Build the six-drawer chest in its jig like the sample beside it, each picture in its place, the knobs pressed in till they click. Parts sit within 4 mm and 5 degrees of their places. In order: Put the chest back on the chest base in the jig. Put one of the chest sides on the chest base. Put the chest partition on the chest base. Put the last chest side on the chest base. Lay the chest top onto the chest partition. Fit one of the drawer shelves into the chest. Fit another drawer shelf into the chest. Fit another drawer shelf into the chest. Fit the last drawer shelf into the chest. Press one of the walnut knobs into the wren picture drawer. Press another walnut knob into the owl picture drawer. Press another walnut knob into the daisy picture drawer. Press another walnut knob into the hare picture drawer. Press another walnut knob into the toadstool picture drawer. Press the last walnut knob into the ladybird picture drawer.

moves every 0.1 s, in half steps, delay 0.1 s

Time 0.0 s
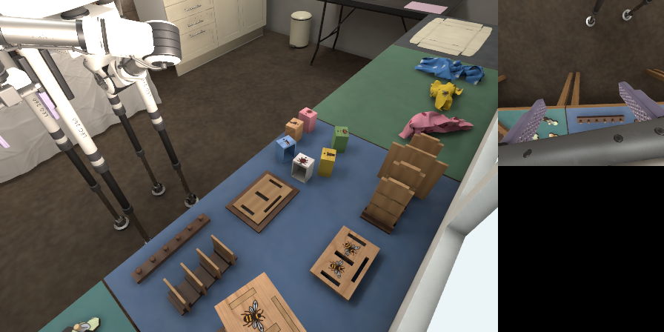C547 R369598379500600500553500585110e447565417

hold
B502502499
B507506498
B515512495
B523519492
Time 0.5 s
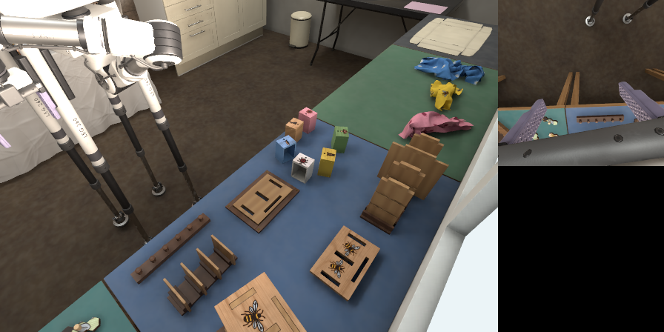C547 R370598380500600500553500585110e448565416

B530525489
B536530487
B541534486
B546538484
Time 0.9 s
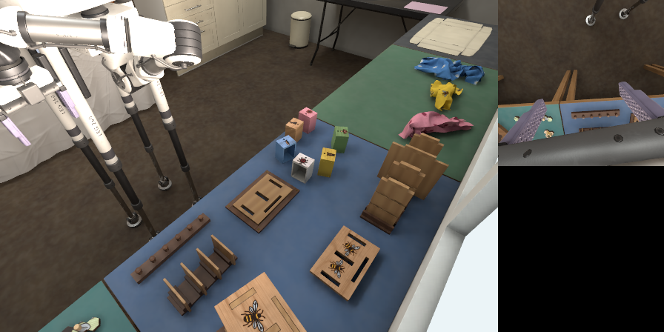C547 R383598381500600500556500583110e460565415

B550541483
B552543482
B553544482
B553543482
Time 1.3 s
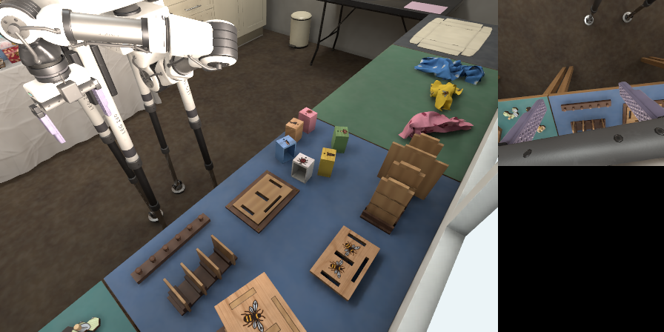C547 R403598382500600500560500580110e481565413

B552542482
B550540483
B546538484
B541534485
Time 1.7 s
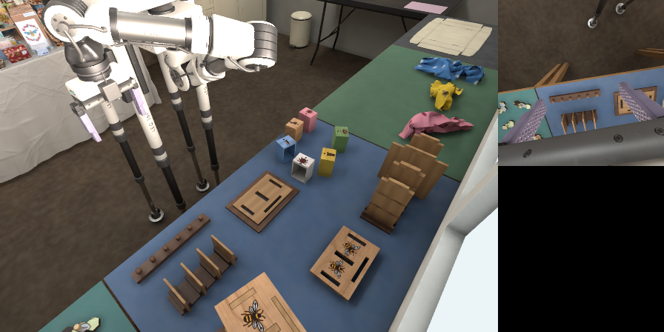C547 R424598381500600500564500577110e504565408

B535530487
B529524490
B522518493
B515512495
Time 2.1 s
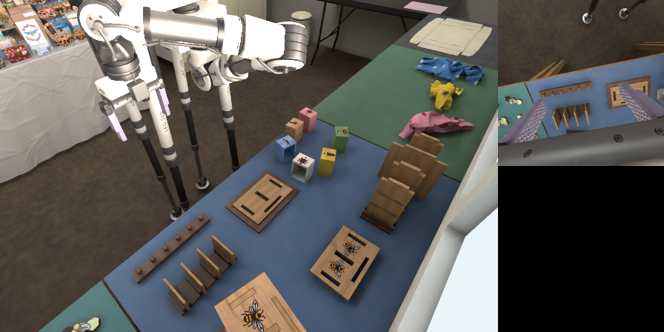C547 R438598381500600500566500575110e520565405

hold
hold
hold
hold
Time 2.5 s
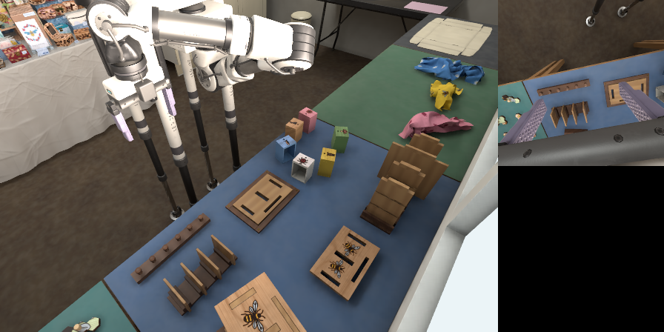C547 R441598381500600500567500574110e524566404

hold
hold
R500492500e500492500
R500478500e500480500
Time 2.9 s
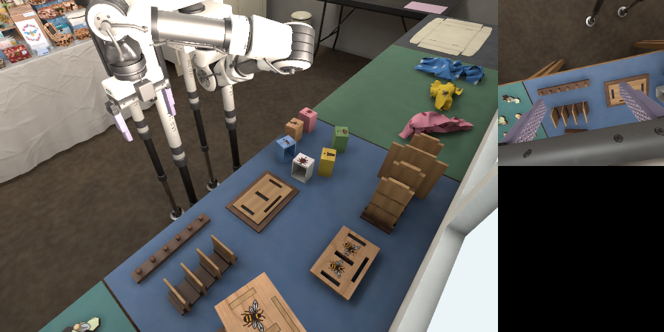C547 R440598381500600500567500574110e524565404

R500468500e500468500
R500472500e500470500
R500484500e500482500
R500496500
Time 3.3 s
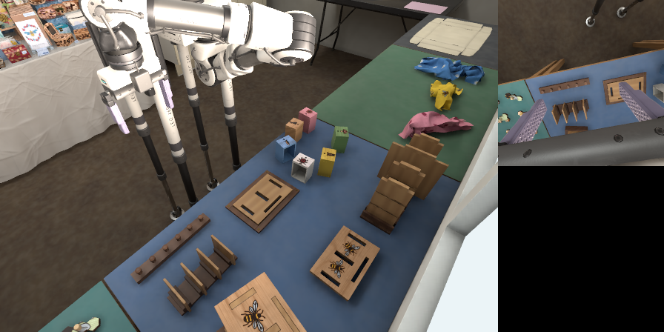C547 R441592381500600500567500574110e524560404

hold
hold
hold
R529506502500500500460
R561512502500500500460
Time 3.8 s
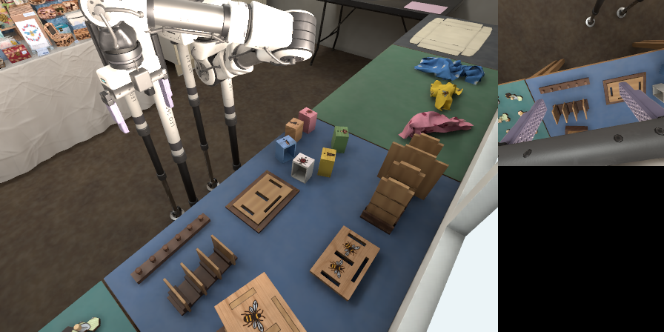C547 R441592381500600500567500574110e524560404

R582516503500500500460
R585518504
R594520503500500500460e566526565
R605522502500500500460e568518585
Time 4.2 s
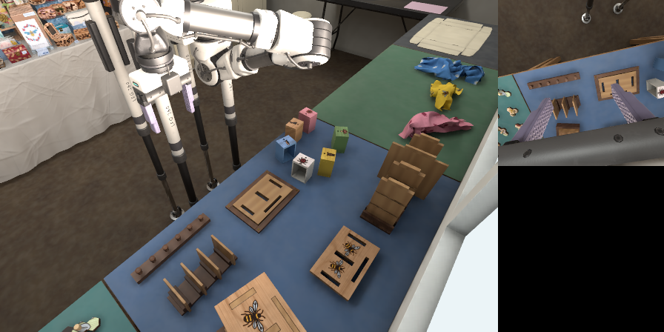C547 R457595381500600500567500574081e534566411

R613522505500500500460e565512599
R613522505501500498472e557514598
R613522503e548508601
R613524503e538510598
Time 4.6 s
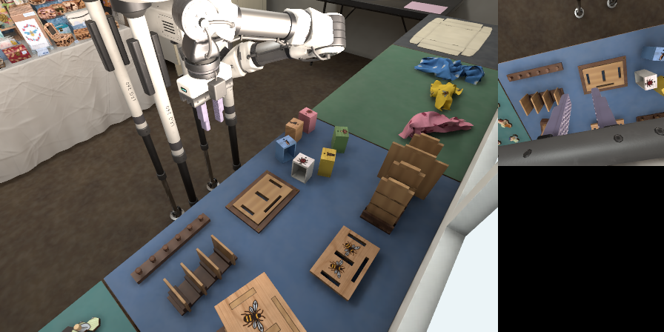C547 R479600382500600500567500574032e548570429

R613524505e531508600
R613524505e523508593
R611522504e514498589
R613522505e510502582
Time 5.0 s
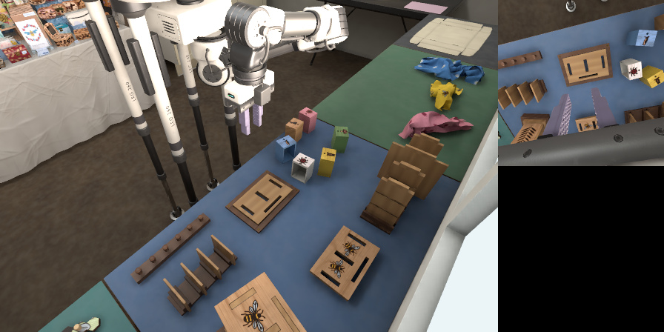C547 R502605383500600500567500574032e554572449

R613522505e509514567
R613524503e504510561
R611524503e500500555
R613522505e501506547
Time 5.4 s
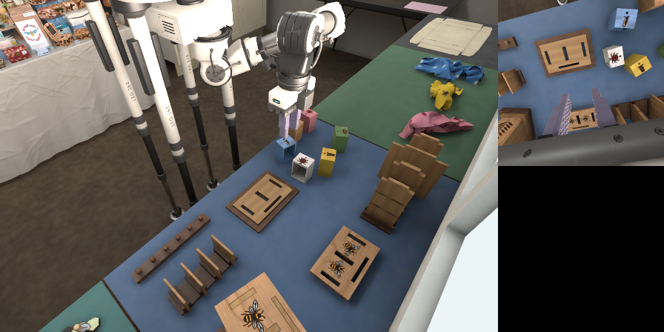C547 R525610384500600500567500574032e556574464

R613522505e505522534
R613524505e501510528
R611524504e496494524
R611522504e497496516
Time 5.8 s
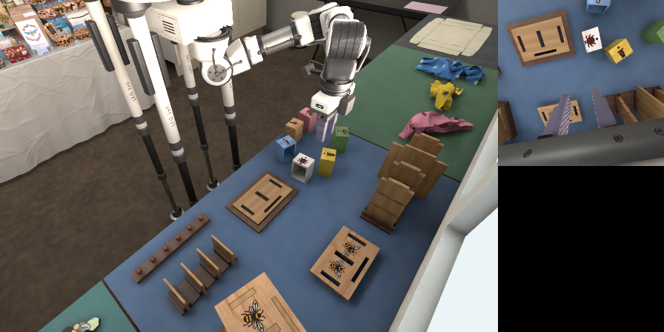C547 R547614385500600500567500574032e556576472

R611522504
R613524503
R611524504501502498500
R611522504
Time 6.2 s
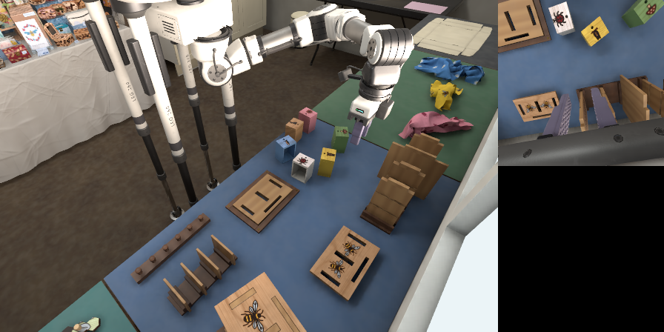C547 R570619386499600500567500574032e557578474

R611522504
R609524502
R603522502
R594520503
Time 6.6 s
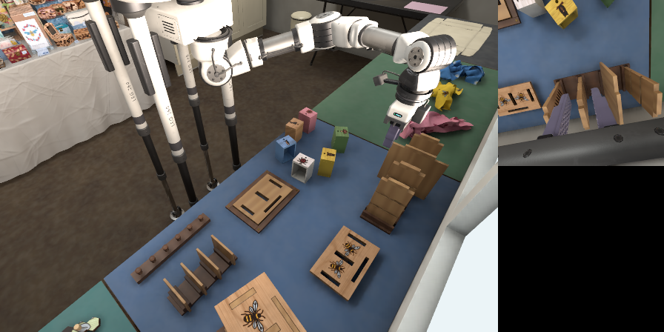C547 R592624387500600500568500574032e558581469

R580516502
R566514500
R559512499
R555510500
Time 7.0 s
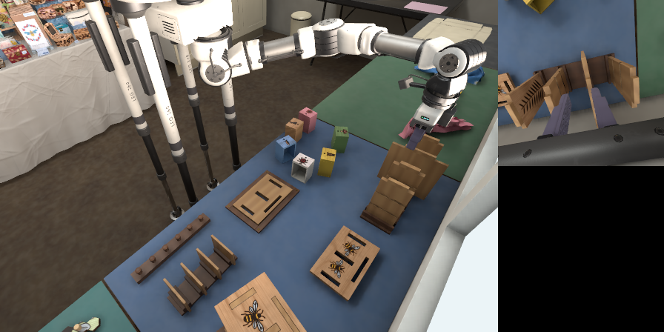C547 R608627388500600500568500574032e559584462

R536508500
hold
R501500498
hold
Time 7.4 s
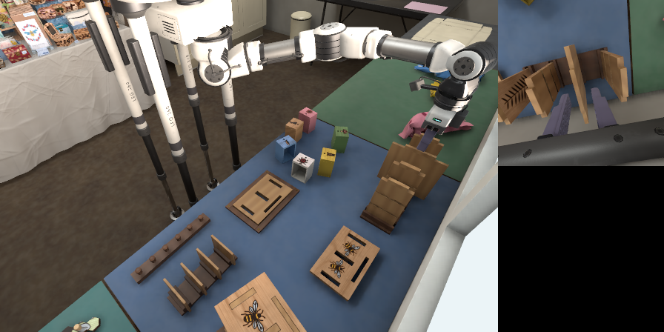C547 R614628388500600500568500574032e559585457

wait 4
R498500499
hold
hold
hold
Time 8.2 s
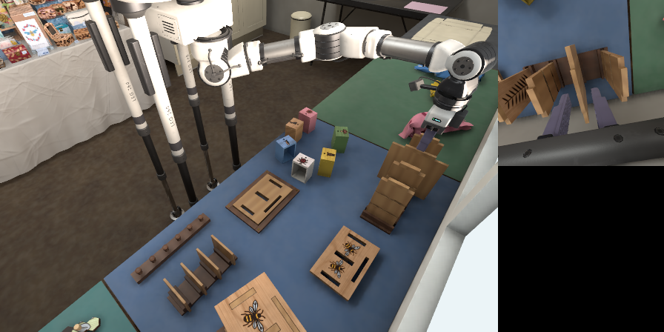C547 R614628388500600500568500574032e559585457

R498524495
R496548492
R496566494
R499564497499500502468
R500556500
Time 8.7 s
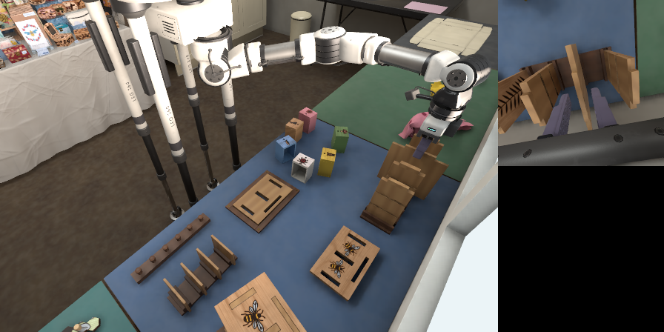C547 R613636386500600500568500574032e560589458

R502540501500500500500
R500522500
hold
hold
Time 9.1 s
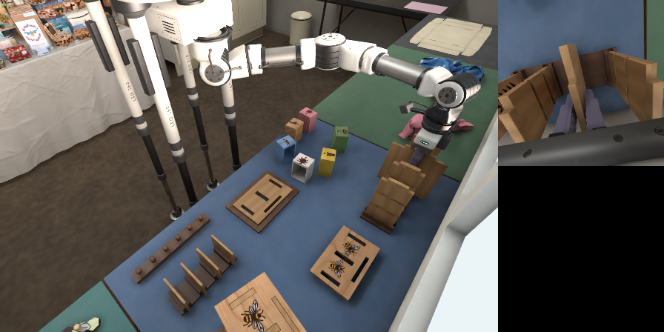C547 R613645386500600500568500574008e560593459

hold
hold
R500472500
R500440500
R494408504
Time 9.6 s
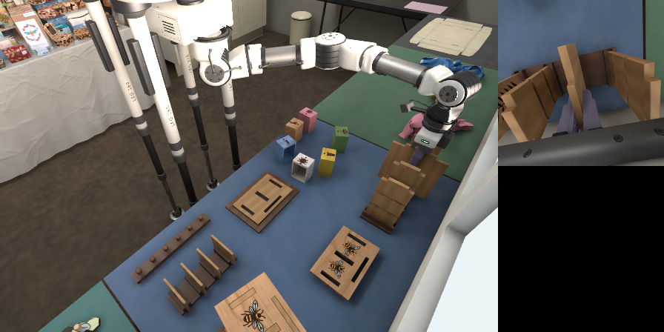C547 R613642386500600500568500573007e560592459

R483398511500498500500
R462406525500496500500
R440424539500496500500
R421454551500494500500
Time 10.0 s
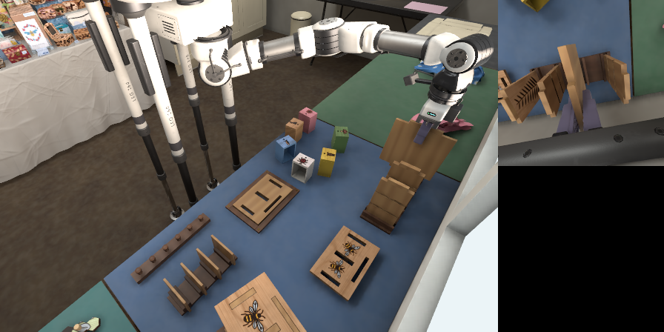C547 R606621391500600500566500575007e558581465

R409478555499490502500
R400494546499480502500
R394500531501470503500
R394502512501458503500
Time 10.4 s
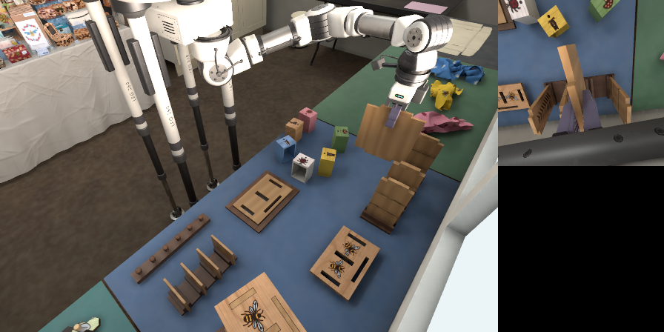C547 R590618399501600500559500581007e556579479

R396504496499448502500
R398502482499440502500
R401502474499436502500
R402502470499436502500
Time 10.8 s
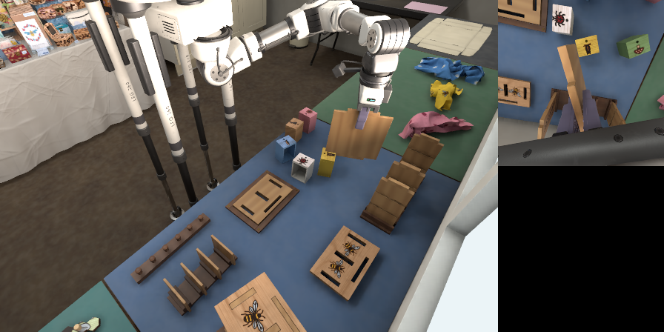C547 R569619398500600500526500597007e554576486

R403504469500434500500
R403502469500434500500e498478476
R402502470499434502500e502488469
R403508469499436502500e504490465
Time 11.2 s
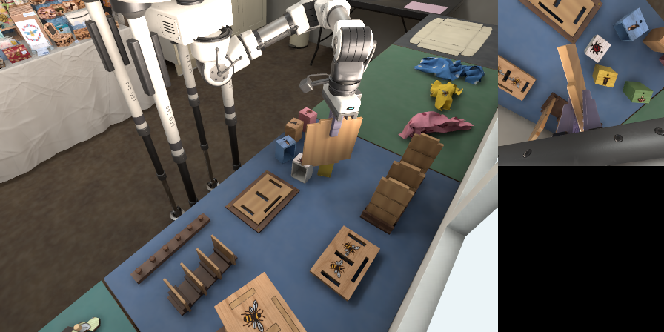C547 R549619392501600500480500598007e552570483

R406514467499440502500e509504455
R410522467500448500500e511508449
R419530466500456500500e515520444
R428542464500464500500e515526439
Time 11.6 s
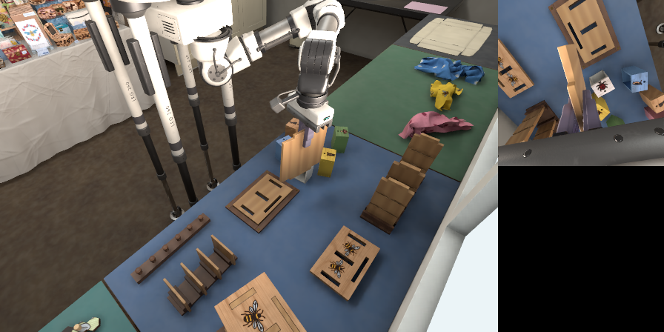C547 R531623386500600500444500583007e554570474

R433552462499470502500e511526438
R439558462499478502500
R447560465500484500500
R459550473500490500500
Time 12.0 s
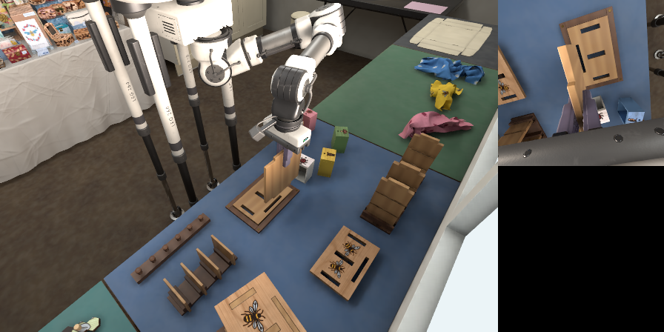C547 R518633378499600500429499571007e556574462

R470536481498494499500
R486518491
R495504496
hold
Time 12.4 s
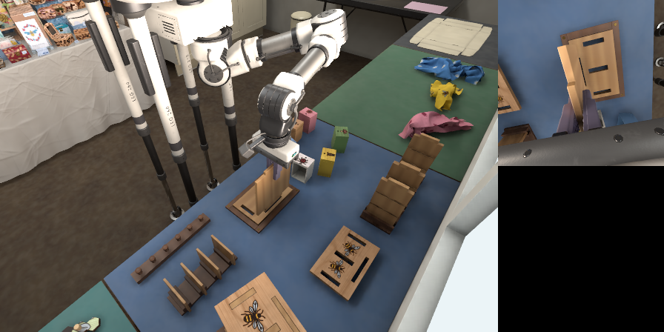C547 R513640375500600500427500568007e556575454

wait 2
R499506502
R501514504
R501520504
R501522503
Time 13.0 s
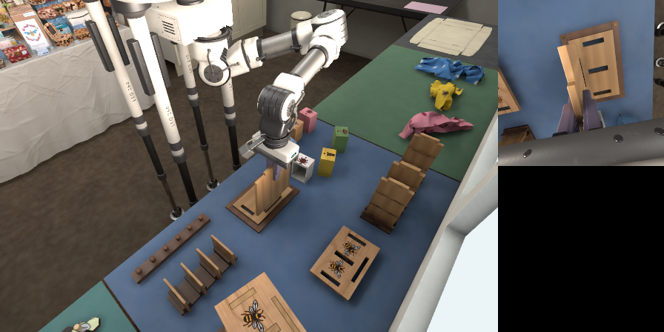C547 R512641375500600500427500568007e556576454

R500522500
R498520499
hold
hold
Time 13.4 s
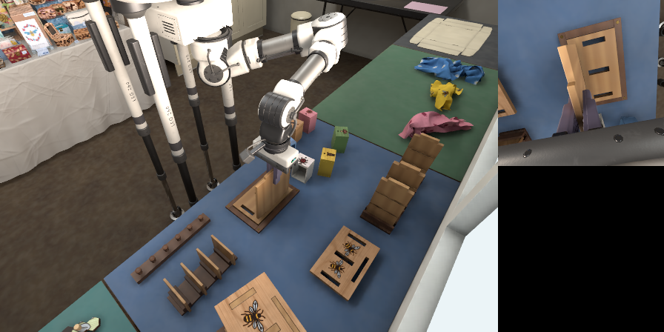C547 R513645375500600500427500568007e557578454

R500502500
hold
hold
R500502500500500500518
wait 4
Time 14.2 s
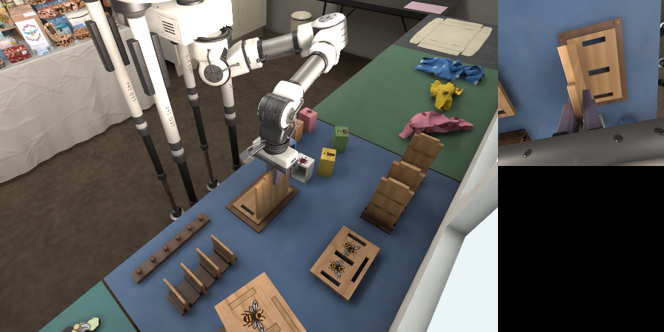C547 R512646376500600500427500568019e557578454

hold
hold
hold
hold
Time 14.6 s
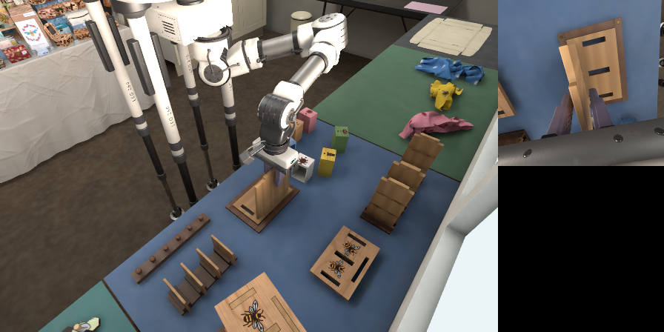C547 R512646376500600500427500568025e557578454

hold
R500472500
R502440501500498500506
R508416501500496500500
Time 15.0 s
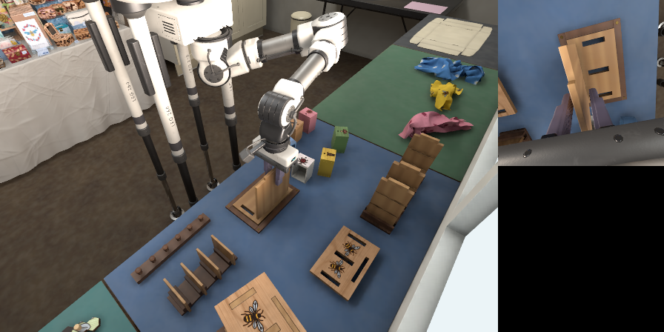C547 R513642375500600500427500568025e557577454

R520414505500492500500
R552438509497480501500
R585468517496466501500
R609492523494458500500
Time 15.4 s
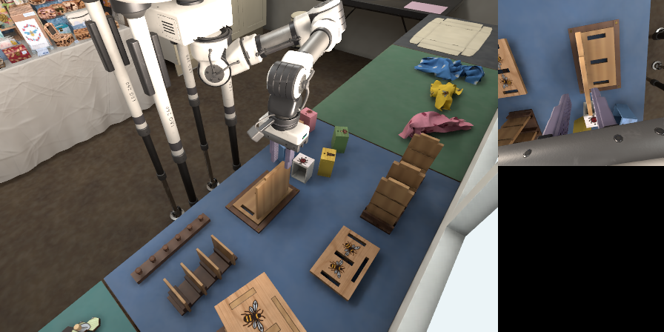C547 R519628377500600498420501560031e555571459

R612500524494456498500
R610502523494458498500
R610502523494456500500
R613500522494456500500
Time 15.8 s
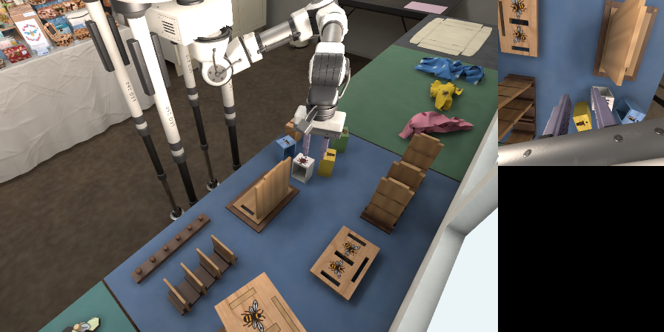C547 R542628381501600494406503534031e555572473

R612500524494456498500
R610502523494458498500
R610502523494458498500
R610500523494456500500
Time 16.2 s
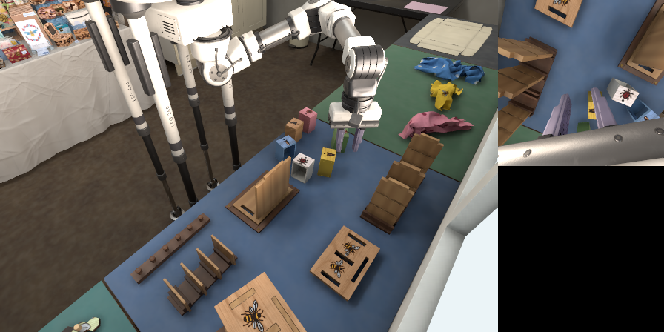C547 R564628386503600491400504504031e554573481

R610500523494456500500
R610500523494456498500
R612502524494458498500
R610500523494458498500
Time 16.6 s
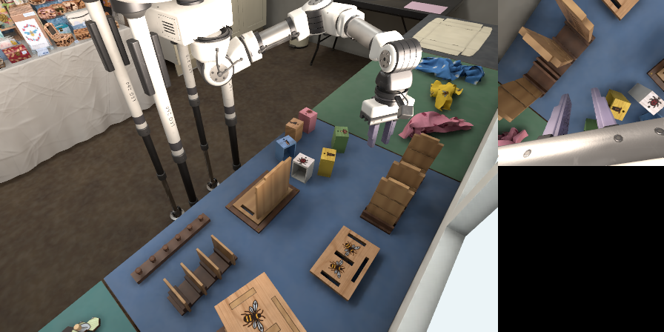C547 R587628391507599488404503473031e554575483

R610502523494456498500
R609500523494456498500
R607500522494458498500
R593500519494464498500
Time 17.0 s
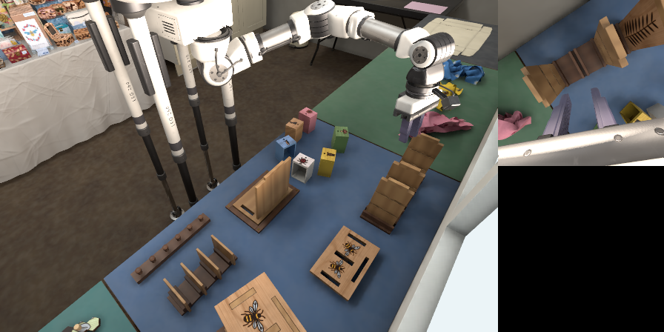C547 R609628396511599487416502445031e555577481

R578500514496470499500
R564500511496476499500
R554500510496480499500
R533500507498486499500
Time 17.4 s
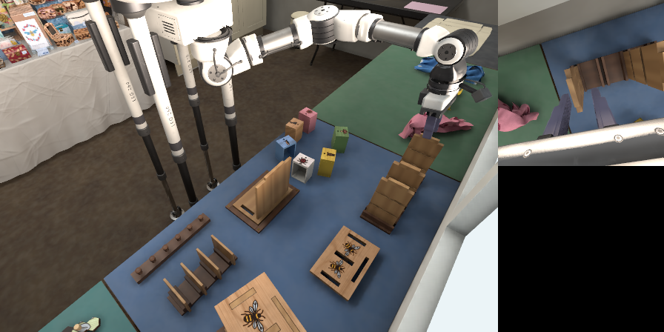C547 R625628399513598486429500429031e557579475

hold
hold
hold
hold
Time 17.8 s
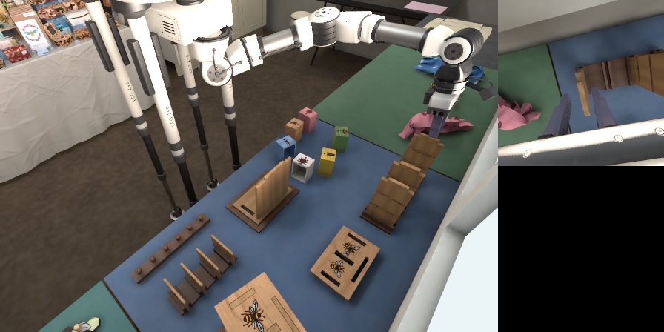C547 R627628399514598487433500426031e557580472

R501524498
R499548497
R499568497498500499500
R500566500498500499469
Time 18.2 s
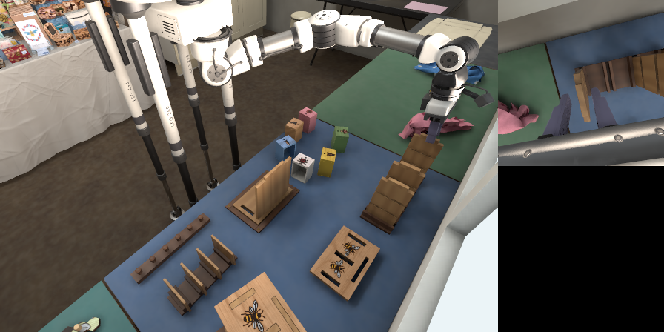C547 R627634399514598487432500426031e558582473

R500554500
R500540500
R498522499
R500508500
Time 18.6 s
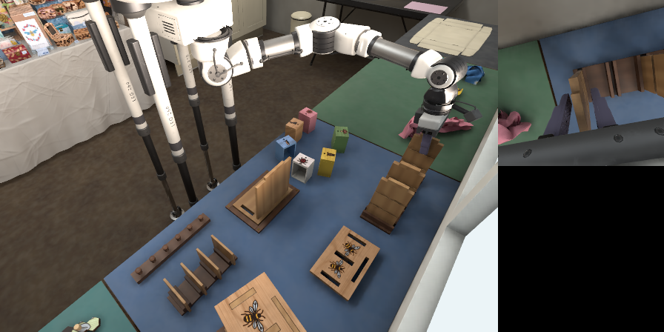C547 R627645399514598486433499426023e559587475

hold
hold
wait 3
R500468500
R498434499
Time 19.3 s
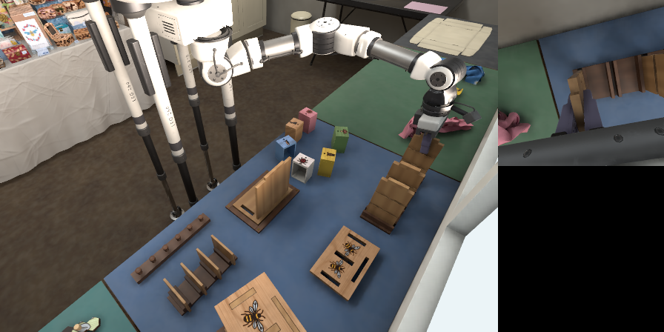C547 R627645399514598486432499426009e559588475

R492402504500504500500
R482396511500508500500
R459408526500518500500
R438432540502528501500
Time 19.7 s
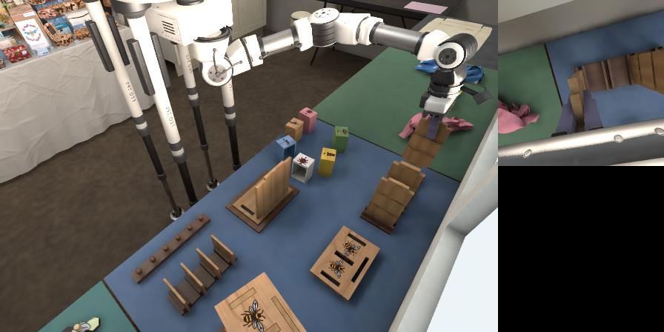C547 R626628400514598485431499428009e557580475

R424462543502538501500
R423486539501542503500
R424502529499544502500
R430504520499544502500
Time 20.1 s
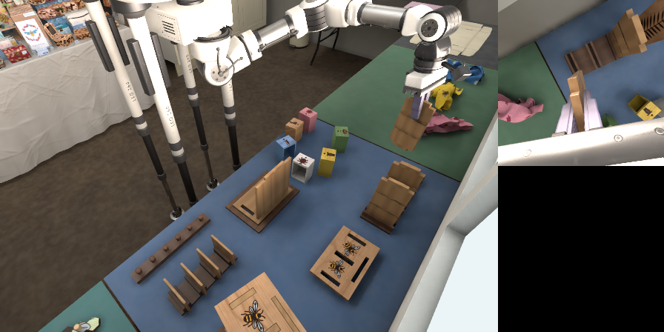C547 R612619408511598483416500446009e552574489

R427504511499552502500
R420502504501558503500
R417504501502564501500
R417504496500566500500
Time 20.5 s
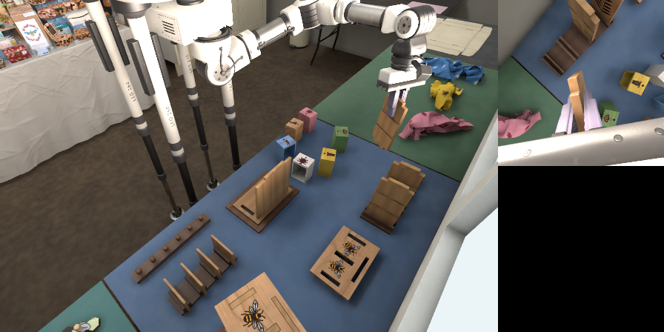C547 R597619410504598481402500479009e549576499

R415504494499568502500
R415502496499568502500
R415502496499568502500
R417502496499568502500
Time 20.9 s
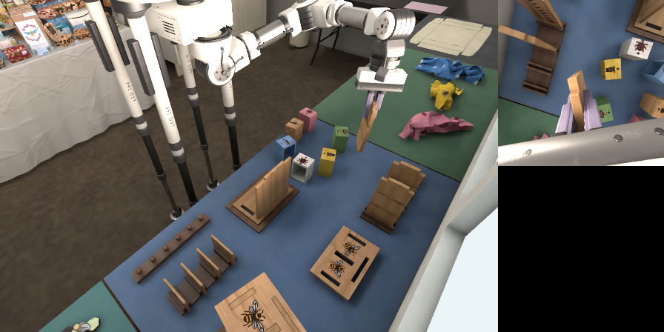C547 R580620410495598481403500526009e548580503

R417502495501568503500
R417502496500568500500
R417502496500568500500
R418502497500568500500
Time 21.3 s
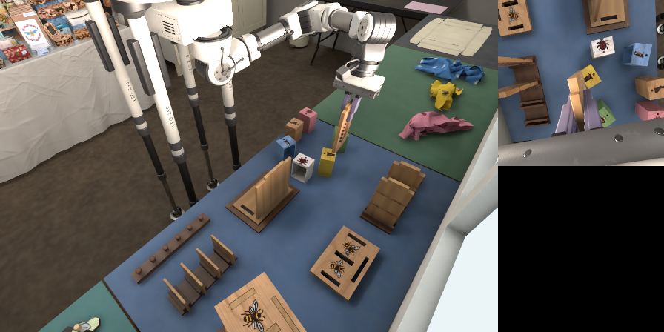C547 R561620409486598486430500572009e550585503

R418502497502568501500
R418502499499568502500e508500484
R418502499499566502500e504482482
R418500499500566500500e506482477
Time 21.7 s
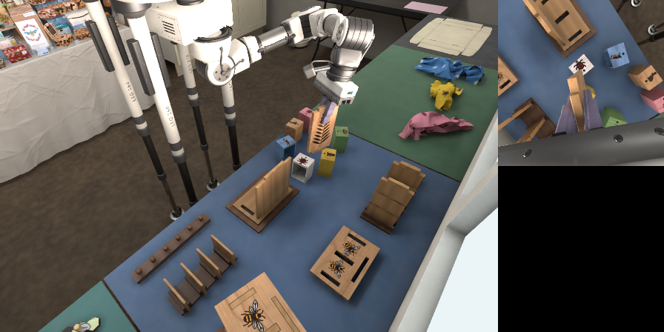C547 R546621409482598493466500594009e551586500

R417502496500568500500e512492466
R418504493500566500500e508478465
R424506488499560502500e509476456
R427510479502554501500e517488445
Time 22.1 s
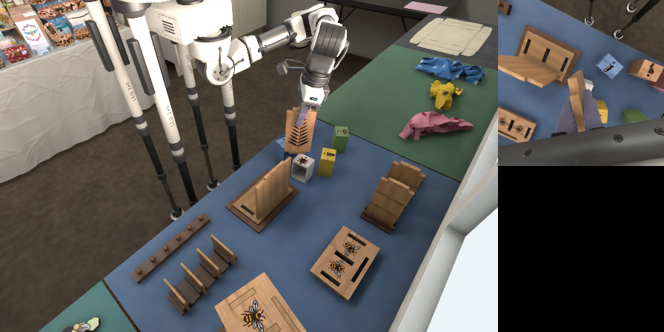C547 R530621408481598502512500599009e553582494

R426518464499548502500e522500425
R427526449500542500500
R427532435500534500500
R427536424500528500500
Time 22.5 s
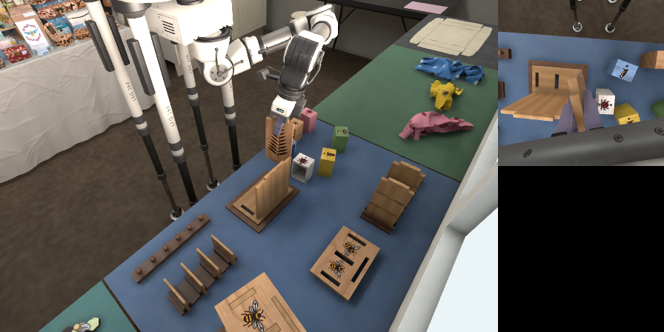C547 R515625402482598509546500589009e556580480

R428540416499524502500
R430540416500524500500
R435542418498520499500
R441542425498516499500
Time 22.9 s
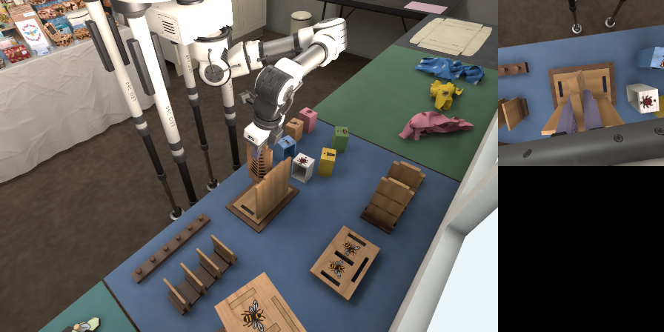C547 R498634384485598514563499577009e557582448

R457536441497510501500
R474526459
R490514480
hold
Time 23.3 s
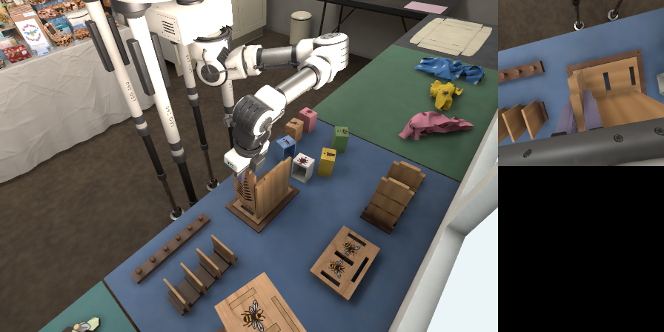C547 R491640373485598513568500573009e555585436

R500500500
hold
hold
R507504498
R512510496
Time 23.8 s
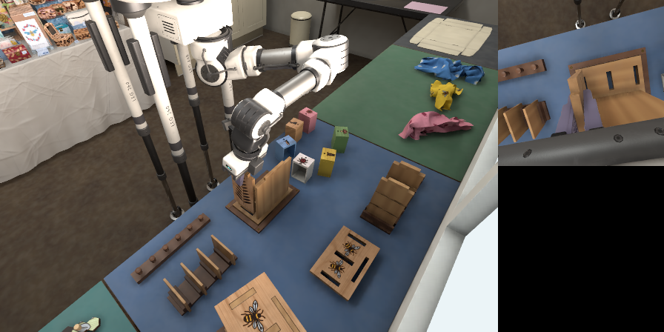C547 R490641372485598513568501573009e555585436

R510516497e501502503
R503520497
R500520500
R498520499501500498500
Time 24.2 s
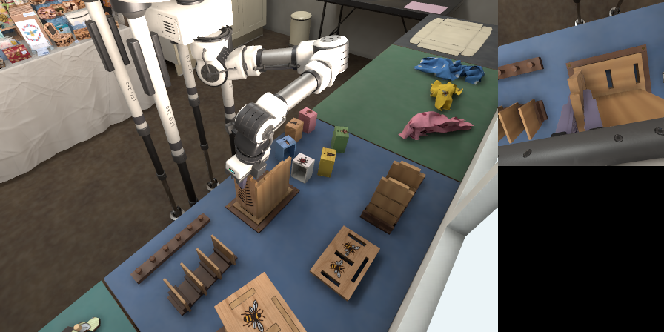C547 R492644372485598513568500573009e555586436

hold
R500504500
hold
hold
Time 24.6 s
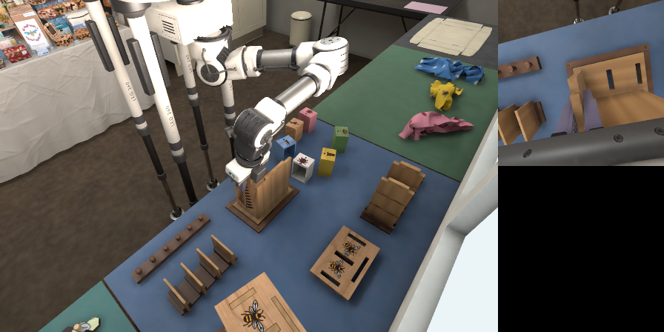C547 R492646372486598514568500573009e555587435

R500504500500500500516
hold
hold
hold
hold
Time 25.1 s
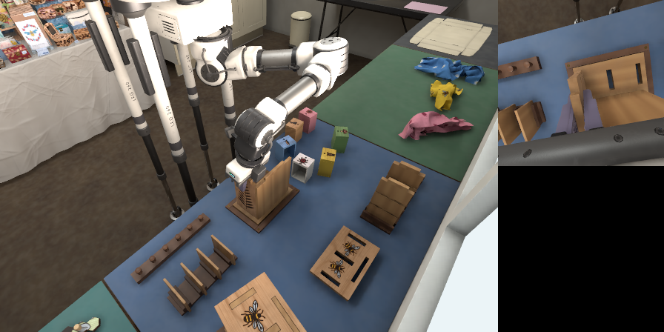C547 R492646372485598514568500573015e555587436

hold
hold
hold
R500470500
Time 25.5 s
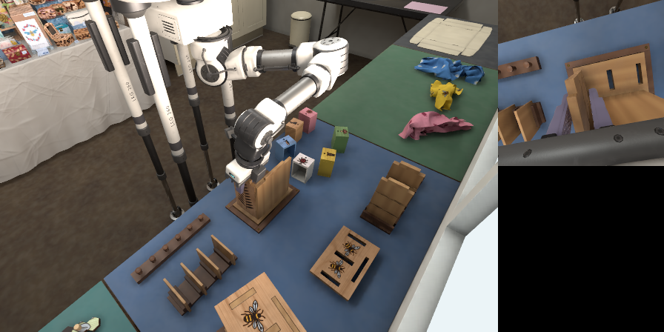C547 R492646372485598514568500573025e555587436

R500440500500500500506
R507414498
R522412499
R557438501499500497500
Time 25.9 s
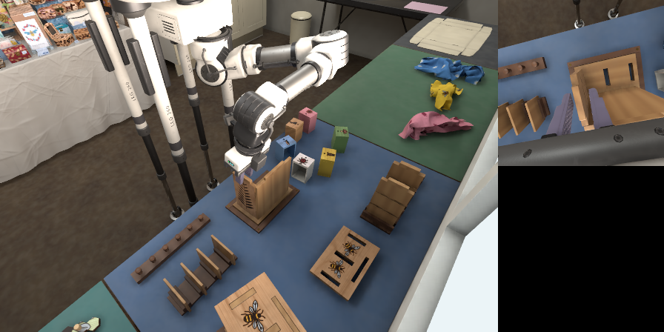C547 R493634372486598513568500573025e554582436

R590470502497500497500
R612492501495500496500
R616500500495500496500
R614502501496500494500
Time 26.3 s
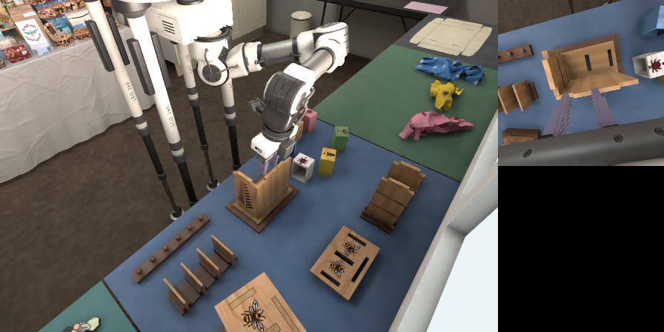C547 R511628372488599511568501573031e556580445

R614502501498500495500
R614500501498500495500
R616502502496500494500
R614502501496500494500
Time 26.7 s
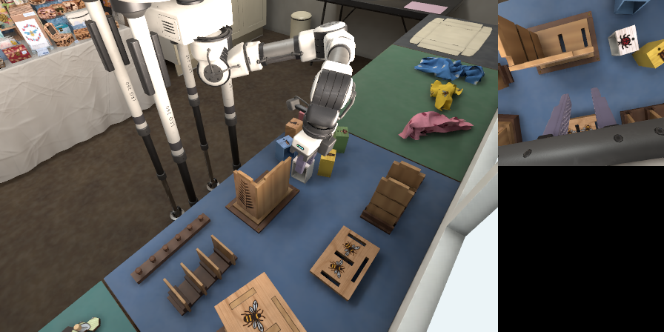C547 R534628372490599509568500573031e558583453

R614502501496500494500
R614500499496500494500
R614500499496500494500
R614500501496500494500
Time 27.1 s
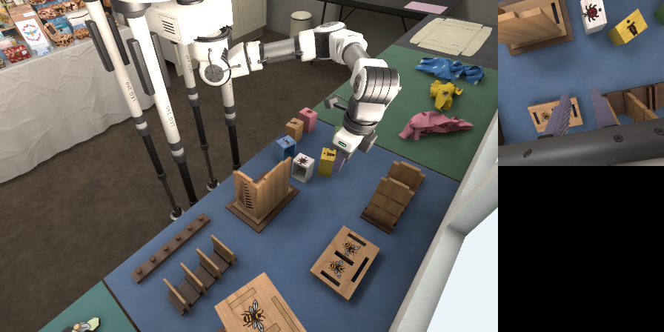C547 R557628372494600505568500573031e559584458

R614500501496500494500
R612500501496500494500
R611502498496500494500
R600502499496500494500
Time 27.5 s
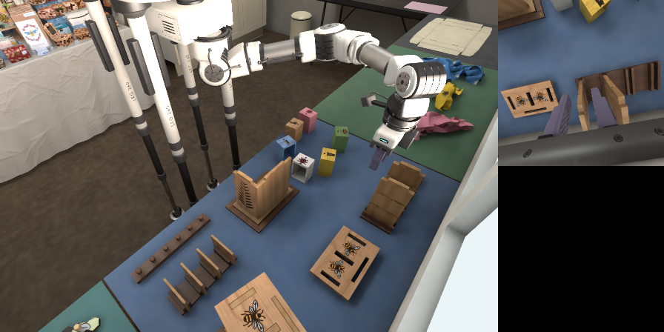C547 R580628372496600503568500573031e559585457

R589500499496500494500
R572498500
R558498499497500497500
R534500499
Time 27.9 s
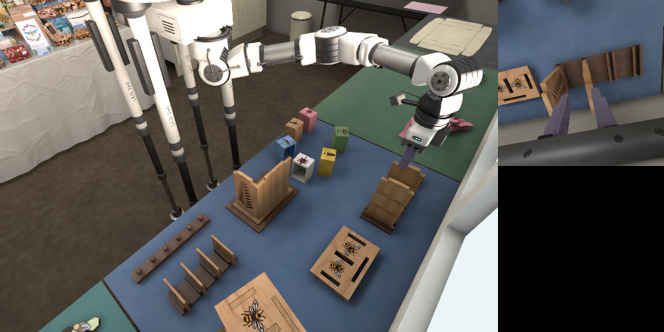C547 R597628373499600500568501573031e559586452

R513500498
hold
hold
hold
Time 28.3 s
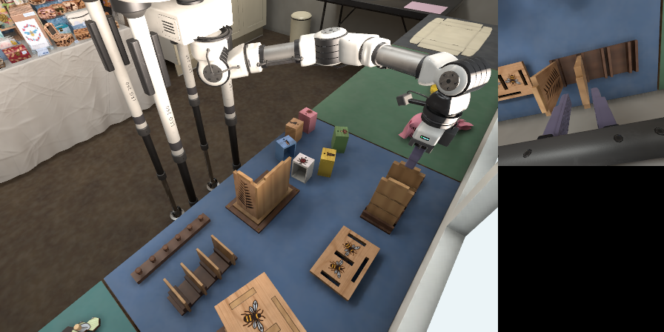C547 R600628372499600500568501573031e558586451

R502524501
R503550503
R503568503
R502566501500500500469
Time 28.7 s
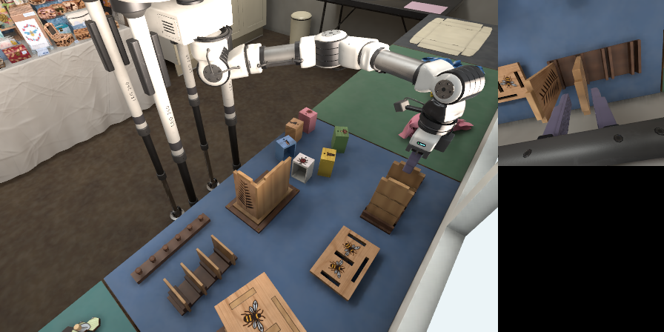C547 R601634373499600500568501573031e559588452

R500554500
R500540500
R500522500
hold
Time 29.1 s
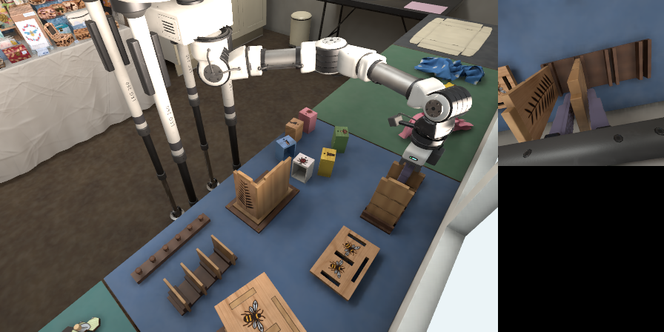C547 R601644373500600499568501573013e560593453

hold
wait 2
R500472500
R498440499
R492408504
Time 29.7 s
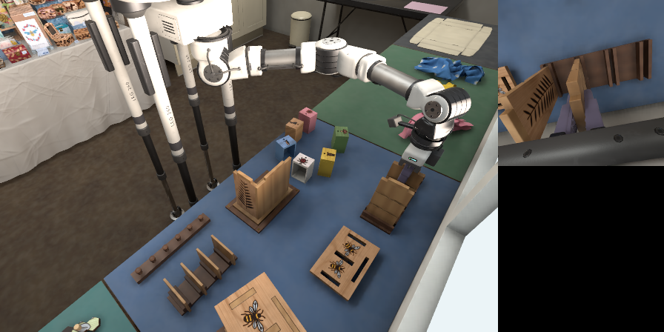C547 R601643373500600500568501573011e560593453

R480398508
R457406519
R431426529
R410458539
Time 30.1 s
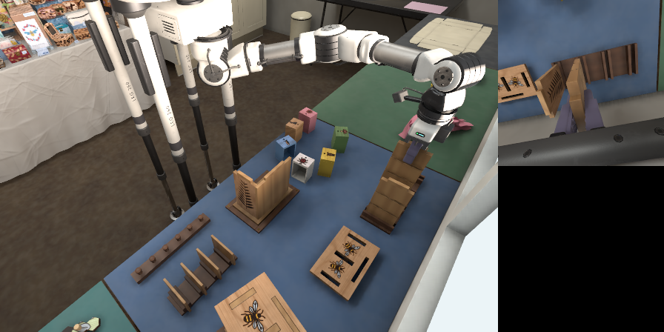C547 R597625374500600499568501573011e558584455

R400482544
R395498546
R395502546
R395504546
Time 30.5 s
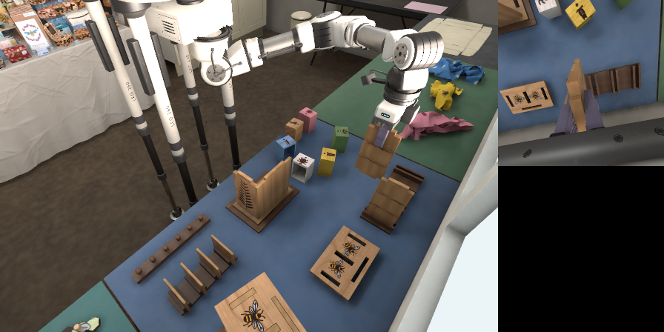C547 R577619383501600499568500573011e558580469

R393504546
R393504546
R393502546
R393504547e486486542
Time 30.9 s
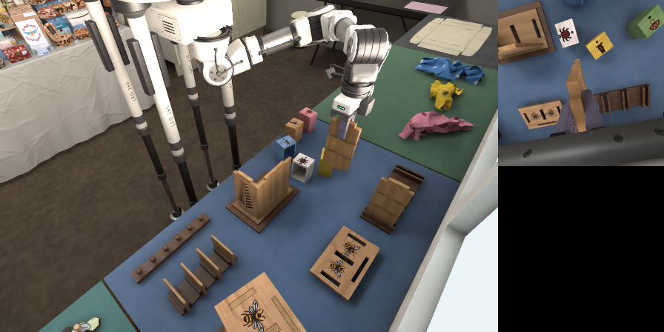C547 R554620393501600500568500573011e556580483

R393504546e487486538
R392506543
R393510535
R395524510
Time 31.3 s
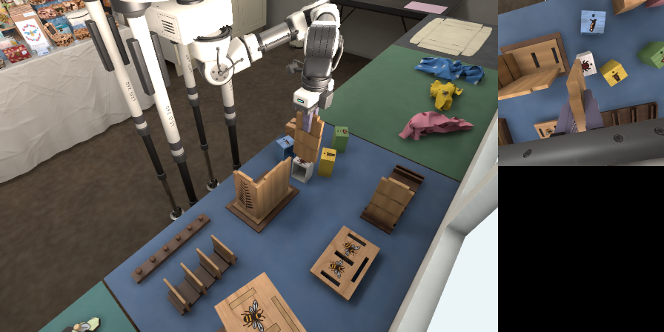C547 R532621402501600500568500573011e553577489

R400538482
R413552453
R427558437
R440558428500500500500
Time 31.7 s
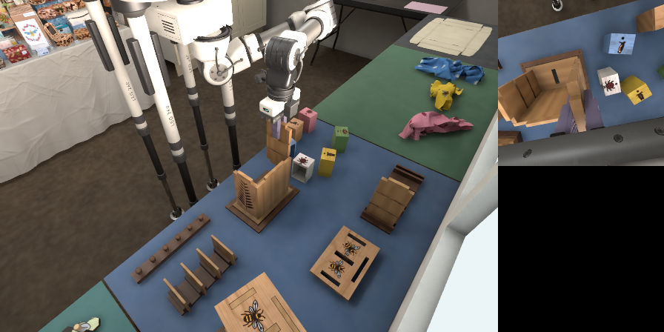C547 R514629398500600500568500573011e556576474

R450554432
R464542445
R475528462
R488514481
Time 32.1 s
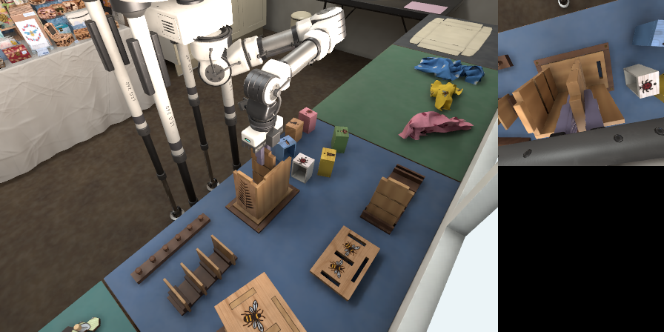C547 R505638386500600501568499573011e557576460

hold
hold
hold
hold
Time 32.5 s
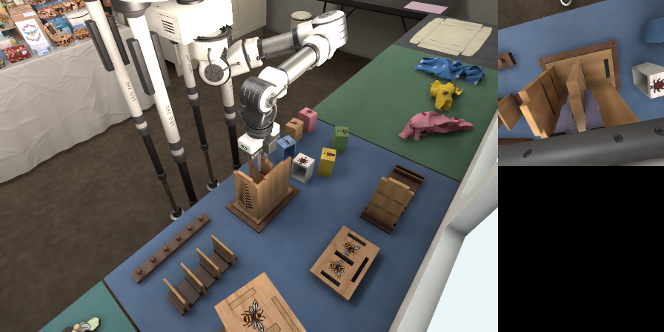C547 R503640384500600500568500574011e557577456

R504504495
R506512494
R506518496
R503520499
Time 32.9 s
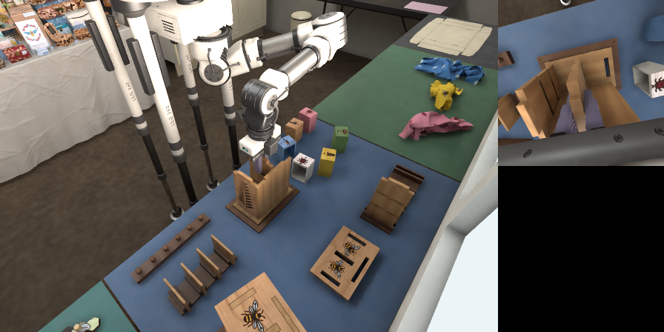C547 R504642383500600500568500574011e557578456

R500520500
R500518500
R500512500
hold
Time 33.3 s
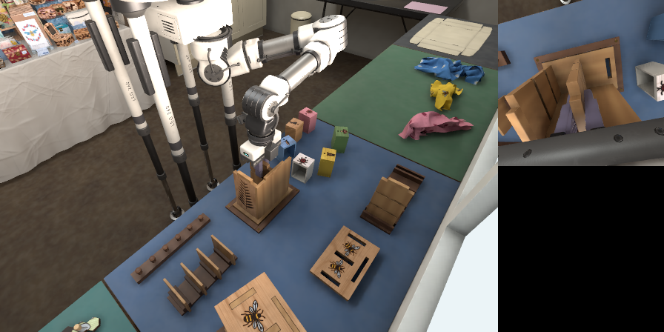C547 R504646383500600500568500573011e558580456

R500502500
hold
hold
R500502500500500500514
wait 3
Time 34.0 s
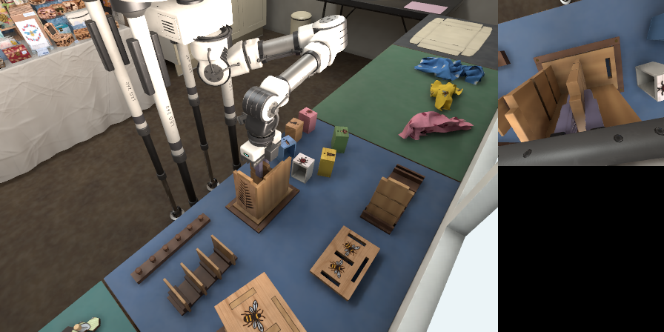C547 R504646383500600500568500573012e558580455

hold
hold
hold
hold
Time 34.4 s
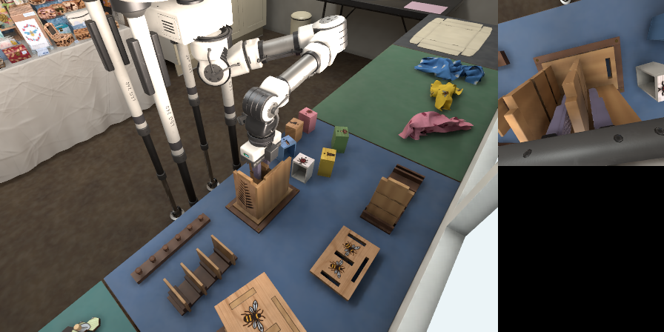C547 R504646383500600500568500573025e558580455

R500470500
R502438501500500500506
R510414497
R523412493
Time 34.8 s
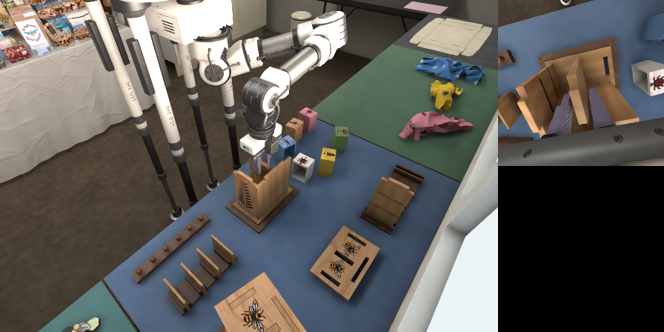C547 R505638383500600500568500573025e557577456

R556438484
R589472476e500500523
R609496468
R613502467
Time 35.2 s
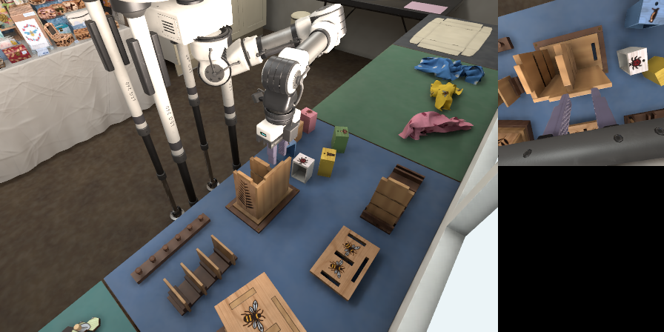C547 R518627379500600500568500573031e556574460

R612502469
R612504469
R612502469
R611502467
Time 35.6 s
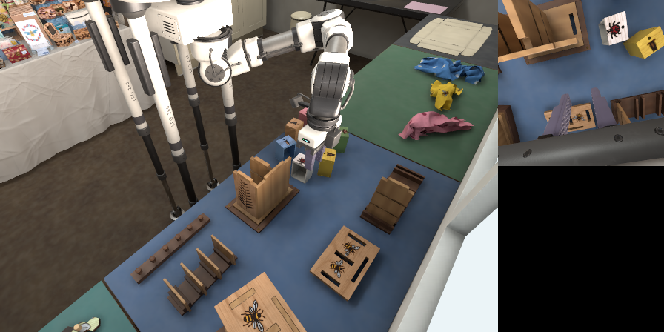C547 R540628373499600500568500573031e557577461

R611502467
R611504467
R610504468
R609502468
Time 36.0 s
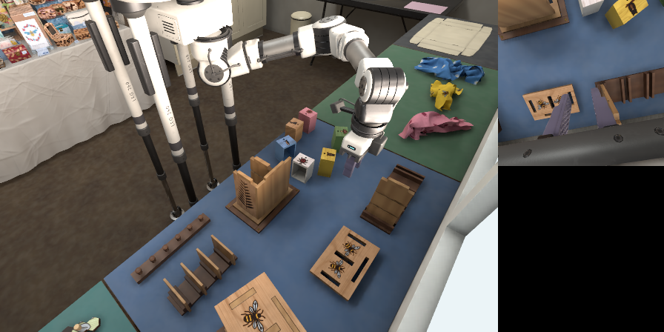C547 R563628366499600500568500573031e558580457

R602502470
R592502473
R574502477
R555502483
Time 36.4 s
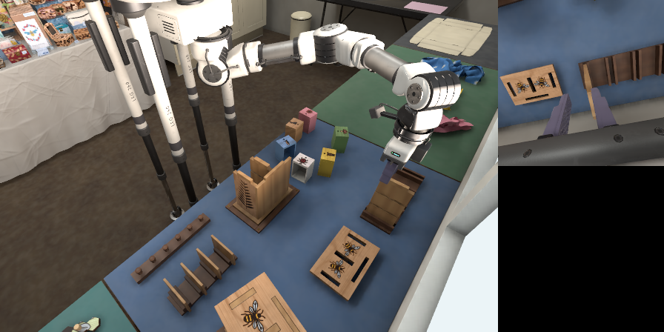C547 R583628361499600500568500573031e557582447

R531500490
hold
R501500498
hold
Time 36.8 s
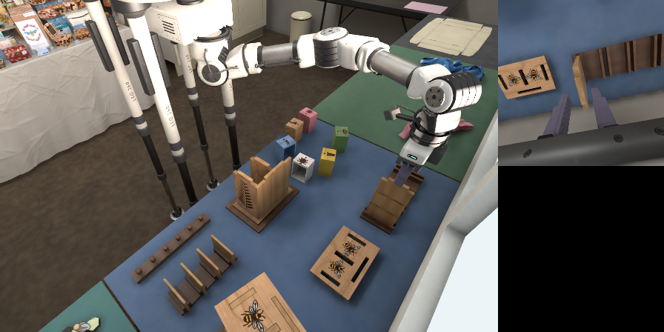C547 R588628359500600500568500573031e556583442

hold
R500524500
R500550500
R500568500
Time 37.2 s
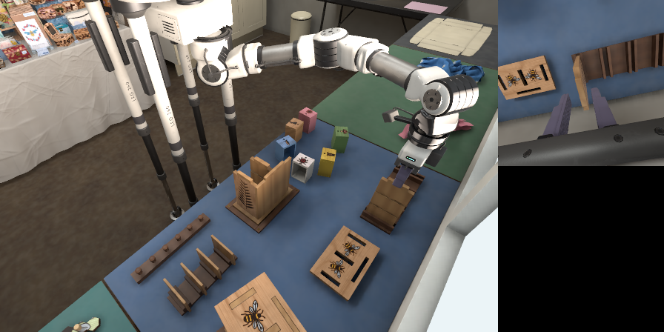C547 R588631359500600500568500573031e556584443

R500566500500500500469
R500554500
R500540500
R500520500
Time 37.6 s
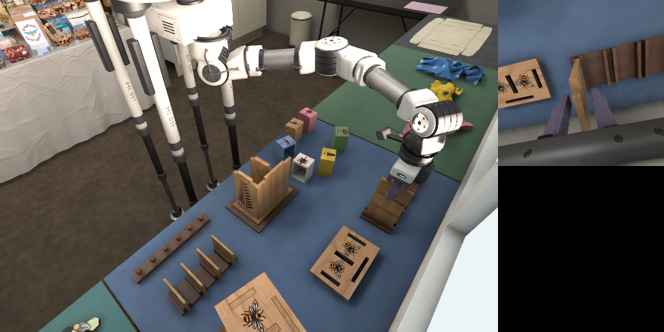C547 R588643359500600500568500574031e558590444

R500508500
hold
hold
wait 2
R500472500
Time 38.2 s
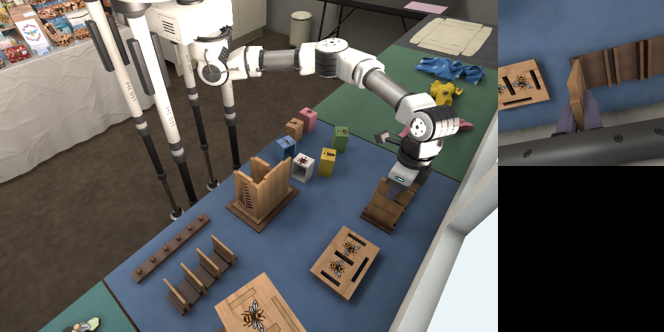C547 R588645359500600500568500573009e558591444

R498442499
R492410504
R483400511
R466408526
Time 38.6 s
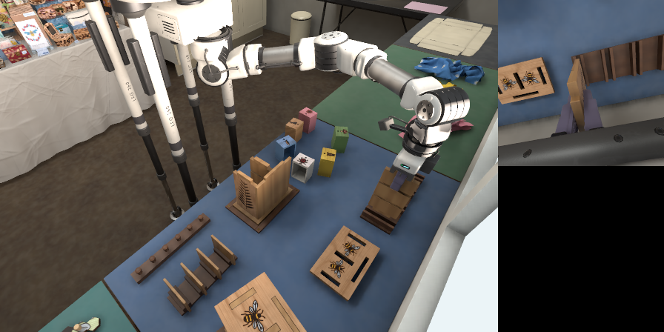C547 R587633359500600500568500573009e557586444

R445428542
R426456555
R415480562
R412496565
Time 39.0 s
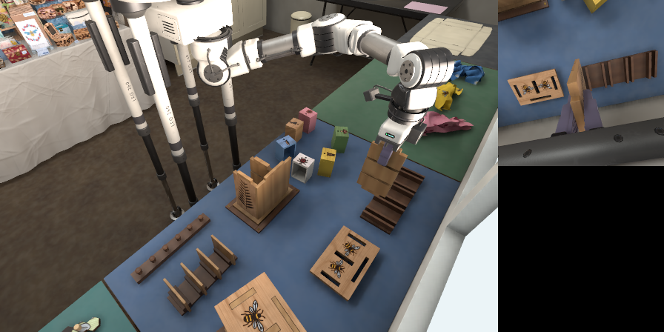C547 R575620368501600500568500573009e557578453

R411502567
R409504566
R409504566
R409504566
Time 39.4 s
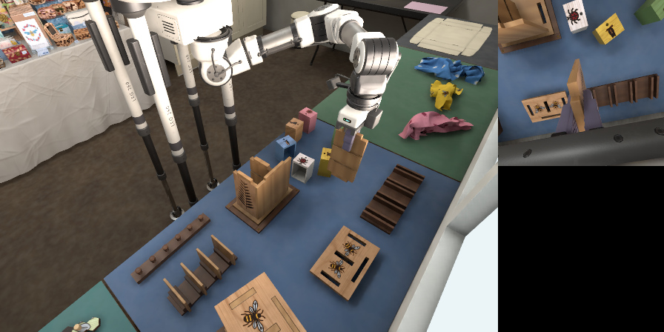C547 R557620381501600500568499573009e557576469

R409504566e487488561
R408502565
R408504565
R409510562
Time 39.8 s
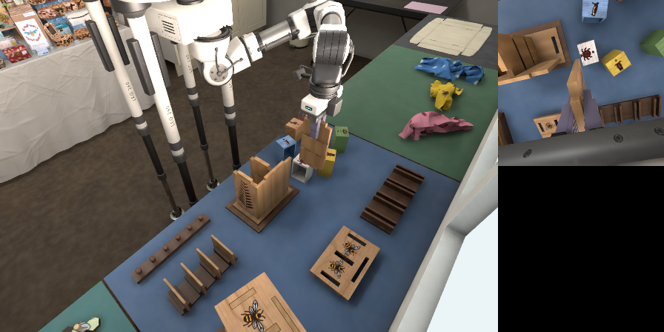C547 R539620395501600500568499573009e554574481

R410520551
R420538529
R432558502
R450570479
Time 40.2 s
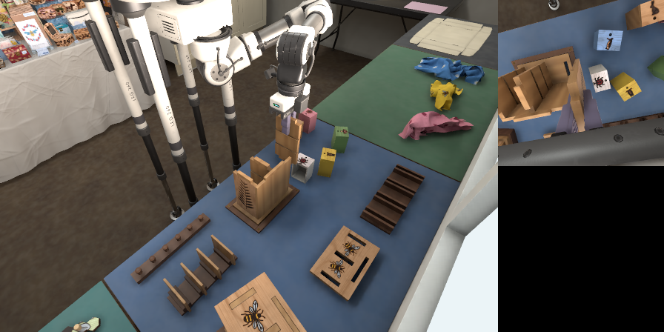C547 R522626403501600500568499573009e553574488

R465570467
R480556468
R487540476e507506467
R494520487
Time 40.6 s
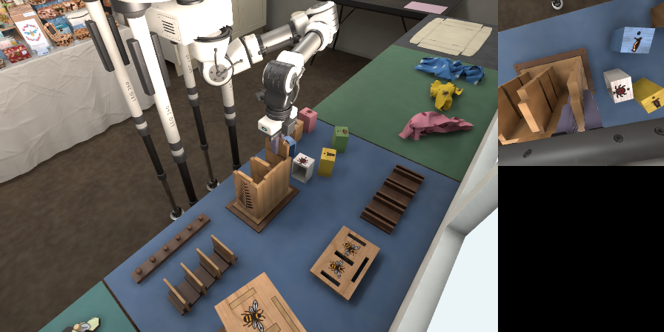C547 R516639397500600501568499573009e556577479

hold
R500500500
hold
hold
R503506497
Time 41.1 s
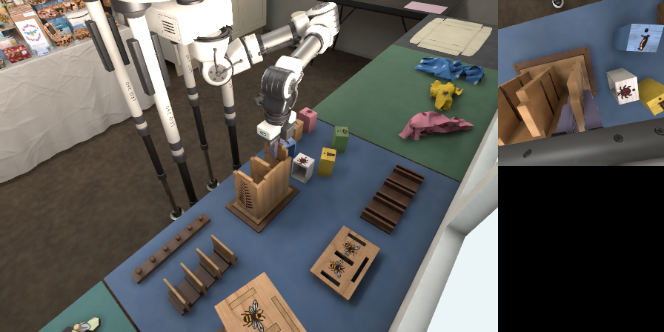C547 R515641396500600500568500573009e556577477

R506512494
R504518495
R501520498
R500520500
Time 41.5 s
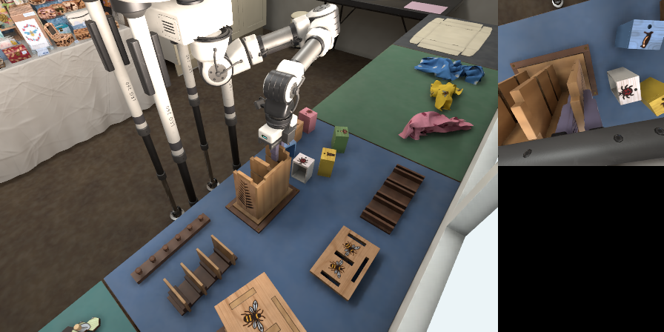C547 R516643396500600500568500573009e557578476

R502518501
R502512501
hold
R500502500
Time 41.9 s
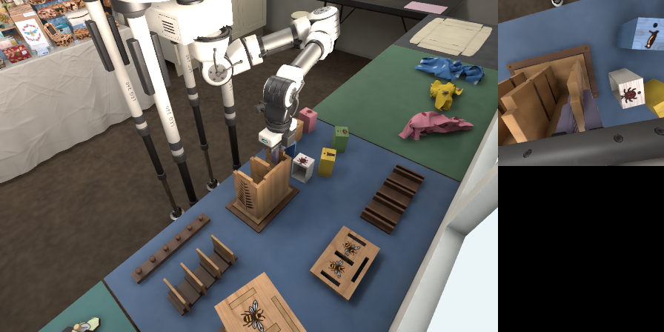C547 R516646396500600500568500573009e557580476

hold
hold
R500502500500500500516
hold
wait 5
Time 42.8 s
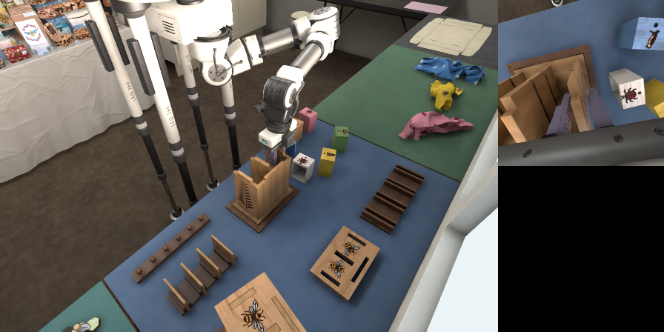C547 R516646396500600500568500573025e557580476

hold
R500470500
R500438500
R504414495500496500500
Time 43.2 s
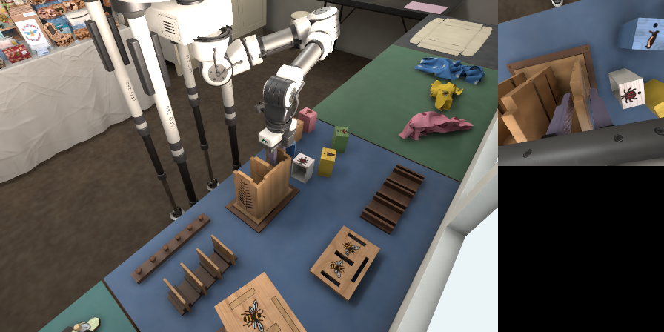C547 R516643396500600500568500573025e556578476

R508412484500490500500
R523436459500474500500
R537468437500458500500
R550494418500444500500e508508435
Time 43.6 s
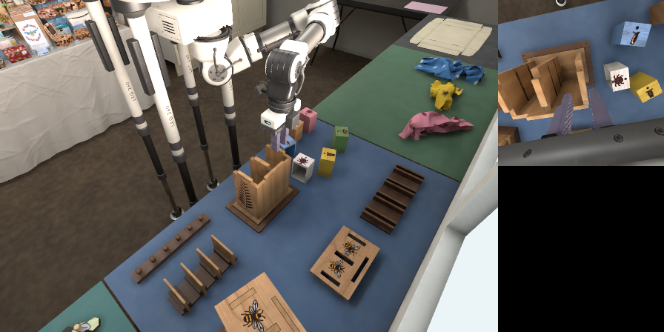C547 R518628392500600500562500579025e555572474

R557504408500438500540e509518425
R559516404500436500540
R559524404498436499540
R555534407499436497540
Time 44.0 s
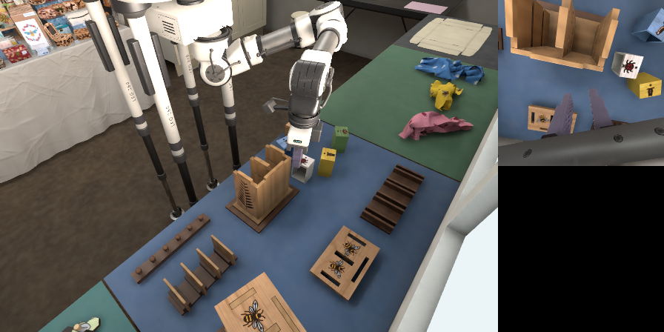C547 R529628374499600501525499597029e556573460

R555544409499438497540
R554552411498440499540
R553558415498442499537
R550562416499442497500
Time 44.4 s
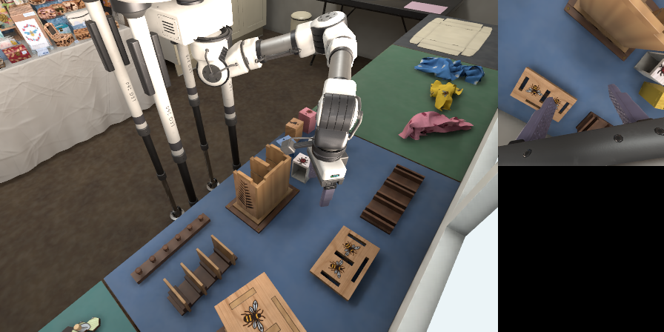C547 R540636356499600501482499598087e555576445

R550562416499444497500
R549562420498446499500
R545562425498450499500
R536564438501458498500
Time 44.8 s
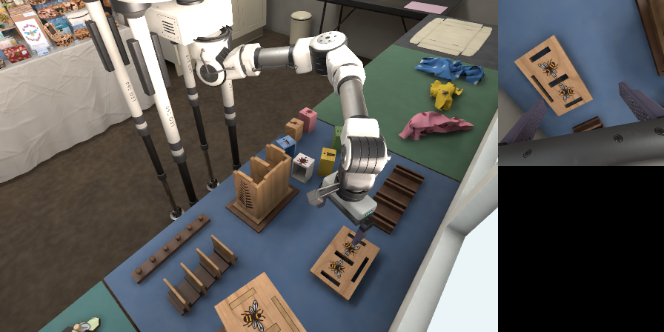C547 R550648339499600501445499584110e552583429

R529566453501468498500
R518560472498482499500
R508548488498492499500
R501528496
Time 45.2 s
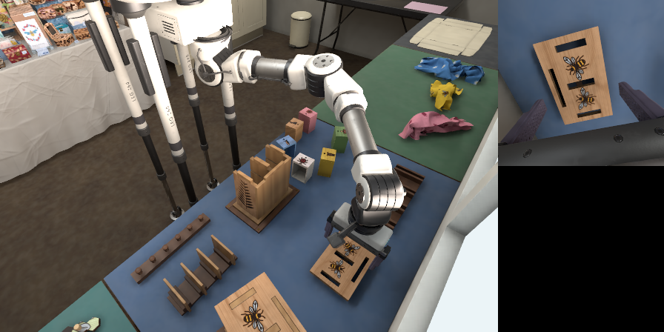C547 R556661329499600501427499568110e548592418

hold
R500502500
hold
hold
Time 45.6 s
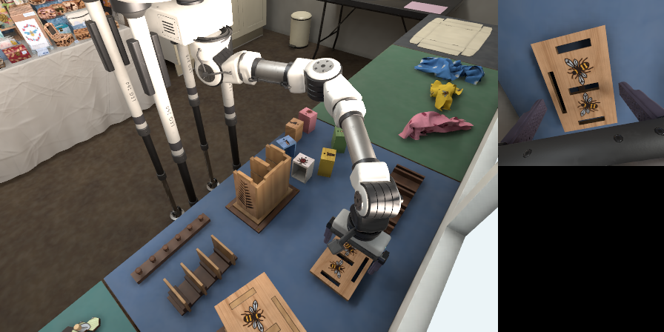C547 R556664329500600501426499568110e548593417

hold
R498516499
R497530497
R497538497
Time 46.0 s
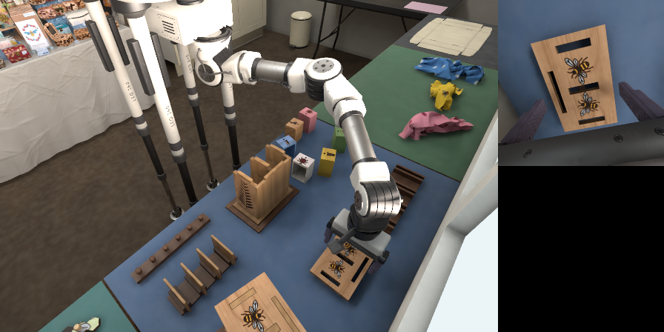C547 R556666329500600500426499568110e548595417

R499534497
R500532500
R500528500
R500518500
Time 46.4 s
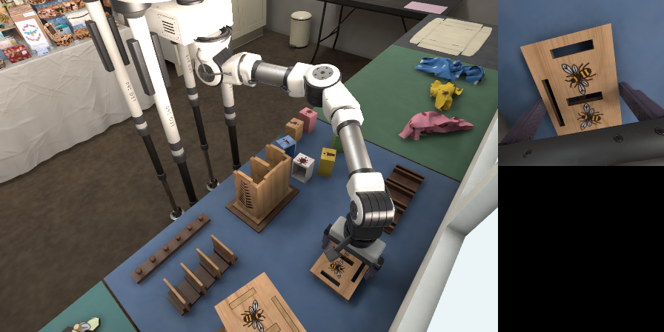C547 R556672328500600500426499568110e548598416

hold
hold
R499500502498500499460
R499500502498500499460
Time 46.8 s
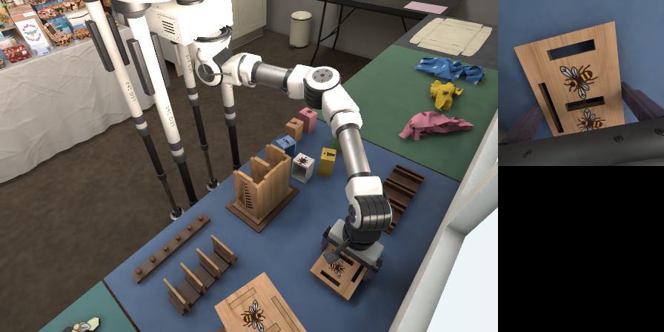C547 R556675328500600500426499568110e548599416

R502500501500500500460
hold
R500500500500500500460
R500500500500500500490
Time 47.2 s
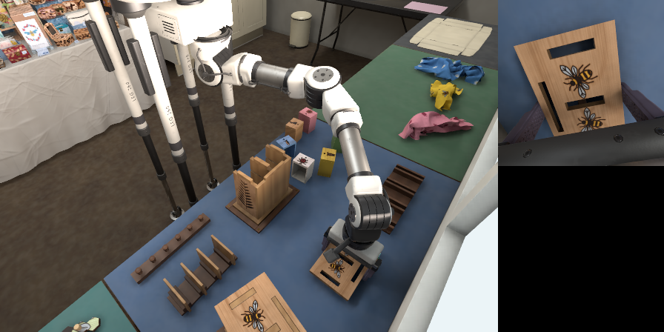C547 R556675328500600500426500568106e548599417

R500500500500500500490
R500500500500500500490
hold
R500500500
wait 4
R500470500
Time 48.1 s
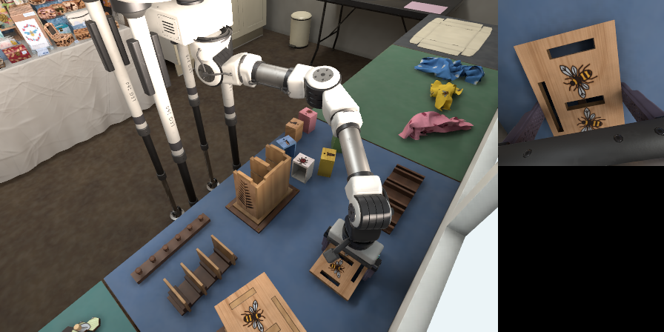C547 R556675328500600500426500568105e548599417

R500438500
R500404500
R497392501
R494386504
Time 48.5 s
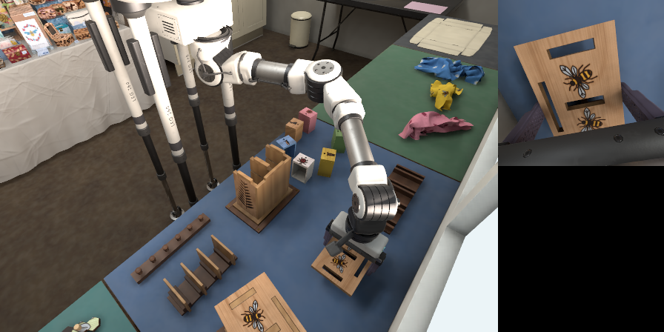C547 R556664328500600500426500568105e548593418

R486388510
R471394524
R457404538
R441426554
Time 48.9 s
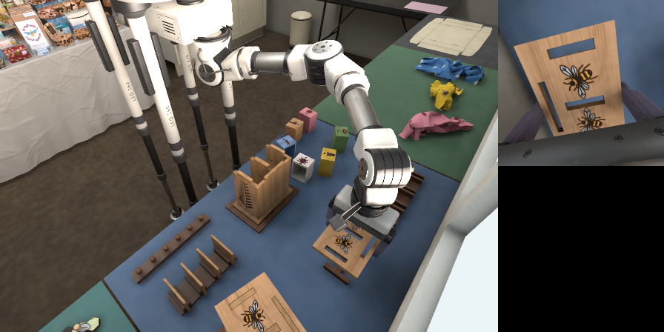C547 R553642331500600500427500568105e548581421

R429446564
R418472571501500503500e517474561
R415486574e520496558
R414498576e518500553
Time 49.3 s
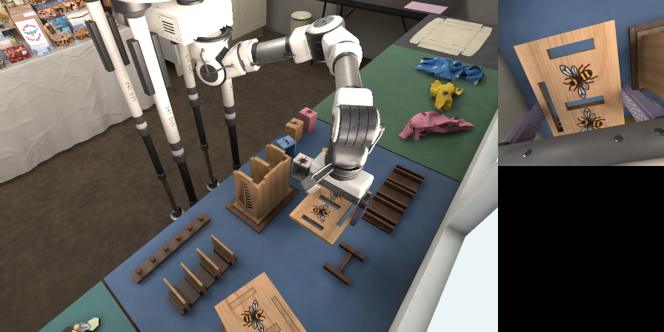C547 R540630343500600500427501568105e550572433

R414502576
R416504572502500501500e512500540
R422502566e515520529
R440502551e512518521
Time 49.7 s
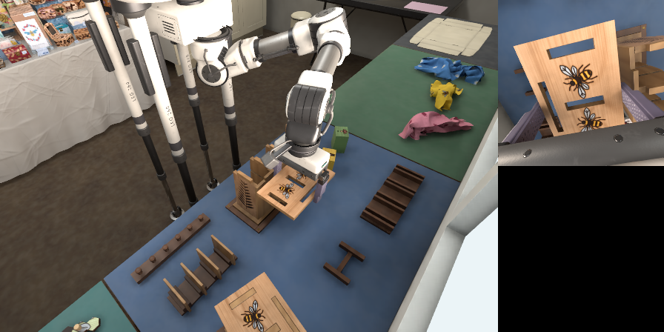C547 R520629360501600500427500568105e554573444

R458502536e506506515
R478502520
hold
hold
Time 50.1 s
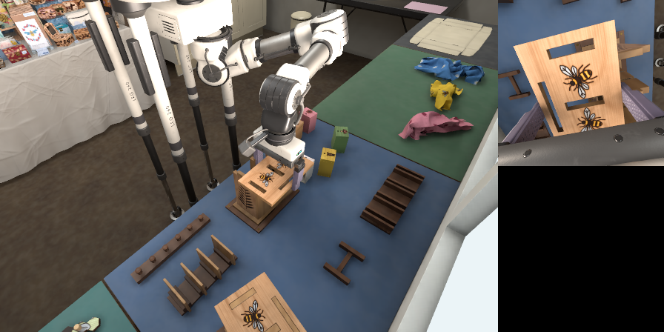C547 R513630366500600500427500568105e554573446

hold
hold
R488500523
R475502547
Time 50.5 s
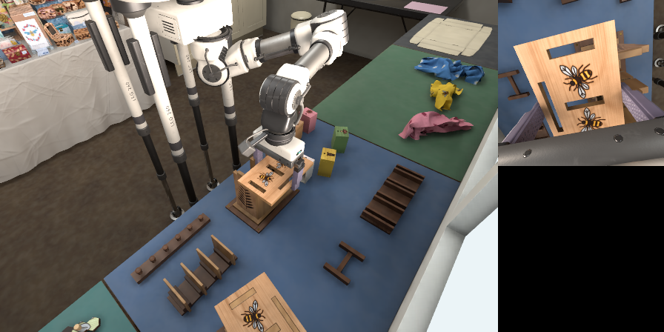C547 R513630366500600501427500568105e554573446

R470504564
R469504565
R475510553
R482516534
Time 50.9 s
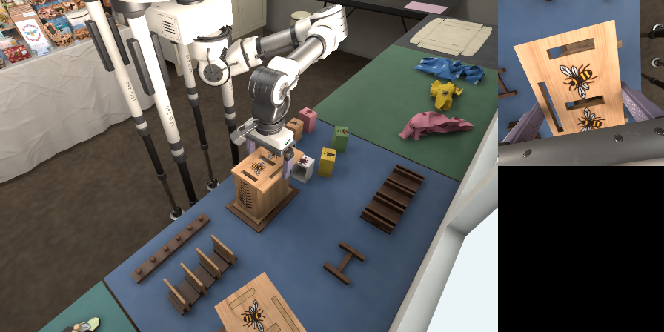C547 R508631377500600500427500568105e555572454

R490520518
R497522508
R499520502
R500518500
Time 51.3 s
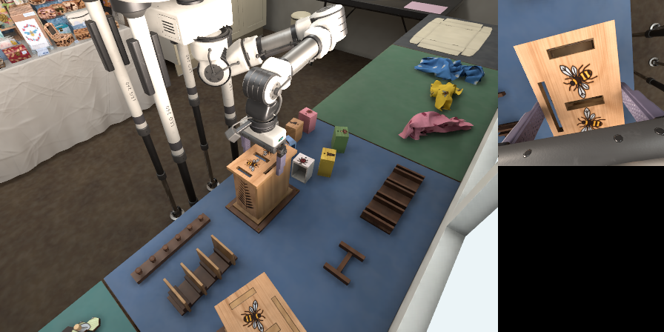C547 R505634382500600501427500568105e556574457

R500516500
R500514500
R500508500
hold
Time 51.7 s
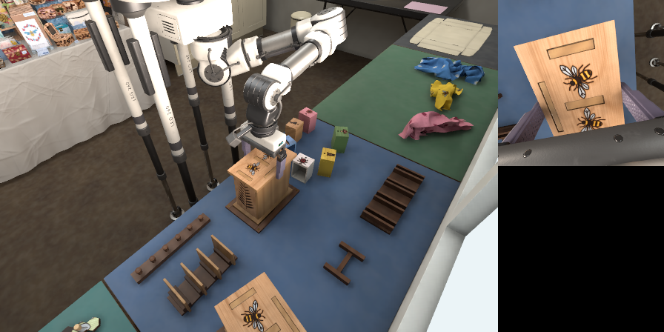C547 R505638382500600500427500568105e556575456

hold
R500504500500500500510
hold
hold
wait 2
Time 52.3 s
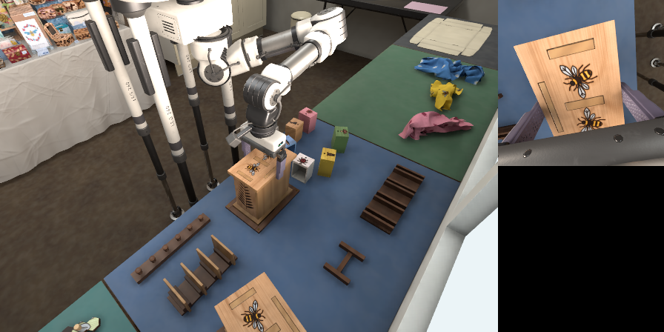C547 R505638382500600500427500568110e556575457

hold
R500498500
hold
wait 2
R500478500
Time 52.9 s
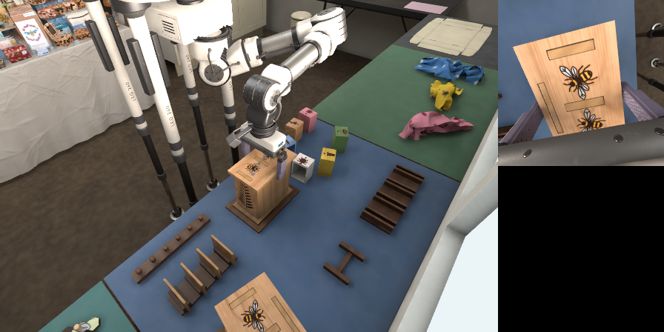C547 R505638382500600500427500568110e556575457

R500456500
R500438500
R500436500
R500448500
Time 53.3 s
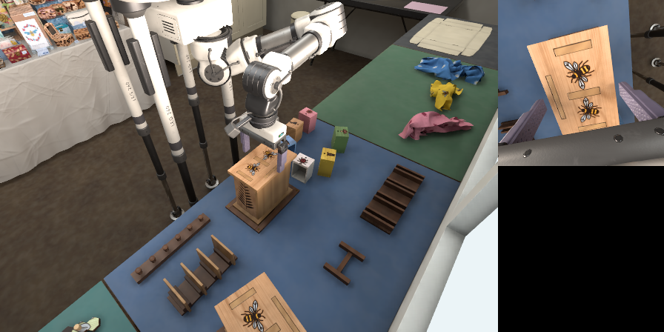C547 R505629382500600500427500568110e555572457

R500464500
R500482500
hold
hold
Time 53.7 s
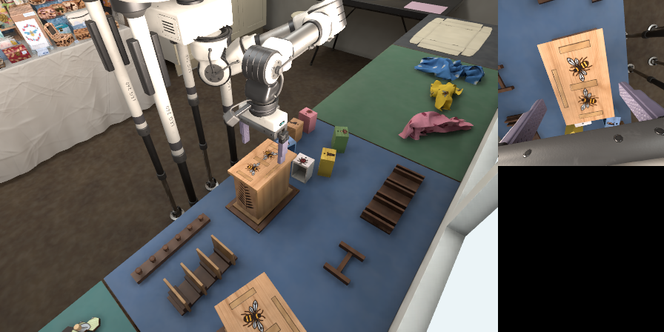C547 R505623382500600500426500568110e554569458

hold
B497499500
B490498500
B480496499
B469495499
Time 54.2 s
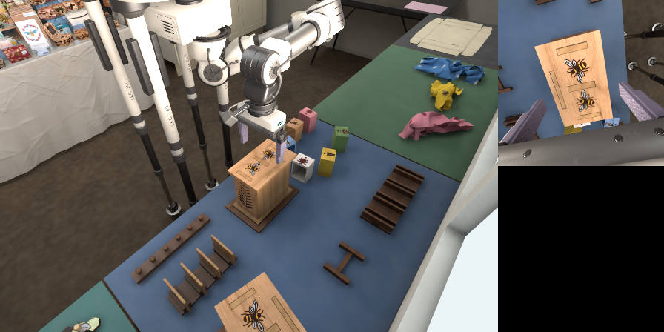C547 R504623383500600500427500568110e553569459

B458493499
B449492499
B442490498
B436489498
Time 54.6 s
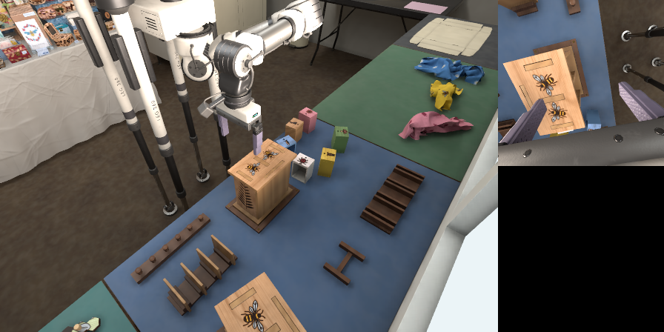C547 R488623393500600500427500568110e539569467

B431489498
B429489498
B428488497
B430488497
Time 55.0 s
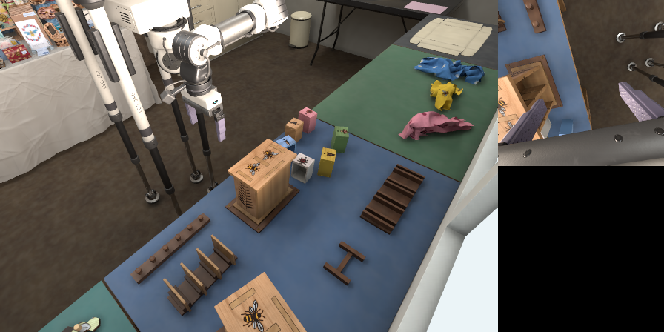C547 R463623408500600500427500569110e516569481

B433488498
B437490498
B443491499
B451492498
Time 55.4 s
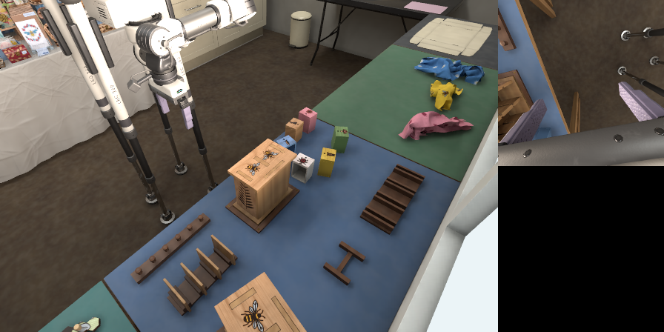C547 R440623422500600500428500569110e492569495

B461493499
B470495499
B481497500
hold
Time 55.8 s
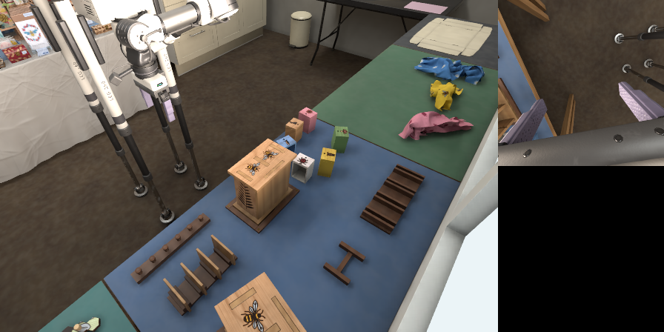C547 R426623430500600500428500569110e477569504

hold
hold
hold
hold
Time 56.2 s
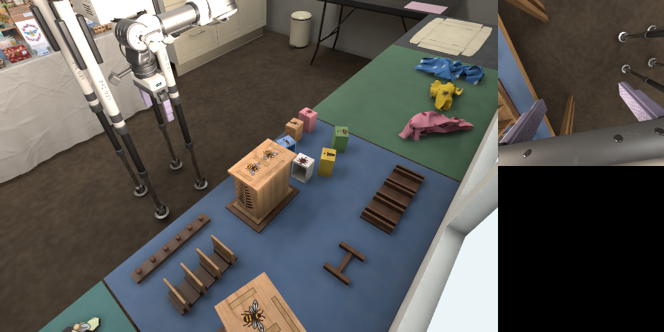C547 R426623430500600500428500569110e476569505

hold
hold
R507506481492492499460
R516514461484482499460
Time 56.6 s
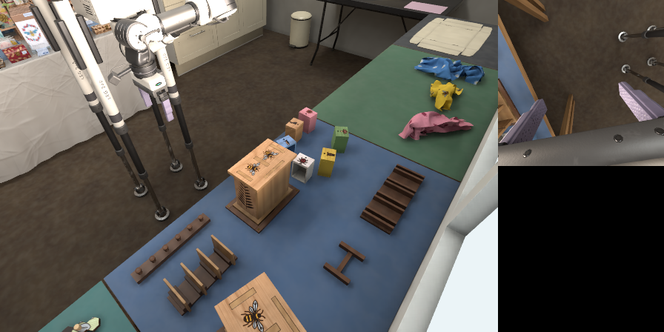C547 R426623430500600500428500569110e476569505

R525522441477472500460
R529526429472466501500
R533528416465460498500
R539532406461456497460
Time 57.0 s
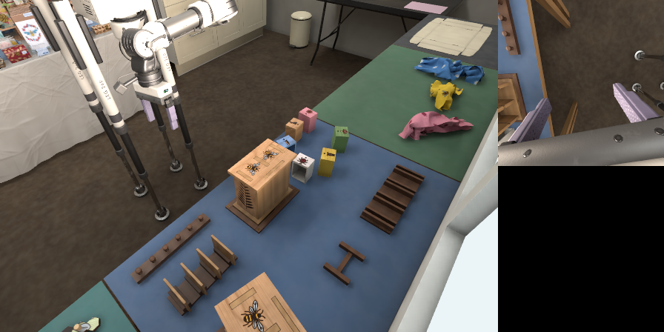C547 R431627418502599483415510552087e476570505

R542534398456452498460
R545534395456450499460
R545534395454450499473
R547534396454450497500e502536450
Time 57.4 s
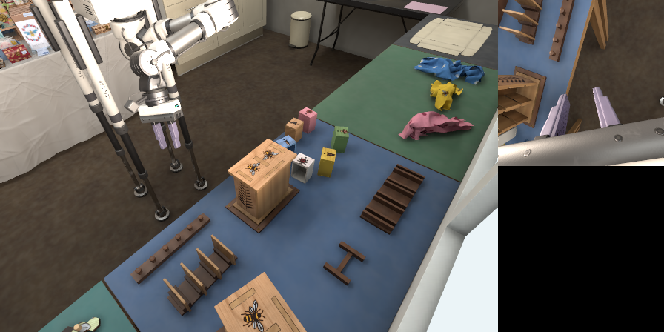C547 R439634397513590458404521516030e477573501

R546532397454448497500e502548439
R548532398456448498500
R547532400456450498500
R547532402454450497500
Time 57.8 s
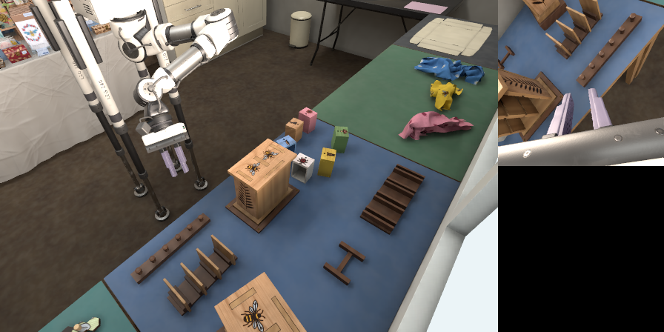C547 R449641377532574442406522475024e477582489

R545530406454450497500
R543530411456452498500
R540528421463458498500
R537528430466464499500
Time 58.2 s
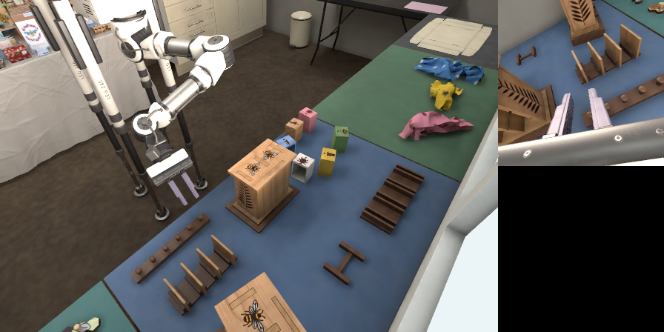C547 R458647358554556437420510441024e474597473

R535536440475472498500e468544446
R533544452484480499500e471524456
R527542465e476504466
R520532479496496499500e487498483
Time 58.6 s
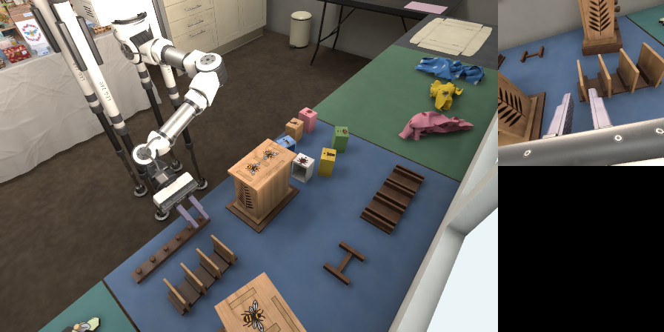C547 R465655347565546440432500427024e467606461

R510522491498500499500e494504492
Re500506500
hold
hold
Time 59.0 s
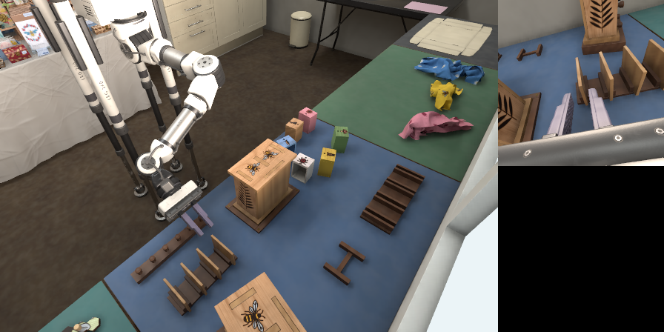C547 R467658345565546439432500427024e465607459

hold
hold
R502500501
hold
R503500499
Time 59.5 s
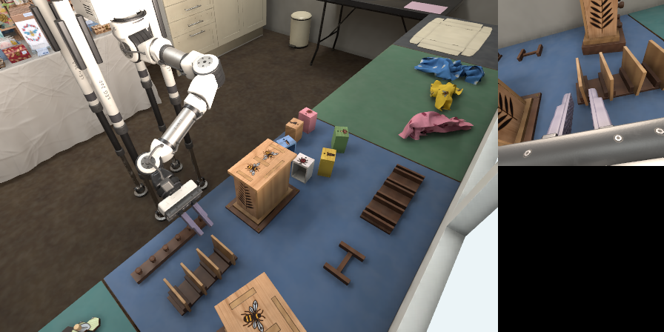C547 R467658345565546439432500427024e465606459

hold
hold
hold
R510514491
R520526479e488502485
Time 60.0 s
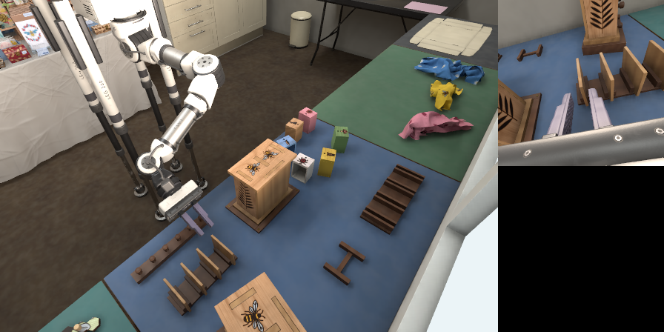C547 R467658345565546439432500427024e465606459

R524532472e484494480
R522526474497500501476e484494480
R520522479
R518514485
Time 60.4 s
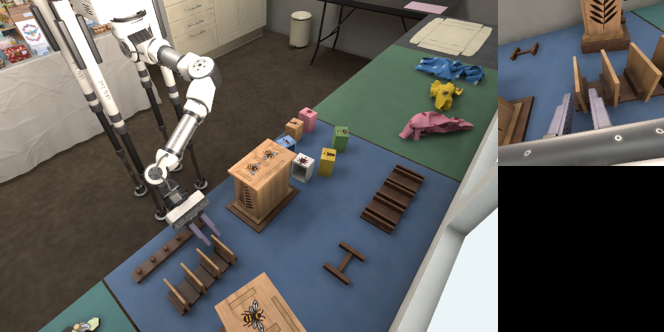C547 R472664339565545439432499426024e462607455

R509510493
R503504497
hold
hold
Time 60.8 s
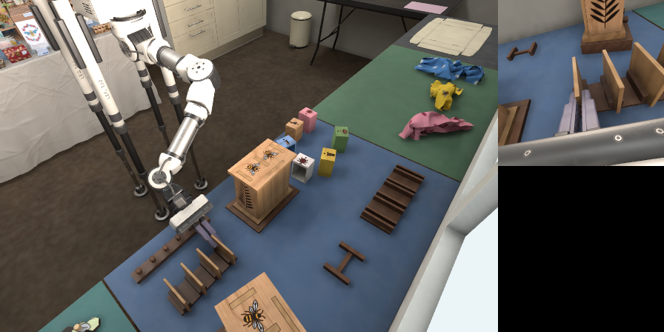C547 R473666338565545439432499426005e461608454

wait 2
R500474500
R496450505
R483436524503500497500
R468442544506500494500
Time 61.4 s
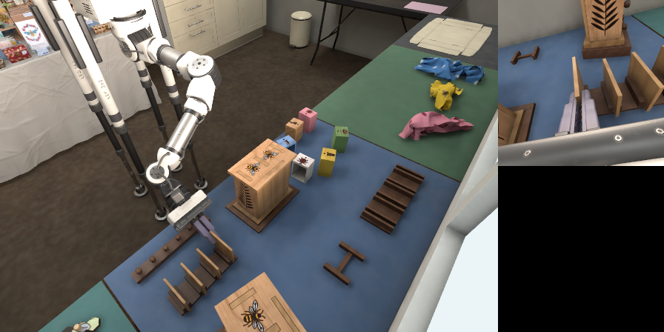C547 R473660339565545439432499426005e462605455

R462452561515500486500e512444519
R465464570522500478500
R474476569531500471500
R483486566537498466500
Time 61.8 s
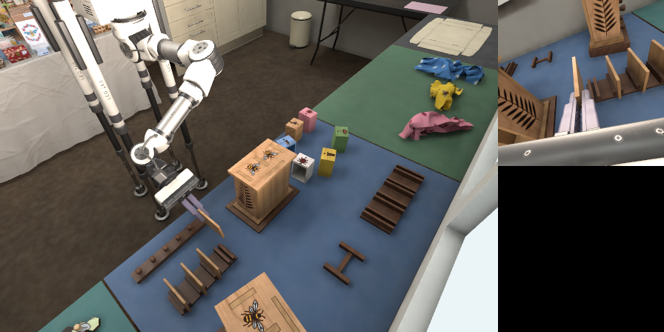C547 R466651351570545444432515428005e465595459

R492496565543498462500
R494502566544498458500
R497504564547500457500
R497502564547500457500
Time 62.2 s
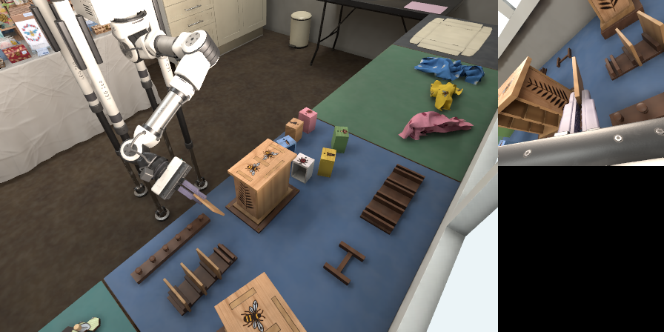C547 R464650364581538456442552437005e462587457

R499502563547498455500e472472476
R501504564547498455500e469476472
R506508563547498457500
R513512561547498457500
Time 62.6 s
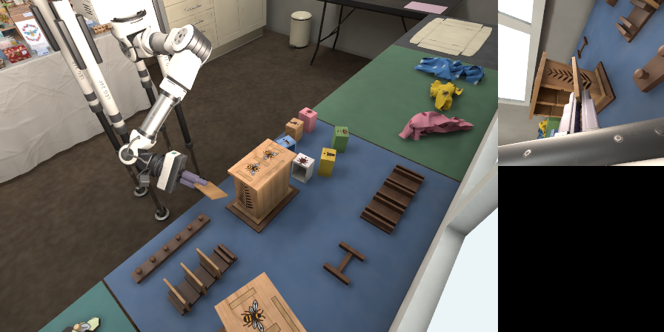C547 R464651377591524467463584460005e457582452

R526518560544498458500
R535526557541500461500
R544532549535500468500
R549534540527500476500
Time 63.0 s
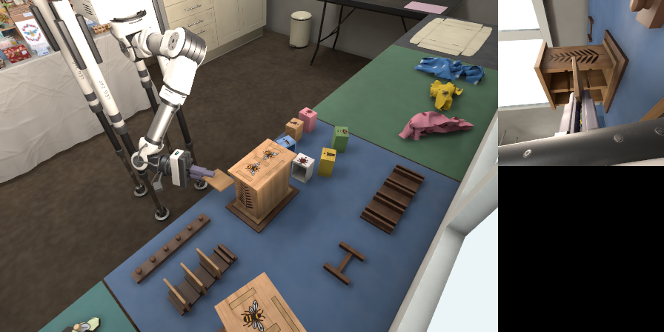C547 R469655389596507472489599488005e454582449

R544530526518498485500
R535524514509498493500
R520514505
hold
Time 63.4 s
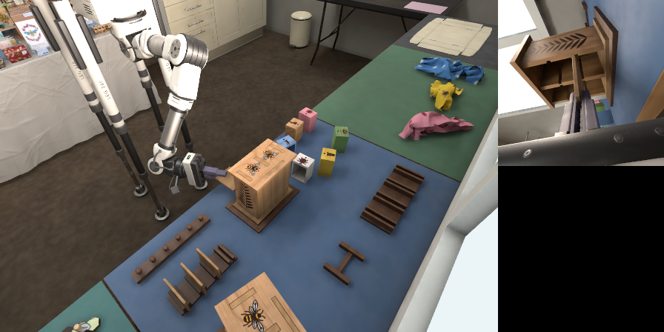C547 R478661394596500473499600499005e454585449

hold
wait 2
R503502499
R507502498
R511502493
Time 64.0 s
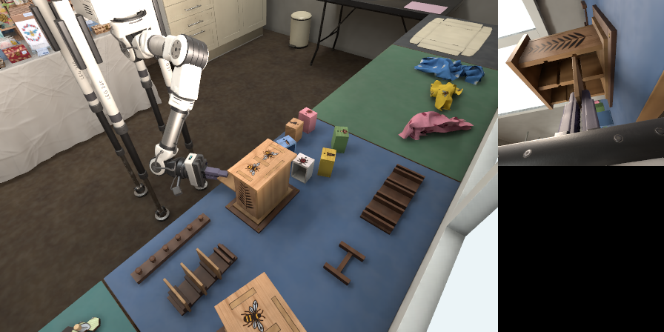C547 R478661394596501473499600499005e455586449

R512500489
R512500489
R510500489
R506500494
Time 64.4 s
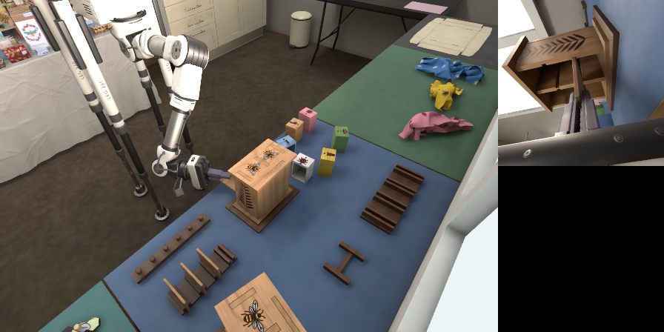C547 R481661392596501473499600499005e455586449

hold
hold
R513500488500502500500
R527500476
R534500469
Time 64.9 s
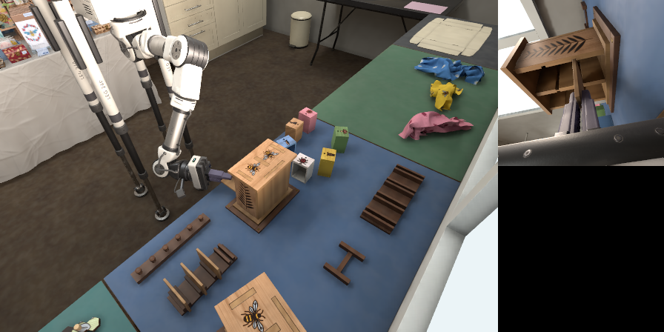C547 R482661391596501473499600499005e455586449

R534500469
R533500471
R533500471
R527500476502502501500
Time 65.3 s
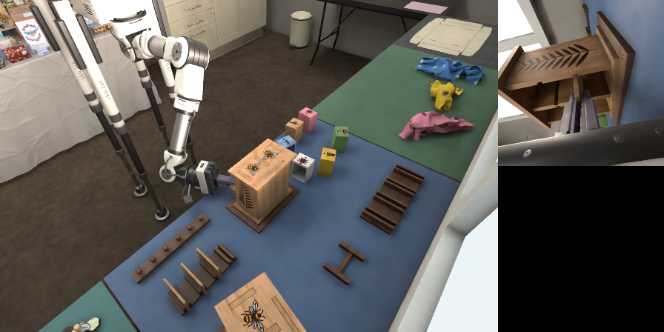C547 R489661385596501472499600499005e455587449

R522498480
R516498484
R513500488500500500513
R507500492
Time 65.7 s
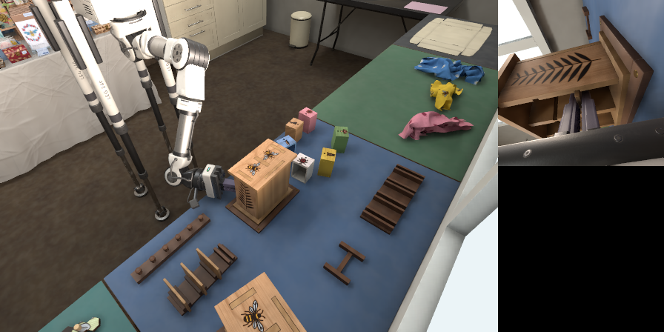C547 R494661381596501472499600500005e455588449

R503500497
hold
hold
hold
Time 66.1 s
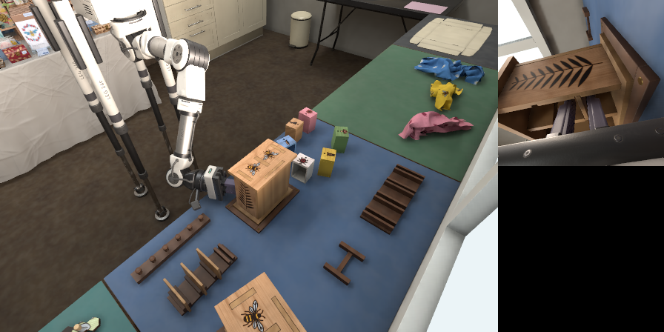C547 R495661380596501472499600500018e455589448

R478500520
R458496536
R440482528
R437464504497500501506
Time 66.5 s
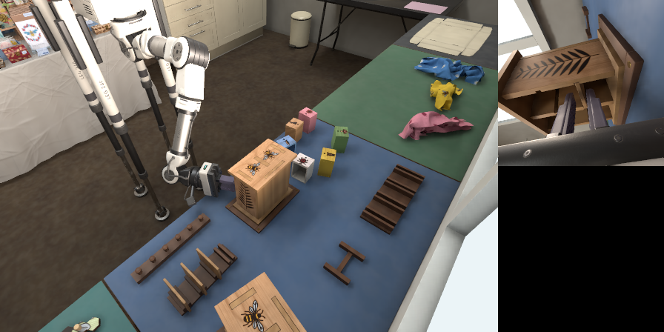C547 R489661384596501471499600500018e455587449

R435454473490500509500
R442454453481498519500
R452468443469498527500
R461484442460498535500
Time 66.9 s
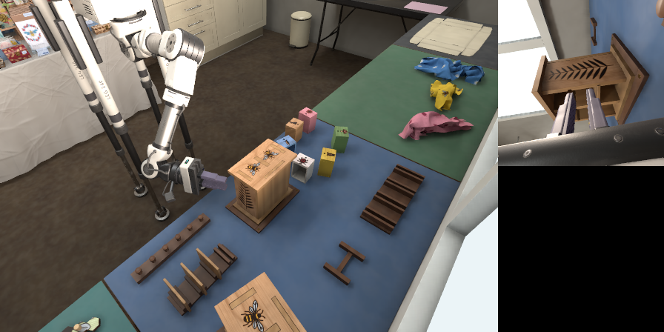C547 R477652378596507472490599491023e453582448

R465496443456500542500
R467500442453500545500
R466502440450502546500e511514506
R467500438450500546500
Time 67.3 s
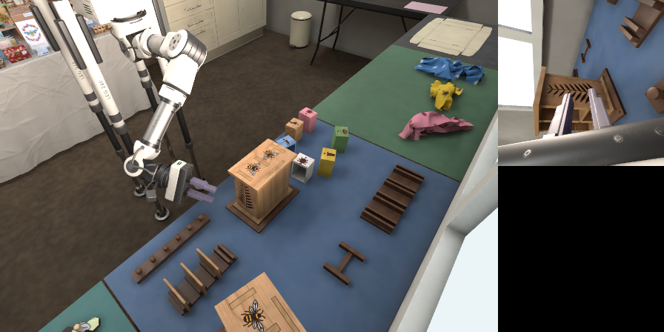C547 R470651366591525468463585461024e454584448

R465500437450500546500
R464500439451500544500
R464500439451502544500
R464498439453502545500
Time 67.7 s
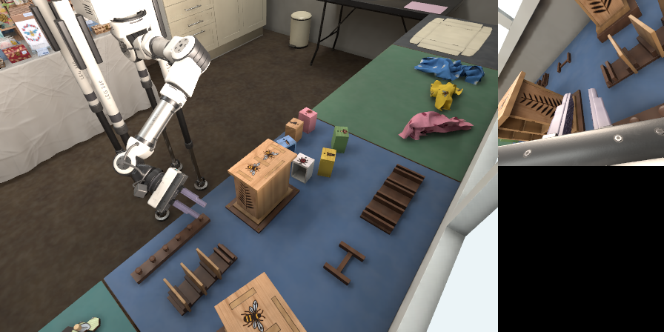C547 R462651352579540455440545435024e456590450

R468500440455502544500
R473502444457500538500
R484518448466500531500
R497530454475500523500
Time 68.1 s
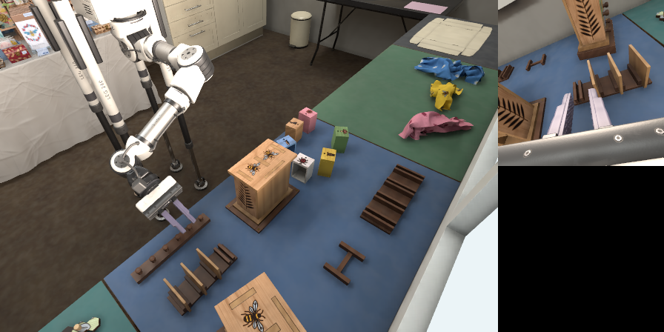C547 R456652340568546442433507427024e458598450

R508538465487502512500e491530489
R512534477494502504500
R510522491
hold
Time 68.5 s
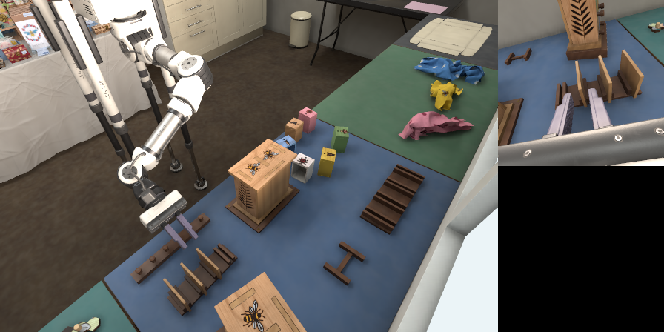C547 R458658335565546439432498427024e457602448

hold
hold
R510514491
R519528481
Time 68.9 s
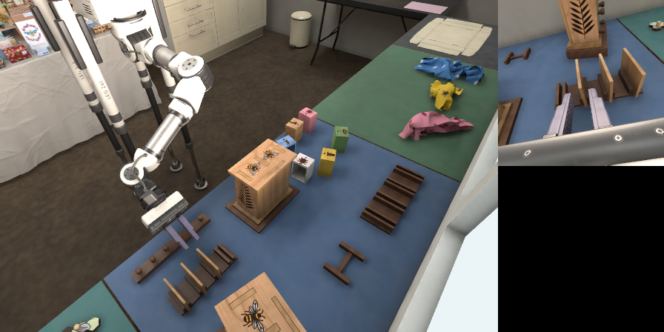C547 R458658335565546439432499427024e457603449

R525534477
R523528476500500500476
R520522479
R516516484
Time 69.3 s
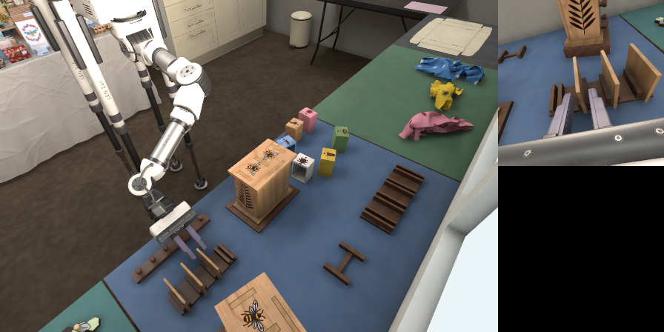C547 R463665330565546439432499427024e454607447

R511508493
hold
R500500500
hold
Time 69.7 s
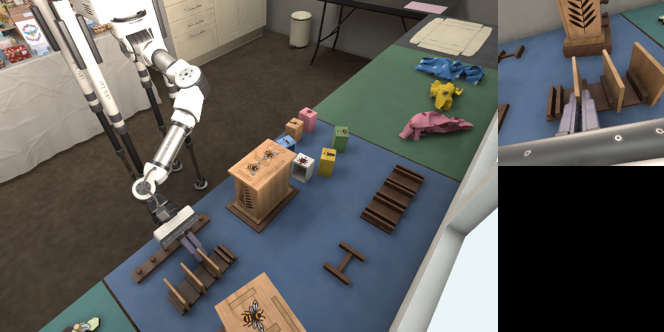C547 R465666329565546439432499427005e453609446

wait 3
R500474500
R496448505
R483434526503500497500
R468440548508500494500
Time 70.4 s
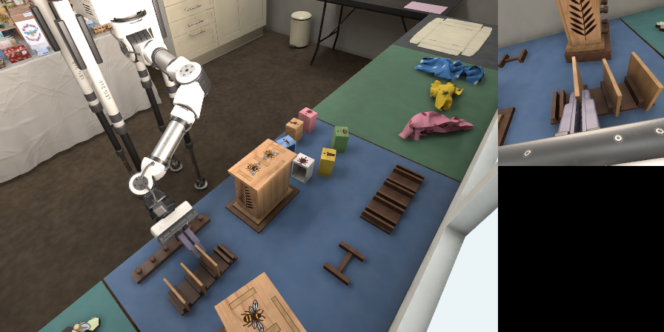C547 R464660330565546439432499427005e454606446

R464452572515500486500e520438522
R470462587522498478500e514436520
R484478594531498471500
R501490596540498465500
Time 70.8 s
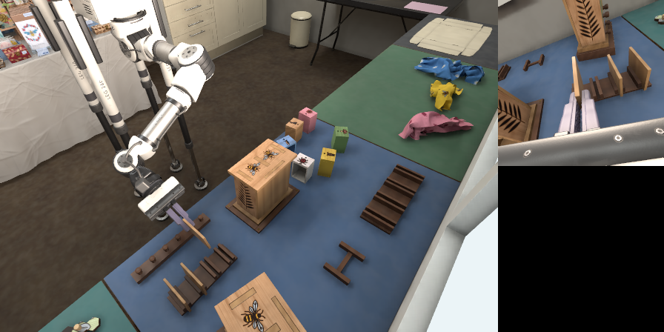C547 R457650344570545444432515428005e458595451

R513500598546500459500
R517504599549500456500
R518504601550498454500
R518504601550498454500
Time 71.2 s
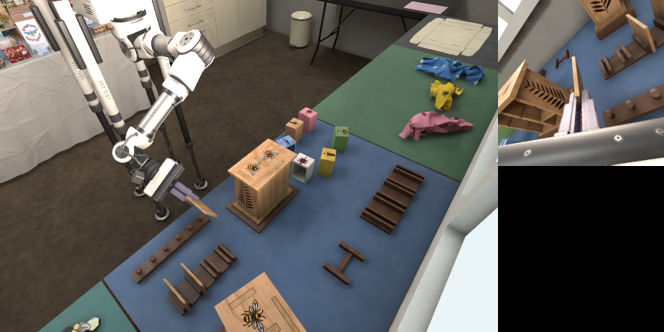C547 R460650364581539457442554439005e459586454

R525504600550498454500
R534508598547498455500
R548516595547498457500e495480502
R562522589543498460500e499486504
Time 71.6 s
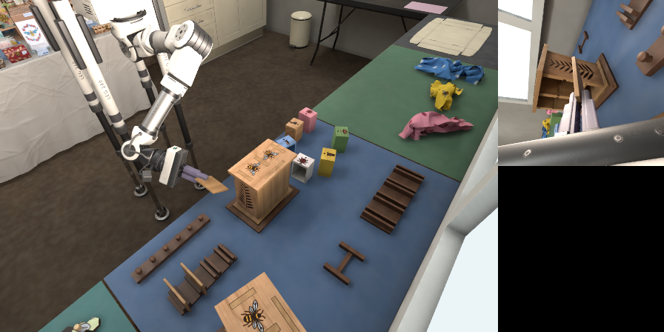C547 R465651384592524468464586463005e458580454

R573524582540500463500
R577526577538500464500
R574528568532500469500
R567528557526498473500e520520515
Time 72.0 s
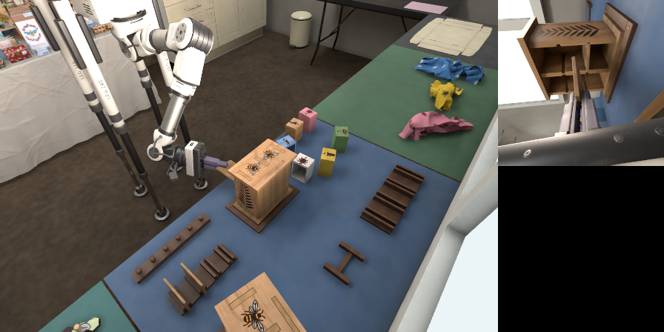C547 R479656401596508472489599489005e459578456

R555524538518498485500e524526521
R541520523509500493500e526526524
R521510507e518518517
R508506503e508508507
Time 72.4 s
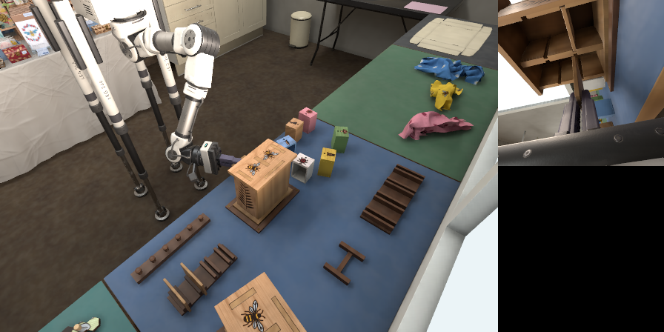C547 R490661408596501473499600500005e463582459

hold
hold
hold
R503500497
R506500496
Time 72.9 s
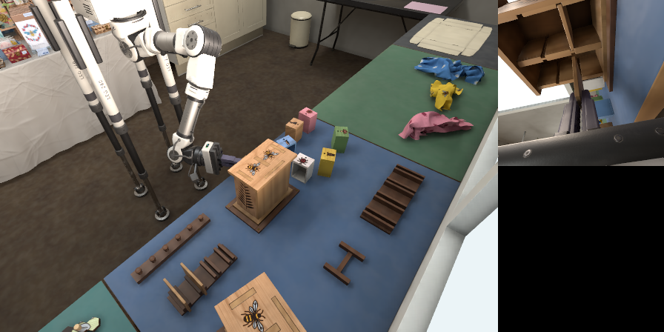C547 R490661408596501472499600500005e464584460

R509500493
R512500489
R513500488
R512500489
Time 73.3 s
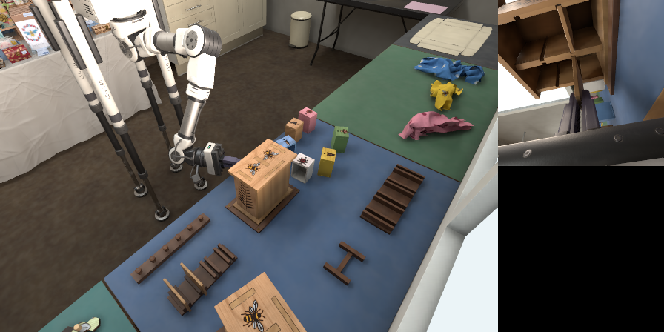C547 R492661405596501473499600500005e464584460

hold
hold
hold
hold
R513498488
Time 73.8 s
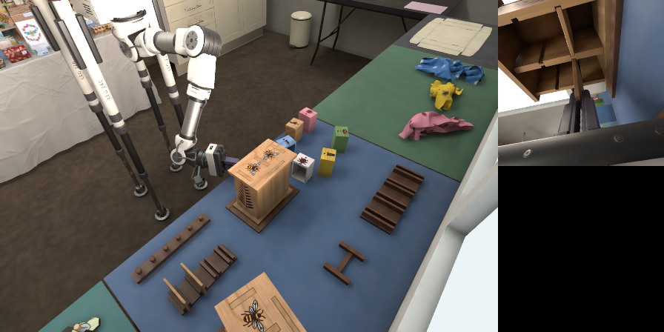C547 R493661405596501472499600499005e464584460

R526498475
R532500469
R532500469500500500500
R532500469
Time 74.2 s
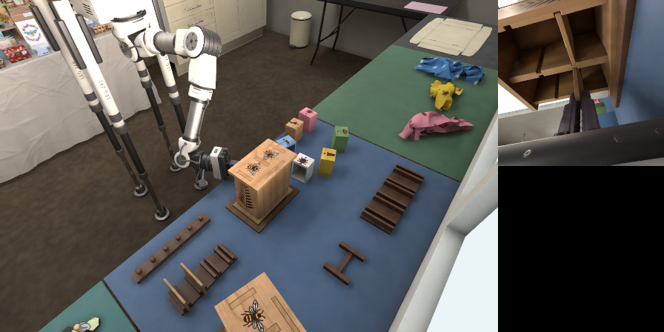C547 R498661400596501473499600500005e464584460

R532500469
R526500473
R522500480
R516498484500500500500
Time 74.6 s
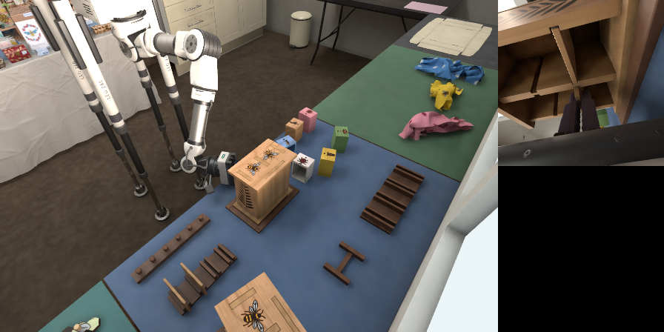C547 R504661394596501473499600500005e463586459

R515500488500500500513
R507500492
R503500497
hold
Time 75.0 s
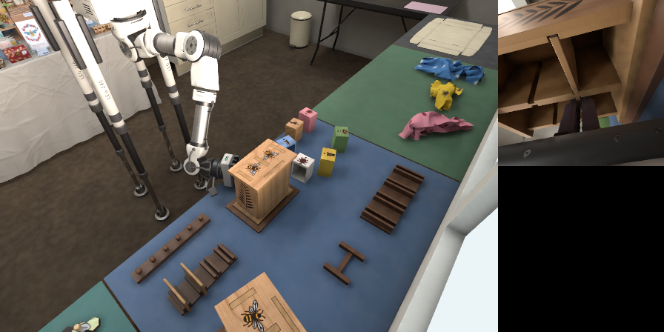C547 R506661392596501473499600500012e463587458

hold
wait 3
R481500519
R461498533
R445484530
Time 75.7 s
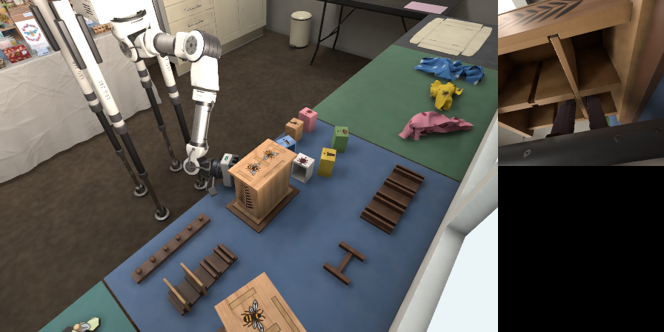C547 R505661393596501473499600500018e463586459

R440468509500500500506
R436454478494498504500
R436452452488498511500
R440462435478500522500
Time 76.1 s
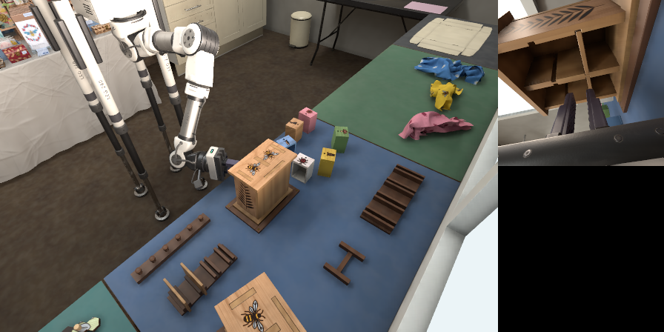C547 R493656395596502473497600499018e462581458

R443482427469500529500
R443494421460500537500
R442502416457500540500
R443502415454500541500
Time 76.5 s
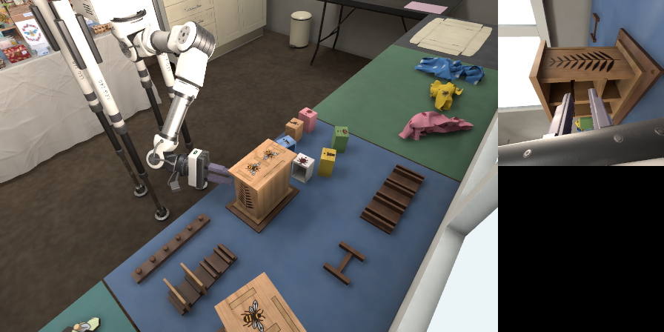C547 R481651381595514472479595478024e460581455

R441502414453500543500
R439500413453502543500
R437500413453502543500
R438500411454502541500
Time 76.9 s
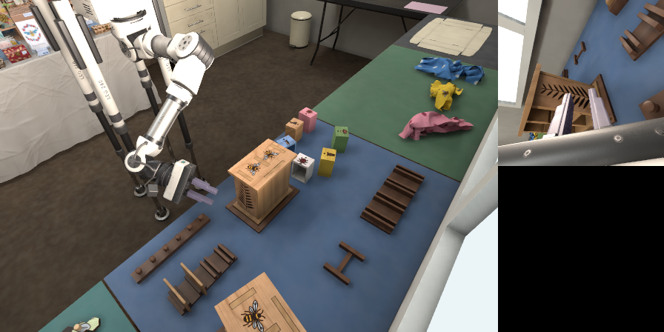C547 R470651364588532465453573450024e458588452

R438500411454500541500
R437500413454500541500e479534476
R440500416454502541500
R447498422460502537500
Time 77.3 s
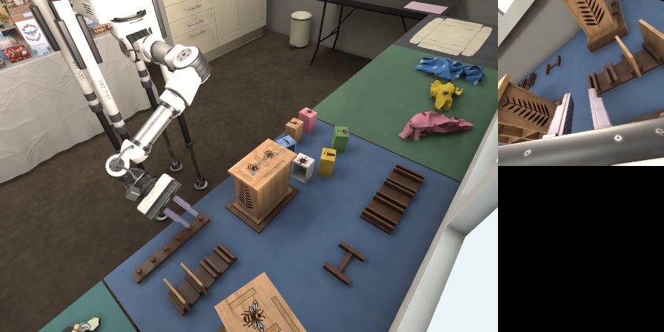C547 R455651343575544451436532430024e454597446

R457504430466502531500
R473518438473502522500e477524479
R492534449480502514500e476512479
R508538465490500509500e480512485
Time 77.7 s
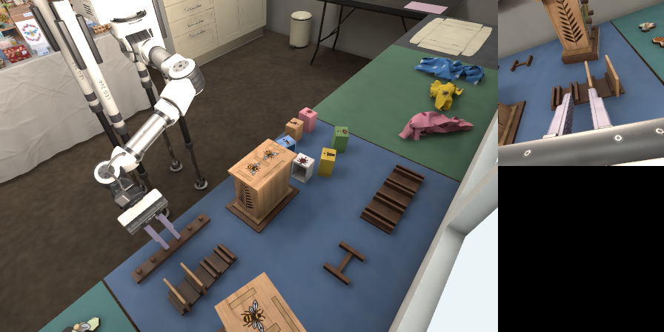C547 R448652331567546441432505427024e450602442

R512534479497500503500e485514488
R510520491
hold
hold
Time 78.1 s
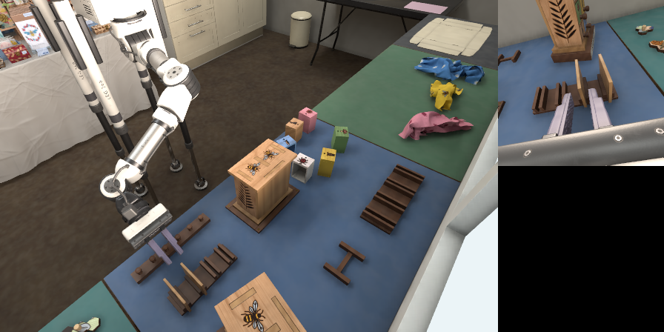C547 R450659325565546439432499426024e447604440

hold
hold
R511514493
R520526484
R526534479
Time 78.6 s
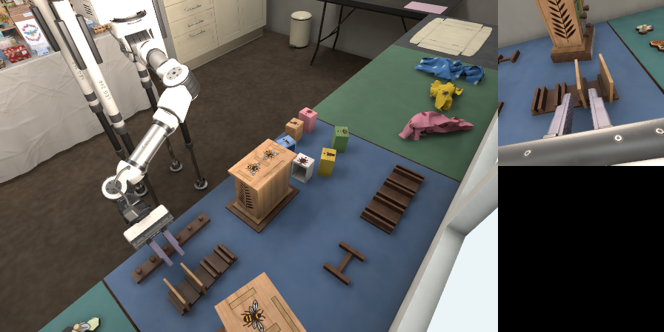C547 R451660325565546439432499426024e446605440

R525528477500500500476e482512490
R522522480e482506490
R516514484
R509510493
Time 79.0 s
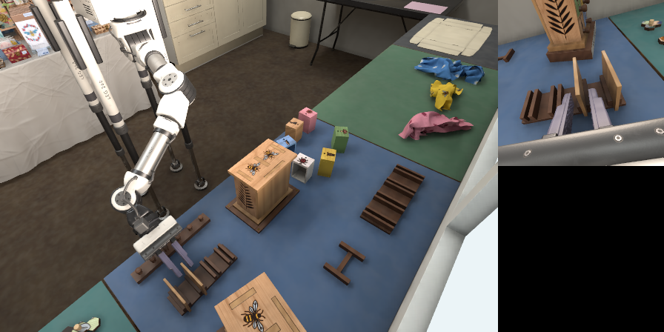C547 R456666320565546439432499426014e442609437

hold
hold
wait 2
R500476500
R497452503
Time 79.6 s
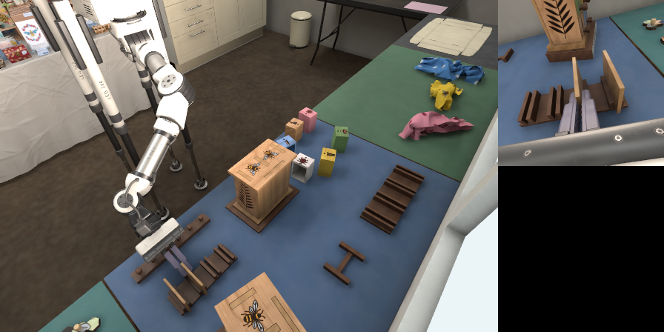C547 R457666320565546439432499426005e442609437

R486434523503500497500
R472438545506500494500
R466446567513500488500
R472456581521500482500
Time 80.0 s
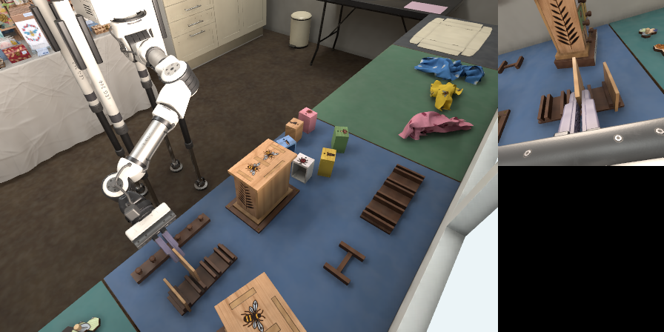C547 R453654326566546440432503427005e446602440

R488470591530500474500e520440522
R508484594537498466500
R522492595542498459500
R528498596546498459500
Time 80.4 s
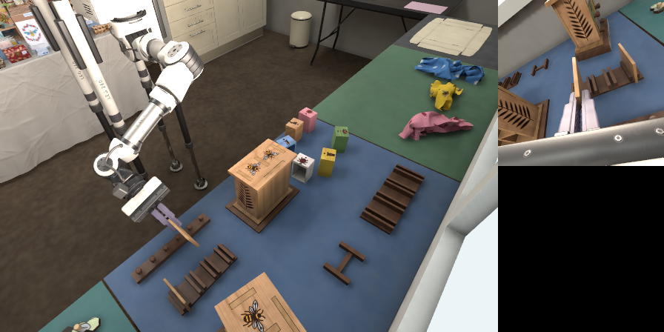C547 R451648344575543450435531431005e451590444

R531498600549498458500
R531496600547498455500
R530494597547500455500
R530494597547500455500
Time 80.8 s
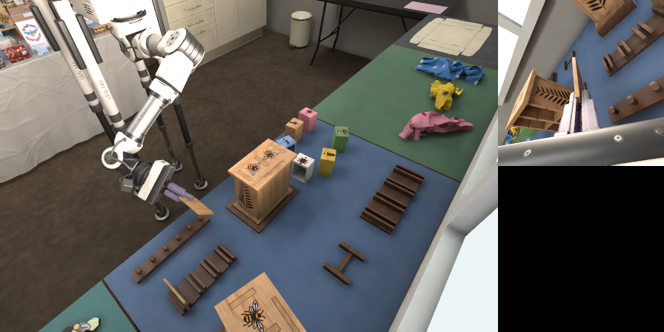C547 R457648363586533462450569447005e452582447

R534494597549498456500
R538496592547498455500e492466506
R548494582544498458500
R553494573542498459500
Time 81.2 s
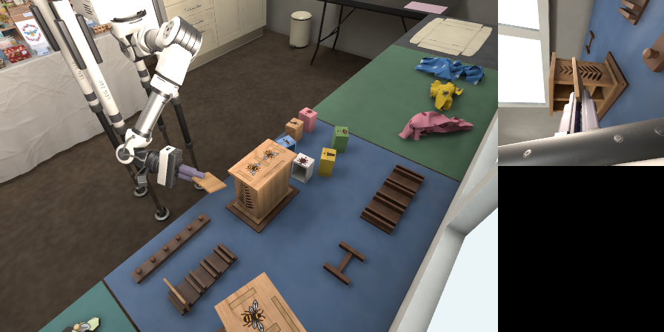C547 R465647384594514470479595478005e451574450

R556494559537498466500
R552498546528500474500
R545506528519500483500e518506515
R537512515e528522518
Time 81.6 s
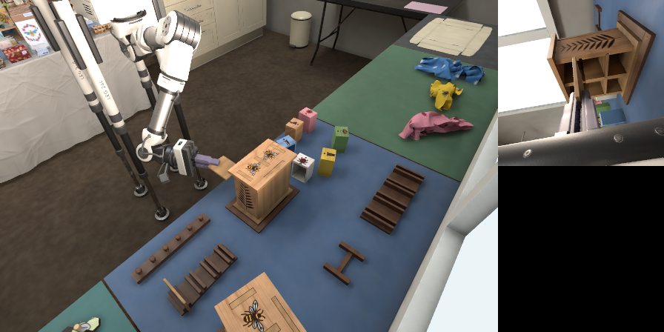C547 R475646394596502472498600498005e453572452

R523510506503498497500e523520514
hold
R500500500
hold
hold
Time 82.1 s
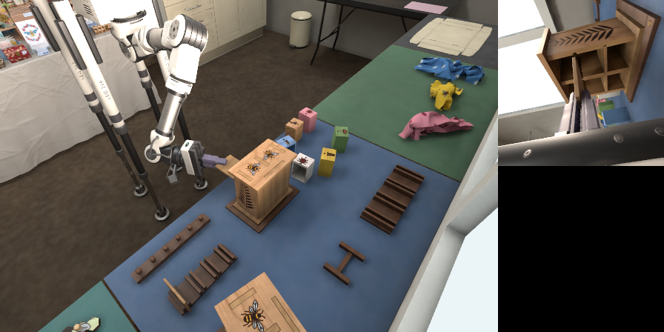C547 R478648395596501473499600500005e455575454

R503502499500502500500
R504504495
R509502493500502500500
R510502489
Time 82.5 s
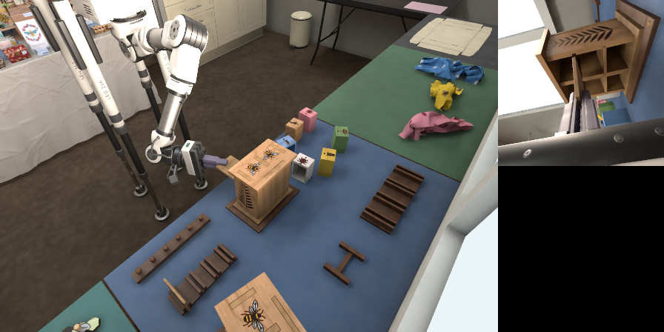C547 R479648394596501472499600500005e456575454

R513500488
R510500489
R507500492
hold
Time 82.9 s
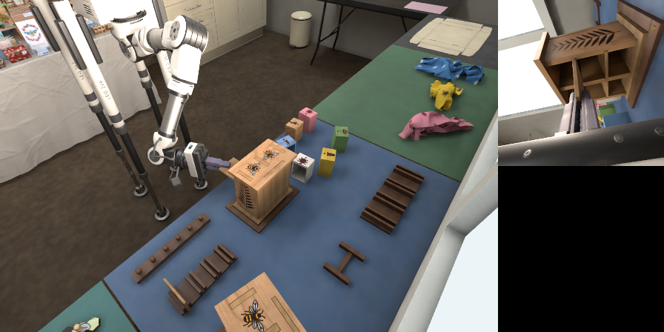C547 R481648392596501472499600500005e456575453

R500500500
hold
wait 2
R513500488
R526500475
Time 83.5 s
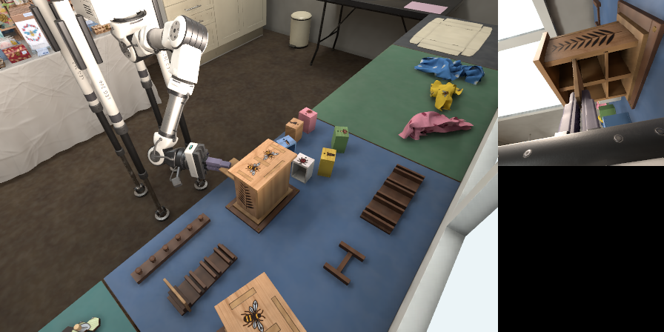C547 R481648392596501472499600500005e456575454

R534500469
R534500469
R534500469e509516503
R531500471e516524508
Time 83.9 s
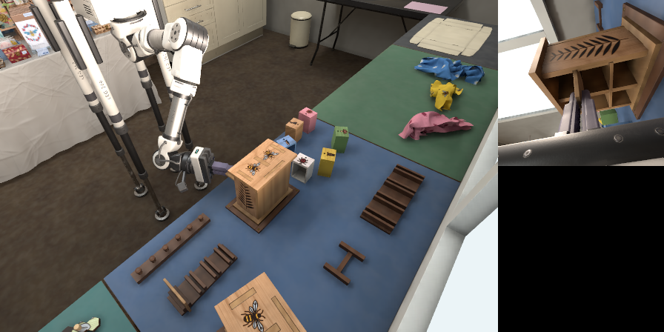C547 R487648386596501472499600500005e456577453

R527500476e514520507
R521500482
R516500484
R513500488500500500513
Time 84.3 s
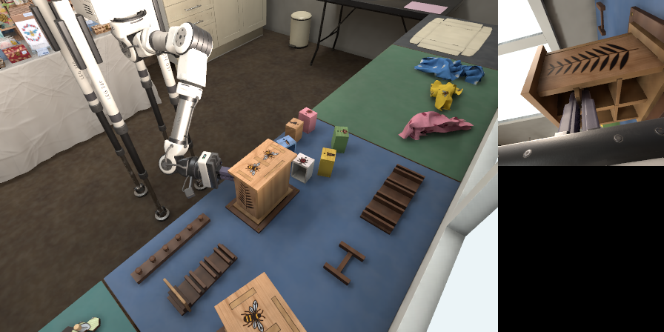C547 R493648381596501472499600500005e458580454

R507500492
R503500497
hold
hold
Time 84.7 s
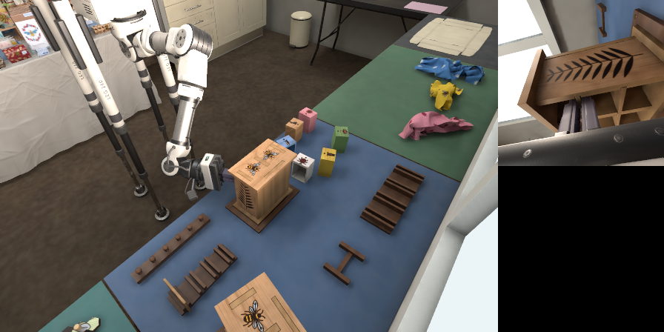C547 R495648379596501472499600500010e458581454

hold
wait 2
R481500519
R458500534
R436498525
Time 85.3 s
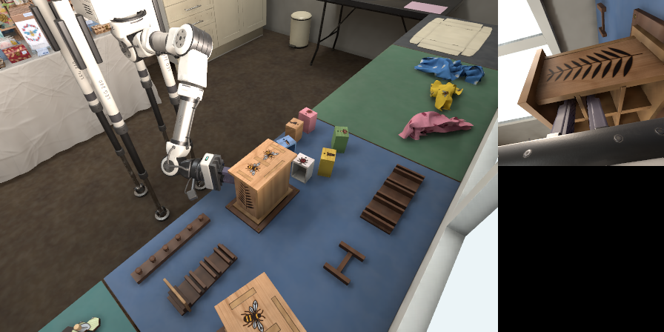C547 R493648380596501472499600500018e458581454

R425498495497500503506
R421502458487500512500
R427504435476498521500
R436504423465498532500
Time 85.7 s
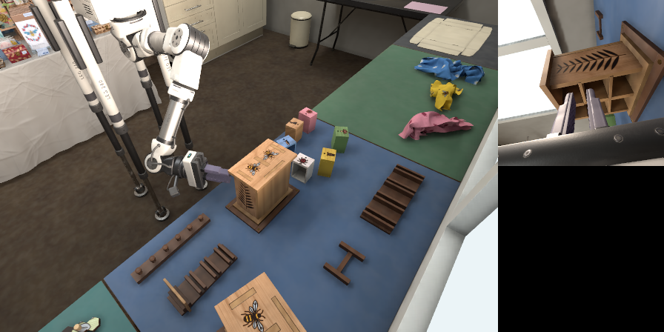C547 R479648380596503471495600496018e455581451

R442504418458500541500
R442504416453502543500
R441506414451500544500
R442506412450500546500
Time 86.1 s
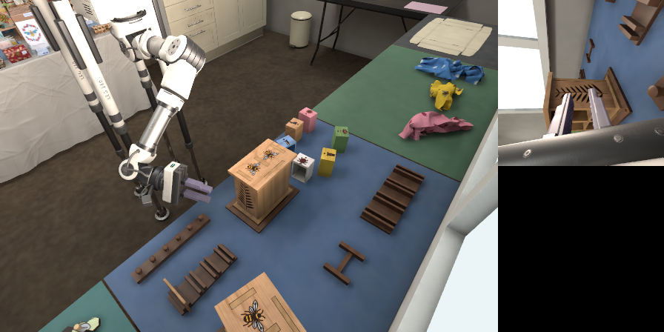C547 R467649364593520469471591470024e452587446

R442504412450500546500
R442502412451502544500
R440504411451502544500
R440504411451502544500
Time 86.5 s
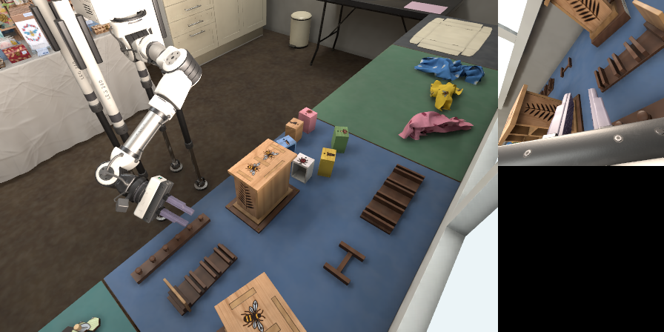C547 R455650346584536460447561442024e449595442

R441502414453502545500
R445500420457502540500e471522479
R453504427460502535500e467506478
R470518434469502527500e469510481
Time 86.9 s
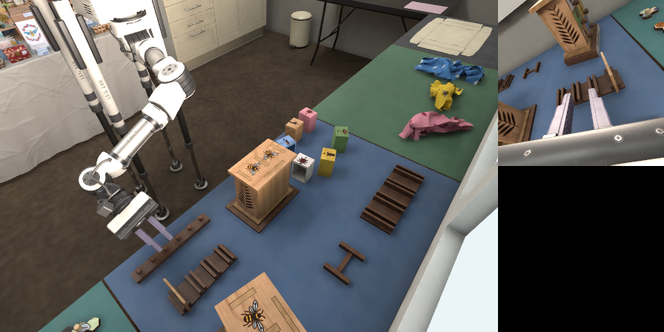C547 R444650329572545447434521428024e443602437

R489532445478500520500
R505542461488500511500e474522485
R512534477e481506489
R510520491e489498494
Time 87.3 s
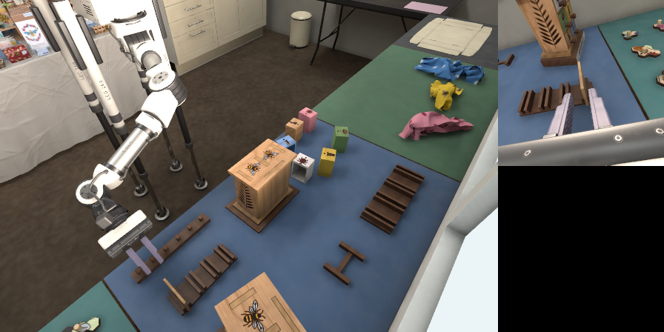C547 R440656318565546440433499426024e437605433

Re498500499
hold
hold
hold
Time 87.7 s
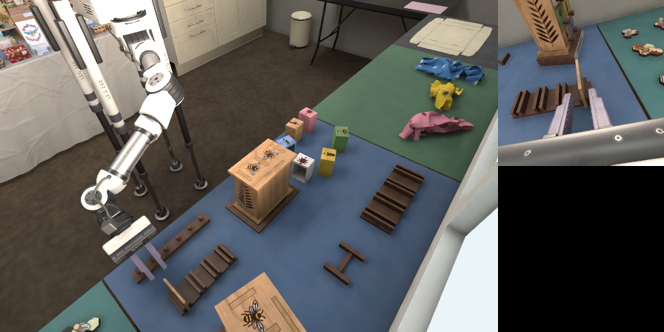C547 R441658317565546439432498426024e435605433

R510514491
R519528481
R525536477
R525528477500500500476
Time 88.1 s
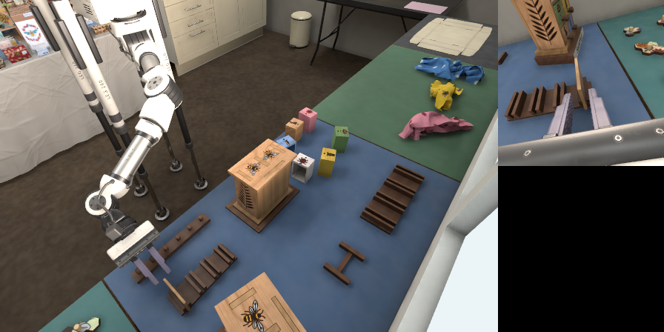C547 R444662314565546439432499426024e434607432

R521520482
R516514484
R509510493
hold
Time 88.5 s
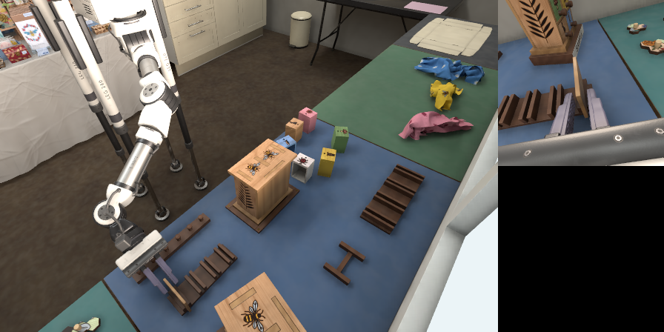C547 R448666310565546439432499426013e430612430

hold
hold
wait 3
R500472500
R496446505503500499500
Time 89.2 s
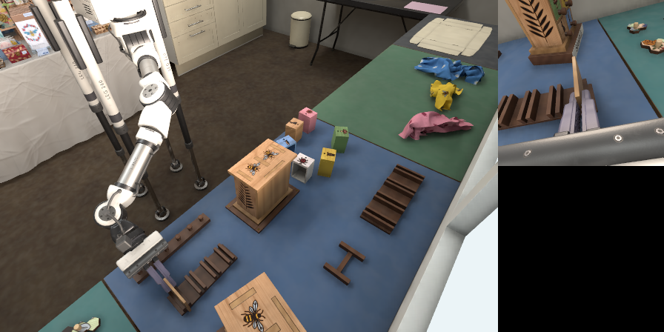C547 R448666311565546439432499426005e429612430

R481432525503500497500
R465440551506500494500
R467450577513500488500
R480458595522500480500e545434528
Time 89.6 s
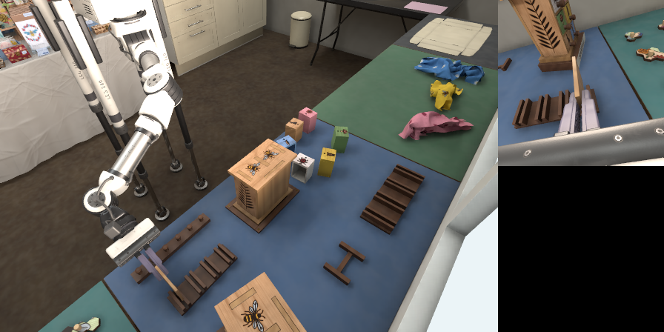C547 R444655315566546440432502427005e435604433

R503474607530500474500e544436532
R527486611536498468500e539444533
R542496612537498466500e539454535
R545498613538498464500e534454535
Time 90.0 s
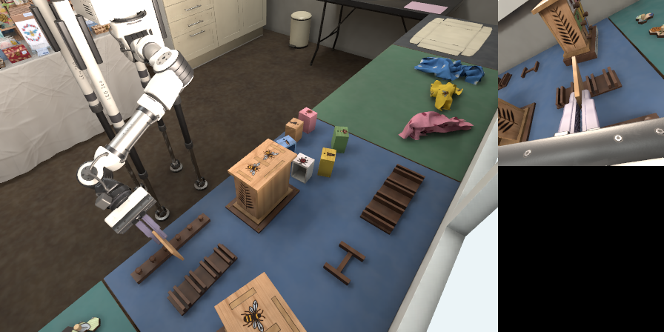C547 R444649336573544448434526430005e445592439

R545498613540498465500e529456533
R545496613540498465500e523456531
R546496611540498465500e519458530
R548498612538500463500e519458532
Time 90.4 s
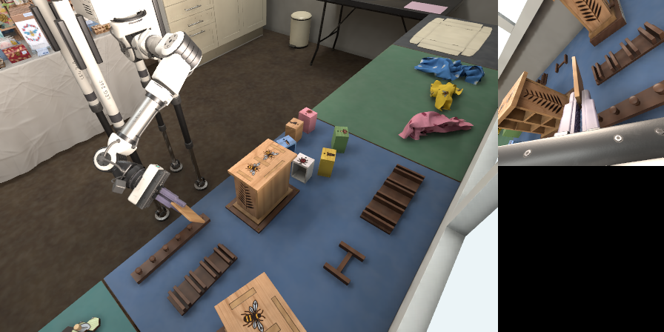C547 R452648358583537459444558441005e451582446

R549496610538500463500e514460528
R554496608540498463500
R563496600540498465500
R573498595540498465500
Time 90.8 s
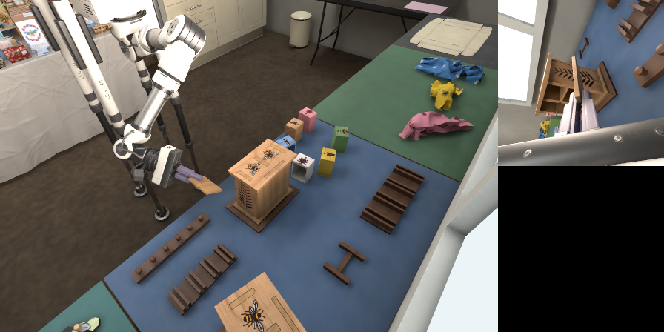C547 R462647380591525466462584461005e454574452

R579496589538498464500e527492537
R582496581538498464500e529496538
R579498572535500468500e526500534
R568500560529500472500e527506533
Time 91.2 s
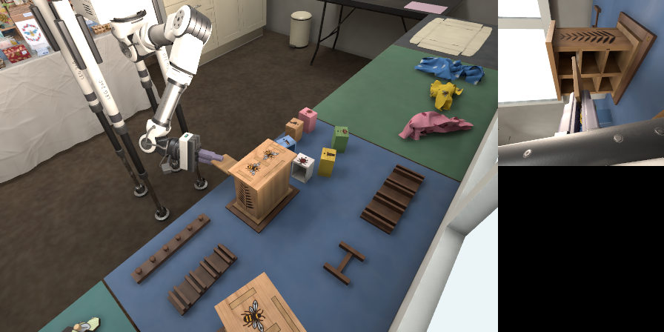C547 R477646399595510472485598485005e459571460

R554508540519500483500e526514528
R542514521509500493500
R523510506503500497500
R508504501
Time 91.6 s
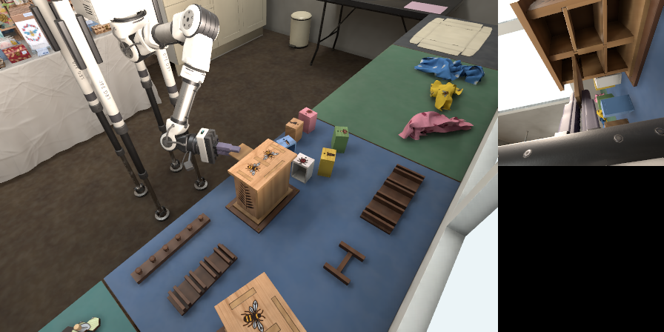C547 R489647408596502472498600500005e463572465

hold
hold
R501500498
R504500495
R508500490
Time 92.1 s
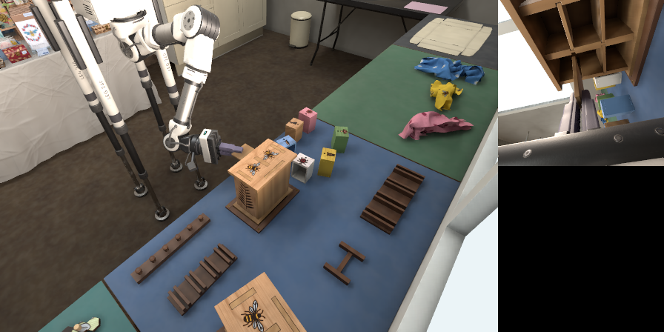C547 R490648408596501472499600500005e464573465

R510502489
R513502488
R512500489
hold
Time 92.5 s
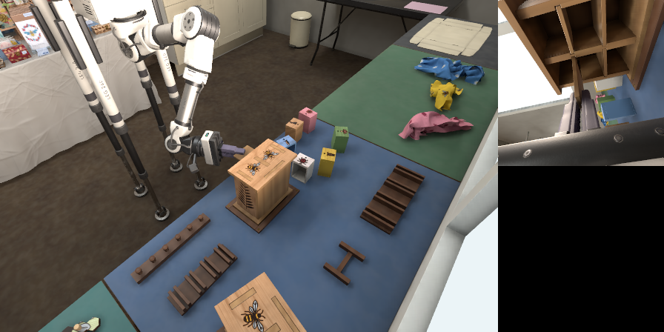C547 R492648406596501473499600500005e464573465

hold
R500500500
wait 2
R513500488
R526500475
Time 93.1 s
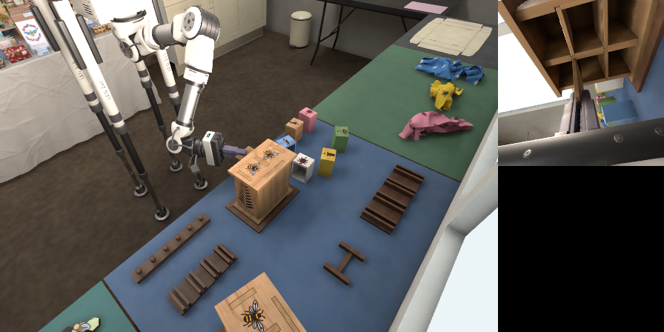C547 R493648405596501472499600500005e464573465

R534500469e509516505
R533500471e517524512
R533500471e514522509
R531500471
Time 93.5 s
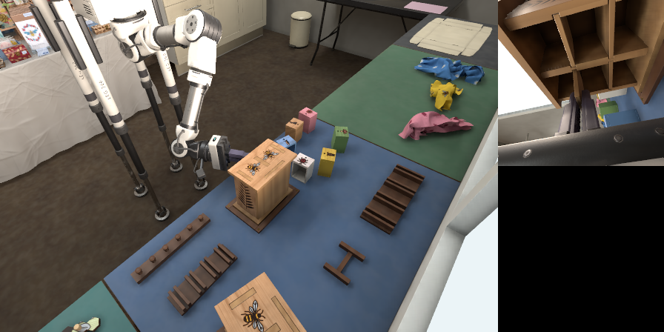C547 R499648399596501473499600500005e465576466

R528500474
R522500480
R518500485
R513500488500500500513
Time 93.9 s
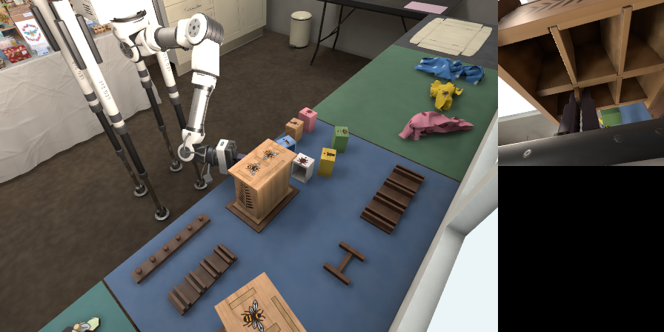C547 R505648394596501473499600500005e466578465

R507500492
hold
hold
hold
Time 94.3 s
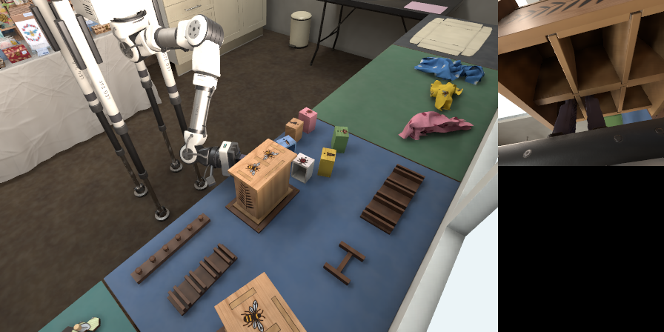C547 R507648392596501473499600500018e466579465

hold
R480500521500500500506
R459500539
R438500551499500502500
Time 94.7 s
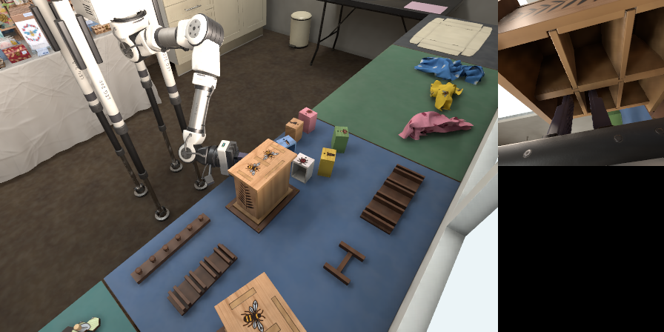C547 R504648395596501473499600500024e466578465

R424500548499498504500
R404502532499496510500
R389502510499492516500
R383502489497484528500
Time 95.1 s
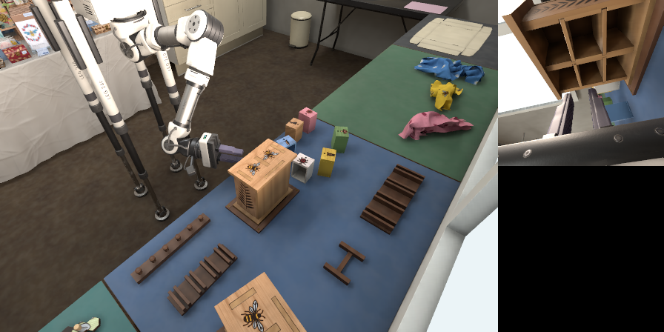C547 R487648403596506474494600499024e466576466

R388502476495474539500
R395502472493466546500e473514457
R402502470489460551500e458488451
R410500467484456552500e453482452
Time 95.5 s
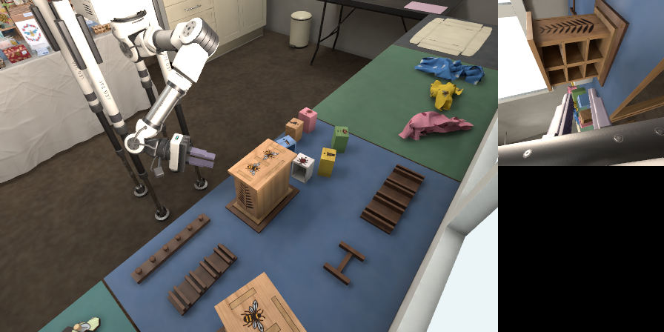C547 R463649398593535494464593489024e460579457

R416498462482452551500e454484456
R423500459481448548500e457490460
R430500452478446545500e459498460
R435500448477446541500e469516466
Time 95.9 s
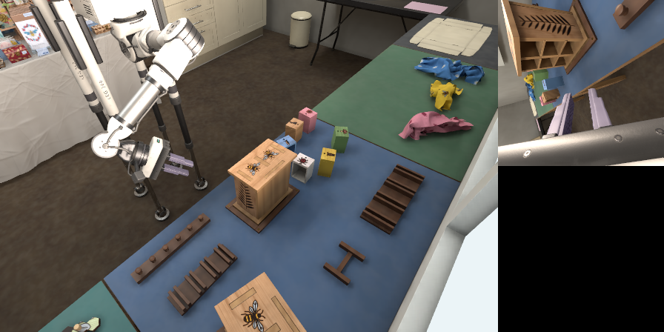C547 R449648391577562515446576465024e453576450

R441502446476446538500e469514468
R443502444475444536500e468512470
R444498442473442535500e472516471
R446500443474442533500
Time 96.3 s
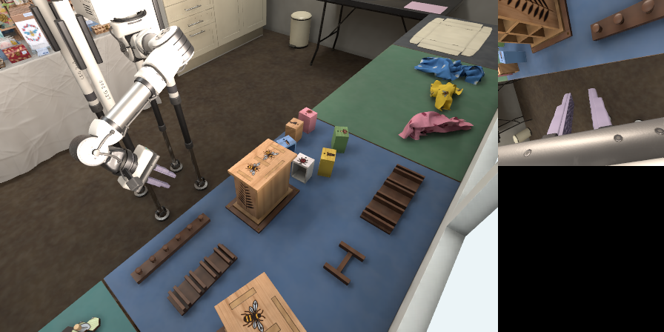C547 R437648379549582528449553433024e446579443

R448500442474442531500
R448500442474440527500
R448500442474438527500
R449500444474438525500
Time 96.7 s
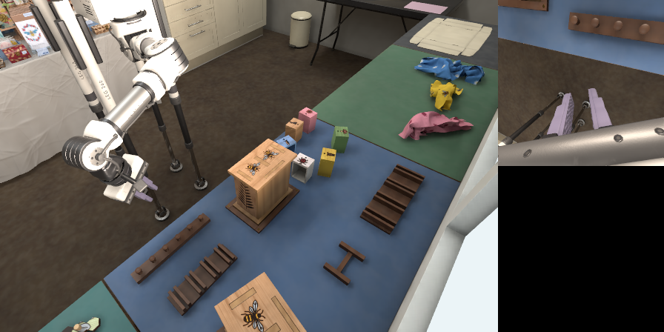C547 R426648367519595526474530408024e442584439

R449500444474438525500
R448500444473436522500
R449500444476436521500
R449500444476436519500
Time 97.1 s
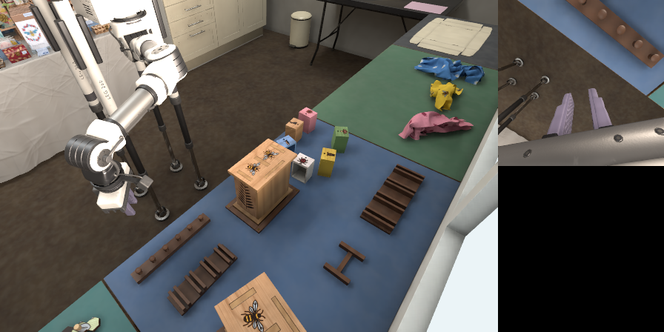C547 R415648356494599511514512402024e441588437

R446498441476436519500
R441500437476436519500
R437500432479438518500
R433500426482444515500
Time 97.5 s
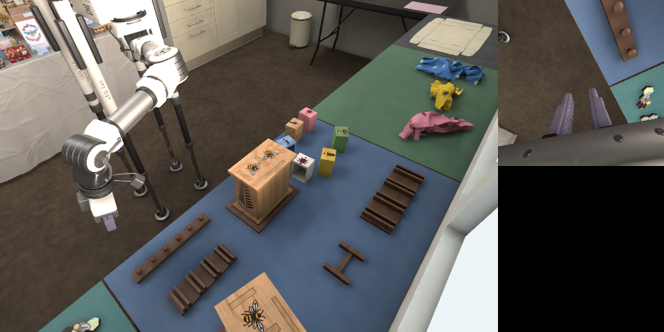C547 R404648344480597489555502416024e441590437

R431502425485454512500
R438516434491468507500
R449530444494478504500
R465538460
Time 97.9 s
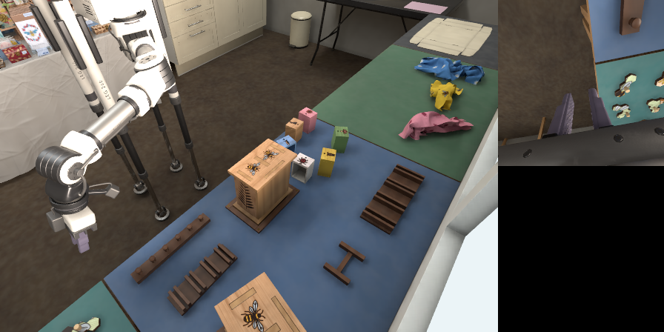C547 R391650330478594476577501436024e432592431

R478536478497494501500
R491520490498498499500
R499508497
hold
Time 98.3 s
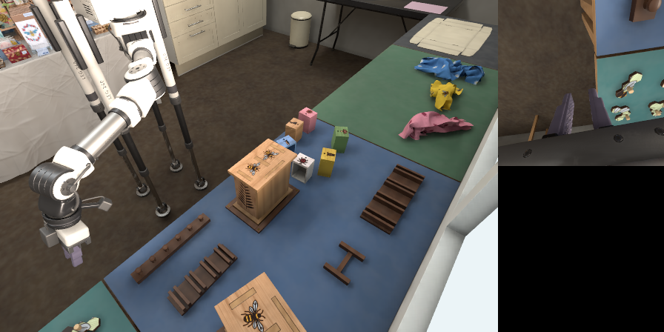C547 R387655325478594474579501439024e425596428

hold
B502502500
B507508500
B514517500
B521526500
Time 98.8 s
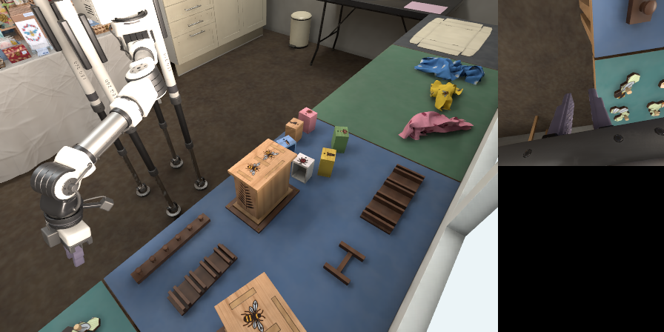C547 R389655325479594473579500439024e426596428

B527533500
B531537500
B533539500
B533539500
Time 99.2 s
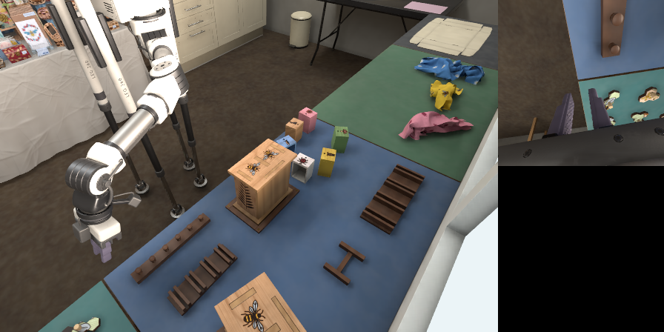C547 R407655328479594473579501439024e441596430

B531537500
B526532499
B521525499
B514516500
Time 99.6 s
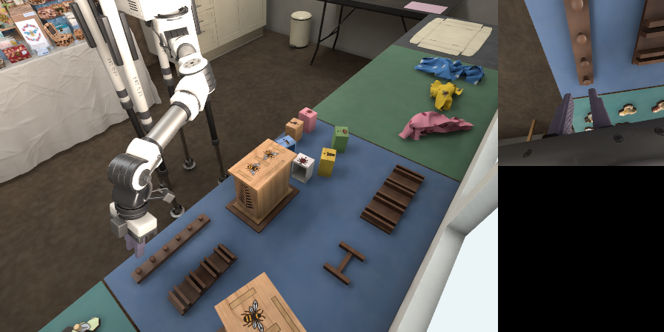C547 R426655330478594473579501439024e461596432

B506507501
hold
hold
hold
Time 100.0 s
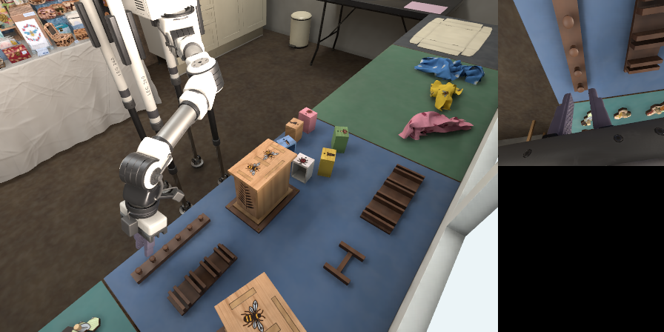C547 R429655331479594473579501439024e467596433

hold
hold
hold
R501518503
R502536505
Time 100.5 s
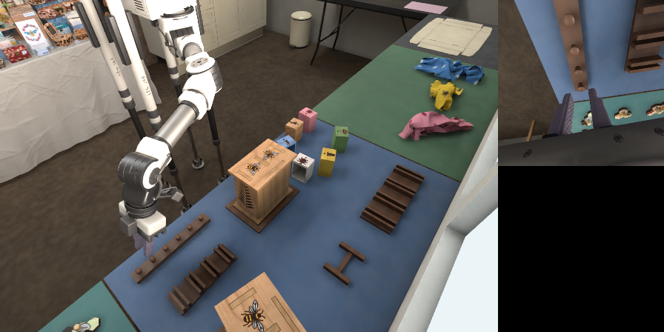C547 R429655331479594473579501439024e467596433

R502542505
R501530503
R502516501
R500506500
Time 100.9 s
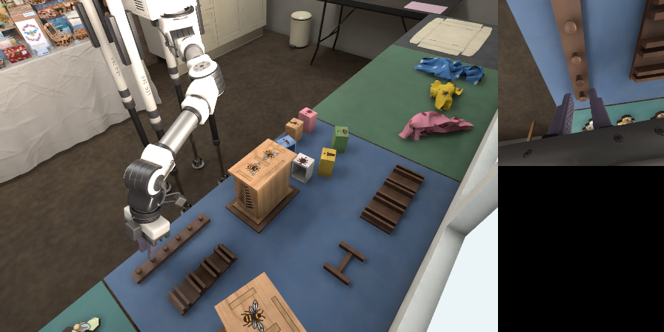C547 R429663332479594474579501439024e468599433

hold
R500500500
hold
R500510500
R500528500
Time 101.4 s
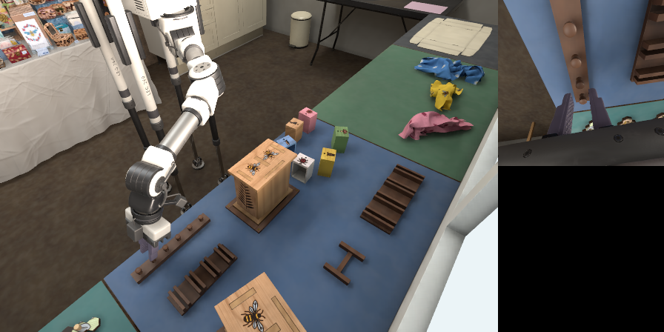C547 R430663331479594473579501439024e468600433

R500540500
R500540500
R500528500
hold
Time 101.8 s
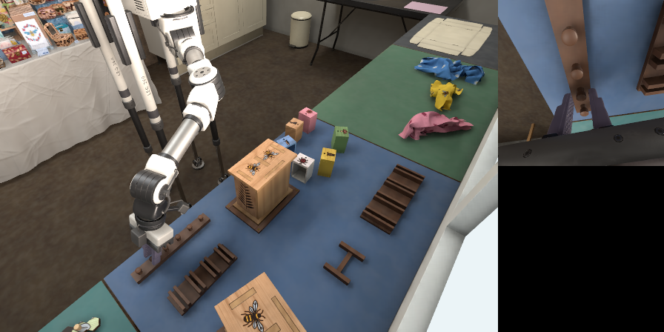C547 R430670331479594473579501439024e467603433

hold
hold
R500500500500500500476
hold
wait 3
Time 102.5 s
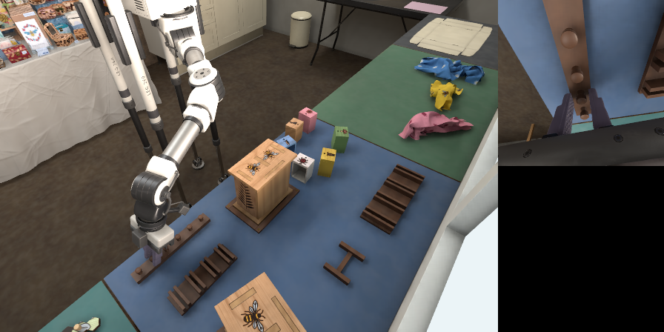C547 R430671331479594473579501439020e467604433

hold
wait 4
R497500501
hold
hold
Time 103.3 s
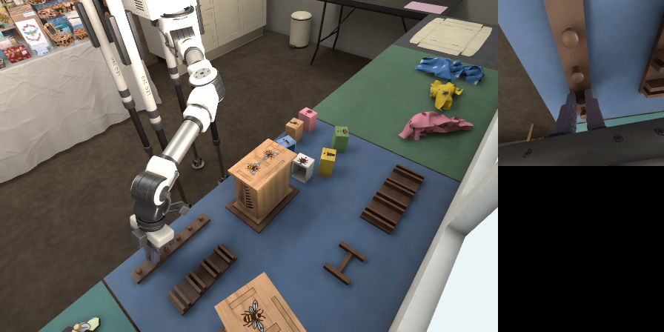C547 R430671331479594473579501439014e467604433

R499472502
R504446508502502501500
R519428532502508501500
R540436556500516500500
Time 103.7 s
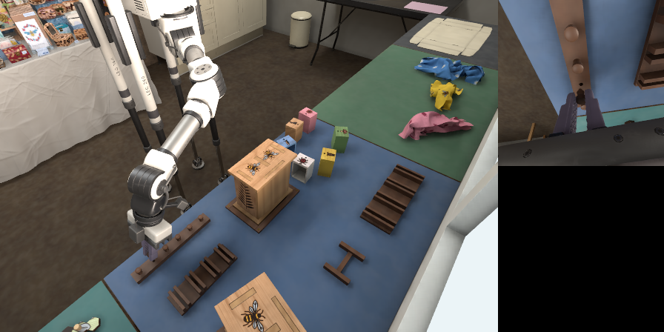C547 R430664333478594474579501438014e468601434

R557450581500528500500
R565462594502538501500
R566468601502548501500
R568470604502554501500
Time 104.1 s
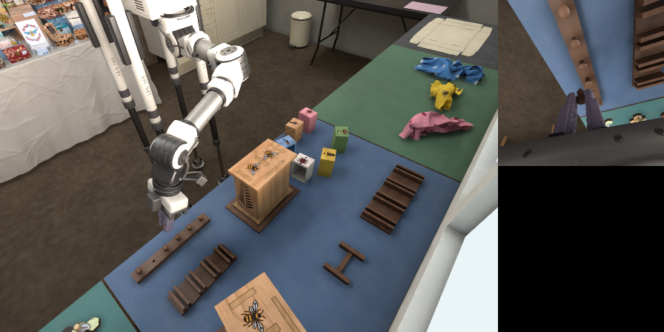C547 R441654349474594479564500423014e486594444

R569470606502556501500
R569472606502556501500
R572472605502556501500
R572474603501556503500
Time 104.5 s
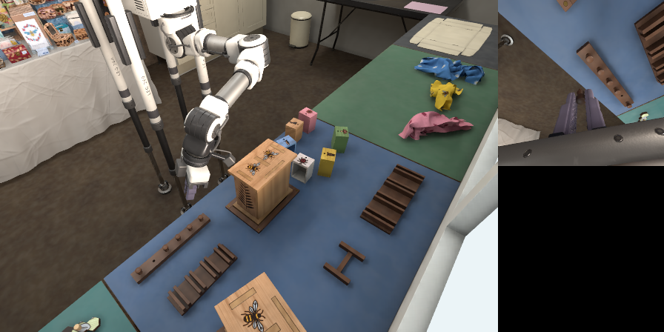C547 R456648373468594491526500404014e505591463

R577478603501556503500
R579484601500556500500e546510575
R584490599500556500500
R587492598502558501500
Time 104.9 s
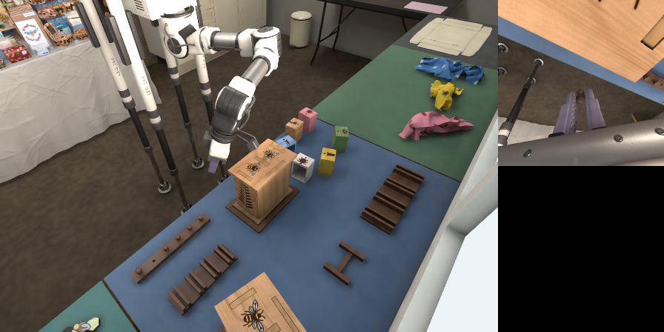C547 R470644391466594502493500400014e513592475

R589494597502558501500
R589496597502556501500
R593496593500556500500
R596496588500556500500e517488561
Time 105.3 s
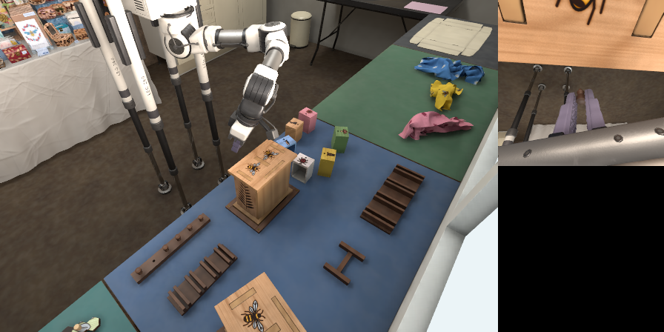C547 R488643410469594515456500410014e519593489

R601494582502556501500e508456556
R606494573502554501500e501440547
R613494560500548500500e495438532
R611498545500538500500e497466522
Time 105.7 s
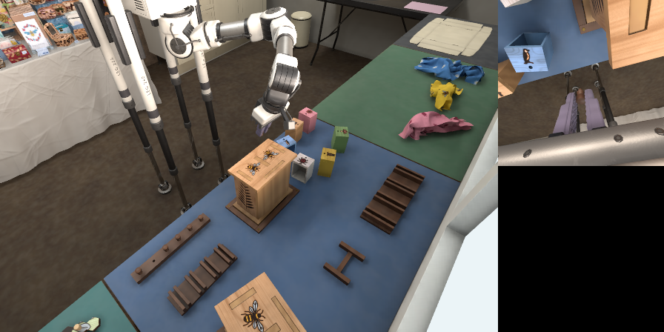C547 R508642426477594526425500433014e521586500

R589516529500526500500e501496509
R562540517500516500500
R533548509
R514542503
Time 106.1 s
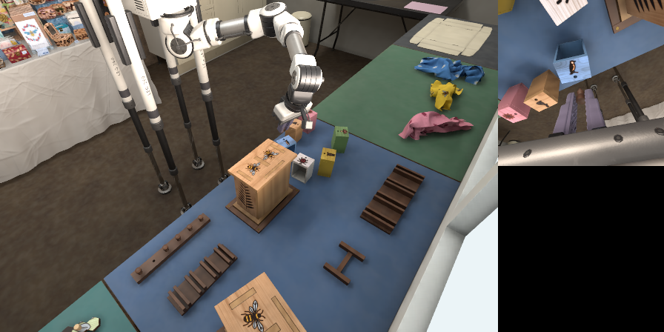C547 R524647432481594529415499447014e521583503

R504524499
R501510498
hold
hold
hold
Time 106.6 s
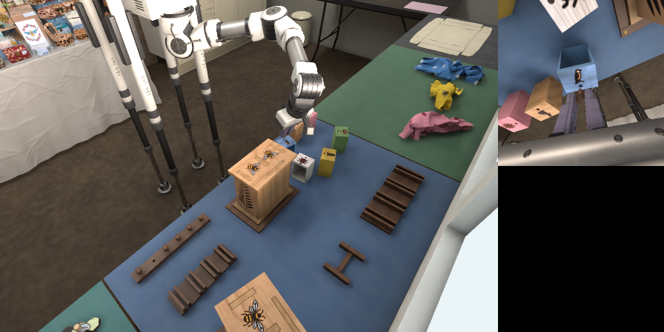C547 R525651432481594529415499447014e522586503

R498502499
R498504499
R498512499
R500518500500498500500
R500516500500478500500
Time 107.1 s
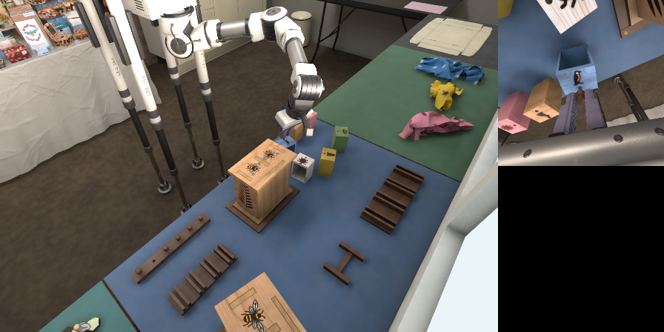C547 R525652431481594529415499447014e522587503

R500508500500464500500
R500508500500490500500
R500508500500524500500
R500508500501530498500
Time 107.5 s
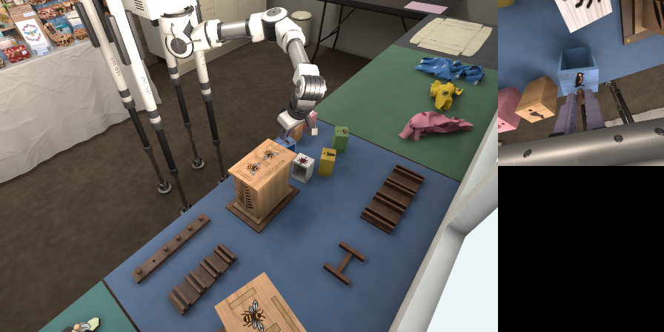C547 R525653431478594527421499439014e522588504

hold
hold
R500512500
R500516500
R499522502
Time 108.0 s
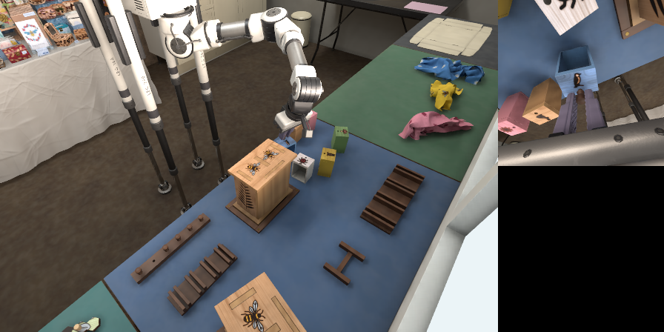C547 R525653431481594529415500447014e522588503

R499524502
hold
hold
hold
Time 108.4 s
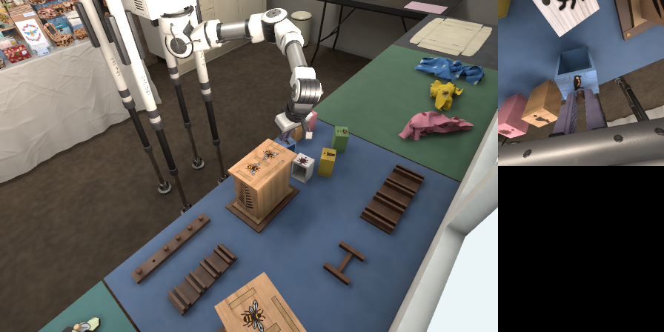C547 R525654431481594529415500447014e522588503

R499490502
R496462501498500499500
R475432500496498499500
R448424497498492499500
R419446484500486500500
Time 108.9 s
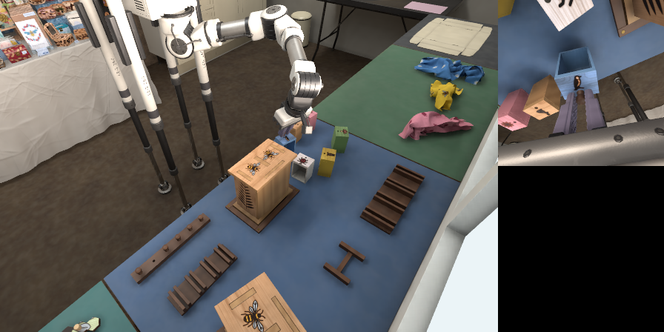C547 R523648431482594528416500446014e522584504

R400474470500482500500
R397496454494482498500
R410502448486482491500
R425510459474486478500
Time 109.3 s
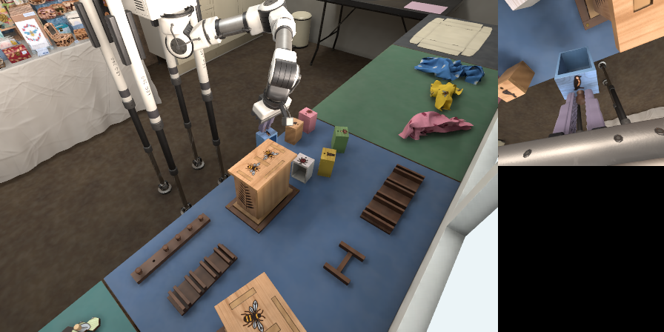C547 R503641425480595523423500436014e520579501

R436516476463490466500
R443522489455492459500e496468541
R443526489452492456500e504496531
R443534487451492453500e502500507
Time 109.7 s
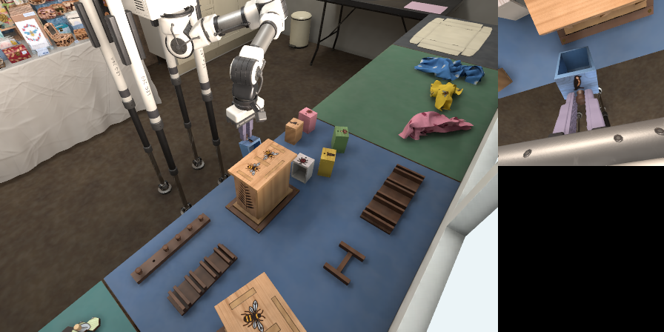C547 R491644420500600501427501431014e519574505

R445540483451492453500e500508477
R448544480453494452500e497524442
R451546477453494452500e490538408
R457548470453496452500
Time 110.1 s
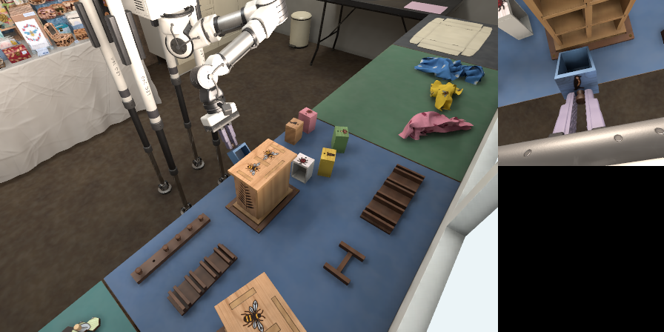C547 R480652417532590469431500428014e519576501

R461548467451498451500e454532357
R468548465455500453500e444544356
R476544464459500458500e439554371
R488542462468500465500e439550394
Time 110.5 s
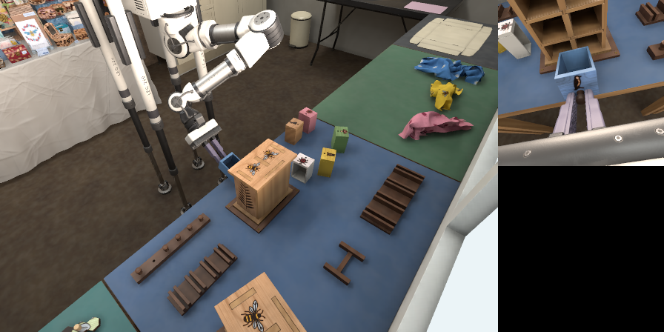C547 R472662411558560445432499427014e511584475

R497536461474500472500e439532413
R504528463483500481500e455516442
R509520469493500491500
R508512482
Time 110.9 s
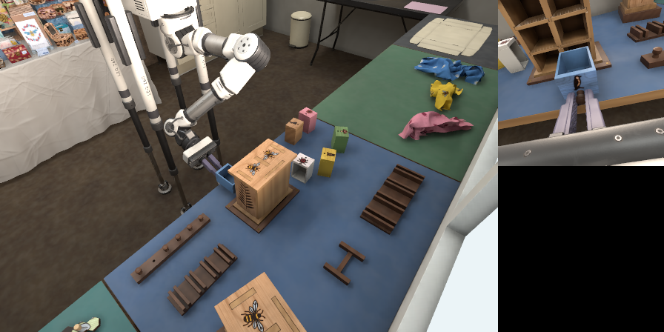C547 R471669404568537436432499427014e500591457

R503506492500500500500
R500500500
hold
hold
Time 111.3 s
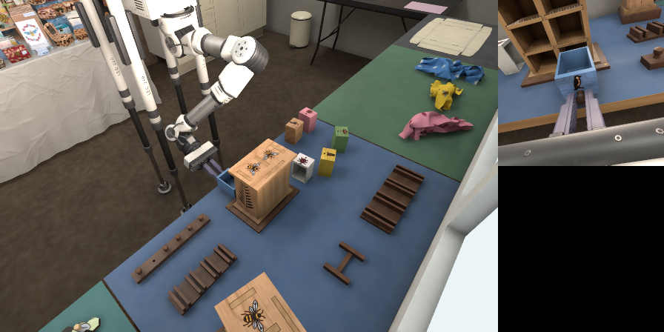C547 R472671401568535436432499427014e499592455

hold
R503500497
R509500493
R512500489
R512500489
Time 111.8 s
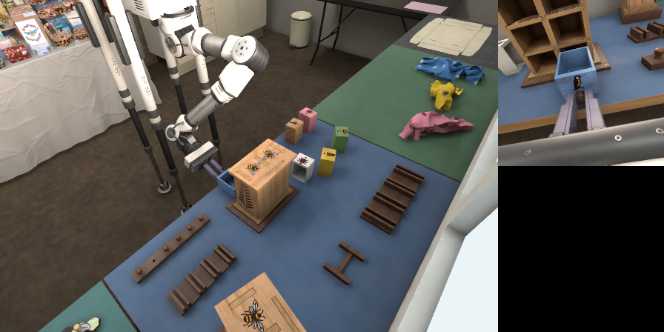C547 R473671401568535436432499427014e500592456

R512500489
R513500488
R513498488
R512498489
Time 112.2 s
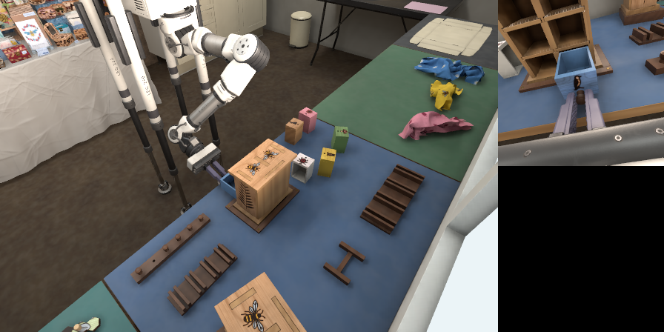C547 R475671398568535436432499427014e500591457

hold
hold
hold
R516500484
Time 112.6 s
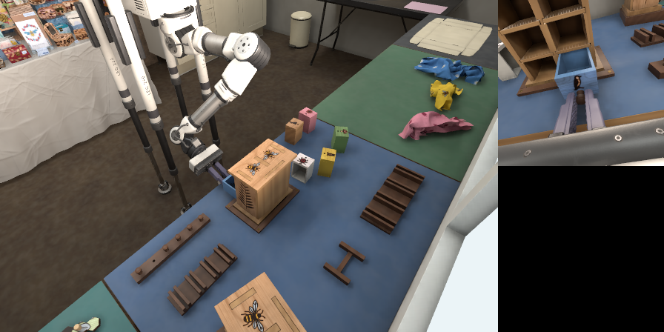C547 R477671397568535436432499427014e501591458

R534500469e504488508
R543500460e507486511
R542500459e504488508
R536500464
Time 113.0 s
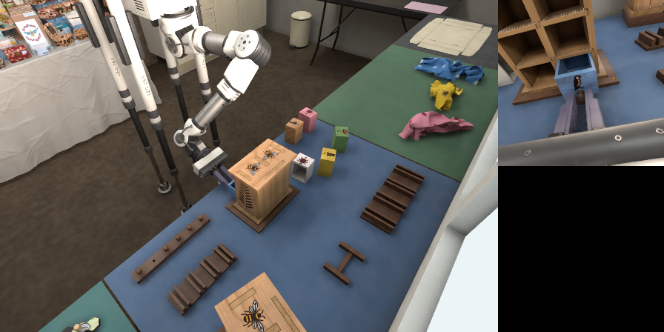C547 R482671392568535436432499427014e502589459

R531500473
R524500481
R518500485500500500511
R510500491
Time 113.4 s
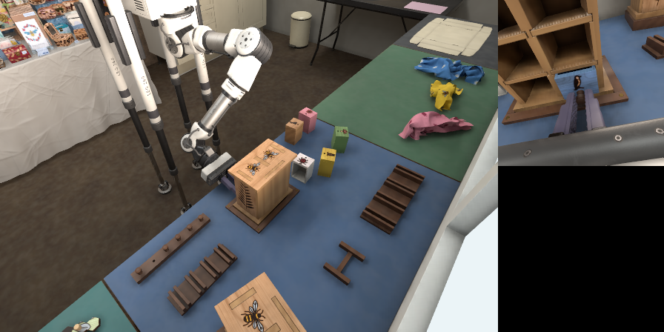C547 R489671386568535436432499427014e503588460

hold
hold
hold
hold
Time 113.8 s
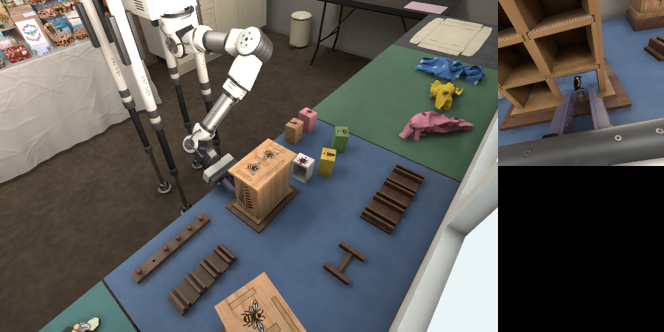C547 R490671385568535436432499427025e503588461

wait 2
R479496518
R455490533e493496491
R431474529508496507500e486484487
R422462511515492518500e480474485
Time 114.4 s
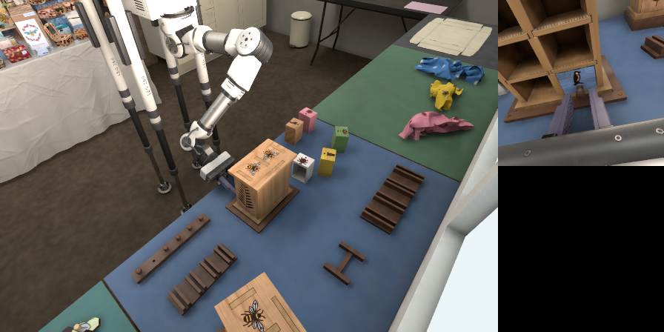C547 R486670388568536436432499427025e502588460

R424456488524484529500e481474487
R432458470529474538500
R441464456531466545500
R443470451530460548500
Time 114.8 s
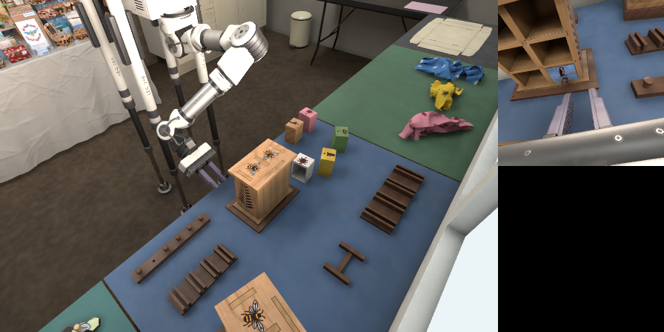C547 R471662387566556450440499420025e499583457

R444478447527458550500
R448484444523456550500
R453492441518456553500
R458496439513456553500
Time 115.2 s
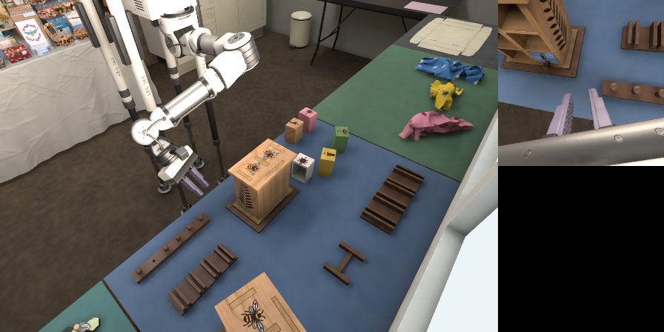C547 R460657376552583481466499406025e492588449

R461498436509456554500
R462498434504456554500
R462500434500454555500
R460500433496454554500
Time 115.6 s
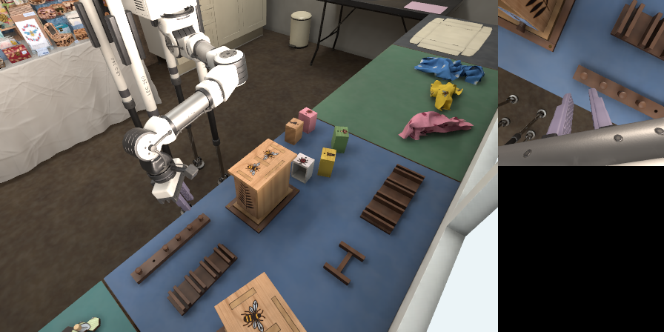C547 R451656363520598499497500400025e484597442

R458500431493456546500
R457502428491458539500
R457514428490464528500
R460528433492474516500
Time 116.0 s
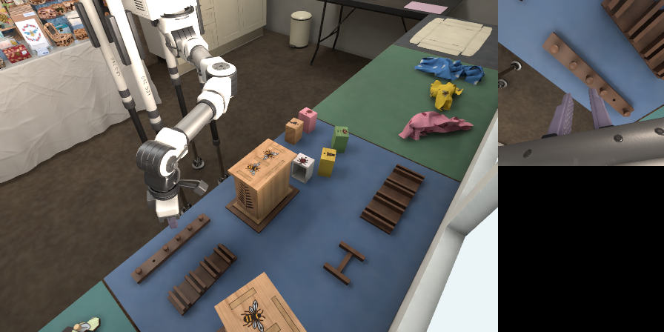C547 R443656349486599497528501404025e476603437

R471538454495486507500
R485538476497494501500
R498524493
hold
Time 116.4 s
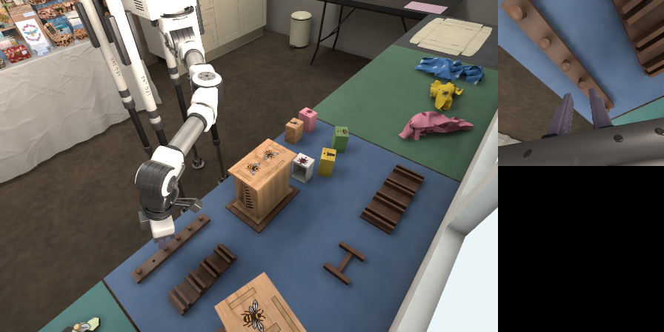C547 R437662339479597492540501408025e466607433

hold
hold
hold
R501516498
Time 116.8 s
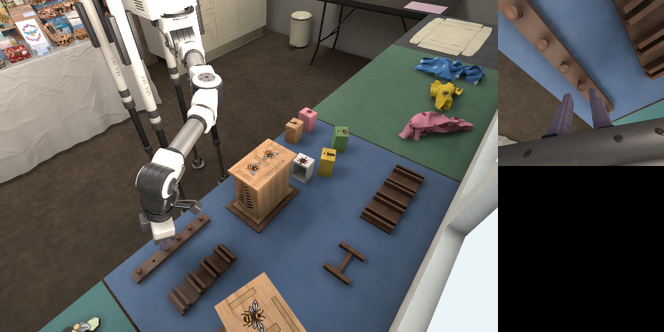C547 R437663339479597491540501408025e466607433

R501532496
R501540498
R500532500
R500518500
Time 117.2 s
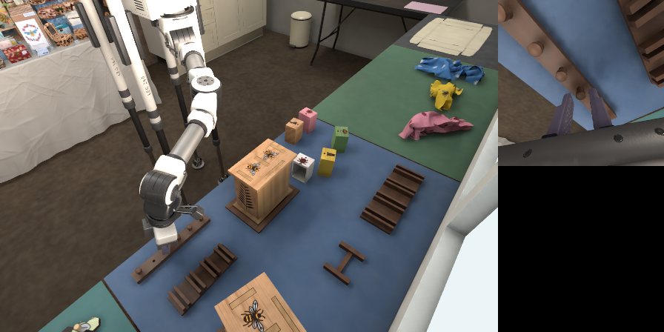C547 R437669339479597492540501408025e465610433

hold
hold
R500500500500500500475
hold
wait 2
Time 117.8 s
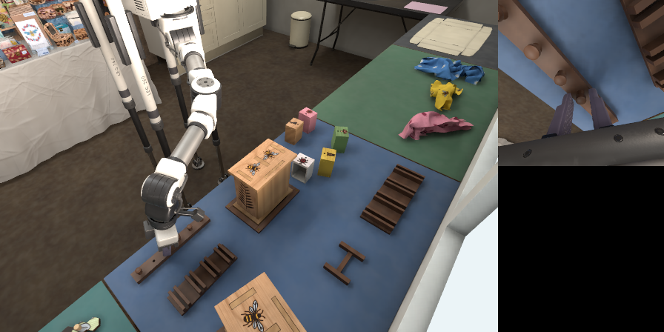C547 R437671339479597491540501408024e465611433

hold
hold
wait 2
R501472503
R504446508
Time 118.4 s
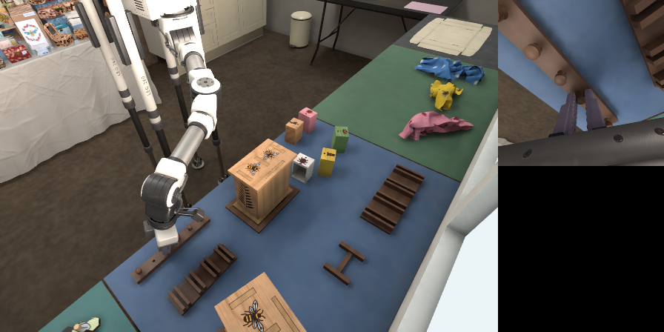C547 R437671339479597492540501408014e465611433

R516430527498502499500
R532434554500504500500
R549446578500508500500
R556456594502512501500
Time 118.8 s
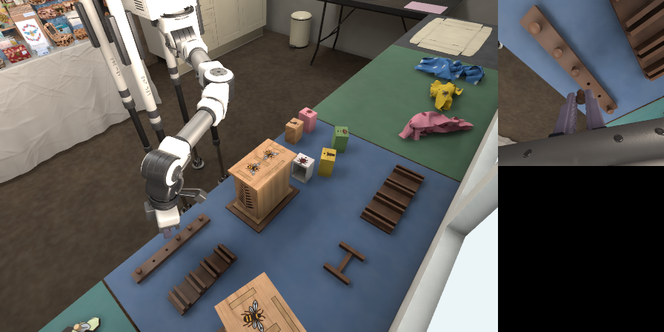C547 R441657346480597491539499408014e475606437

R562464602502514501500
R562466602502516501500
R564468603502518501500
R564468603502520501500e575504583
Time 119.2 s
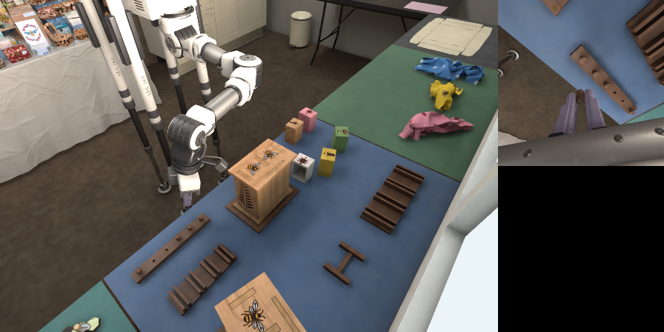C547 R453650366479598493529499404014e496603452

R568472602502518501500e570502586
R572478599502518501500e561502587
R576482598502518501500e556500589
R579486597502520501500e549504591
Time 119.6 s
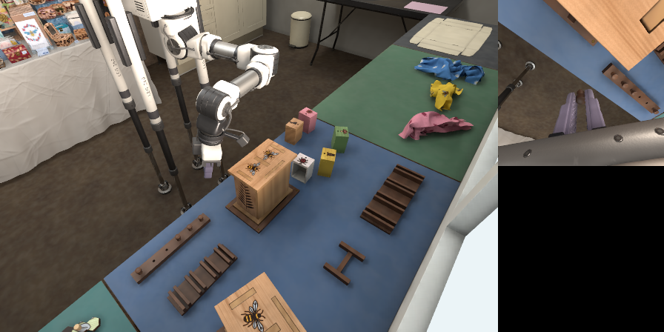C547 R467645386479598496517499401014e511604469

R584492595502518501500e544510598
R584494593501518503500
R587496591502518501500
R588498588502518501500
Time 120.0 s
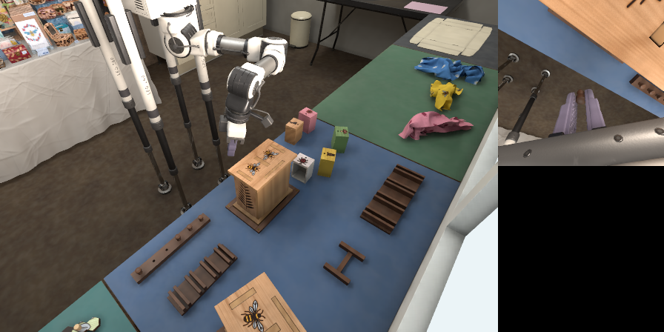C547 R483643405478597498504499400014e520605489

R597496576502518501500e519478585
R606496562500518500500e513474572
R614496544500518500500
R619496524500518500500e502458526
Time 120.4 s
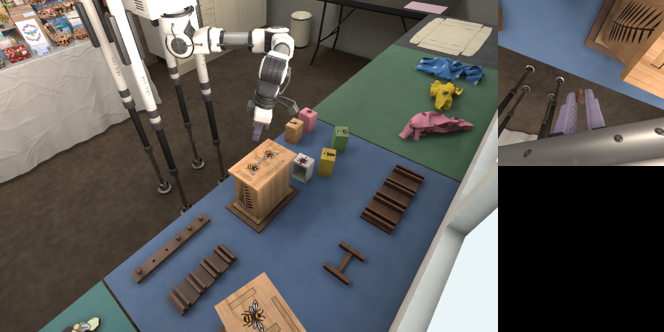C547 R503642420477597501492499400014e524602506

R622496502501518498500e498458493
R624492486501518498500
R619496475500518500500
R618498471501516498500e486470432
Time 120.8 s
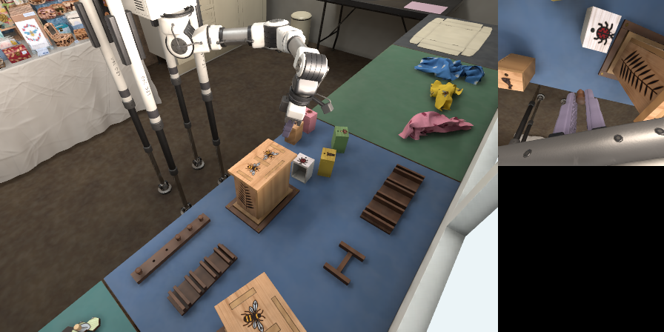C547 R528641420477597505479500402014e523597506

R615500468499514497500e481470421
R610502468499512497500
R585524474
R559544482501504498500
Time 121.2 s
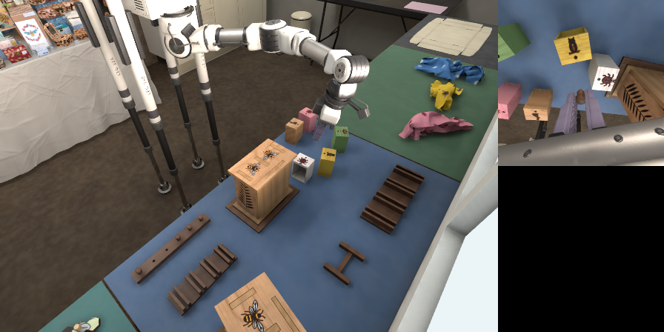C547 R552642414477597507470500405014e519593487

R531550490
R513544494
R503526497
hold
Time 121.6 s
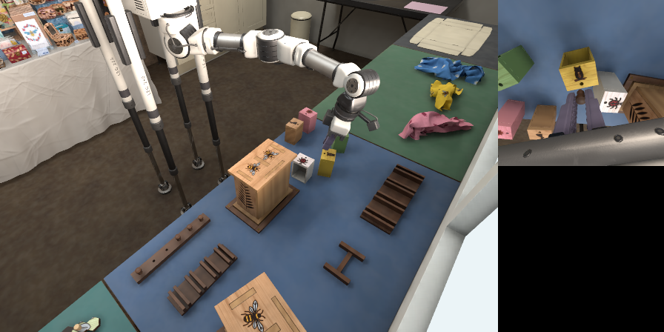C547 R557650413478597507469500405014e517597482

hold
hold
R499504496
R500508494
R499516496
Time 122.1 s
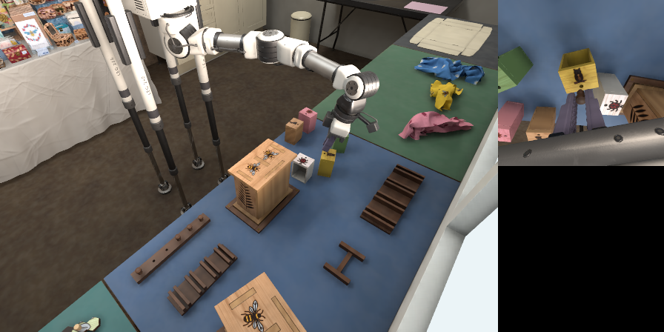C547 R557651412478597507469500405014e517597481

R499518497498496499500
R500514500498478499500
R500510500500464500500
R500510500502490501500
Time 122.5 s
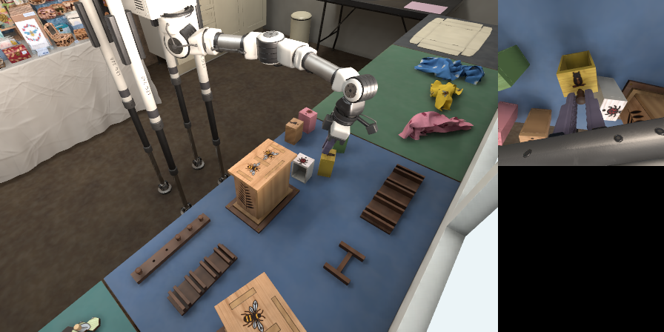C547 R557653412478597504478499402014e517598482

R500508500502524501500
R500506500500530500500
hold
R498506499500504500500
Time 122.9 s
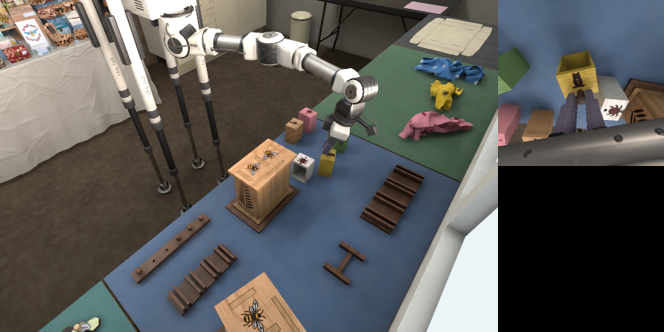C547 R557653412478597507470500405014e517598481

hold
hold
R500512500
R500516500
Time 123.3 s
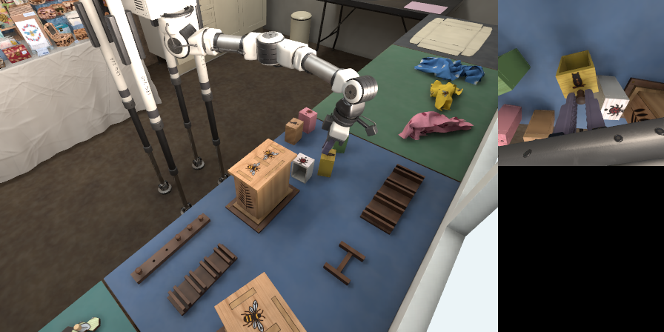C547 R557653412479597507469500405014e517598481

R500522500
R498522499500500500500
R498522499
hold
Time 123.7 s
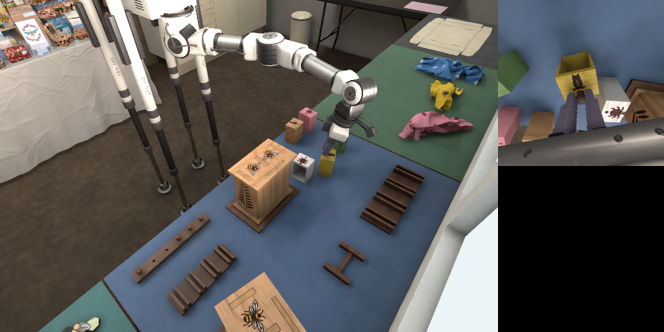C547 R557655412479597507469500405014e517599481

hold
R498490499
R498460499500500500500
R500420500
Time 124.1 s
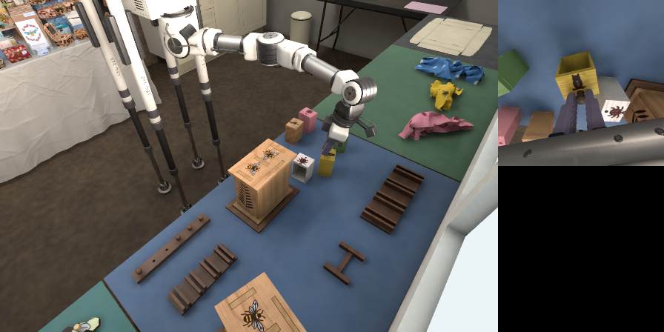C547 R556653412479597507469500405014e517599481

R497398503
R483390505500502500500
R466398512500506500500
R437430523500512500500e514450562
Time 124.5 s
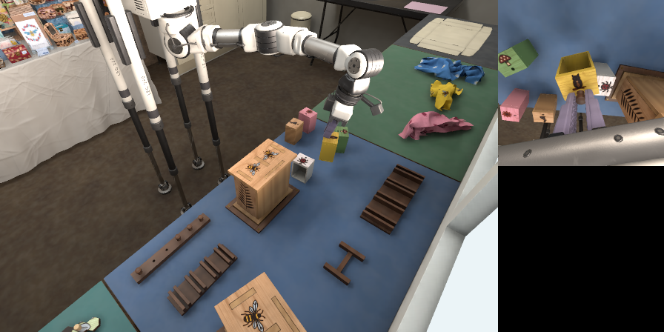C547 R554634412479598506468500405014e516590482

R408470534499514502500e524468589
R389500540501516503500e523482593
R383508540501518503500
R381512539501520503500
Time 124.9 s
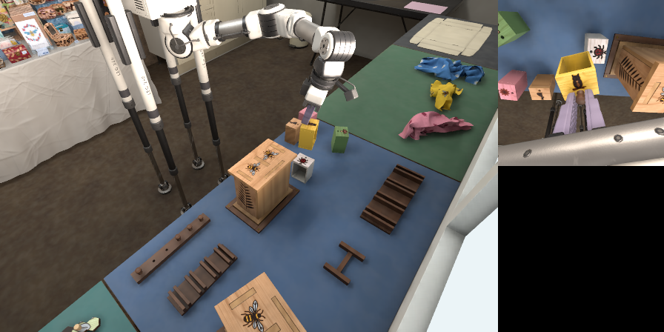C547 R536627419480598509459500409014e520582497

R381512537499520504500
R380510522499518504500
R379508500499518502500
R387504467501520503500
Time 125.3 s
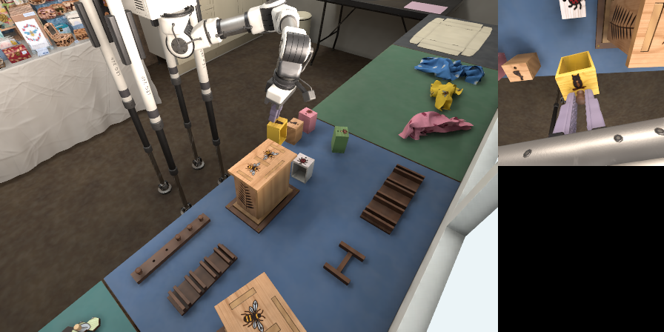C547 R512629425481598511447499415014e522581509

R400500436501520503500
R414498413499518502500
R422498407498516499500
R431502430488512487500
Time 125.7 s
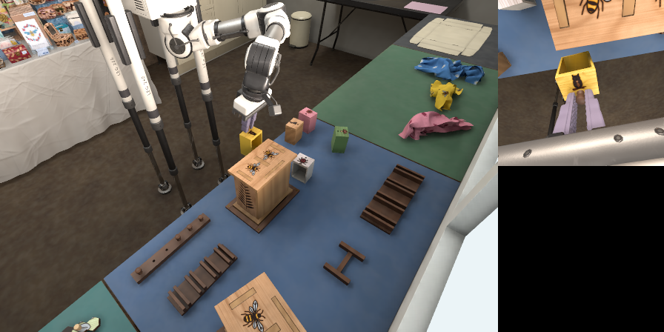C547 R493629412482597514436499423014e519581495

R439508462476508473500e489482483
R444514489461504459500e500482517
R446518498455500453500e500476523
R449526501452500449500e494464517
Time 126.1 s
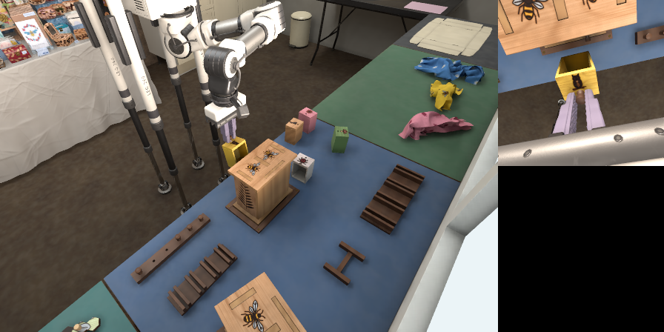C547 R480632405503600496432499427014e516578488

R453534503453500448500e491474497
R459540503453500448500e492502474
R464542500453500448500e490522450
R479548495451500447500e479524431
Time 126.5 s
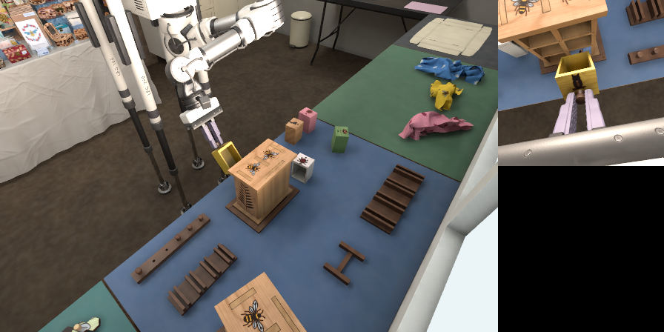C547 R471639405538585464432500427014e515574488

R491552490450500449500e462520415
R498552487451500451500e449514404
R502550488457500453500e446526401
R512544485463500460500e451538415
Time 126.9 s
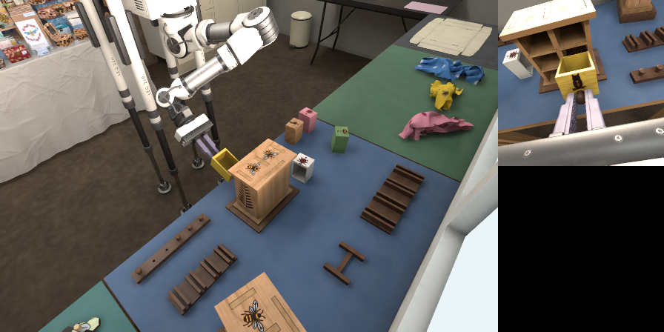C547 R469649404562551441432499427014e508578472

R521540482471500469500e460534438
R523530483478500478500e470526458
R517522487486500485500e480520472
hold
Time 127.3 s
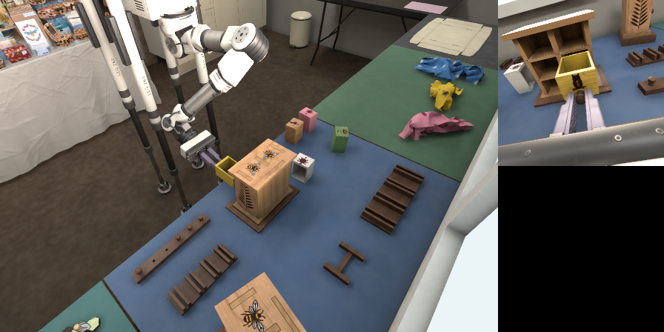C547 R473657400570526434432499427014e500584458

R503504499
R500502500500500500500
hold
R500500500
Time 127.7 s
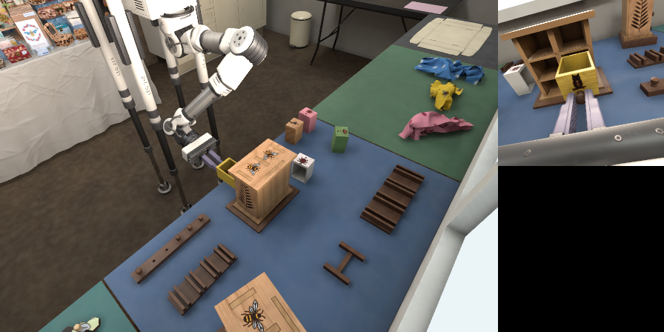C547 R473658400571523433432499427014e499586456

hold
R505500498
R508502494
R511502491
R510500489
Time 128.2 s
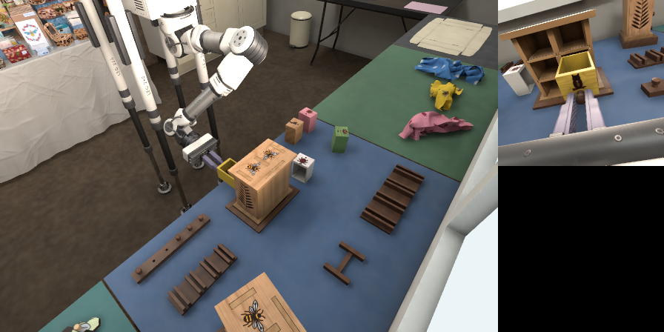C547 R474658399571523434432499427014e499586457

R513498488
R510498489
R506500494
hold
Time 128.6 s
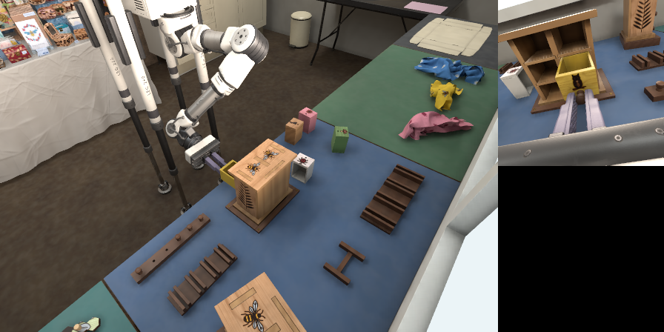C547 R477658397571523434432499427014e500585458

hold
hold
R518500485
R534500469
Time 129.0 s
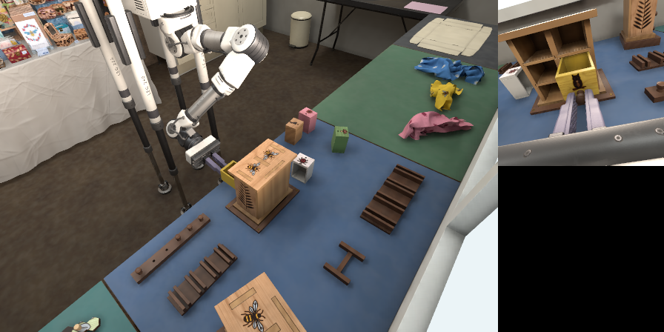C547 R477658397571523433432499427014e500585458

R545500461e506486513
R542500459e505486510
R538500464e504490508
R531500473
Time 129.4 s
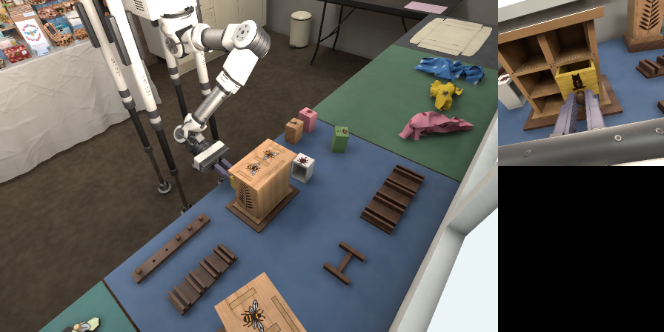C547 R486658388571523434432499427014e501583460

R524500481
R516500484500500500511
R510500491
hold
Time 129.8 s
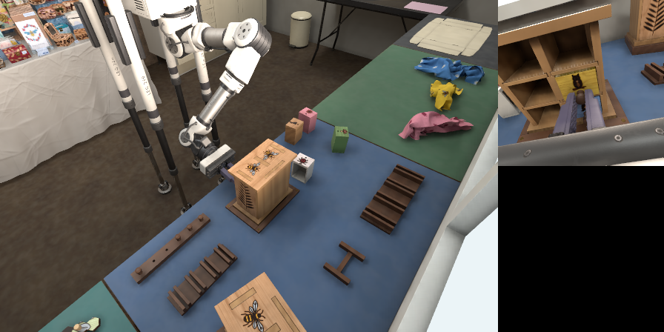C547 R490658385571523434432499427014e502582461

hold
hold
hold
R480496516
R458492530
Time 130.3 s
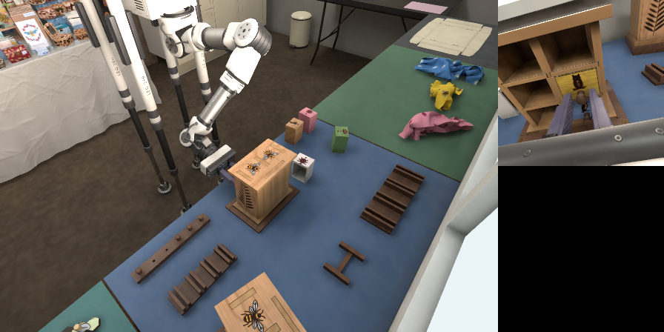C547 R490658385571523434432499427025e502582461

R429490526506498506500e480498478
R416490511514492515500
R412492484521484524500
R422498462525476532500
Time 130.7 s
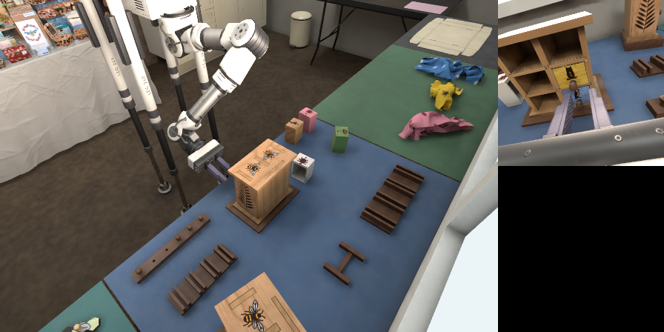C547 R478656389571529436433499426025e499582458

R431500449527468539500
R440500447527462543500
R446498448526458547500e454528456
R453500448522454548500e447506458
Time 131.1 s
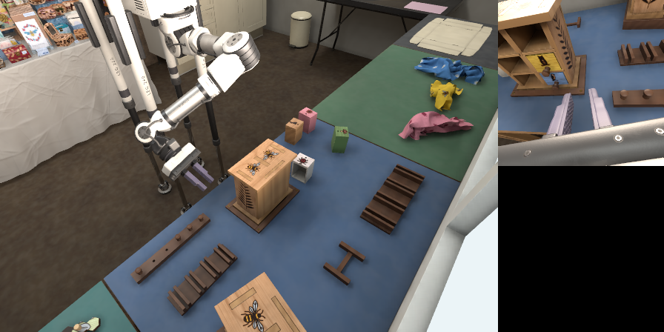C547 R463656380571557459451499413025e492588449

R455498446517454548500e446508460
R456498444513454549500e451524464
R458500443508454551500e456536468
R461500442504452550500
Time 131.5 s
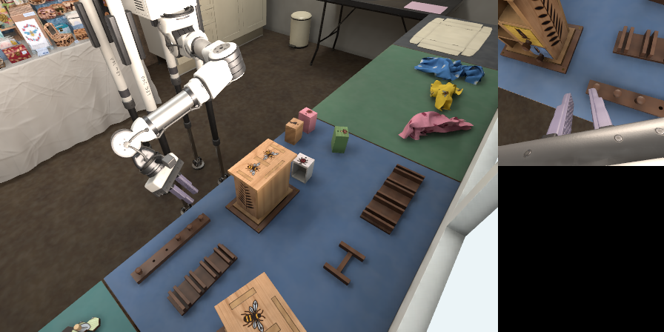C547 R454655369555583489481500402025e481591441

R463500443498452548500
R463500443494454549500
R463500443489454549500
R461500442487454549500
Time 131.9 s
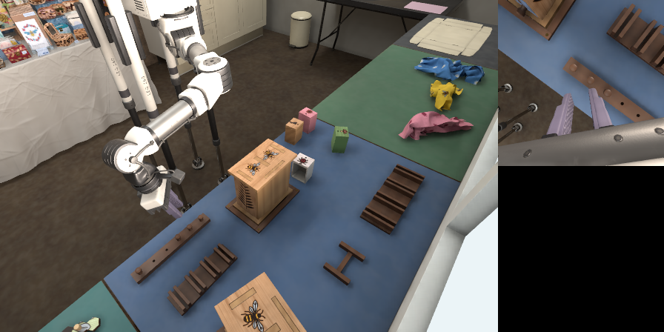C547 R446655357525597503515500401025e473598436

R461500442484454547500
R459502441480454546500
R460500439475452542500e513536506
R458500437474452538500e512538508
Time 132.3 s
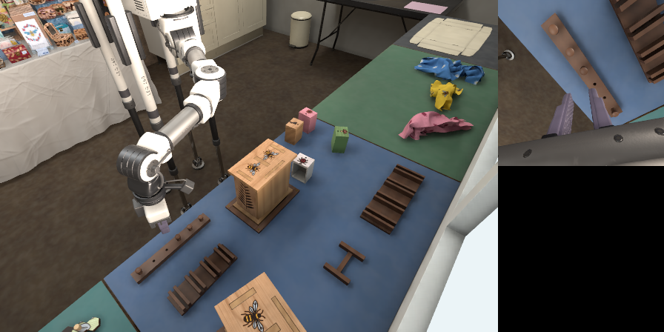C547 R438655346491599496546500411025e470603434

R455500434474454531500
R454504431476458526500
R453516433481468517500
R459532441489478509500
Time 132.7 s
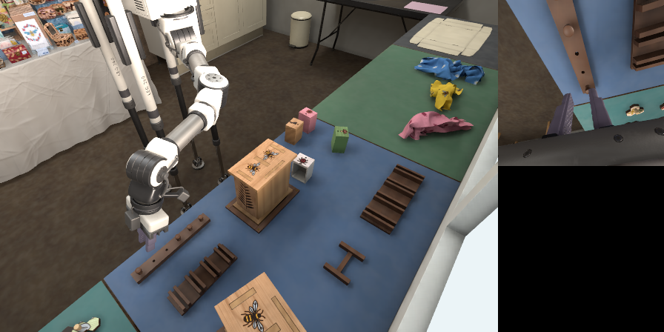C547 R429655332473593473572501431025e469609434

R469538460495488502500
R484536478
R496522492498498499500
hold
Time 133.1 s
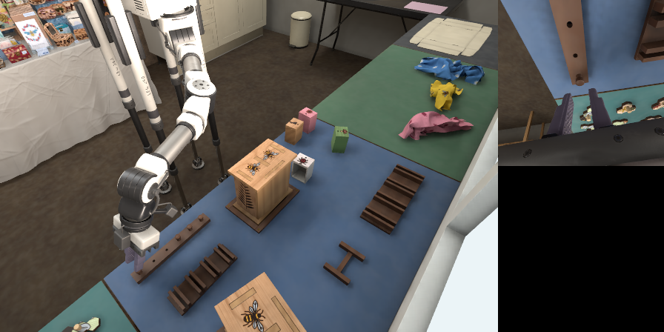C547 R423662323473590466579501439025e460612431

hold
hold
hold
R500518500
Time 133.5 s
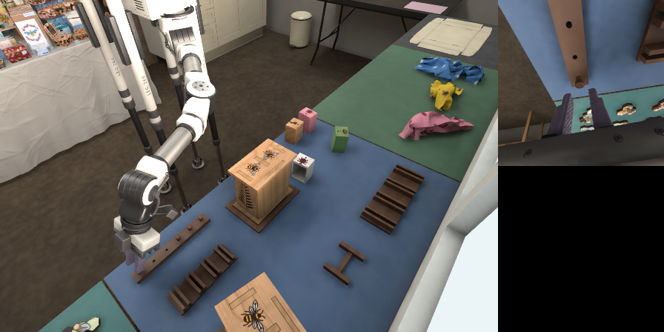C547 R422663323473590465579500439025e460613431

R500534500
R497540501
R498532499
R500518500
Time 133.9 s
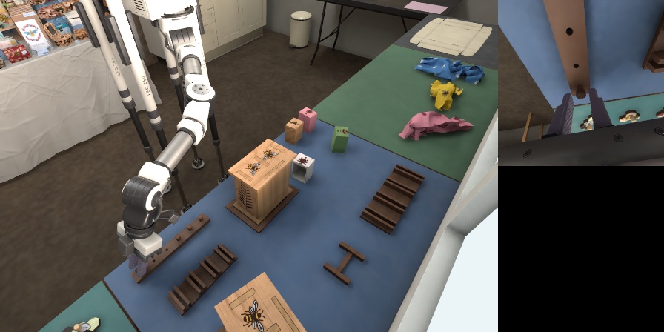C547 R422669323473590465579500439025e459615431

hold
R502500501
R500500500500500500475
hold
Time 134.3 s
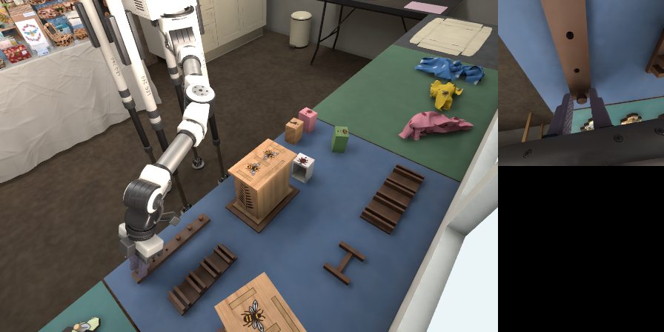C547 R422671323473590465579500439025e459616432

hold
hold
hold
hold
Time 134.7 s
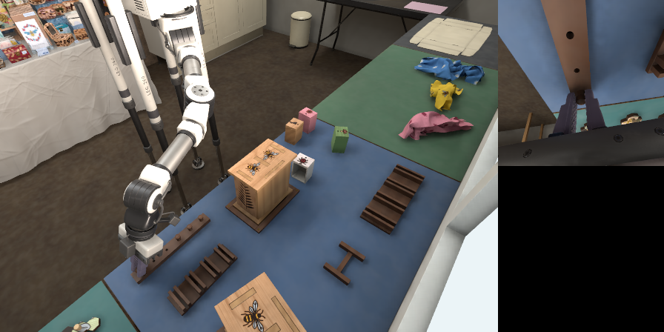C547 R422671323473590465579501439014e459616432

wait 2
R503472503
R507446511
R521432531
R537442553
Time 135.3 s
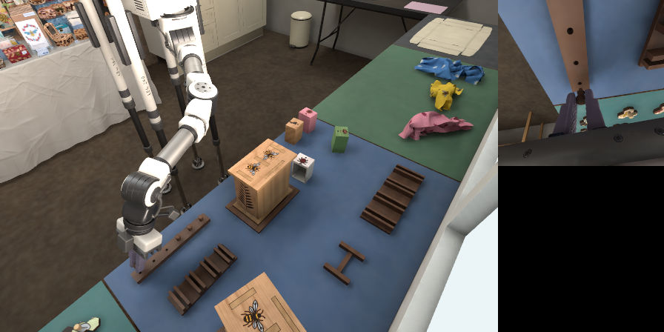C547 R423664325473590465579500439014e462614432

R556454577500502500500
R565466592502504501500
R568472602502504501500
R570474603502504501500e602512580
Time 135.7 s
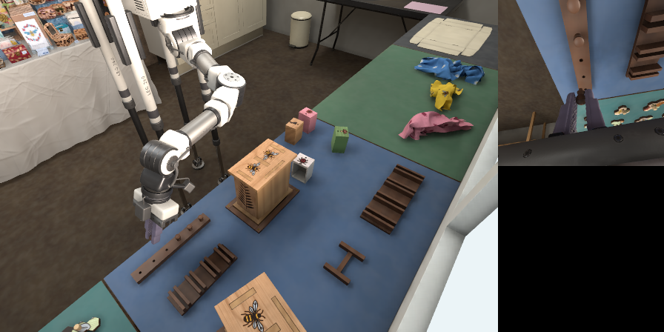C547 R434655341473590465579500438014e482613442

R570474603502504501500e591516585
R572474603502504501500
R572476603502504501500
R572476603502504501500
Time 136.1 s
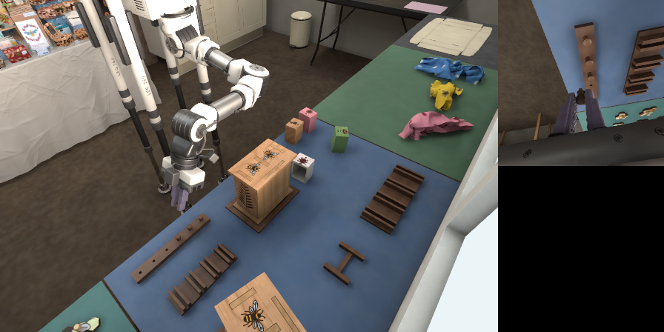C547 R449649361472590466577499437014e502615459

R572476603502506501500
R575478602
R578484599502504501500
R580488598501504503500
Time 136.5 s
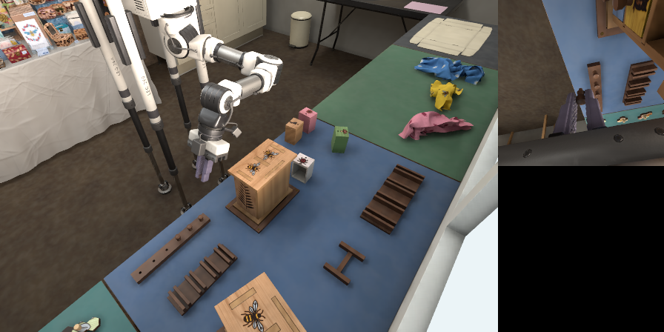C547 R463645382472590467576499435014e514616478

R585490597501506503500
R586492595e524522608
R587496596500504500500
R588498594500504500500
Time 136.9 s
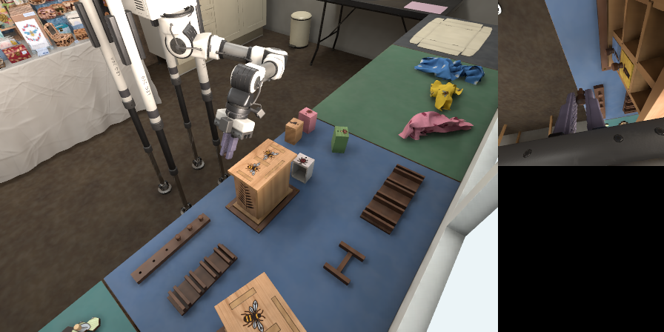C547 R480643401470590467574500432014e521619500

R589496592500504500500
R589496592502504501500
R589496590502504501500e494512585
R592498589500504500500
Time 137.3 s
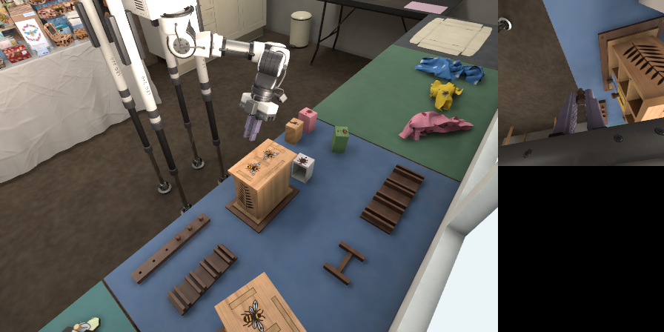C547 R498642420469590468572500430014e522621521

R593498587500504500500
R593496587500504500500
R594496583502504501500
R596496582501504498500e487500549
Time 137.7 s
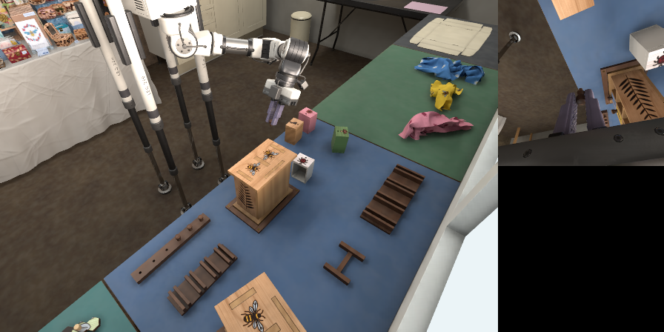C547 R516641438468589468570500428014e520623537

R596496582501504498500e490476554
R596496584500504500500e490464554
R594496583e494446549
R588502577e493456538
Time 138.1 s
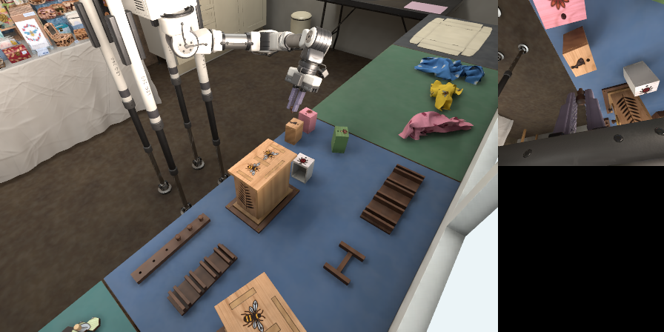C547 R536640455467589470568500426014e517619548

R570524560e493478527
R549544542e493506514
R526552524501502498500e493522508
R513544511e495524502
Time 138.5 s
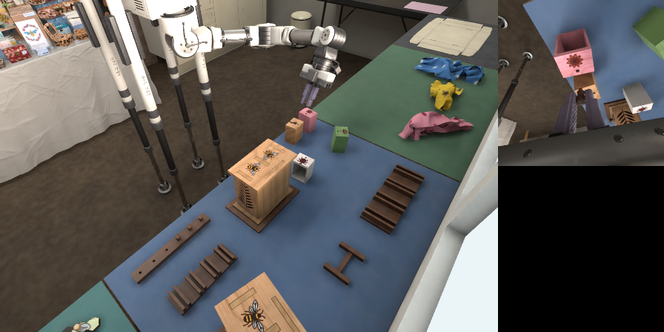C547 R549646466467589470568500426014e516615554

R504524501
R500510500
hold
hold
hold
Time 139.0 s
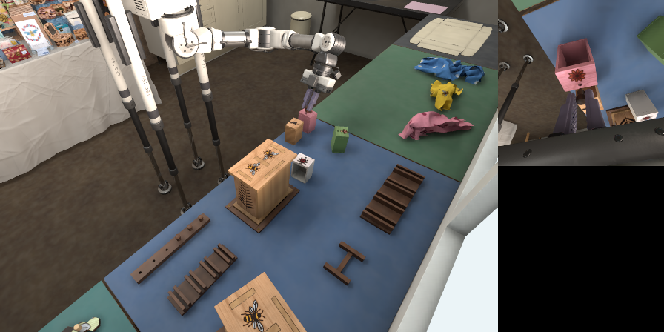C547 R549651467467590470567500426014e515618554

R501502498505502504500
R501504498508504507500
R501512498
R500518500503498503500
R500516500500478500500
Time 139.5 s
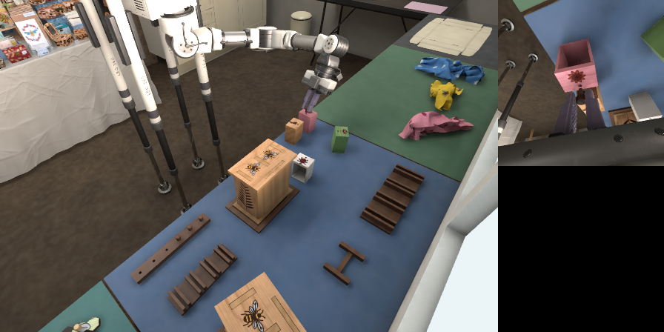C547 R550652466464590474565505425014e516618552

R500510500500464500500
R500508500500490500500
R500506500502524501500
R500506500502530501500
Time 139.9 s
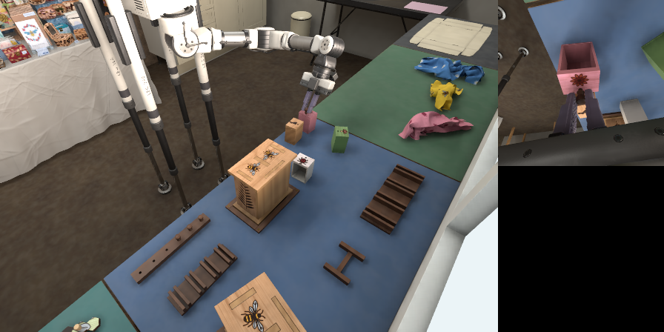C547 R550653467468589469575504434014e515619555

hold
hold
hold
R500512500
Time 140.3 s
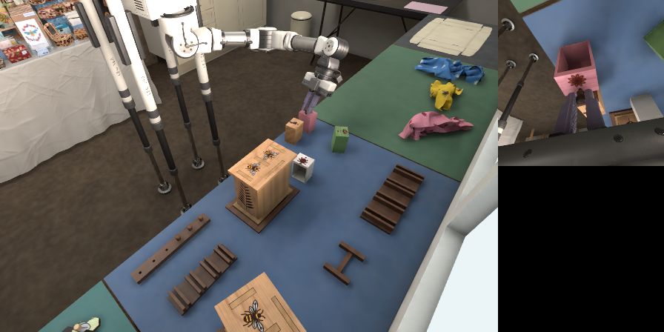C547 R550653467464589474565505424014e516617551

R500516500
R498520499
R498522499
R498522499503500499500
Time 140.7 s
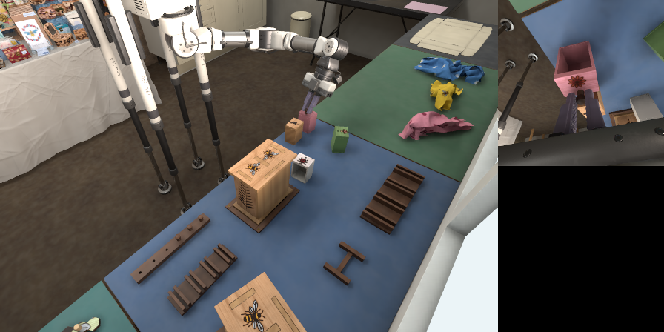C547 R550654467464589474566504425014e516618551

hold
hold
R500488500499498497500
R500456500496496494500
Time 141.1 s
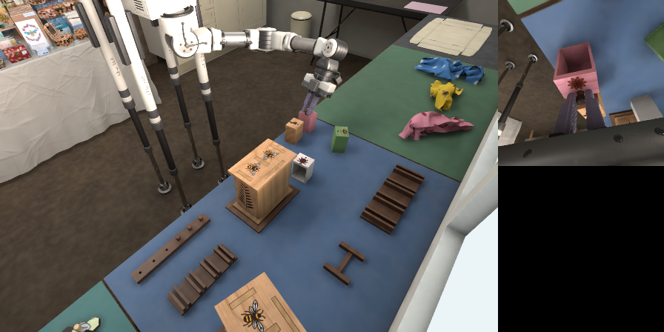C547 R550654467464590474566504425014e516618552

R502418501494496494500
R500396500495500496500
R489388490498508499500e512420489
R474392476499518502500
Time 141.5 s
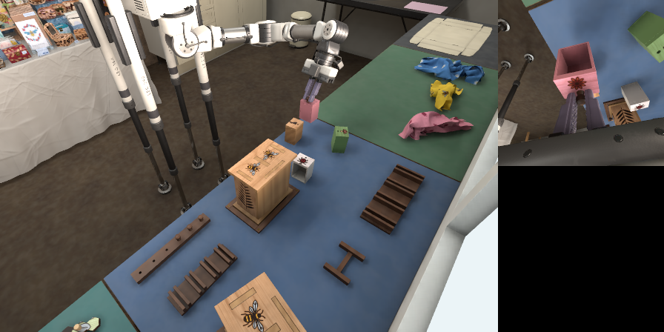C547 R550638467468590471567499425014e516612554

R449416457499534502500e515412463
R428448439500548500500e515424450
R413472428500558500500e516438436
R408484424500560500500e513446426
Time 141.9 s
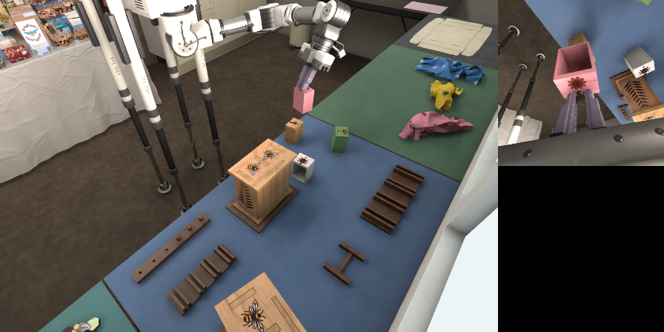C547 R538623457461590480545500411014e519595547

R407484421499562502500e513452414
R407482421499562502500e509446401
R407482419502564501500e503454393
R411486421502564501500e499470386
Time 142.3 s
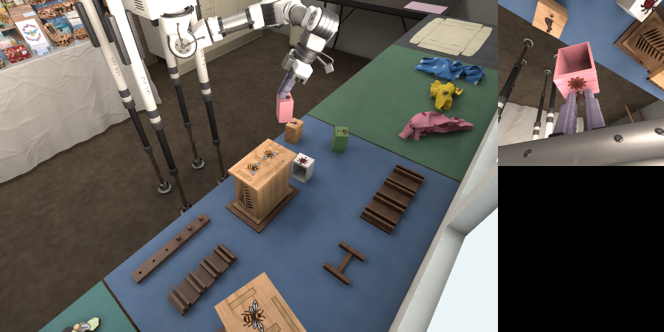C547 R519620441456590499503500400014e522584530

R415486416502564501500e489466378
R419490417499560496500e481462379
R421496428493554478500e476460411
R423506448483546462500e480468453
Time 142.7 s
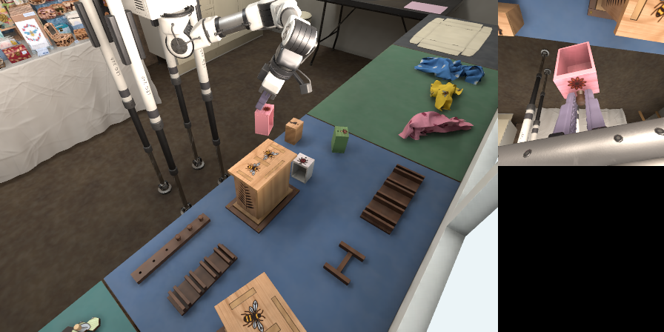C547 R502618424462590519460502409014e520577505

R428514469473534450500e488472492
R435520480464526445500
R443528489458520445500e497482522
R446532490458518445500e502502511
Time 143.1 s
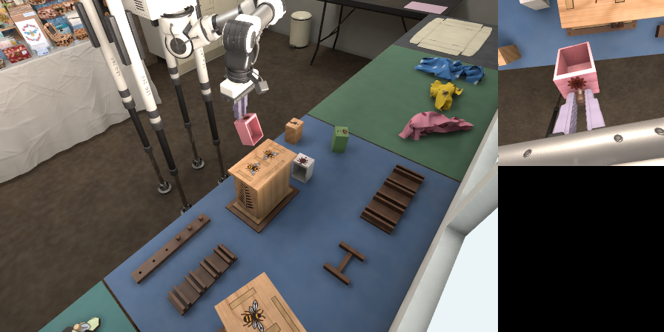C547 R488621418500600505440503420014e517570500

R450538487456514444500e508524494
R452540481454510444500e500510475
R455546476451506445500e494512451
R459548471453502448500e484516423
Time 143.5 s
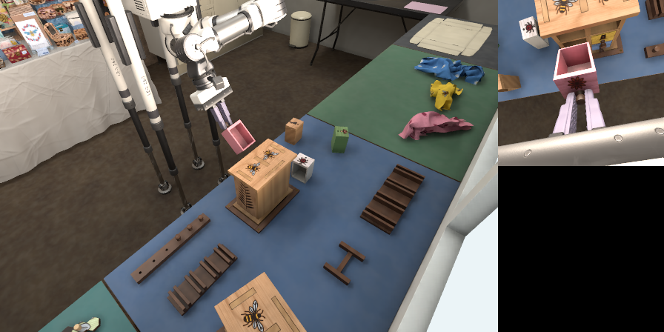C547 R478629415537589473435504424014e517572500

R468550465454502450500e474516404
R475546462459500454500
R484540461464500462500
R493536459472500471500e457506417
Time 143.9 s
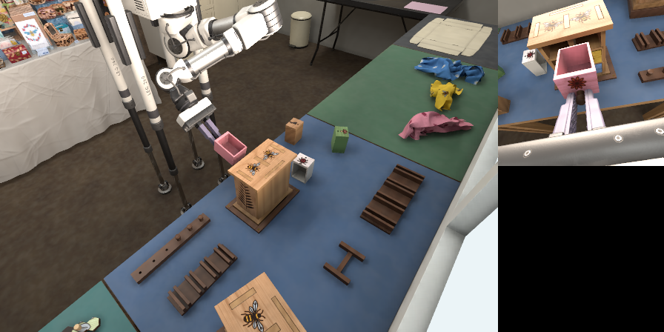C547 R472639409562560449435503424014e512574482

R503530461481500481500e467504442
R507522467488500487500
R505514480
R503506492
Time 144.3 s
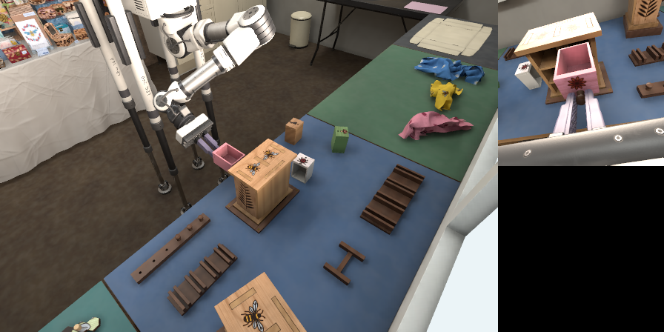C547 R472645401568545443435501424014e505577468

hold
hold
R501498496
R505498493
R508498490
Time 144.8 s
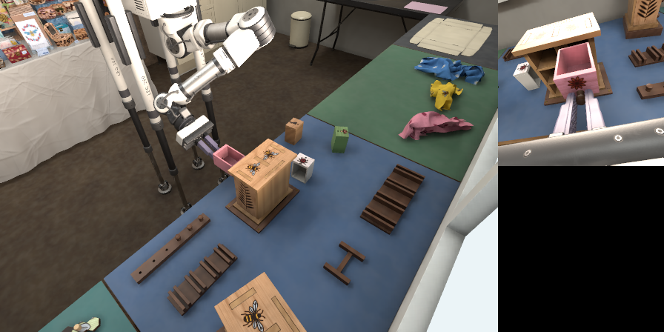C547 R473645401568545443435501424014e505577468

R510500489
R513500488
R515500488
R514498490
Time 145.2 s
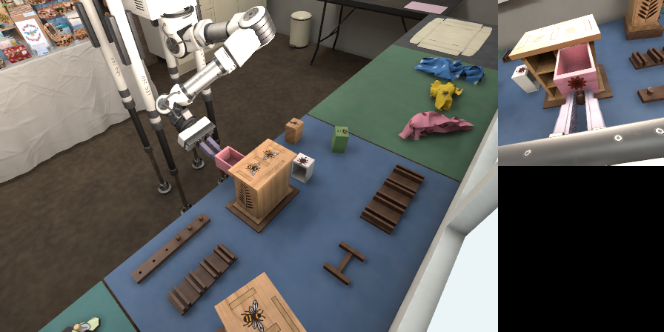C547 R474645398568545443435501424014e506576469

R511500491
R506500494
hold
hold
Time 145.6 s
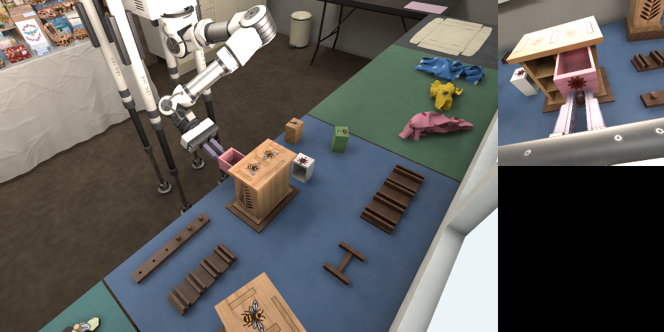C547 R477645396568545443435501424014e506576470

hold
R516500484499502497500
R534500469
R545502461498502499500
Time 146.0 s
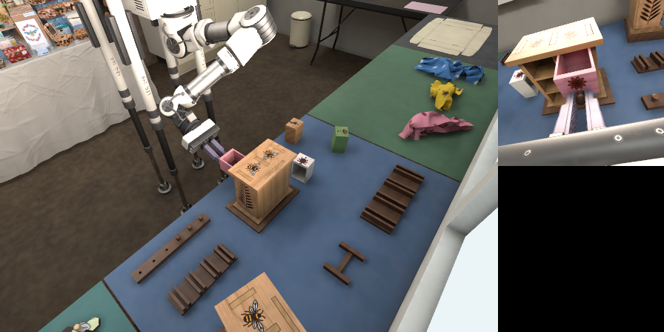C547 R479645395568544442435502424014e506576470

R545502463498502499500e506496513
R539502467e502496507
R531500471
R522500478498500499500
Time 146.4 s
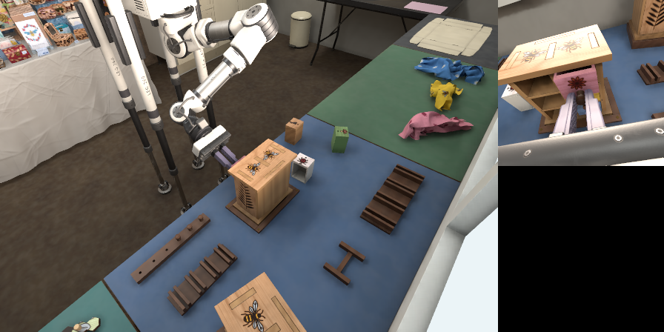C547 R487645387568544441434501425014e508576472

R518500485498500499511
R509500493
R503500497
hold
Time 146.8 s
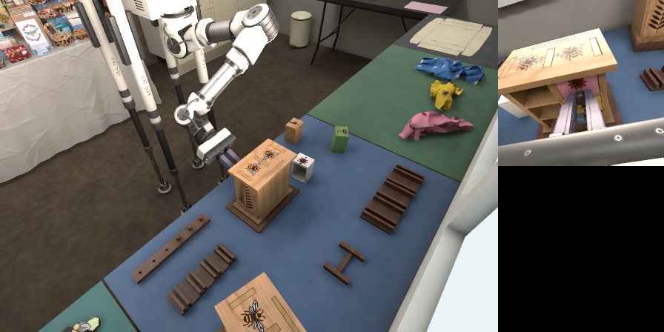C547 R490645384568543441434501425015e508576473

hold
hold
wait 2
R479496518499504502500
R455492533501508504500
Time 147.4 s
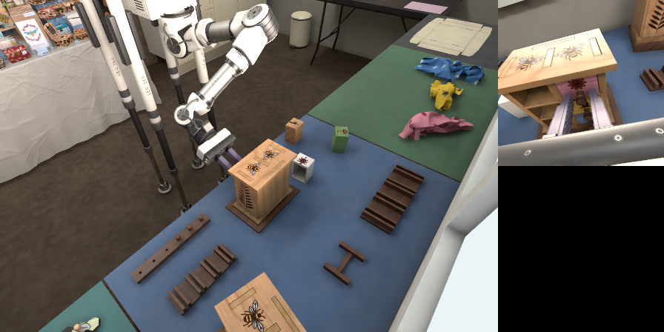C547 R490645385568543441434501425025e508576473

R427494528507512511500e494488498
R413500508514518515500e491486490
R417508484523532521500
R433510468529544521500e516508522
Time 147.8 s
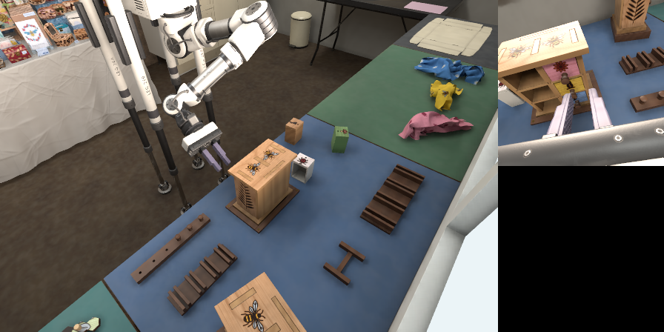C547 R475645389558552437426499432025e507574473

R450510461531556519500e530520542
R458510462532562517500
R466506463531566513500
R468502464530566510500e514510520
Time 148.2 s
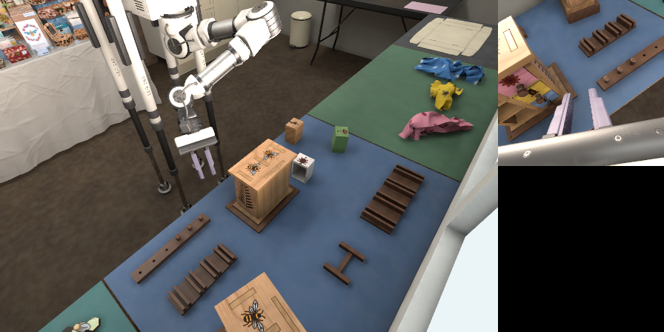C547 R465647382525572435406500465025e511576479

R471502462530566506500e506516500
R473502461529566502500e498518482
R473500461528568497500
R471500460529568495500
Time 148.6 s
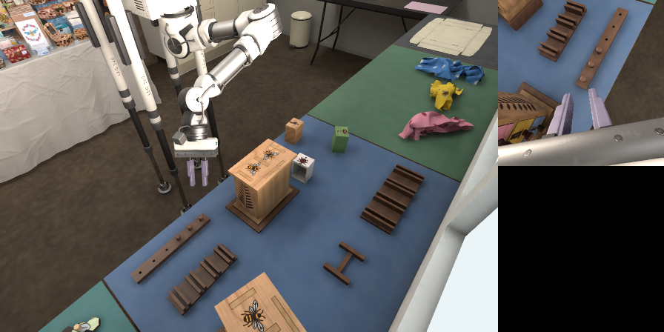C547 R459647374495584447401500510025e512577479

R471500460529568491500
R471502462527568488500
R473502463525568483500
R473500461524566481500
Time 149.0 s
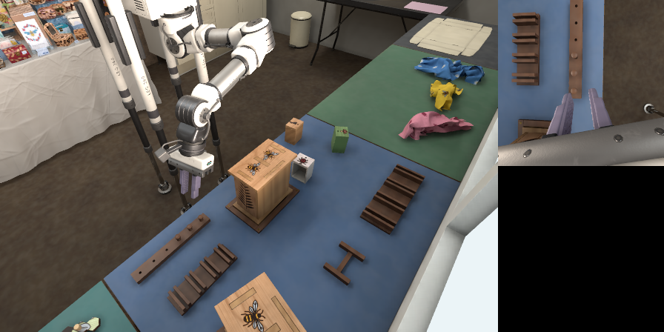C547 R453647366481594471416500554025e506583466

R473500461521566477500
R473500461519566477500
R473500461515566474500
R474500459512566472500
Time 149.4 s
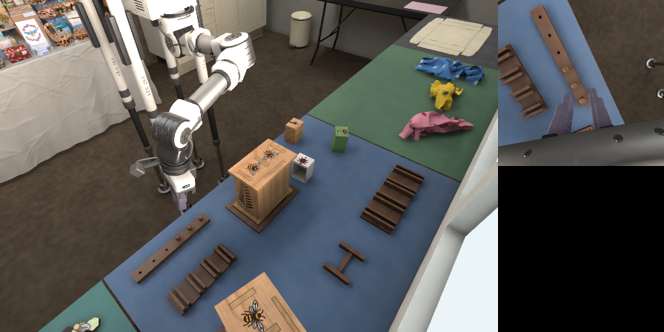C547 R447647357489599494455500589025e485586445

R474500459507566468500
R474500459504566470500
R471500460502566469500
R472500459500566470500
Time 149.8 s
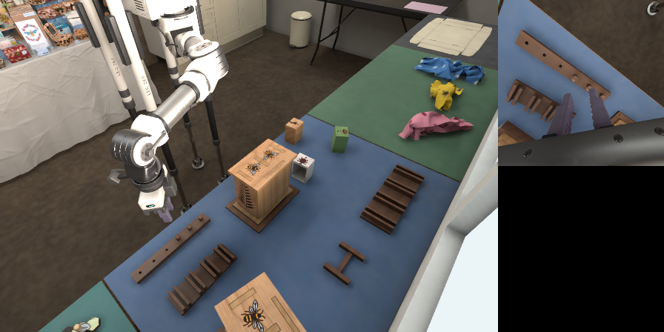C547 R442647350506600500494501600025e471587436

R471500456495568473500
R471500456492568474500
R468500453491564478500
R465504450491558482500
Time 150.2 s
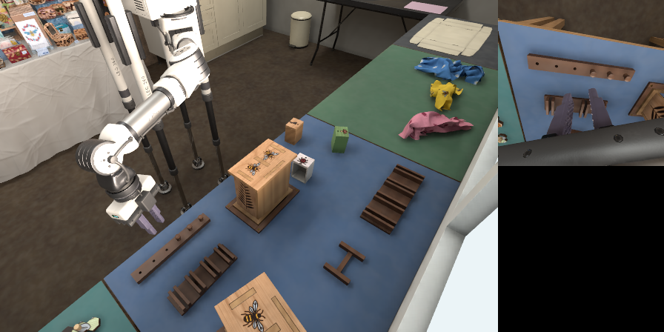C547 R437647341522597490540501592025e458587431

R465516448493548489500
R468530453494536494500
R476540466497522497500
R486538480
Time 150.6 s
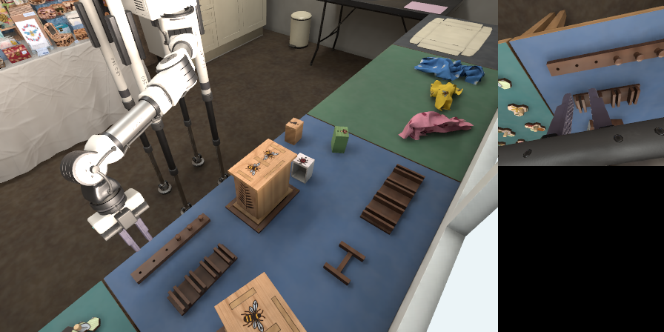C547 R430651331524595478566501575025e448591429

R494524492498504499500
hold
R502500501
hold
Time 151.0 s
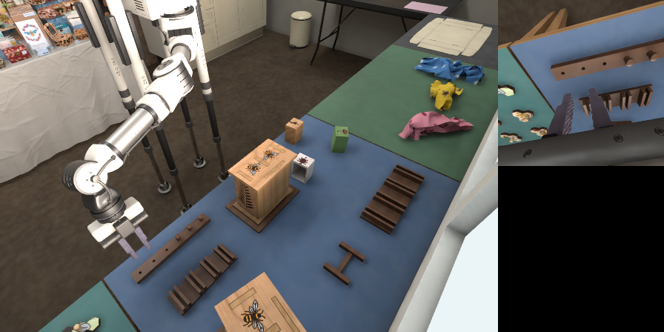C547 R428656329524594477568501573025e445594428

hold
B500502500
B500509500
B499519500
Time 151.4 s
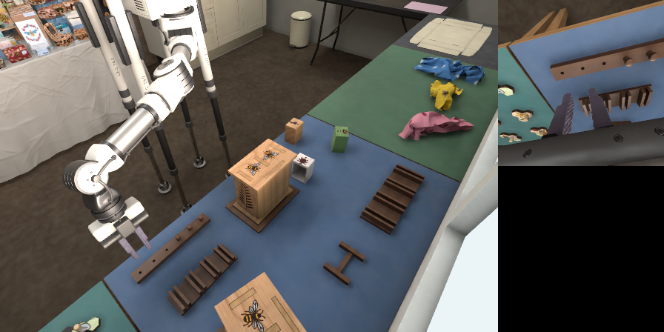C547 R429656330524594477568501573025e446594428

B499528500
B499534500
B500536500
B500535500
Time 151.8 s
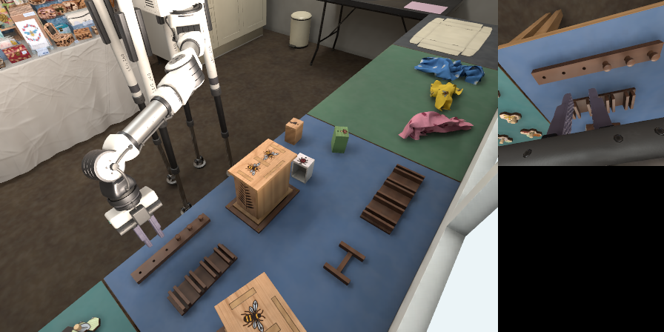C547 R436656338524594476568501573025e452594436

B500529500
B500521500
B500511500
hold
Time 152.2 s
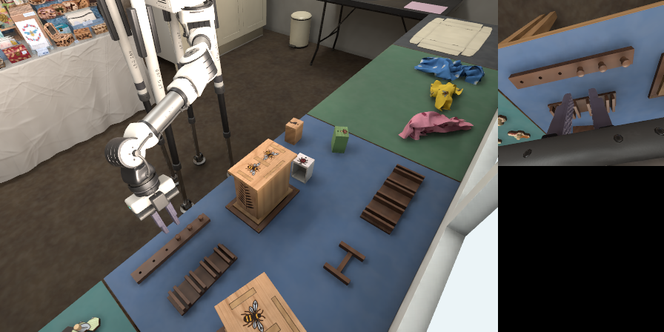C547 R444655347524594476568501573025e461594445

hold
hold
hold
hold
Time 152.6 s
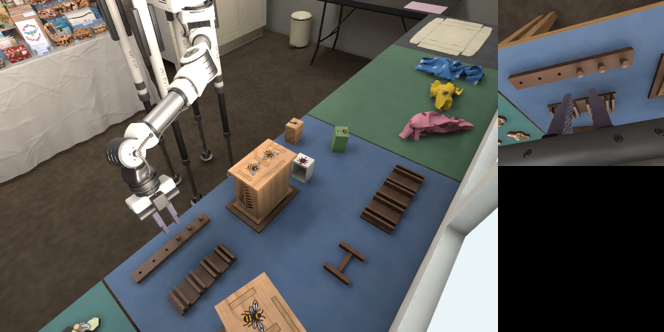C547 R444656346524594476568501573025e461594445

R500518500
R503534499503498499500
R503540499
R501530498
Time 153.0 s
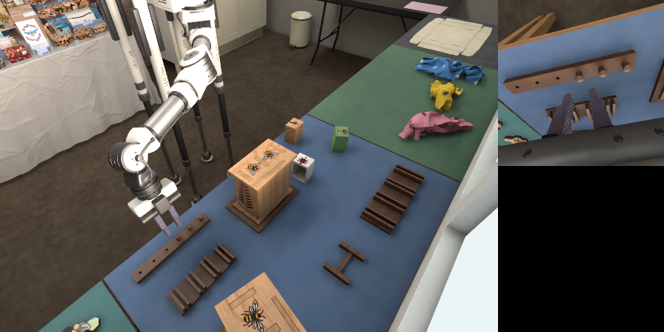C547 R444660346524594478567500574025e460596445

R500518500
R500506500
hold
hold
R500518500
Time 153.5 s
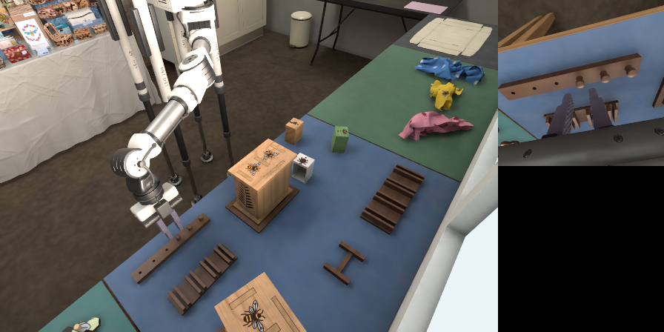C547 R444663346524594478567500574025e459598445

R501536503
R501546503
R500536500
R498520499
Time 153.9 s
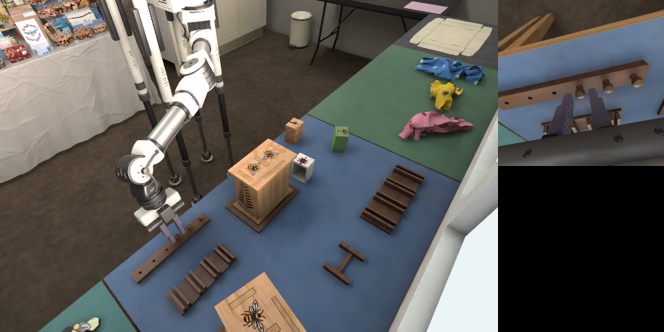C547 R445670347524594478567500574025e459601445

hold
hold
R500500500499500502475
hold
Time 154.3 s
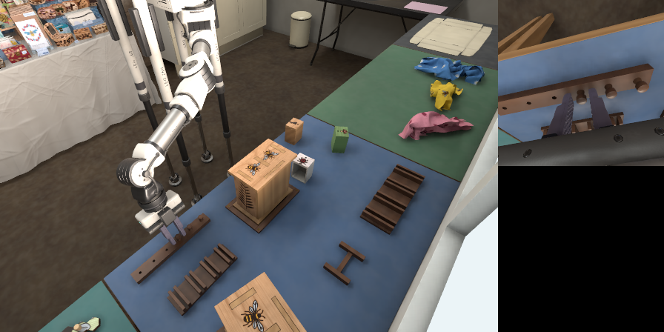C547 R444671347524594478567500574025e458603444

hold
hold
hold
hold
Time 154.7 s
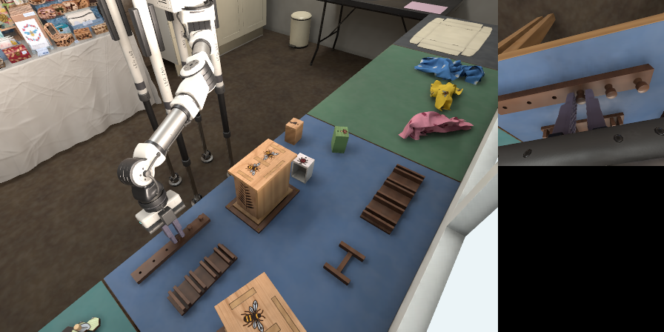C547 R444671347524595477567501574014e459603444

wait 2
R501474503
R504448508
R516428527
R529430550
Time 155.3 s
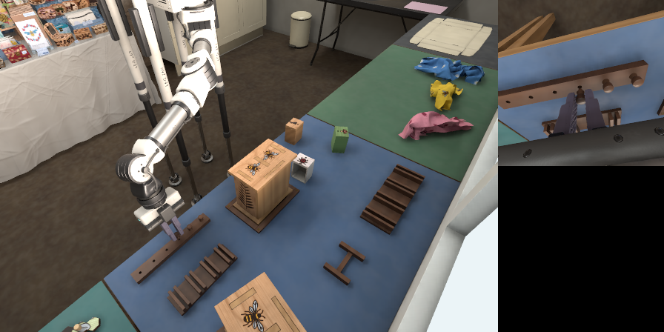C547 R444666347524594477568501574014e461599445

R543440572
R550450589
R554456599502498501500
R556458600
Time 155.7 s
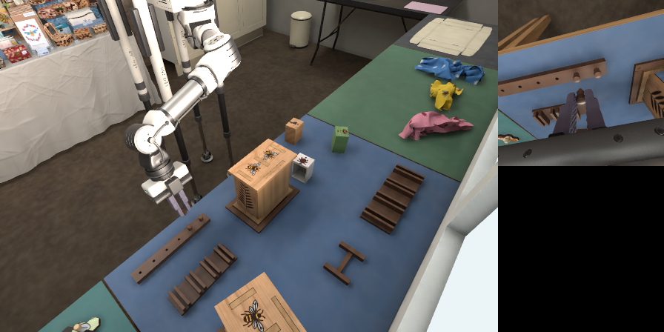C547 R453653363524594477568501574014e488583455

R559464599502498501500
R563468598502498501500
R568476598e587472579
R573480595502496501500e586492581
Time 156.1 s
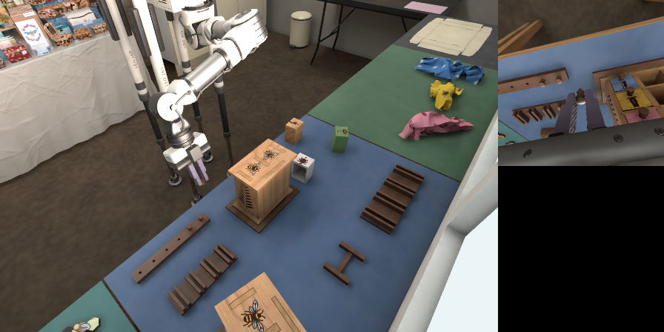C547 R463646380524594477567501574014e502575466

R578486593e581494585
R581492590e579506591
R583494590500498500500e575520594
R584496588
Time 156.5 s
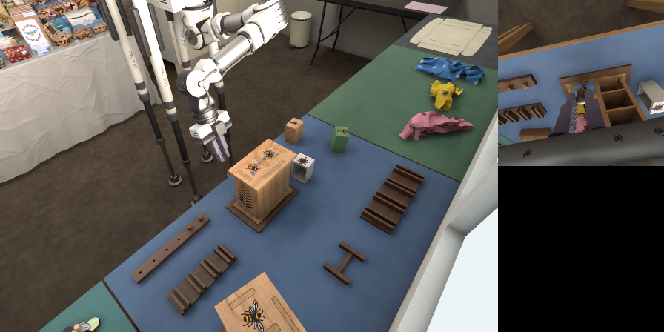C547 R479643399524594478566501575014e518573483

R586494587501498498500
R585496584
R588496583502498501500
R591496580502496501500
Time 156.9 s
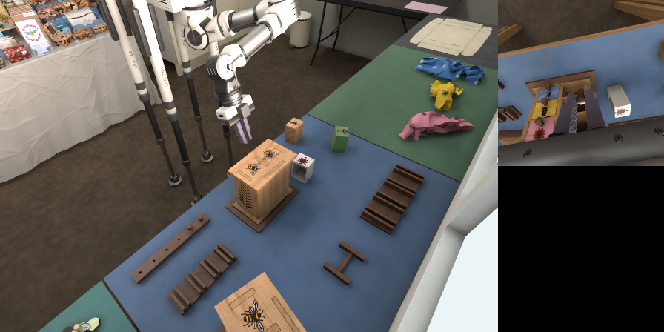C547 R496642417525594478565501576014e530574505

R594494577
R595494575
R598494572500498500500
R599494568e506514604
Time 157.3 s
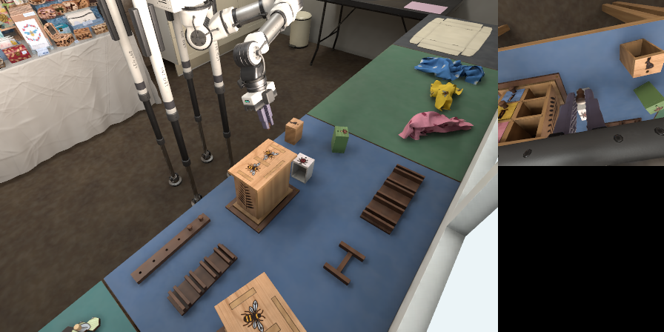C547 R516641434525594478564501577014e535574533

R598498566500498500500
R593506562
R572524548
R548542533
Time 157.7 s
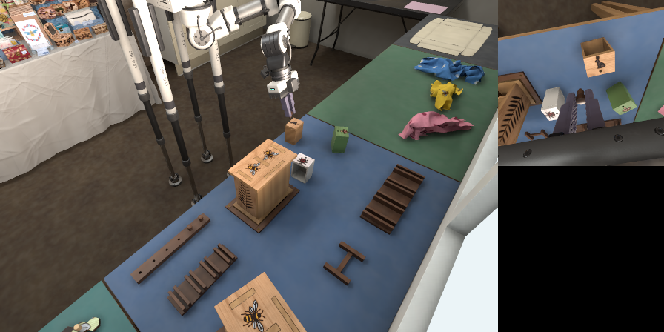C547 R536641447525594478563501578014e535578550

R526548517
R511540506
R502524501
hold
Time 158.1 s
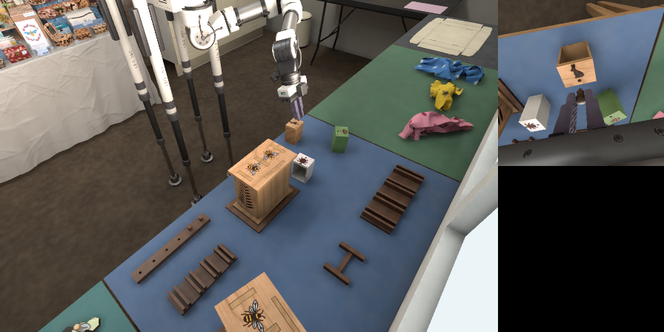C547 R540649451525594478563501578014e536581552

hold
hold
R499504502
R499512504
R499518504
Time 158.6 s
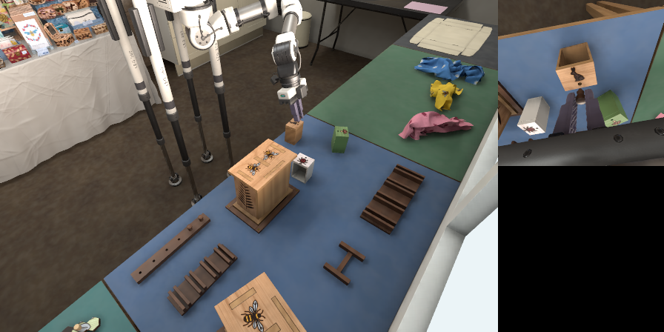C547 R540650451525594478563501578014e536582552

R499520502500496500500
R500514500500476500500
R500508500500464500500
R500508500502490501500
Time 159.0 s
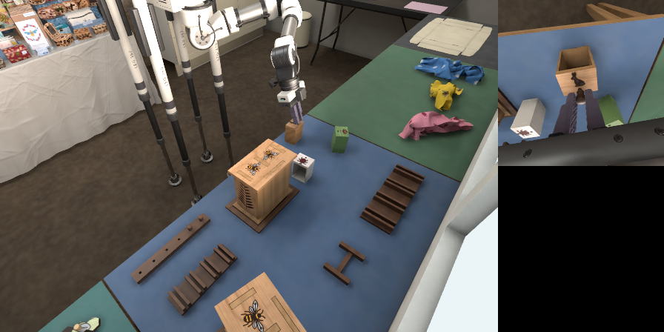C547 R540653451528594481555501584014e536583551

R500506500500524500500
R500506500500530500500
hold
hold
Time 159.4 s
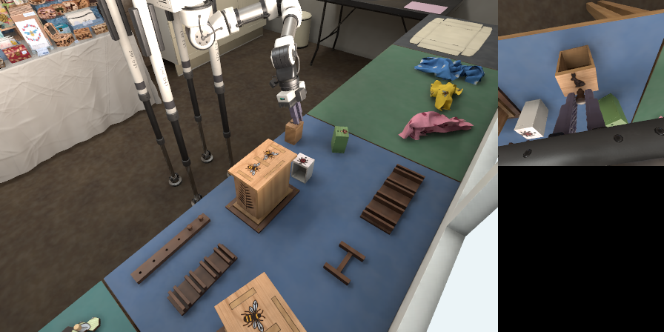C547 R540653451526594478562501578014e536583552

hold
R500512500
R500516500
R500520500
R500522500
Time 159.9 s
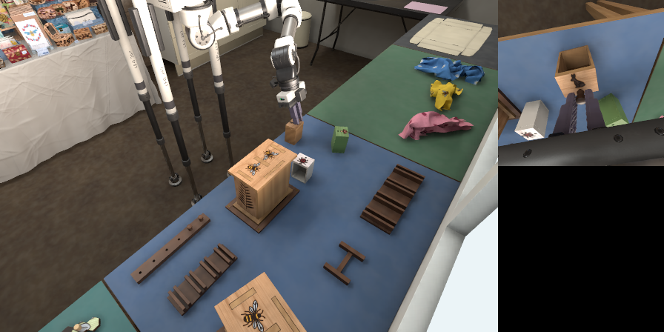C547 R540653451526594478562501578014e536583552

R500522500
hold
hold
R498488499
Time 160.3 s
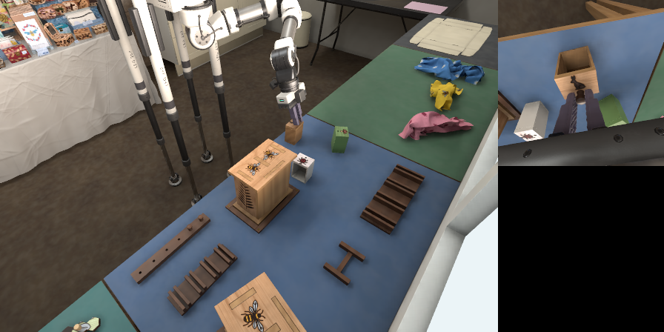C547 R540654451527594478562501578014e536584552

R496460499503496503500
R491438490501484503500
R482438485500470500500
R477456481500454500500
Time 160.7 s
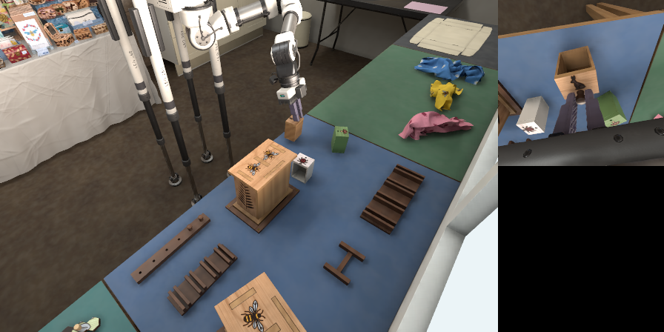C547 R539648450526594480559501581014e535580551

R475474481500442500500e498472438
R474488483500432500500e499482430
R472494482500430500500
R472496482500430500500
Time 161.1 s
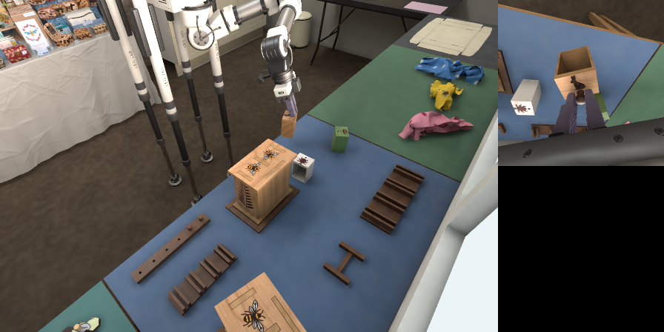C547 R534642447532594491525501597014e535574539

R470496481500430500500
R468498483500428500500
R468498483500428500500
R466498482500428500500
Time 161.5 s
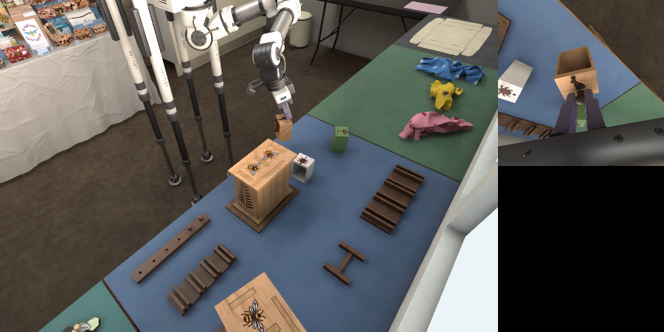C547 R528641443532594508476500597014e534571525

R466498482500428500500
R464500481500428500500
R465500479500430500500
R467500480497430501500
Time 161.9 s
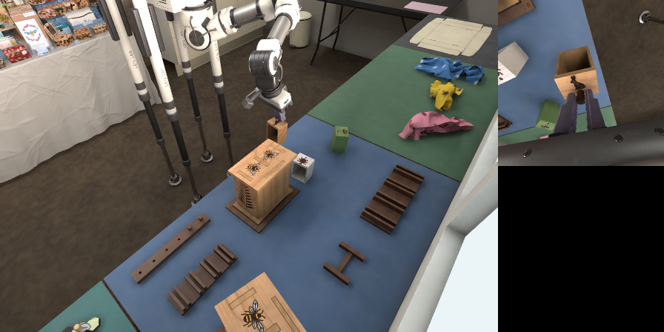C547 R521641440524594523432500573014e531571512

R466500482492430504500
R468502489485432506500
R468504493477434507500
R468508500468436506500
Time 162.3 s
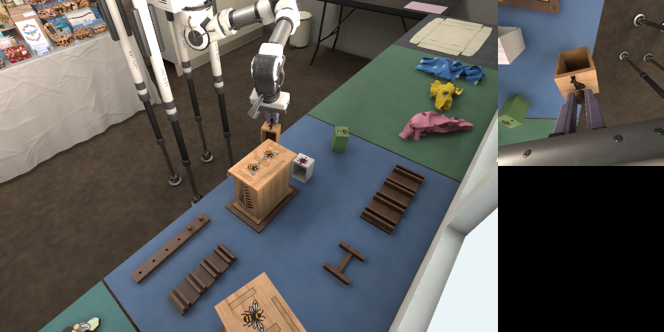C547 R514641436507596525404500527014e531573509

R467512503463440504500
R463516504458444500500e521512575
R457516502454444497500e521528569
R453518496456444491500e514518551
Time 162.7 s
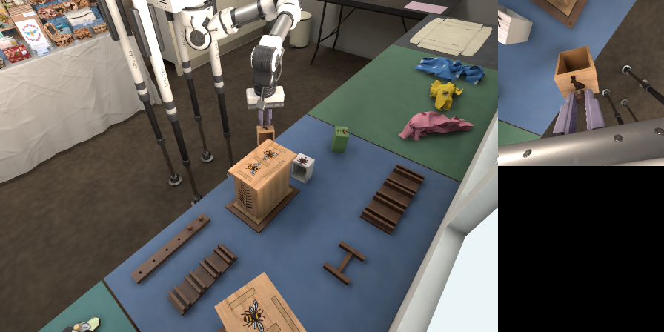C547 R508643436500600504400501490014e534573520

R450520491458444487500
R448526484460444482500e498496489
R446530479459446477500e496512452
R445534470459450471500e490516412
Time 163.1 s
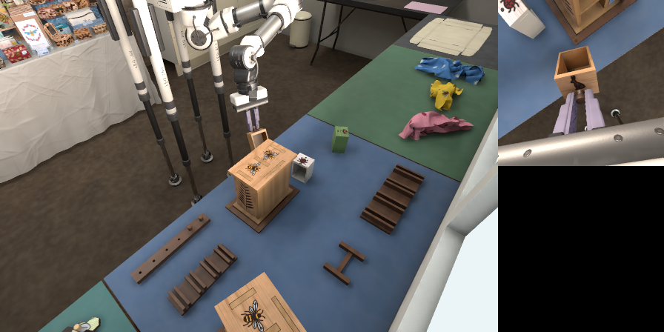C547 R498647435513596476412500453014e535574525

R446538466457458466500
R450544461453470458500
R459550460451482453500
R468552459451492453500e430542349
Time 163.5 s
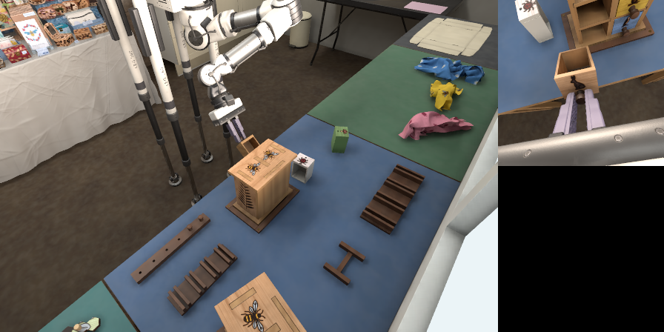C547 R487655428543580458429501429014e531578503

R478550461456498455500e424550366
R488544460463500462500e431554394
R497540461470500471500e436544416
R505532461481500481500e446516441
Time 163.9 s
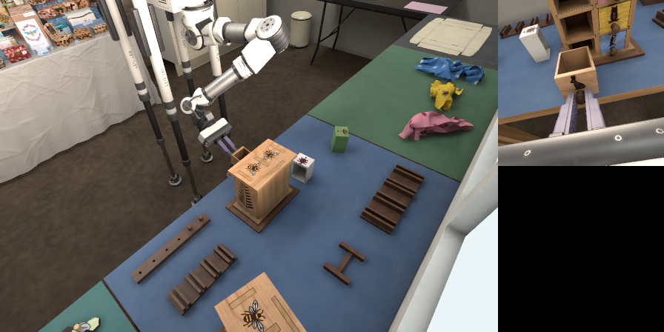C547 R482666419566544439432499427014e514590472

R509522467491500489500e467506467
R507512479e489506490
Re497500497
hold
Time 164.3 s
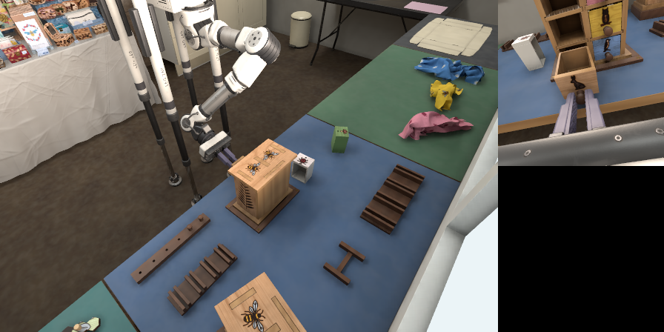C547 R483671414569535436432500427014e510591468

hold
hold
hold
R506502500
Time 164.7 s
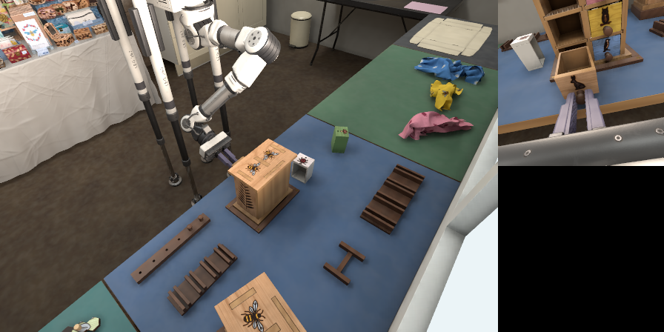C547 R484671414568535436432500427014e509591468

R511502498
R513502492
R512500489
R513500488
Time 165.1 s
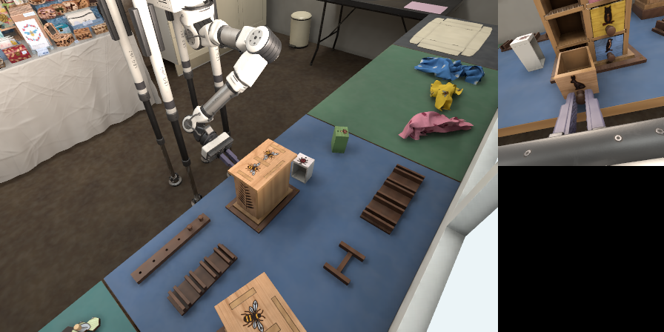C547 R485671413568535436432500427014e510590468

R515500488
R513500488
R510500491
R506498494
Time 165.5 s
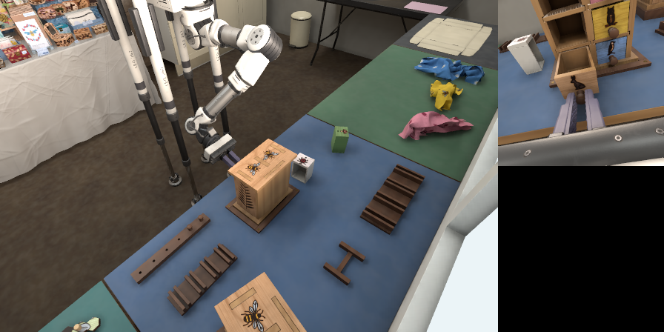C547 R488671410569535436432500427014e511590469

hold
hold
hold
R516500484
R532500469
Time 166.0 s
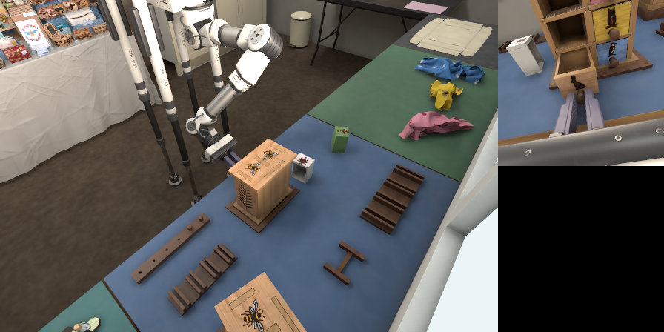C547 R489671410569535436432500427014e511589470

R543500460
R543500462e509490511
R537500466e506490508
R529500470e504492506
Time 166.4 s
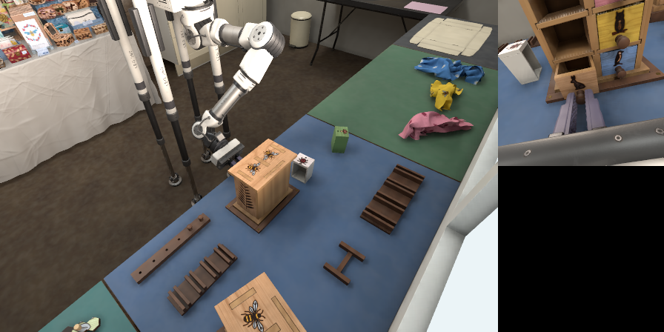C547 R496671403569535436432500427014e513588472

R522500478e503496503
R518500485499500502510e501498503
R510500491
R503500497500500500500
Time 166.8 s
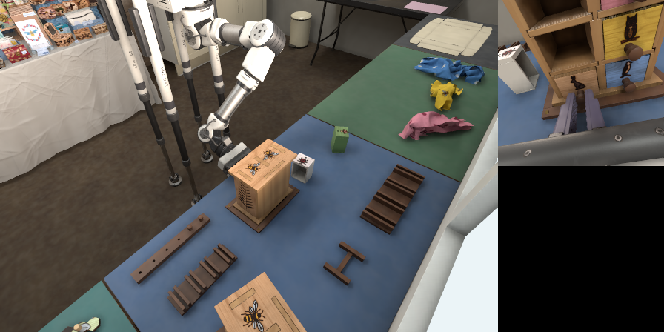C547 R501671398568535436432499427014e514587473

hold
hold
R500500500
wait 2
R479494518
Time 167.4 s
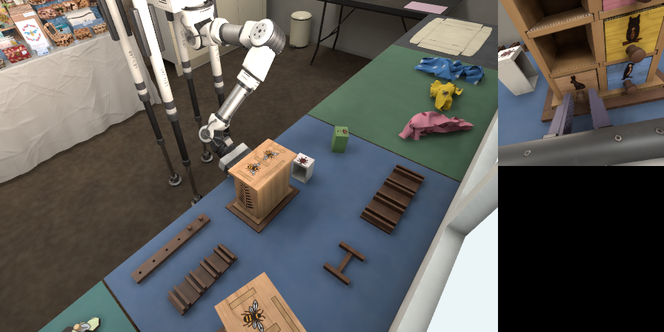C547 R502671398568535436432499427024e514587473

R455488533501500503500
R430480524509496511500
R421474502518490521500e480480485
R421472477529482533500
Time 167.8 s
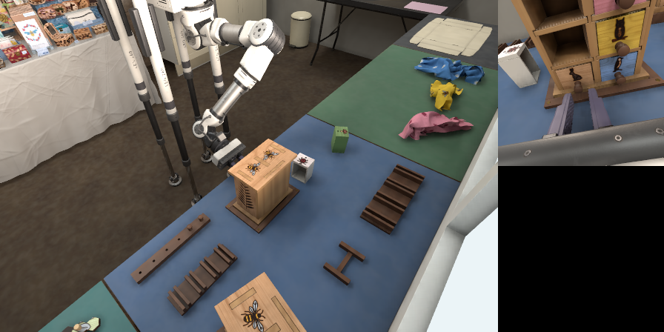C547 R494669402568539438433499426024e513586472

R430472463534474543500
R441476456534466550500
R443478457531462551500
R447480458527458552500
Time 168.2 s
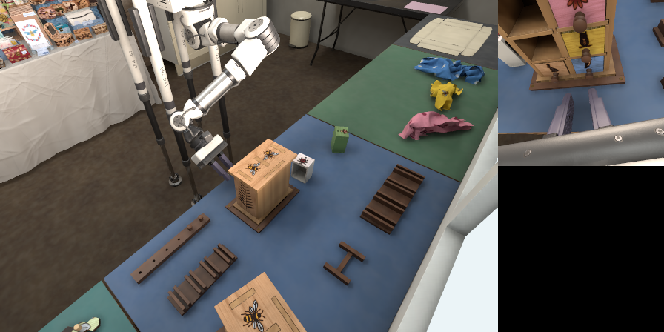C547 R480663396562568460446499416024e509584468

R449480457523458555500
R452480454519456555500
R453480452515456556500
R454478448510456556500
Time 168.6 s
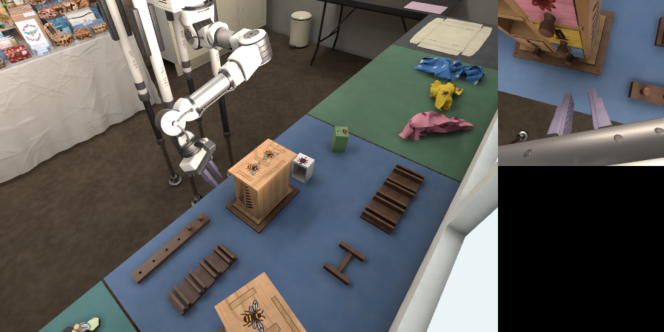C547 R469659387539591489474499403024e503591462

R460476444506458557500
R463476441499456557500
R466480440496456556500
R468488434493456551500
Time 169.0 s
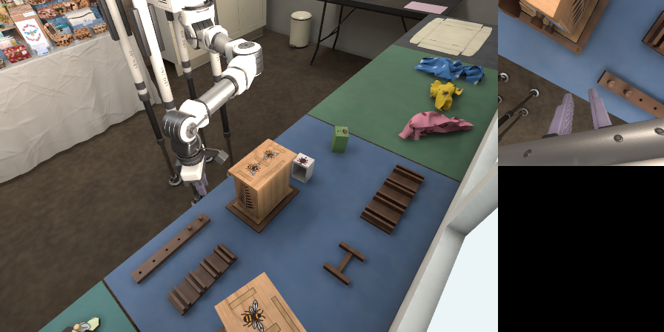C547 R461654375501600500504500400024e497597458

R467498429489458543500
R466522427490464530500
R469546430491472520500
R477558452495482509500
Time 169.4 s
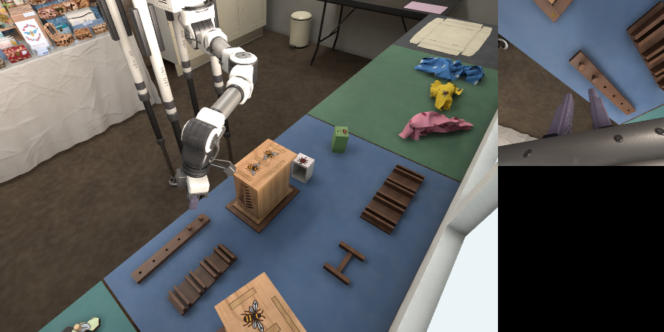C547 R454654362472596491533501406024e492603455

R489556477
R498534493
R501514498
R500502500500500500500
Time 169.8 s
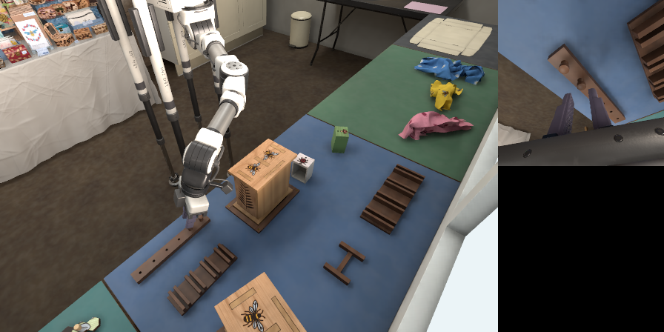C547 R451664355469594487541501409024e485609452

hold
R502500501
R501508498
R501522498
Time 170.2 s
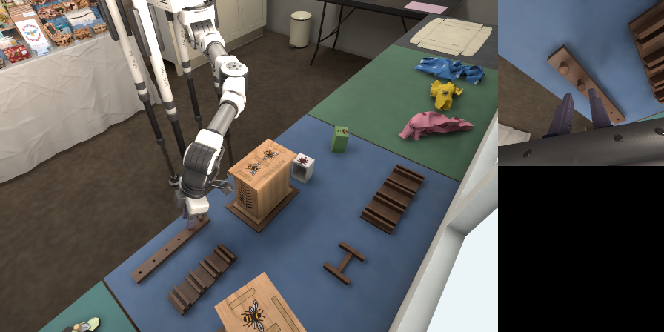C547 R451664355469594487541501409024e485609452

R499534497
R501532498
R498522499
R500510500
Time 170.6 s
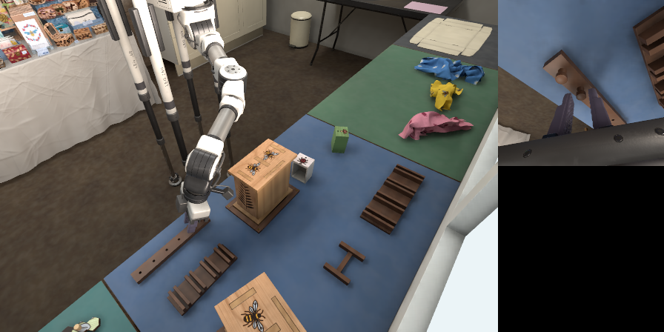C547 R451669355469594487541501409024e484611451

hold
hold
R500500500500500500476
hold
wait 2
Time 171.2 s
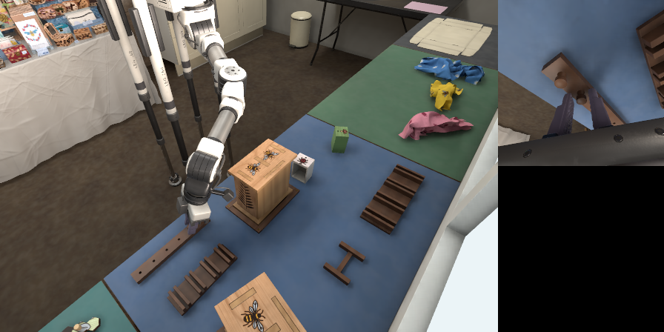C547 R451671355469594487541501409024e484612451

hold
hold
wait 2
R492460493
R485420488
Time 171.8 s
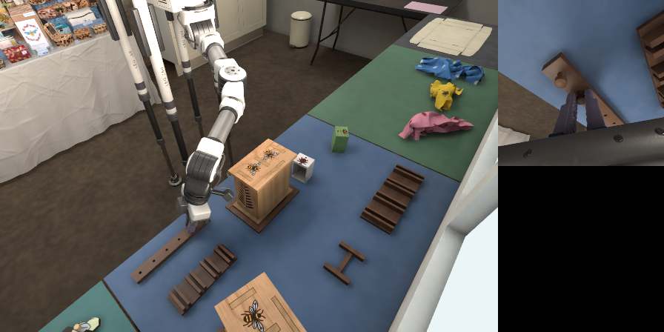C547 R451671355469594487541501409014e484612451

R493398508498502499500
R510410537500504500500
R533426569500506500500
R543440591502510501500
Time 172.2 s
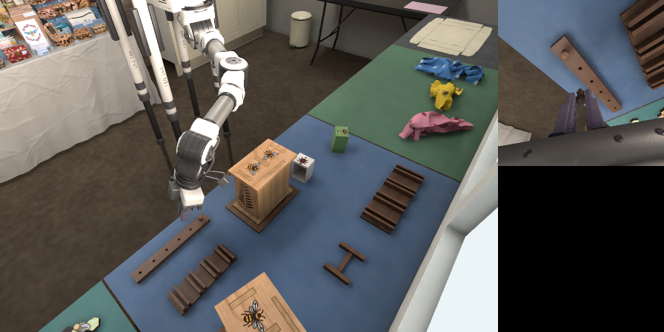C547 R450654356469594486540500408014e488604453

R558460609502512501500
R569476619501514503500
R579490620501514503500
R583494615502514501500
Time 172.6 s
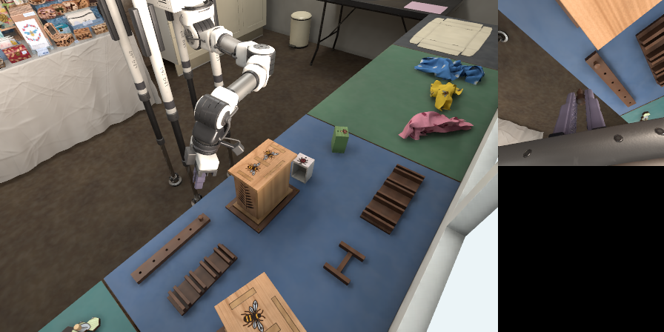C547 R463644380468594489532499405014e516602473

R583496607502514501500
R584494601502516501500
R586496595502516501500
R586496593502514501500e546520588
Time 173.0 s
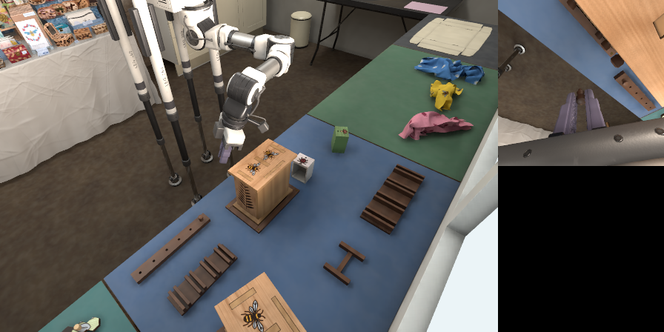C547 R477643399467594491523499403014e527603487

R590498588502514501500
R594498583502514501500
R598498576500514500500
R604496568500514500500
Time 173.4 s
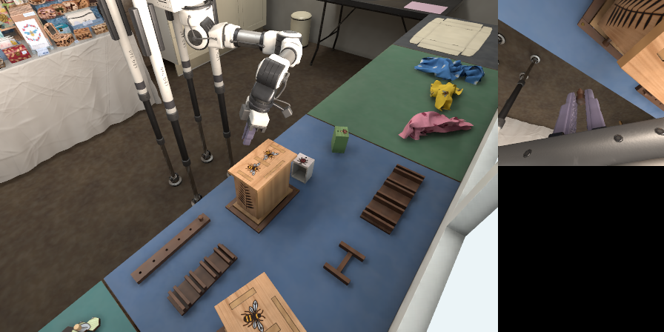C547 R498642418467594496513500401014e536606510

R609496557500514500500
R615496546502514501500
R618498537500514500500e507480530
R621496529500514500500
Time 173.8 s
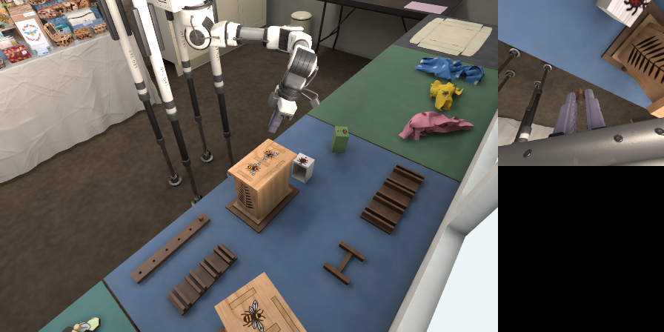C547 R517641428466594498504500400014e538605518

R622496525501514498500
R621496523501514498500
R621496523501514498500e495454483
R621498523501514498500e491448476
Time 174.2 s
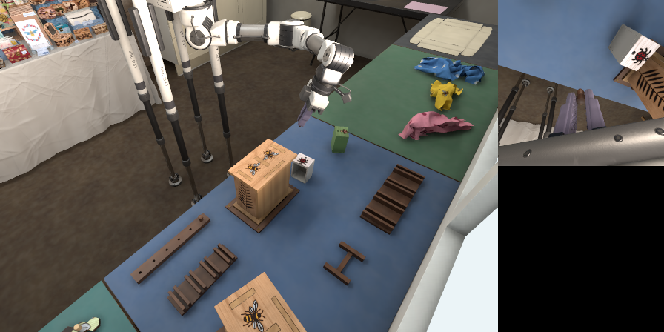C547 R541641434466594502494500400014e538601519

R619498522499512497500e490458463
R612504520499508497500e487484451
R590524516499506497500e489504454
R560544510e492520461
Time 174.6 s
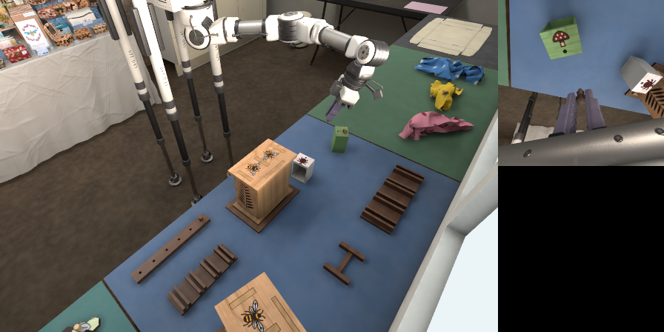C547 R565640439466594504486499401014e537593512

R532552505e495522477
R515544501
R504526499
hold
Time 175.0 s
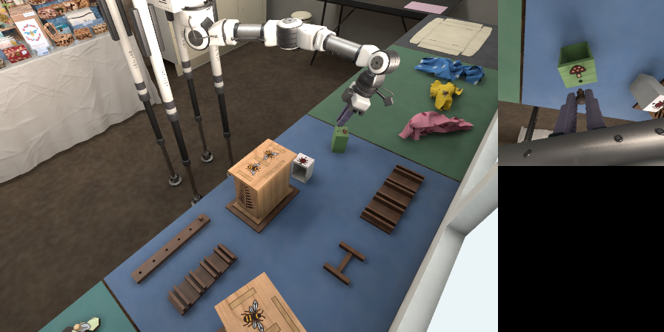C547 R574649440467594505484499401014e535597506

hold
hold
R498506499
R499510497
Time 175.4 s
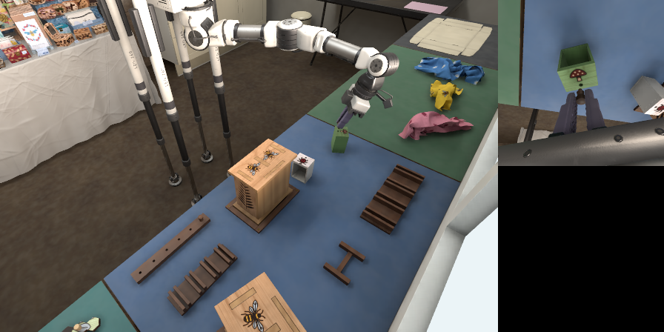C547 R574650440467594504485499401014e535597506

R499516497
R499518497500496500500
R500516500500478500500
R500510500500464500500
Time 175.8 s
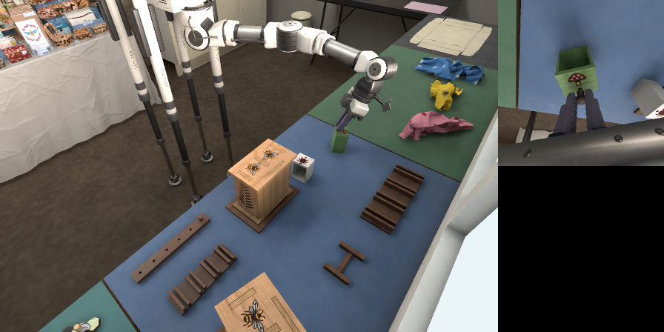C547 R574653440467594504487499401014e535599506

R500510500500490500500
R500506500502524501500
R498506499502530501500
hold
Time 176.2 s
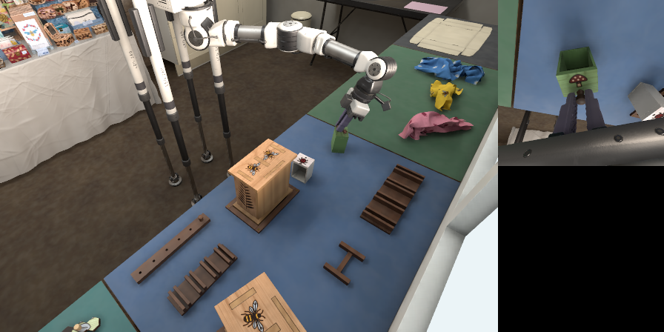C547 R574654440466594504488500401014e536599508

hold
R500504500
hold
R500508500
R500512500501500503500
R500516500502500505500
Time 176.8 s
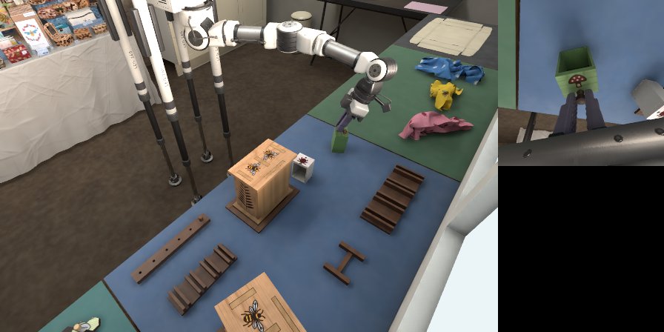C547 R574654440466594504485499401014e535599506

R500520500502500507500
R500520500
hold
hold
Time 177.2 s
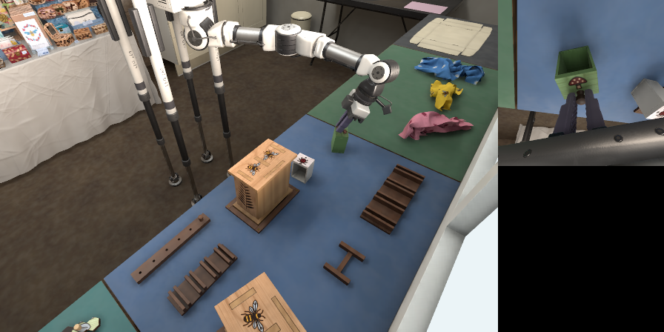C547 R574654440463593505485499401014e534600502

R498490499501500496500
R492462499500502494500
R472432497498504493500
R445420494499508497500
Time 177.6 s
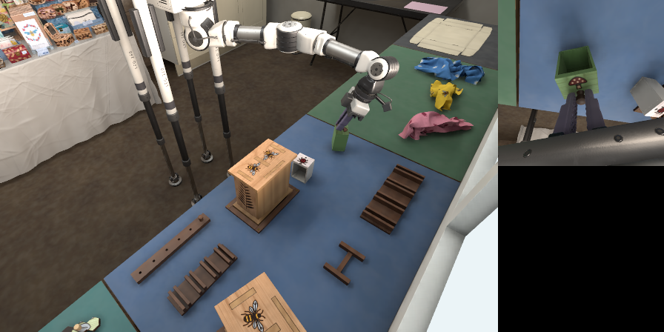C547 R573650439466594505484500401014e535599505

R414438487500516500500
R392460482499524502500e506466532
R379474482499528502500e502464524
R377478483499528502500
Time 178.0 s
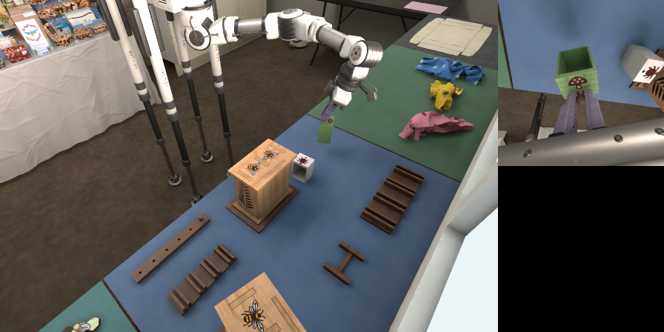C547 R555639437468594509472500404013e537591513

R377480483501528503500
R378480481501528504500
R376478480501528504500
R378480481499528502500
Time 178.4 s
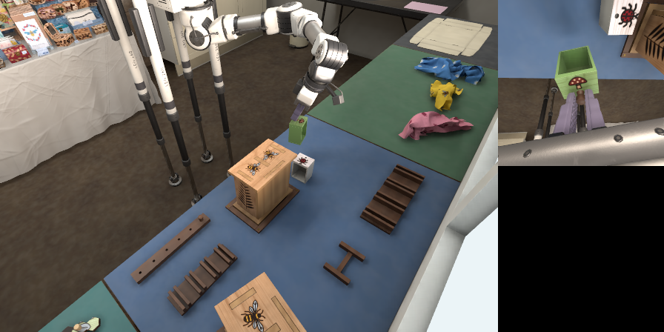C547 R530635433469594515454499411013e536586514

R387486484491524489500
R400494491479518474500
R412504497466514458500e500466532
R422512500460510450500e502474532
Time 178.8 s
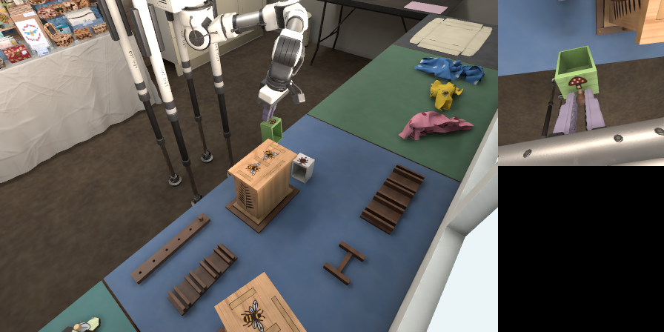C547 R508633431483598511441499419013e535581512

R429520497455510446500e497470522
R437528491453508446500e490464505
R443536487453508448500e481456483
R450540480453506448500e471450456
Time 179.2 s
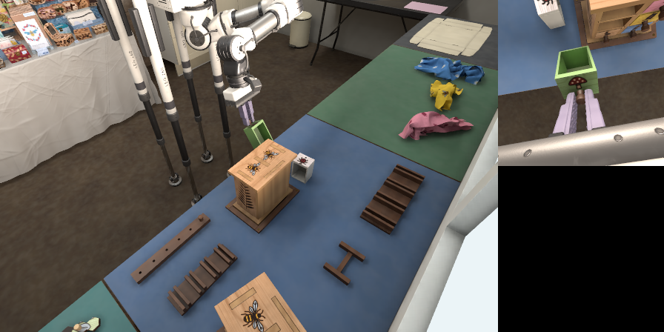C547 R494637430521596479435498424013e534575517

R458544475451504447500
R464548469451502447500
R473548463451500451500
R480546459456500455500
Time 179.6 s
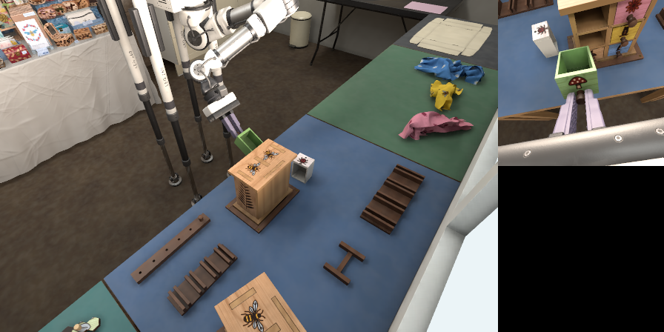C547 R486647425551570450432497426013e527568502

R489542458463500462500
R495536458471500469500
R503530461480500478500
R508524465489500488500
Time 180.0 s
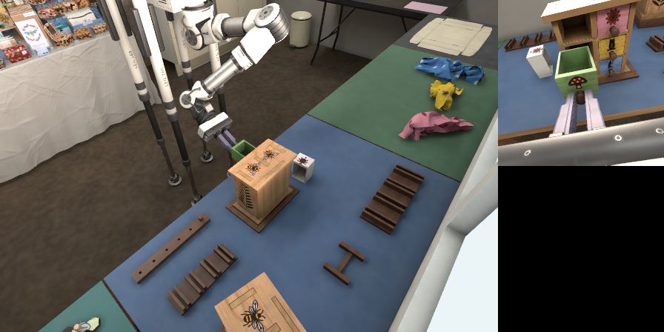C547 R484655417565542437431496427013e518579480

R507514479e490510486
R505504493498500499500e497500497
Re498496499
hold
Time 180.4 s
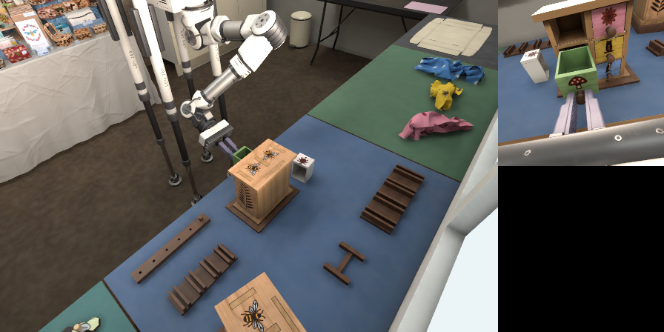C547 R485658413566537435431496427013e515582476

hold
R501502496
R505502493
R510502491
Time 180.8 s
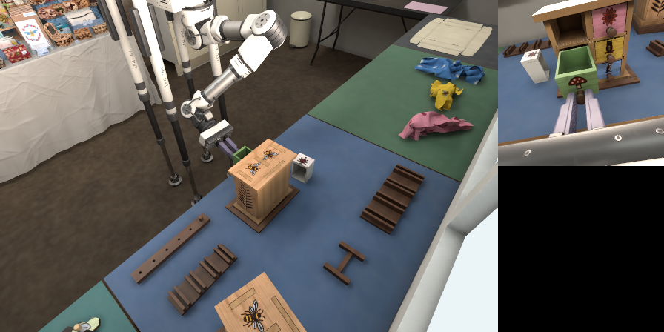C547 R486658413566538435431496427013e515582476

R512500489
R512500489
R510500489
hold
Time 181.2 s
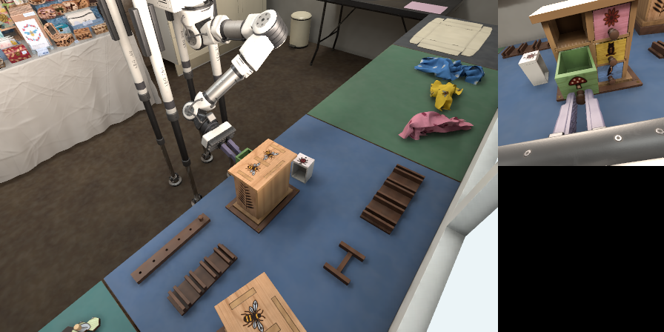C547 R488658410566538435431496427013e516582476

hold
hold
R518500485
R534500469
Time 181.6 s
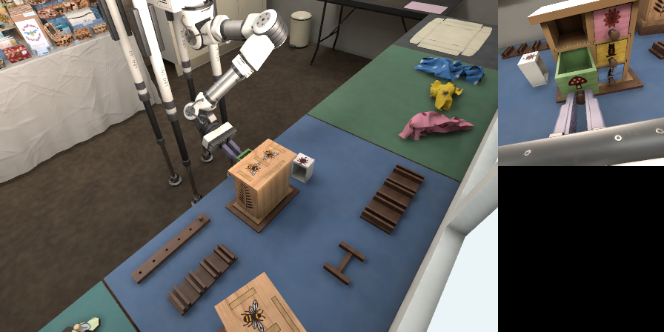C547 R488658410566538435431496427013e516582477

R543500460
R542500459e502492507
R536500464
R529500470
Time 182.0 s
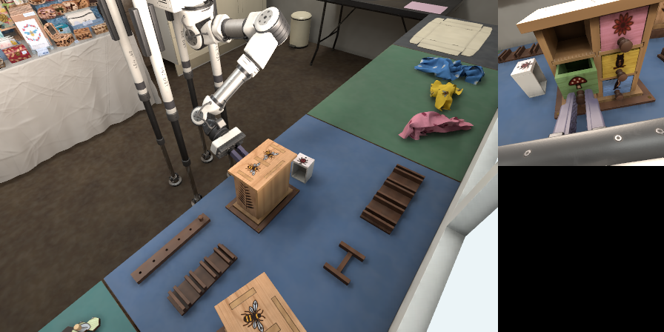C547 R497658402567538435432496427013e517581479

R524500479500498500500
R518500485500498500511
R509500493
hold
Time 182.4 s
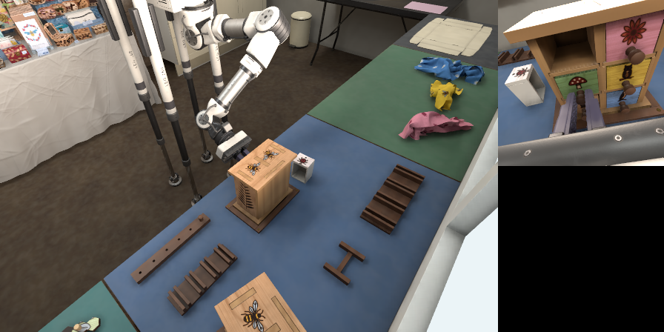C547 R501658398567538436432496427013e518581479

hold
R500500500
hold
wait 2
R480496516500500494500
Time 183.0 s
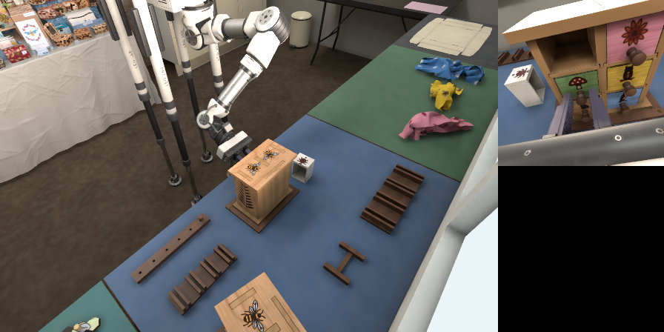C547 R501658397567538436432496427024e518581480

R457492532503500492500
R434490526511500504500e479492480
R425490508521496520500e481486483
R427494483531490534500e481490483
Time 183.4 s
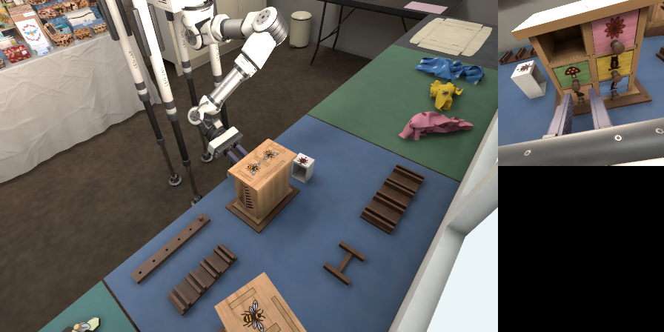C547 R492657402567541438432499426024e516580477

R435498467536486542500
R443498457539482547500
R445498458537478551500
R445500458535476552500
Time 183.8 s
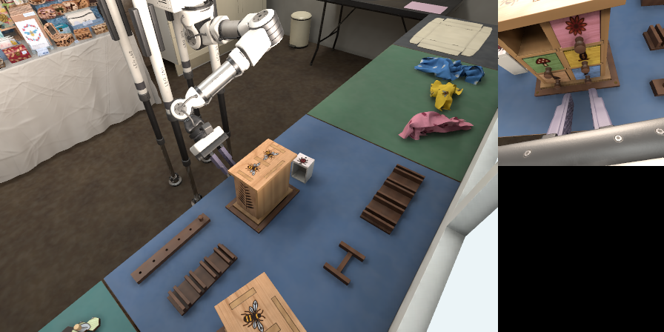C547 R480656395556572459441500419024e512580473

R446500454532476554500
R449500451532476555500
R454500450529476557500
R459500448525476557500
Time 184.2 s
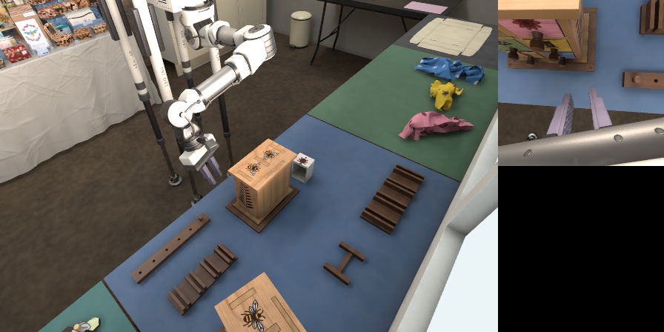C547 R469655386528595486456500410024e507588466

R465500443523474557500
R469500436518474553500
R472504433514476545500
R477518431508480532500
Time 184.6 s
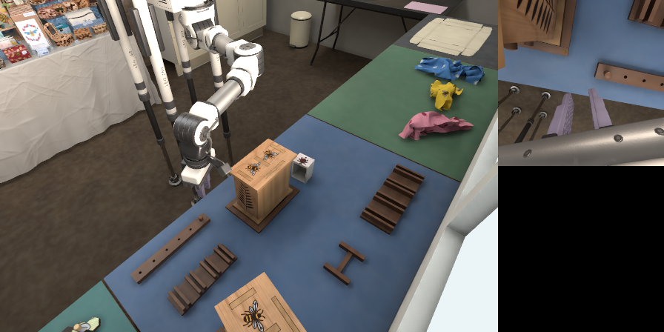C547 R461655374491600503472500404024e498597458

R481532434505482521500
R489540454
R497536478499494502500
R503522492
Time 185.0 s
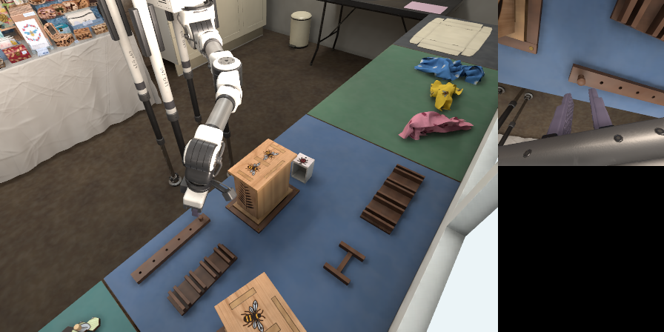C547 R458662363478597505481501402024e481604450

hold
hold
hold
hold
R502518501
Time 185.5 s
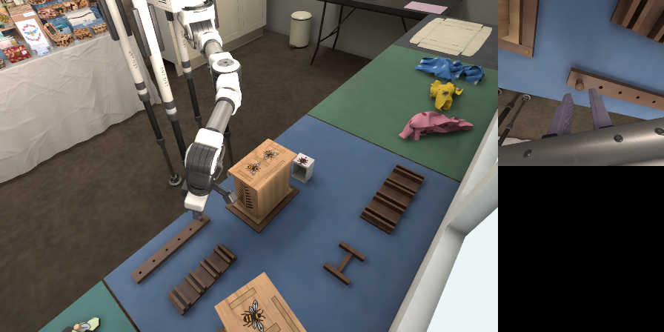C547 R458663362478597504482500402024e480605450

R502534501
R500540500
R500532500
R499518502
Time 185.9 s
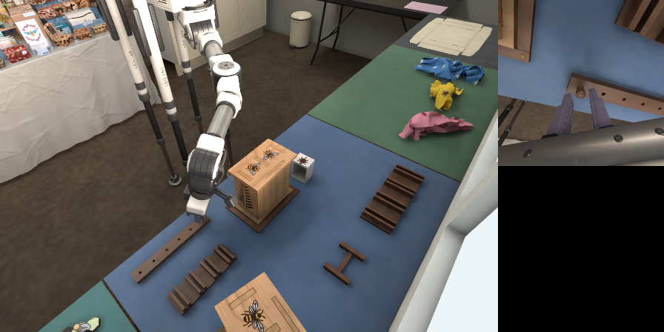C547 R458669362478597504482500402024e480607450

hold
hold
R500500500498502499475
hold
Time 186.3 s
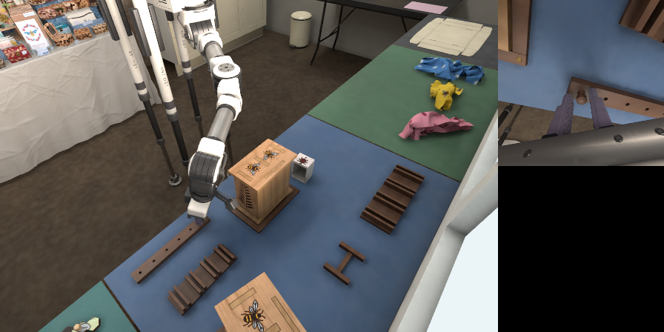C547 R458671362478597504482500402024e480609450

R501500498500500500500
hold
R498500499
hold
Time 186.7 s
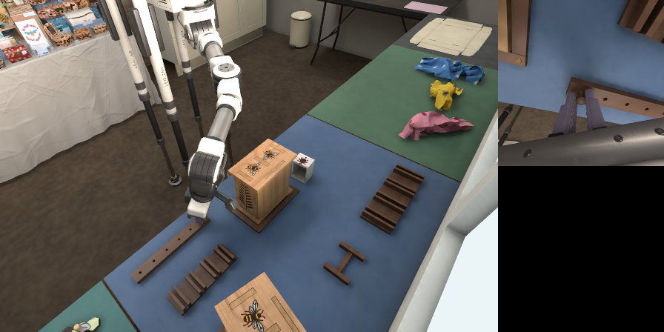C547 R458671362478597504482500402014e480609450

hold
hold
R501472503
R502442507500502500500
R507416528500510500500
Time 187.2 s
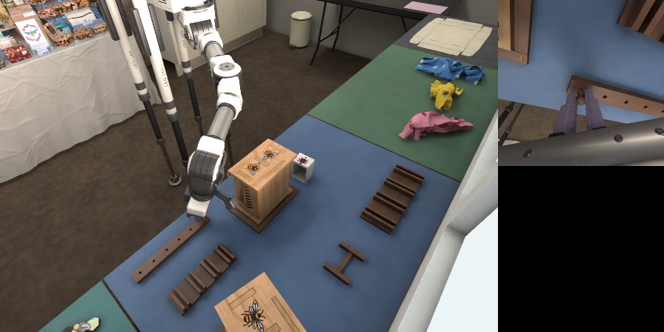C547 R458668362478597504482500402014e481608450

R515414554500518500500
R529420580500532500500
R539432596502544501500
R551446604502550501500
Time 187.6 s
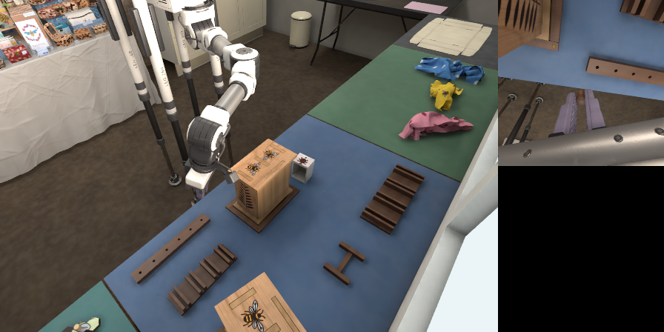C547 R462651374480598506466499406014e495600456

R561460606502552501500
R574472604502554501500
R581482602502556501500
R587492598502554501500e568484579
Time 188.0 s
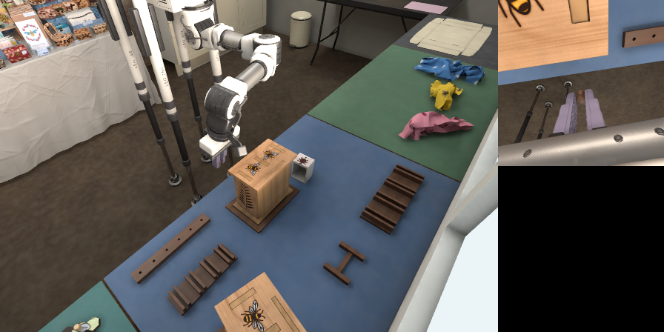C547 R475643395483598513435499424014e513596470

R592496595502554501500e562478583
R598496589502554501500e552462582
R604494578502554501500e543460578
R614494554500554500500e528454565
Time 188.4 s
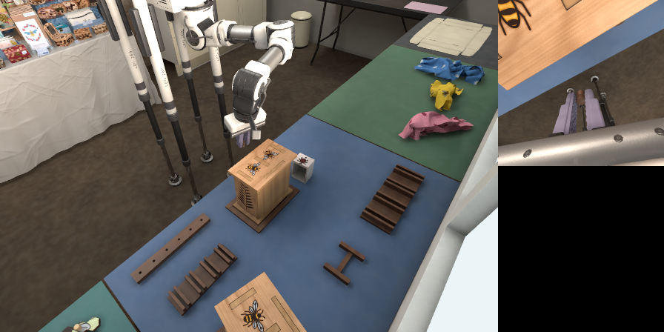C547 R493642414489598519411499453014e525591487

R621494529500554500500e515466541
R625492499501554498500
R623492475501554498500
R621494457501550498500
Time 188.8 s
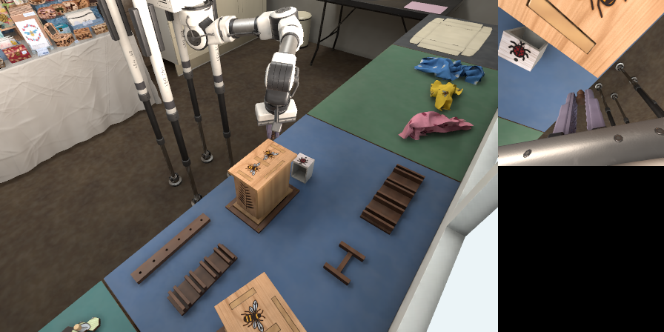C547 R518641418497598521401499489014e529585496

R611502449500544500500
R589522457500530500500
R562542467499518497500
R534550480499508497500
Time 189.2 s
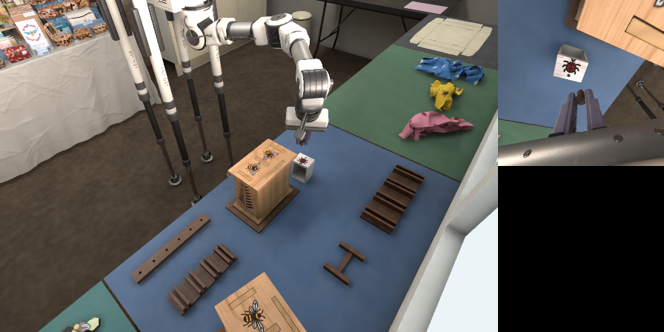C547 R538643410502598522401498515014e525587487

R514542490
R501526496
R501510498
hold
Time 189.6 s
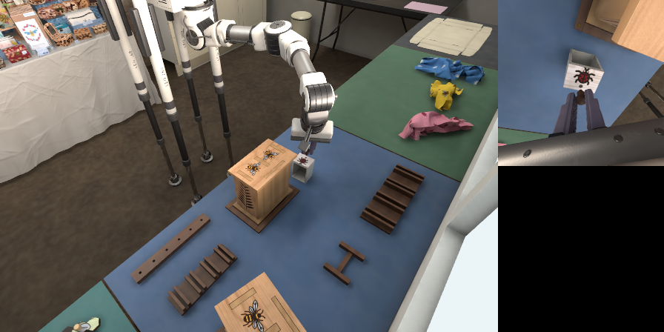C547 R541650408503598521402499518014e524591484

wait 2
R497506501
R497510501
R499516502
R500520500500496500500
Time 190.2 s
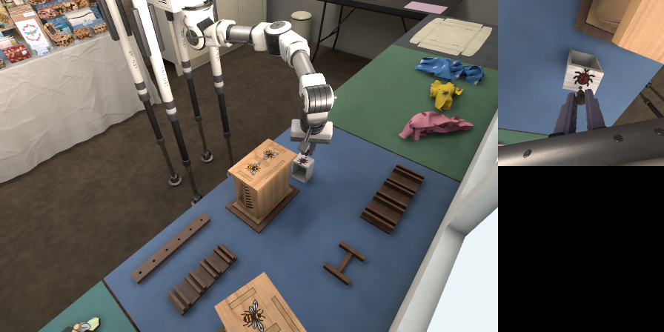C547 R541651408503598521402499517014e524592484

R500516500500478500500
R498510499500466500500
R500508500500490500500
R500508500500524500500
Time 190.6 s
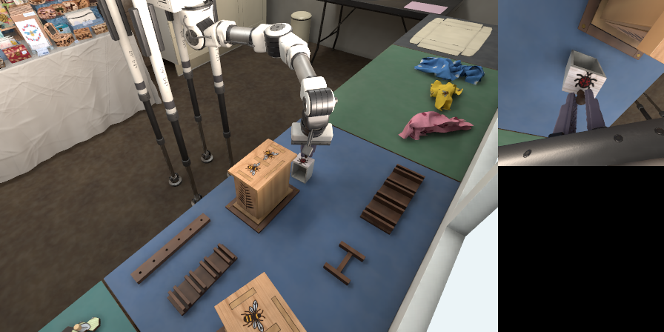C547 R541653408501598522400500505014e524593484

R500506500500530500500
hold
hold
hold
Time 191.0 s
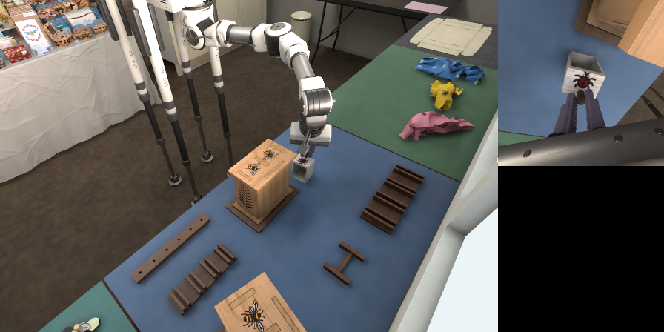C547 R541653408504598521402500517014e524593484

R500512500
R500516500502500501500
R500522500
R500522500503500499500
R500522500
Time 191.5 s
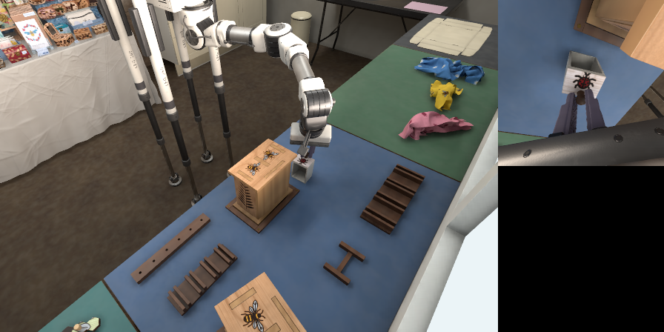C547 R541654408504597522402500517014e524593484

R500516500502500501500
hold
hold
R499488502497500501500
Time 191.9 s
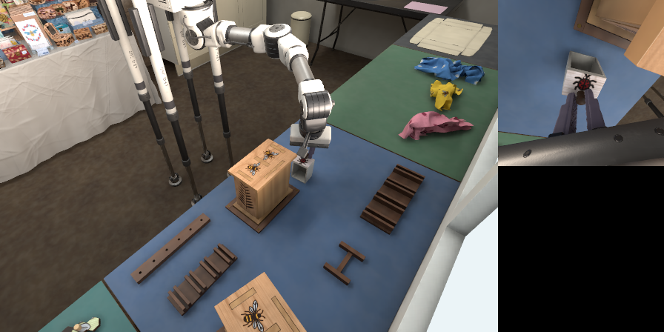C547 R541655408504597523402500517014e523594483

R497460503497498501500
R487426512497488501500
R471414522499476502500
R457420532500458500500e511448536
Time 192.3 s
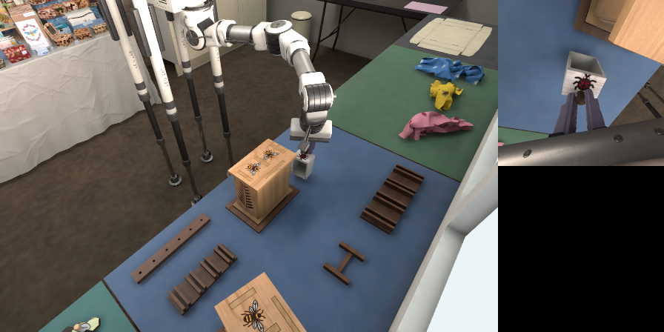C547 R540648409503598522401500515014e524590485

R446438539500444500500e512442544
R436446544500436500500e514446551
R429448547501430503500
R427448547501428503500
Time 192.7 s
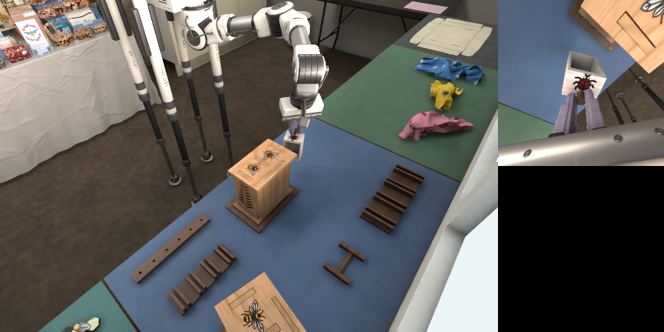C547 R530634416496598521402500480014e527579494

R425448544501428503500
R423448533501428503500e507470547
R419452519501428503500e502472532
R417460490501428503500
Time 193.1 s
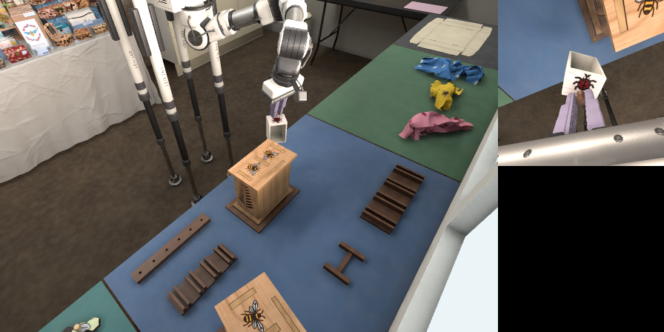C547 R515623425486598516424500435014e529571505

R416470467499430502500e488480487
R419486459486440491500e499508489
R425500466472454478500e512526502
R436512484457470464500e517526519
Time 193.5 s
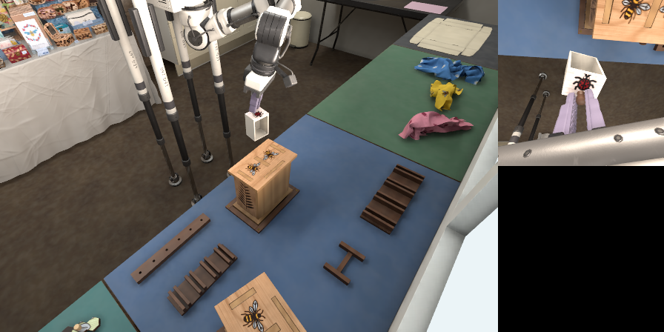C547 R498617420481598506462498408014e528568505

R443518499452484456500e516520522
R449526506452494449500e507506515
R454532505452498449500e499506496
R460540501453498448500e495506477
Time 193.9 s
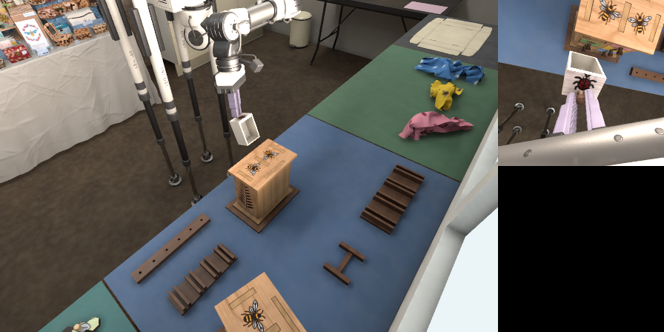C547 R486620419512596474472478407014e531572508

R467544497451498447500e490518454
R477548492451500447500e482522437
R486552491452500449500e471522424
R499552489454500450500
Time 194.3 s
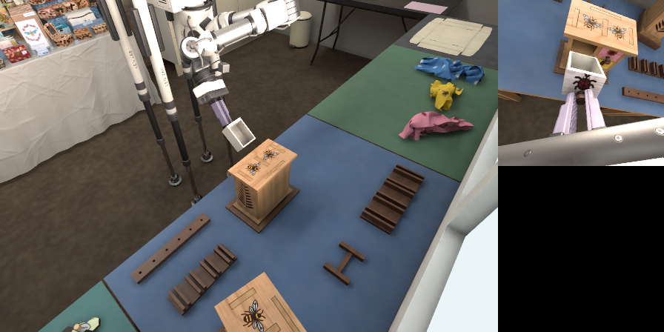C547 R479630419543571445461460417014e529575500

R508550488457500453500
R513542486464500462500
R515536486472500471500
R520528486480500478500e479518463
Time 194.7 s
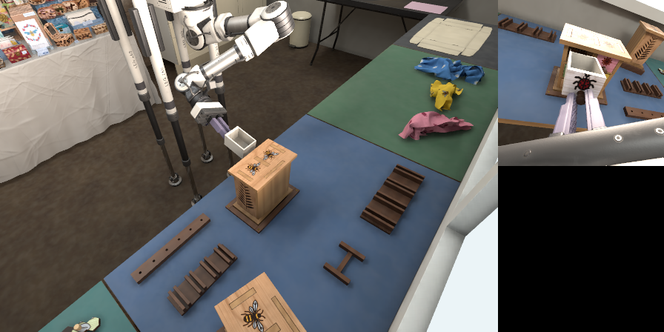C547 R480640417560536429447452430014e522579485

R522522486486500485500e481502474
R517512489e488494487
hold
R502500501500500500500
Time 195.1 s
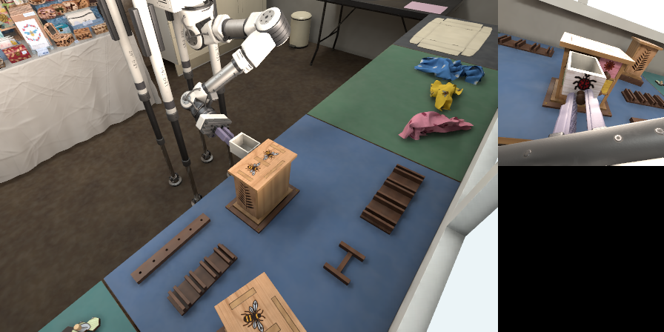C547 R484644414564521426441451436014e518581480

hold
R500500500
hold
R501500496
R505500493
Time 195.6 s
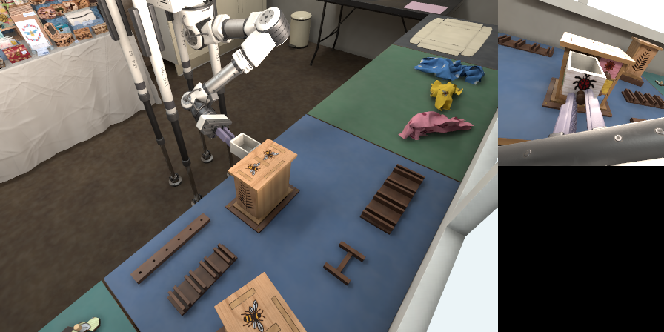C547 R484645414564521426441451436014e518581480

R510500491
R512500489
R513500488e501490504
R513500488e499488504
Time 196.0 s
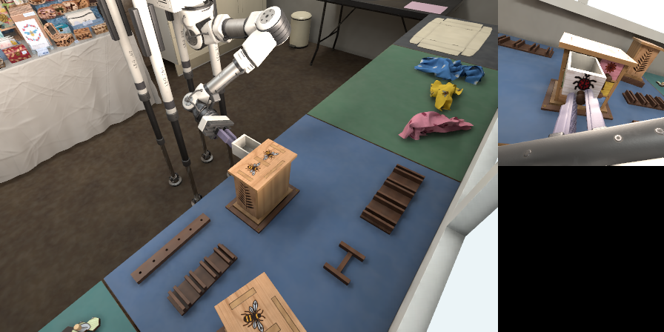C547 R486645412564521426441451435014e519580481

R512498489e499488504
R511498491e502492505
R506500494e501496503
hold
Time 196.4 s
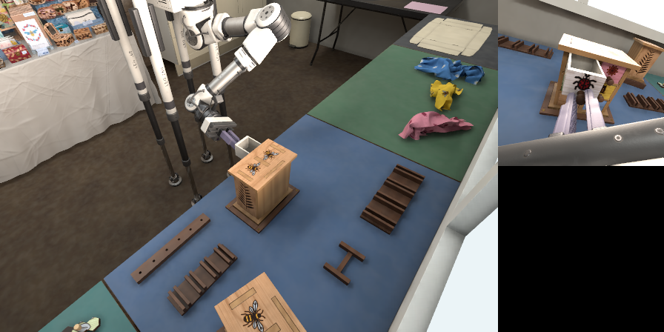C547 R488644410564521426441451435014e518579481

hold
hold
R516500484e497490501
R534500469e496480505
R544500458498500499500e494476504
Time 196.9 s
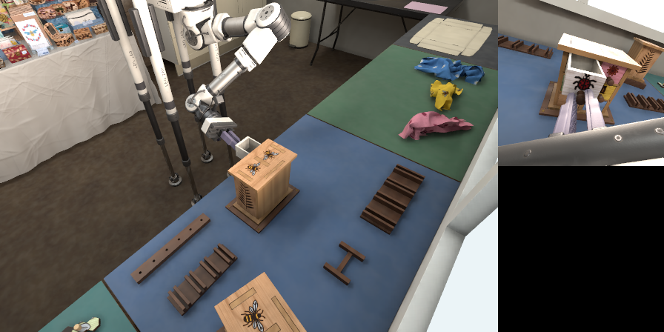C547 R489645409564521426441451435014e518578481

R543502460e494478504
R538500464498500499500e495482502
R531500473e494486500
R522500478e494492498
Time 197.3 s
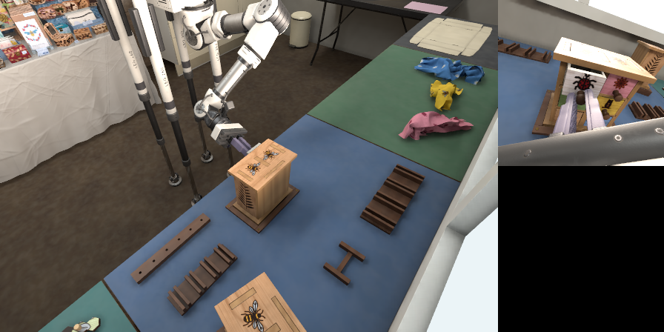C547 R498645401564520426441451436014e517574482

R516500484501500498511e496494499
R510500491
R503500497500500500500
hold
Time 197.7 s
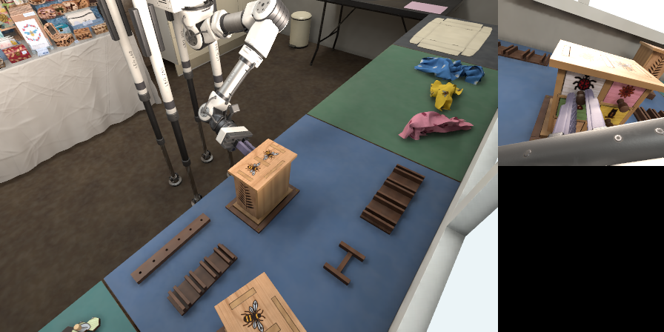C547 R502645397564520426441451436021e517572482

hold
hold
R481496519
R460492535503500499540e503508499
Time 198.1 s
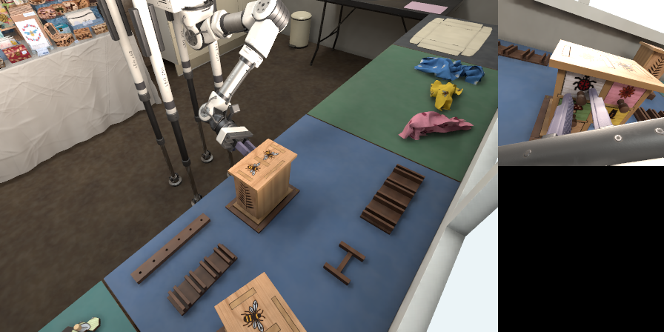C547 R501645398564520426441451436025e517572482

R442490545507500492540e505522493
R437488542513500486540e495522483
R440490534519500481540e476506471
R445490525522500480540e466492465
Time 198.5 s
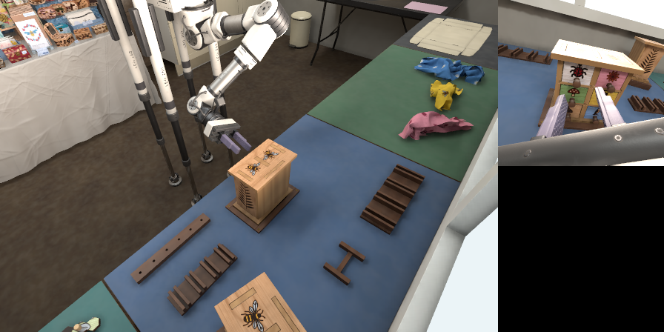C547 R490643406565521427438459433050e517575481

R458492517519500483540e468490470
R473496512513500488538
R487498506
hold
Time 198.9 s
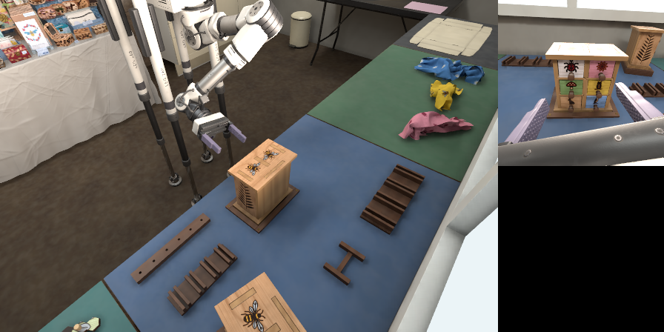C547 R483641409567522429434474429108e511574475

hold
hold
hold
hold
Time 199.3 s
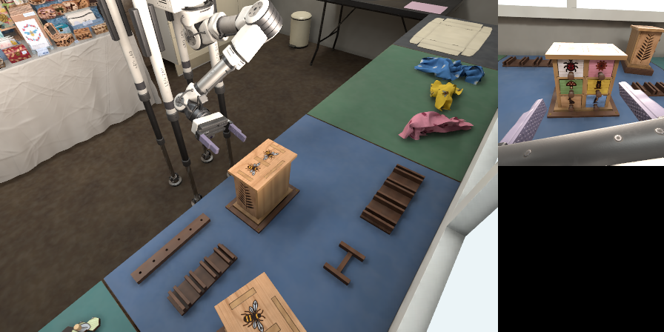C547 R482641409567522429434474429110e511574474

hold
hold
hold
hold
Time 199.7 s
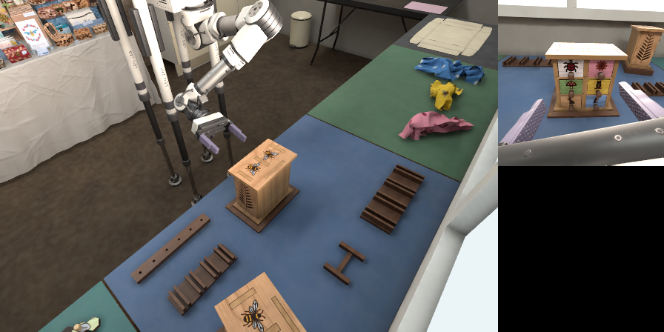C547 R482641409567522429434474429110e511574474

done
